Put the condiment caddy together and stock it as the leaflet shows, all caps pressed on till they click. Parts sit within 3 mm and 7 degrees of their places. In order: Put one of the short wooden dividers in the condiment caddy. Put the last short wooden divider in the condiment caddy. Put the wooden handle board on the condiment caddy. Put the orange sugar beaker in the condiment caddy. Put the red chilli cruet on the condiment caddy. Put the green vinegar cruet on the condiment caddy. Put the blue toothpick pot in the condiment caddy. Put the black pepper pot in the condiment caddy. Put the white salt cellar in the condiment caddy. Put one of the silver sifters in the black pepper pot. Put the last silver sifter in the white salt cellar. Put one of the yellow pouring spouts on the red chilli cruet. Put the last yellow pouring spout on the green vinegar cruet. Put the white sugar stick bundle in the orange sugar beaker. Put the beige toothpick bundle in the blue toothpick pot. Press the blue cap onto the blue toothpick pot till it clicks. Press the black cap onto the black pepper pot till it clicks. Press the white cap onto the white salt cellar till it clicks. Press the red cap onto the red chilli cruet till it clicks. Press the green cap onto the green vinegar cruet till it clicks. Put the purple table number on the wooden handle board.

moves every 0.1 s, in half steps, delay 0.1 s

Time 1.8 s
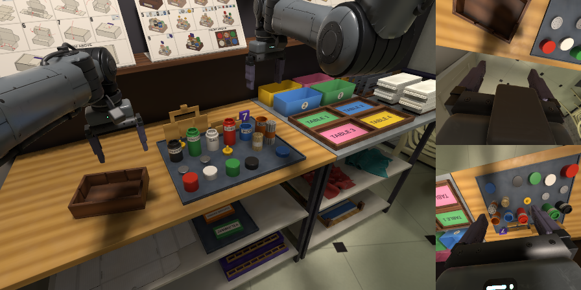C534 R535566429500600500409500458094e552518341 L437584368500600500590500543094e445522278

hold
R507500493500486500500 L516500488
R520500485500464500500 L538500469
R530502476500448500500 L559502449
R532500472500442500500 L573500439
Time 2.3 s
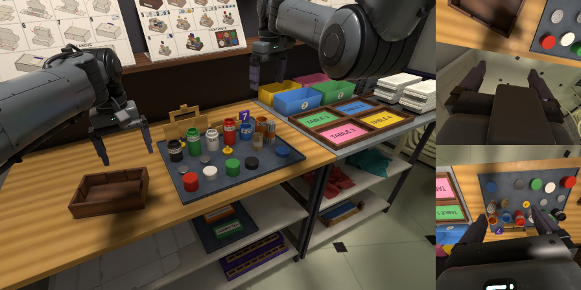C534 R538566426500600500422500437094e552519337 L445584362500600500590500543094e446523271

R532500474500442500500 L571500441
R532502474500442500500 L557502453
R530500474500442500500 L534500472
R532500474500442500500 L514500488
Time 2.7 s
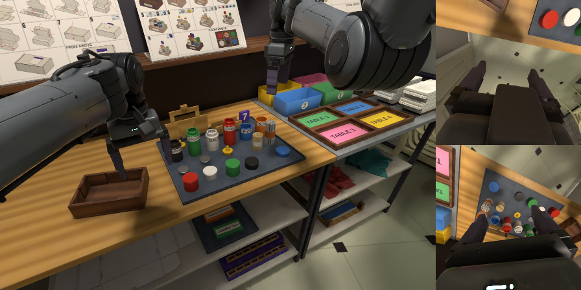C534 R545566420500600500458500409094e552521331 L457584351500600500590500543094e446524261

R531500476498442500500
R530500474498442500500 L500500502
R529500476500444500500
R528502475500450500500
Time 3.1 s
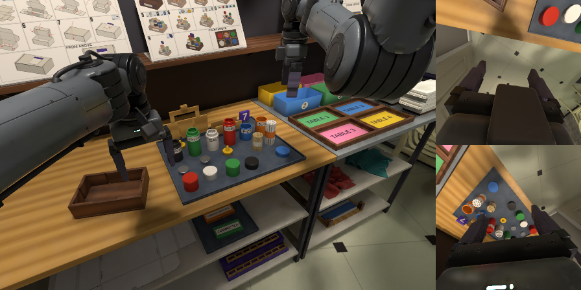C534 R552566415500600500502500400094e549522327 L458584351500600500590500543094e447524261

R520500485500466498500
R509500493500486498500
R502500500500496500500
hold
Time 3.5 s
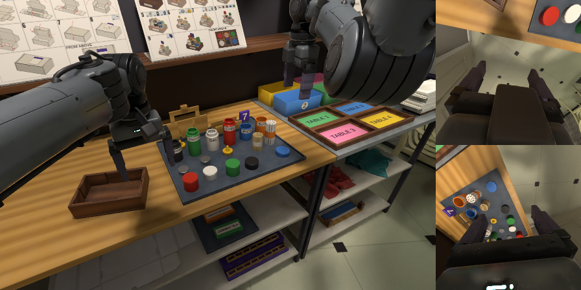C534 R555566412500600500518500402094e549522326 L458584351500600500590500543094e447524261

hold
B502499500
B506495499
R500498502 B511489498
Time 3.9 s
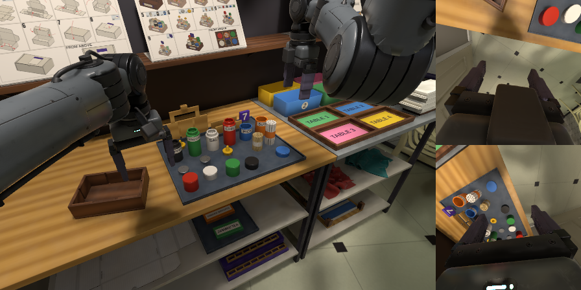C534 R556566414500600500518500402094e549522327 L458584353500600500591500542094e447524263

B517484497
B522479496
B527475495
B531471495
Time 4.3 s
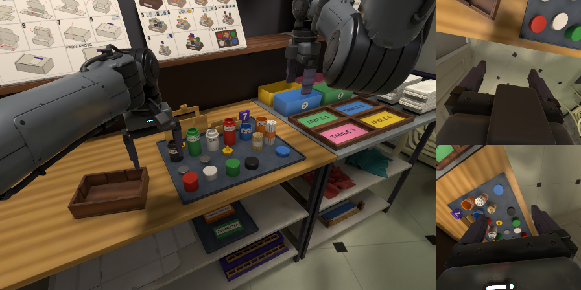C534 R561566425500600500516500401094e554522339 L463584365500600500591500541094e451524276

B536467494
B540463493
B543459492
B545457492
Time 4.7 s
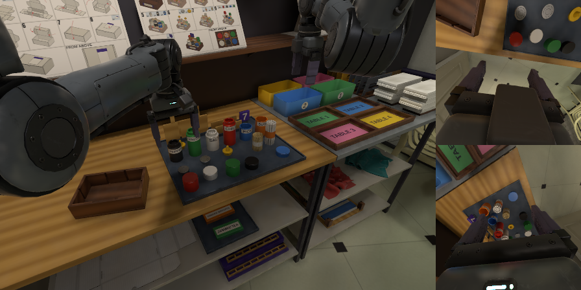C534 R572566447500600500514500401094e563522360 L472584389500600500592500539094e458524299

B547455492
B549454491
B550453491
B551453491
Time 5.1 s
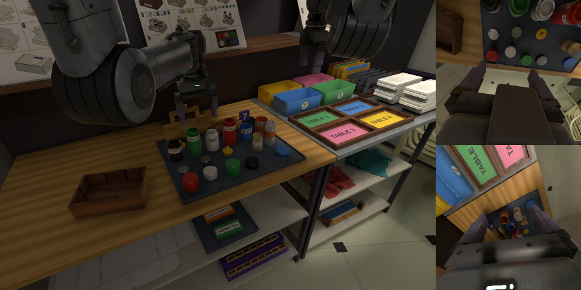C534 R588566477500600500511500401094e574522387 L487584422500600500593500537094e469524329

B550453491
B549453491
B548454492
B546457492
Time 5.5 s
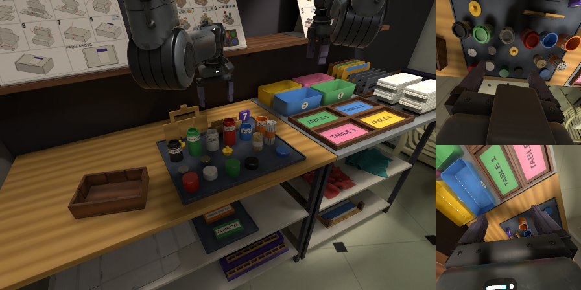C534 R601566500500600500509500400094e587522414 L499584448500600500594500534094e480524359

B544459492
B540462493
B537466494
B533470495
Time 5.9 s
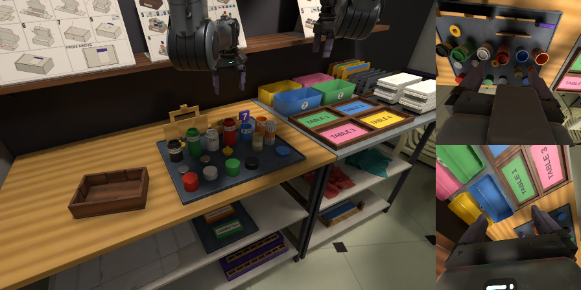C534 R615566524500600500507500400094e598522437 L512584474500600500595500532094e490524384

B528474495
B523478496
B518482497
B513487497
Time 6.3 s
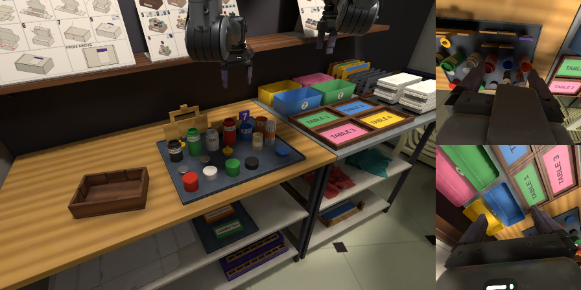C534 R622566535500600500506500400094e605522450 L518584486500600500595500531094e496524398

B508493498
hold
hold
hold
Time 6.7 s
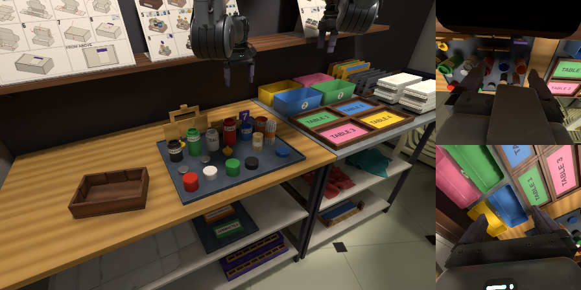C534 R623566537500600500505500400094e606522452 L519584488500600500595500531094e497524401

hold
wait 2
E504500
E523499
E548498
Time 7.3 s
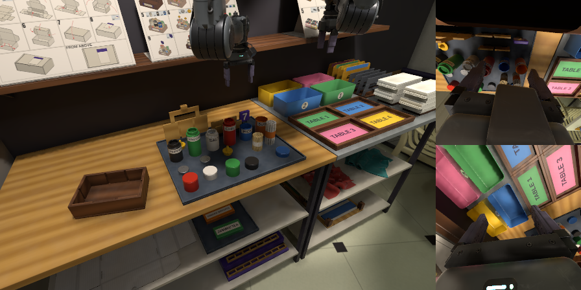C534 R623566537500600500505500400094e606522452 L519584488500600500595500531094e497524401

E566497
E563497
hold
hold
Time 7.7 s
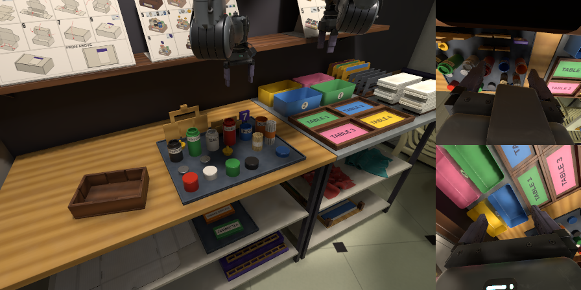C534 R623566537500600500505500400094e606522452 L519584488500600500595500531094e497524401

hold
hold
hold
hold
hold
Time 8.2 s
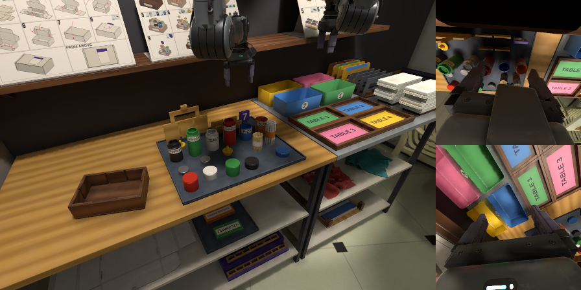C534 R623566537500600500505500400094e606522452 L519584488500600500595500531094e497524401

L495516490500522500460
L492534480500546500460
L489542475500556500460
L488544477500558500500
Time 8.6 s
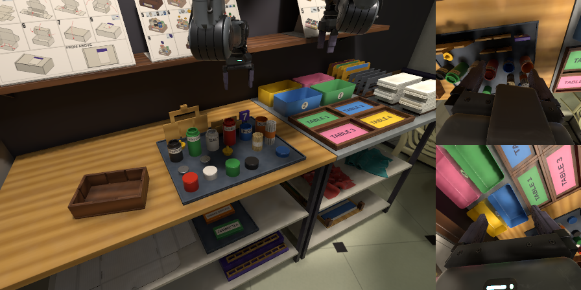C534 R623566537500600500505500400094e606522452 L517590485500600500600500503094e496524398

L486544477500558500500
L487542475500558500500
L487542475500558500500
L487544475500560500460
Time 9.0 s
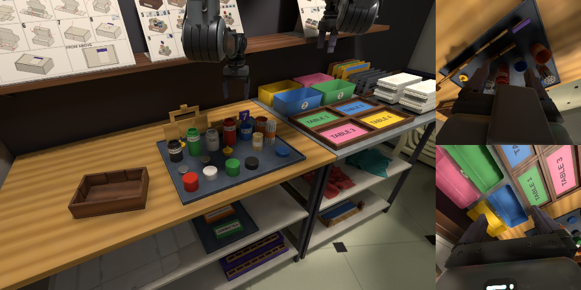C534 R623566537500600500505500400094e606522452 L514601479500600500588500453057e491524395

L489542475500560500460
L488542477500558500468
L488544479501558498500
L487546481499554497500
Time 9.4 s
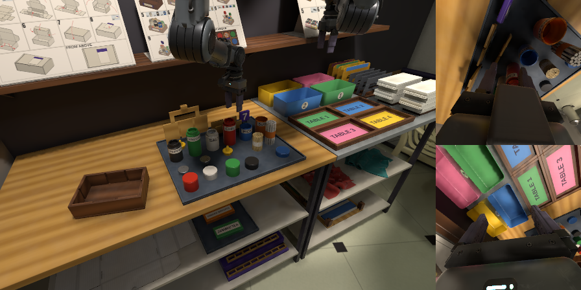C534 R623566537500600500505500400094e606522452 L511611474500600500558500419027e483523396

L485550493498542499500
L486548506500528500500
L491528508502514501500
hold
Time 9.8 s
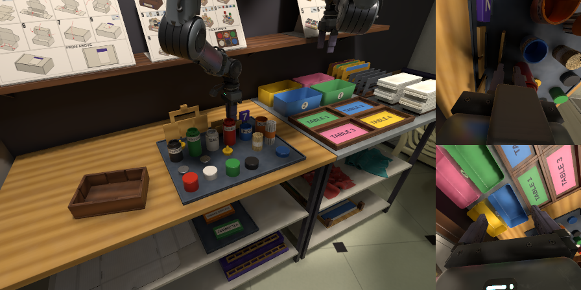C534 R623566537500600500505500400094e606522452 L509619474500600500543500409022e478522402

L500500500
hold
L499502504
L494514511
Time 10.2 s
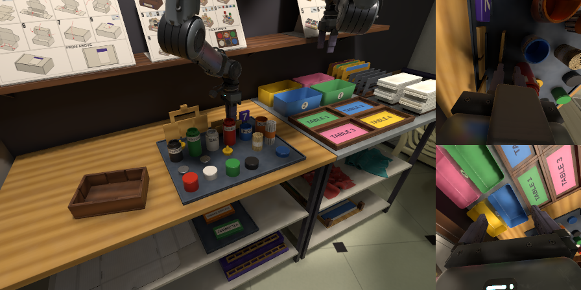C534 R623566537500600500505500400094e606522452 L509620475500600500543500410022e478522403

L489526520
L489532522499500497500
L492534518
L497534510500500500500
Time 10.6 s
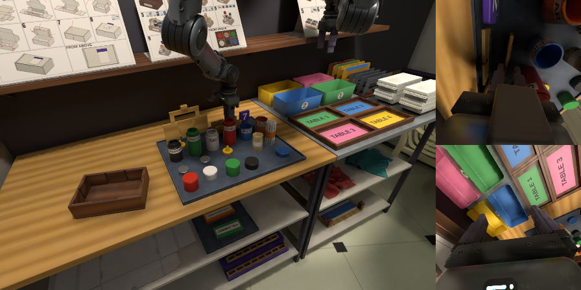C534 R623566537500600500505500400094e606522452 L507626479501600500543499410022e480522410

L499528504502500501478
L500516500
L498506499500500500500
L500502500
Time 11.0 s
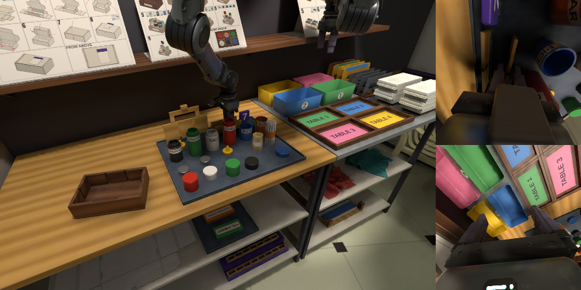C534 R623566537500600500505500400094e606522452 L507630479501600500543500410021e481521413

hold
hold
hold
hold
L500476500
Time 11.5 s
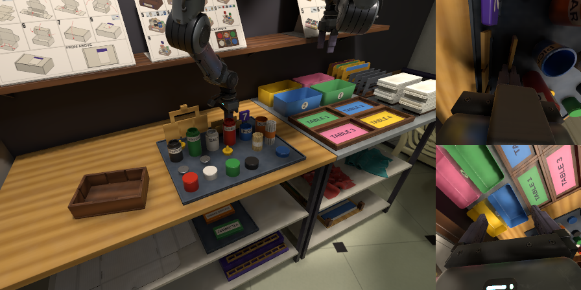C534 R623566537500600500505500400094e606522452 L507630479501600500543500410005e481521413

L498448499
L487424494500496500500
L471414486500492500500
L438428472500484500500
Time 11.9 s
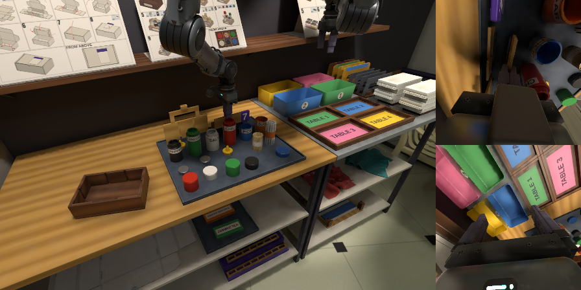C534 R623566537500600500505500400094e606522452 L502613477501600501547501412005e478522402

L410452459501476498500
L396474450501472498500
L391488448500470500500
L391492446501470498500
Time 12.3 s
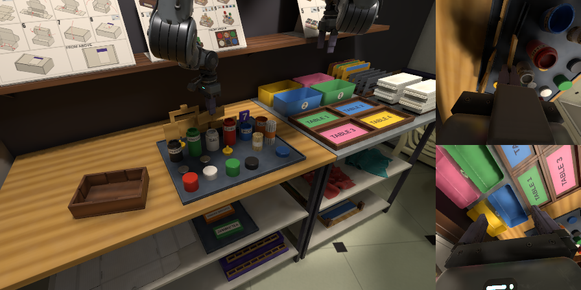C534 R623566537500600500505500400094e606522452 L479608466502600502565500424005e475521387

L393492440501470498500
L397494435500470500500
L401494435500470500500e498488453
L403492431503468499500
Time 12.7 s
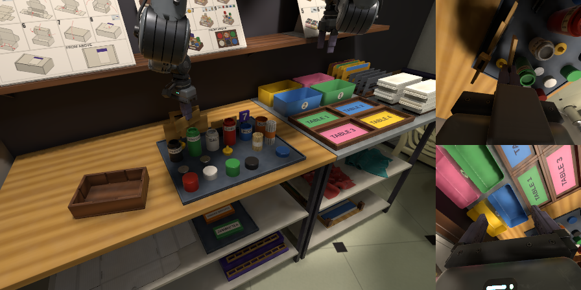C534 R623566537500600500505500400094e606522452 L459606454502600503579500439005e473518376

L406492426503468499500
L407492422500470500500
L411494419500470500500
L416494416502470501500
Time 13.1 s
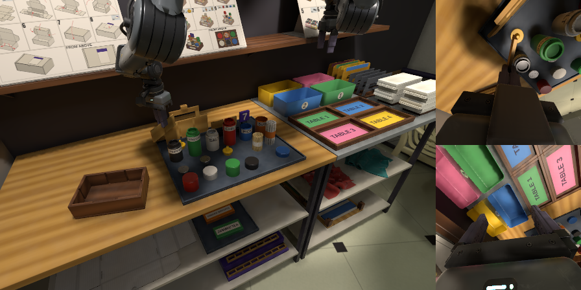C534 R623566537500600500505500400094e606522452 L436604434502600505592500462005e471515367

L417492412502470501500
L419492411503470499500e495484469
L424492408503470499500
L430494404500470500500
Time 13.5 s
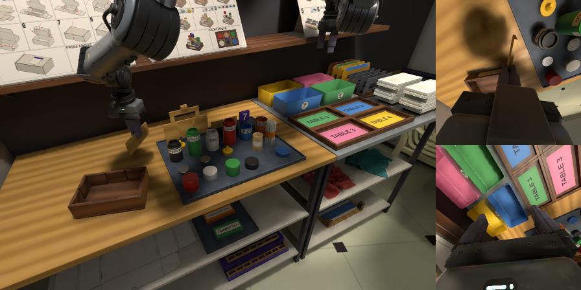C534 R623566537500600500505500400094e606522452 L421603416501600507598500482005e470510359

L431492402500470500500
L433492401502470501500
L438496400502470501500
L447514409502474501500
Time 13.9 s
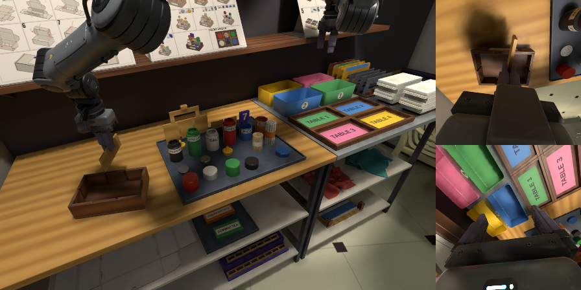C534 R623566537500600500505500400094e606522452 L406601394500600508600500505005e466505353

L456534427500480500500
L472550455500488500500
L487554481499494502500
L498534493
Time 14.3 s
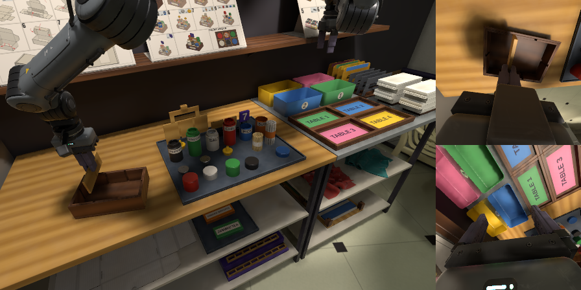C534 R623566537500600500505500400094e606522452 L399612383499600509599500516005e462505355

hold
L500500500
hold
hold
L500500500
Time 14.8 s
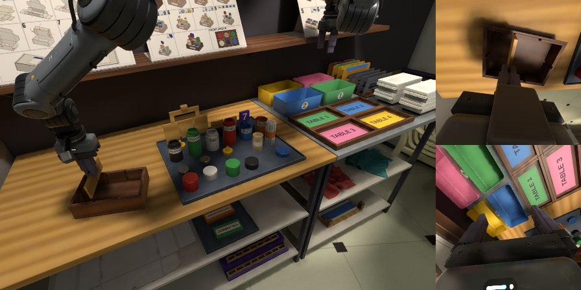C534 R623566537500600500505500400094e606522452 L399613383498600509599500516005e462505356

L499508502
L501520504
L503524505
L501520503
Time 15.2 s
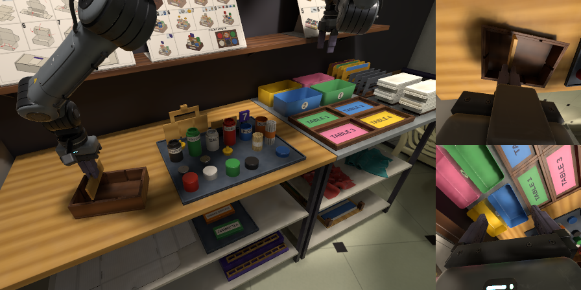C534 R623566537500600500505500400094e606522452 L399616384499600509599500516005e461506358

L501516498
L501512498496500499500
L500512500492500498500
L499514504488500498500
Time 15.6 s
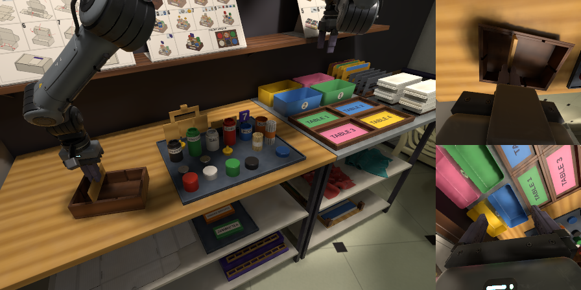C534 R623566537500600500505500400094e606522452 L399619383499600506599500516005e459507361

L499512504488500498500
L499504502
hold
hold
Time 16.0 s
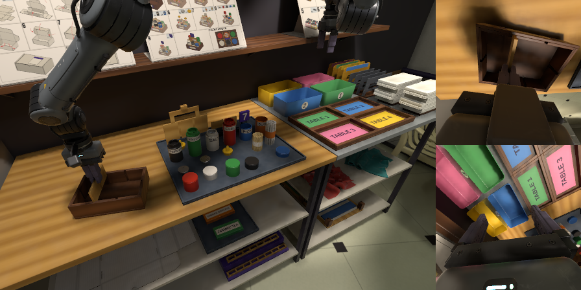C534 R623566537500600500505500400094e606522452 L399621384500600500599500516005e458507363

hold
L499526502
L499550502
L501546503
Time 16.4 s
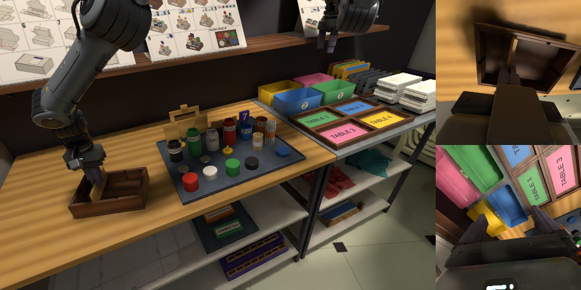C534 R623566537500600500505500400094e606522452 L399628384500600501599500516005e455508368

L500532500499500502513
L500518500
L500506500
hold
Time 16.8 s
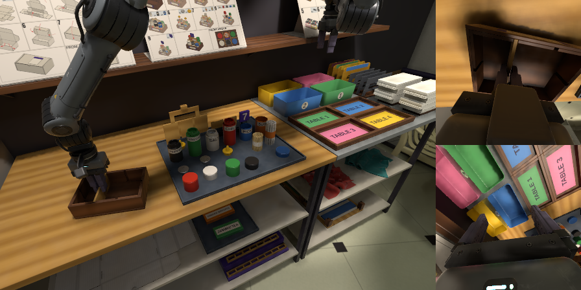C534 R623566537500600500505500400094e606522452 L399631384500600501599500515018e453509373

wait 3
L500500500
hold
hold
L500472500
L501444503e534498441
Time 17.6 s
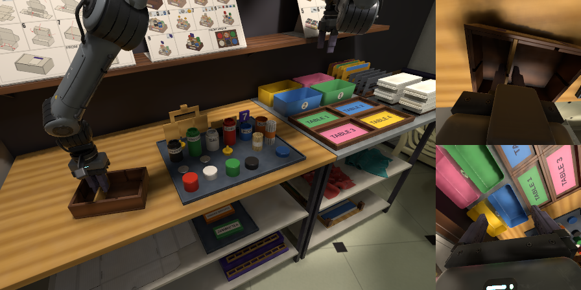C534 R623566537500600500505500400094e606522452 L399627384499600501599501516018e455508370

L512430514499506502500e548498436
L528432538500512506507
L547452563500520515500
L563474583500528521500
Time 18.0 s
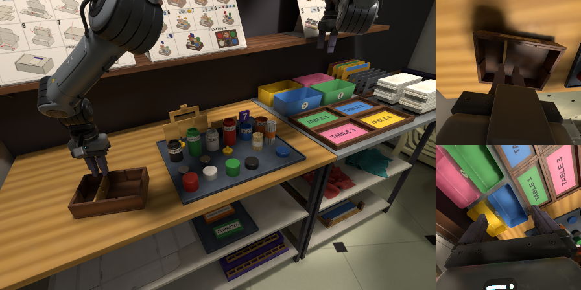C534 R623566537500600500505500400094e606522452 L406614394491600500600509504018e467508356

L574484595501532521500
L576486598503532518500
L579488593503532511500
L583488590503532503500
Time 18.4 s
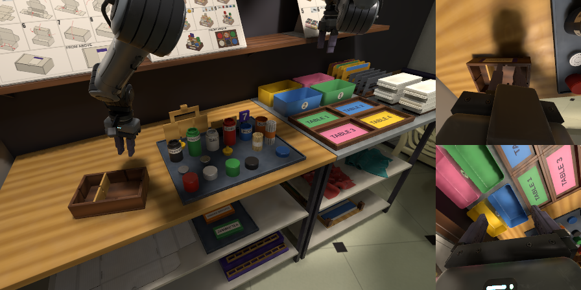C534 R623566537500600500505500400094e606522452 L424611415481598505596520479025e475508351

L586488586504532499500
L586488586504532499500
L591488584503532499500
L592488580503532499500
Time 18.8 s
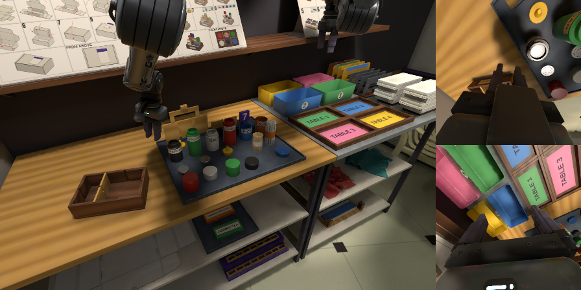C534 R623566537500600500505500400094e606522452 L444608434484598512588520457025e475509353

L594488579505532497500
L596488575505530497500
L601488572503530497500e503518530
L602488569504532495500e505520535
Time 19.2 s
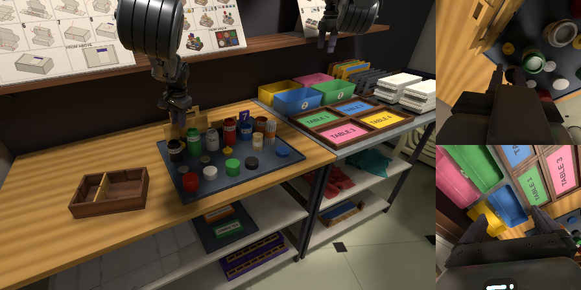C534 R623566537500600500505500400094e606522452 L463606449488598517577520440025e474512359

L603488565504532495500e502520539
L604488563501532496500e504520545
L607488560497530495500
L607490558491530495500
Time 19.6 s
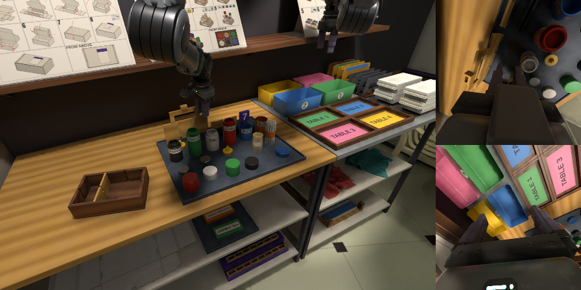C534 R623566537500600500505500400094e606522452 L489603464497598519559517421025e475517369

L602502556484530497500
L589514558479526500500
L558540563481520500500
L523562564487512502500
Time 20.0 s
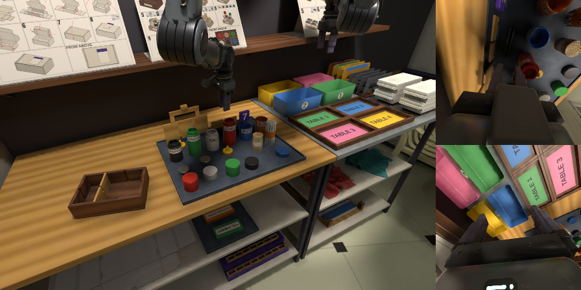C534 R623566537500600500505500400094e606522452 L505610478499600505544505410025e483523391

L498566552491506501500
L490554539
L489530520
L494510504
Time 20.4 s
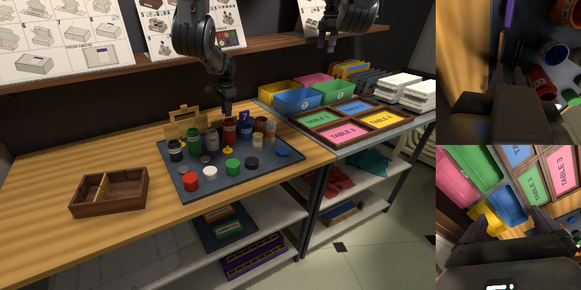C534 R623566537500600500505500400094e606522452 L504619485499600503542503409025e485523406

hold
hold
L496514511
L491528522
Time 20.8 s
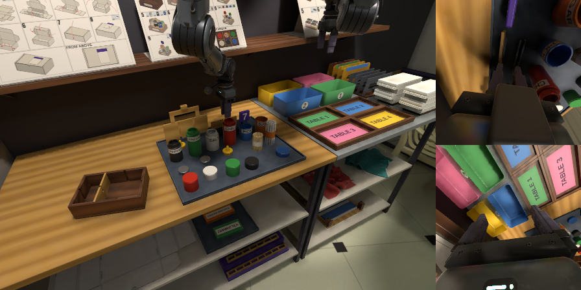C534 R623566537500600500505500400094e606522452 L503622486499600503542503409025e485523408

L490534524502498501500
L491536516
L493534508
L498528506500500500475
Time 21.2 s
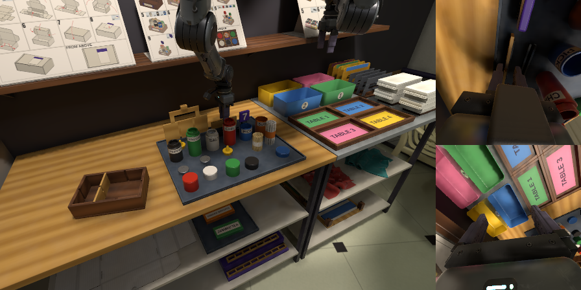C534 R623566537500600500505500400094e606522452 L501629490499600503543504410025e486521416

L501518503
hold
hold
hold
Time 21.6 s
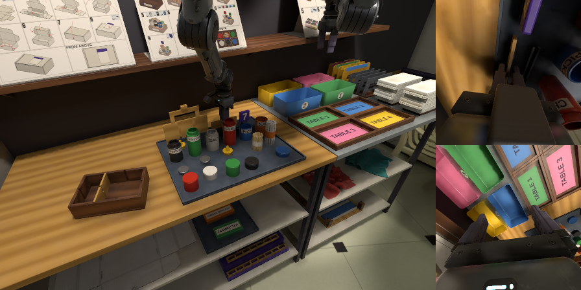C534 R623566537500600500505500400094e606522452 L501631490499600503543504410006e487521418

hold
hold
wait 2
L501476496
L502446492
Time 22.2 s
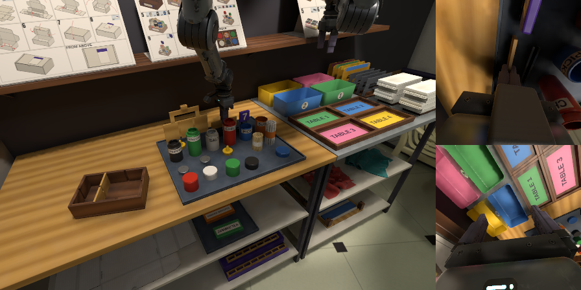C534 R623566537500600500505500400094e606522452 L502628490499600503543504410005e486521416

L501422477500498500500
L497406463500496500500
L470414448501488498500
L438434438501478498500e510502404
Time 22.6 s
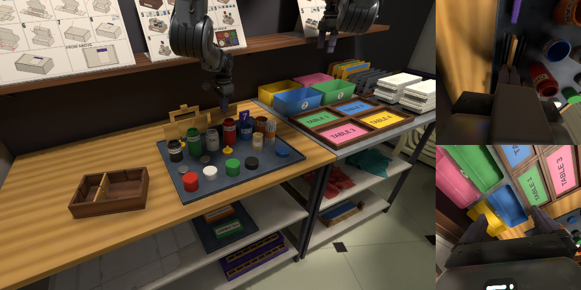C534 R623566537500600500505500400094e606522452 L500610482499600504547504412005e484523398

L412464434499472497500e515498414
L399486434501468498500e516496432
L393494434500466500500e517494440
L397498429500466500500
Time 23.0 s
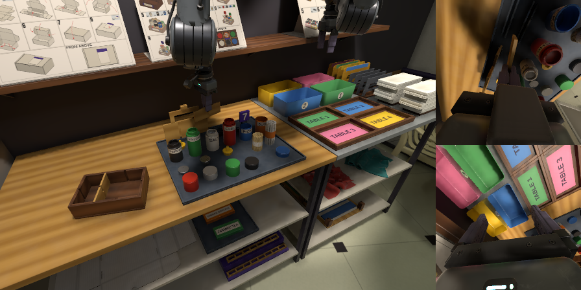C534 R623566537500600500505500400094e606522452 L478605467500600504566503425005e488522381

L404498427501468498500
L404496421501466498500
L409496418501466498500
L412498415501466498500
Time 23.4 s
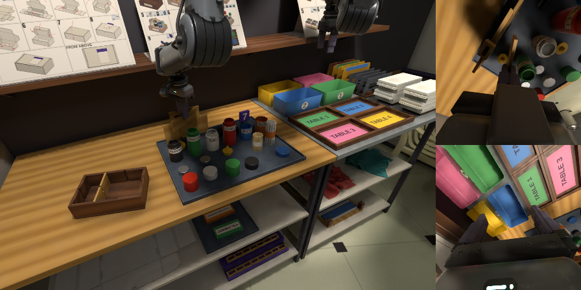C534 R623566537500600500505500400094e606522452 L457604450501600505583502445005e495521374

L416498410502466501500
L419496407502466501500
L424496402501466498500
L429498401501464498500
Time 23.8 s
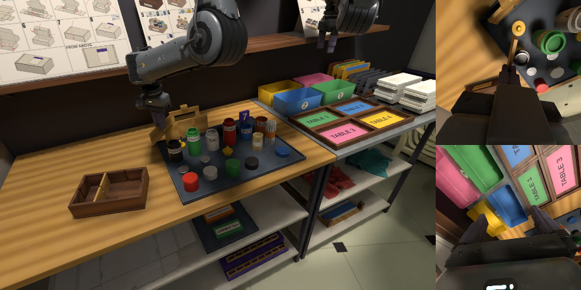C534 R623566537500600500505500400094e606522452 L439603429500600507595502469005e501521373

L433498396501466498500e505502512
L436496393501466498500
L442496393501466498500
L446498392502468501500
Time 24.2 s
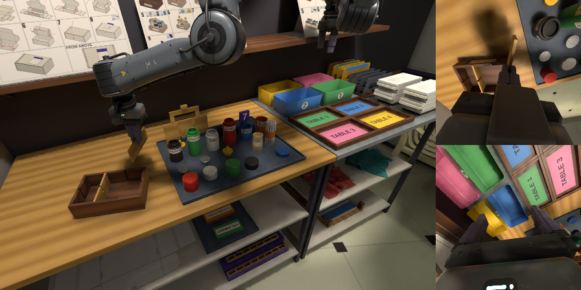C534 R623566537500600500505500400094e606522452 L423603403499600508600501498005e499521375

L451510398502470501500
L459526411501474498500
L474544445500482500500
L488552473
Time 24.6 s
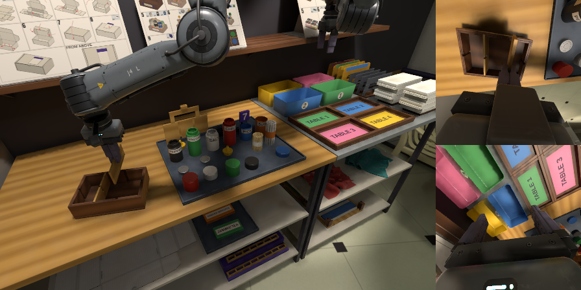C534 R623566537500600500505500400094e606522452 L416610386499600509599500515005e493520371

L499536491498498499500
hold
hold
hold
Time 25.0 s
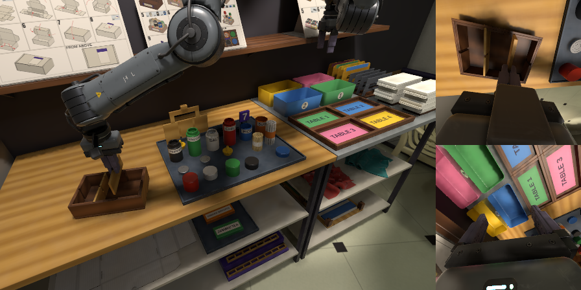C534 R623566537500600500505500400094e606522452 L415613386499600509599500516005e491519370

L500512500501500503500
L499524502
L500524500
L498516499
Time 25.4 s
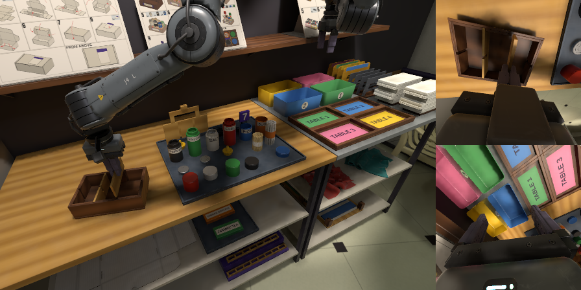C534 R623566537500600500505500400094e606522452 L416617386498600509599501516005e490519369

L501512498496500501500
L501512498494500500500
L499512502490500499500
L499512504486500498500
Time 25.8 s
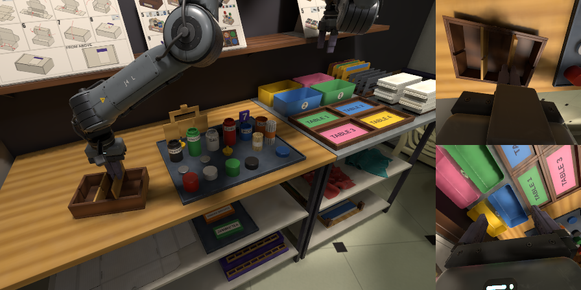C534 R623566537500600500505500400094e606522452 L415620386498600504599501515005e489519369

hold
hold
L500500500
hold
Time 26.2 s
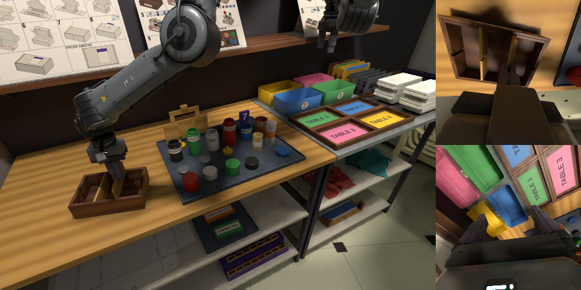C534 R623566537500600500505500400094e606522452 L415621386499600501599501515005e488519369

L500504500
L500526500
L499548502
L499546502
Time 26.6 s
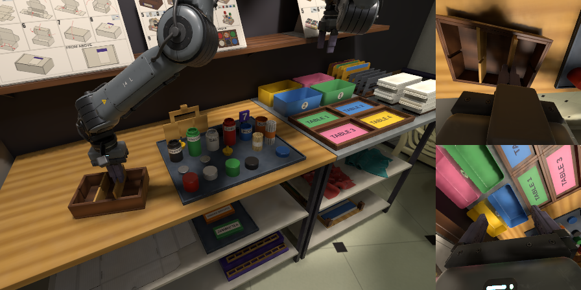C534 R623566537500600500505500400094e606522452 L415626386499600501599501515005e485519370

L499530502500500500513
L500516500
L500506500
hold
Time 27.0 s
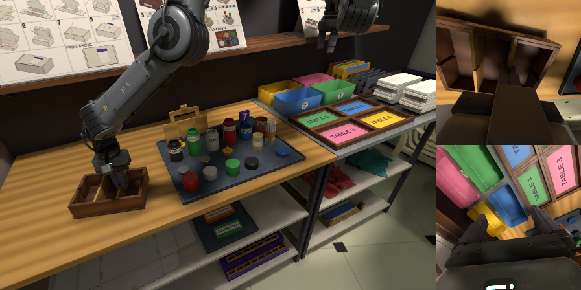C534 R623566537500600500505500400094e606522452 L415631387499600500599501515008e482519372

hold
hold
hold
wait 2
L500472500e524504497
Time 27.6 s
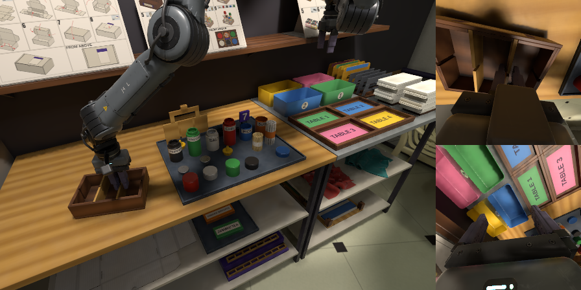C534 R623566537500600500505500400094e606522452 L415631387499600501599501515018e482519371

L503444505500496500524
L516438528499480496500
L528442555499464491500
L539448580496450480500
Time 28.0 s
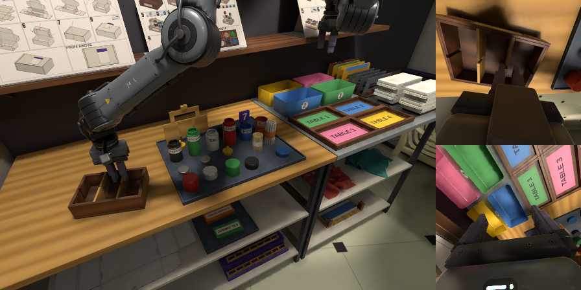C534 R623566537500600500505500400094e606522452 L418620391501600500597499526018e492521375

L549454589491440470500
L552454594484438472500
L555456591479438481500
L556456587477440493500
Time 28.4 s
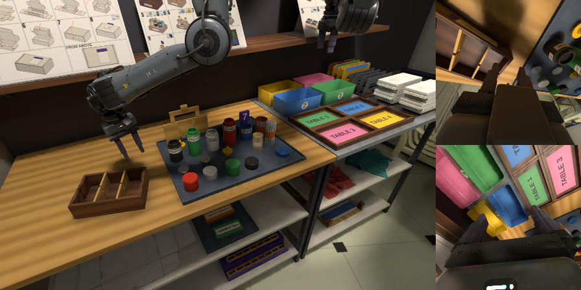C534 R623566537500600500505500400094e606522452 L428609410520598496574487566042e498524393

L556456587479440501500
L557458584479440508500
L558458582479440512500
L561458578481440515500
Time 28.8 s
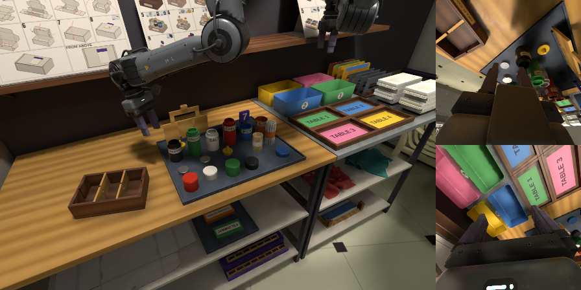C534 R623566537500600500505500400094e606522452 L441599429520597490537502593042e507523392

L563456579486440517500
L563458579501440523500
L565460580512440529500
L562468577515444524500
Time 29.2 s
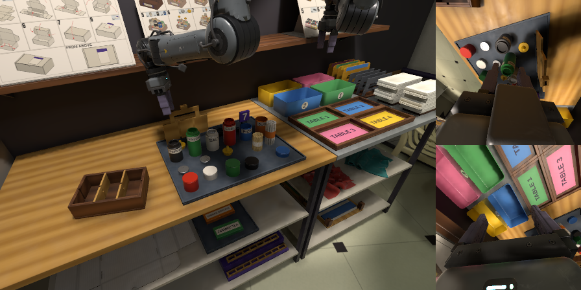C534 R623566537500600500505500400094e606522452 L455589447509599492489509599042e508522381

L549480575517450518500
L525508565511466510500
L504530545506484502500
L498524527
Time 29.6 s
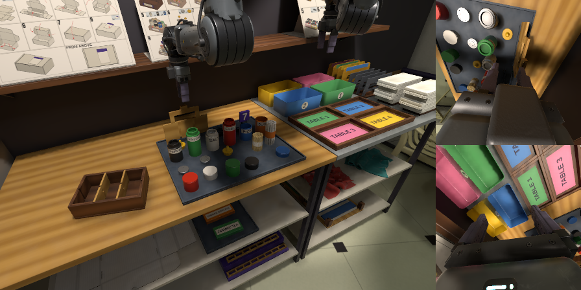C534 R623566537500600500505500400094e606522452 L463588461498600502459498591042e504522381

hold
hold
hold
L494514511
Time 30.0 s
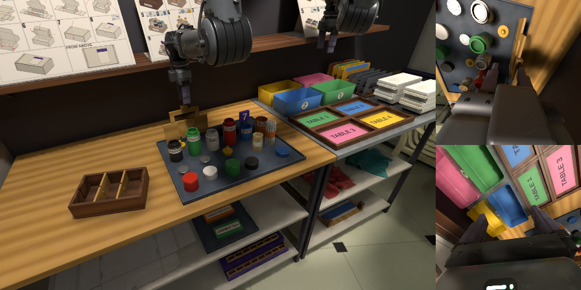C534 R623566537500600500505500400094e606522452 L463590463499600503458497591042e504523382

L487528521
L486534523
L489536515
L493536508
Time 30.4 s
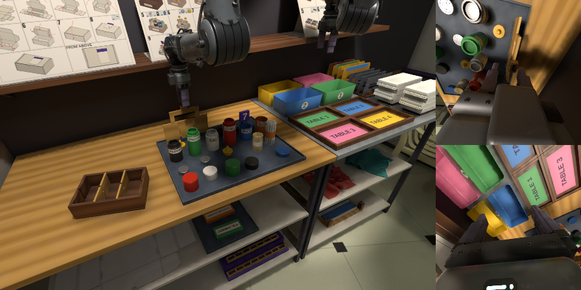C534 R623566537500600500505500400094e606522452 L461596467499600503458497591042e503524388

L496530505502500501465
L500518500
L500506500
hold
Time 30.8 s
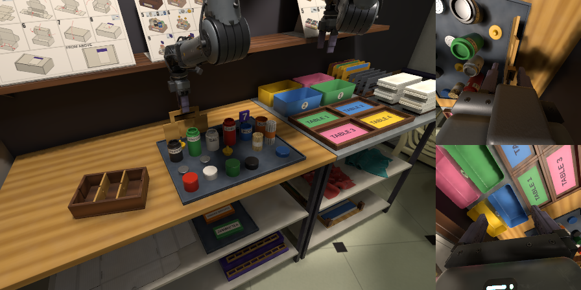C534 R623566537500600500505500400094e606522452 L460602468499600503458496591032e504524390

hold
hold
hold
hold
L501474496
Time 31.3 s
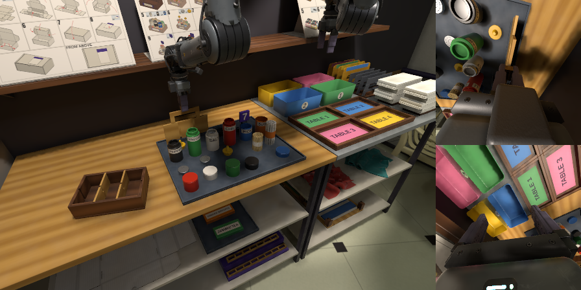C534 R623566537500600500505500400094e606522452 L460602468498600503458496591015e504524390

L502446492
L506420481
L510404468
L502400448498502499500
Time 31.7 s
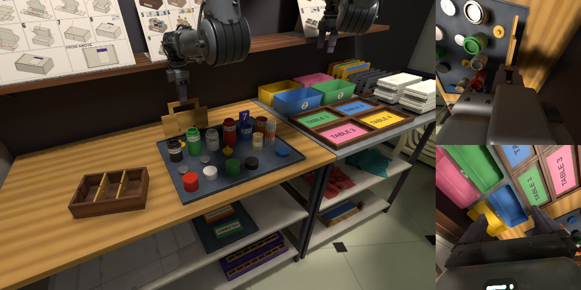C534 R623566537500600500505500400094e606522452 L462582462498600504458496591015e503523382

L486406432497504501500
L462434416497508501500
L442462406497510501500
L431480400497510501500e566490504
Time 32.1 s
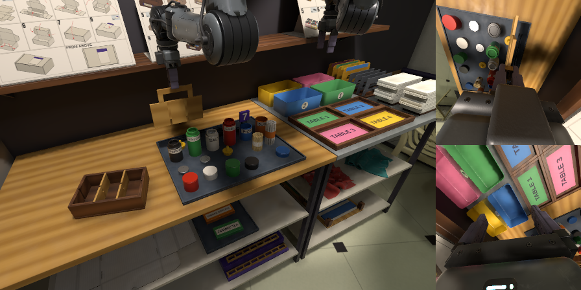C534 R623566537500600500505500400094e606522452 L452569443497600503464497593015e509520373

L426490398497510503500e556494522
L426494398497510503500e527498521
L426492398497510503500e500504515
L424492398497510503500e487508521
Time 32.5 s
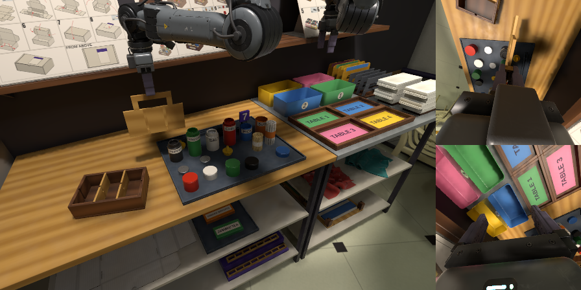C534 R623566537500600500505500400094e606522452 L438568424496600502470497595015e517519378

L423494400497512503500
L425492400497512503500
L426494398496510501500
L427506401496510501500
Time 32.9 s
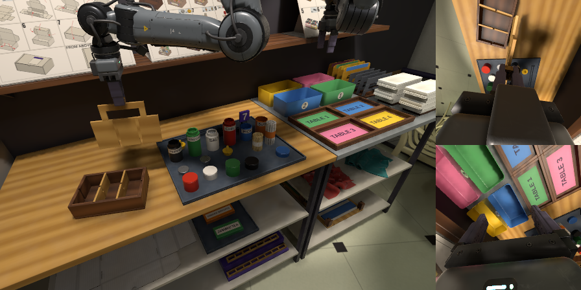C534 R623566537500600500505500400094e606522452 L421566402495600500479499598015e512522387

L431520408497510503500
L451544432497508503500
L468564456
L484570478499502502500
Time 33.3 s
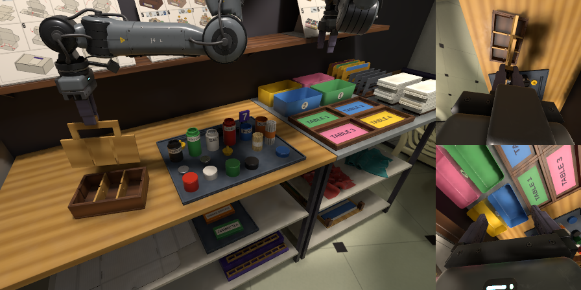C534 R623566537500600500505500400094e606522452 L409577386494600499484500599015e503524394

L494564492
L500542500
hold
hold
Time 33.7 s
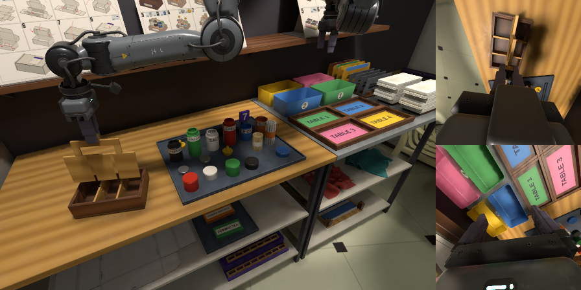C534 R623566537500600500505500400094e606522452 L409584385493600499485500599015e502524398

hold
L500512500
L498522499
L500522500
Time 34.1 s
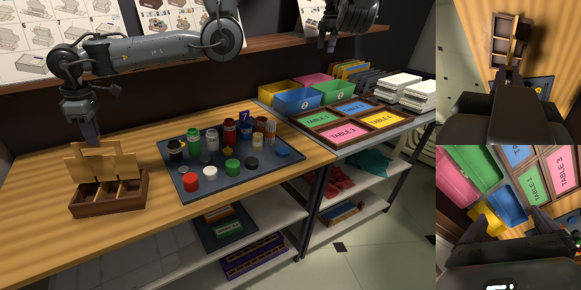C534 R623566537500600500505500400094e606522452 L409586385493600499485500599015e501524399

L501516498
L503512499501500498500
L500510500
L496508501499500496500
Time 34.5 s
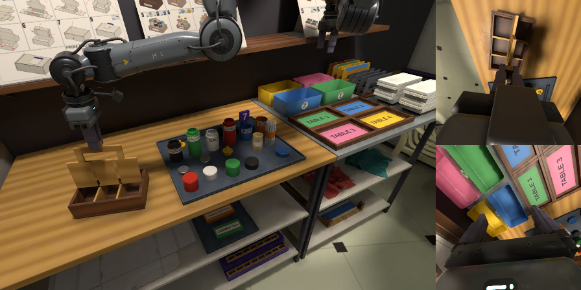C534 R623566537500600500505500400094e606522452 L409590385494600500485500599015e501524400

L494508500500500494500
L492508498501500492500
L492508498502500492500
L494506500
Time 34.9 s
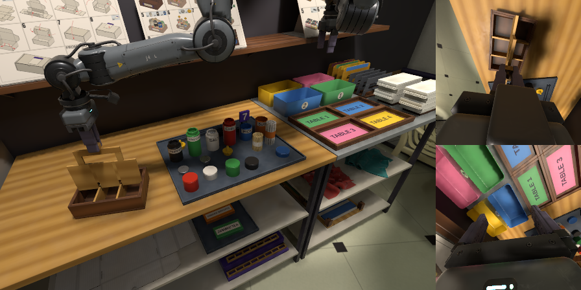C534 R623566537500600500505500400094e606522452 L407592385500600500485500599015e496524399

hold
hold
hold
L500526500
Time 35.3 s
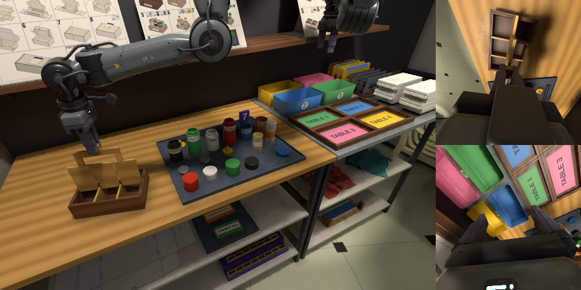C534 R623566537500600500505500400094e606522452 L407592385500600500485500599015e495524399

L500550500
L500546500
L498532499500500500513
L498516499
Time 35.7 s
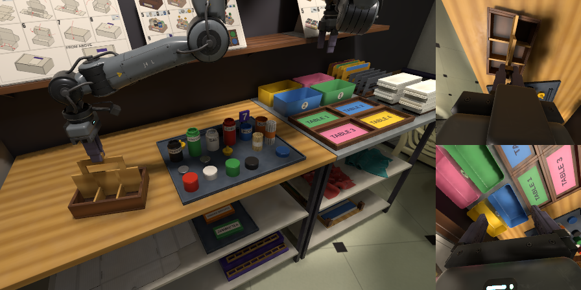C534 R623566537500600500505500400094e606522452 L407602385500600500485500599015e493524401

L500504500
hold
hold
hold
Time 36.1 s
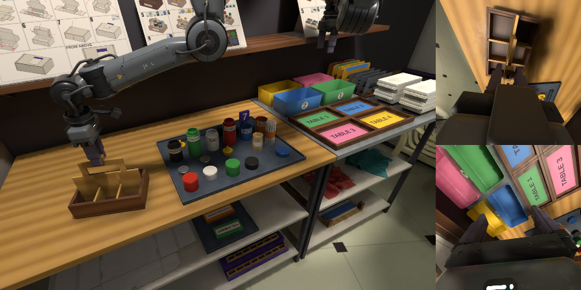C534 R623566537500600500505500400094e606522452 L407602385500600500485500599028e493524401

hold
hold
L500472500
L503446505500502500540
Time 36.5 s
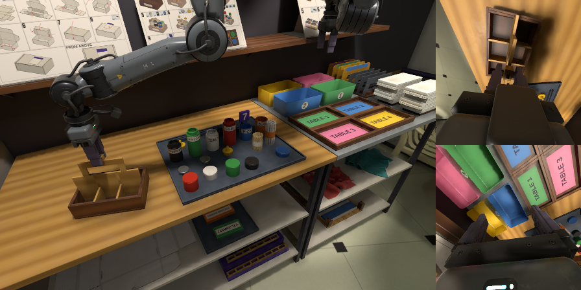C534 R623566537500600500505500400094e606522452 L407600385500600501485499599028e493524401

L511452525499506502500
L526472550501512498500
L545492582500518487500
L557506603499522477500
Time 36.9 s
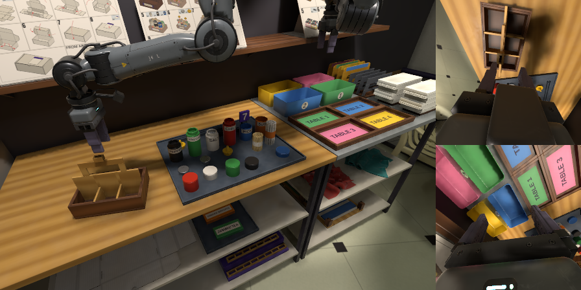C534 R623566537500600500505500400094e606522452 L413592396503600500493500600063e500524398

L564510609497524476500
L564510607496526480500
L565512605495526490500
L565512605495526503500
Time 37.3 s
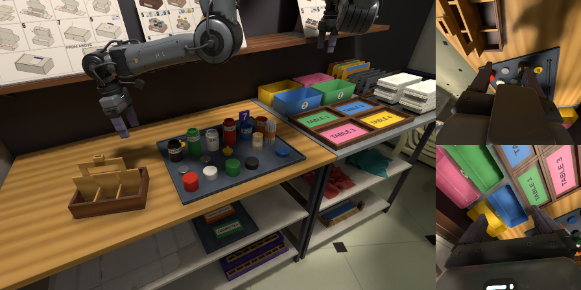C534 R623566537500600500505500400094e606522452 L429595423515599493515505599068e501524393

L571514600498528508500
L574514595499528508500
L580512591499528508500
L586512586499530510500
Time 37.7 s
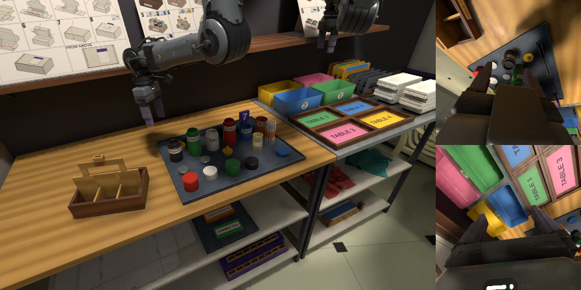C534 R623566537500600500505500400094e606522452 L444598441508599489533508594068e503523387

L592514580501530511500
L596514575501530509500
L602512569503530509500
L604512561503530511500
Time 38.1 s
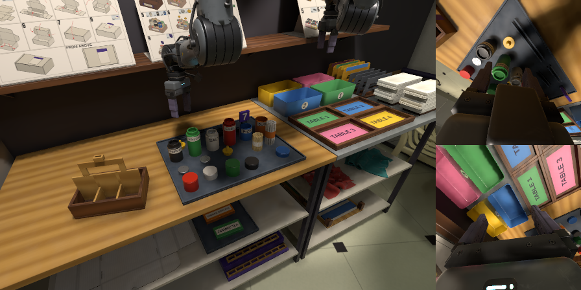C534 R623566537500600500505500400094e606522452 L465600458497599489554511584068e497523384

L609514552503530511500
L611512546503530509500
L616512539503530509500
L618512532505530510500
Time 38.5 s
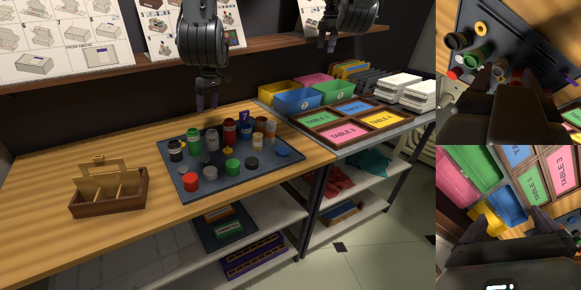C534 R623566537500600500505500400094e606522452 L491603468486599492570515569068e489524388

L619512523506528508500
L622510520508528507500
L624510519520528502500
L625512517532526498500e533502502
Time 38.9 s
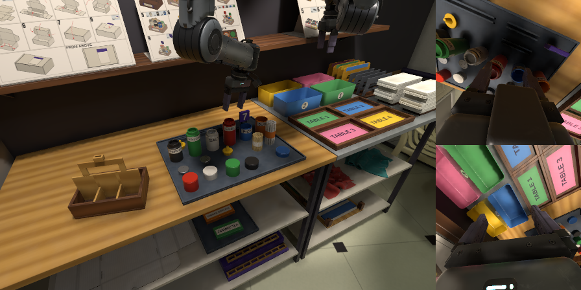C534 R623566537500600500505500400094e606522452 L518606473480598505583514554068e490524398

L622514512534524492500e542502493
L613518513530522491500
L577536510518516495500
L541548505507508498500
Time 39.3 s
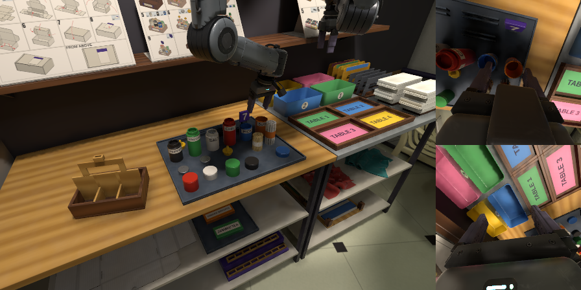C534 R623566537500600500505500400094e606522452 L542613476486595528591501541068e499524398

L515532500
L503510499
hold
hold
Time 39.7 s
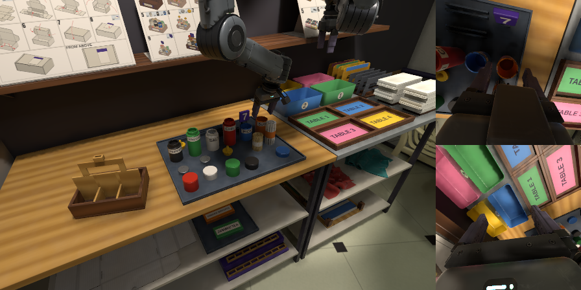C534 R623566537500600500505500400094e606522452 L543615476487595528591500541068e502524398

L498518499
L498534499
L500538500
L499532502500502500474
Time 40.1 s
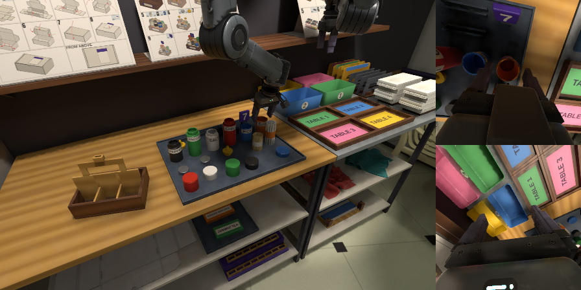C534 R623566537500600500505500400094e606522452 L543621476487595528591500541068e505524400

L498520499
hold
L500500500
hold
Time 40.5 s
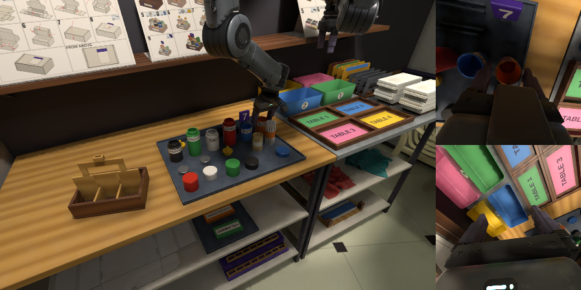C534 R623566537500600500505500400094e606522452 L542624476487595528592500540059e505524400

hold
hold
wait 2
L500462500
L497420501
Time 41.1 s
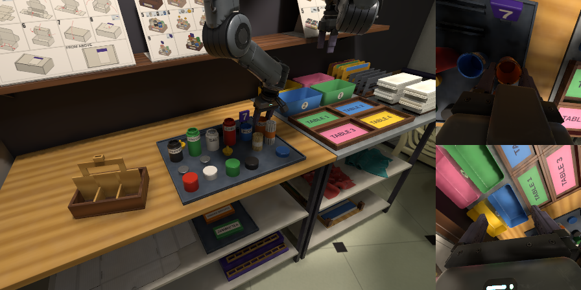C534 R623566537500600500505500400094e606522452 L542620476488595529592500540053e504524399

L482396498e442502479
L461392496e423500486
L427414491500502500500e415496477
L396444490500504500500e416490454
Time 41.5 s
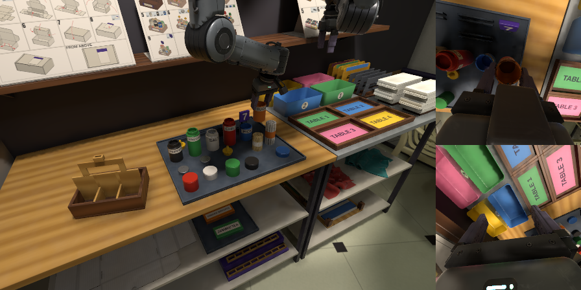C534 R623566537500600500505500400094e606522452 L536600475488595529592499539053e488524394

L378468488500504500500
L373482489500504500500
L373486484499504502500
L373484482499506502500
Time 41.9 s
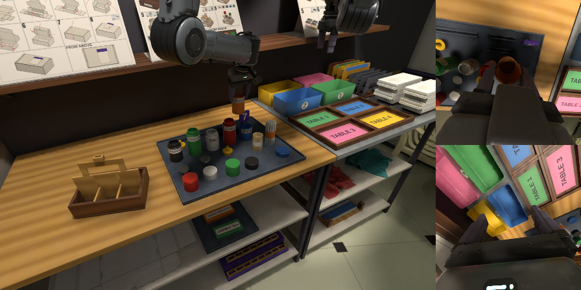C534 R623566537500600500505500400094e606522452 L506593472489595529593500536053e477520377

L373484478500506500500
L375486470500504500500
L378486461500504500500
L379484453502504501500e543488457
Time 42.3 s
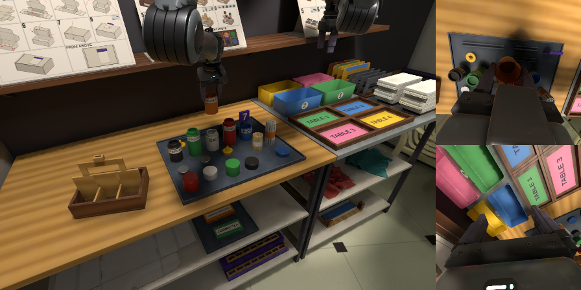C534 R623566537500600500505500400094e606522452 L479590466491595529595500532053e485516362

L384484444501506503500e535490469
L387484434499506502500e526494483
L396484426498504499500e513492487
L402482418498504499500e491488482
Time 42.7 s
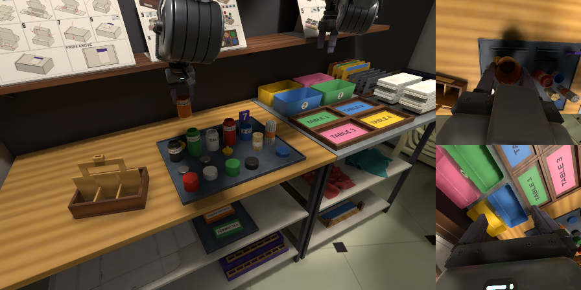C534 R623566537500600500505500400094e606522452 L456587453491595530596500529053e490514356

L409484410500506500500
L416484403500506500500
L424484398498506499500
L431486396498506499500
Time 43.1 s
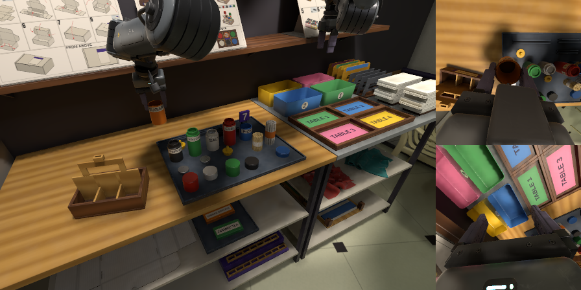C534 R623566537500600500505500400094e606522452 L437583433492595530597500524053e484507348

L437486389500506500500
L444484385500504500500
L452486382500504500500e500458456
L456486381500504500500
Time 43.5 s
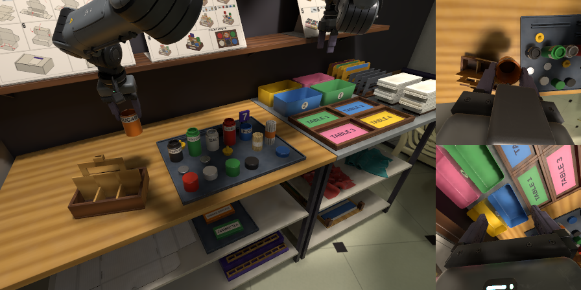C534 R623566537500600500505500400094e606522452 L423579408494595530598500521053e482497337

L459486380500504500500
L458490382499506502500
L461508393
L466532411498502499500
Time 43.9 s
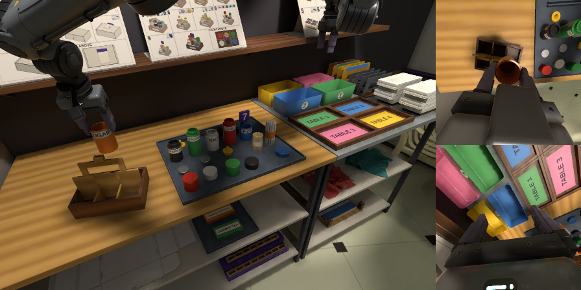C534 R623566537500600500505500400094e606522452 L414577381495595531599500517053e481488329

L475558448498502499500
L485576482
L494586506
L497586516
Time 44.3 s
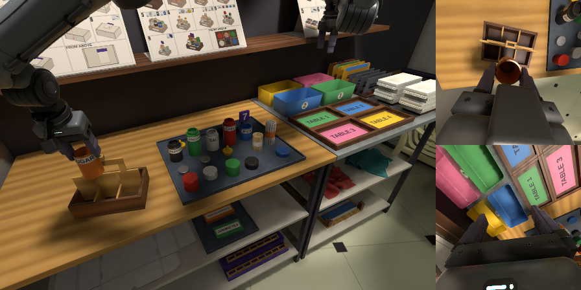C534 R623566537500600500505500400094e606522452 L409594372496595531599500515053e475492334

L498578518
L499566516
L499538508
L499510502
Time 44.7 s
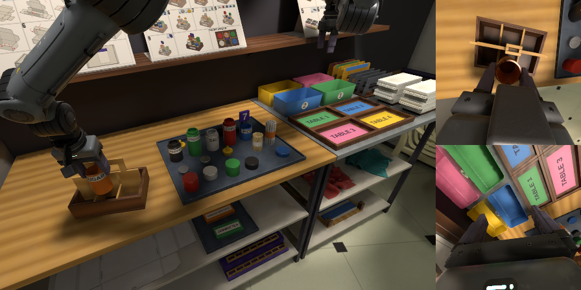C534 R623566537500600500505500400094e606522452 L409608375495595530599500516053e471498341

hold
hold
L499510508
L498522514502500501500
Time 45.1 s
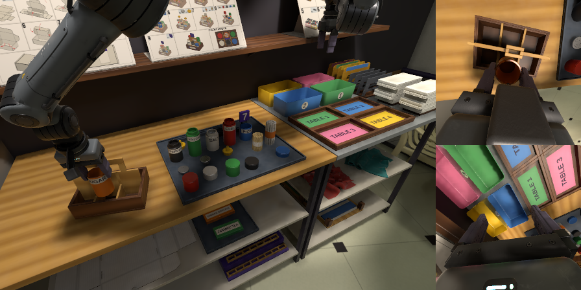C534 R623566537500600500505500400094e606522452 L409608375495595530599500516053e471499342

L498526514
L500530506
L499544502
L498556499
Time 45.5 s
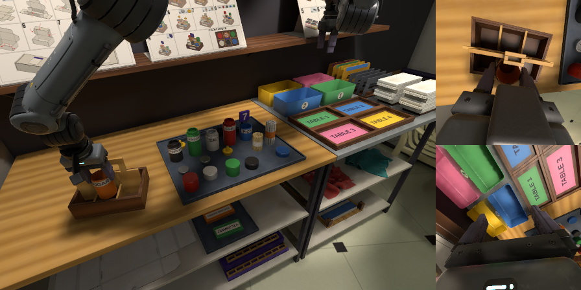C534 R623566537500600500505500400094e606522452 L409615378495595531599500516053e468502347

L500548500
L500532500500500500510
L501518498500502500506
hold
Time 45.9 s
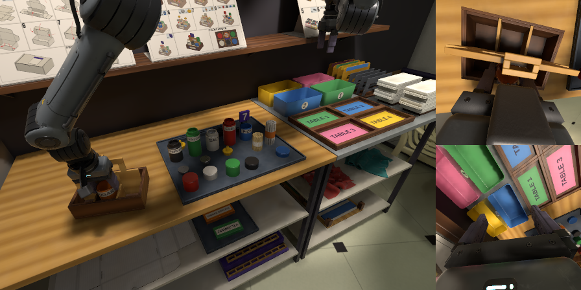C534 R623566537500600500505500400094e606522452 L409624378495595532599500515053e464504353

hold
L499502502
hold
hold
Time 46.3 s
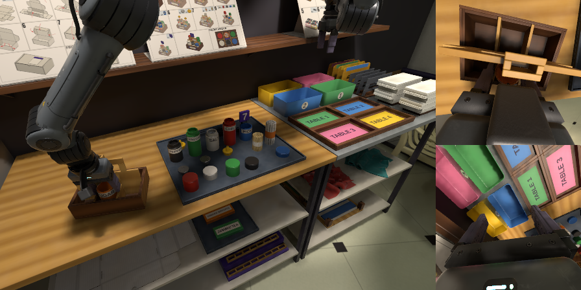C534 R623566537500600500505500400094e606522452 L408624378495595531599500515059e463505354

hold
hold
L501472498
L502442494e536484455
L502416482
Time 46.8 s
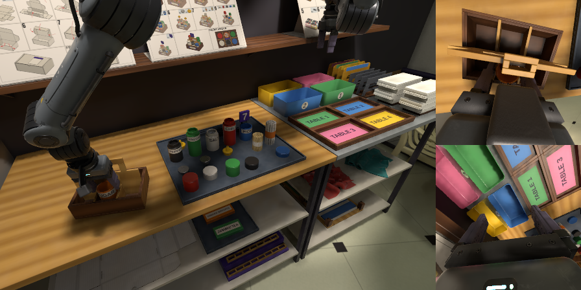C534 R623566537500600500505500400094e606522452 L409616377495595531599500515059e467503348

L505400477
L510396489498500499500
L519408512498502499509
L531438554496504499500
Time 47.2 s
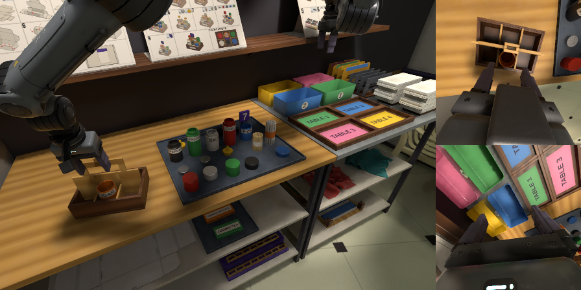C534 R623566537500600500505500400094e606522452 L412595377495596529599501514059e476494335

L539470588494506498500
L542492610494506498500
L541504614494506498500
L545506613494506498500e499540542
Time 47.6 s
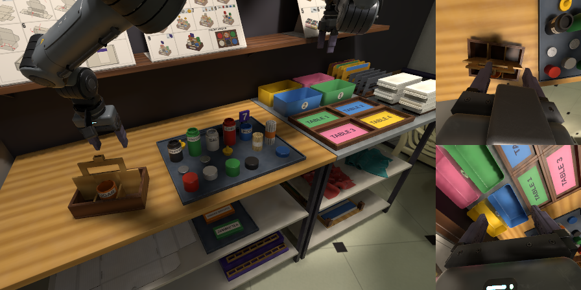C534 R623566537500600500505500400094e606522452 L420593397497597525599500510068e478499339

L550506613494506500500
L560508608492506499500
L566508601492506499500
L574508595492508499500
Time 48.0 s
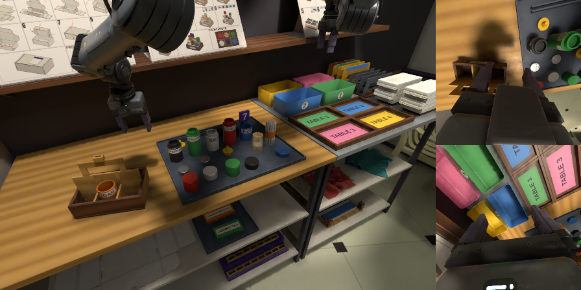C534 R623566537500600500505500400094e606522452 L435595424498598518600501505068e478507349

L583508590492508499500
L589508581492506499500
L596508573492506498500
L603508565492508499500
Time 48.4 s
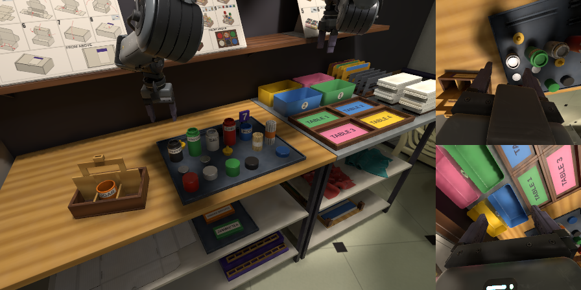C534 R623566537500600500505500400094e606522452 L452597440500599513600500500068e482514359

L607508560494508500500
L611508548494506500500
L616506539492506499500
L617506535492506499500
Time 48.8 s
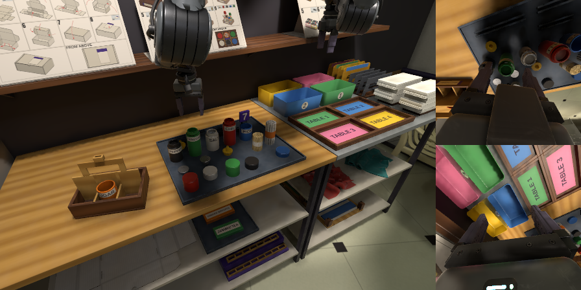C534 R623566537500600500505500400094e606522452 L477598451500600507600500495068e485517365

L616508531494506500500
L612512525494508500500
L602518522494506500500
L570534516496504499500
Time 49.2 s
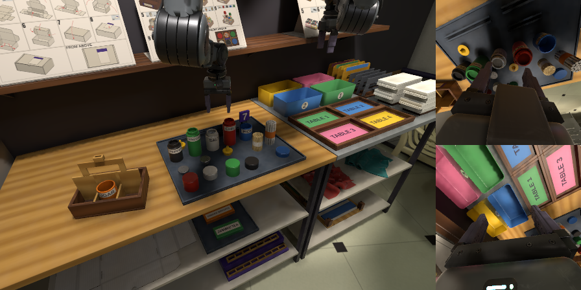C534 R623566537500600500505500400094e606522452 L504602458500600501599500490068e483520374

L535546509
L510532501
hold
L500500500500500500500
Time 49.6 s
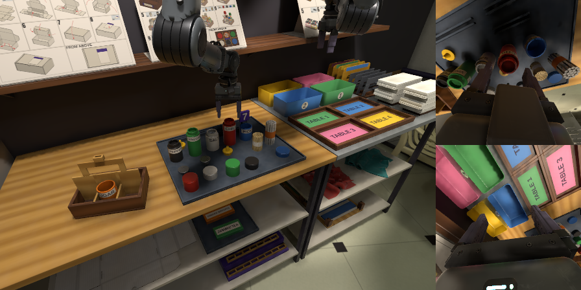C534 R623566537500600500505500400094e606522452 L507607458500600501599500489068e481521378

hold
L500500500
hold
L502500501e481498513
Le464498526
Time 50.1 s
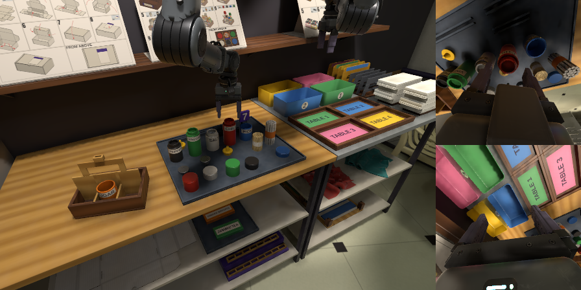C534 R623566537500600500505500400094e606522452 L507607458500600501599500489068e479521380

Le459496531
Le457494535
Le456492538
Le455490542
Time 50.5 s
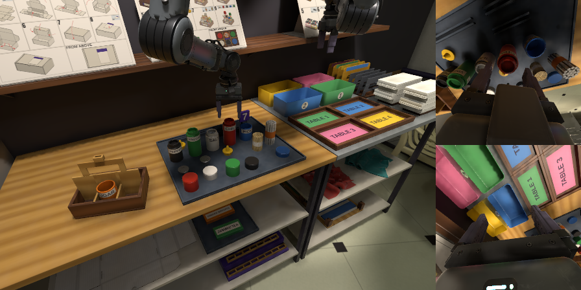C534 R623566537500600500505500400094e606522452 L507607458500600501599500489068e469519387

Le456488547
Le457486549
Le458482554
Le459478556
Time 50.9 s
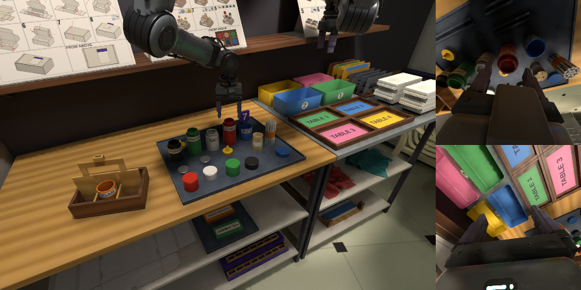C534 R623566537500600500505500400094e606522452 L507607458500600501599500489068e459516398

Le461476557
Le464474560
Le468472561
Le472470560
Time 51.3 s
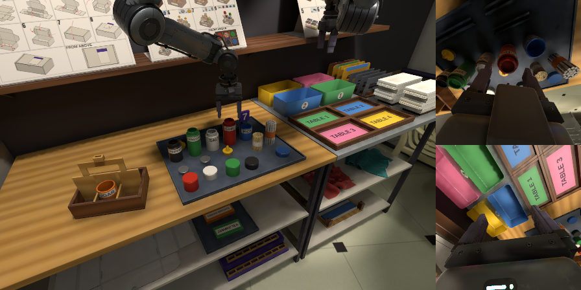C534 R623566537500600500505500400094e606522452 L507607458500600501599500489068e451510411

Le481476546
hold
hold
hold
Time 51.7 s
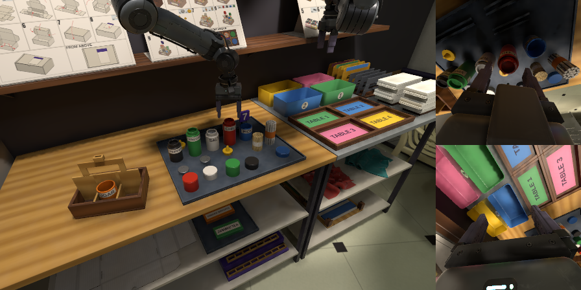C534 R623566537500600500505500400094e606522452 L507607458500600501599500489068e449507417

L500500500
L500502500
L500520500
L500542500
L500550500
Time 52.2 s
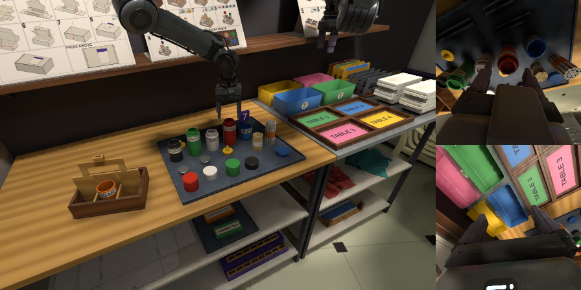C534 R623566537500600500505500400094e606522452 L507612458500600500599500489068e450508417

L498544499500500500474
L500528500
hold
L500502500
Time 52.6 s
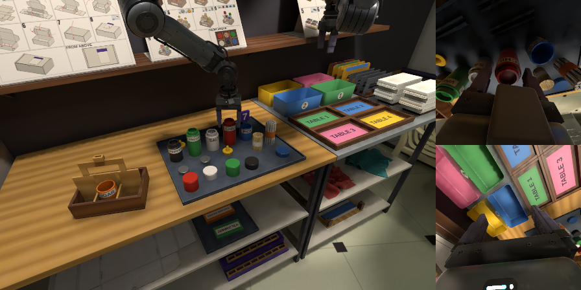C534 R623566537500600500505500400094e606522452 L507619458500600500599500489053e453509418

hold
hold
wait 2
L500464500
L500424500e472482495
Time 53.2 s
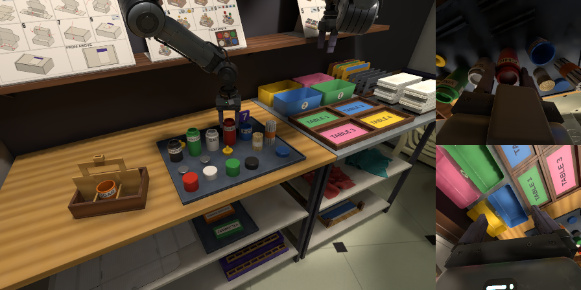C534 R623566537500600500505500400094e606522452 L507616458500600500599500489052e451509417

L496396501e467478498
L489386501e469478498
L464392495498498499500e461472492
L434410489498496499500e447460481
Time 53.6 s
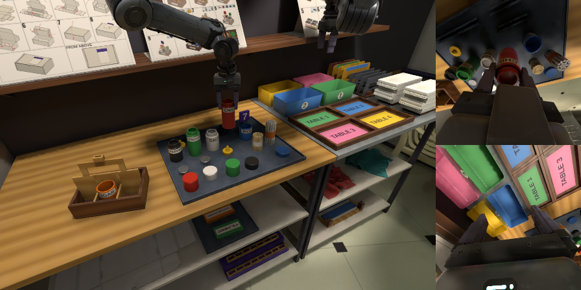C534 R623566537500600500505500400094e606522452 L502590457501600500600499490052e443503416

L405440482499494502500e434448462
L388468476499494502500e429438446
L382482475500494500500
L381486472500494500500
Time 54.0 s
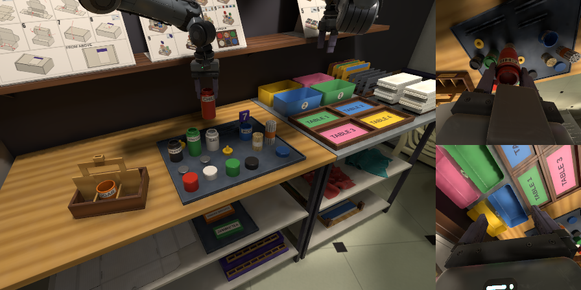C534 R623566537500600500505500400094e606522452 L480583453500600500600500494052e428490404

L383486465500494500500
L388486456500492500500
L394486445500492500500
L400486432500492500500
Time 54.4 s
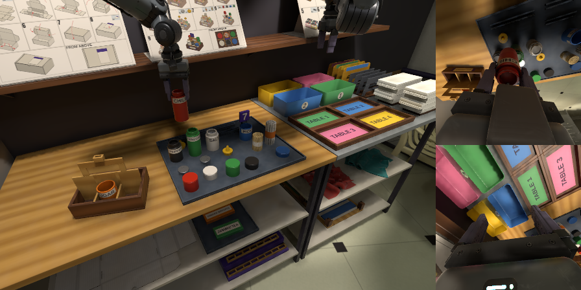C534 R623566537500600500505500400094e606522452 L455580443500600500600500500052e418473390

L411486419500492500500
L423486408500492500500
L436486399500494500500
L446486392499494502500
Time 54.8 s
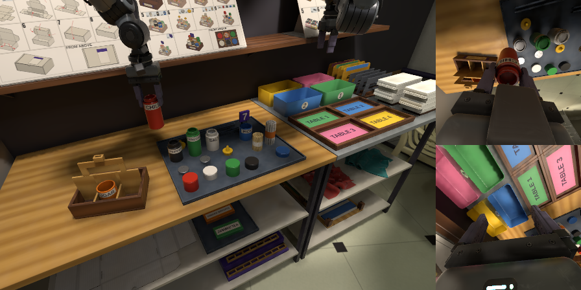C534 R623566537500600500505500400094e606522452 L438577423501600500600499506052e414452377

L459486386499492502500
L468486383500492500500
L475488383500494500500
L479490382500494500500
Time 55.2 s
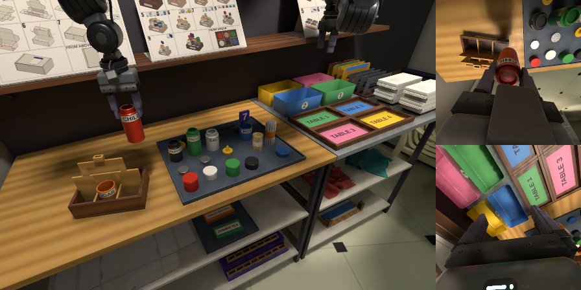C534 R623566537500600500505500400094e606522452 L429574394500600500599500511052e415435372

L481504389500494500500
L480524405500494500500
L485550441
L490570474
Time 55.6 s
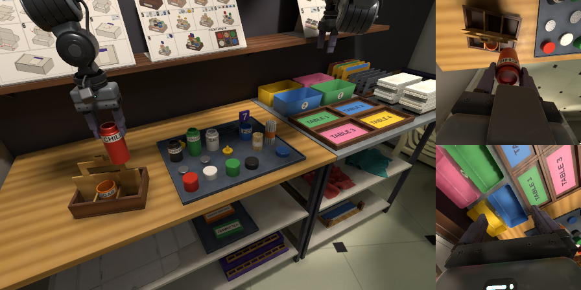C534 R623566537500600500505500400094e606522452 L426582377500600500599500515052e415435372

L496580499
L496580511
L496572518
L498560514
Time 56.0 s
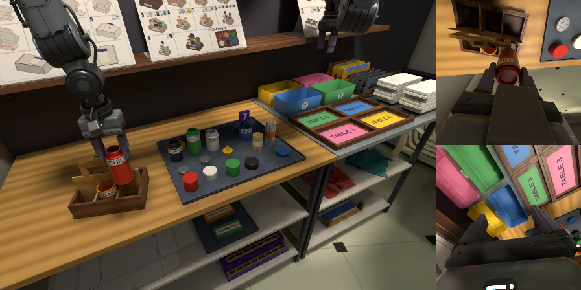C534 R623566537500600500505500400094e606522452 L425598378500600500599500515052e416453371

L499534508
L499508504500498500500
hold
hold
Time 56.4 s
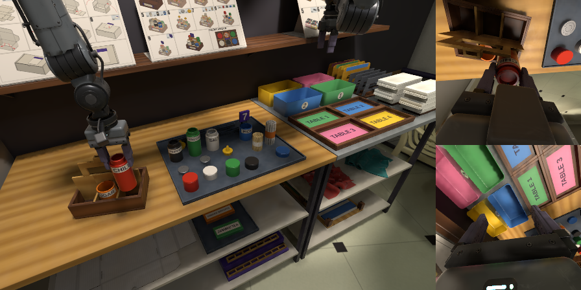C534 R623566537500600500505500400094e606522452 L425602379500600500599500516052e417457371

L502510501
L499522502
L499530502
L498532499
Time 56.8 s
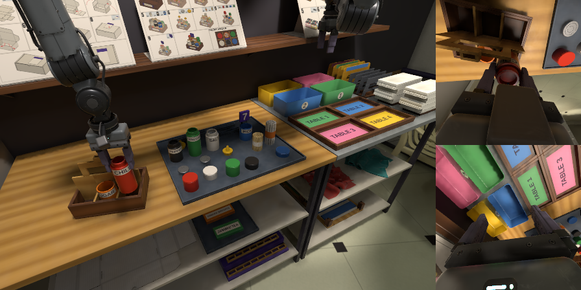C534 R623566537500600500505500400094e606522452 L425607380500600500599500516052e418462372

L498542499e509540511
L500552500
L501544503
L501528498499500502510
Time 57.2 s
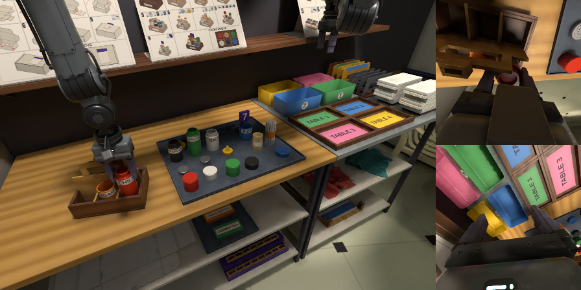C534 R623566537500600500505500400094e606522452 L425617380501600500599499516052e421472374

L498514499499500502507
hold
L500502500
hold
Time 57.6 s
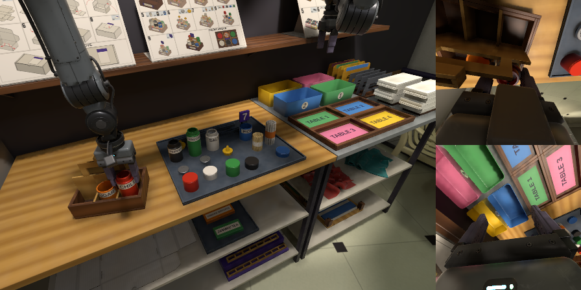C534 R623566537500600500505500400094e606522452 L425619380500600500599500516059e422474374

hold
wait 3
L500472500
L500442500
L500422494
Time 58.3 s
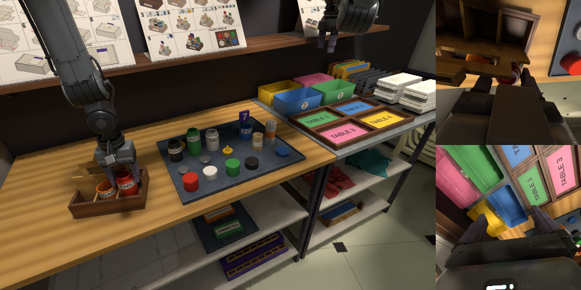C534 R623566537500600500505500400094e606522452 L425613380499600500599501516059e419467373

L509414492501500498508
L523422514
L533440546
L545470582
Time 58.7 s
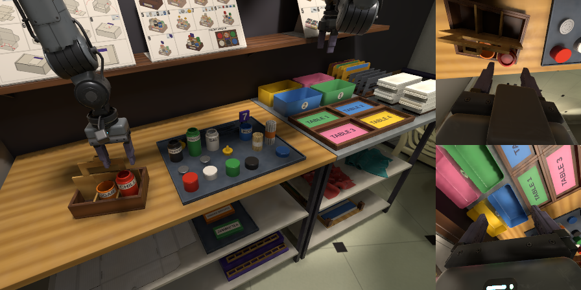C534 R623566537500600500505500400094e606522452 L429596383500600500599500516059e416452372

L553494603500500500500
L561508610
L562510608
L567510606
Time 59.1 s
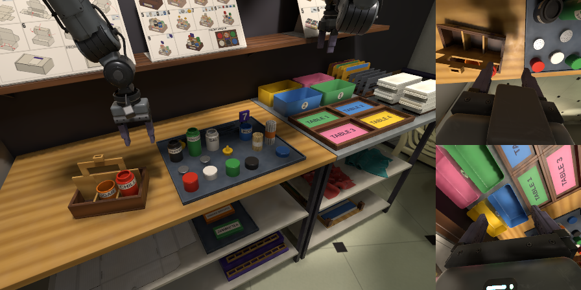C534 R623566537500600500505500400094e606522452 L442596407500600500599500516067e416461376

L572510603
L578512599e518572550
L579512595
L579514588
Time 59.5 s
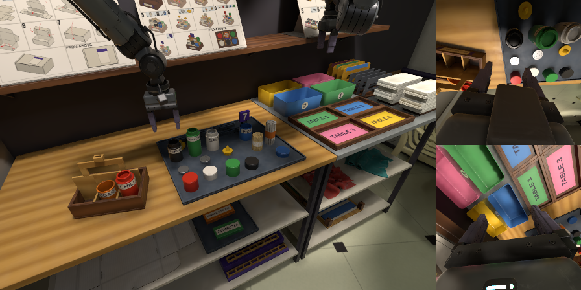C534 R623566537500600500505500400094e606522452 L456598426500600500599500515067e420477386

L574520576
L550536552
L525546527
L510532509
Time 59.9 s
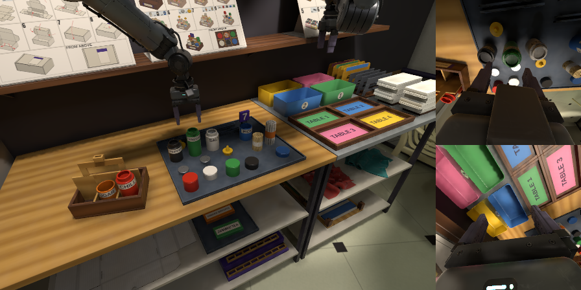C534 R623566537500600500505500400094e606522452 L470605441500600500599500516067e428490395

hold
hold
hold
L501524498
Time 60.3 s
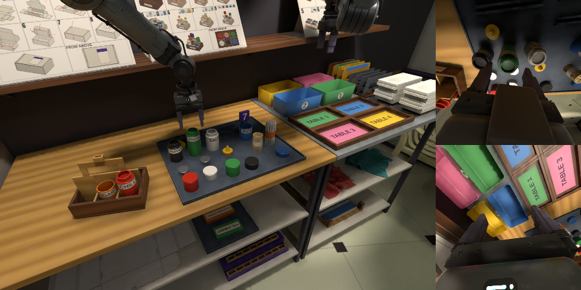C534 R623566537500600500505500400094e606522452 L470607441500600500599500516067e429491396

L499548497
L501552498
L500544500500500500475
L499526502
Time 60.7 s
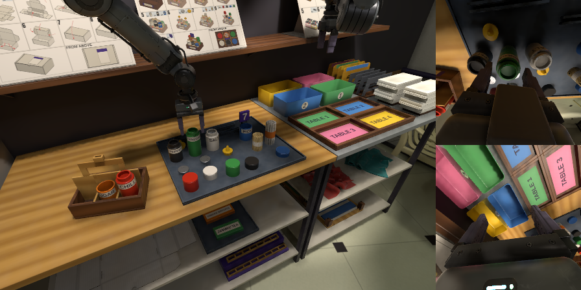C534 R623566537500600500505500400094e606522452 L470616441500600500599500516067e433496397

L500510500
hold
hold
hold
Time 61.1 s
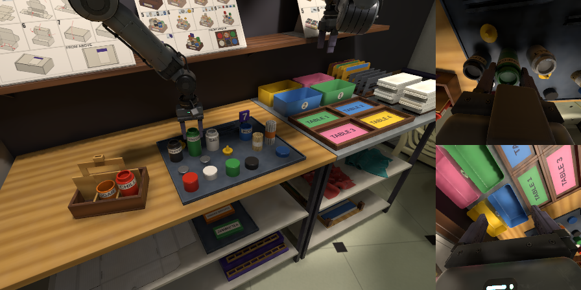C534 R623566537500600500505500400094e606522452 L470619441500600500599500516053e434497398

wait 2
L500460500
L498418499e462456488
L485392493e452438480
L476388477e451428470
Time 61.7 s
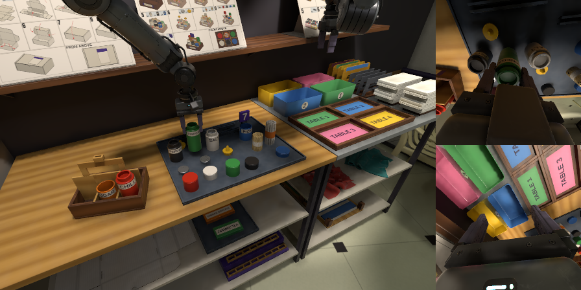C534 R623566537500600500505500400094e606522452 L469604441500600500599500516053e427489395

L454404454e451414455
L433426434500500500500e455402444
L419450419
L414464414
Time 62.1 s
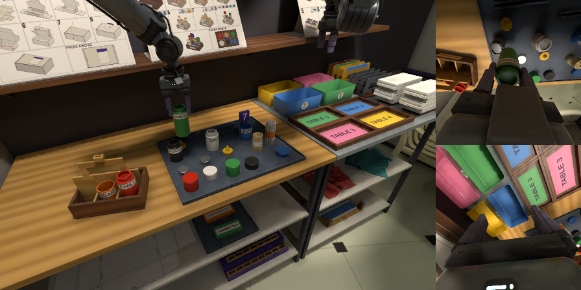C534 R623566537500600500505500400094e606522452 L456587427500600500599500516053e417468383

L411468412
L410470414
L410470414
L411470412
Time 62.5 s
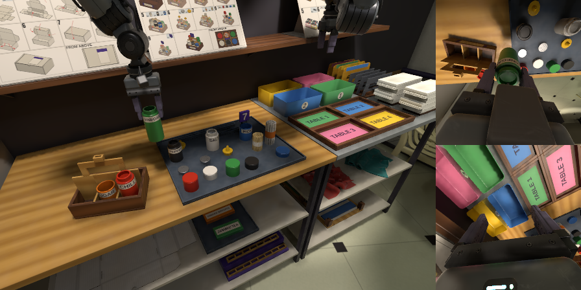C534 R623566537500600500505500400094e606522452 L438581410500600500599500516053e414445374

L411470412
L410470414
L410468414
L411470412
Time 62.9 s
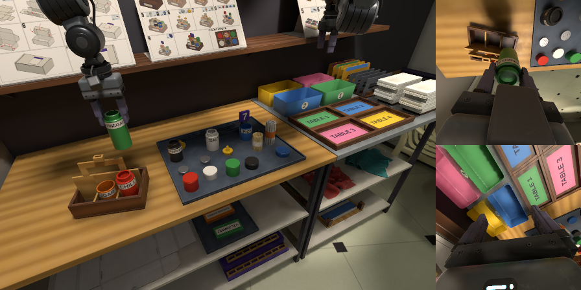C534 R623566537500600500505500400094e606522452 L416573388500600500599500516053e415429371

L411474412
L413484417
L427514439499500502500
L447546462
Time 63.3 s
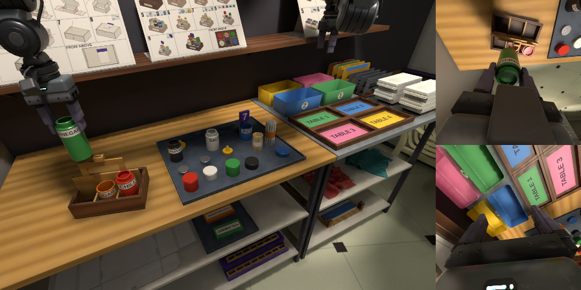C534 R623566537500600500505500400094e606522452 L399570372500600500599500516053e416427371

L470570488
L485582508
L494586517
L498584520
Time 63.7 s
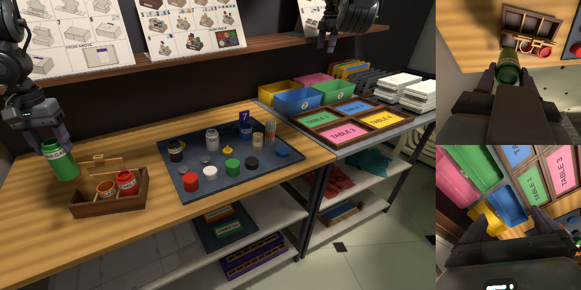C534 R623566537500600500505500400094e606522452 L393586370500600500599500515053e415446371

L498576518
L499564516
L499538510
hold
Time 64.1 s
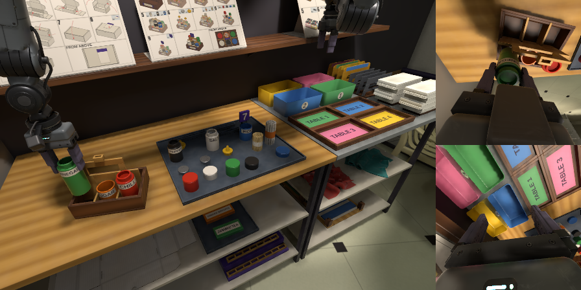C534 R623566537500600500505500400094e606522452 L392602374500600500599500515053e417460373

hold
hold
L500510500
L499524502
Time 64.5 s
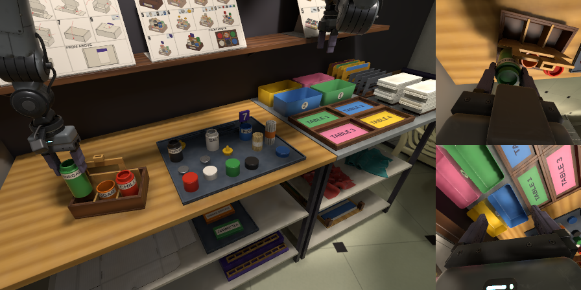C534 R623566537500600500505500400094e606522452 L392603374499600500599500516053e417461373

L501530503
L499532502
L498542499
L500552500
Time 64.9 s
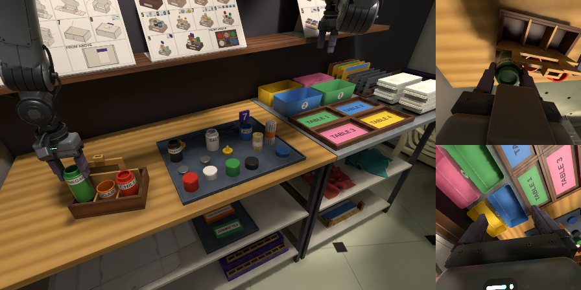C534 R623566537500600500505500400094e606522452 L392610374500600500599500516053e420470375

L503544499
L500530500500500500510
L496514499500500500506
L500504500
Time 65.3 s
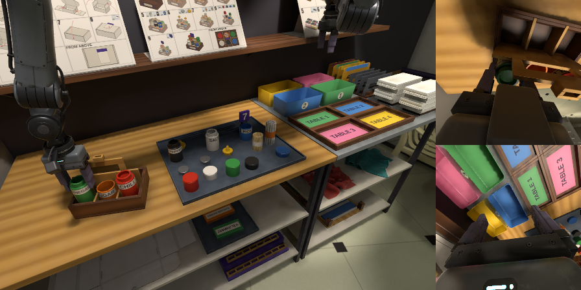C534 R623566537500600500505500400094e606522452 L392619374500600500599500516053e424479376

hold
hold
L500502500
hold
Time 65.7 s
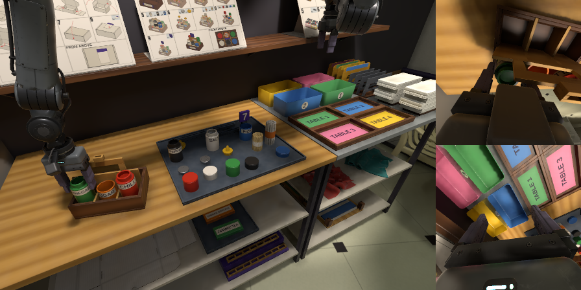C534 R623566537500600500505500400094e606522452 L392619374500600500599500516059e424479376

hold
hold
L500472500e481464500
L501440498
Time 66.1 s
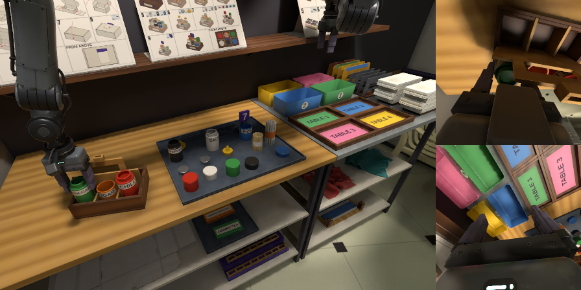C534 R623566537500600500505500400094e606522452 L393617375500600500599500515059e422476377

L497418489
L506410483501502498500
L517412499501506498500
L526422525503510499509
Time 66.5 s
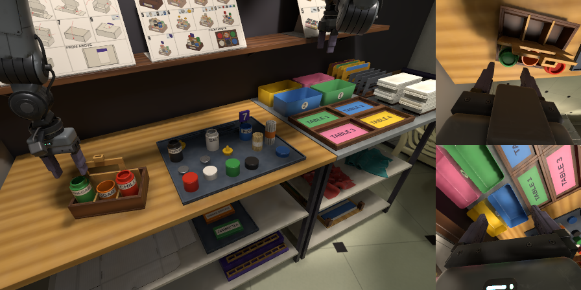C534 R623566537500600500505500400094e606522452 L394598373500600500599500514059e416455373

L541452562504516499500
L552484592504524499500
L556506613505526497500
L556514613505524497500
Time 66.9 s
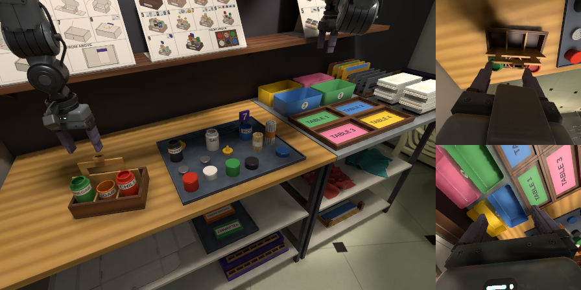C534 R623566537500600500505500400094e606522452 L404592391501600504600499498068e415449373

L559516609505526497500
L564516609504526499500
L569516606504526499500
L574516602505526497500
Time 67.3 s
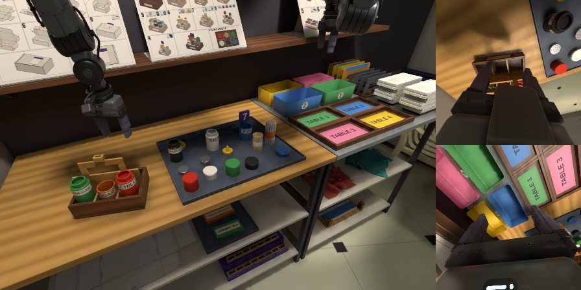C534 R623566537500600500505500400094e606522452 L420596418503600507597499475068e415458378

L581516595505528497500
L586518593505528497500
L591518588505528497500e512554546
L596516581504528499500
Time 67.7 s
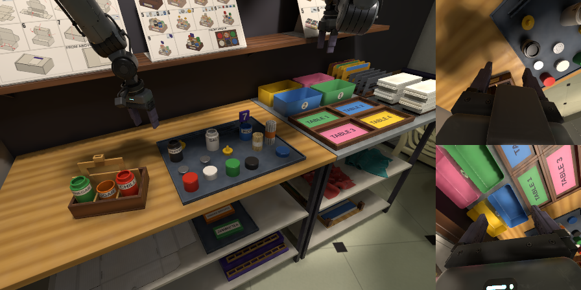C534 R623566537500600500505500400094e606522452 L437599436507599510590498457068e417470386

L600516574504528499500
L607518566503528497500
L609516560504528495500
L613516555506528496500
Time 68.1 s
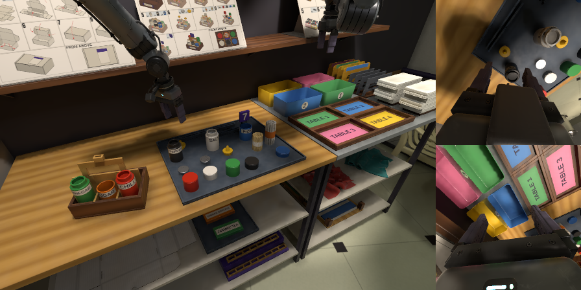C534 R623566537500600500505500400094e606522452 L461603451511599511579498438068e423483396

L616516546505528497500e536552551
L619516541503526497500e539550555
L619514534503526497500e546550553
L621516528503526497500e551548550
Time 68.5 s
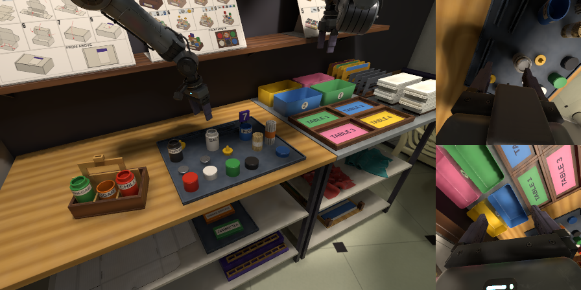C534 R623566537500600500505500400094e606522452 L490607461516598511562499421068e432495408

L623516523503526497500e556546547
L624514521503526497500e562544547
L618518517503524497500e565540546
L606524515503522497500e566536542
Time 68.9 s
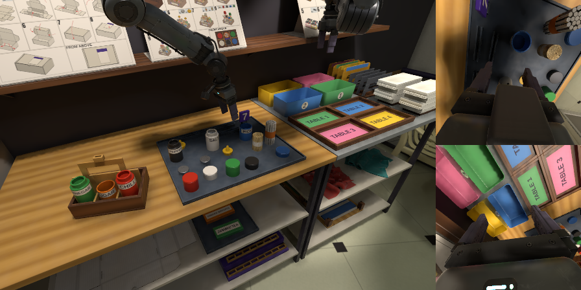C534 R623566537500600500505500400094e606522452 L514611465520597510547499412068e446505419

L574538511503514497500e557530531
L538548506503508499500
L513532500
hold
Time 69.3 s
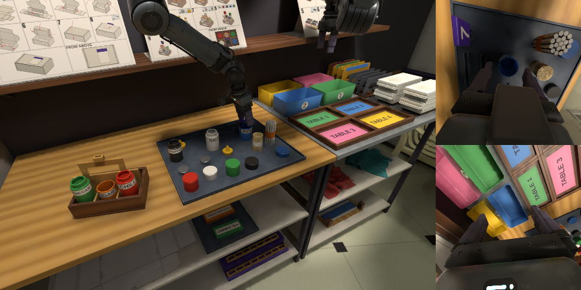C534 R623566537500600500505500400094e606522452 L525619467522597510540500408068e456510424

hold
L498500499
hold
hold
L500514500
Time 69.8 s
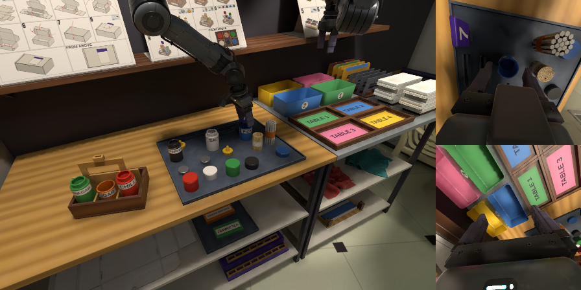C534 R623566537500600500505500400094e606522452 L525619467522597510540500408068e456510424

L500526500
L501528498
L501522498500500500474
L501514498
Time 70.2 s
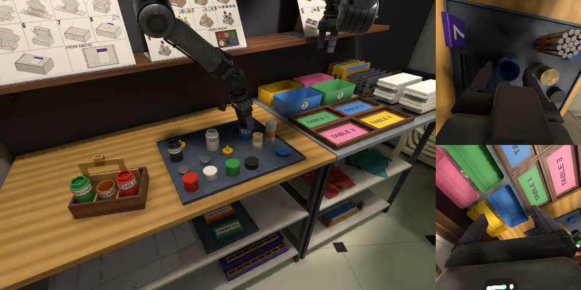C534 R623566537500600500505500400094e606522452 L525624467522597510540500408068e459511424

L500506500
hold
hold
hold
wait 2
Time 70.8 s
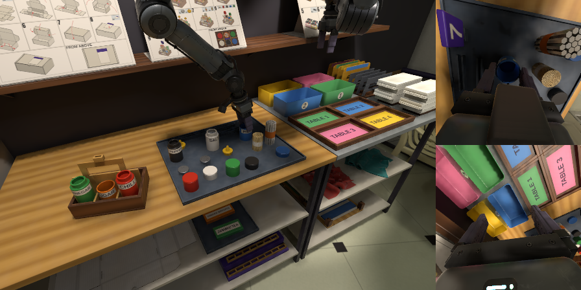C534 R623566537500600500505500400094e606522452 L525625467522597510540500408053e460511424

L498462499
L494422500
L473406500498508499500
L449408496498518499500
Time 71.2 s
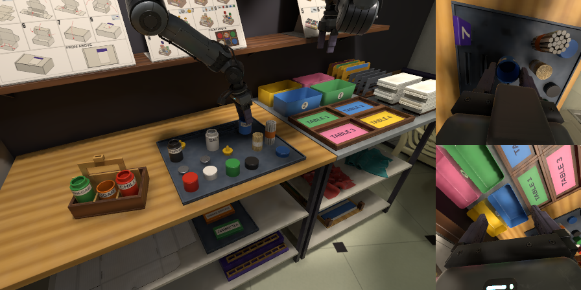C534 R623566537500600500505500400094e606522452 L521609466523597509536500407053e451507422

L415434491500528500500e424442494
L389466487500536500500
L375486485498540499500
L376492481498540499500
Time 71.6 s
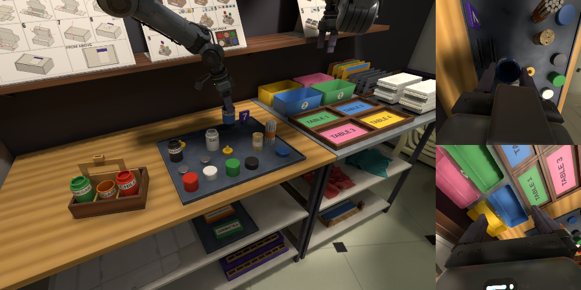C534 R623566537500600500505500400094e606522452 L497601464524597502510500400053e435494419

L377496477500540500500
L374496472500542500500
L376496466500542500500
L380496461500542500500
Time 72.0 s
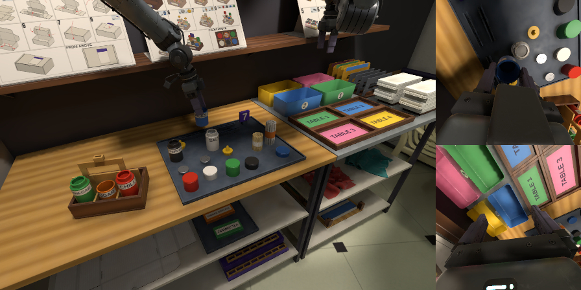C534 R623566537500600500505500400094e606522452 L469600457524597495477500403053e425484414

L383498454499542502500e471458480
L382496447499542502500e475458481
L384496442500544500500
L390496437500544500500
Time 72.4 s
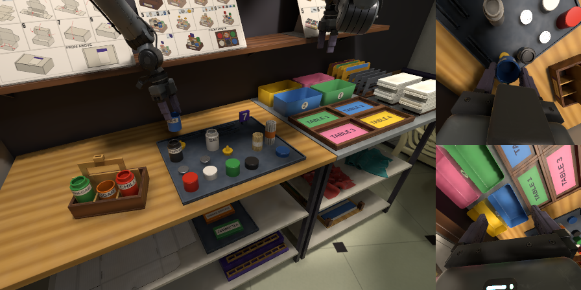C534 R623566537500600500505500400094e606522452 L443600445521597487447500415053e420475409

L394496430500544500500
L396496425500542500500
L399496421499542502500
L403496416499542502500
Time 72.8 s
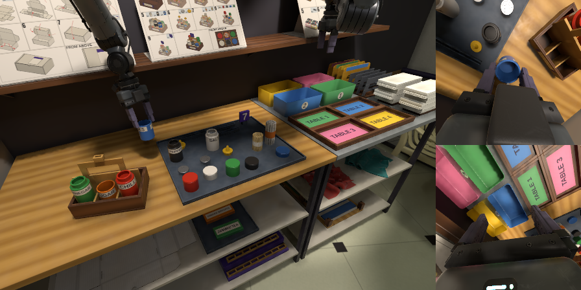C534 R623566537500600500505500400094e606522452 L423599430516597482425500434053e416469402

L409496412500542500500
L410496406500542500500
L416496403500542500500
L420498403500540500500
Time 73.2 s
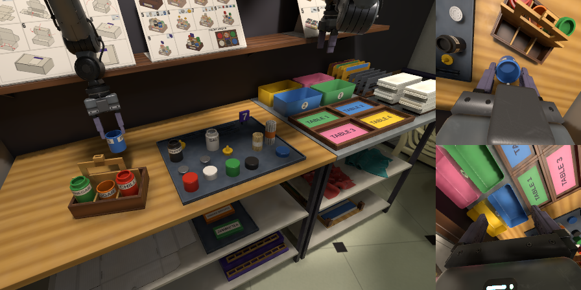C534 R623566537500600500505500400094e606522452 L403598409509597478408500462053e415464394

L429512408500536500500
L442530420499530502500
L465548445499518502500
L487554469500508500500
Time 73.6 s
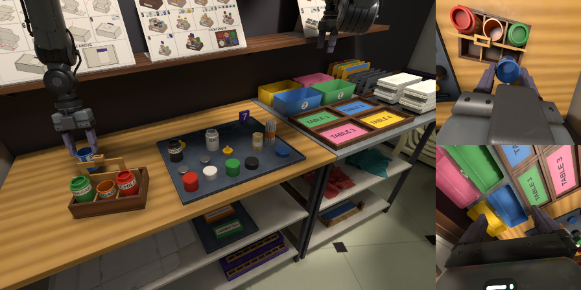C534 R623566537500600500505500400094e606522452 L390604392504597476402500483053e416469393

L498536487500504500500
L499510496
hold
hold
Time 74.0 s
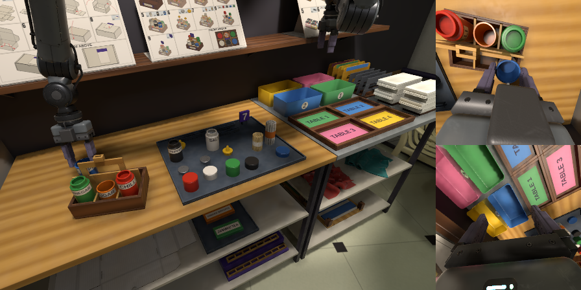C534 R623566537500600500505500400094e606522452 L390609390504597476401500485053e418473394

L500512500
L499524497
L501530498
L501534498
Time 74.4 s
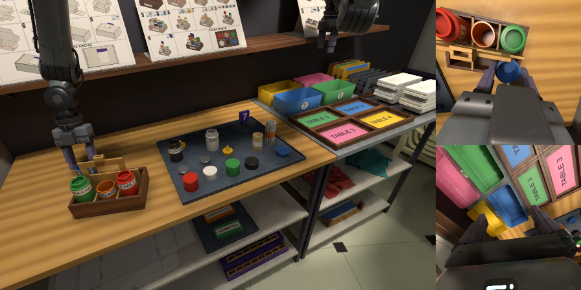C534 R623566537500600500505500400094e606522452 L390613390504597476401500484053e420478396

L500544500
L500554500
L502546501
L500530500500500500510
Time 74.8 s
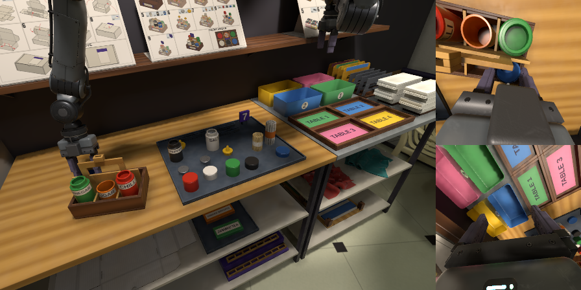C534 R623566537500600500505500400094e606522452 L390623390504597476401500484053e429491401

L496514501499500502505
L500506500
L500502500502500501500
hold
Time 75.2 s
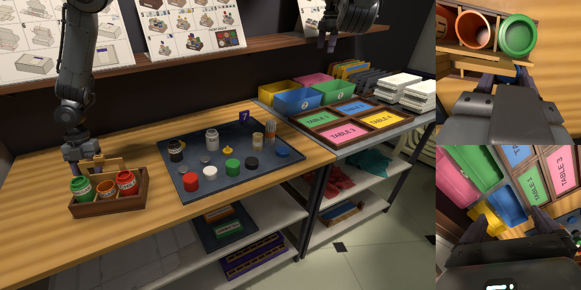C534 R623566537500600500505500400094e606522452 L390625390504597476401500484063e431494402

hold
hold
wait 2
L501474504
L506448513500500500497
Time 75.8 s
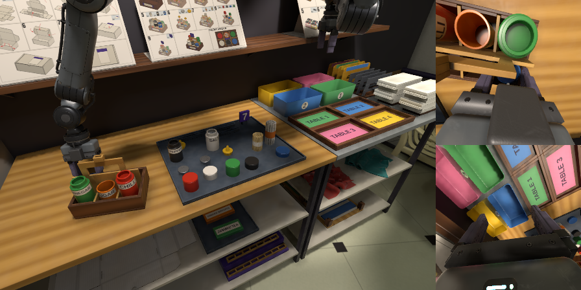C534 R624566537500600500505500400094e606522452 L390623390504597476401500484058e428491400

L524448529e446418491
L561466545498500499500e464440501
L587478557
L594482562498500499500
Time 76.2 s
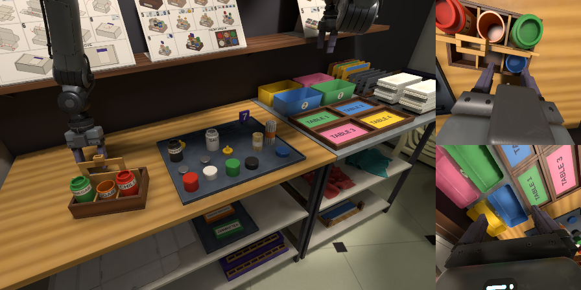C534 R623566537500600500505500400094e606522452 L402615399503597476401499484055e419476399

L596484562497500497500
L599486565
L599486565498500499500
L599486565
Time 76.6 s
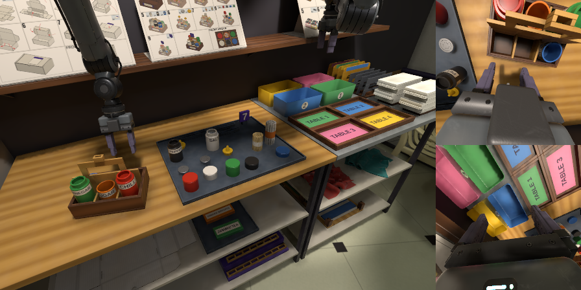C534 R623566537500600500505500400094e606522452 L421611412504597475401500484055e419474403

L597486565498500499500
L596486562
L590492559498500499500
L580500551e523524552
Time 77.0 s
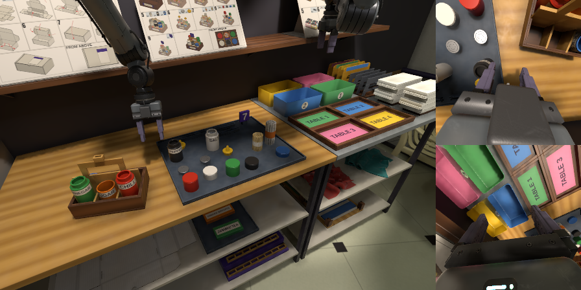C534 R623566537500600500505500400094e606522452 L444608427504596473401500485055e422478411

L554522534498500499500
L528538517
L511528504
hold
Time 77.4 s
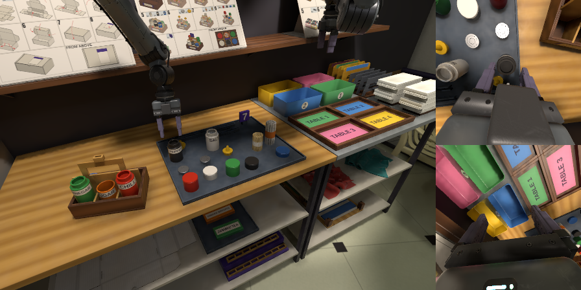C534 R623566537500600500505500400094e606522452 L453613432504596472401500485055e427484418

L497500501
hold
L500502500
L498514499
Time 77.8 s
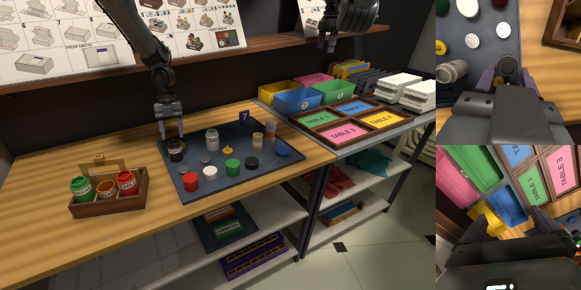C534 R623566537500600500505500400094e606522452 L452614432504596473401500484055e427484418

L499526497
L501526498
L499522497500500500475
L498514499
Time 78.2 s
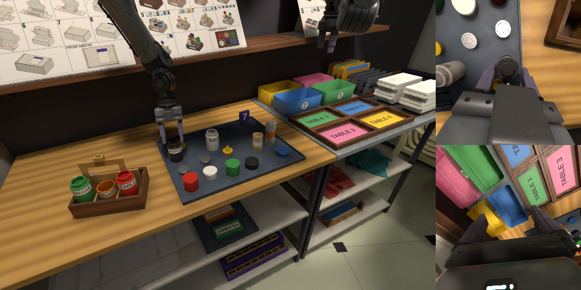C534 R623566537500600500505500400094e606522452 L452619432504596473401500485055e430488419

L500506500
hold
hold
hold
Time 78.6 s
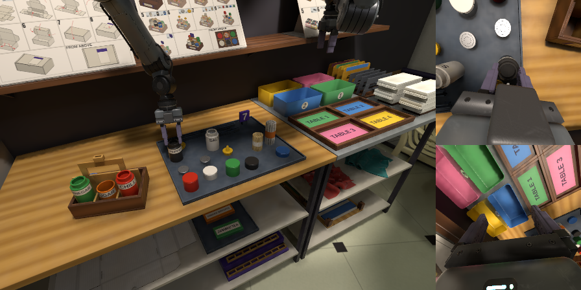C534 R623566537500600500505500400094e606522452 L452620432504596473401500484040e430488419

hold
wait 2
L492470493
L478442483
L445440463
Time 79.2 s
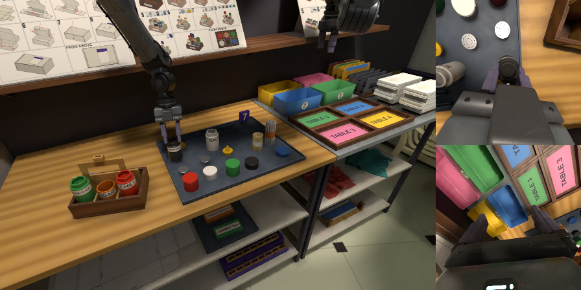C534 R623566537500600500505500400094e606522452 L450614430504596473401499485040e426483416

L420456441
L404464425
L401466424
L401466424
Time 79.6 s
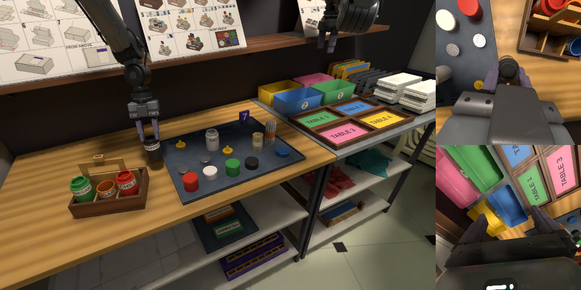C534 R623566537500600500505500400094e606522452 L430605415504596473401500484040e417471402

L402468426
L406472428
L414482434
L443510450
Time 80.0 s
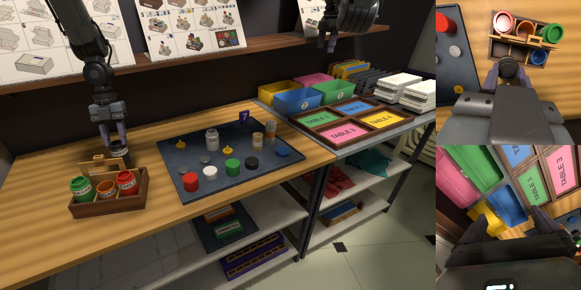C534 R623566537500600500505500400094e606522452 L409599399504596473401500484040e414463391

L472534468
L492528485
hold
hold
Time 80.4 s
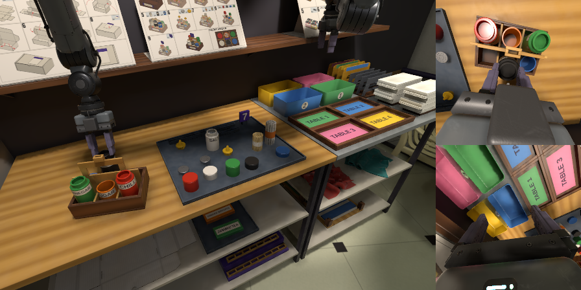C534 R623566537500600500505500400094e606522452 L406604395504596473401500485040e415466392

hold
L502510492
L500520485
L502526486
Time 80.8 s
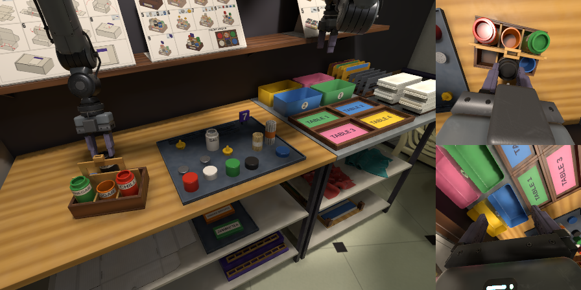C534 R623566537500600500505500400094e606522452 L406607393504596473401500484040e416468392

L499530496
L500544500
L502556501
L502548501500500500500
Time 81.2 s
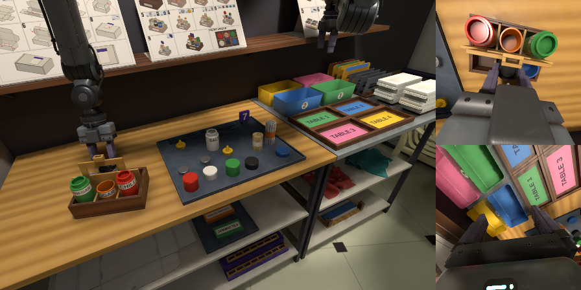C534 R623566537500600500505500400094e606522452 L406616392504596473401500484040e420477396

L500532500500500500510
L496516499500500500507e508514513
L500506500
hold
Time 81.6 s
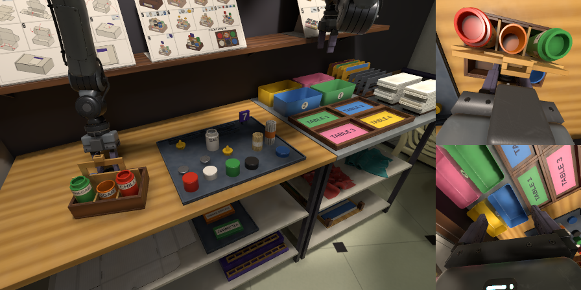C534 R623566537500600500505500400094e606522452 L406620392505596473401501484044e422481399

hold
L500500500
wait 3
L501472504
L504444514502500501509
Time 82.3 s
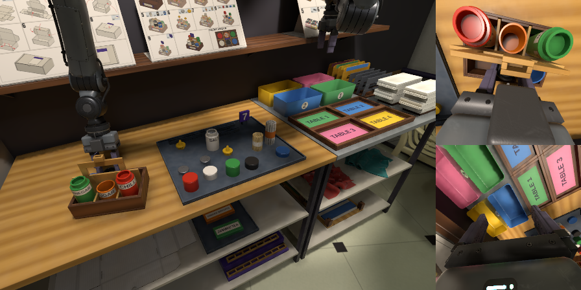C534 R623566537500600500505500400094e606522452 L406620393505596473401500484047e421479398

L515440532
L542452551504500499500
L568474570508500501500
L580492576508500501500
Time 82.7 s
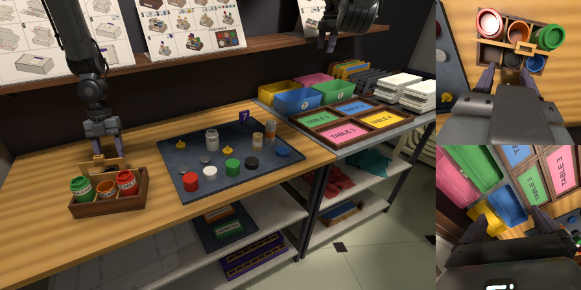C534 R623566537500600500505500400094e606522452 L412608402504597476401500484056e416469395

L590500579508500501500
L591502578508500501500
L592500572508500501500
L597500571510500501500e510520535
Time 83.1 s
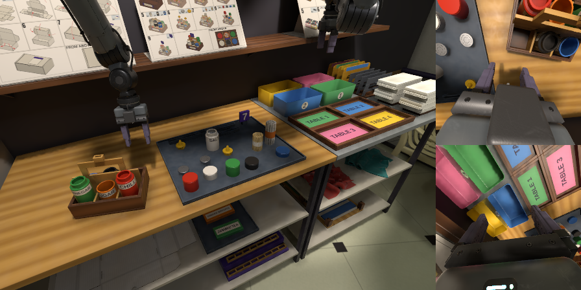C534 R623566537500600500505500400094e606522452 L435608421503598483401500484056e418473401

L600500568510500501500e514524542
L599500564510500501500
L601500560510500501500
L604500555510500501500
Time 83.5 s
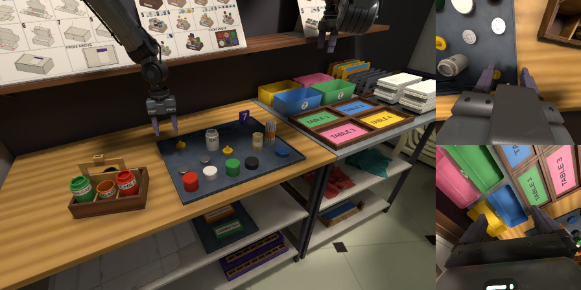C534 R623566537500600500505500400094e606522452 L454608433502599490401500484056e422479409

L607500551508500501500
L606502549508500501500
L599506546510500503500
L586512538508500502500
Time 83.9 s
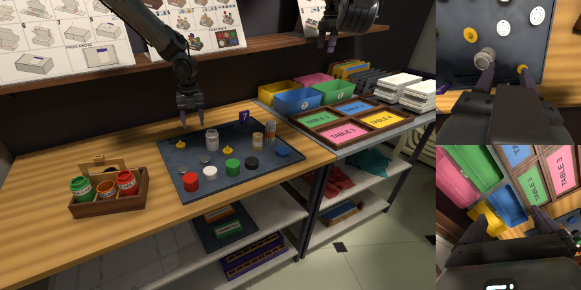C534 R623566537500600500505500400094e606522452 L478608445501600497401500484056e430488419

L559530525504500499500
L530542512
L510530503502500501500
hold
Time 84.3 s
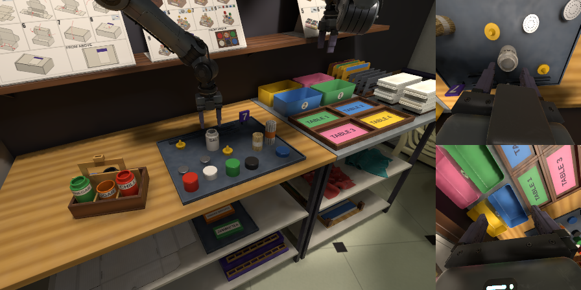C534 R623566537500600500505500400094e606522452 L489615450500600500401500484056e437495423

hold
hold
L500512500
L498524499
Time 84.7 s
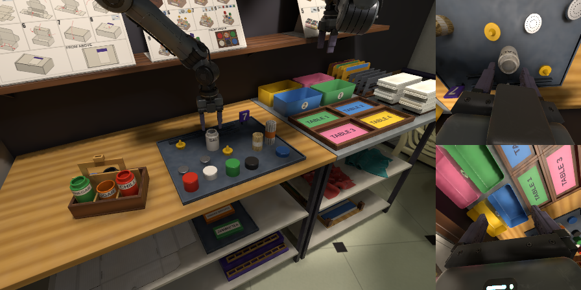C534 R623566537500600500505500400094e606522452 L489615450500600500401500484056e437495423

L499526497
L498522499500500500474
L500514500
L500506500
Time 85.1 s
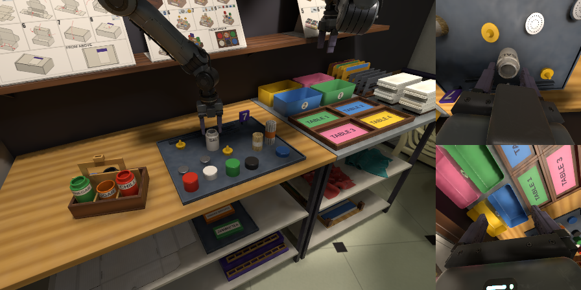C534 R623566537500600500505500400094e606522452 L488621450500600500401500485056e440497423

hold
hold
L500500500
hold
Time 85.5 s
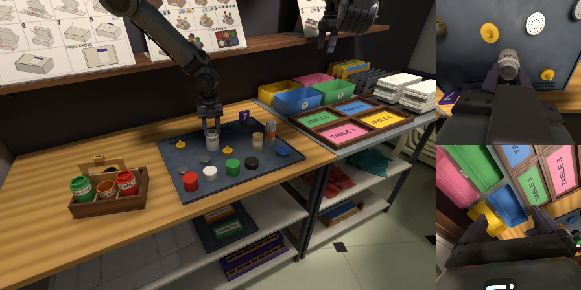C534 R623566537500600500505500400094e606522452 L488621450500600500401500484040e440497423

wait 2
L490474497
L476450490e461464490
L440454477
L409470462
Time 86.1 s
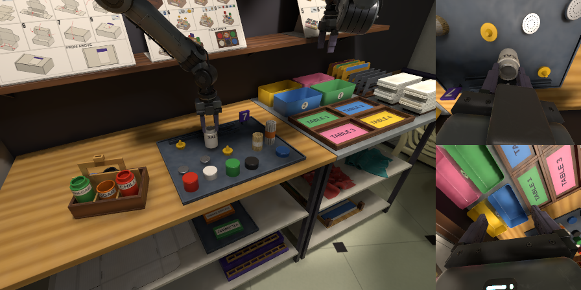C534 R623566537500600500505500400094e606522452 L484614448500600501401500485040e432491420

L392476451
L389476447
L391478440
L396478431
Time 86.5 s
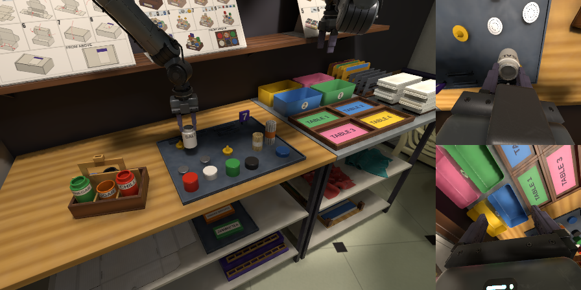C534 R623566537500600500505500400094e606522452 L458608435500600500401500484040e421478406

L401476422
L407476416
L416478410
L421478407
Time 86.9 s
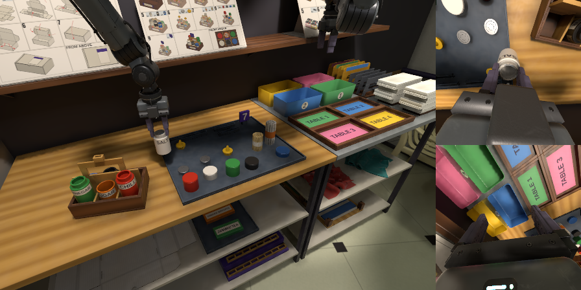C534 R623566537500600500505500400094e606522452 L439604419500600500401500484040e415465390

L428480405
L435488410
L456510433
L479530462
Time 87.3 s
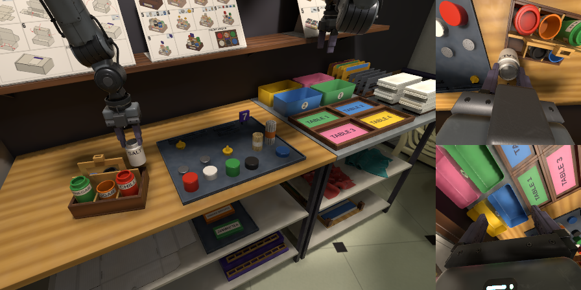C534 R623566537500600500505500400094e606522452 L424600399500600500401500484040e415458381

L495524484
L498508493
hold
hold
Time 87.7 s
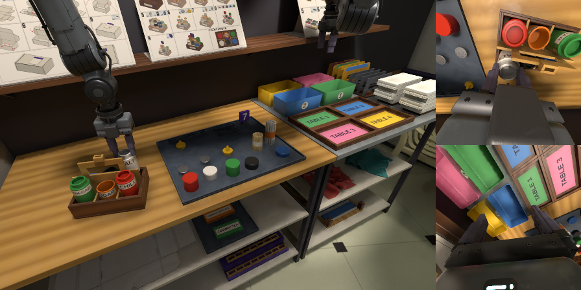C534 R623566537500600500505500400094e606522452 L422605395500600500401500485040e415461382

L500512500
L500524500
L502530501e504524520
L500532500e505528525
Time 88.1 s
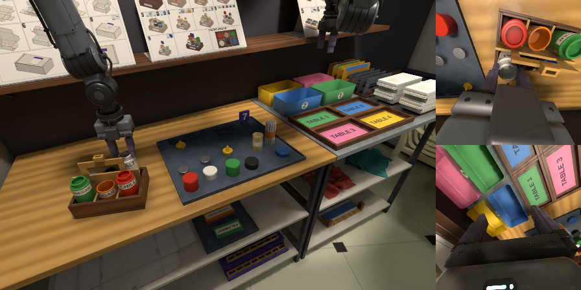C534 R623566537500600500505500400094e606522452 L422608395500600500401500484040e416465384

L500544500
L500552500
L503544499
L500530500499500502510
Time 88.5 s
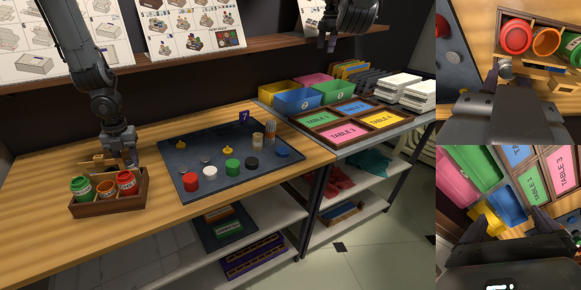C534 R623566537500600500505500400094e606522452 L423618396500600500401500484040e419474389

L498516499499500502507
L500506500500500500500
L500504500
hold
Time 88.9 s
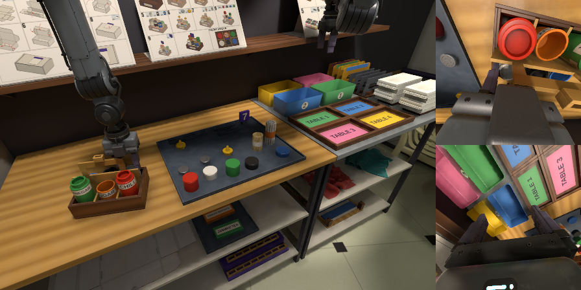C534 R623566537500600500505500400094e606522452 L422621395500600500401500484047e419476390

hold
hold
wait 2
L499472504
L503446511
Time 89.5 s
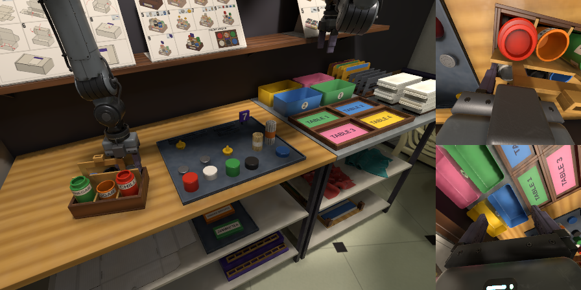C534 R623566537500600500505500400094e606522452 L423621395500600500401500484047e418474389

L517444520498500499500
L543464529496500499509
L571496533494500498500
L593522532492500498500
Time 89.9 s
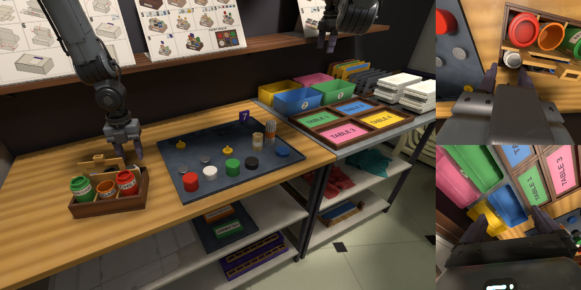C534 R623566537500600500505500400094e606522452 L431612401500600497401500484047e416469389

L605536534492500499500
L605540532492500499500
L598544529492500498500e535564553
L586546526494500500500e540564553
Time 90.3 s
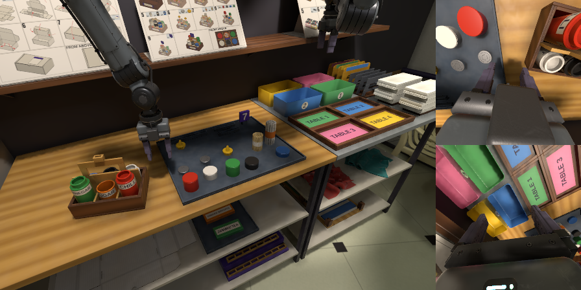C534 R623566537500600500505500400094e606522452 L454620408502600491401500484056e423482399

L559552519496500501500e542558541
L531554508
L510532503
hold
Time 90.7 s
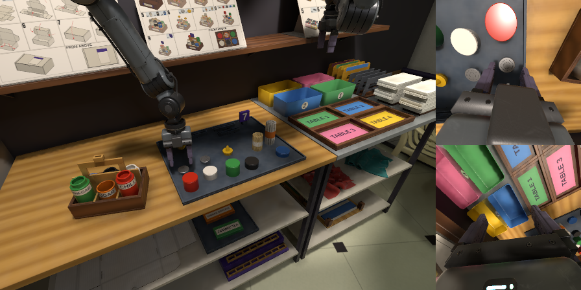C534 R623566537500600500505500400094e606522452 L463630411501599489401500484056e430492406

L498500499
hold
L500504500
L498520499
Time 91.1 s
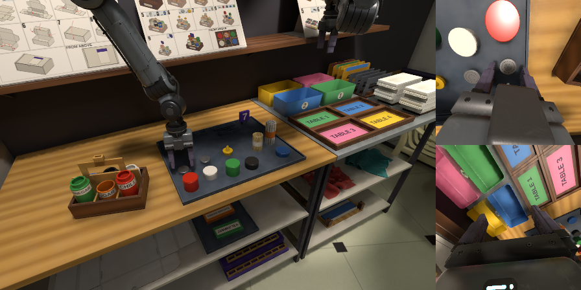C534 R623566537500600500505500400094e606522452 L463631411501599489401500484056e430493406

L499536497
L501528496501500498500
hold
hold
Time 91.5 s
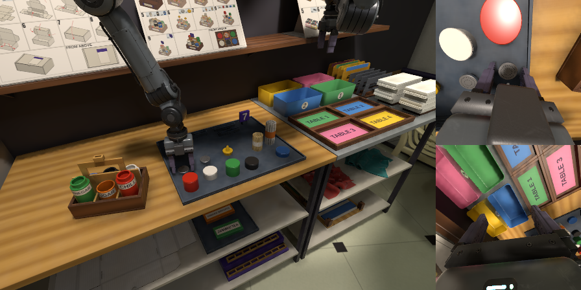C534 R623566537500600500505500400094e606522452 L462636411502599490401500484056e434496406

L499500502500500500474
hold
hold
hold
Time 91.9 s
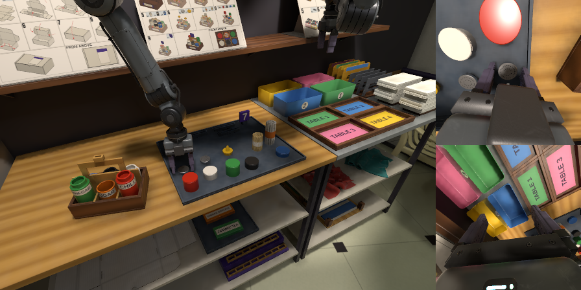C534 R623566537500600500505500400094e606522452 L462636411502599490401500484056e434496406

hold
hold
hold
hold
L492470498
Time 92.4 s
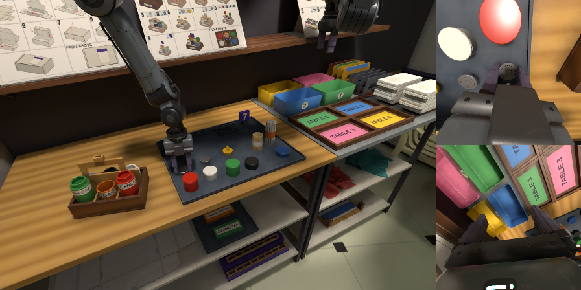C534 R623566537500600500505500400094e606522452 L462636411502599490401500484040e434496406

L481442494
L450436486
L423442477
L404448471
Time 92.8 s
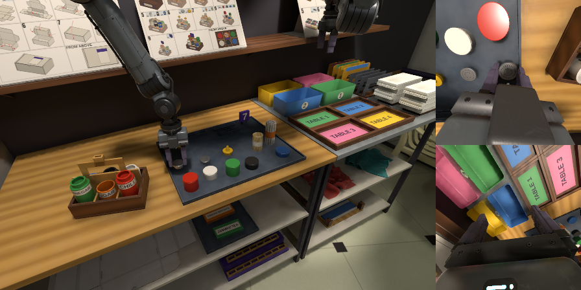C534 R623566537500600500505500400094e606522452 L452623408502599490401500484040e424484400

L398452469
L398454469
L398454469
L398452471
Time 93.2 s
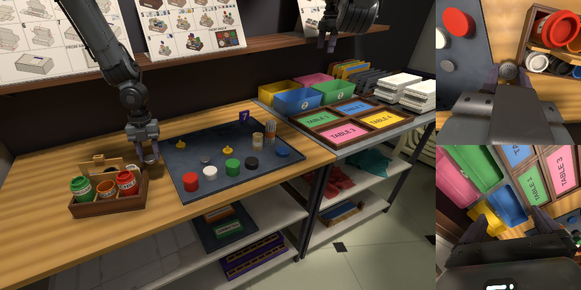C534 R623566537500600500505500400094e606522452 L432614402502599490401500484040e417470391

L400454472
L410468473
L424486474
L453514476
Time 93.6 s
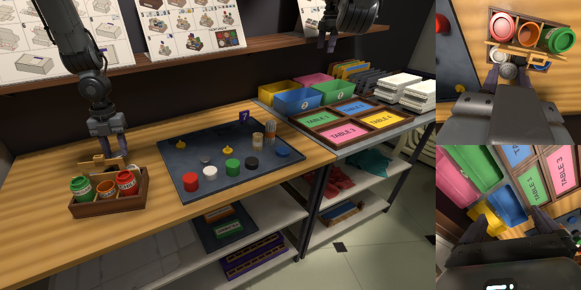C534 R623566537500600500505500400094e606522452 L411605396502599490401501484040e415462386

L476536482499500502500
L494528492e505524518
L499508497
hold
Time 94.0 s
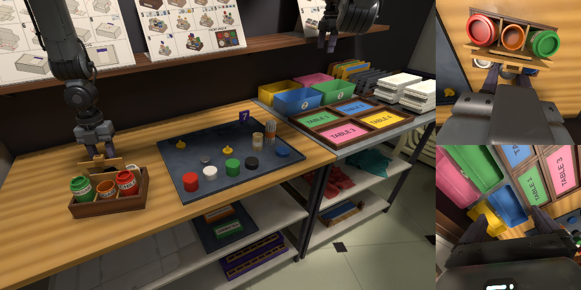C534 R623566537500600500505500400094e606522452 L406610393502599490401500484040e416467389

hold
L500514500
L500526500
L501528503
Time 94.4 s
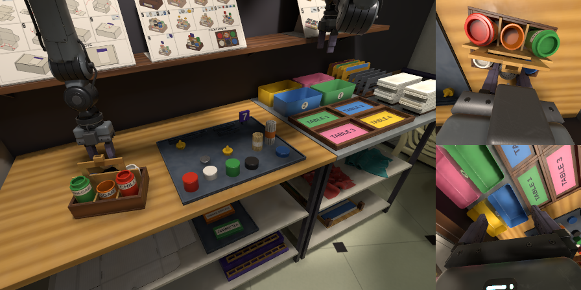C534 R623566537500600500505500400094e606522452 L406612392502599490401500484040e417469390

L499522502
L498520499
L500520500
L500514500
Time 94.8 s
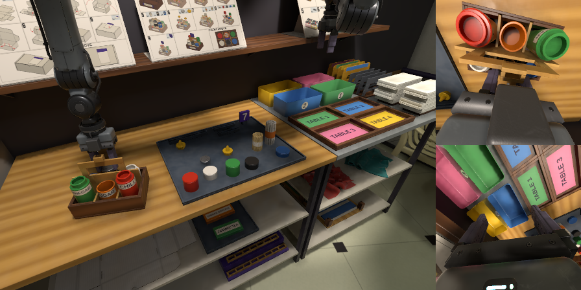C534 R623566537500600500505500400094e606522452 L406617393502599489401500484040e419474392

hold
hold
L500502500500500500510
L500500500500500500507
hold
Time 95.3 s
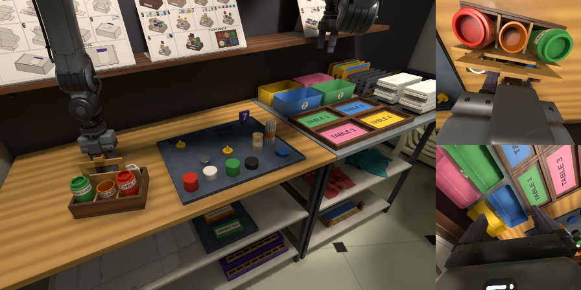C534 R623566537500600500505500400094e606522452 L406618393502599489401500484040e419475392

hold
hold
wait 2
L501468509
L509438518500500500509
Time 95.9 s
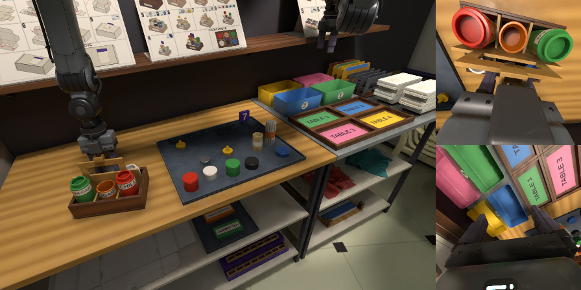C534 R623566537500600500505500400094e606522452 L406617393502599489401500484047e417472391

L529444526502500501500
L566470536
L597500544503500499500
L611520548506500502500
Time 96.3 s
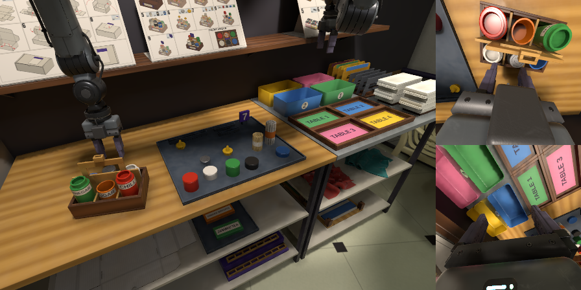C534 R623566537500600500505500400094e606522452 L419608401502600491401500484056e415465389

L618528544
L618530544504500499500e516544541
L615530548506500500500
L616528546
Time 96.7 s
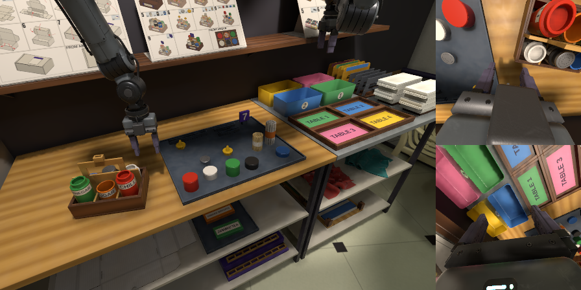C534 R623566537500600500505500400094e606522452 L445615411501600495401500484056e419475397

L618528544504500501500
L617528546506500500500
L612532544
L601536539504500501500
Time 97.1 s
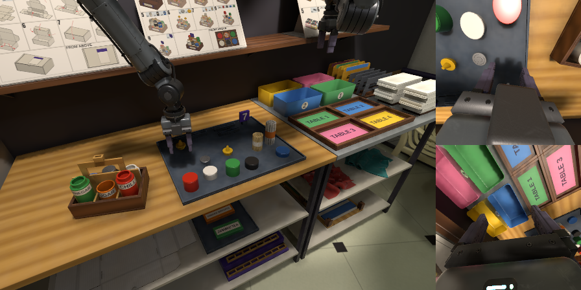C534 R623566537500600500505500400094e606522452 L468620420501600498401500484056e428489406

L573546528
L538552512
L513534506
hold
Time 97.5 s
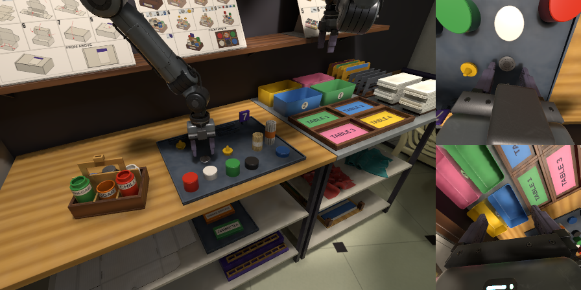C534 R623566537500600500505500400094e606522452 L482631425500600499401500484056e437499411

L498500499
hold
hold
hold
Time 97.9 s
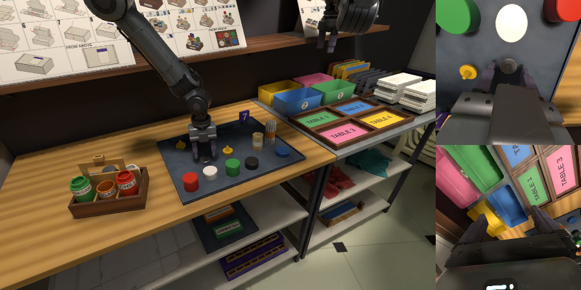C534 R623566537500600500505500400094e606522452 L482631425500600500401500484056e437499411

L498520499502500501500e511510510
L498538499502500501474
L502528501
hold
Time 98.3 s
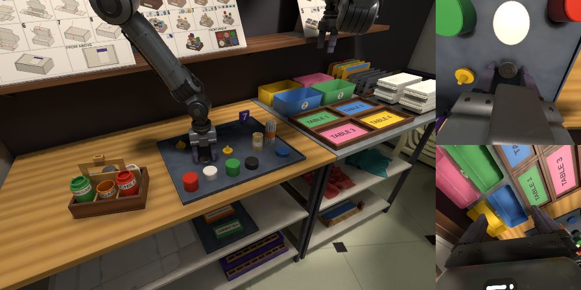C534 R623566537500600500505500400094e606522452 L482636425500600500401500484056e441502412

hold
hold
hold
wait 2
L491472495
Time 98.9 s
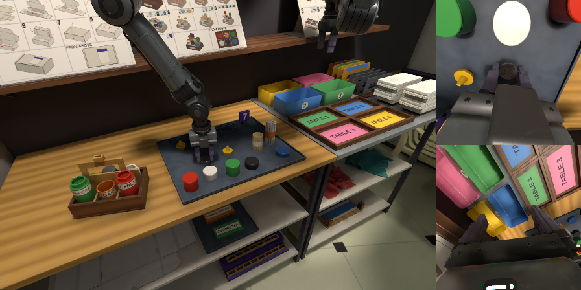C534 R623566537500600500505500400094e606522452 L482636425500600500401500484040e441502412

L478446489
L443444475
L416452460
L401456454
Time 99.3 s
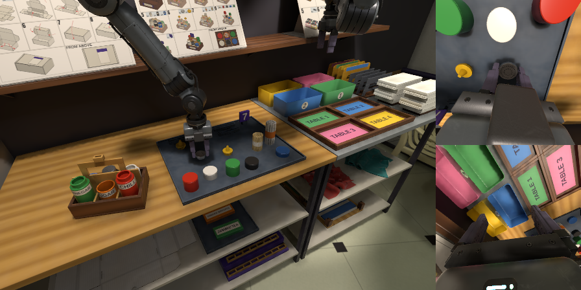C534 R623566537500600500505500400094e606522452 L470625420500600500401500484040e429491406

L398458452
L396458450
L398456450
L396456450
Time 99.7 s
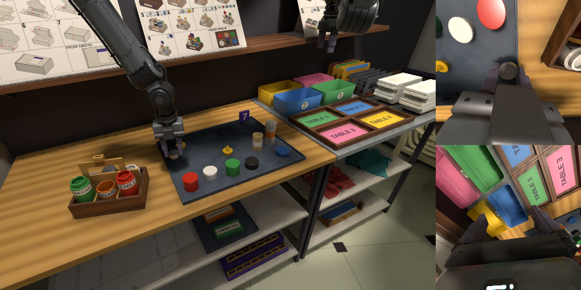C534 R623566537500600500505500400094e606522452 L450616410500600500401500484040e419475394

L398458450
L404464452
L415472458
L443500469
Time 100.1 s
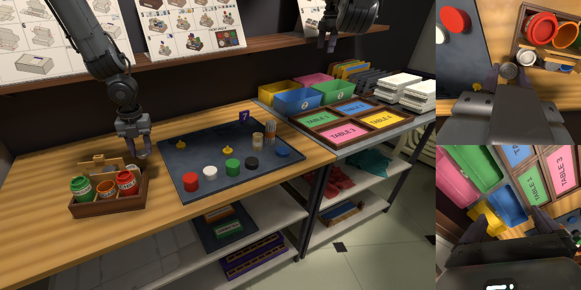C534 R623566537500600500505500400094e606522452 L428607399500600500401500484040e415463384

L471524478
L493522489
L497508495
hold
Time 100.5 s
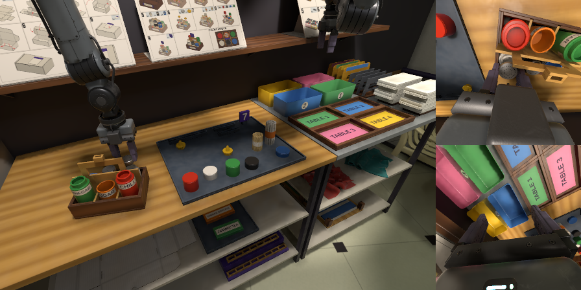C534 R623566537500600500505500400094e606522452 L422610395500600500401500484040e416466385

hold
L499512502
L497526501
L499528502e506526521
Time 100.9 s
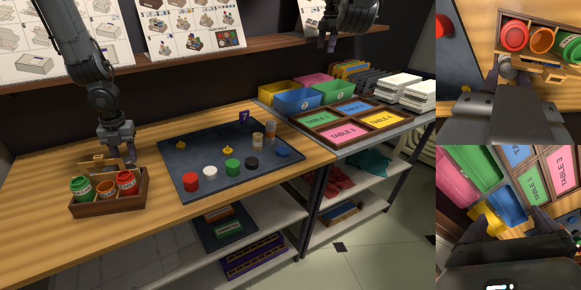C534 R623566537500600500505500400094e606522452 L422613395500600500401500484040e417468386

L500522500
L499520502
L501522498
L501514498
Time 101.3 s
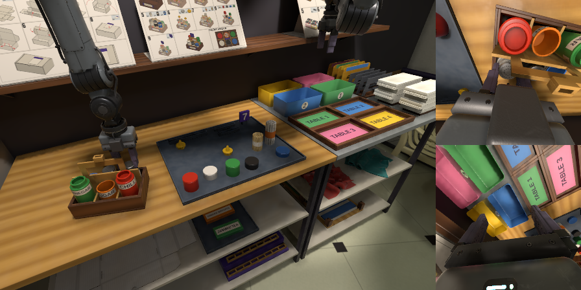C534 R623566537500600500505500400094e606522452 L422618395500600500401500484040e418473390

hold
hold
L498502499500500500510
L498500499500500500507
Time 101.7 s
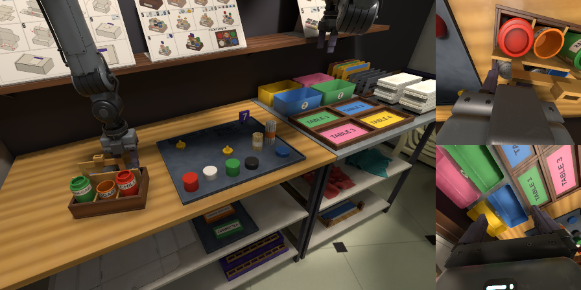C534 R623566537500600500505500400094e606522452 L422618395501600501401501484040e418473390

hold
hold
hold
hold
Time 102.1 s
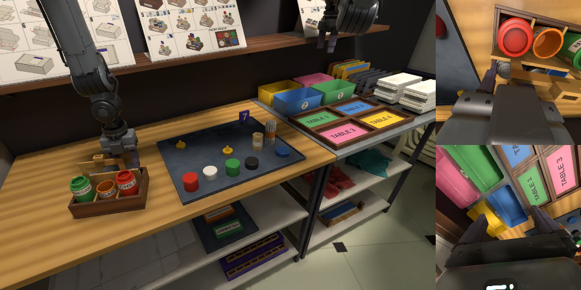C534 R623566537500600500505500400094e606522452 L422618395500600501401500484047e418473390

hold
hold
L502474507
L508452520499494502509
L527464540499478504500
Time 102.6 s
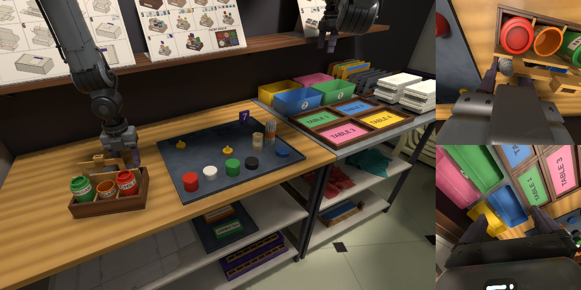C534 R623566537500600500505500400094e606522452 L423613397500600500402500482047e416468388

L556490562502462507500
L575504579510450516500
L581510583514444523500
L589512581516442516500
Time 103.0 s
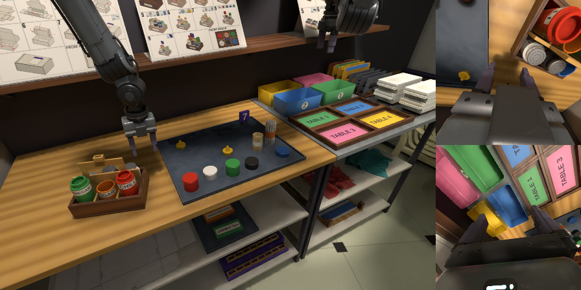C534 R623566537500600500505500400094e606522452 L437612413488599504415492449056e418473392

L599512578520442504500e527554534
L603512567520442496500e528552530
L609512560518442489500
L614512551518444483500
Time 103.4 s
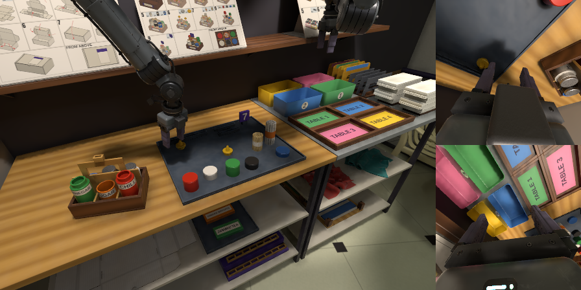C534 R623566537500600500505500400094e606522452 L460615429486598512446503416056e425486398

L616512544515444480500
L620514530501444477500
L624514521486444477500
L617516517480446483500
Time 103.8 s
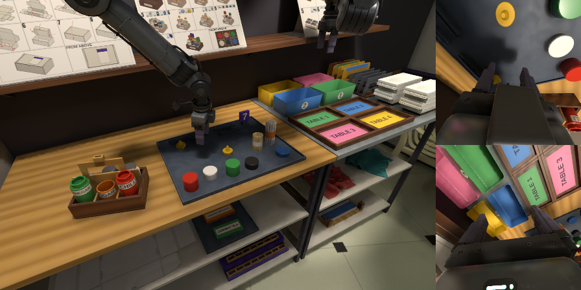C534 R623566537500600500505500400094e606522452 L487618436497599510488509401056e435498401

L603520512482452490500e574562524
L572536506489466496500e564548523
L537548503496482499500
L512532502
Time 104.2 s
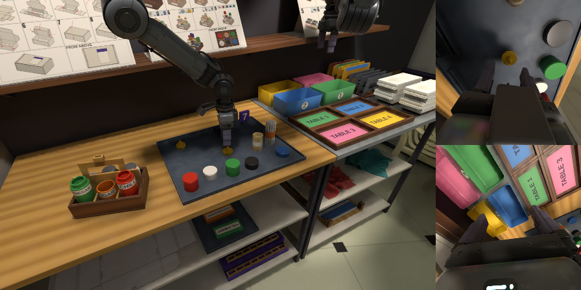C534 R623566537500600500505500400094e606522452 L504626438500600500515500401056e449510405

L502508501500498500500
hold
hold
L500520500500502500500
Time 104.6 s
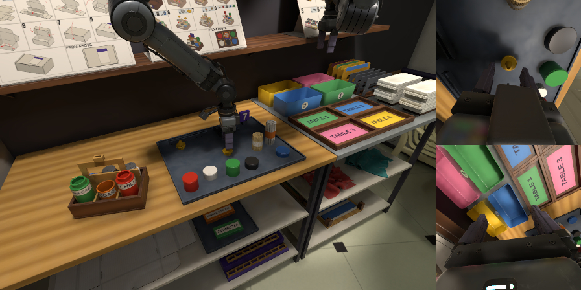C534 R623566537500600500505500400094e606522452 L504627438500600500516500401056e450510405

L498538499
L500540500
L500534500500500500474
L500520500
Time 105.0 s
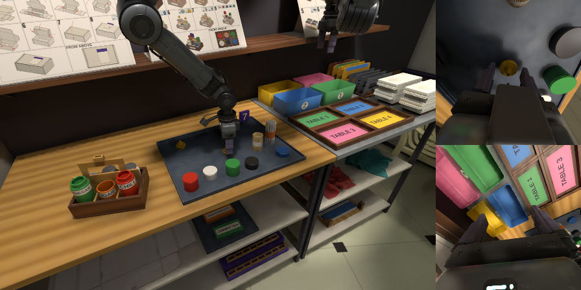C534 R623566537500600500505500400094e606522452 L504635438500600500515500401056e455513407

hold
L498502499
hold
hold
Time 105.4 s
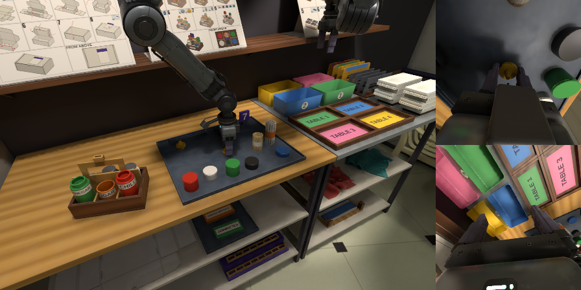C534 R623566537500600500505500400094e606522452 L504636438500600500515500401040e455513407

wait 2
L490472499500496500500
L475446494500490500500
L438444484500474500500
L405454476500460500500
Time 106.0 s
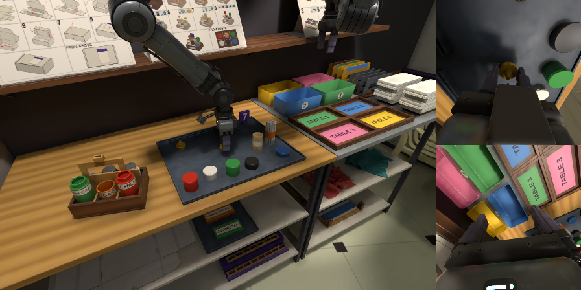C534 R623566537500600500505500400094e606522452 L497627437500600500525500403040e446508401

L388458470500452500500
L384458469500450500500
L388456462501450498500e438432451
L390456456500450500500
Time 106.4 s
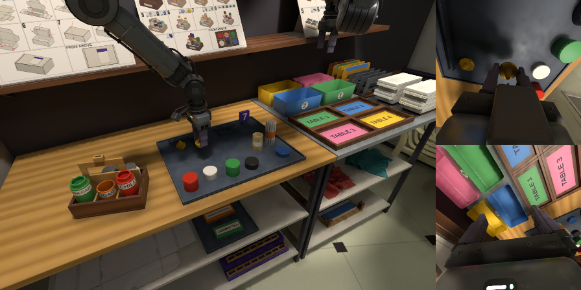C534 R623566537500600500505500400094e606522452 L469616428500600500563500422040e432495389

L395456447500448500500
L405456436500448500500
L410456427500448500500
L414458420500448500500
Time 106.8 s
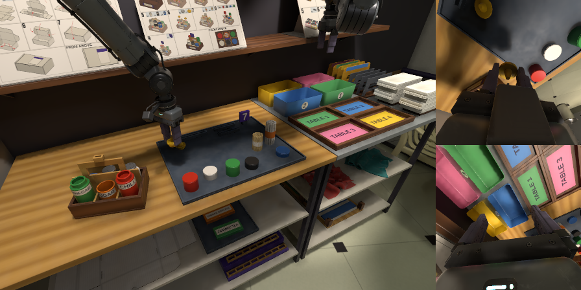C534 R623566537500600500505500400094e606522452 L448606413500600500589500454040e422477378

L424458410500448500500
L432458405500450500500
L438458400500452500500
L444462400501452498500
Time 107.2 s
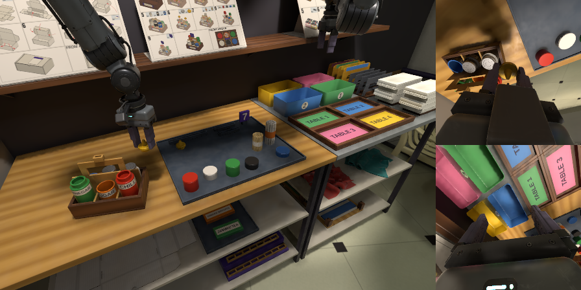C534 R623566537500600500505500400094e606522452 L435598394500600500599500487040e417458372

L451480411501458498500
L458502430500464500500
L472530462499476502500
L485550489499490502500
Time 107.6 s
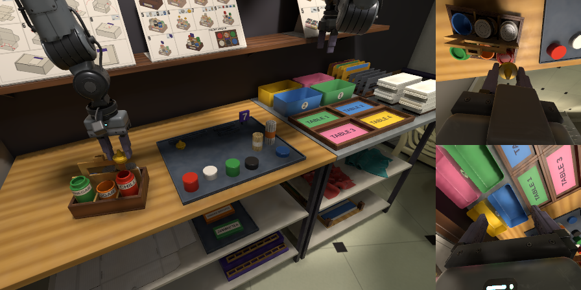C534 R623566537500600500505500400094e606522452 L425600379500600500599500514040e416453370

L496536501500496500500
L497512501
hold
hold
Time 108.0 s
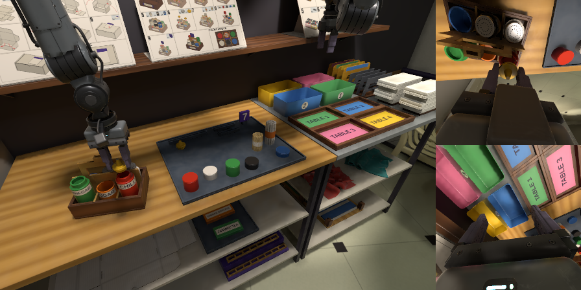C534 R623566537500600500505500400094e606522452 L425603379500600500599500516040e418458370

L501512503
L499524504
L499526504
L499524502
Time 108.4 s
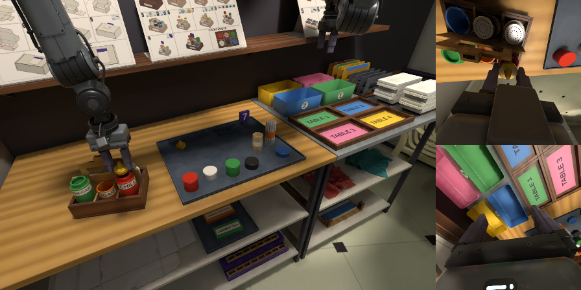C534 R623566537500600500505500400094e606522452 L424607380500600500599500515040e419462369

L500522500
L501520498
L500512500
L500504500
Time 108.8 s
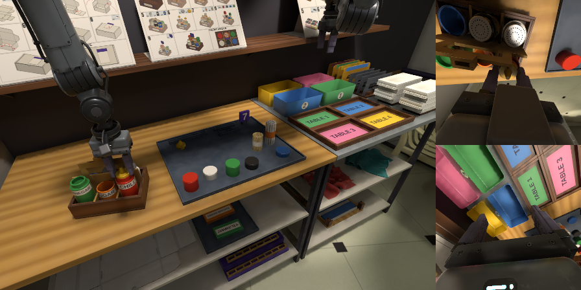C534 R623566537500600500505500400094e606522452 L424611380500600500599500516040e420466369

hold
hold
L500502500500502500510
L500502500500502500507
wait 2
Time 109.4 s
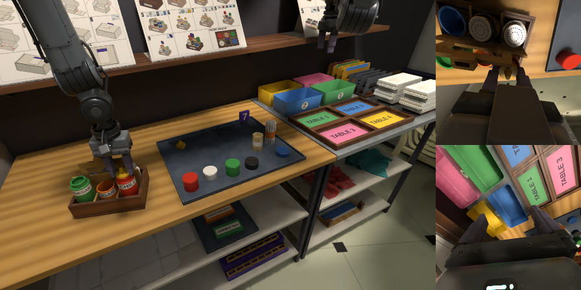C534 R623566537500600500505500400094e606522452 L424611380500600500599500515041e420466369

hold
L500498500
hold
hold
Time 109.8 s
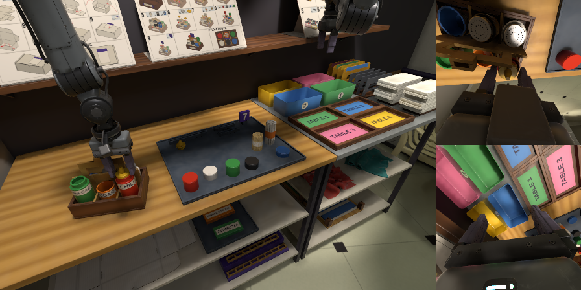C534 R623566537500600500505500400094e606522452 L424611380500600500599500515047e420466369

hold
L502468494
L502436492
L502432507
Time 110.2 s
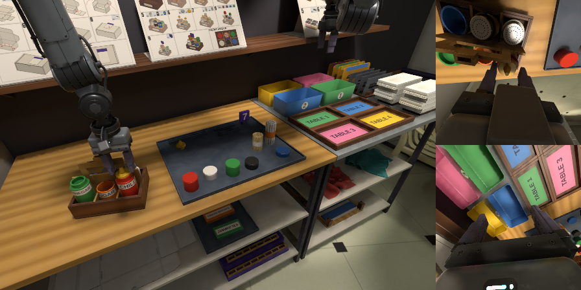C534 R623566537500600500505500400094e606522452 L425604379500600500599500515047e418459369

L506448533500498500509
L509480570
L509510597
L513528611
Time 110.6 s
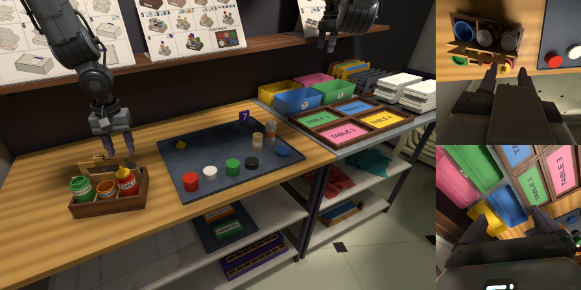C534 R623566537500600500505500400094e606522452 L426598393500600500599500515047e416456372

L516534612
L525536613e514574534
L532538609
L541538608
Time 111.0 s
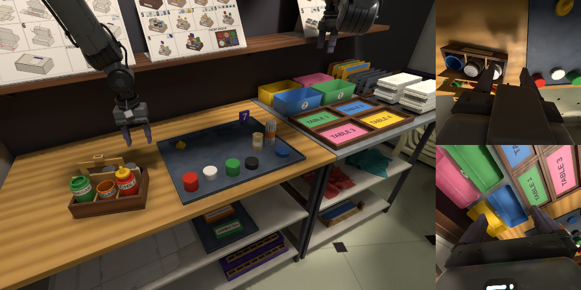C534 R623566537500600500505500400094e606522452 L432607421500600500599500515056e420473378

L552538601
L561536597
L565536592
L567538587
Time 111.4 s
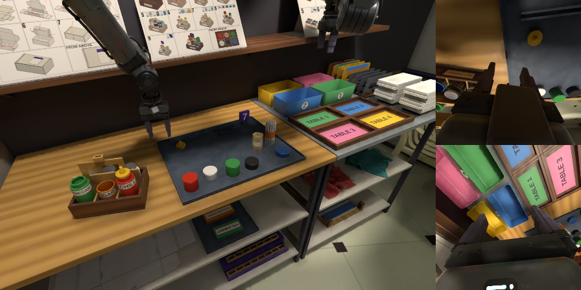C534 R623566537500600500505500400094e606522452 L444615440500600500599500515056e428490390

L561544578
L540552553
L521552526
L508532507
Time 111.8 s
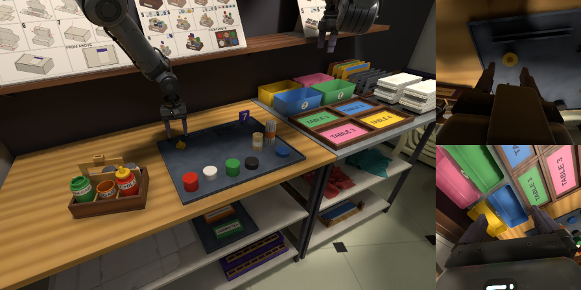C534 R623566537500600500505500400094e606522452 L454626452500600500599500515056e438502401

L501510503
hold
hold
hold
hold
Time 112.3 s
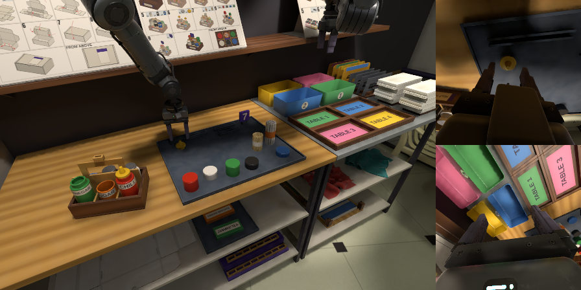C534 R623566537500600500505500400094e606522452 L454627452500600500599500515056e439502401

L500520500
L500538500
L502540501
L500532500502500501474
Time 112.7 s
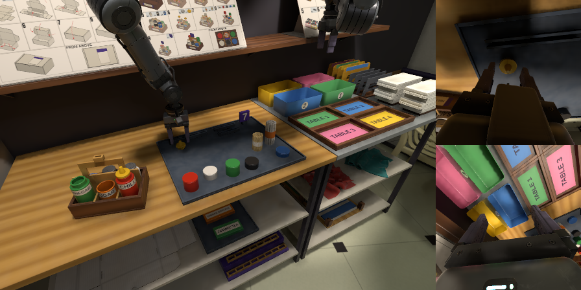C534 R623566537500600500505500400094e606522452 L454633452500600500599500515056e443506404

L500520500
L501508498500500500500
L500502500
L498500499
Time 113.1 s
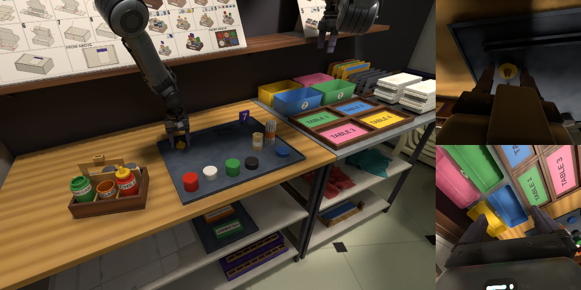C534 R623566537500600500505500400094e606522452 L454636452500600500599500515041e445507405

hold
hold
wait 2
L496464494e469476484
L487430483
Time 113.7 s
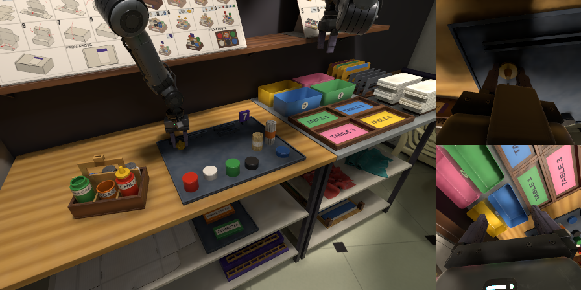C534 R624566537500600500505500400094e606522452 L454633452500600501599500515040e442505404

L462424454
L448432427
L438440411
L431446406
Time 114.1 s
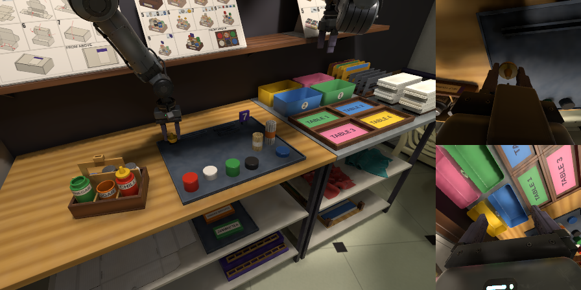C534 R623566537500600500505500400094e606522452 L443617438500600500599500515040e429491389

L429448406
L431446406
L433448407
L431448406
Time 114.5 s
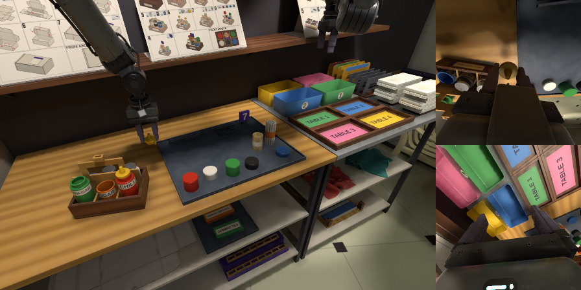C534 R623566537500600500505500400094e606522452 L430607419500600501599500515040e420471377

L431448406
L431448408
L431448408
L431448406
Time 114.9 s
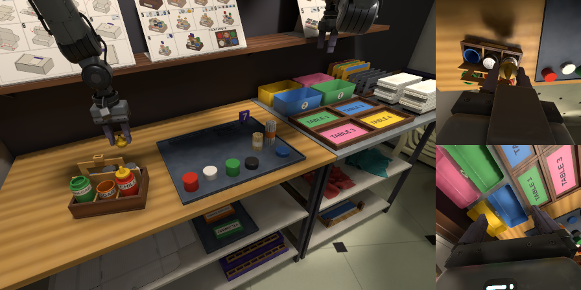C534 R623566537500600500505500400094e606522452 L414595398500600500599500515040e415452373

L431448406
L432454411
L437478423
L446508439
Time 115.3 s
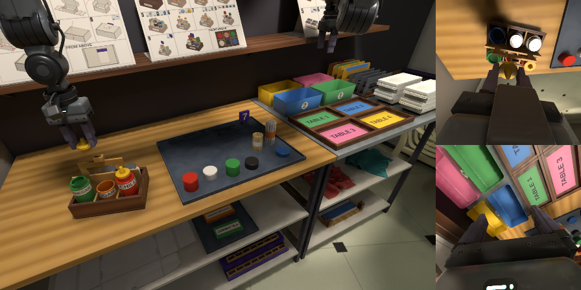C534 R623566537500600500505500400094e606522452 L399585378500600500599500515040e414441373

L466544468
L480570496
L493578510
L498568514
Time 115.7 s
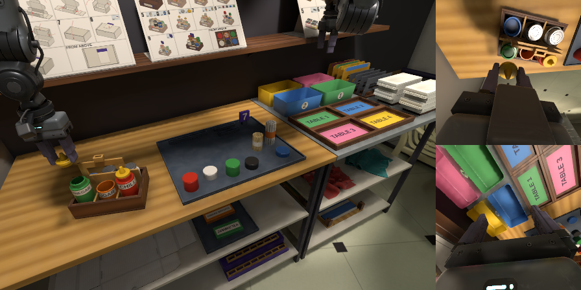C534 R623566537500600500505500400094e606522452 L392596373501600501599499515040e417456371

L499538510
hold
L498500499
hold
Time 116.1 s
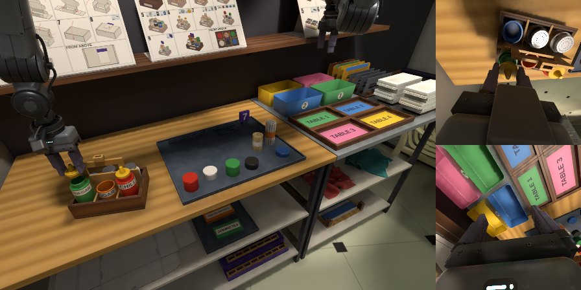C534 R623566537500600500505500400094e606522452 L392603374500600500599500515040e418461371

L500502500
L498512499
L498524499
L502528501
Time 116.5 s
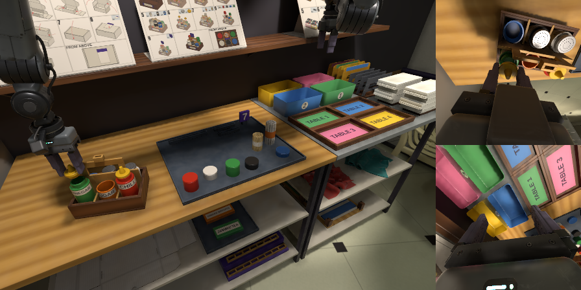C534 R623566537500600500505500400094e606522452 L392606374500600501599500515040e419465371

L500522500
L498520499
L500522500
hold
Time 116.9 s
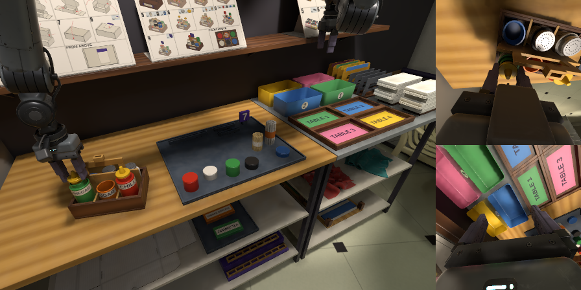C534 R623566537500600500505500400094e606522452 L392610374500600501599500515040e421470371

L500504500
hold
hold
L500502500500500500510
L500500500500500500507
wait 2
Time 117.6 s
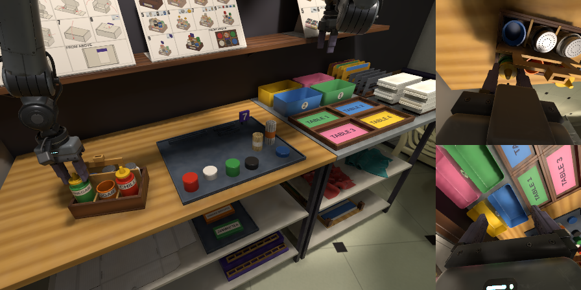C534 R623566537500600500505500400094e606522452 L392611374500600501599500515044e421471371

hold
hold
hold
hold
L502466494
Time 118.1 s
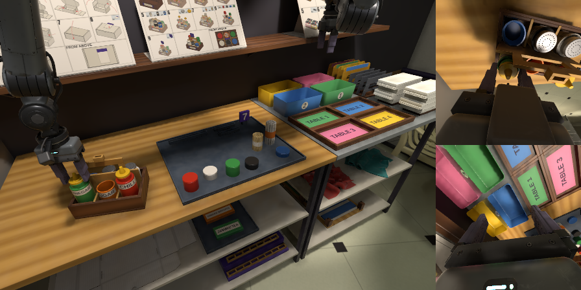C534 R623566537500600500505500400094e606522452 L392611374500600501599500515047e421471371

L505430491
L512416502
L529424526500500500509
L545452563
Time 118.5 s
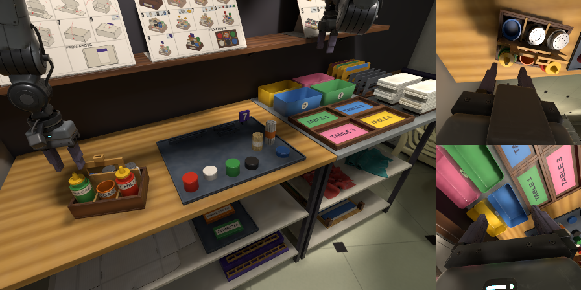C534 R623566537500600500505500400094e606522452 L395594376500600500599500515047e416451371

L552480594
L556498608
L557504611
L557508609
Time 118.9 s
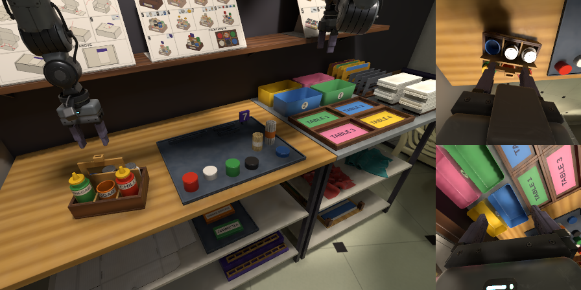C534 R623566537500600500505500400094e606522452 L409592401500600500599500515056e415452373

L557508609
L562508606e505550523
L569508604502500501500
L573508599
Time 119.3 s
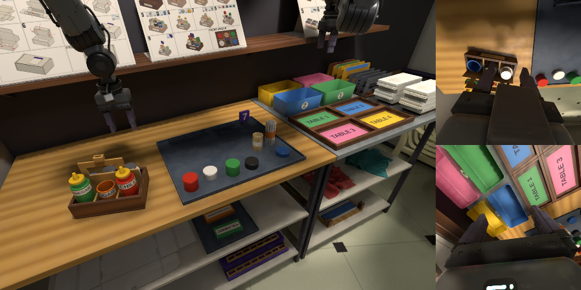C534 R623566537500600500505500400094e606522452 L421594422499600501599500515056e417463378

L582508592
L587508589
L591508582
L598508574
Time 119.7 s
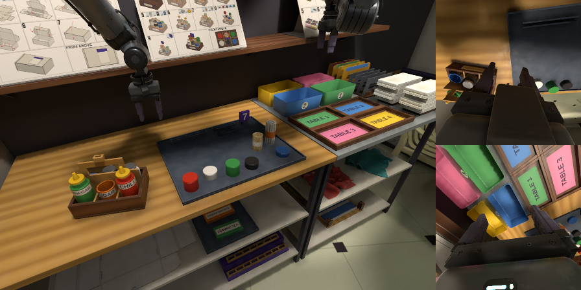C534 R623566537500600500505500400094e606522452 L440596442499600501599500515056e421478386

L603508565
L608508556503500499500e535560549
L612508549e538556550
L616508539
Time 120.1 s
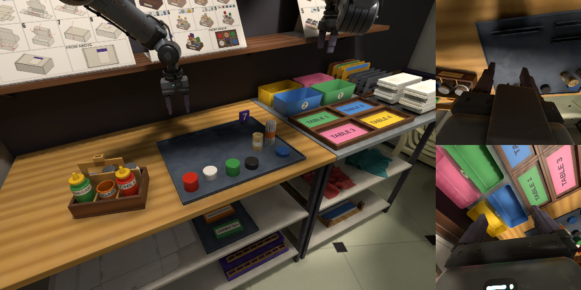C534 R623566537500600500505500400094e606522452 L464597455500600502599500515056e429492396

L620510532
L621510522
L622508514
L622508506
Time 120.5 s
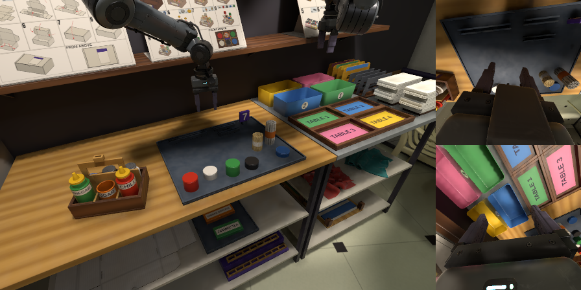C534 R623566537500600500505500400094e606522452 L495600460500600502599500515056e442505405

L622508499502500501500
L622506493e569540526
L624506487e574536526
L622506487e579534521
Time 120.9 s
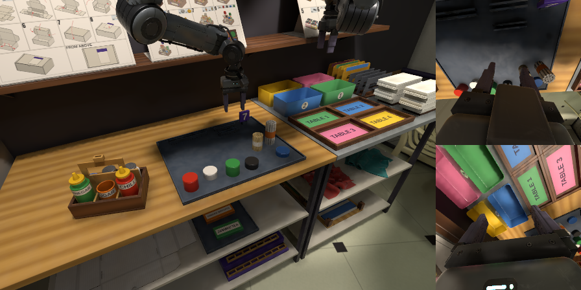C534 R623566537500600500505500400094e606522452 L519601459500600503599500515056e458514411

L621508484e581530518
L616512487e577524521
L605518488e570516525
L570532491
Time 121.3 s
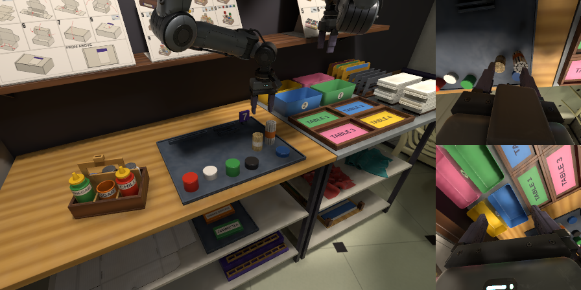C534 R623566537500600500505500400094e606522452 L547605456500600503599500515056e476520416

L535544496
L510532501502500501500
hold
hold
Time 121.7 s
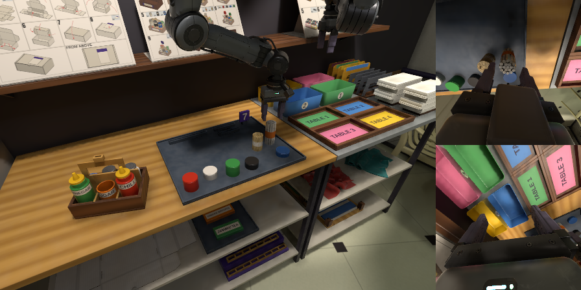C534 R623566537500600500505500400094e606522452 L549610456499600504599501515056e479520419

hold
L498518499
L499534497
L500536500
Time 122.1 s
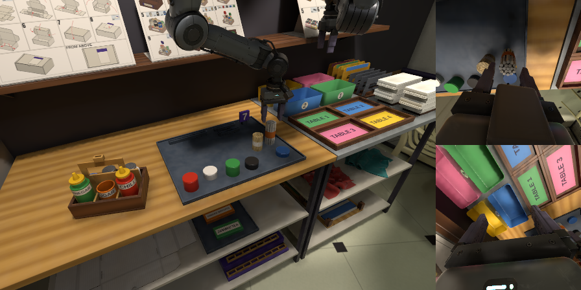C534 R623566537500600500505500400094e606522452 L549614455499600504599501515056e480519420

L500532500499502497474
L500520500
L498506499500500500500
L500500500
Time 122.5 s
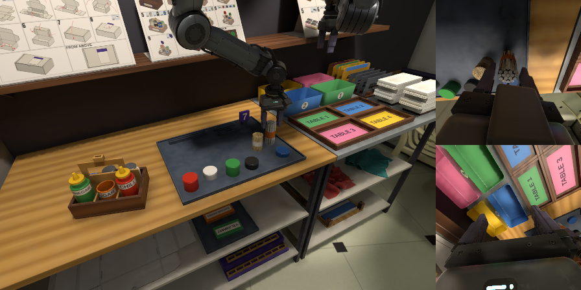C534 R623566537500600500505500400094e606522452 L549619455500600503599500515041e481519422

hold
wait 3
L501462498
L496420499e476502476
L470400501e471504461
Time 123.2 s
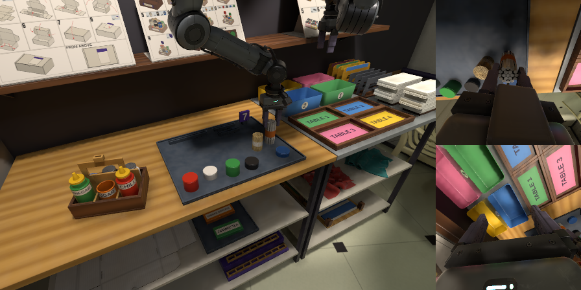C534 R623566537500600500505500400094e606522452 L549613455500600503599500515041e478519419

L441402506e472506443
L406428510e464500442
L383456511e448490454
L370472511e431482467
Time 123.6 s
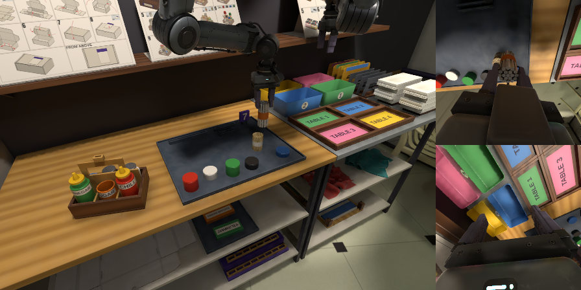C534 R623566537500600500505500400094e606522452 L534594457500600504599499515041e469519407

L369478510
L372480507
L374480501
L372480492
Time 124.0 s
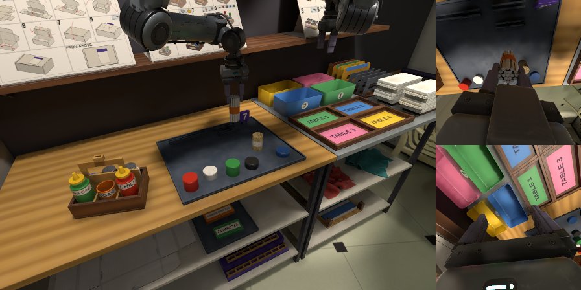C534 R623566537500600500505500400094e606522452 L505589458500600503599500515041e451512401

L373480484
L376480475
L379478465e422422448
L383476454
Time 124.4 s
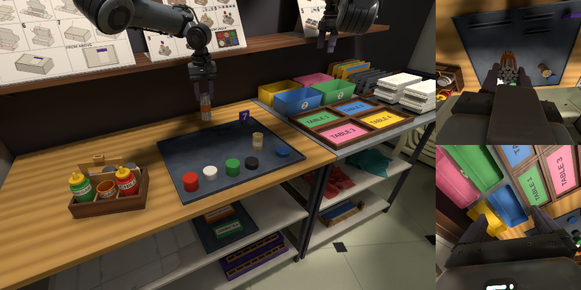C534 R623566537500600500505500400094e606522452 L477585454500600503599500515041e434497390

L385476446
L393478434
L398478425
L406478415
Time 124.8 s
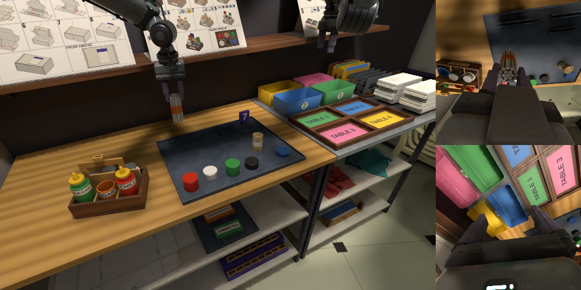C534 R623566537500600500505500400094e606522452 L449579438500600503599500515041e421473377

L414478409
L422478403
L428478397
L434480391
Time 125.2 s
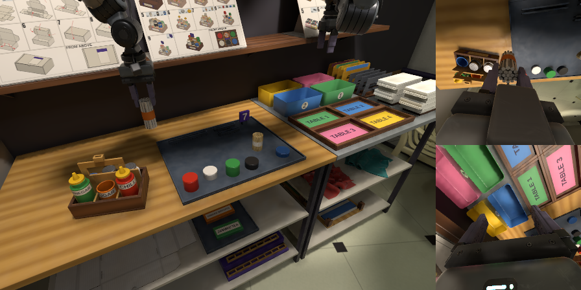C534 R623566537500600500505500400094e606522452 L432574417500600503599500515041e413442376

L440480386
L444480385
L444482385
L446492388
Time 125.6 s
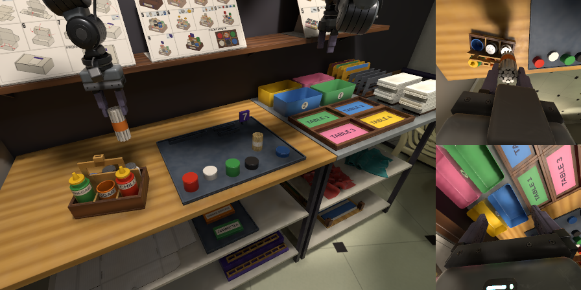C534 R623566537500600500505500400094e606522452 L419570391500600503599500515041e413425382

L449504397
L461534426
L473564460
L487582489
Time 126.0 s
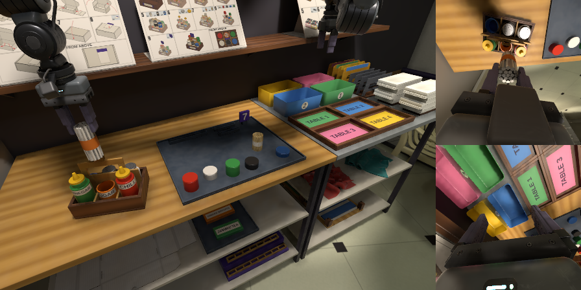C534 R623566537500600500505500400094e606522452 L410575375500600503599500515041e413432378

L495584509
L497578516
L497566516
L499536510
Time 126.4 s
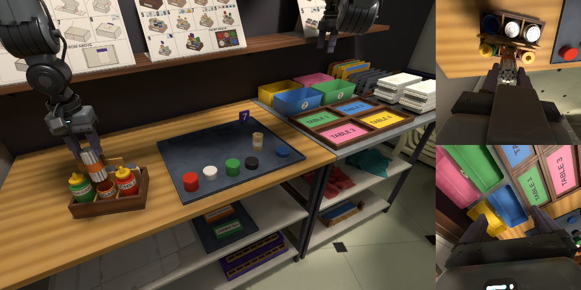C534 R623566537500600500505500400094e606522452 L409595376500600503599500515041e416449370

L500510506
hold
hold
L500508500
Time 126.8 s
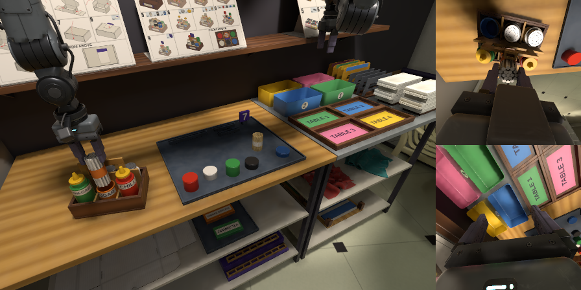C534 R623566537500600500505500400094e606522452 L409596377500600503599500515041e416451370

L498518499500498500500
L500520500
L500516500
L499514502
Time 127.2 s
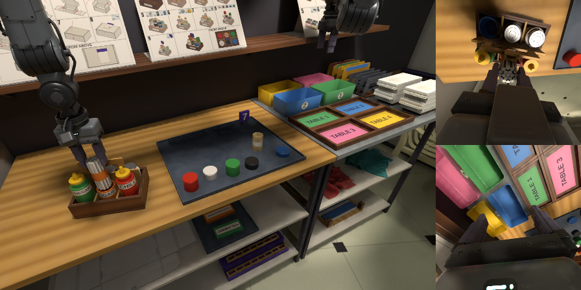C534 R623566537500600500505500400094e606522452 L409600377500600503599500516041e417455369

L499514502
hold
L500502500
hold
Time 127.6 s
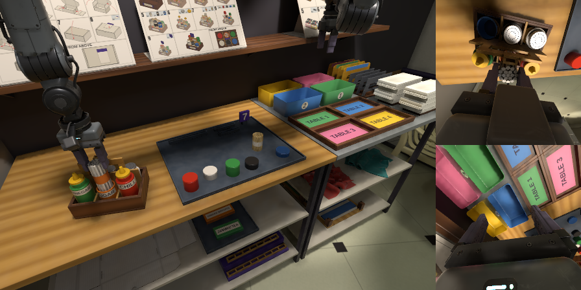C534 R623566537500600500505500400094e606522452 L409602378500600503599500516041e418457368

hold
L500524500
L498548499
L503558499
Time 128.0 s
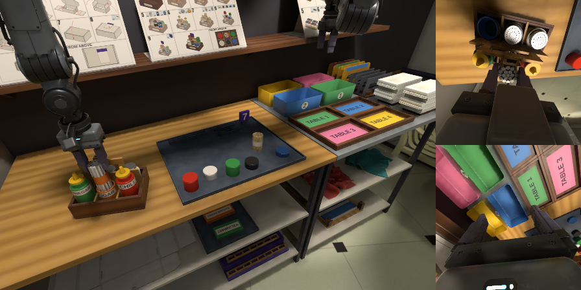C534 R623566537500600500505500400094e606522452 L408606377500600503599500516041e420463367

L500556500
L500544500
L500528500500500500510
L498514499500500500506
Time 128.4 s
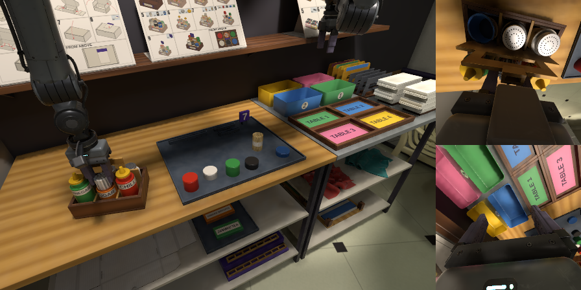C534 R623566537500600500505500400094e606522452 L409617377500600503599500516041e424474367

hold
hold
hold
hold
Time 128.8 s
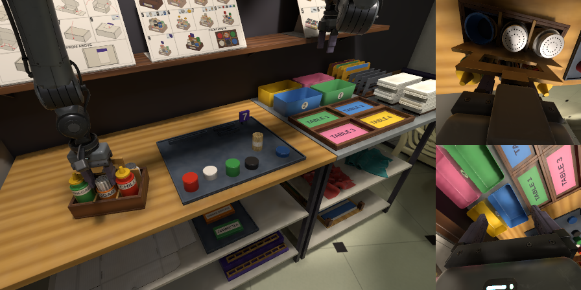C534 R623566537500600500505500400094e606522452 L408618377500600503599500516051e425475367

hold
hold
hold
hold
L501472498
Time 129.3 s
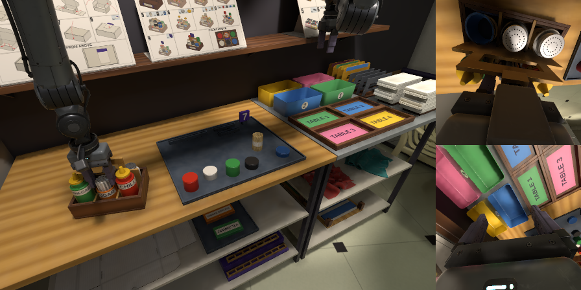C534 R623566537500600500505500400094e606522452 L408618377500600503599500516047e425475367

L502440494
L501412484
L508398482500504500500
L520408504502510501500
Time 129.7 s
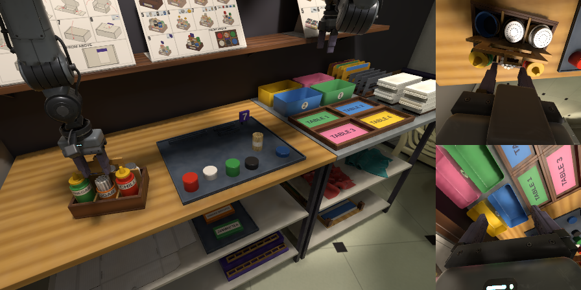C534 R623566537500600500505500400094e606522452 L409600374499600503599500514047e417455368

L532432538503516499509
L548466574501524498500
L551496603501530498500
L556510615503530499500
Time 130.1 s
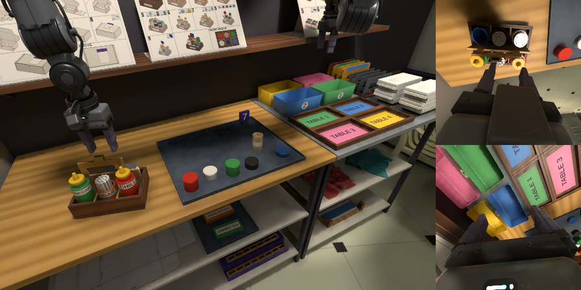C534 R623566537500600500505500400094e606522452 L418591389500600504600500497056e415447372

L556514615503530499500
L557516611500532500500
L561516610500534500500
L569516604503534499500
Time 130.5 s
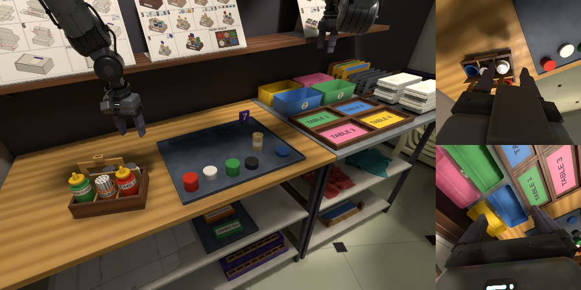C534 R623566537500600500505500400094e606522452 L431594414502600505596500473056e418461372

L578518599503534499500
L587518589500536500500e526584531
L593518583500538500500
L601518572503538499500
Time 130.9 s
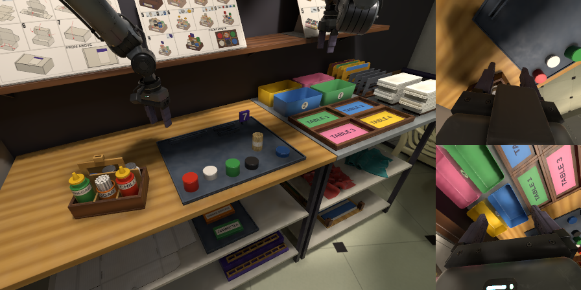C534 R623566537500600500505500400094e606522452 L450598435504600505585500447056e424480378

L609520560503538499500
L615520548501538498500
L620518539501536498500
L622518527503536499500
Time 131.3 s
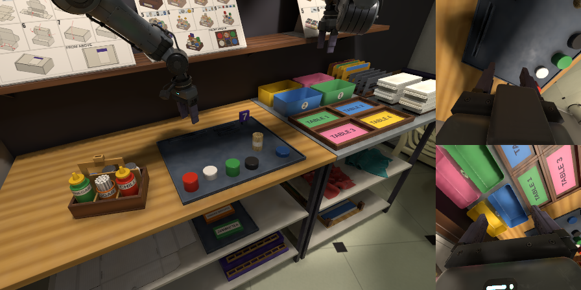C534 R623566537500600500505500400094e606522452 L479603447507600505563499422056e433496387

L623518515503536499500
L625516504500534500500
L625516498500532500500e553546538
L626516494501532498500
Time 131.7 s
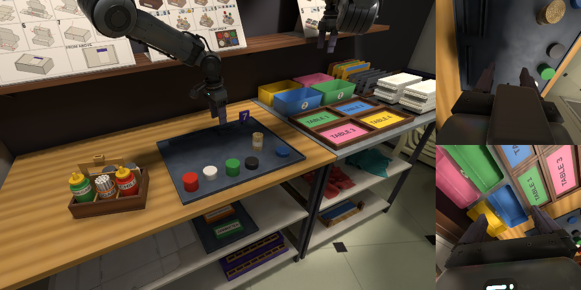C534 R623566537500600500505500400094e606522452 L507607448509600503540500408056e445507395

L623516489501532498500
L619518488501532498500
L609524489501528498500
L573538494501518498500
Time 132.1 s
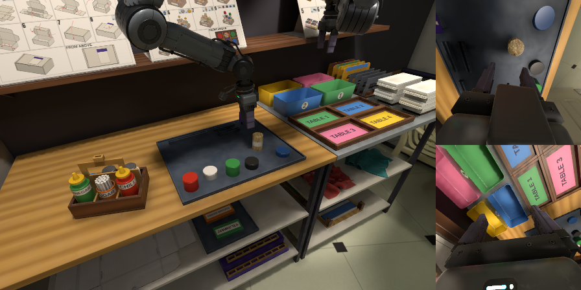C534 R623566537500600500505500400094e606522452 L530611446510599502520500402056e459516403

L537548497500510500500
L511532497
L503510499
hold
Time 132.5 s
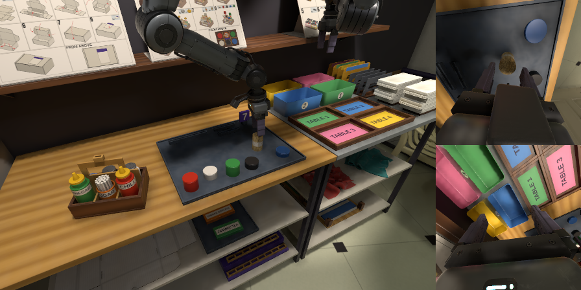C534 R623566537500600500505500400094e606522452 L535618445510599501516500401056e464518406

hold
L499522502503500499500
L499540502503500499474
L500530500
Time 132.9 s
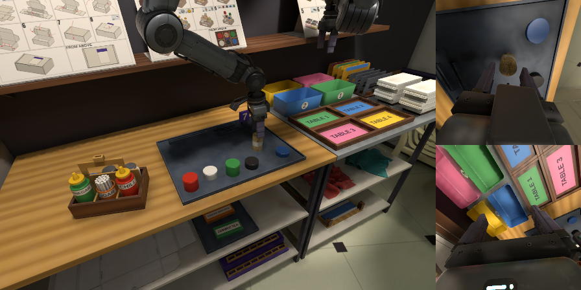C534 R623566537500600500505500400094e606522452 L535622445511599502516500401056e466518407

hold
hold
hold
L500500500
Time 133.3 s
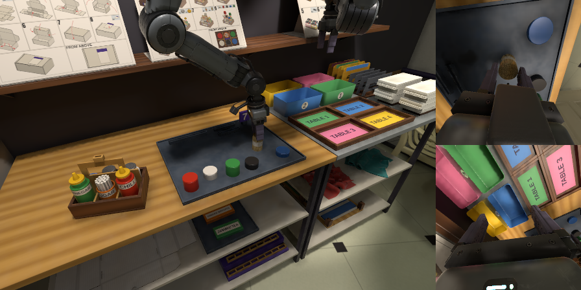C534 R623566537500600500505500400094e606522452 L535624445511599502516501401040e466518407

hold
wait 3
L491476501500504500500
L475452505500508500500
L437458513499514502500
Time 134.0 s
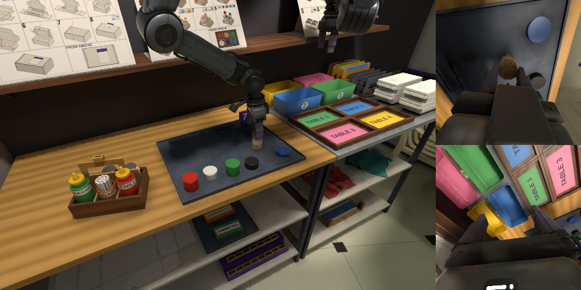C534 R623566537500600500505500400094e606522452 L532618446511599502513501401040e462517406

L403476519500524500500
L385484524498530499500
L379486524498530499500e432454516
L377486523500530500500
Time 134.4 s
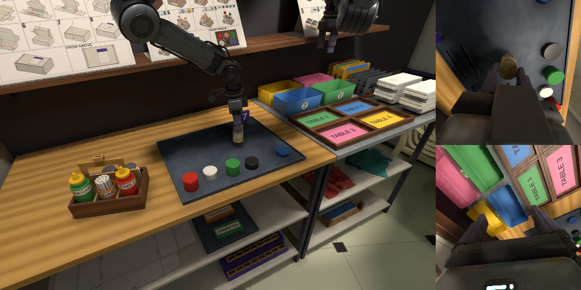C534 R623566537500600500505500400094e606522452 L505613451511599499489500401040e447508408

L376486519500532500500
L377486511500534500500
L377484504500534500500
L375484496500532500500
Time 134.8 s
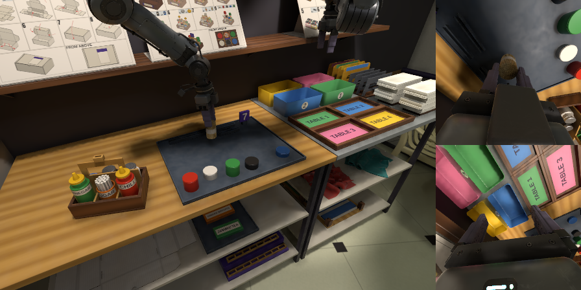C534 R623566537500600500505500400094e606522452 L477610453511599497464501407040e434497408

L376486487500534500500
L377484477500536500500
L380484468499536502500
L383484458499536502500
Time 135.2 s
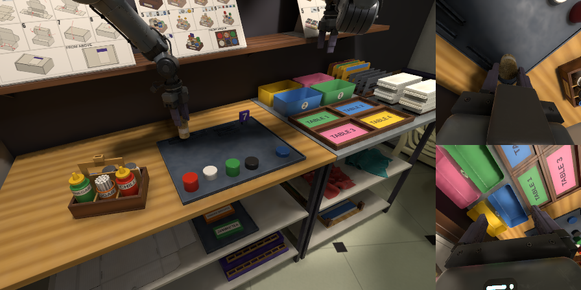C534 R623566537500600500505500400094e606522452 L450606447509599494440500420040e425486403

L386484449500536500500
L389484439500534500500
L395484435500534500500
L402484426500536500500
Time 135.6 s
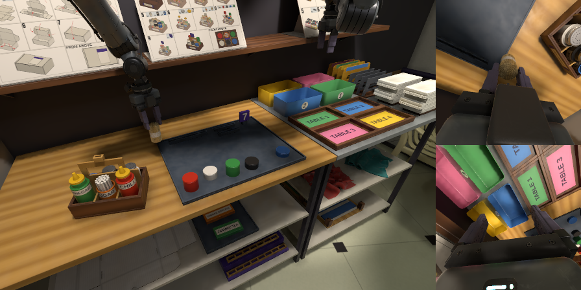C534 R623566537500600500505500400094e606522452 L426603433507599491421500439040e419475395

L404484419500534500500
L411484410500532500500
L417486406500532500500
L419486405500532500500
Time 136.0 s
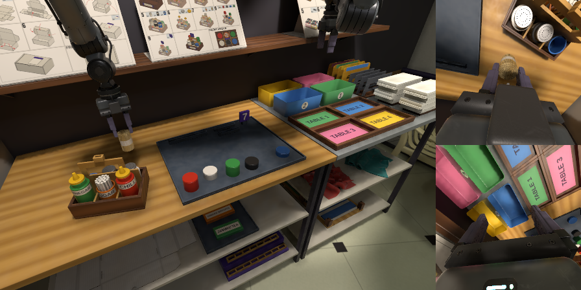C534 R623566537500600500505500400094e606522452 L409600416505599490409500459040e416466387

L422486403500532500500
L427492407500530500500
L435502414500526500500
L457522438502518501500
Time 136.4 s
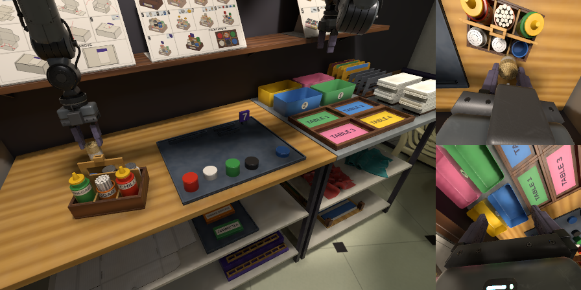C534 R623566537500600500505500400094e606522452 L392598395503599489402501480040e415461381

L479540460499510502500
L495532484
hold
hold
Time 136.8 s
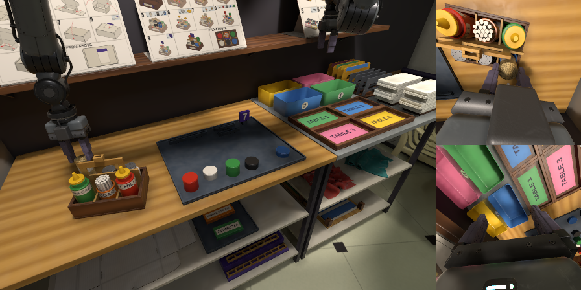C534 R623566537500600500505500400094e606522452 L389604390502599489401500485040e417466382

hold
L500510500
L500518500
L501520498502500501500
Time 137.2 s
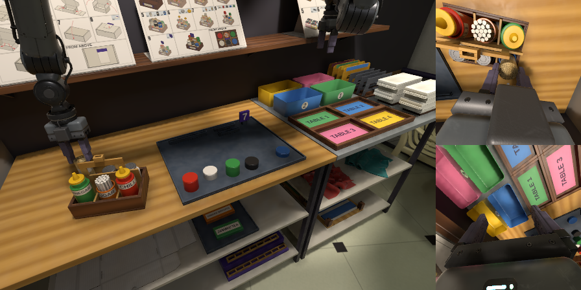C534 R623566537500600500505500400094e606522452 L389607390502599489401500485040e417468383

L501516498
L501514498
L499514502
L499510502
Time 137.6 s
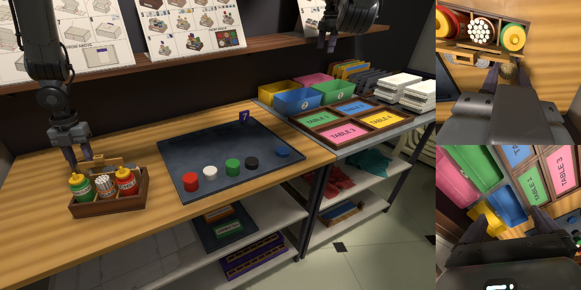C534 R623566537500600500505500400094e606522452 L390610390502599490401500485040e418472384

hold
hold
hold
L500520500
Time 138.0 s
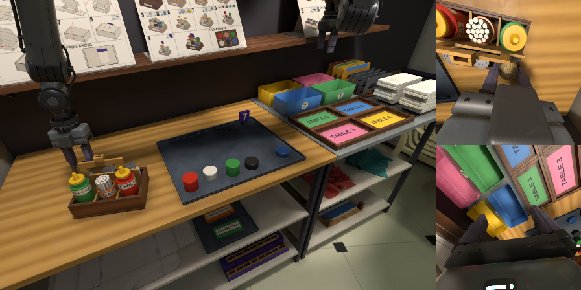C534 R623566537500600500505500400094e606522452 L389611390501599490401500485040e419472384

L500540500
L504548501
L500544500
L498534499
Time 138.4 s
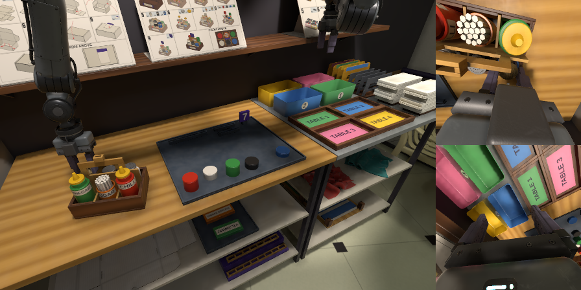C534 R623566537500600500505500400094e606522452 L389621390502599490401500485040e423483389

L500522500500500500510
L500512500500500500505
hold
L500502500
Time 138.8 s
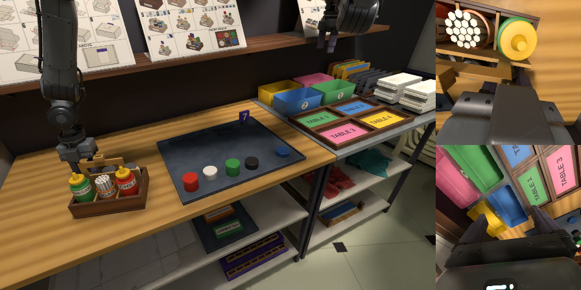C534 R623566537500600500505500400094e606522452 L389623390502599490401500485046e426487390

hold
hold
hold
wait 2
L498468506
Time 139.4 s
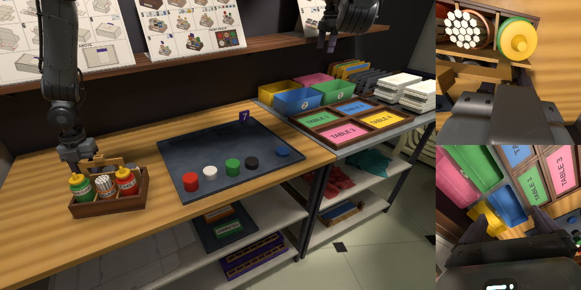C534 R623566537500600500505500400094e606522452 L389623390502599490401500485045e426487390

L499434516
L505412537
L527416559501500498523
L552444580501500498500e479444500
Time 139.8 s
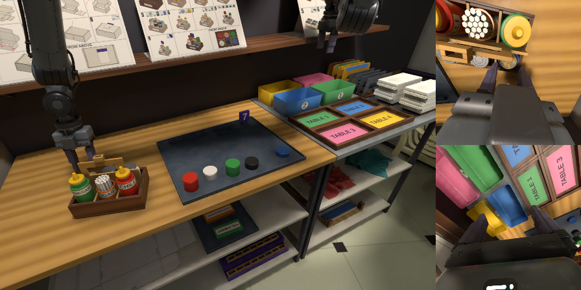C534 R623566537500600500505500400094e606522452 L391608396501599490401500485045e417469385

L569476592e493480517
L581500595503500499500e498508525
L581510593
L583512590
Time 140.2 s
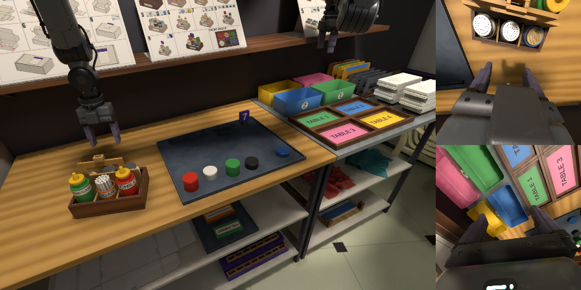C534 R623566537500600500505500400094e606523452 L406604415502600491401500485068e416469390

L584512590502500501500
L588514585
L592514580
L598514576503500499500
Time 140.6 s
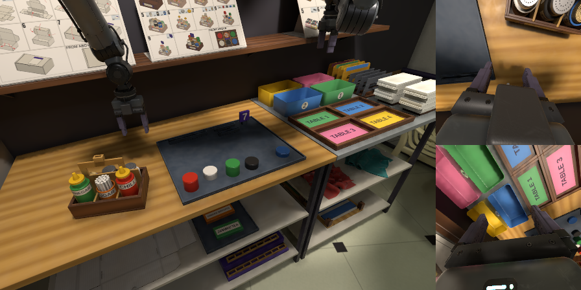C534 R623566537500600500505500400094e606522452 L428607437501600492401500485068e420477399

L602514569
L605516559502500501500
L609516554
L612516542502500501500
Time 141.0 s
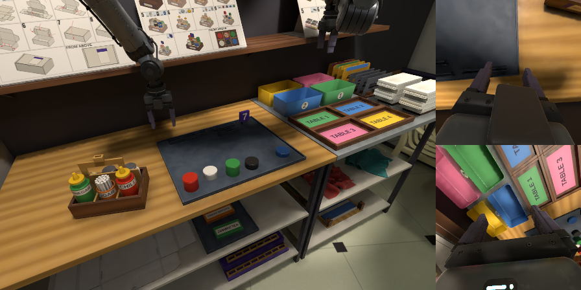C534 R623566537500600500505500400094e606522452 L448610450501600494401500485068e426487409

L615514535
L619516523502500501500
L621516516
L623514504502500501500
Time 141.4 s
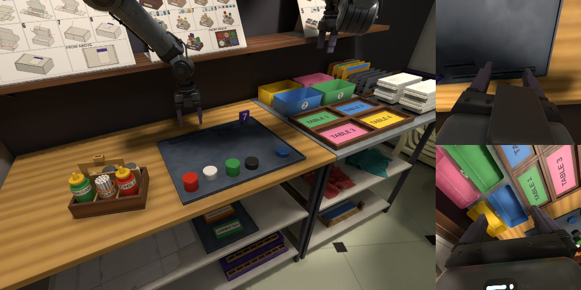C534 R623566537500600500505500400094e606522452 L474613457501600495401500485068e436497417

L621514497504500501500
L619514488
L620514480
L618514473503500499500
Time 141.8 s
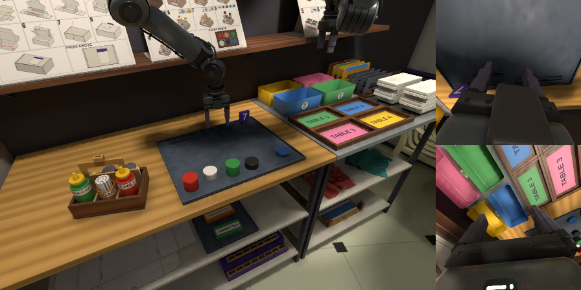C534 R623566537500600500505500400094e606522452 L501616455500600497401500485068e449506421

L617514464
L614512459502500501500
L615512457502500501500
L613512455
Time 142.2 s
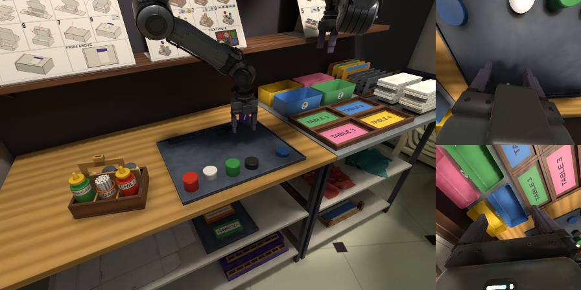C534 R623566537500600500505500400094e606522452 L528619447500600498401500485068e465515421

L611512454502500501500
L606516458
L594522461503500499500
L564536472
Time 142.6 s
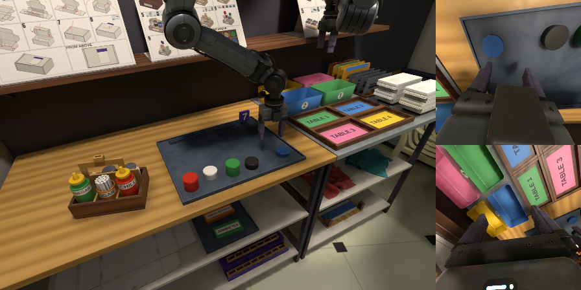C534 R623566537500600500505500400094e606522452 L552623437500600499401500484068e483520421

L534546486
L511530497
L502508501
hold
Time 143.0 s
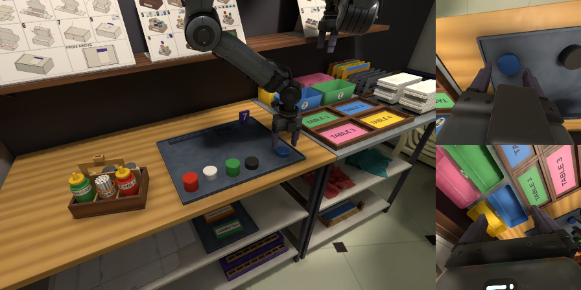C534 R623566537500600500505500400094e606522452 L559630435500600500401500484068e490521421

L500500500
L500504500
L499522497
L499538497499500502500
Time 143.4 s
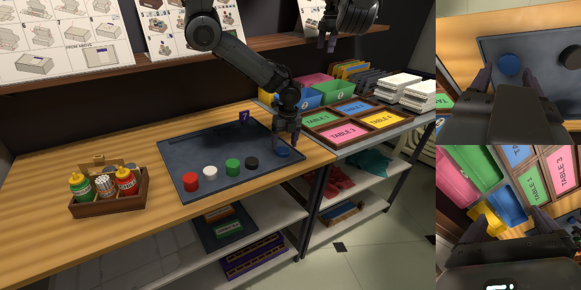C534 R623566537500600500505500400094e606522452 L558632435500600500401500484068e491521421

L501528498
hold
hold
L498500499500500500474
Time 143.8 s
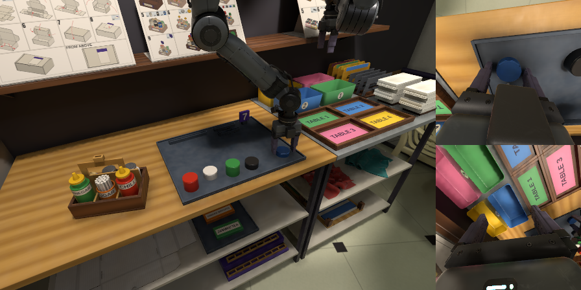C534 R623566537500600500505500400094e606522452 L558636434500600500401500484068e494521421

hold
hold
hold
hold
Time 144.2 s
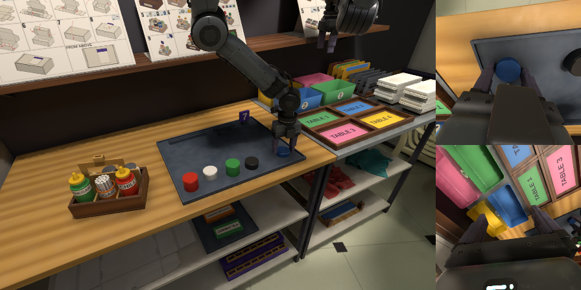C534 R623566537500600500505500400094e606522452 L558636434500600500401500484053e494521421

hold
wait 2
L490476505
L476454509
L440460523
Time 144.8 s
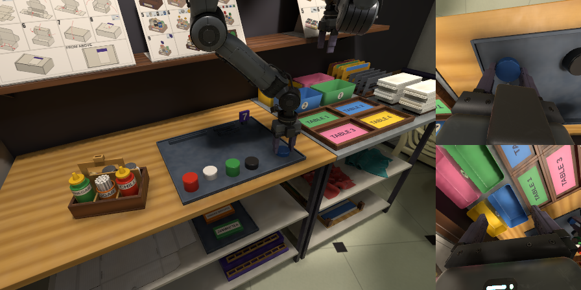C534 R623566537500600500505500400094e606522452 L556631435500600500401500485053e488520421

L411478534
L392486543
L385488545
L383488542
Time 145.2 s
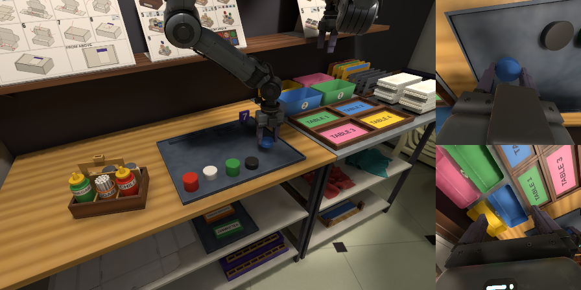C534 R623566537500600500505500400094e606522452 L534627444500600500401500484053e469516423

L383488542
L383488538
L380488533
L380488527
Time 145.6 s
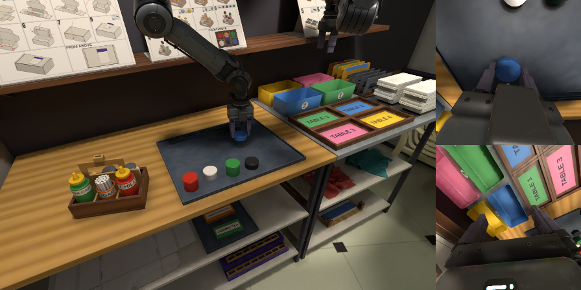C534 R623566537500600500505500400094e606522452 L507624452500600500401500485053e452508423

L378486520
L377486511
L375486502
L379486490
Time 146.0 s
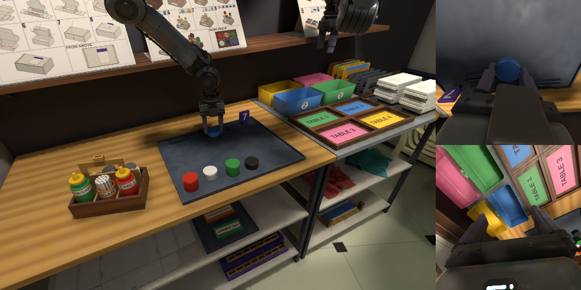C534 R623566537500600500505500400094e606522452 L480621455500600500401500484053e438498419

L380486482
L381486472
L382486462
L385484452
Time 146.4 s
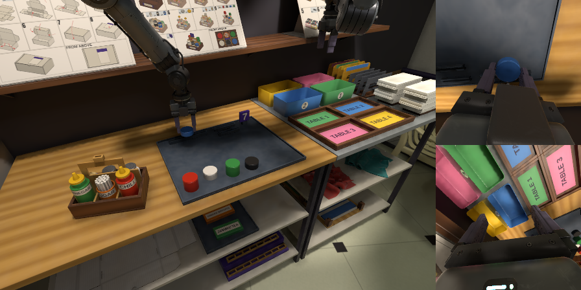C534 R623566537500600500505500400094e606522452 L456618450500600500401500484053e427488410

L390484444
L397486435
L401488428
L406488421
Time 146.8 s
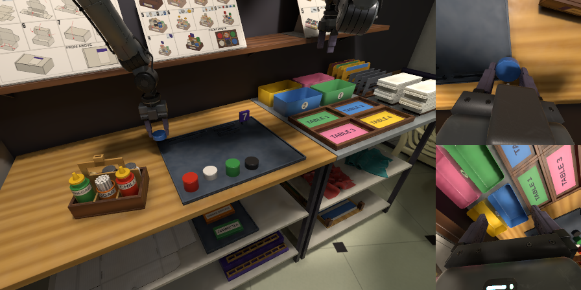C534 R623566537500600500505500400094e606522452 L429614435500600500401500484053e420479399

L409486416
L415486412
L418488408
L419488407
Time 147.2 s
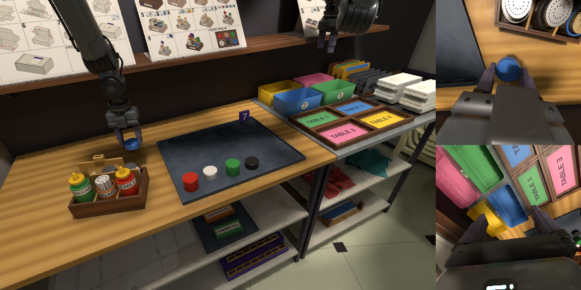C534 R623566537500600500505500400094e606522452 L412611418500600500401500484053e417471389

L419488407
L424490410
L432496417
L453516437
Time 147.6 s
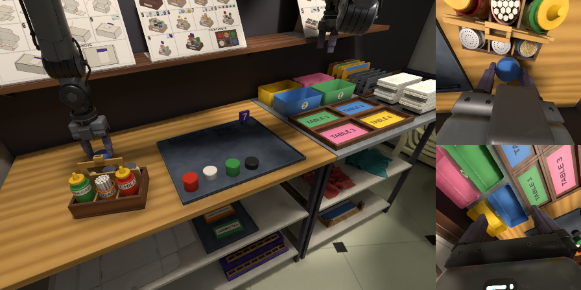C534 R623566537500600500505500400094e606522452 L393609395500600500401500484053e417468383

L477534461
L493526483e510528514
L497508495
hold
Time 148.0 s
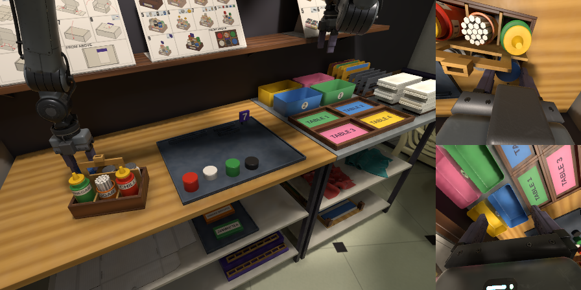C534 R623566537500600500505500400094e606522452 L390614390500600500401500485053e419474385

hold
hold
hold
L500512500
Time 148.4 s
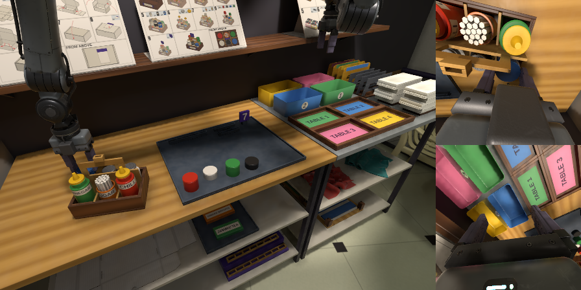C534 R623566537500600500505500400094e606522452 L390614390500600500401500484053e419474385

L502524501
L504528501
L500522500
L498522499
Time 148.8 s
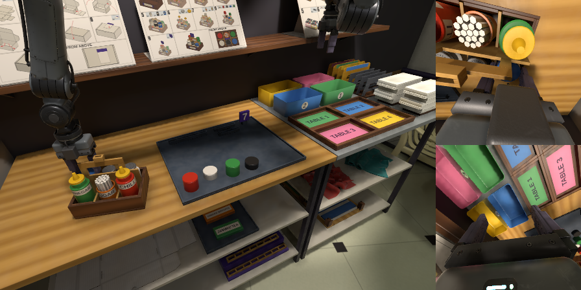C534 R623566537500600500505500400094e606522452 L390619390500600500401500484053e422480387

L500524500
L502516501
hold
hold
L504506501
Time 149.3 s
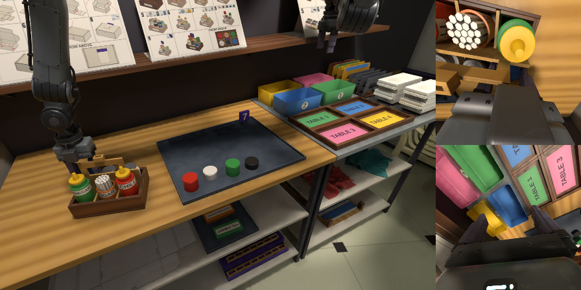C534 R623566537500600500505500400094e606522452 L389621390500600500401500484053e423482388

L504496501
L504490501
L498486499
hold
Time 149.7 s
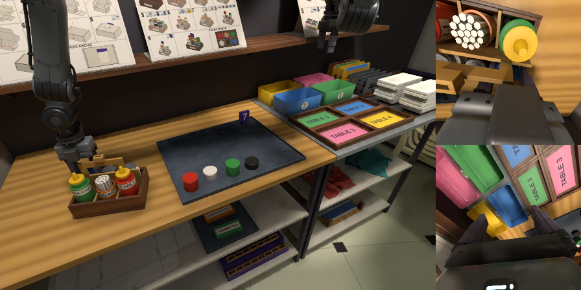C534 R623566537500600500505500400094e606522452 L390619390500600500401500484053e422479387

hold
L502500501
hold
hold
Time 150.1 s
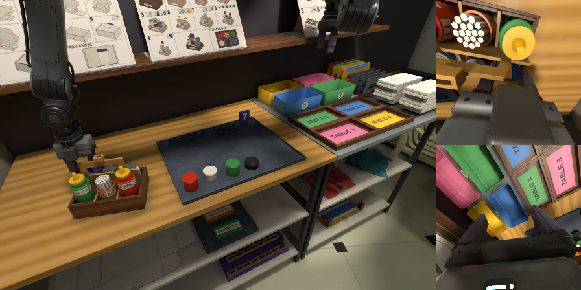C534 R623566537500600500505500400094e606522452 L390619390500600500401500484053e422479387

L498504499
L498510499500500500510
L500510500500500500506
hold
hold
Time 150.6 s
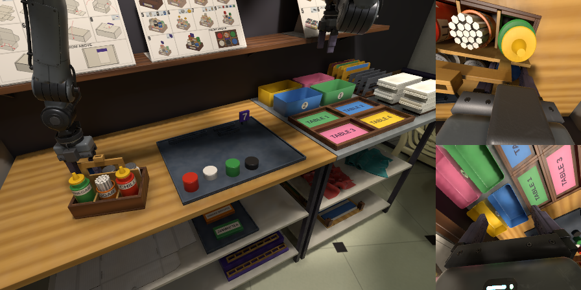C534 R623566537500600500505500400094e606522452 L390620390500600500401500484053e423481388

L498500499
hold
hold
hold
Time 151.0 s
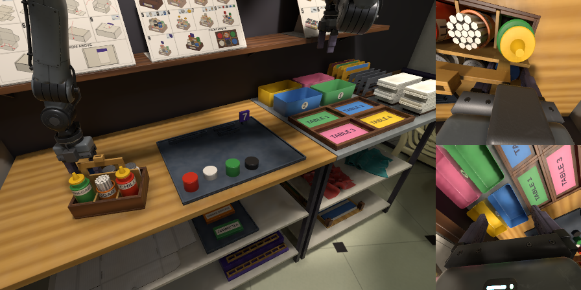C534 R623566537500600500505500400094e606522452 L389620390500600500401500484059e423481388

hold
L501468509
L506436521500500500507
L519428538500498500500
L551446556
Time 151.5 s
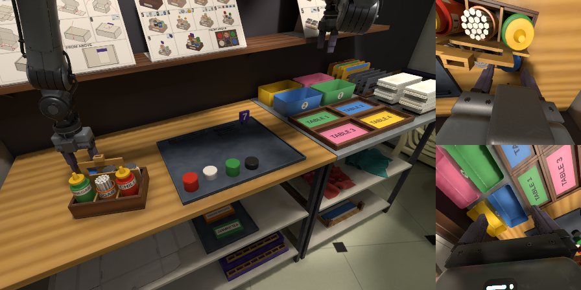C534 R623566537500600500505500400094e606522452 L393608396499600500401499484059e417469384

L578476569501496498500
L593500576501494498500
L600512574500494500500
L603514571500494500500
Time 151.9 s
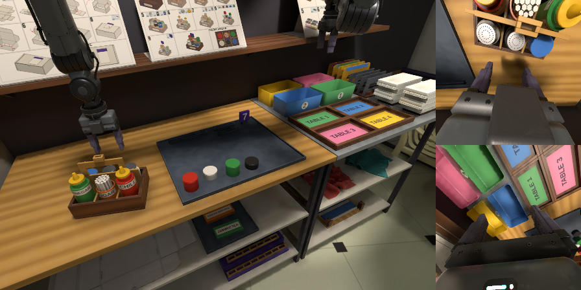C534 R623566537500600500505500400094e606522452 L414608412499600500402500480066e416466386

L606514562500494500500
L609514558500494500500
L614516551501494498500
L614516543501492498500e516540537
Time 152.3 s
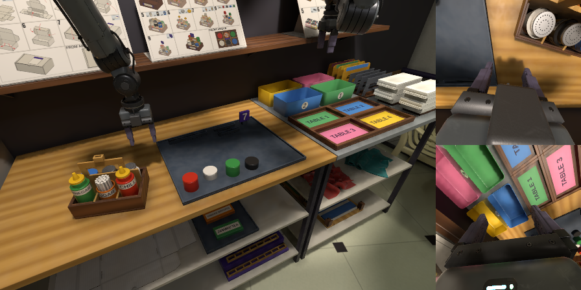C534 R623566537500600500505500400094e606522452 L439611425500600500403500475066e419474392

L618514532500492500500
L620514526500494500500
L623516515498494499500
L623514510500494500500
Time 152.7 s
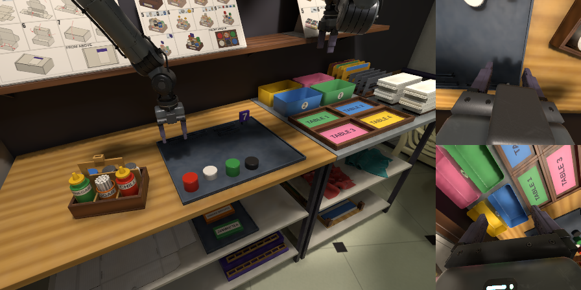C534 R623566537500600500505500400094e606522452 L462614429500600500405500470066e424485399

L624514500500494500500
L623514491500494500500
L621514482500494500500
L619514475500494500500
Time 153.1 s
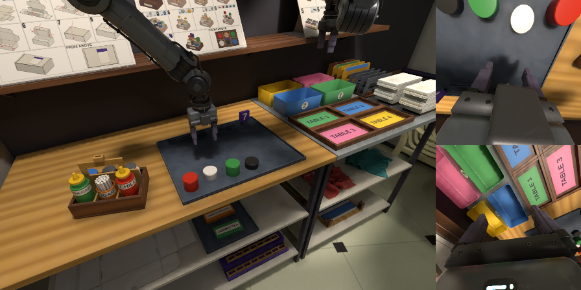C534 R623566537500600500505500400094e606522452 L490617428500600500406500466066e434497403

L619514469500494500500
L618514467500494500500
L612516467500494500500
L600522469500494500500
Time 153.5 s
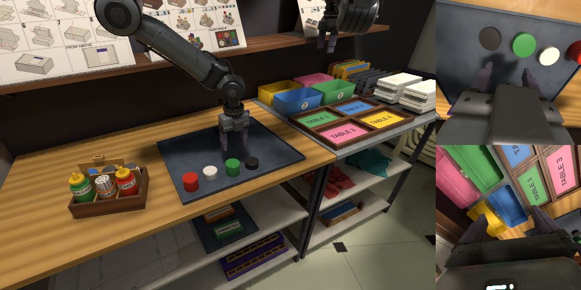C534 R623566537500600500505500400094e606522452 L516621421500600500408500461066e448509404

L570538478
L537548489
L511532497
hold
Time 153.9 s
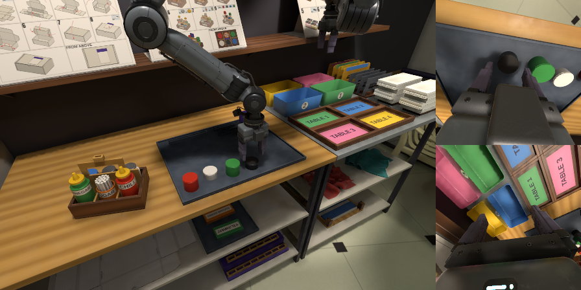C534 R623566537500600500505500400094e606522452 L526629418500600500408500460066e459515405

hold
hold
L498512499
L499526497
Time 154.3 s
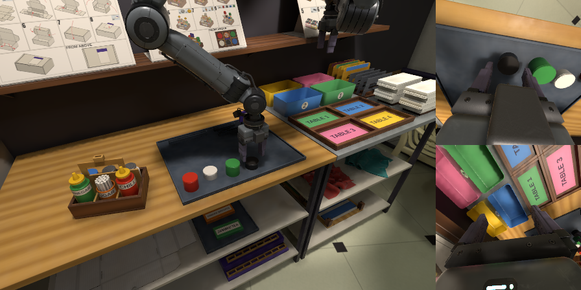C534 R623566537500600500505500400094e606522452 L526630417500600500408500460066e459515405

L499528497
L501522498501498498474
L498512499
L500504500500500500500
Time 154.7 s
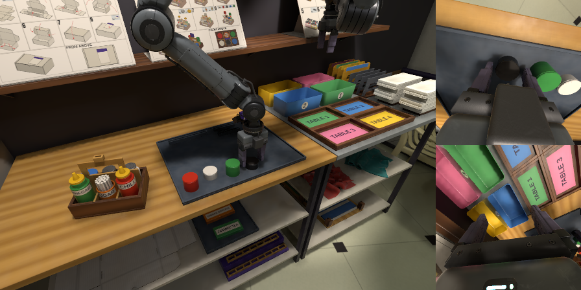C534 R623566537500600500505500400094e606522452 L525635417500600500409500459059e462516405

hold
hold
hold
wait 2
L497464501
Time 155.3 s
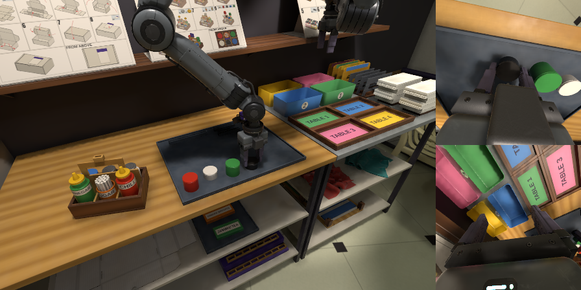C534 R623566537500600500505500400094e606522452 L526635417500600500409500459051e462517405

L489428503
L460416512500502500500
L436420523500504500500
L409444534500506500500
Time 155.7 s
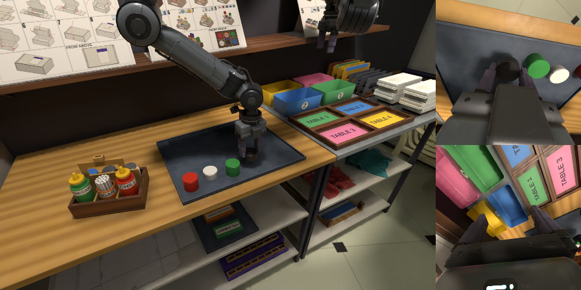C534 R623566537500600500505500400094e606522452 L518618420500600500408500461051e448509403

L393470539500506500500
L385484538500506500500
L382486533500506500500
L382488527500508500500
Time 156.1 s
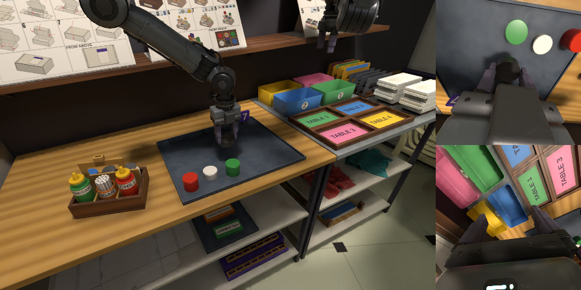C534 R623566537500600500505500400094e606522452 L493613428500600500406501465051e434497402

L381488518500508500500
L380486508500506500500
L379486499500506500500
L380488487500508500500
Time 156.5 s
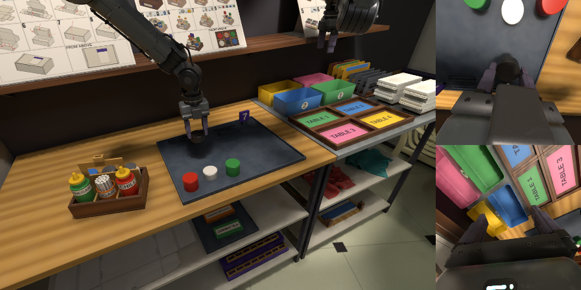C534 R623566537500600500505500400094e606522452 L466610430501600500404501470051e424484397

L384486475500508500500e469442473
L386486463499506502500
L388486456500506500500
L394488443500508500500
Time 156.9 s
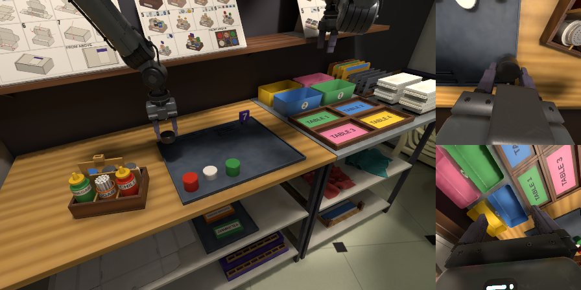C534 R623566537500600500505500400094e606522452 L444607424500600500403500475051e418472390

L399488436500508500500
L403488431502506501500
L406488428502506501500
L411492425500506500500
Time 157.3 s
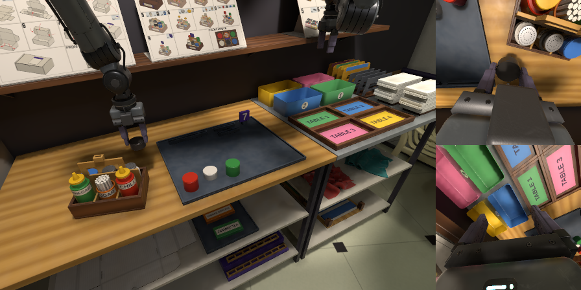C534 R623566537500600500505500400094e606522452 L418604407500600501402500481051e415463382

L419498432500506500500
L447516449
L474532469499502502500
L494526487
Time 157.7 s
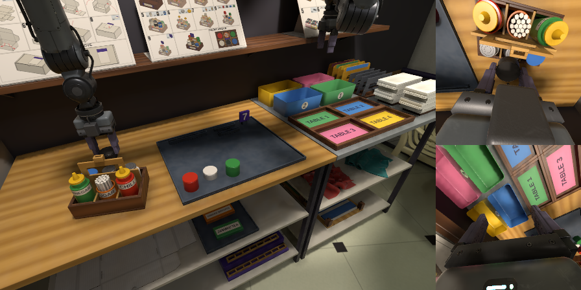C534 R623566537500600500505500400094e606522452 L406606396501600500401501484051e416464381

L497508497
hold
hold
L502510492
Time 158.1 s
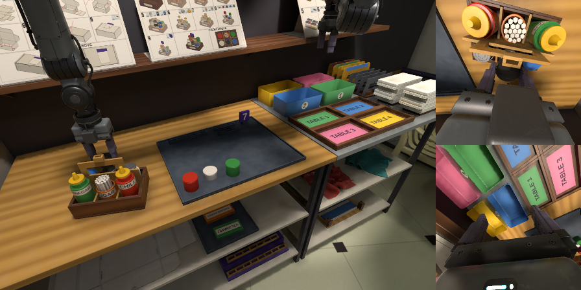C534 R623566537500600500505500400094e606522452 L405608395500600500401500484051e416465381

L502518486
L502518488
L500516494
L501518498
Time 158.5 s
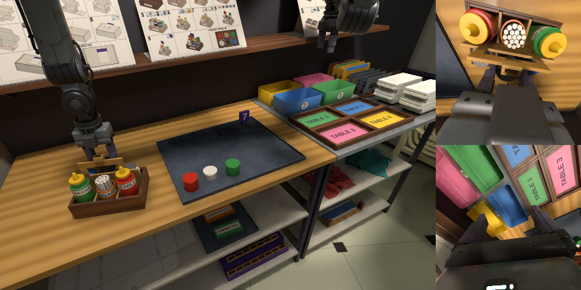C534 R623566537500600500505500400094e606522452 L406611393500600500401500484051e417468382

L500520500
L500520500
L500520500
L500522500
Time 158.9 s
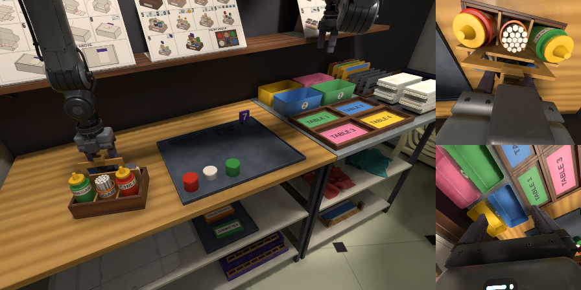C534 R623566537500600500505500400094e606522452 L406616393500600500401500484051e419473383

L500520500
L498516499
hold
hold
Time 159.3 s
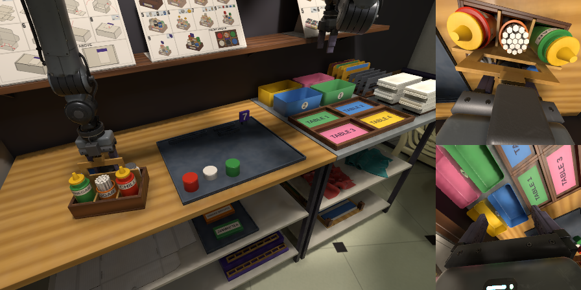C534 R623566537500600500505500400094e606522452 L406617393501600500401501484051e419474383

hold
L501506498
L501496498
L498490499
L497486501
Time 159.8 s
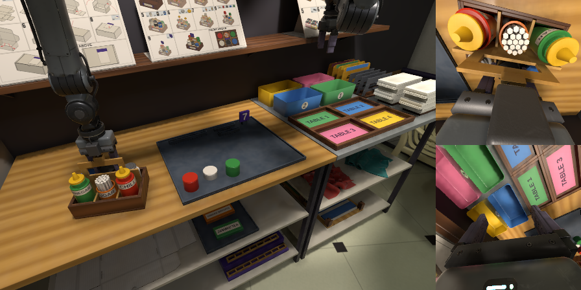C534 R623566537500600500505500400094e606522452 L406617392500600500401500484051e419473383

hold
hold
hold
L502504501
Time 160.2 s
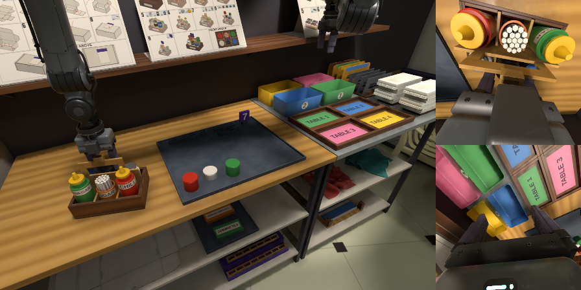C534 R623566537500600500505500400094e606522452 L406616393500600500401500484051e419472383

L502510501500500500510
L502508501501500498506
L500504500
hold
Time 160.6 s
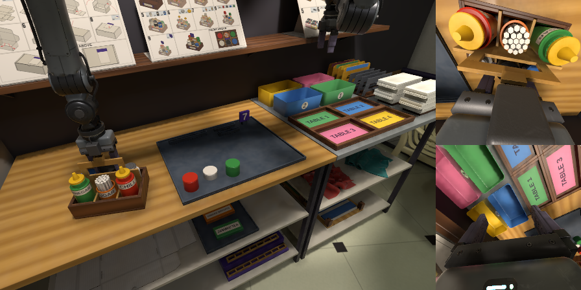C534 R623566537500600500505500400094e606522452 L406617393501600500401501484058e419473383

hold
hold
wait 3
L501472504
L505444512
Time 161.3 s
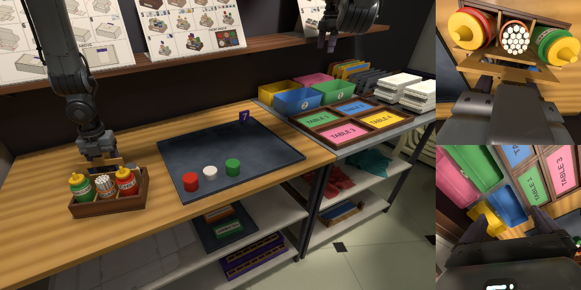C534 R623566537500600500505500400094e606522452 L407615393501600500401501484057e418471382

L520440517
L548458520498500499509
L580486519
L601510518
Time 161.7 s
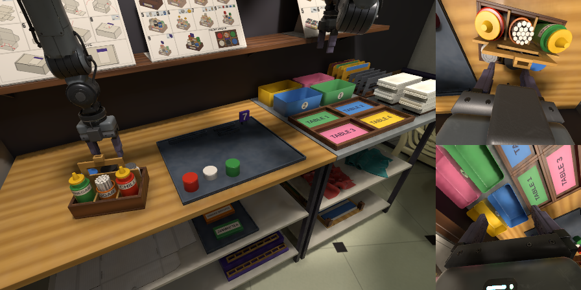C534 R623566537500600500505500400094e606522452 L414606397500600500401500484057e416462380

L613522513e506528514
L613524513e508536520
L611524515
L614524511
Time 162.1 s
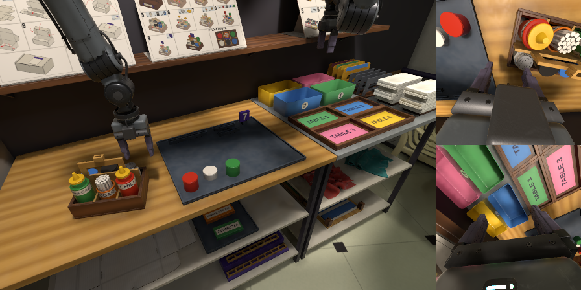C534 R623566537500600500505500400094e606522452 L441611400500600500401500484066e418470383

L614524511
L613524515
L613524513
L611524513
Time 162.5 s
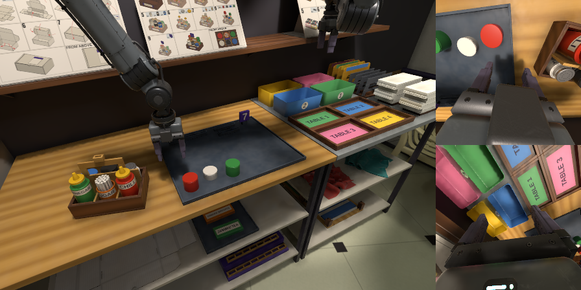C534 R623566537500600500505500400094e606522452 L467616403500600500401500484066e424483387

L603530512
L591536512e545564529
L563546508
L528550503
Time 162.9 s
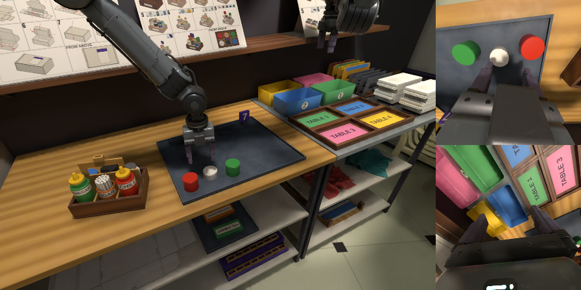C534 R623566537500600500505500400094e606522452 L485623406501600500401501484066e434497393

L509532499
L502510501
hold
L497500501
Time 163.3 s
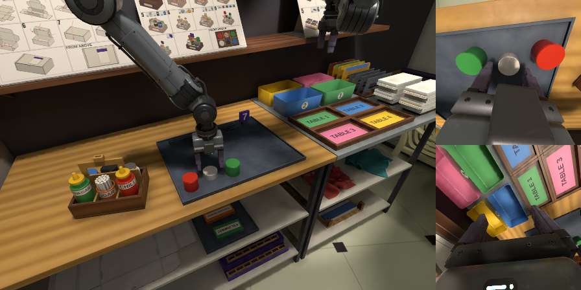C534 R623566537500600500505500400094e606522452 L488629406501600500401500484066e436500393

hold
hold
hold
L498500499
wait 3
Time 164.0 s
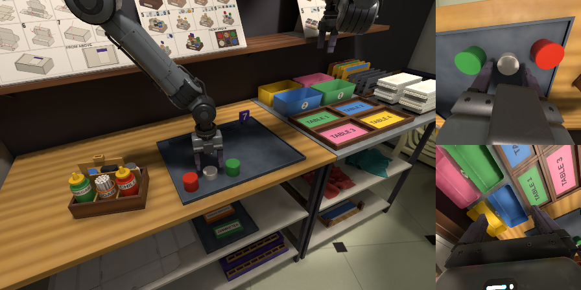C534 R623566537500600500505500400094e606522452 L487629406501600500401500484066e436500393

L500514500
L500528500
L503530499
L501526498502500501474
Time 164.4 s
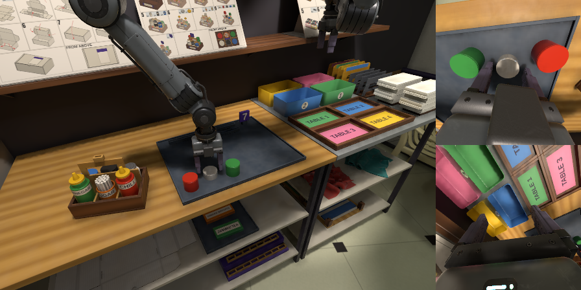C534 R623566537500600500505500400094e606522452 L487634406500600500401500484066e439502394

L501516498
L501506498
hold
hold
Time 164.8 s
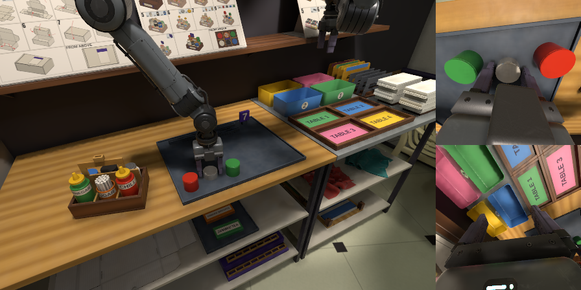C534 R623566537500600500505500400094e606522452 L487636405500600501401500484051e441504394

hold
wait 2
L496462501
L485424500
L451414495
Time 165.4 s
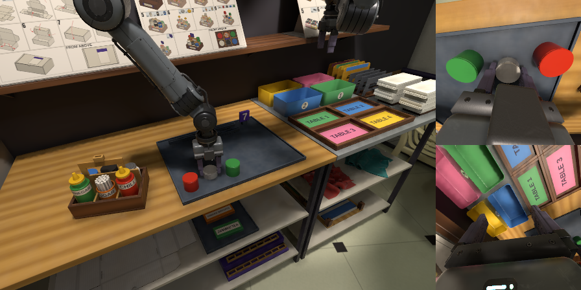C534 R623566537500600500505500400094e606522452 L487630405500600501401500484051e435498393

L423420490
L399438486
L385458484498500499500
L379466484
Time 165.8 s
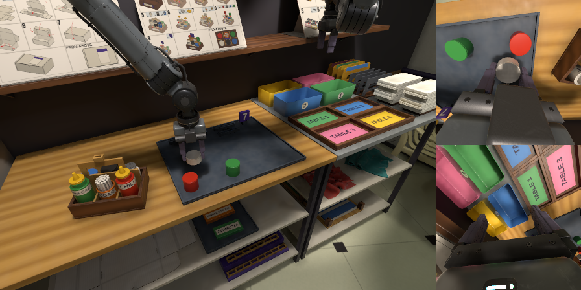C534 R623566537500600500505500400094e606522452 L468614403500600500401500484051e422480386

L379468484
L379468484
L381470485
L387474485
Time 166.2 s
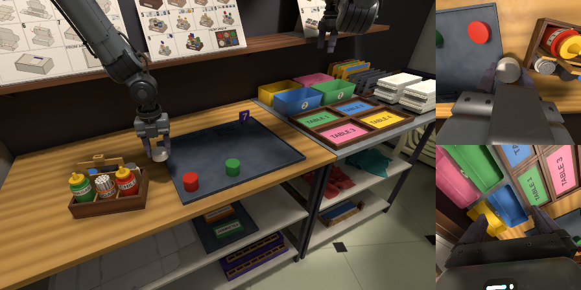C534 R623566537500600500505500400094e606522452 L438606399500600500401500484051e417465381

L401484483
L433512485
L466534487
L492528493
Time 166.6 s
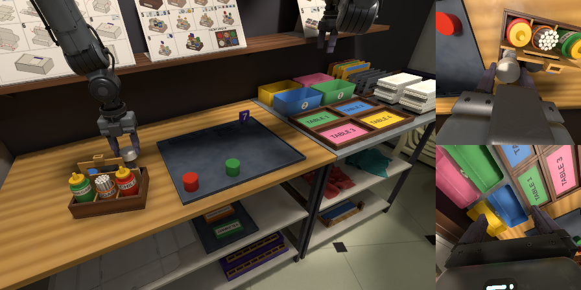C534 R623566537500600500505500400094e606522452 L423607396501600500401501484051e416464380

hold
hold
hold
L500500500
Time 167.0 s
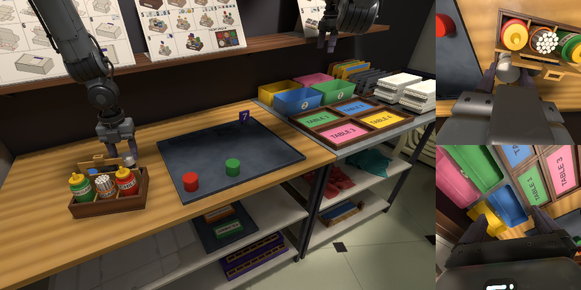C534 R623566537500600500505500400094e606522452 L422609395500600500401500484051e417465380

hold
L500506500
L501518498
L503524499
L503524499
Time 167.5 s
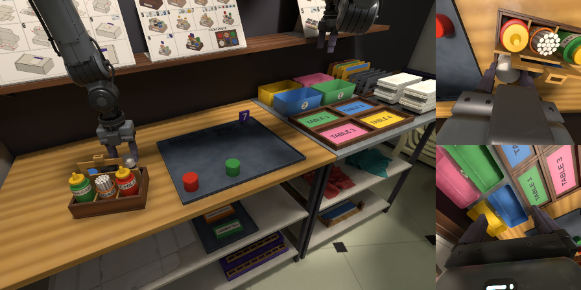C534 R623566537500600500505500400094e606522452 L422612395500600500401500484051e417468381

L500522500
L500522500
L500524500
L500526500
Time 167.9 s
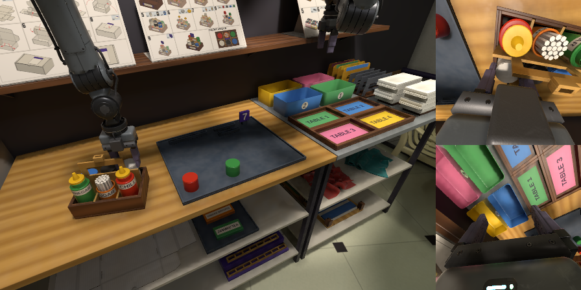C534 R623566537500600500505500400094e606522452 L422618395500600500401500484051e419473383

L500520500501500503500
hold
hold
hold
L500506500
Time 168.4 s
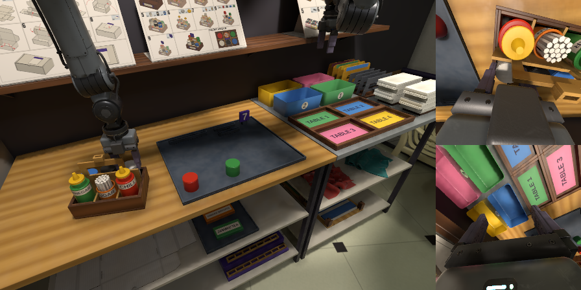C534 R623566537500600500505500400094e606522452 L422618395500600500401500484051e420474383

L500496500
L500490500
L500486500
hold
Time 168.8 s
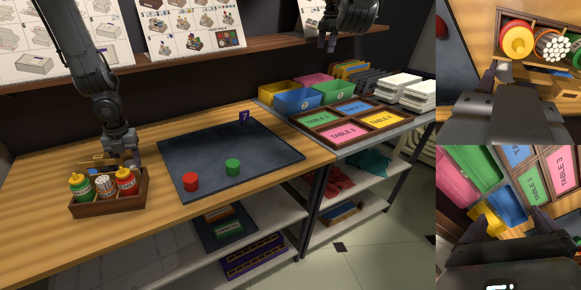C534 R623566537500600500505500400094e606522452 L422617395499600500401499484051e419472382

hold
hold
L499504502
L499510502500500500510e501506509
L500508500501500498504e501506511
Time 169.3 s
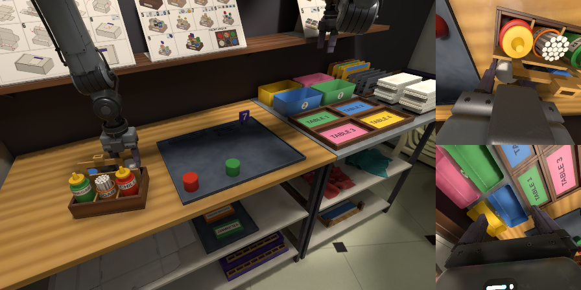C534 R623566537500600500505500400094e606522452 L422617395499600500401499484051e419473383

L500504500
hold
hold
hold
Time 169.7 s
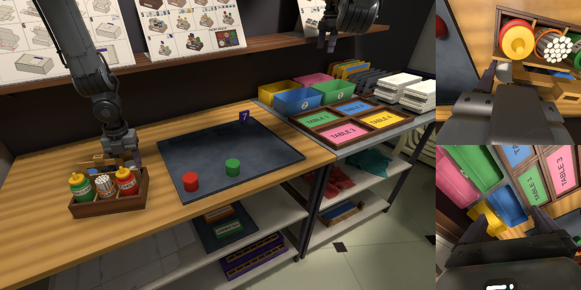C534 R623566537500600500505500400094e606522452 L422618395500600501401500484055e419473384

hold
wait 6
L501470504
L501438511500498500500
L505420516499488502500
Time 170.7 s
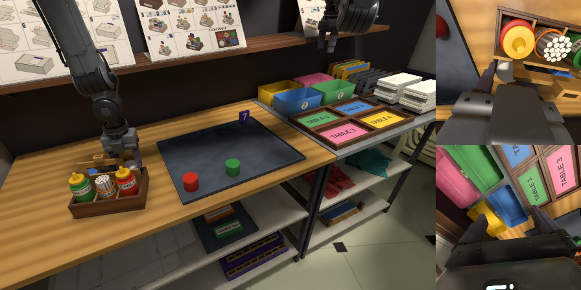C534 R623566537500600500505500400094e606522452 L423614396500600501401500484055e417467382

L523418520498476499511
L544446514501460498500
L558478502500446500500
L570504493500440500500
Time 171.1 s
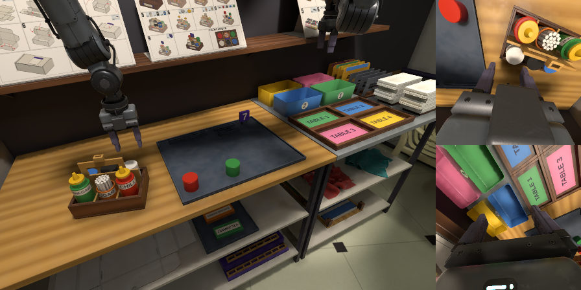C534 R623566537500600500505500400094e606522452 L429599399500600500408500461055e415458378

L568518492500438500500
L569526489501438498500
L569526489501440498500
L568526486500440500500
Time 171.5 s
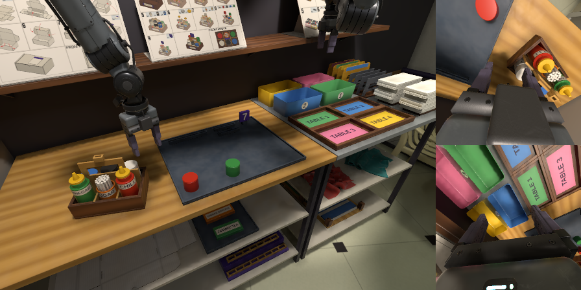C534 R623566537500600500505500400094e606522452 L444603397500600500436500423066e417465379

L567526488500440500500
L567526488500440500500
L567528488500440500500
L567536488500440500500e525554508
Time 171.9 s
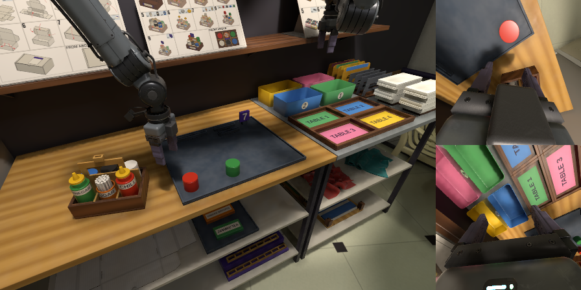C534 R623566537500600500505500400094e606522452 L461610394500600500483500401066e421475379

L563546489500444500500
L544558495500460500500
L525560493500478500500
L509538499500490500500
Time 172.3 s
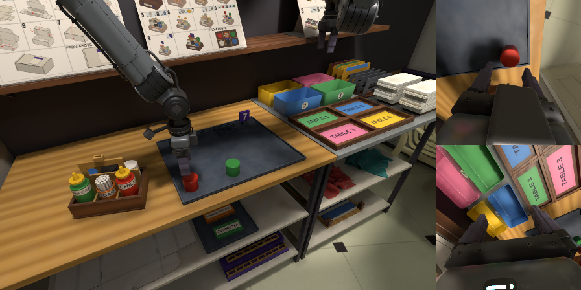C534 R623566537500600500505500400094e606522452 L471622392500600500515500401066e428488381

hold
hold
hold
L500516500
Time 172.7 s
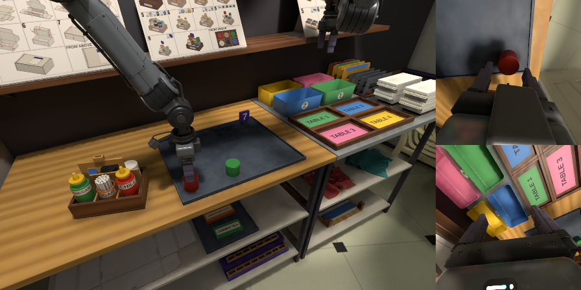C534 R623566537500600500505500400094e606522452 L471624392500600500516500401066e429489381

L498532499500502500500
L500534500
L500528500500500500474
L500518500
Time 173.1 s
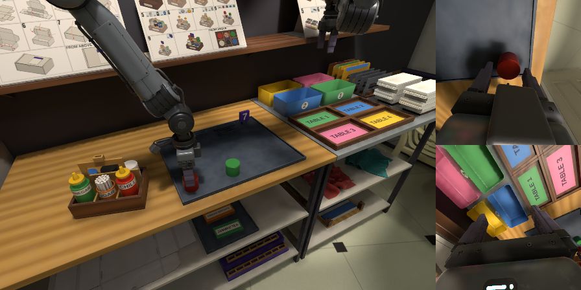C534 R623566537500600500505500400094e606522452 L471630392500600500515500401066e433494382

hold
hold
hold
hold
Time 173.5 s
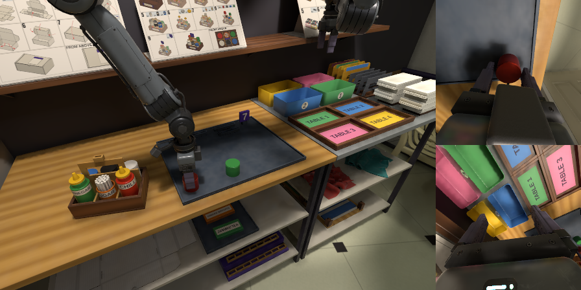C534 R623566537500600500505500400094e606522452 L471631392500600500515500401050e433495382

hold
hold
hold
L490468497500492500500
L477436493500480500500
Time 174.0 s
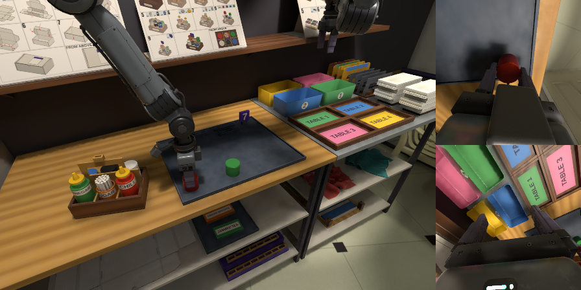C534 R623566537500600500505500400094e606522452 L471631392500600500516500401048e432492381

L454432485500460500500
L443440480501444498500
L437444480500438500500
L435444479500438500500
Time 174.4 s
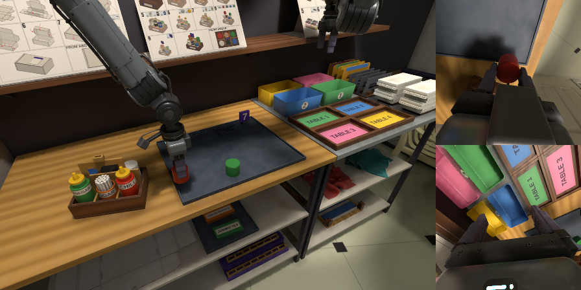C534 R623566537500600500505500400094e606522452 L461616388500600500548500412048e423477375

L435446481500438500500
L435446479500438500500
L435446479500438500500
L435446479500438500500
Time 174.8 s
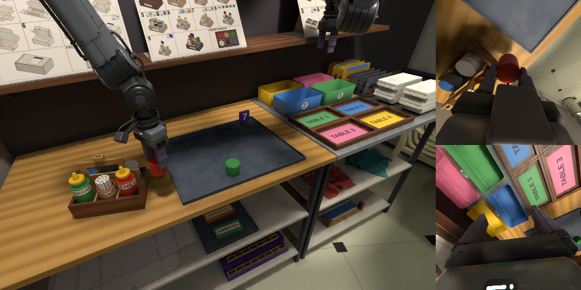C534 R623566537500600500505500400094e606522452 L445602383500600500587500450048e418461372

L435446479500438500500
L437448480500438500500
L438458482500440500500
L444476486500446500500
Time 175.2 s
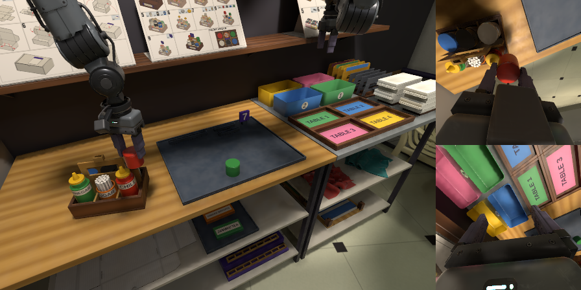C534 R623566537500600500505500400094e606522452 L432592380500600500599500490048e415447371

L459510495500462500500
L477536505500478500500
L494530506
L497510503
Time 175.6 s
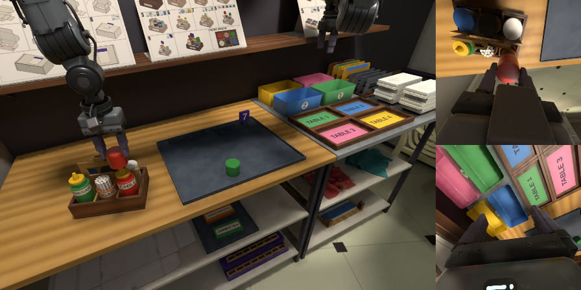C534 R623566537500600500505500400094e606522452 L425595379500600500599500515048e416450371

hold
hold
L501512503
L499524502
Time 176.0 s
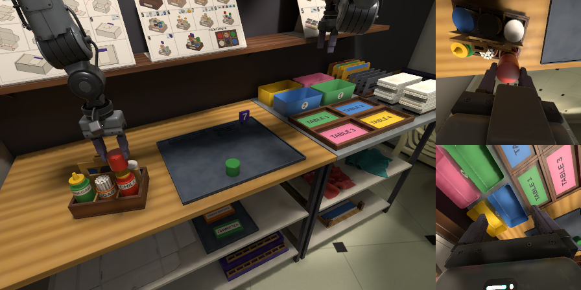C534 R623566537500600500505500400094e606522452 L424596379500600500599500515048e416451371

L499528502
L499524502
L500520500
L500520500
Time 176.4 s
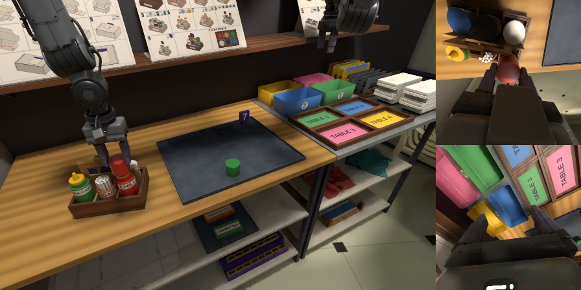C534 R623566537500600500505500400094e606522452 L424601380500600500599500515049e417457372

L500522500
L500522500
L498524499502498501500
L500522500
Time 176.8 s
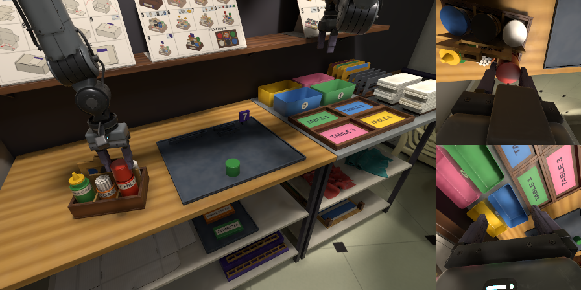C534 R623566537500600500505500400094e606522452 L424606379500600500599500515051e418461372

L499516502
L499516502
hold
hold
L499506502
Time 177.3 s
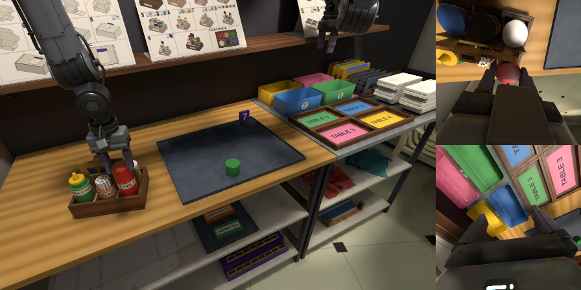C534 R623566537500600500505500400094e606522452 L424607379501600501599499516051e418462372

L499496502
L499490502
L498486499
L499490497
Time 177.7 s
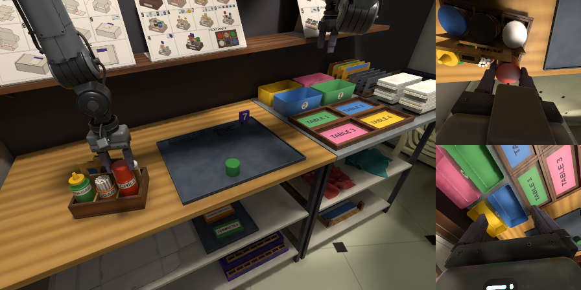C534 R623566537500600500505500400094e606522452 L424606380500600501599500516051e417460372

hold
hold
L500498500
hold
L502504501
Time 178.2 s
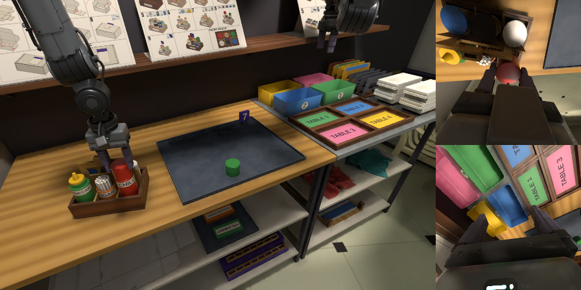C534 R623566537500600500505500400094e606522452 L424605379500600501599500516051e417460371

L503510499500500500510
L503508499500500500506
hold
L498500499
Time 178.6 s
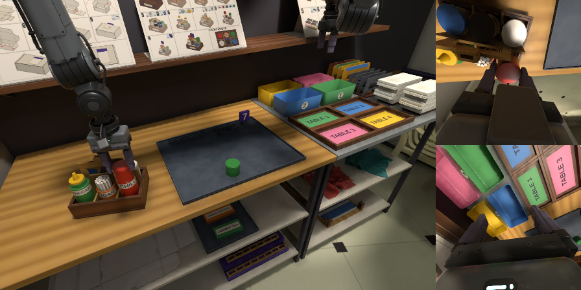C534 R623566537500600500505500400094e606522452 L425606379500600501599500516061e418461372

hold
hold
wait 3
L501474498
L503446497
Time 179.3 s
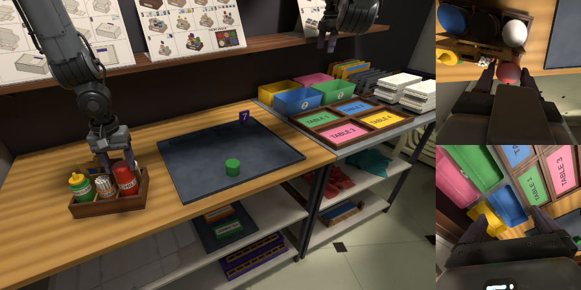C534 R623566537500600500505500400094e606522452 L425606379500600501599500516057e417459371

L511438497
L529448507500500500509
L553476532
L571506554
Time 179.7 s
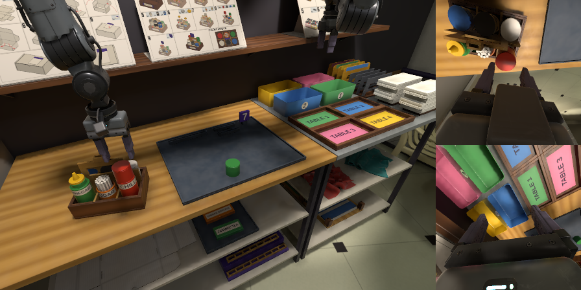C534 R623566537500600500505500400094e606522452 L429594380499600500599500516057e415450371

L585524567
L589530569e509566518
L592532565
L594530562
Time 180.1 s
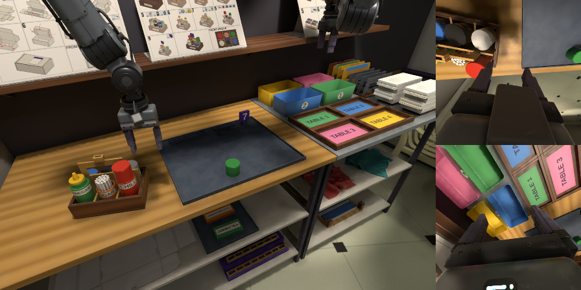C534 R623566537500600500505500400094e606522452 L448599395500600501599500516066e418464374

L602532550
L604532542
L607532532
L608532522
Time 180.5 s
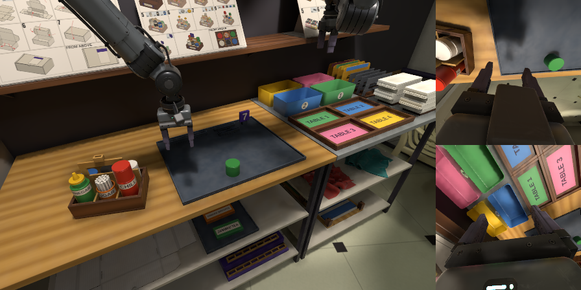C534 R623566537500600500505500400094e606522452 L474607406500600500599500516066e425482378

L611530515
L611530508e554574522
L606534505
L595540505500502500500
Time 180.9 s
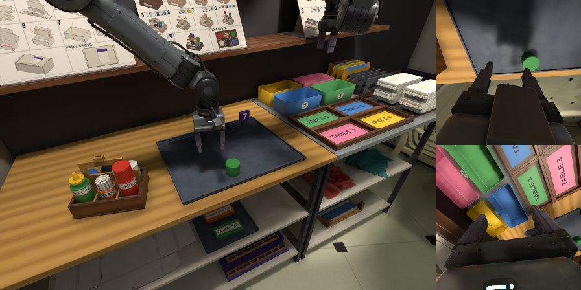C534 R623566537500600500505500400094e606522452 L495613409500600500599500516066e437498383

L565548500
L531550502
L510532501
hold
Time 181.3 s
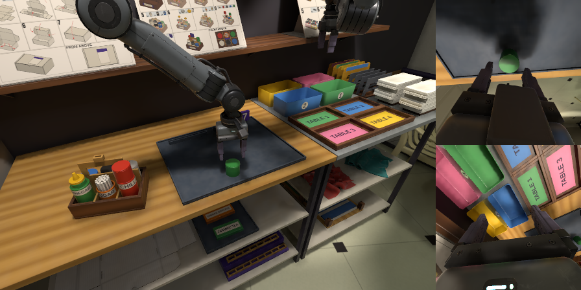C534 R623566537500600500505500400094e606522452 L508623409499600500599501515066e446507385

hold
hold
L498516499
L497532501
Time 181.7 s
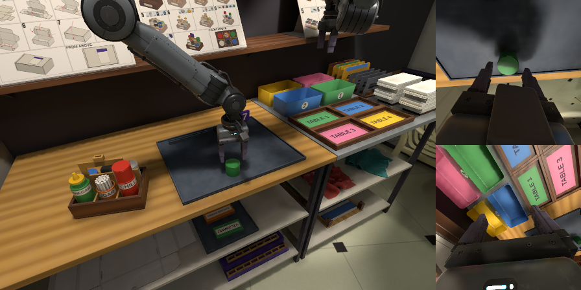C534 R623566537500600500505500400094e606522452 L508624409500600500599500515066e447508385

L500534500
L500528500500498500474e513510511
L498518499
hold
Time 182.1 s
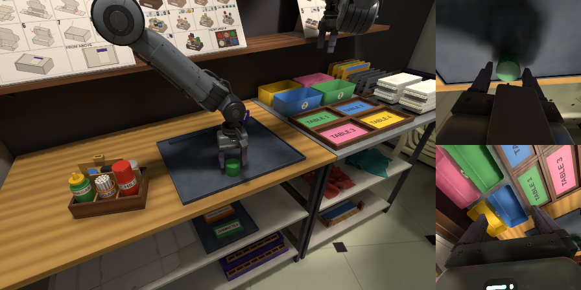C534 R623566537500600500505500400094e606522452 L508631409500600500599500516066e450510387

hold
L500500500
hold
hold
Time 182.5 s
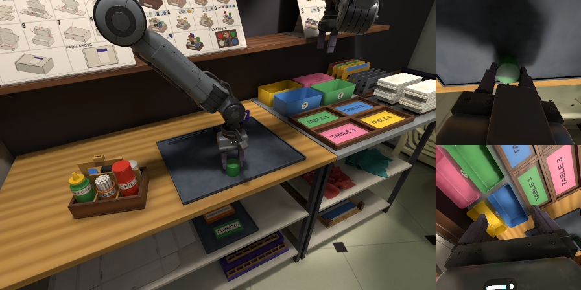C534 R623566537500600500505500400094e606522452 L507631409500600500599500516048e450510387

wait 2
L494466500
L480432498
L444426492
L415436491
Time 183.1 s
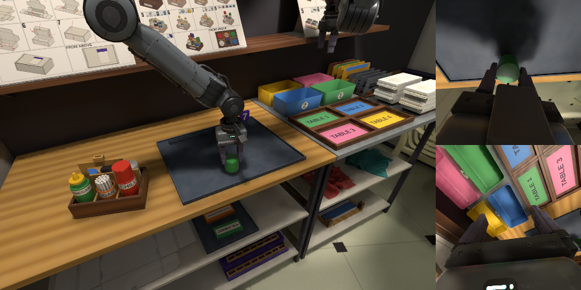C534 R623566537500600500505500400094e606522452 L504622409500600500599500516048e441503383

L392446490e425420484
L384454488
L381456485
L385458480
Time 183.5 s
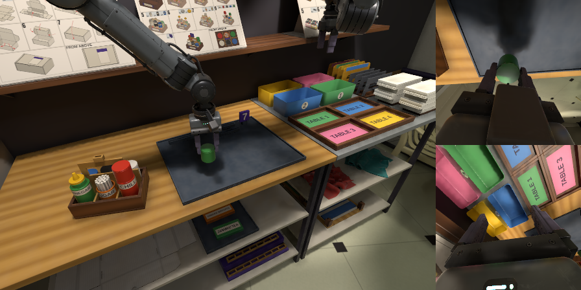C534 R623566537500600500505500400094e606522452 L480610406500600500599500516048e426484379

L384458475
L385458473
L388458468
L390458464
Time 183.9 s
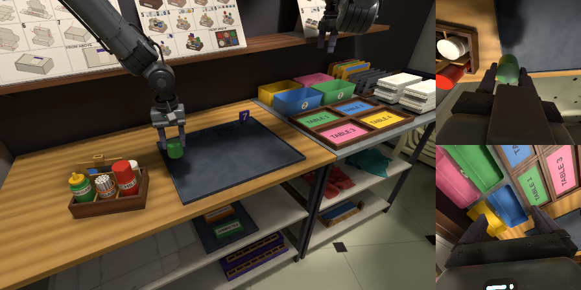C534 R623566537500600500505500400094e606522452 L454600401500600500599500516048e418464375

L389458460
L390458456
L393458453
L394458451
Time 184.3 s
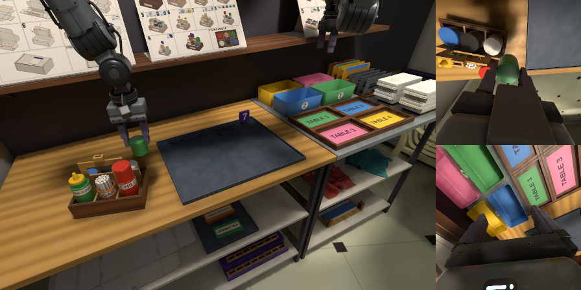C534 R623566537500600500505500400094e606522452 L430591391500600500599500516048e415447372

L396458445
L399460442
L401470443
L405486448
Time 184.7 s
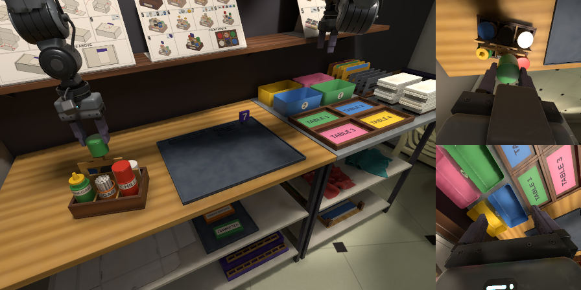C534 R623566537500600500505500400094e606522452 L404581378500600500599500516048e415437372

L427520466
L452552487
L478568503
L490562511
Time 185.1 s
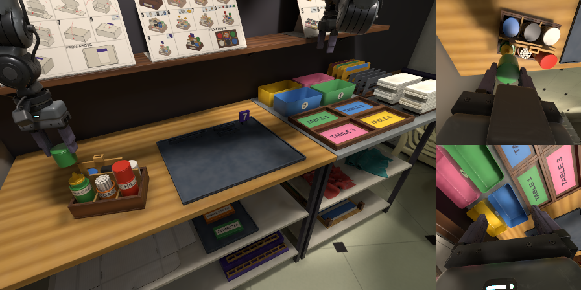C534 R623566537500600500505500400094e606522452 L392588373500600500599500516048e415448372

L498538508
L501512503
L500500500
hold
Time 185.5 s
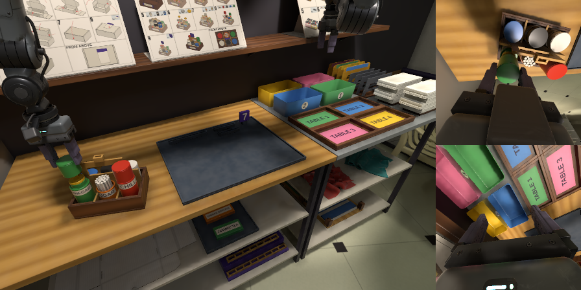C534 R623566537500600500505500400094e606522452 L392595374500600500599500516048e416453372

L500502500
L500512500
L502522501
L502526501
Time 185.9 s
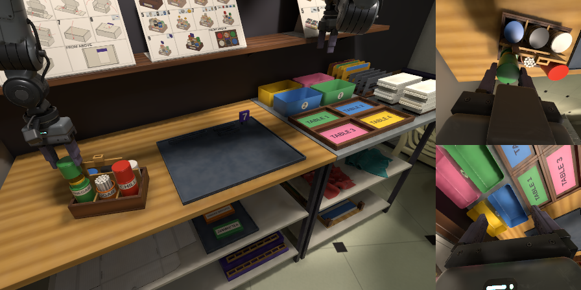C534 R623566537500600500505500400094e606522452 L392598374500600500599500516048e416455372

L500524500
L499520502
L501520503
L500520500
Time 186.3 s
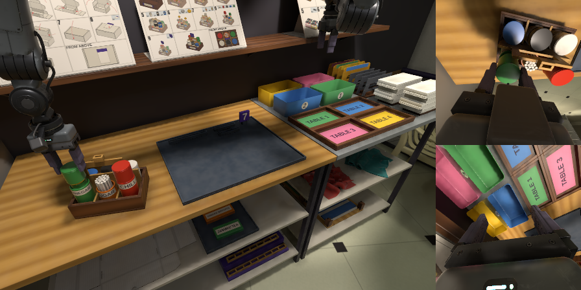C534 R623566537500600500505500400094e606522452 L392603375500600500599500516050e417461373

L500522500
L500524500
L502522501
L500516500
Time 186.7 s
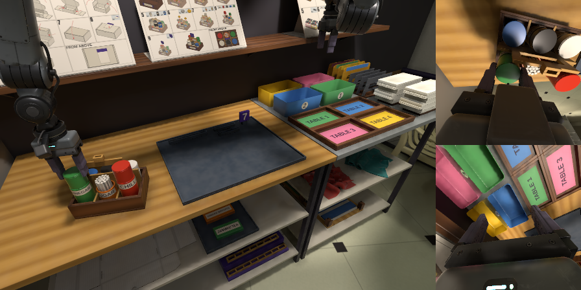C534 R623566537500600500505500400094e606522452 L392606374500600500599500516050e418465373

hold
L504514501499502502500
hold
hold
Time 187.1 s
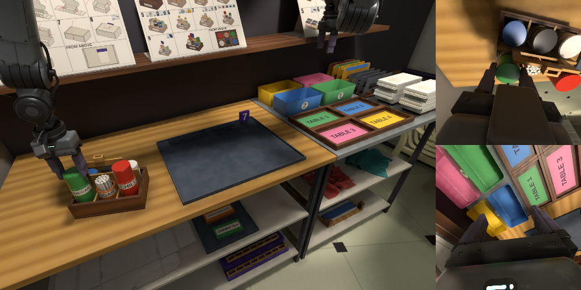C534 R623566537500600500505500400094e606522452 L392606374500600500599500515051e418465373

L502506501500500500500
L502496501
L502490501
L500486500
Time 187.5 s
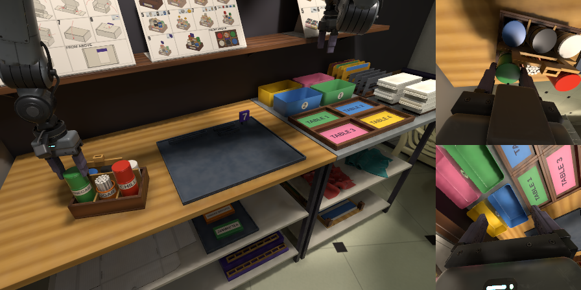C534 R623566537500600500505500400094e606522452 L392606375500600500599500515051e418464373

L498488499
hold
hold
hold
L500506500
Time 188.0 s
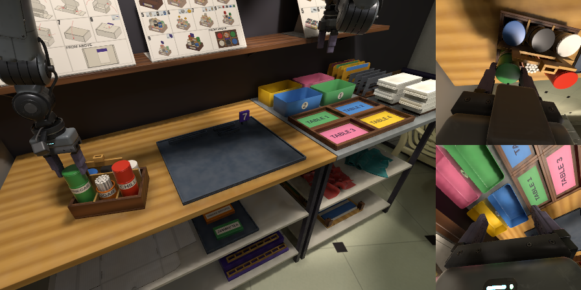C534 R623566537500600500505500400094e606522452 L392604375500600500599500515051e418463373

L500512500500500500510
L500508500500500500506
L498502499
hold
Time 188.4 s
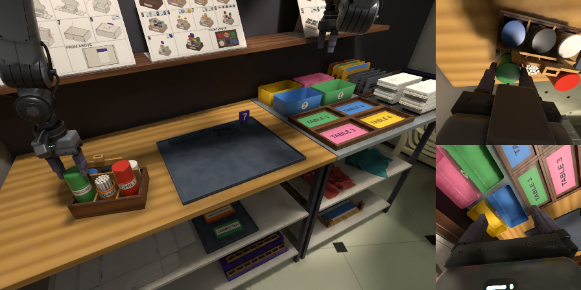C534 R623566537500600500505500400094e606522452 L392606375500600500599500515051e418465373

hold
hold
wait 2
L501470496
L502438494
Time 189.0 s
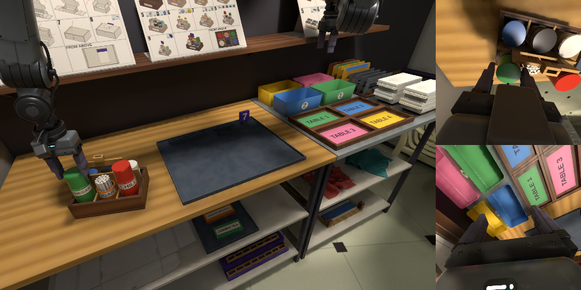C534 R623566537500600500505500400094e606522452 L392605375500600500599500515057e417462373

L506414494
L523412505502498501511
L543438537503496499500
L558470573504496499500
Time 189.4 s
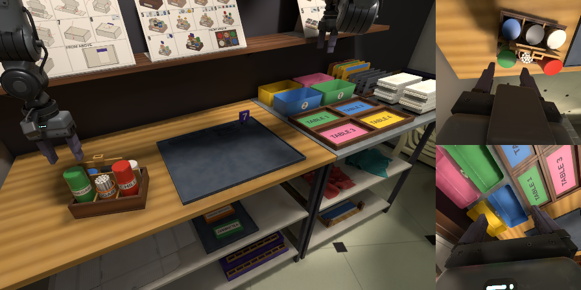C534 R623566537500600500505500400094e606522452 L396587375499600500599501516057e415443372

L567498597504496499500
L569512604504494501500
L571518607504494501500
L571518605504494499500
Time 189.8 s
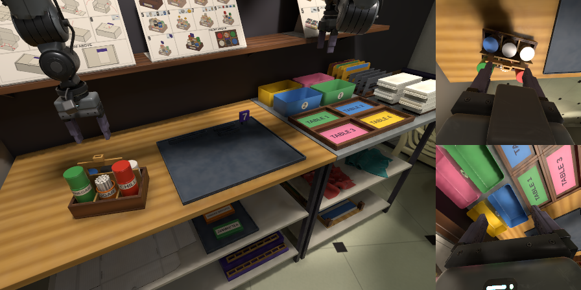C534 R623566537500600500505500400094e606522452 L412588399499600504598500521068e414446373

L576518604506494500500
L579520601506494502500
L582520598504494501500e505564531
L582518598504494501500
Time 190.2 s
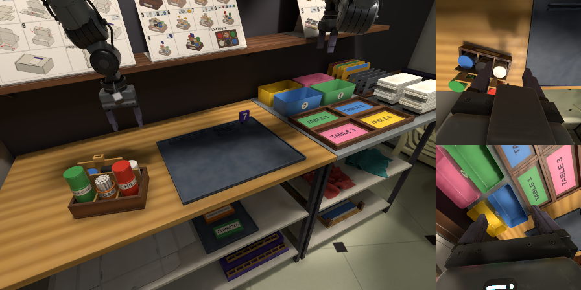C534 R623566537500600500505500400094e606522452 L428591419498600507597500525068e415459378

L580516597506494502500
L586518591504494501500
L590518592504494501500
L591518590504494501500
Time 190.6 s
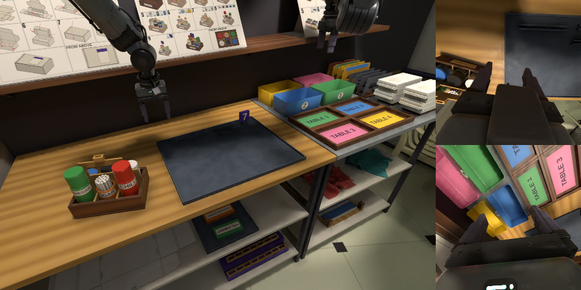C534 R623566537500600500505500400094e606522452 L446595440496599511596500529068e420476387

L592518586506494502500
L593518583506494502500e545572563
L596518581504494501500e550568567
L598518582504496501500e559566565
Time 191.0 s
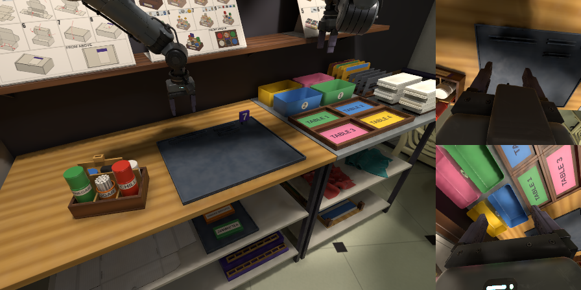C534 R623566537500600500505500400094e606522452 L470600462494599514594500534068e429492401

L601518577504496501500e566564563
L602518575506494502500e572558565
L603516573506494502500e578552565
L604516569504494501500e585544563
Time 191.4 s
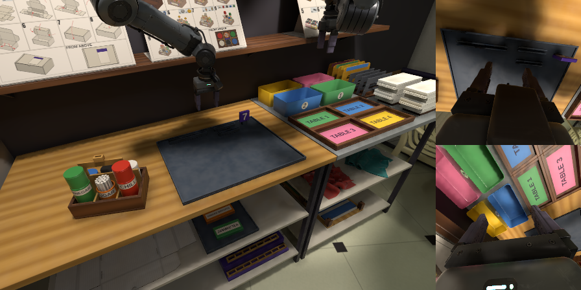C534 R623566537500600500505500400094e606522452 L490603477493598517593500538068e445505415

L606516568506494502500e589536564
L607518566506494502500e593528564
L604520563504494501500e596522560
L595524556504496501500e595512558
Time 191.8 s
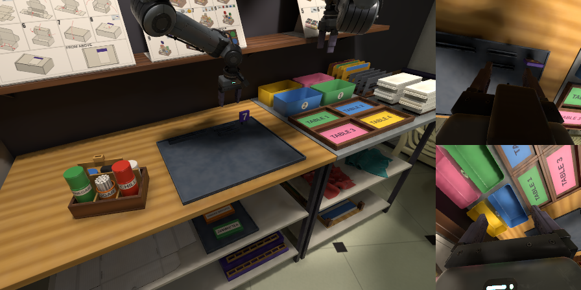C534 R623566537500600500505500400094e606522452 L516608494491597520591500542068e467512430

L564540537504498501500
L534550519502498501500
L508532507
L501510503502500501500
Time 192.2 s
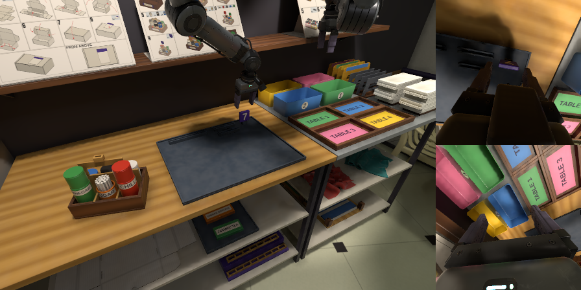C534 R623566537500600500505500400094e606522452 L526616500489597521590500544068e480513436

hold
hold
hold
hold
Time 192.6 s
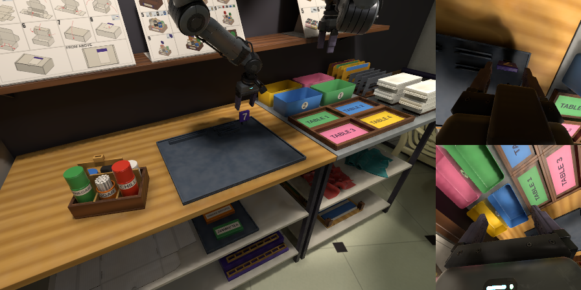C534 R623566537500600500505500400094e606522452 L526617500489597522590500544068e480513436

L501520498
L501540498500502500500
L501542498
L500536500500502500474
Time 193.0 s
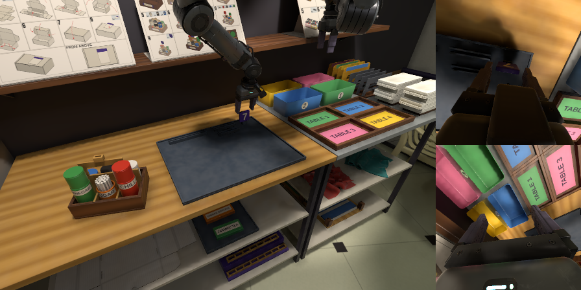C534 R623566537500600500505500400094e606522452 L526623500489597522590500543068e485513437

L500522500
L500508500
hold
L500500500
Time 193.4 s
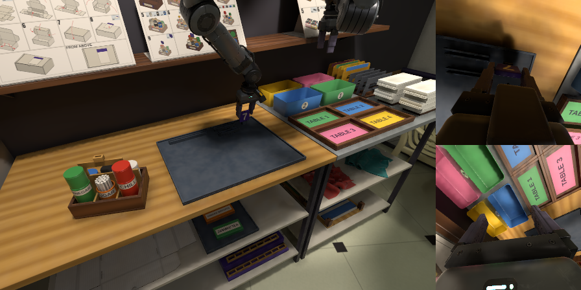C534 R623566537500600500505500400094e606522452 L526626500489597522590500543053e487513438

hold
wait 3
L500474500
L496448499e450498492
L478436491e430496484
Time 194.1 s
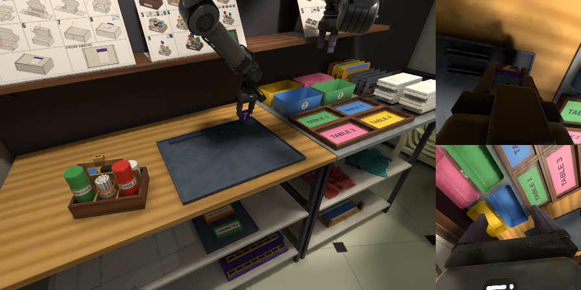C534 R623566537500600500505500400094e606522452 L526622499489597522591500543053e482513437

L455436477500502500500e416494469
L424450461498504499500e403490454
L400466451498504499500e398482446
L391474446500504500500e397474442
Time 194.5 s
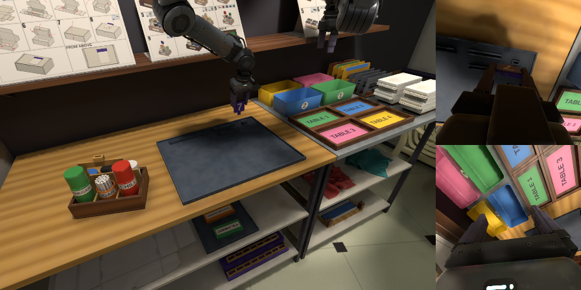C534 R623566537500600500505500400094e606522452 L514610493490597522591500541053e461510428

L393474442500506500500e401464441
L394474438500506500500e406458438
L394474437500506500500e413450436
L397476433500506500500e420444436
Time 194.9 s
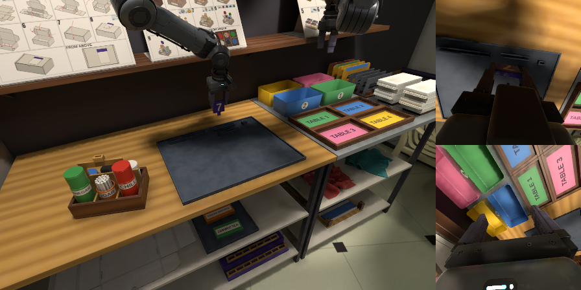C534 R623566537500600500505500400094e606522452 L490604480491597523593500537053e440501414

L402474433500506500500e428438437
L405472429500506500500e435434435
L406472426500506500500
L409474422500506500500
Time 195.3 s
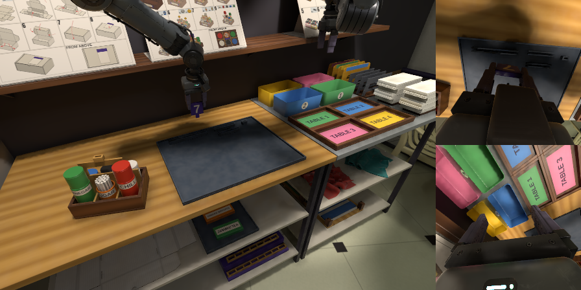C534 R623566537500600500505500400094e606522452 L468598465492597523595500532053e425486399

L411474419500506500500
L413472417500506500500
L418472415500506500500
L421474412500506500500
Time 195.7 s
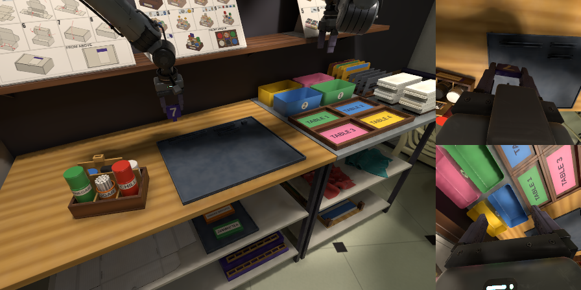C534 R623566537500600500505500400094e606522452 L446591444493597523596500527053e417468384

L422474410500506500500
L425472407500506500500
L428472403500506500500
L433474401500506500500
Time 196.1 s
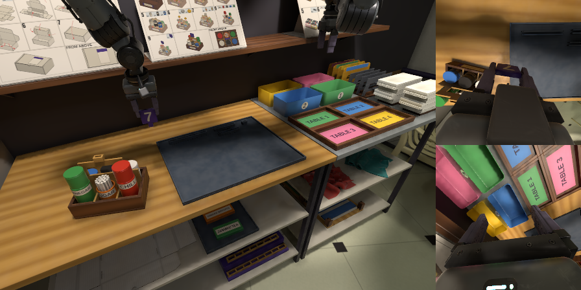C534 R623566537500600500505500400094e606522452 L429585423495597524597500523053e415450374

L436474399500506500500
L438474398500506500500
L439474396500506500500
L444476400500506500500
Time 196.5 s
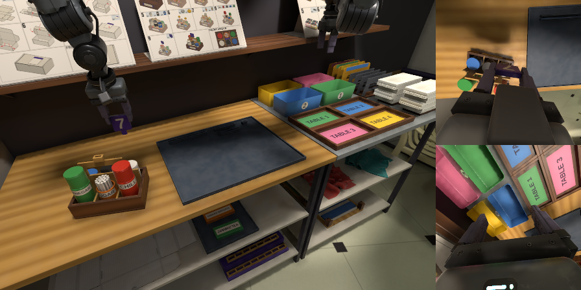C534 R623566537500600500505500400094e606522452 L417580403496597524598500519053e415436371

L449484410
L465508438500502500500
L483530467
L495526488
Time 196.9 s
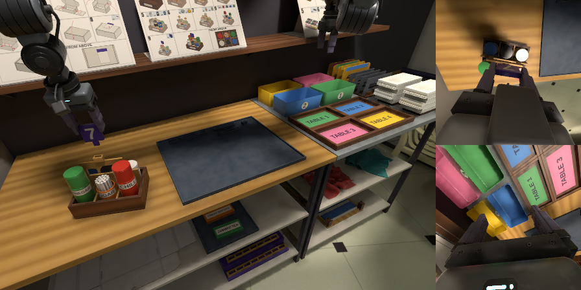C534 R623566537500600500505500400094e606522452 L408579387497597524599499516053e415437370

L499508496499500502500
hold
L500500500
L500502500
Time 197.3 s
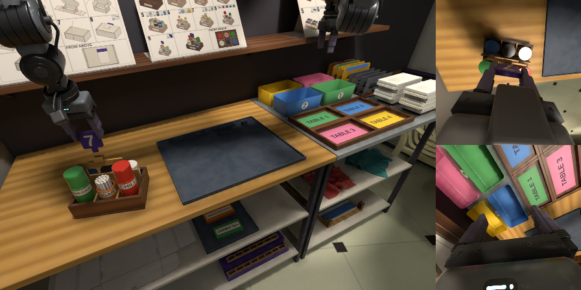C534 R623566537500600500505500400094e606522452 L407581385496597524599500516053e415438370

L498512499
L497522501
L499526502
L498522499
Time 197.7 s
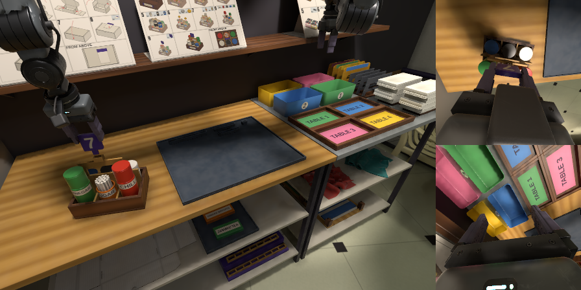C534 R623566537500600500505500400094e606522452 L407584385496597524599500516053e415442370

L500522500
L500522500
L500514500
L498504499
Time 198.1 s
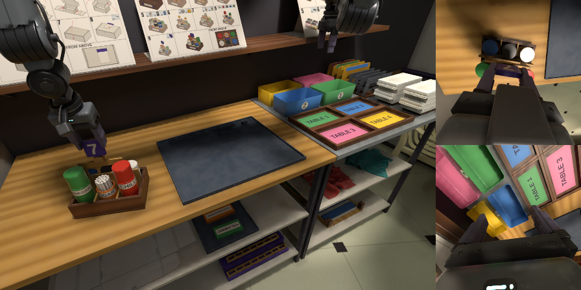C534 R623566537500600500505500400094e606522452 L407589385496597524599500516053e415446371

hold
L500504500497502501500
hold
hold
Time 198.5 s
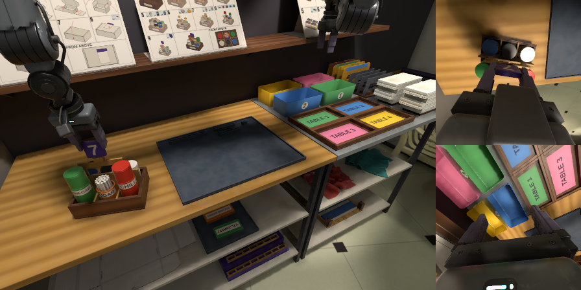C534 R623566537500600500505500400094e606522452 L407589385496597523599500515053e415446371

L498502499500500500510
L498500499500500500507
hold
hold
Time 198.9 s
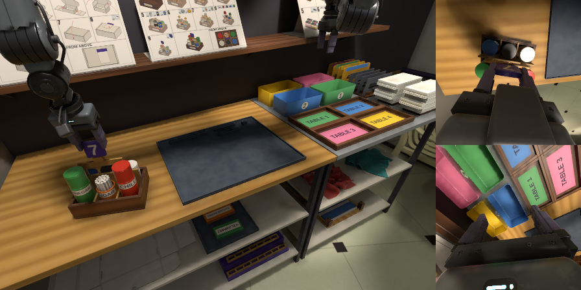C534 R623566537500600500505500400094e606522452 L407589385497597524599500515061e415446371

hold
hold
hold
hold
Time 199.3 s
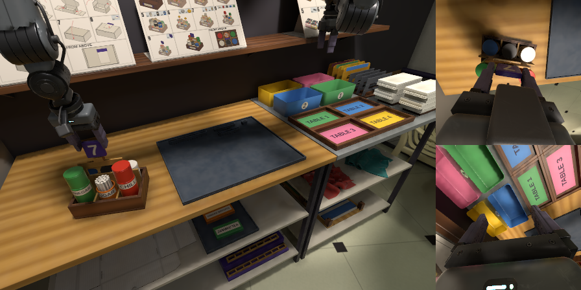C534 R623566537500600500505500400094e606522452 L407589385496597523599500515060e415446371

hold
L500474500
L503448499
L513442500
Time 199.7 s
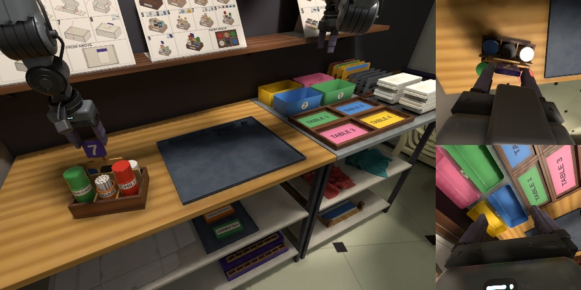C534 R623566537500600500505500400094e606522452 L407583385496597523599500515060e415440370

L537452502
L572468504e505470491
L602484503
L616492506
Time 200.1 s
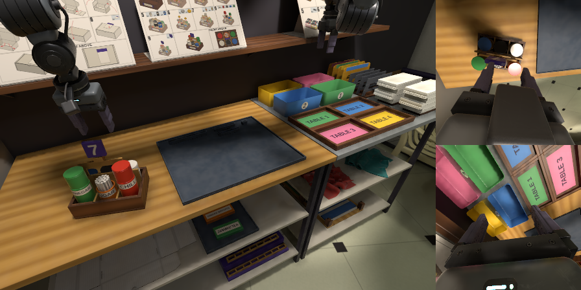C534 R623566537500600500505500400094e606522452 L425575386496597523599500515060e416433369

L615494503
L596494503
L570496504
L535498501
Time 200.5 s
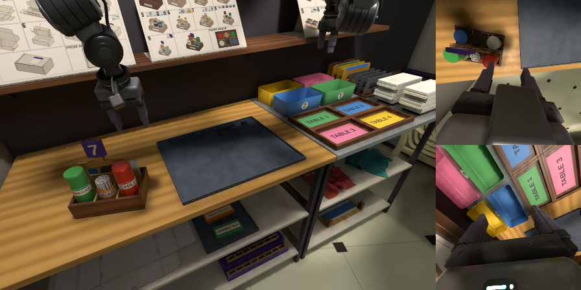C534 R623566537500600500505500400094e606522452 L443574387496597523599500515060e416436369

L512498502
hold
L498500499
hold
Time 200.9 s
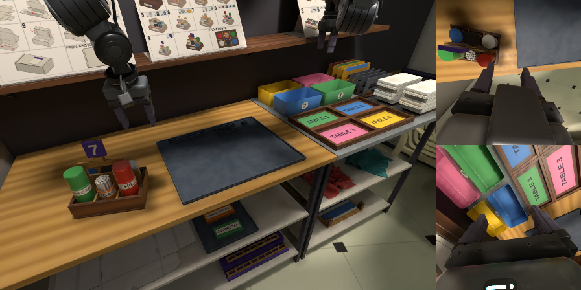C534 R623566537500600500505500400094e606522452 L444574387496597523599500515060e416437369

hold
hold
hold
hold
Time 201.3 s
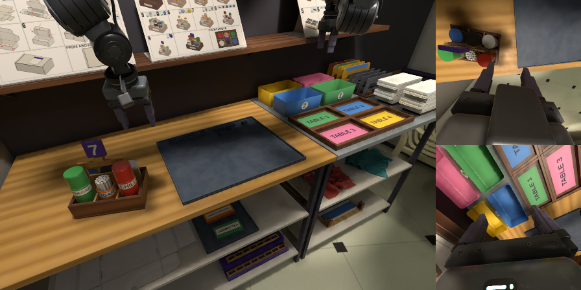C534 R623566537500600500505500400094e606522452 L444574387496597523599500515060e416437369

hold
hold
hold
hold
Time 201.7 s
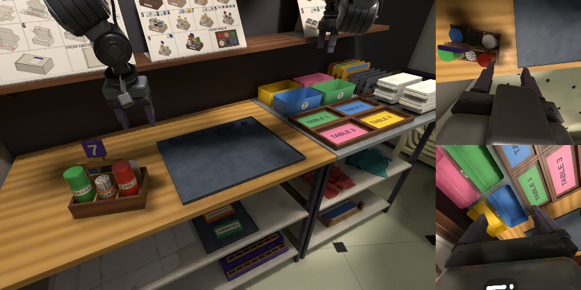C534 R623566537500600500505500400094e606522452 L444574387496597523599500515060e416437369

done
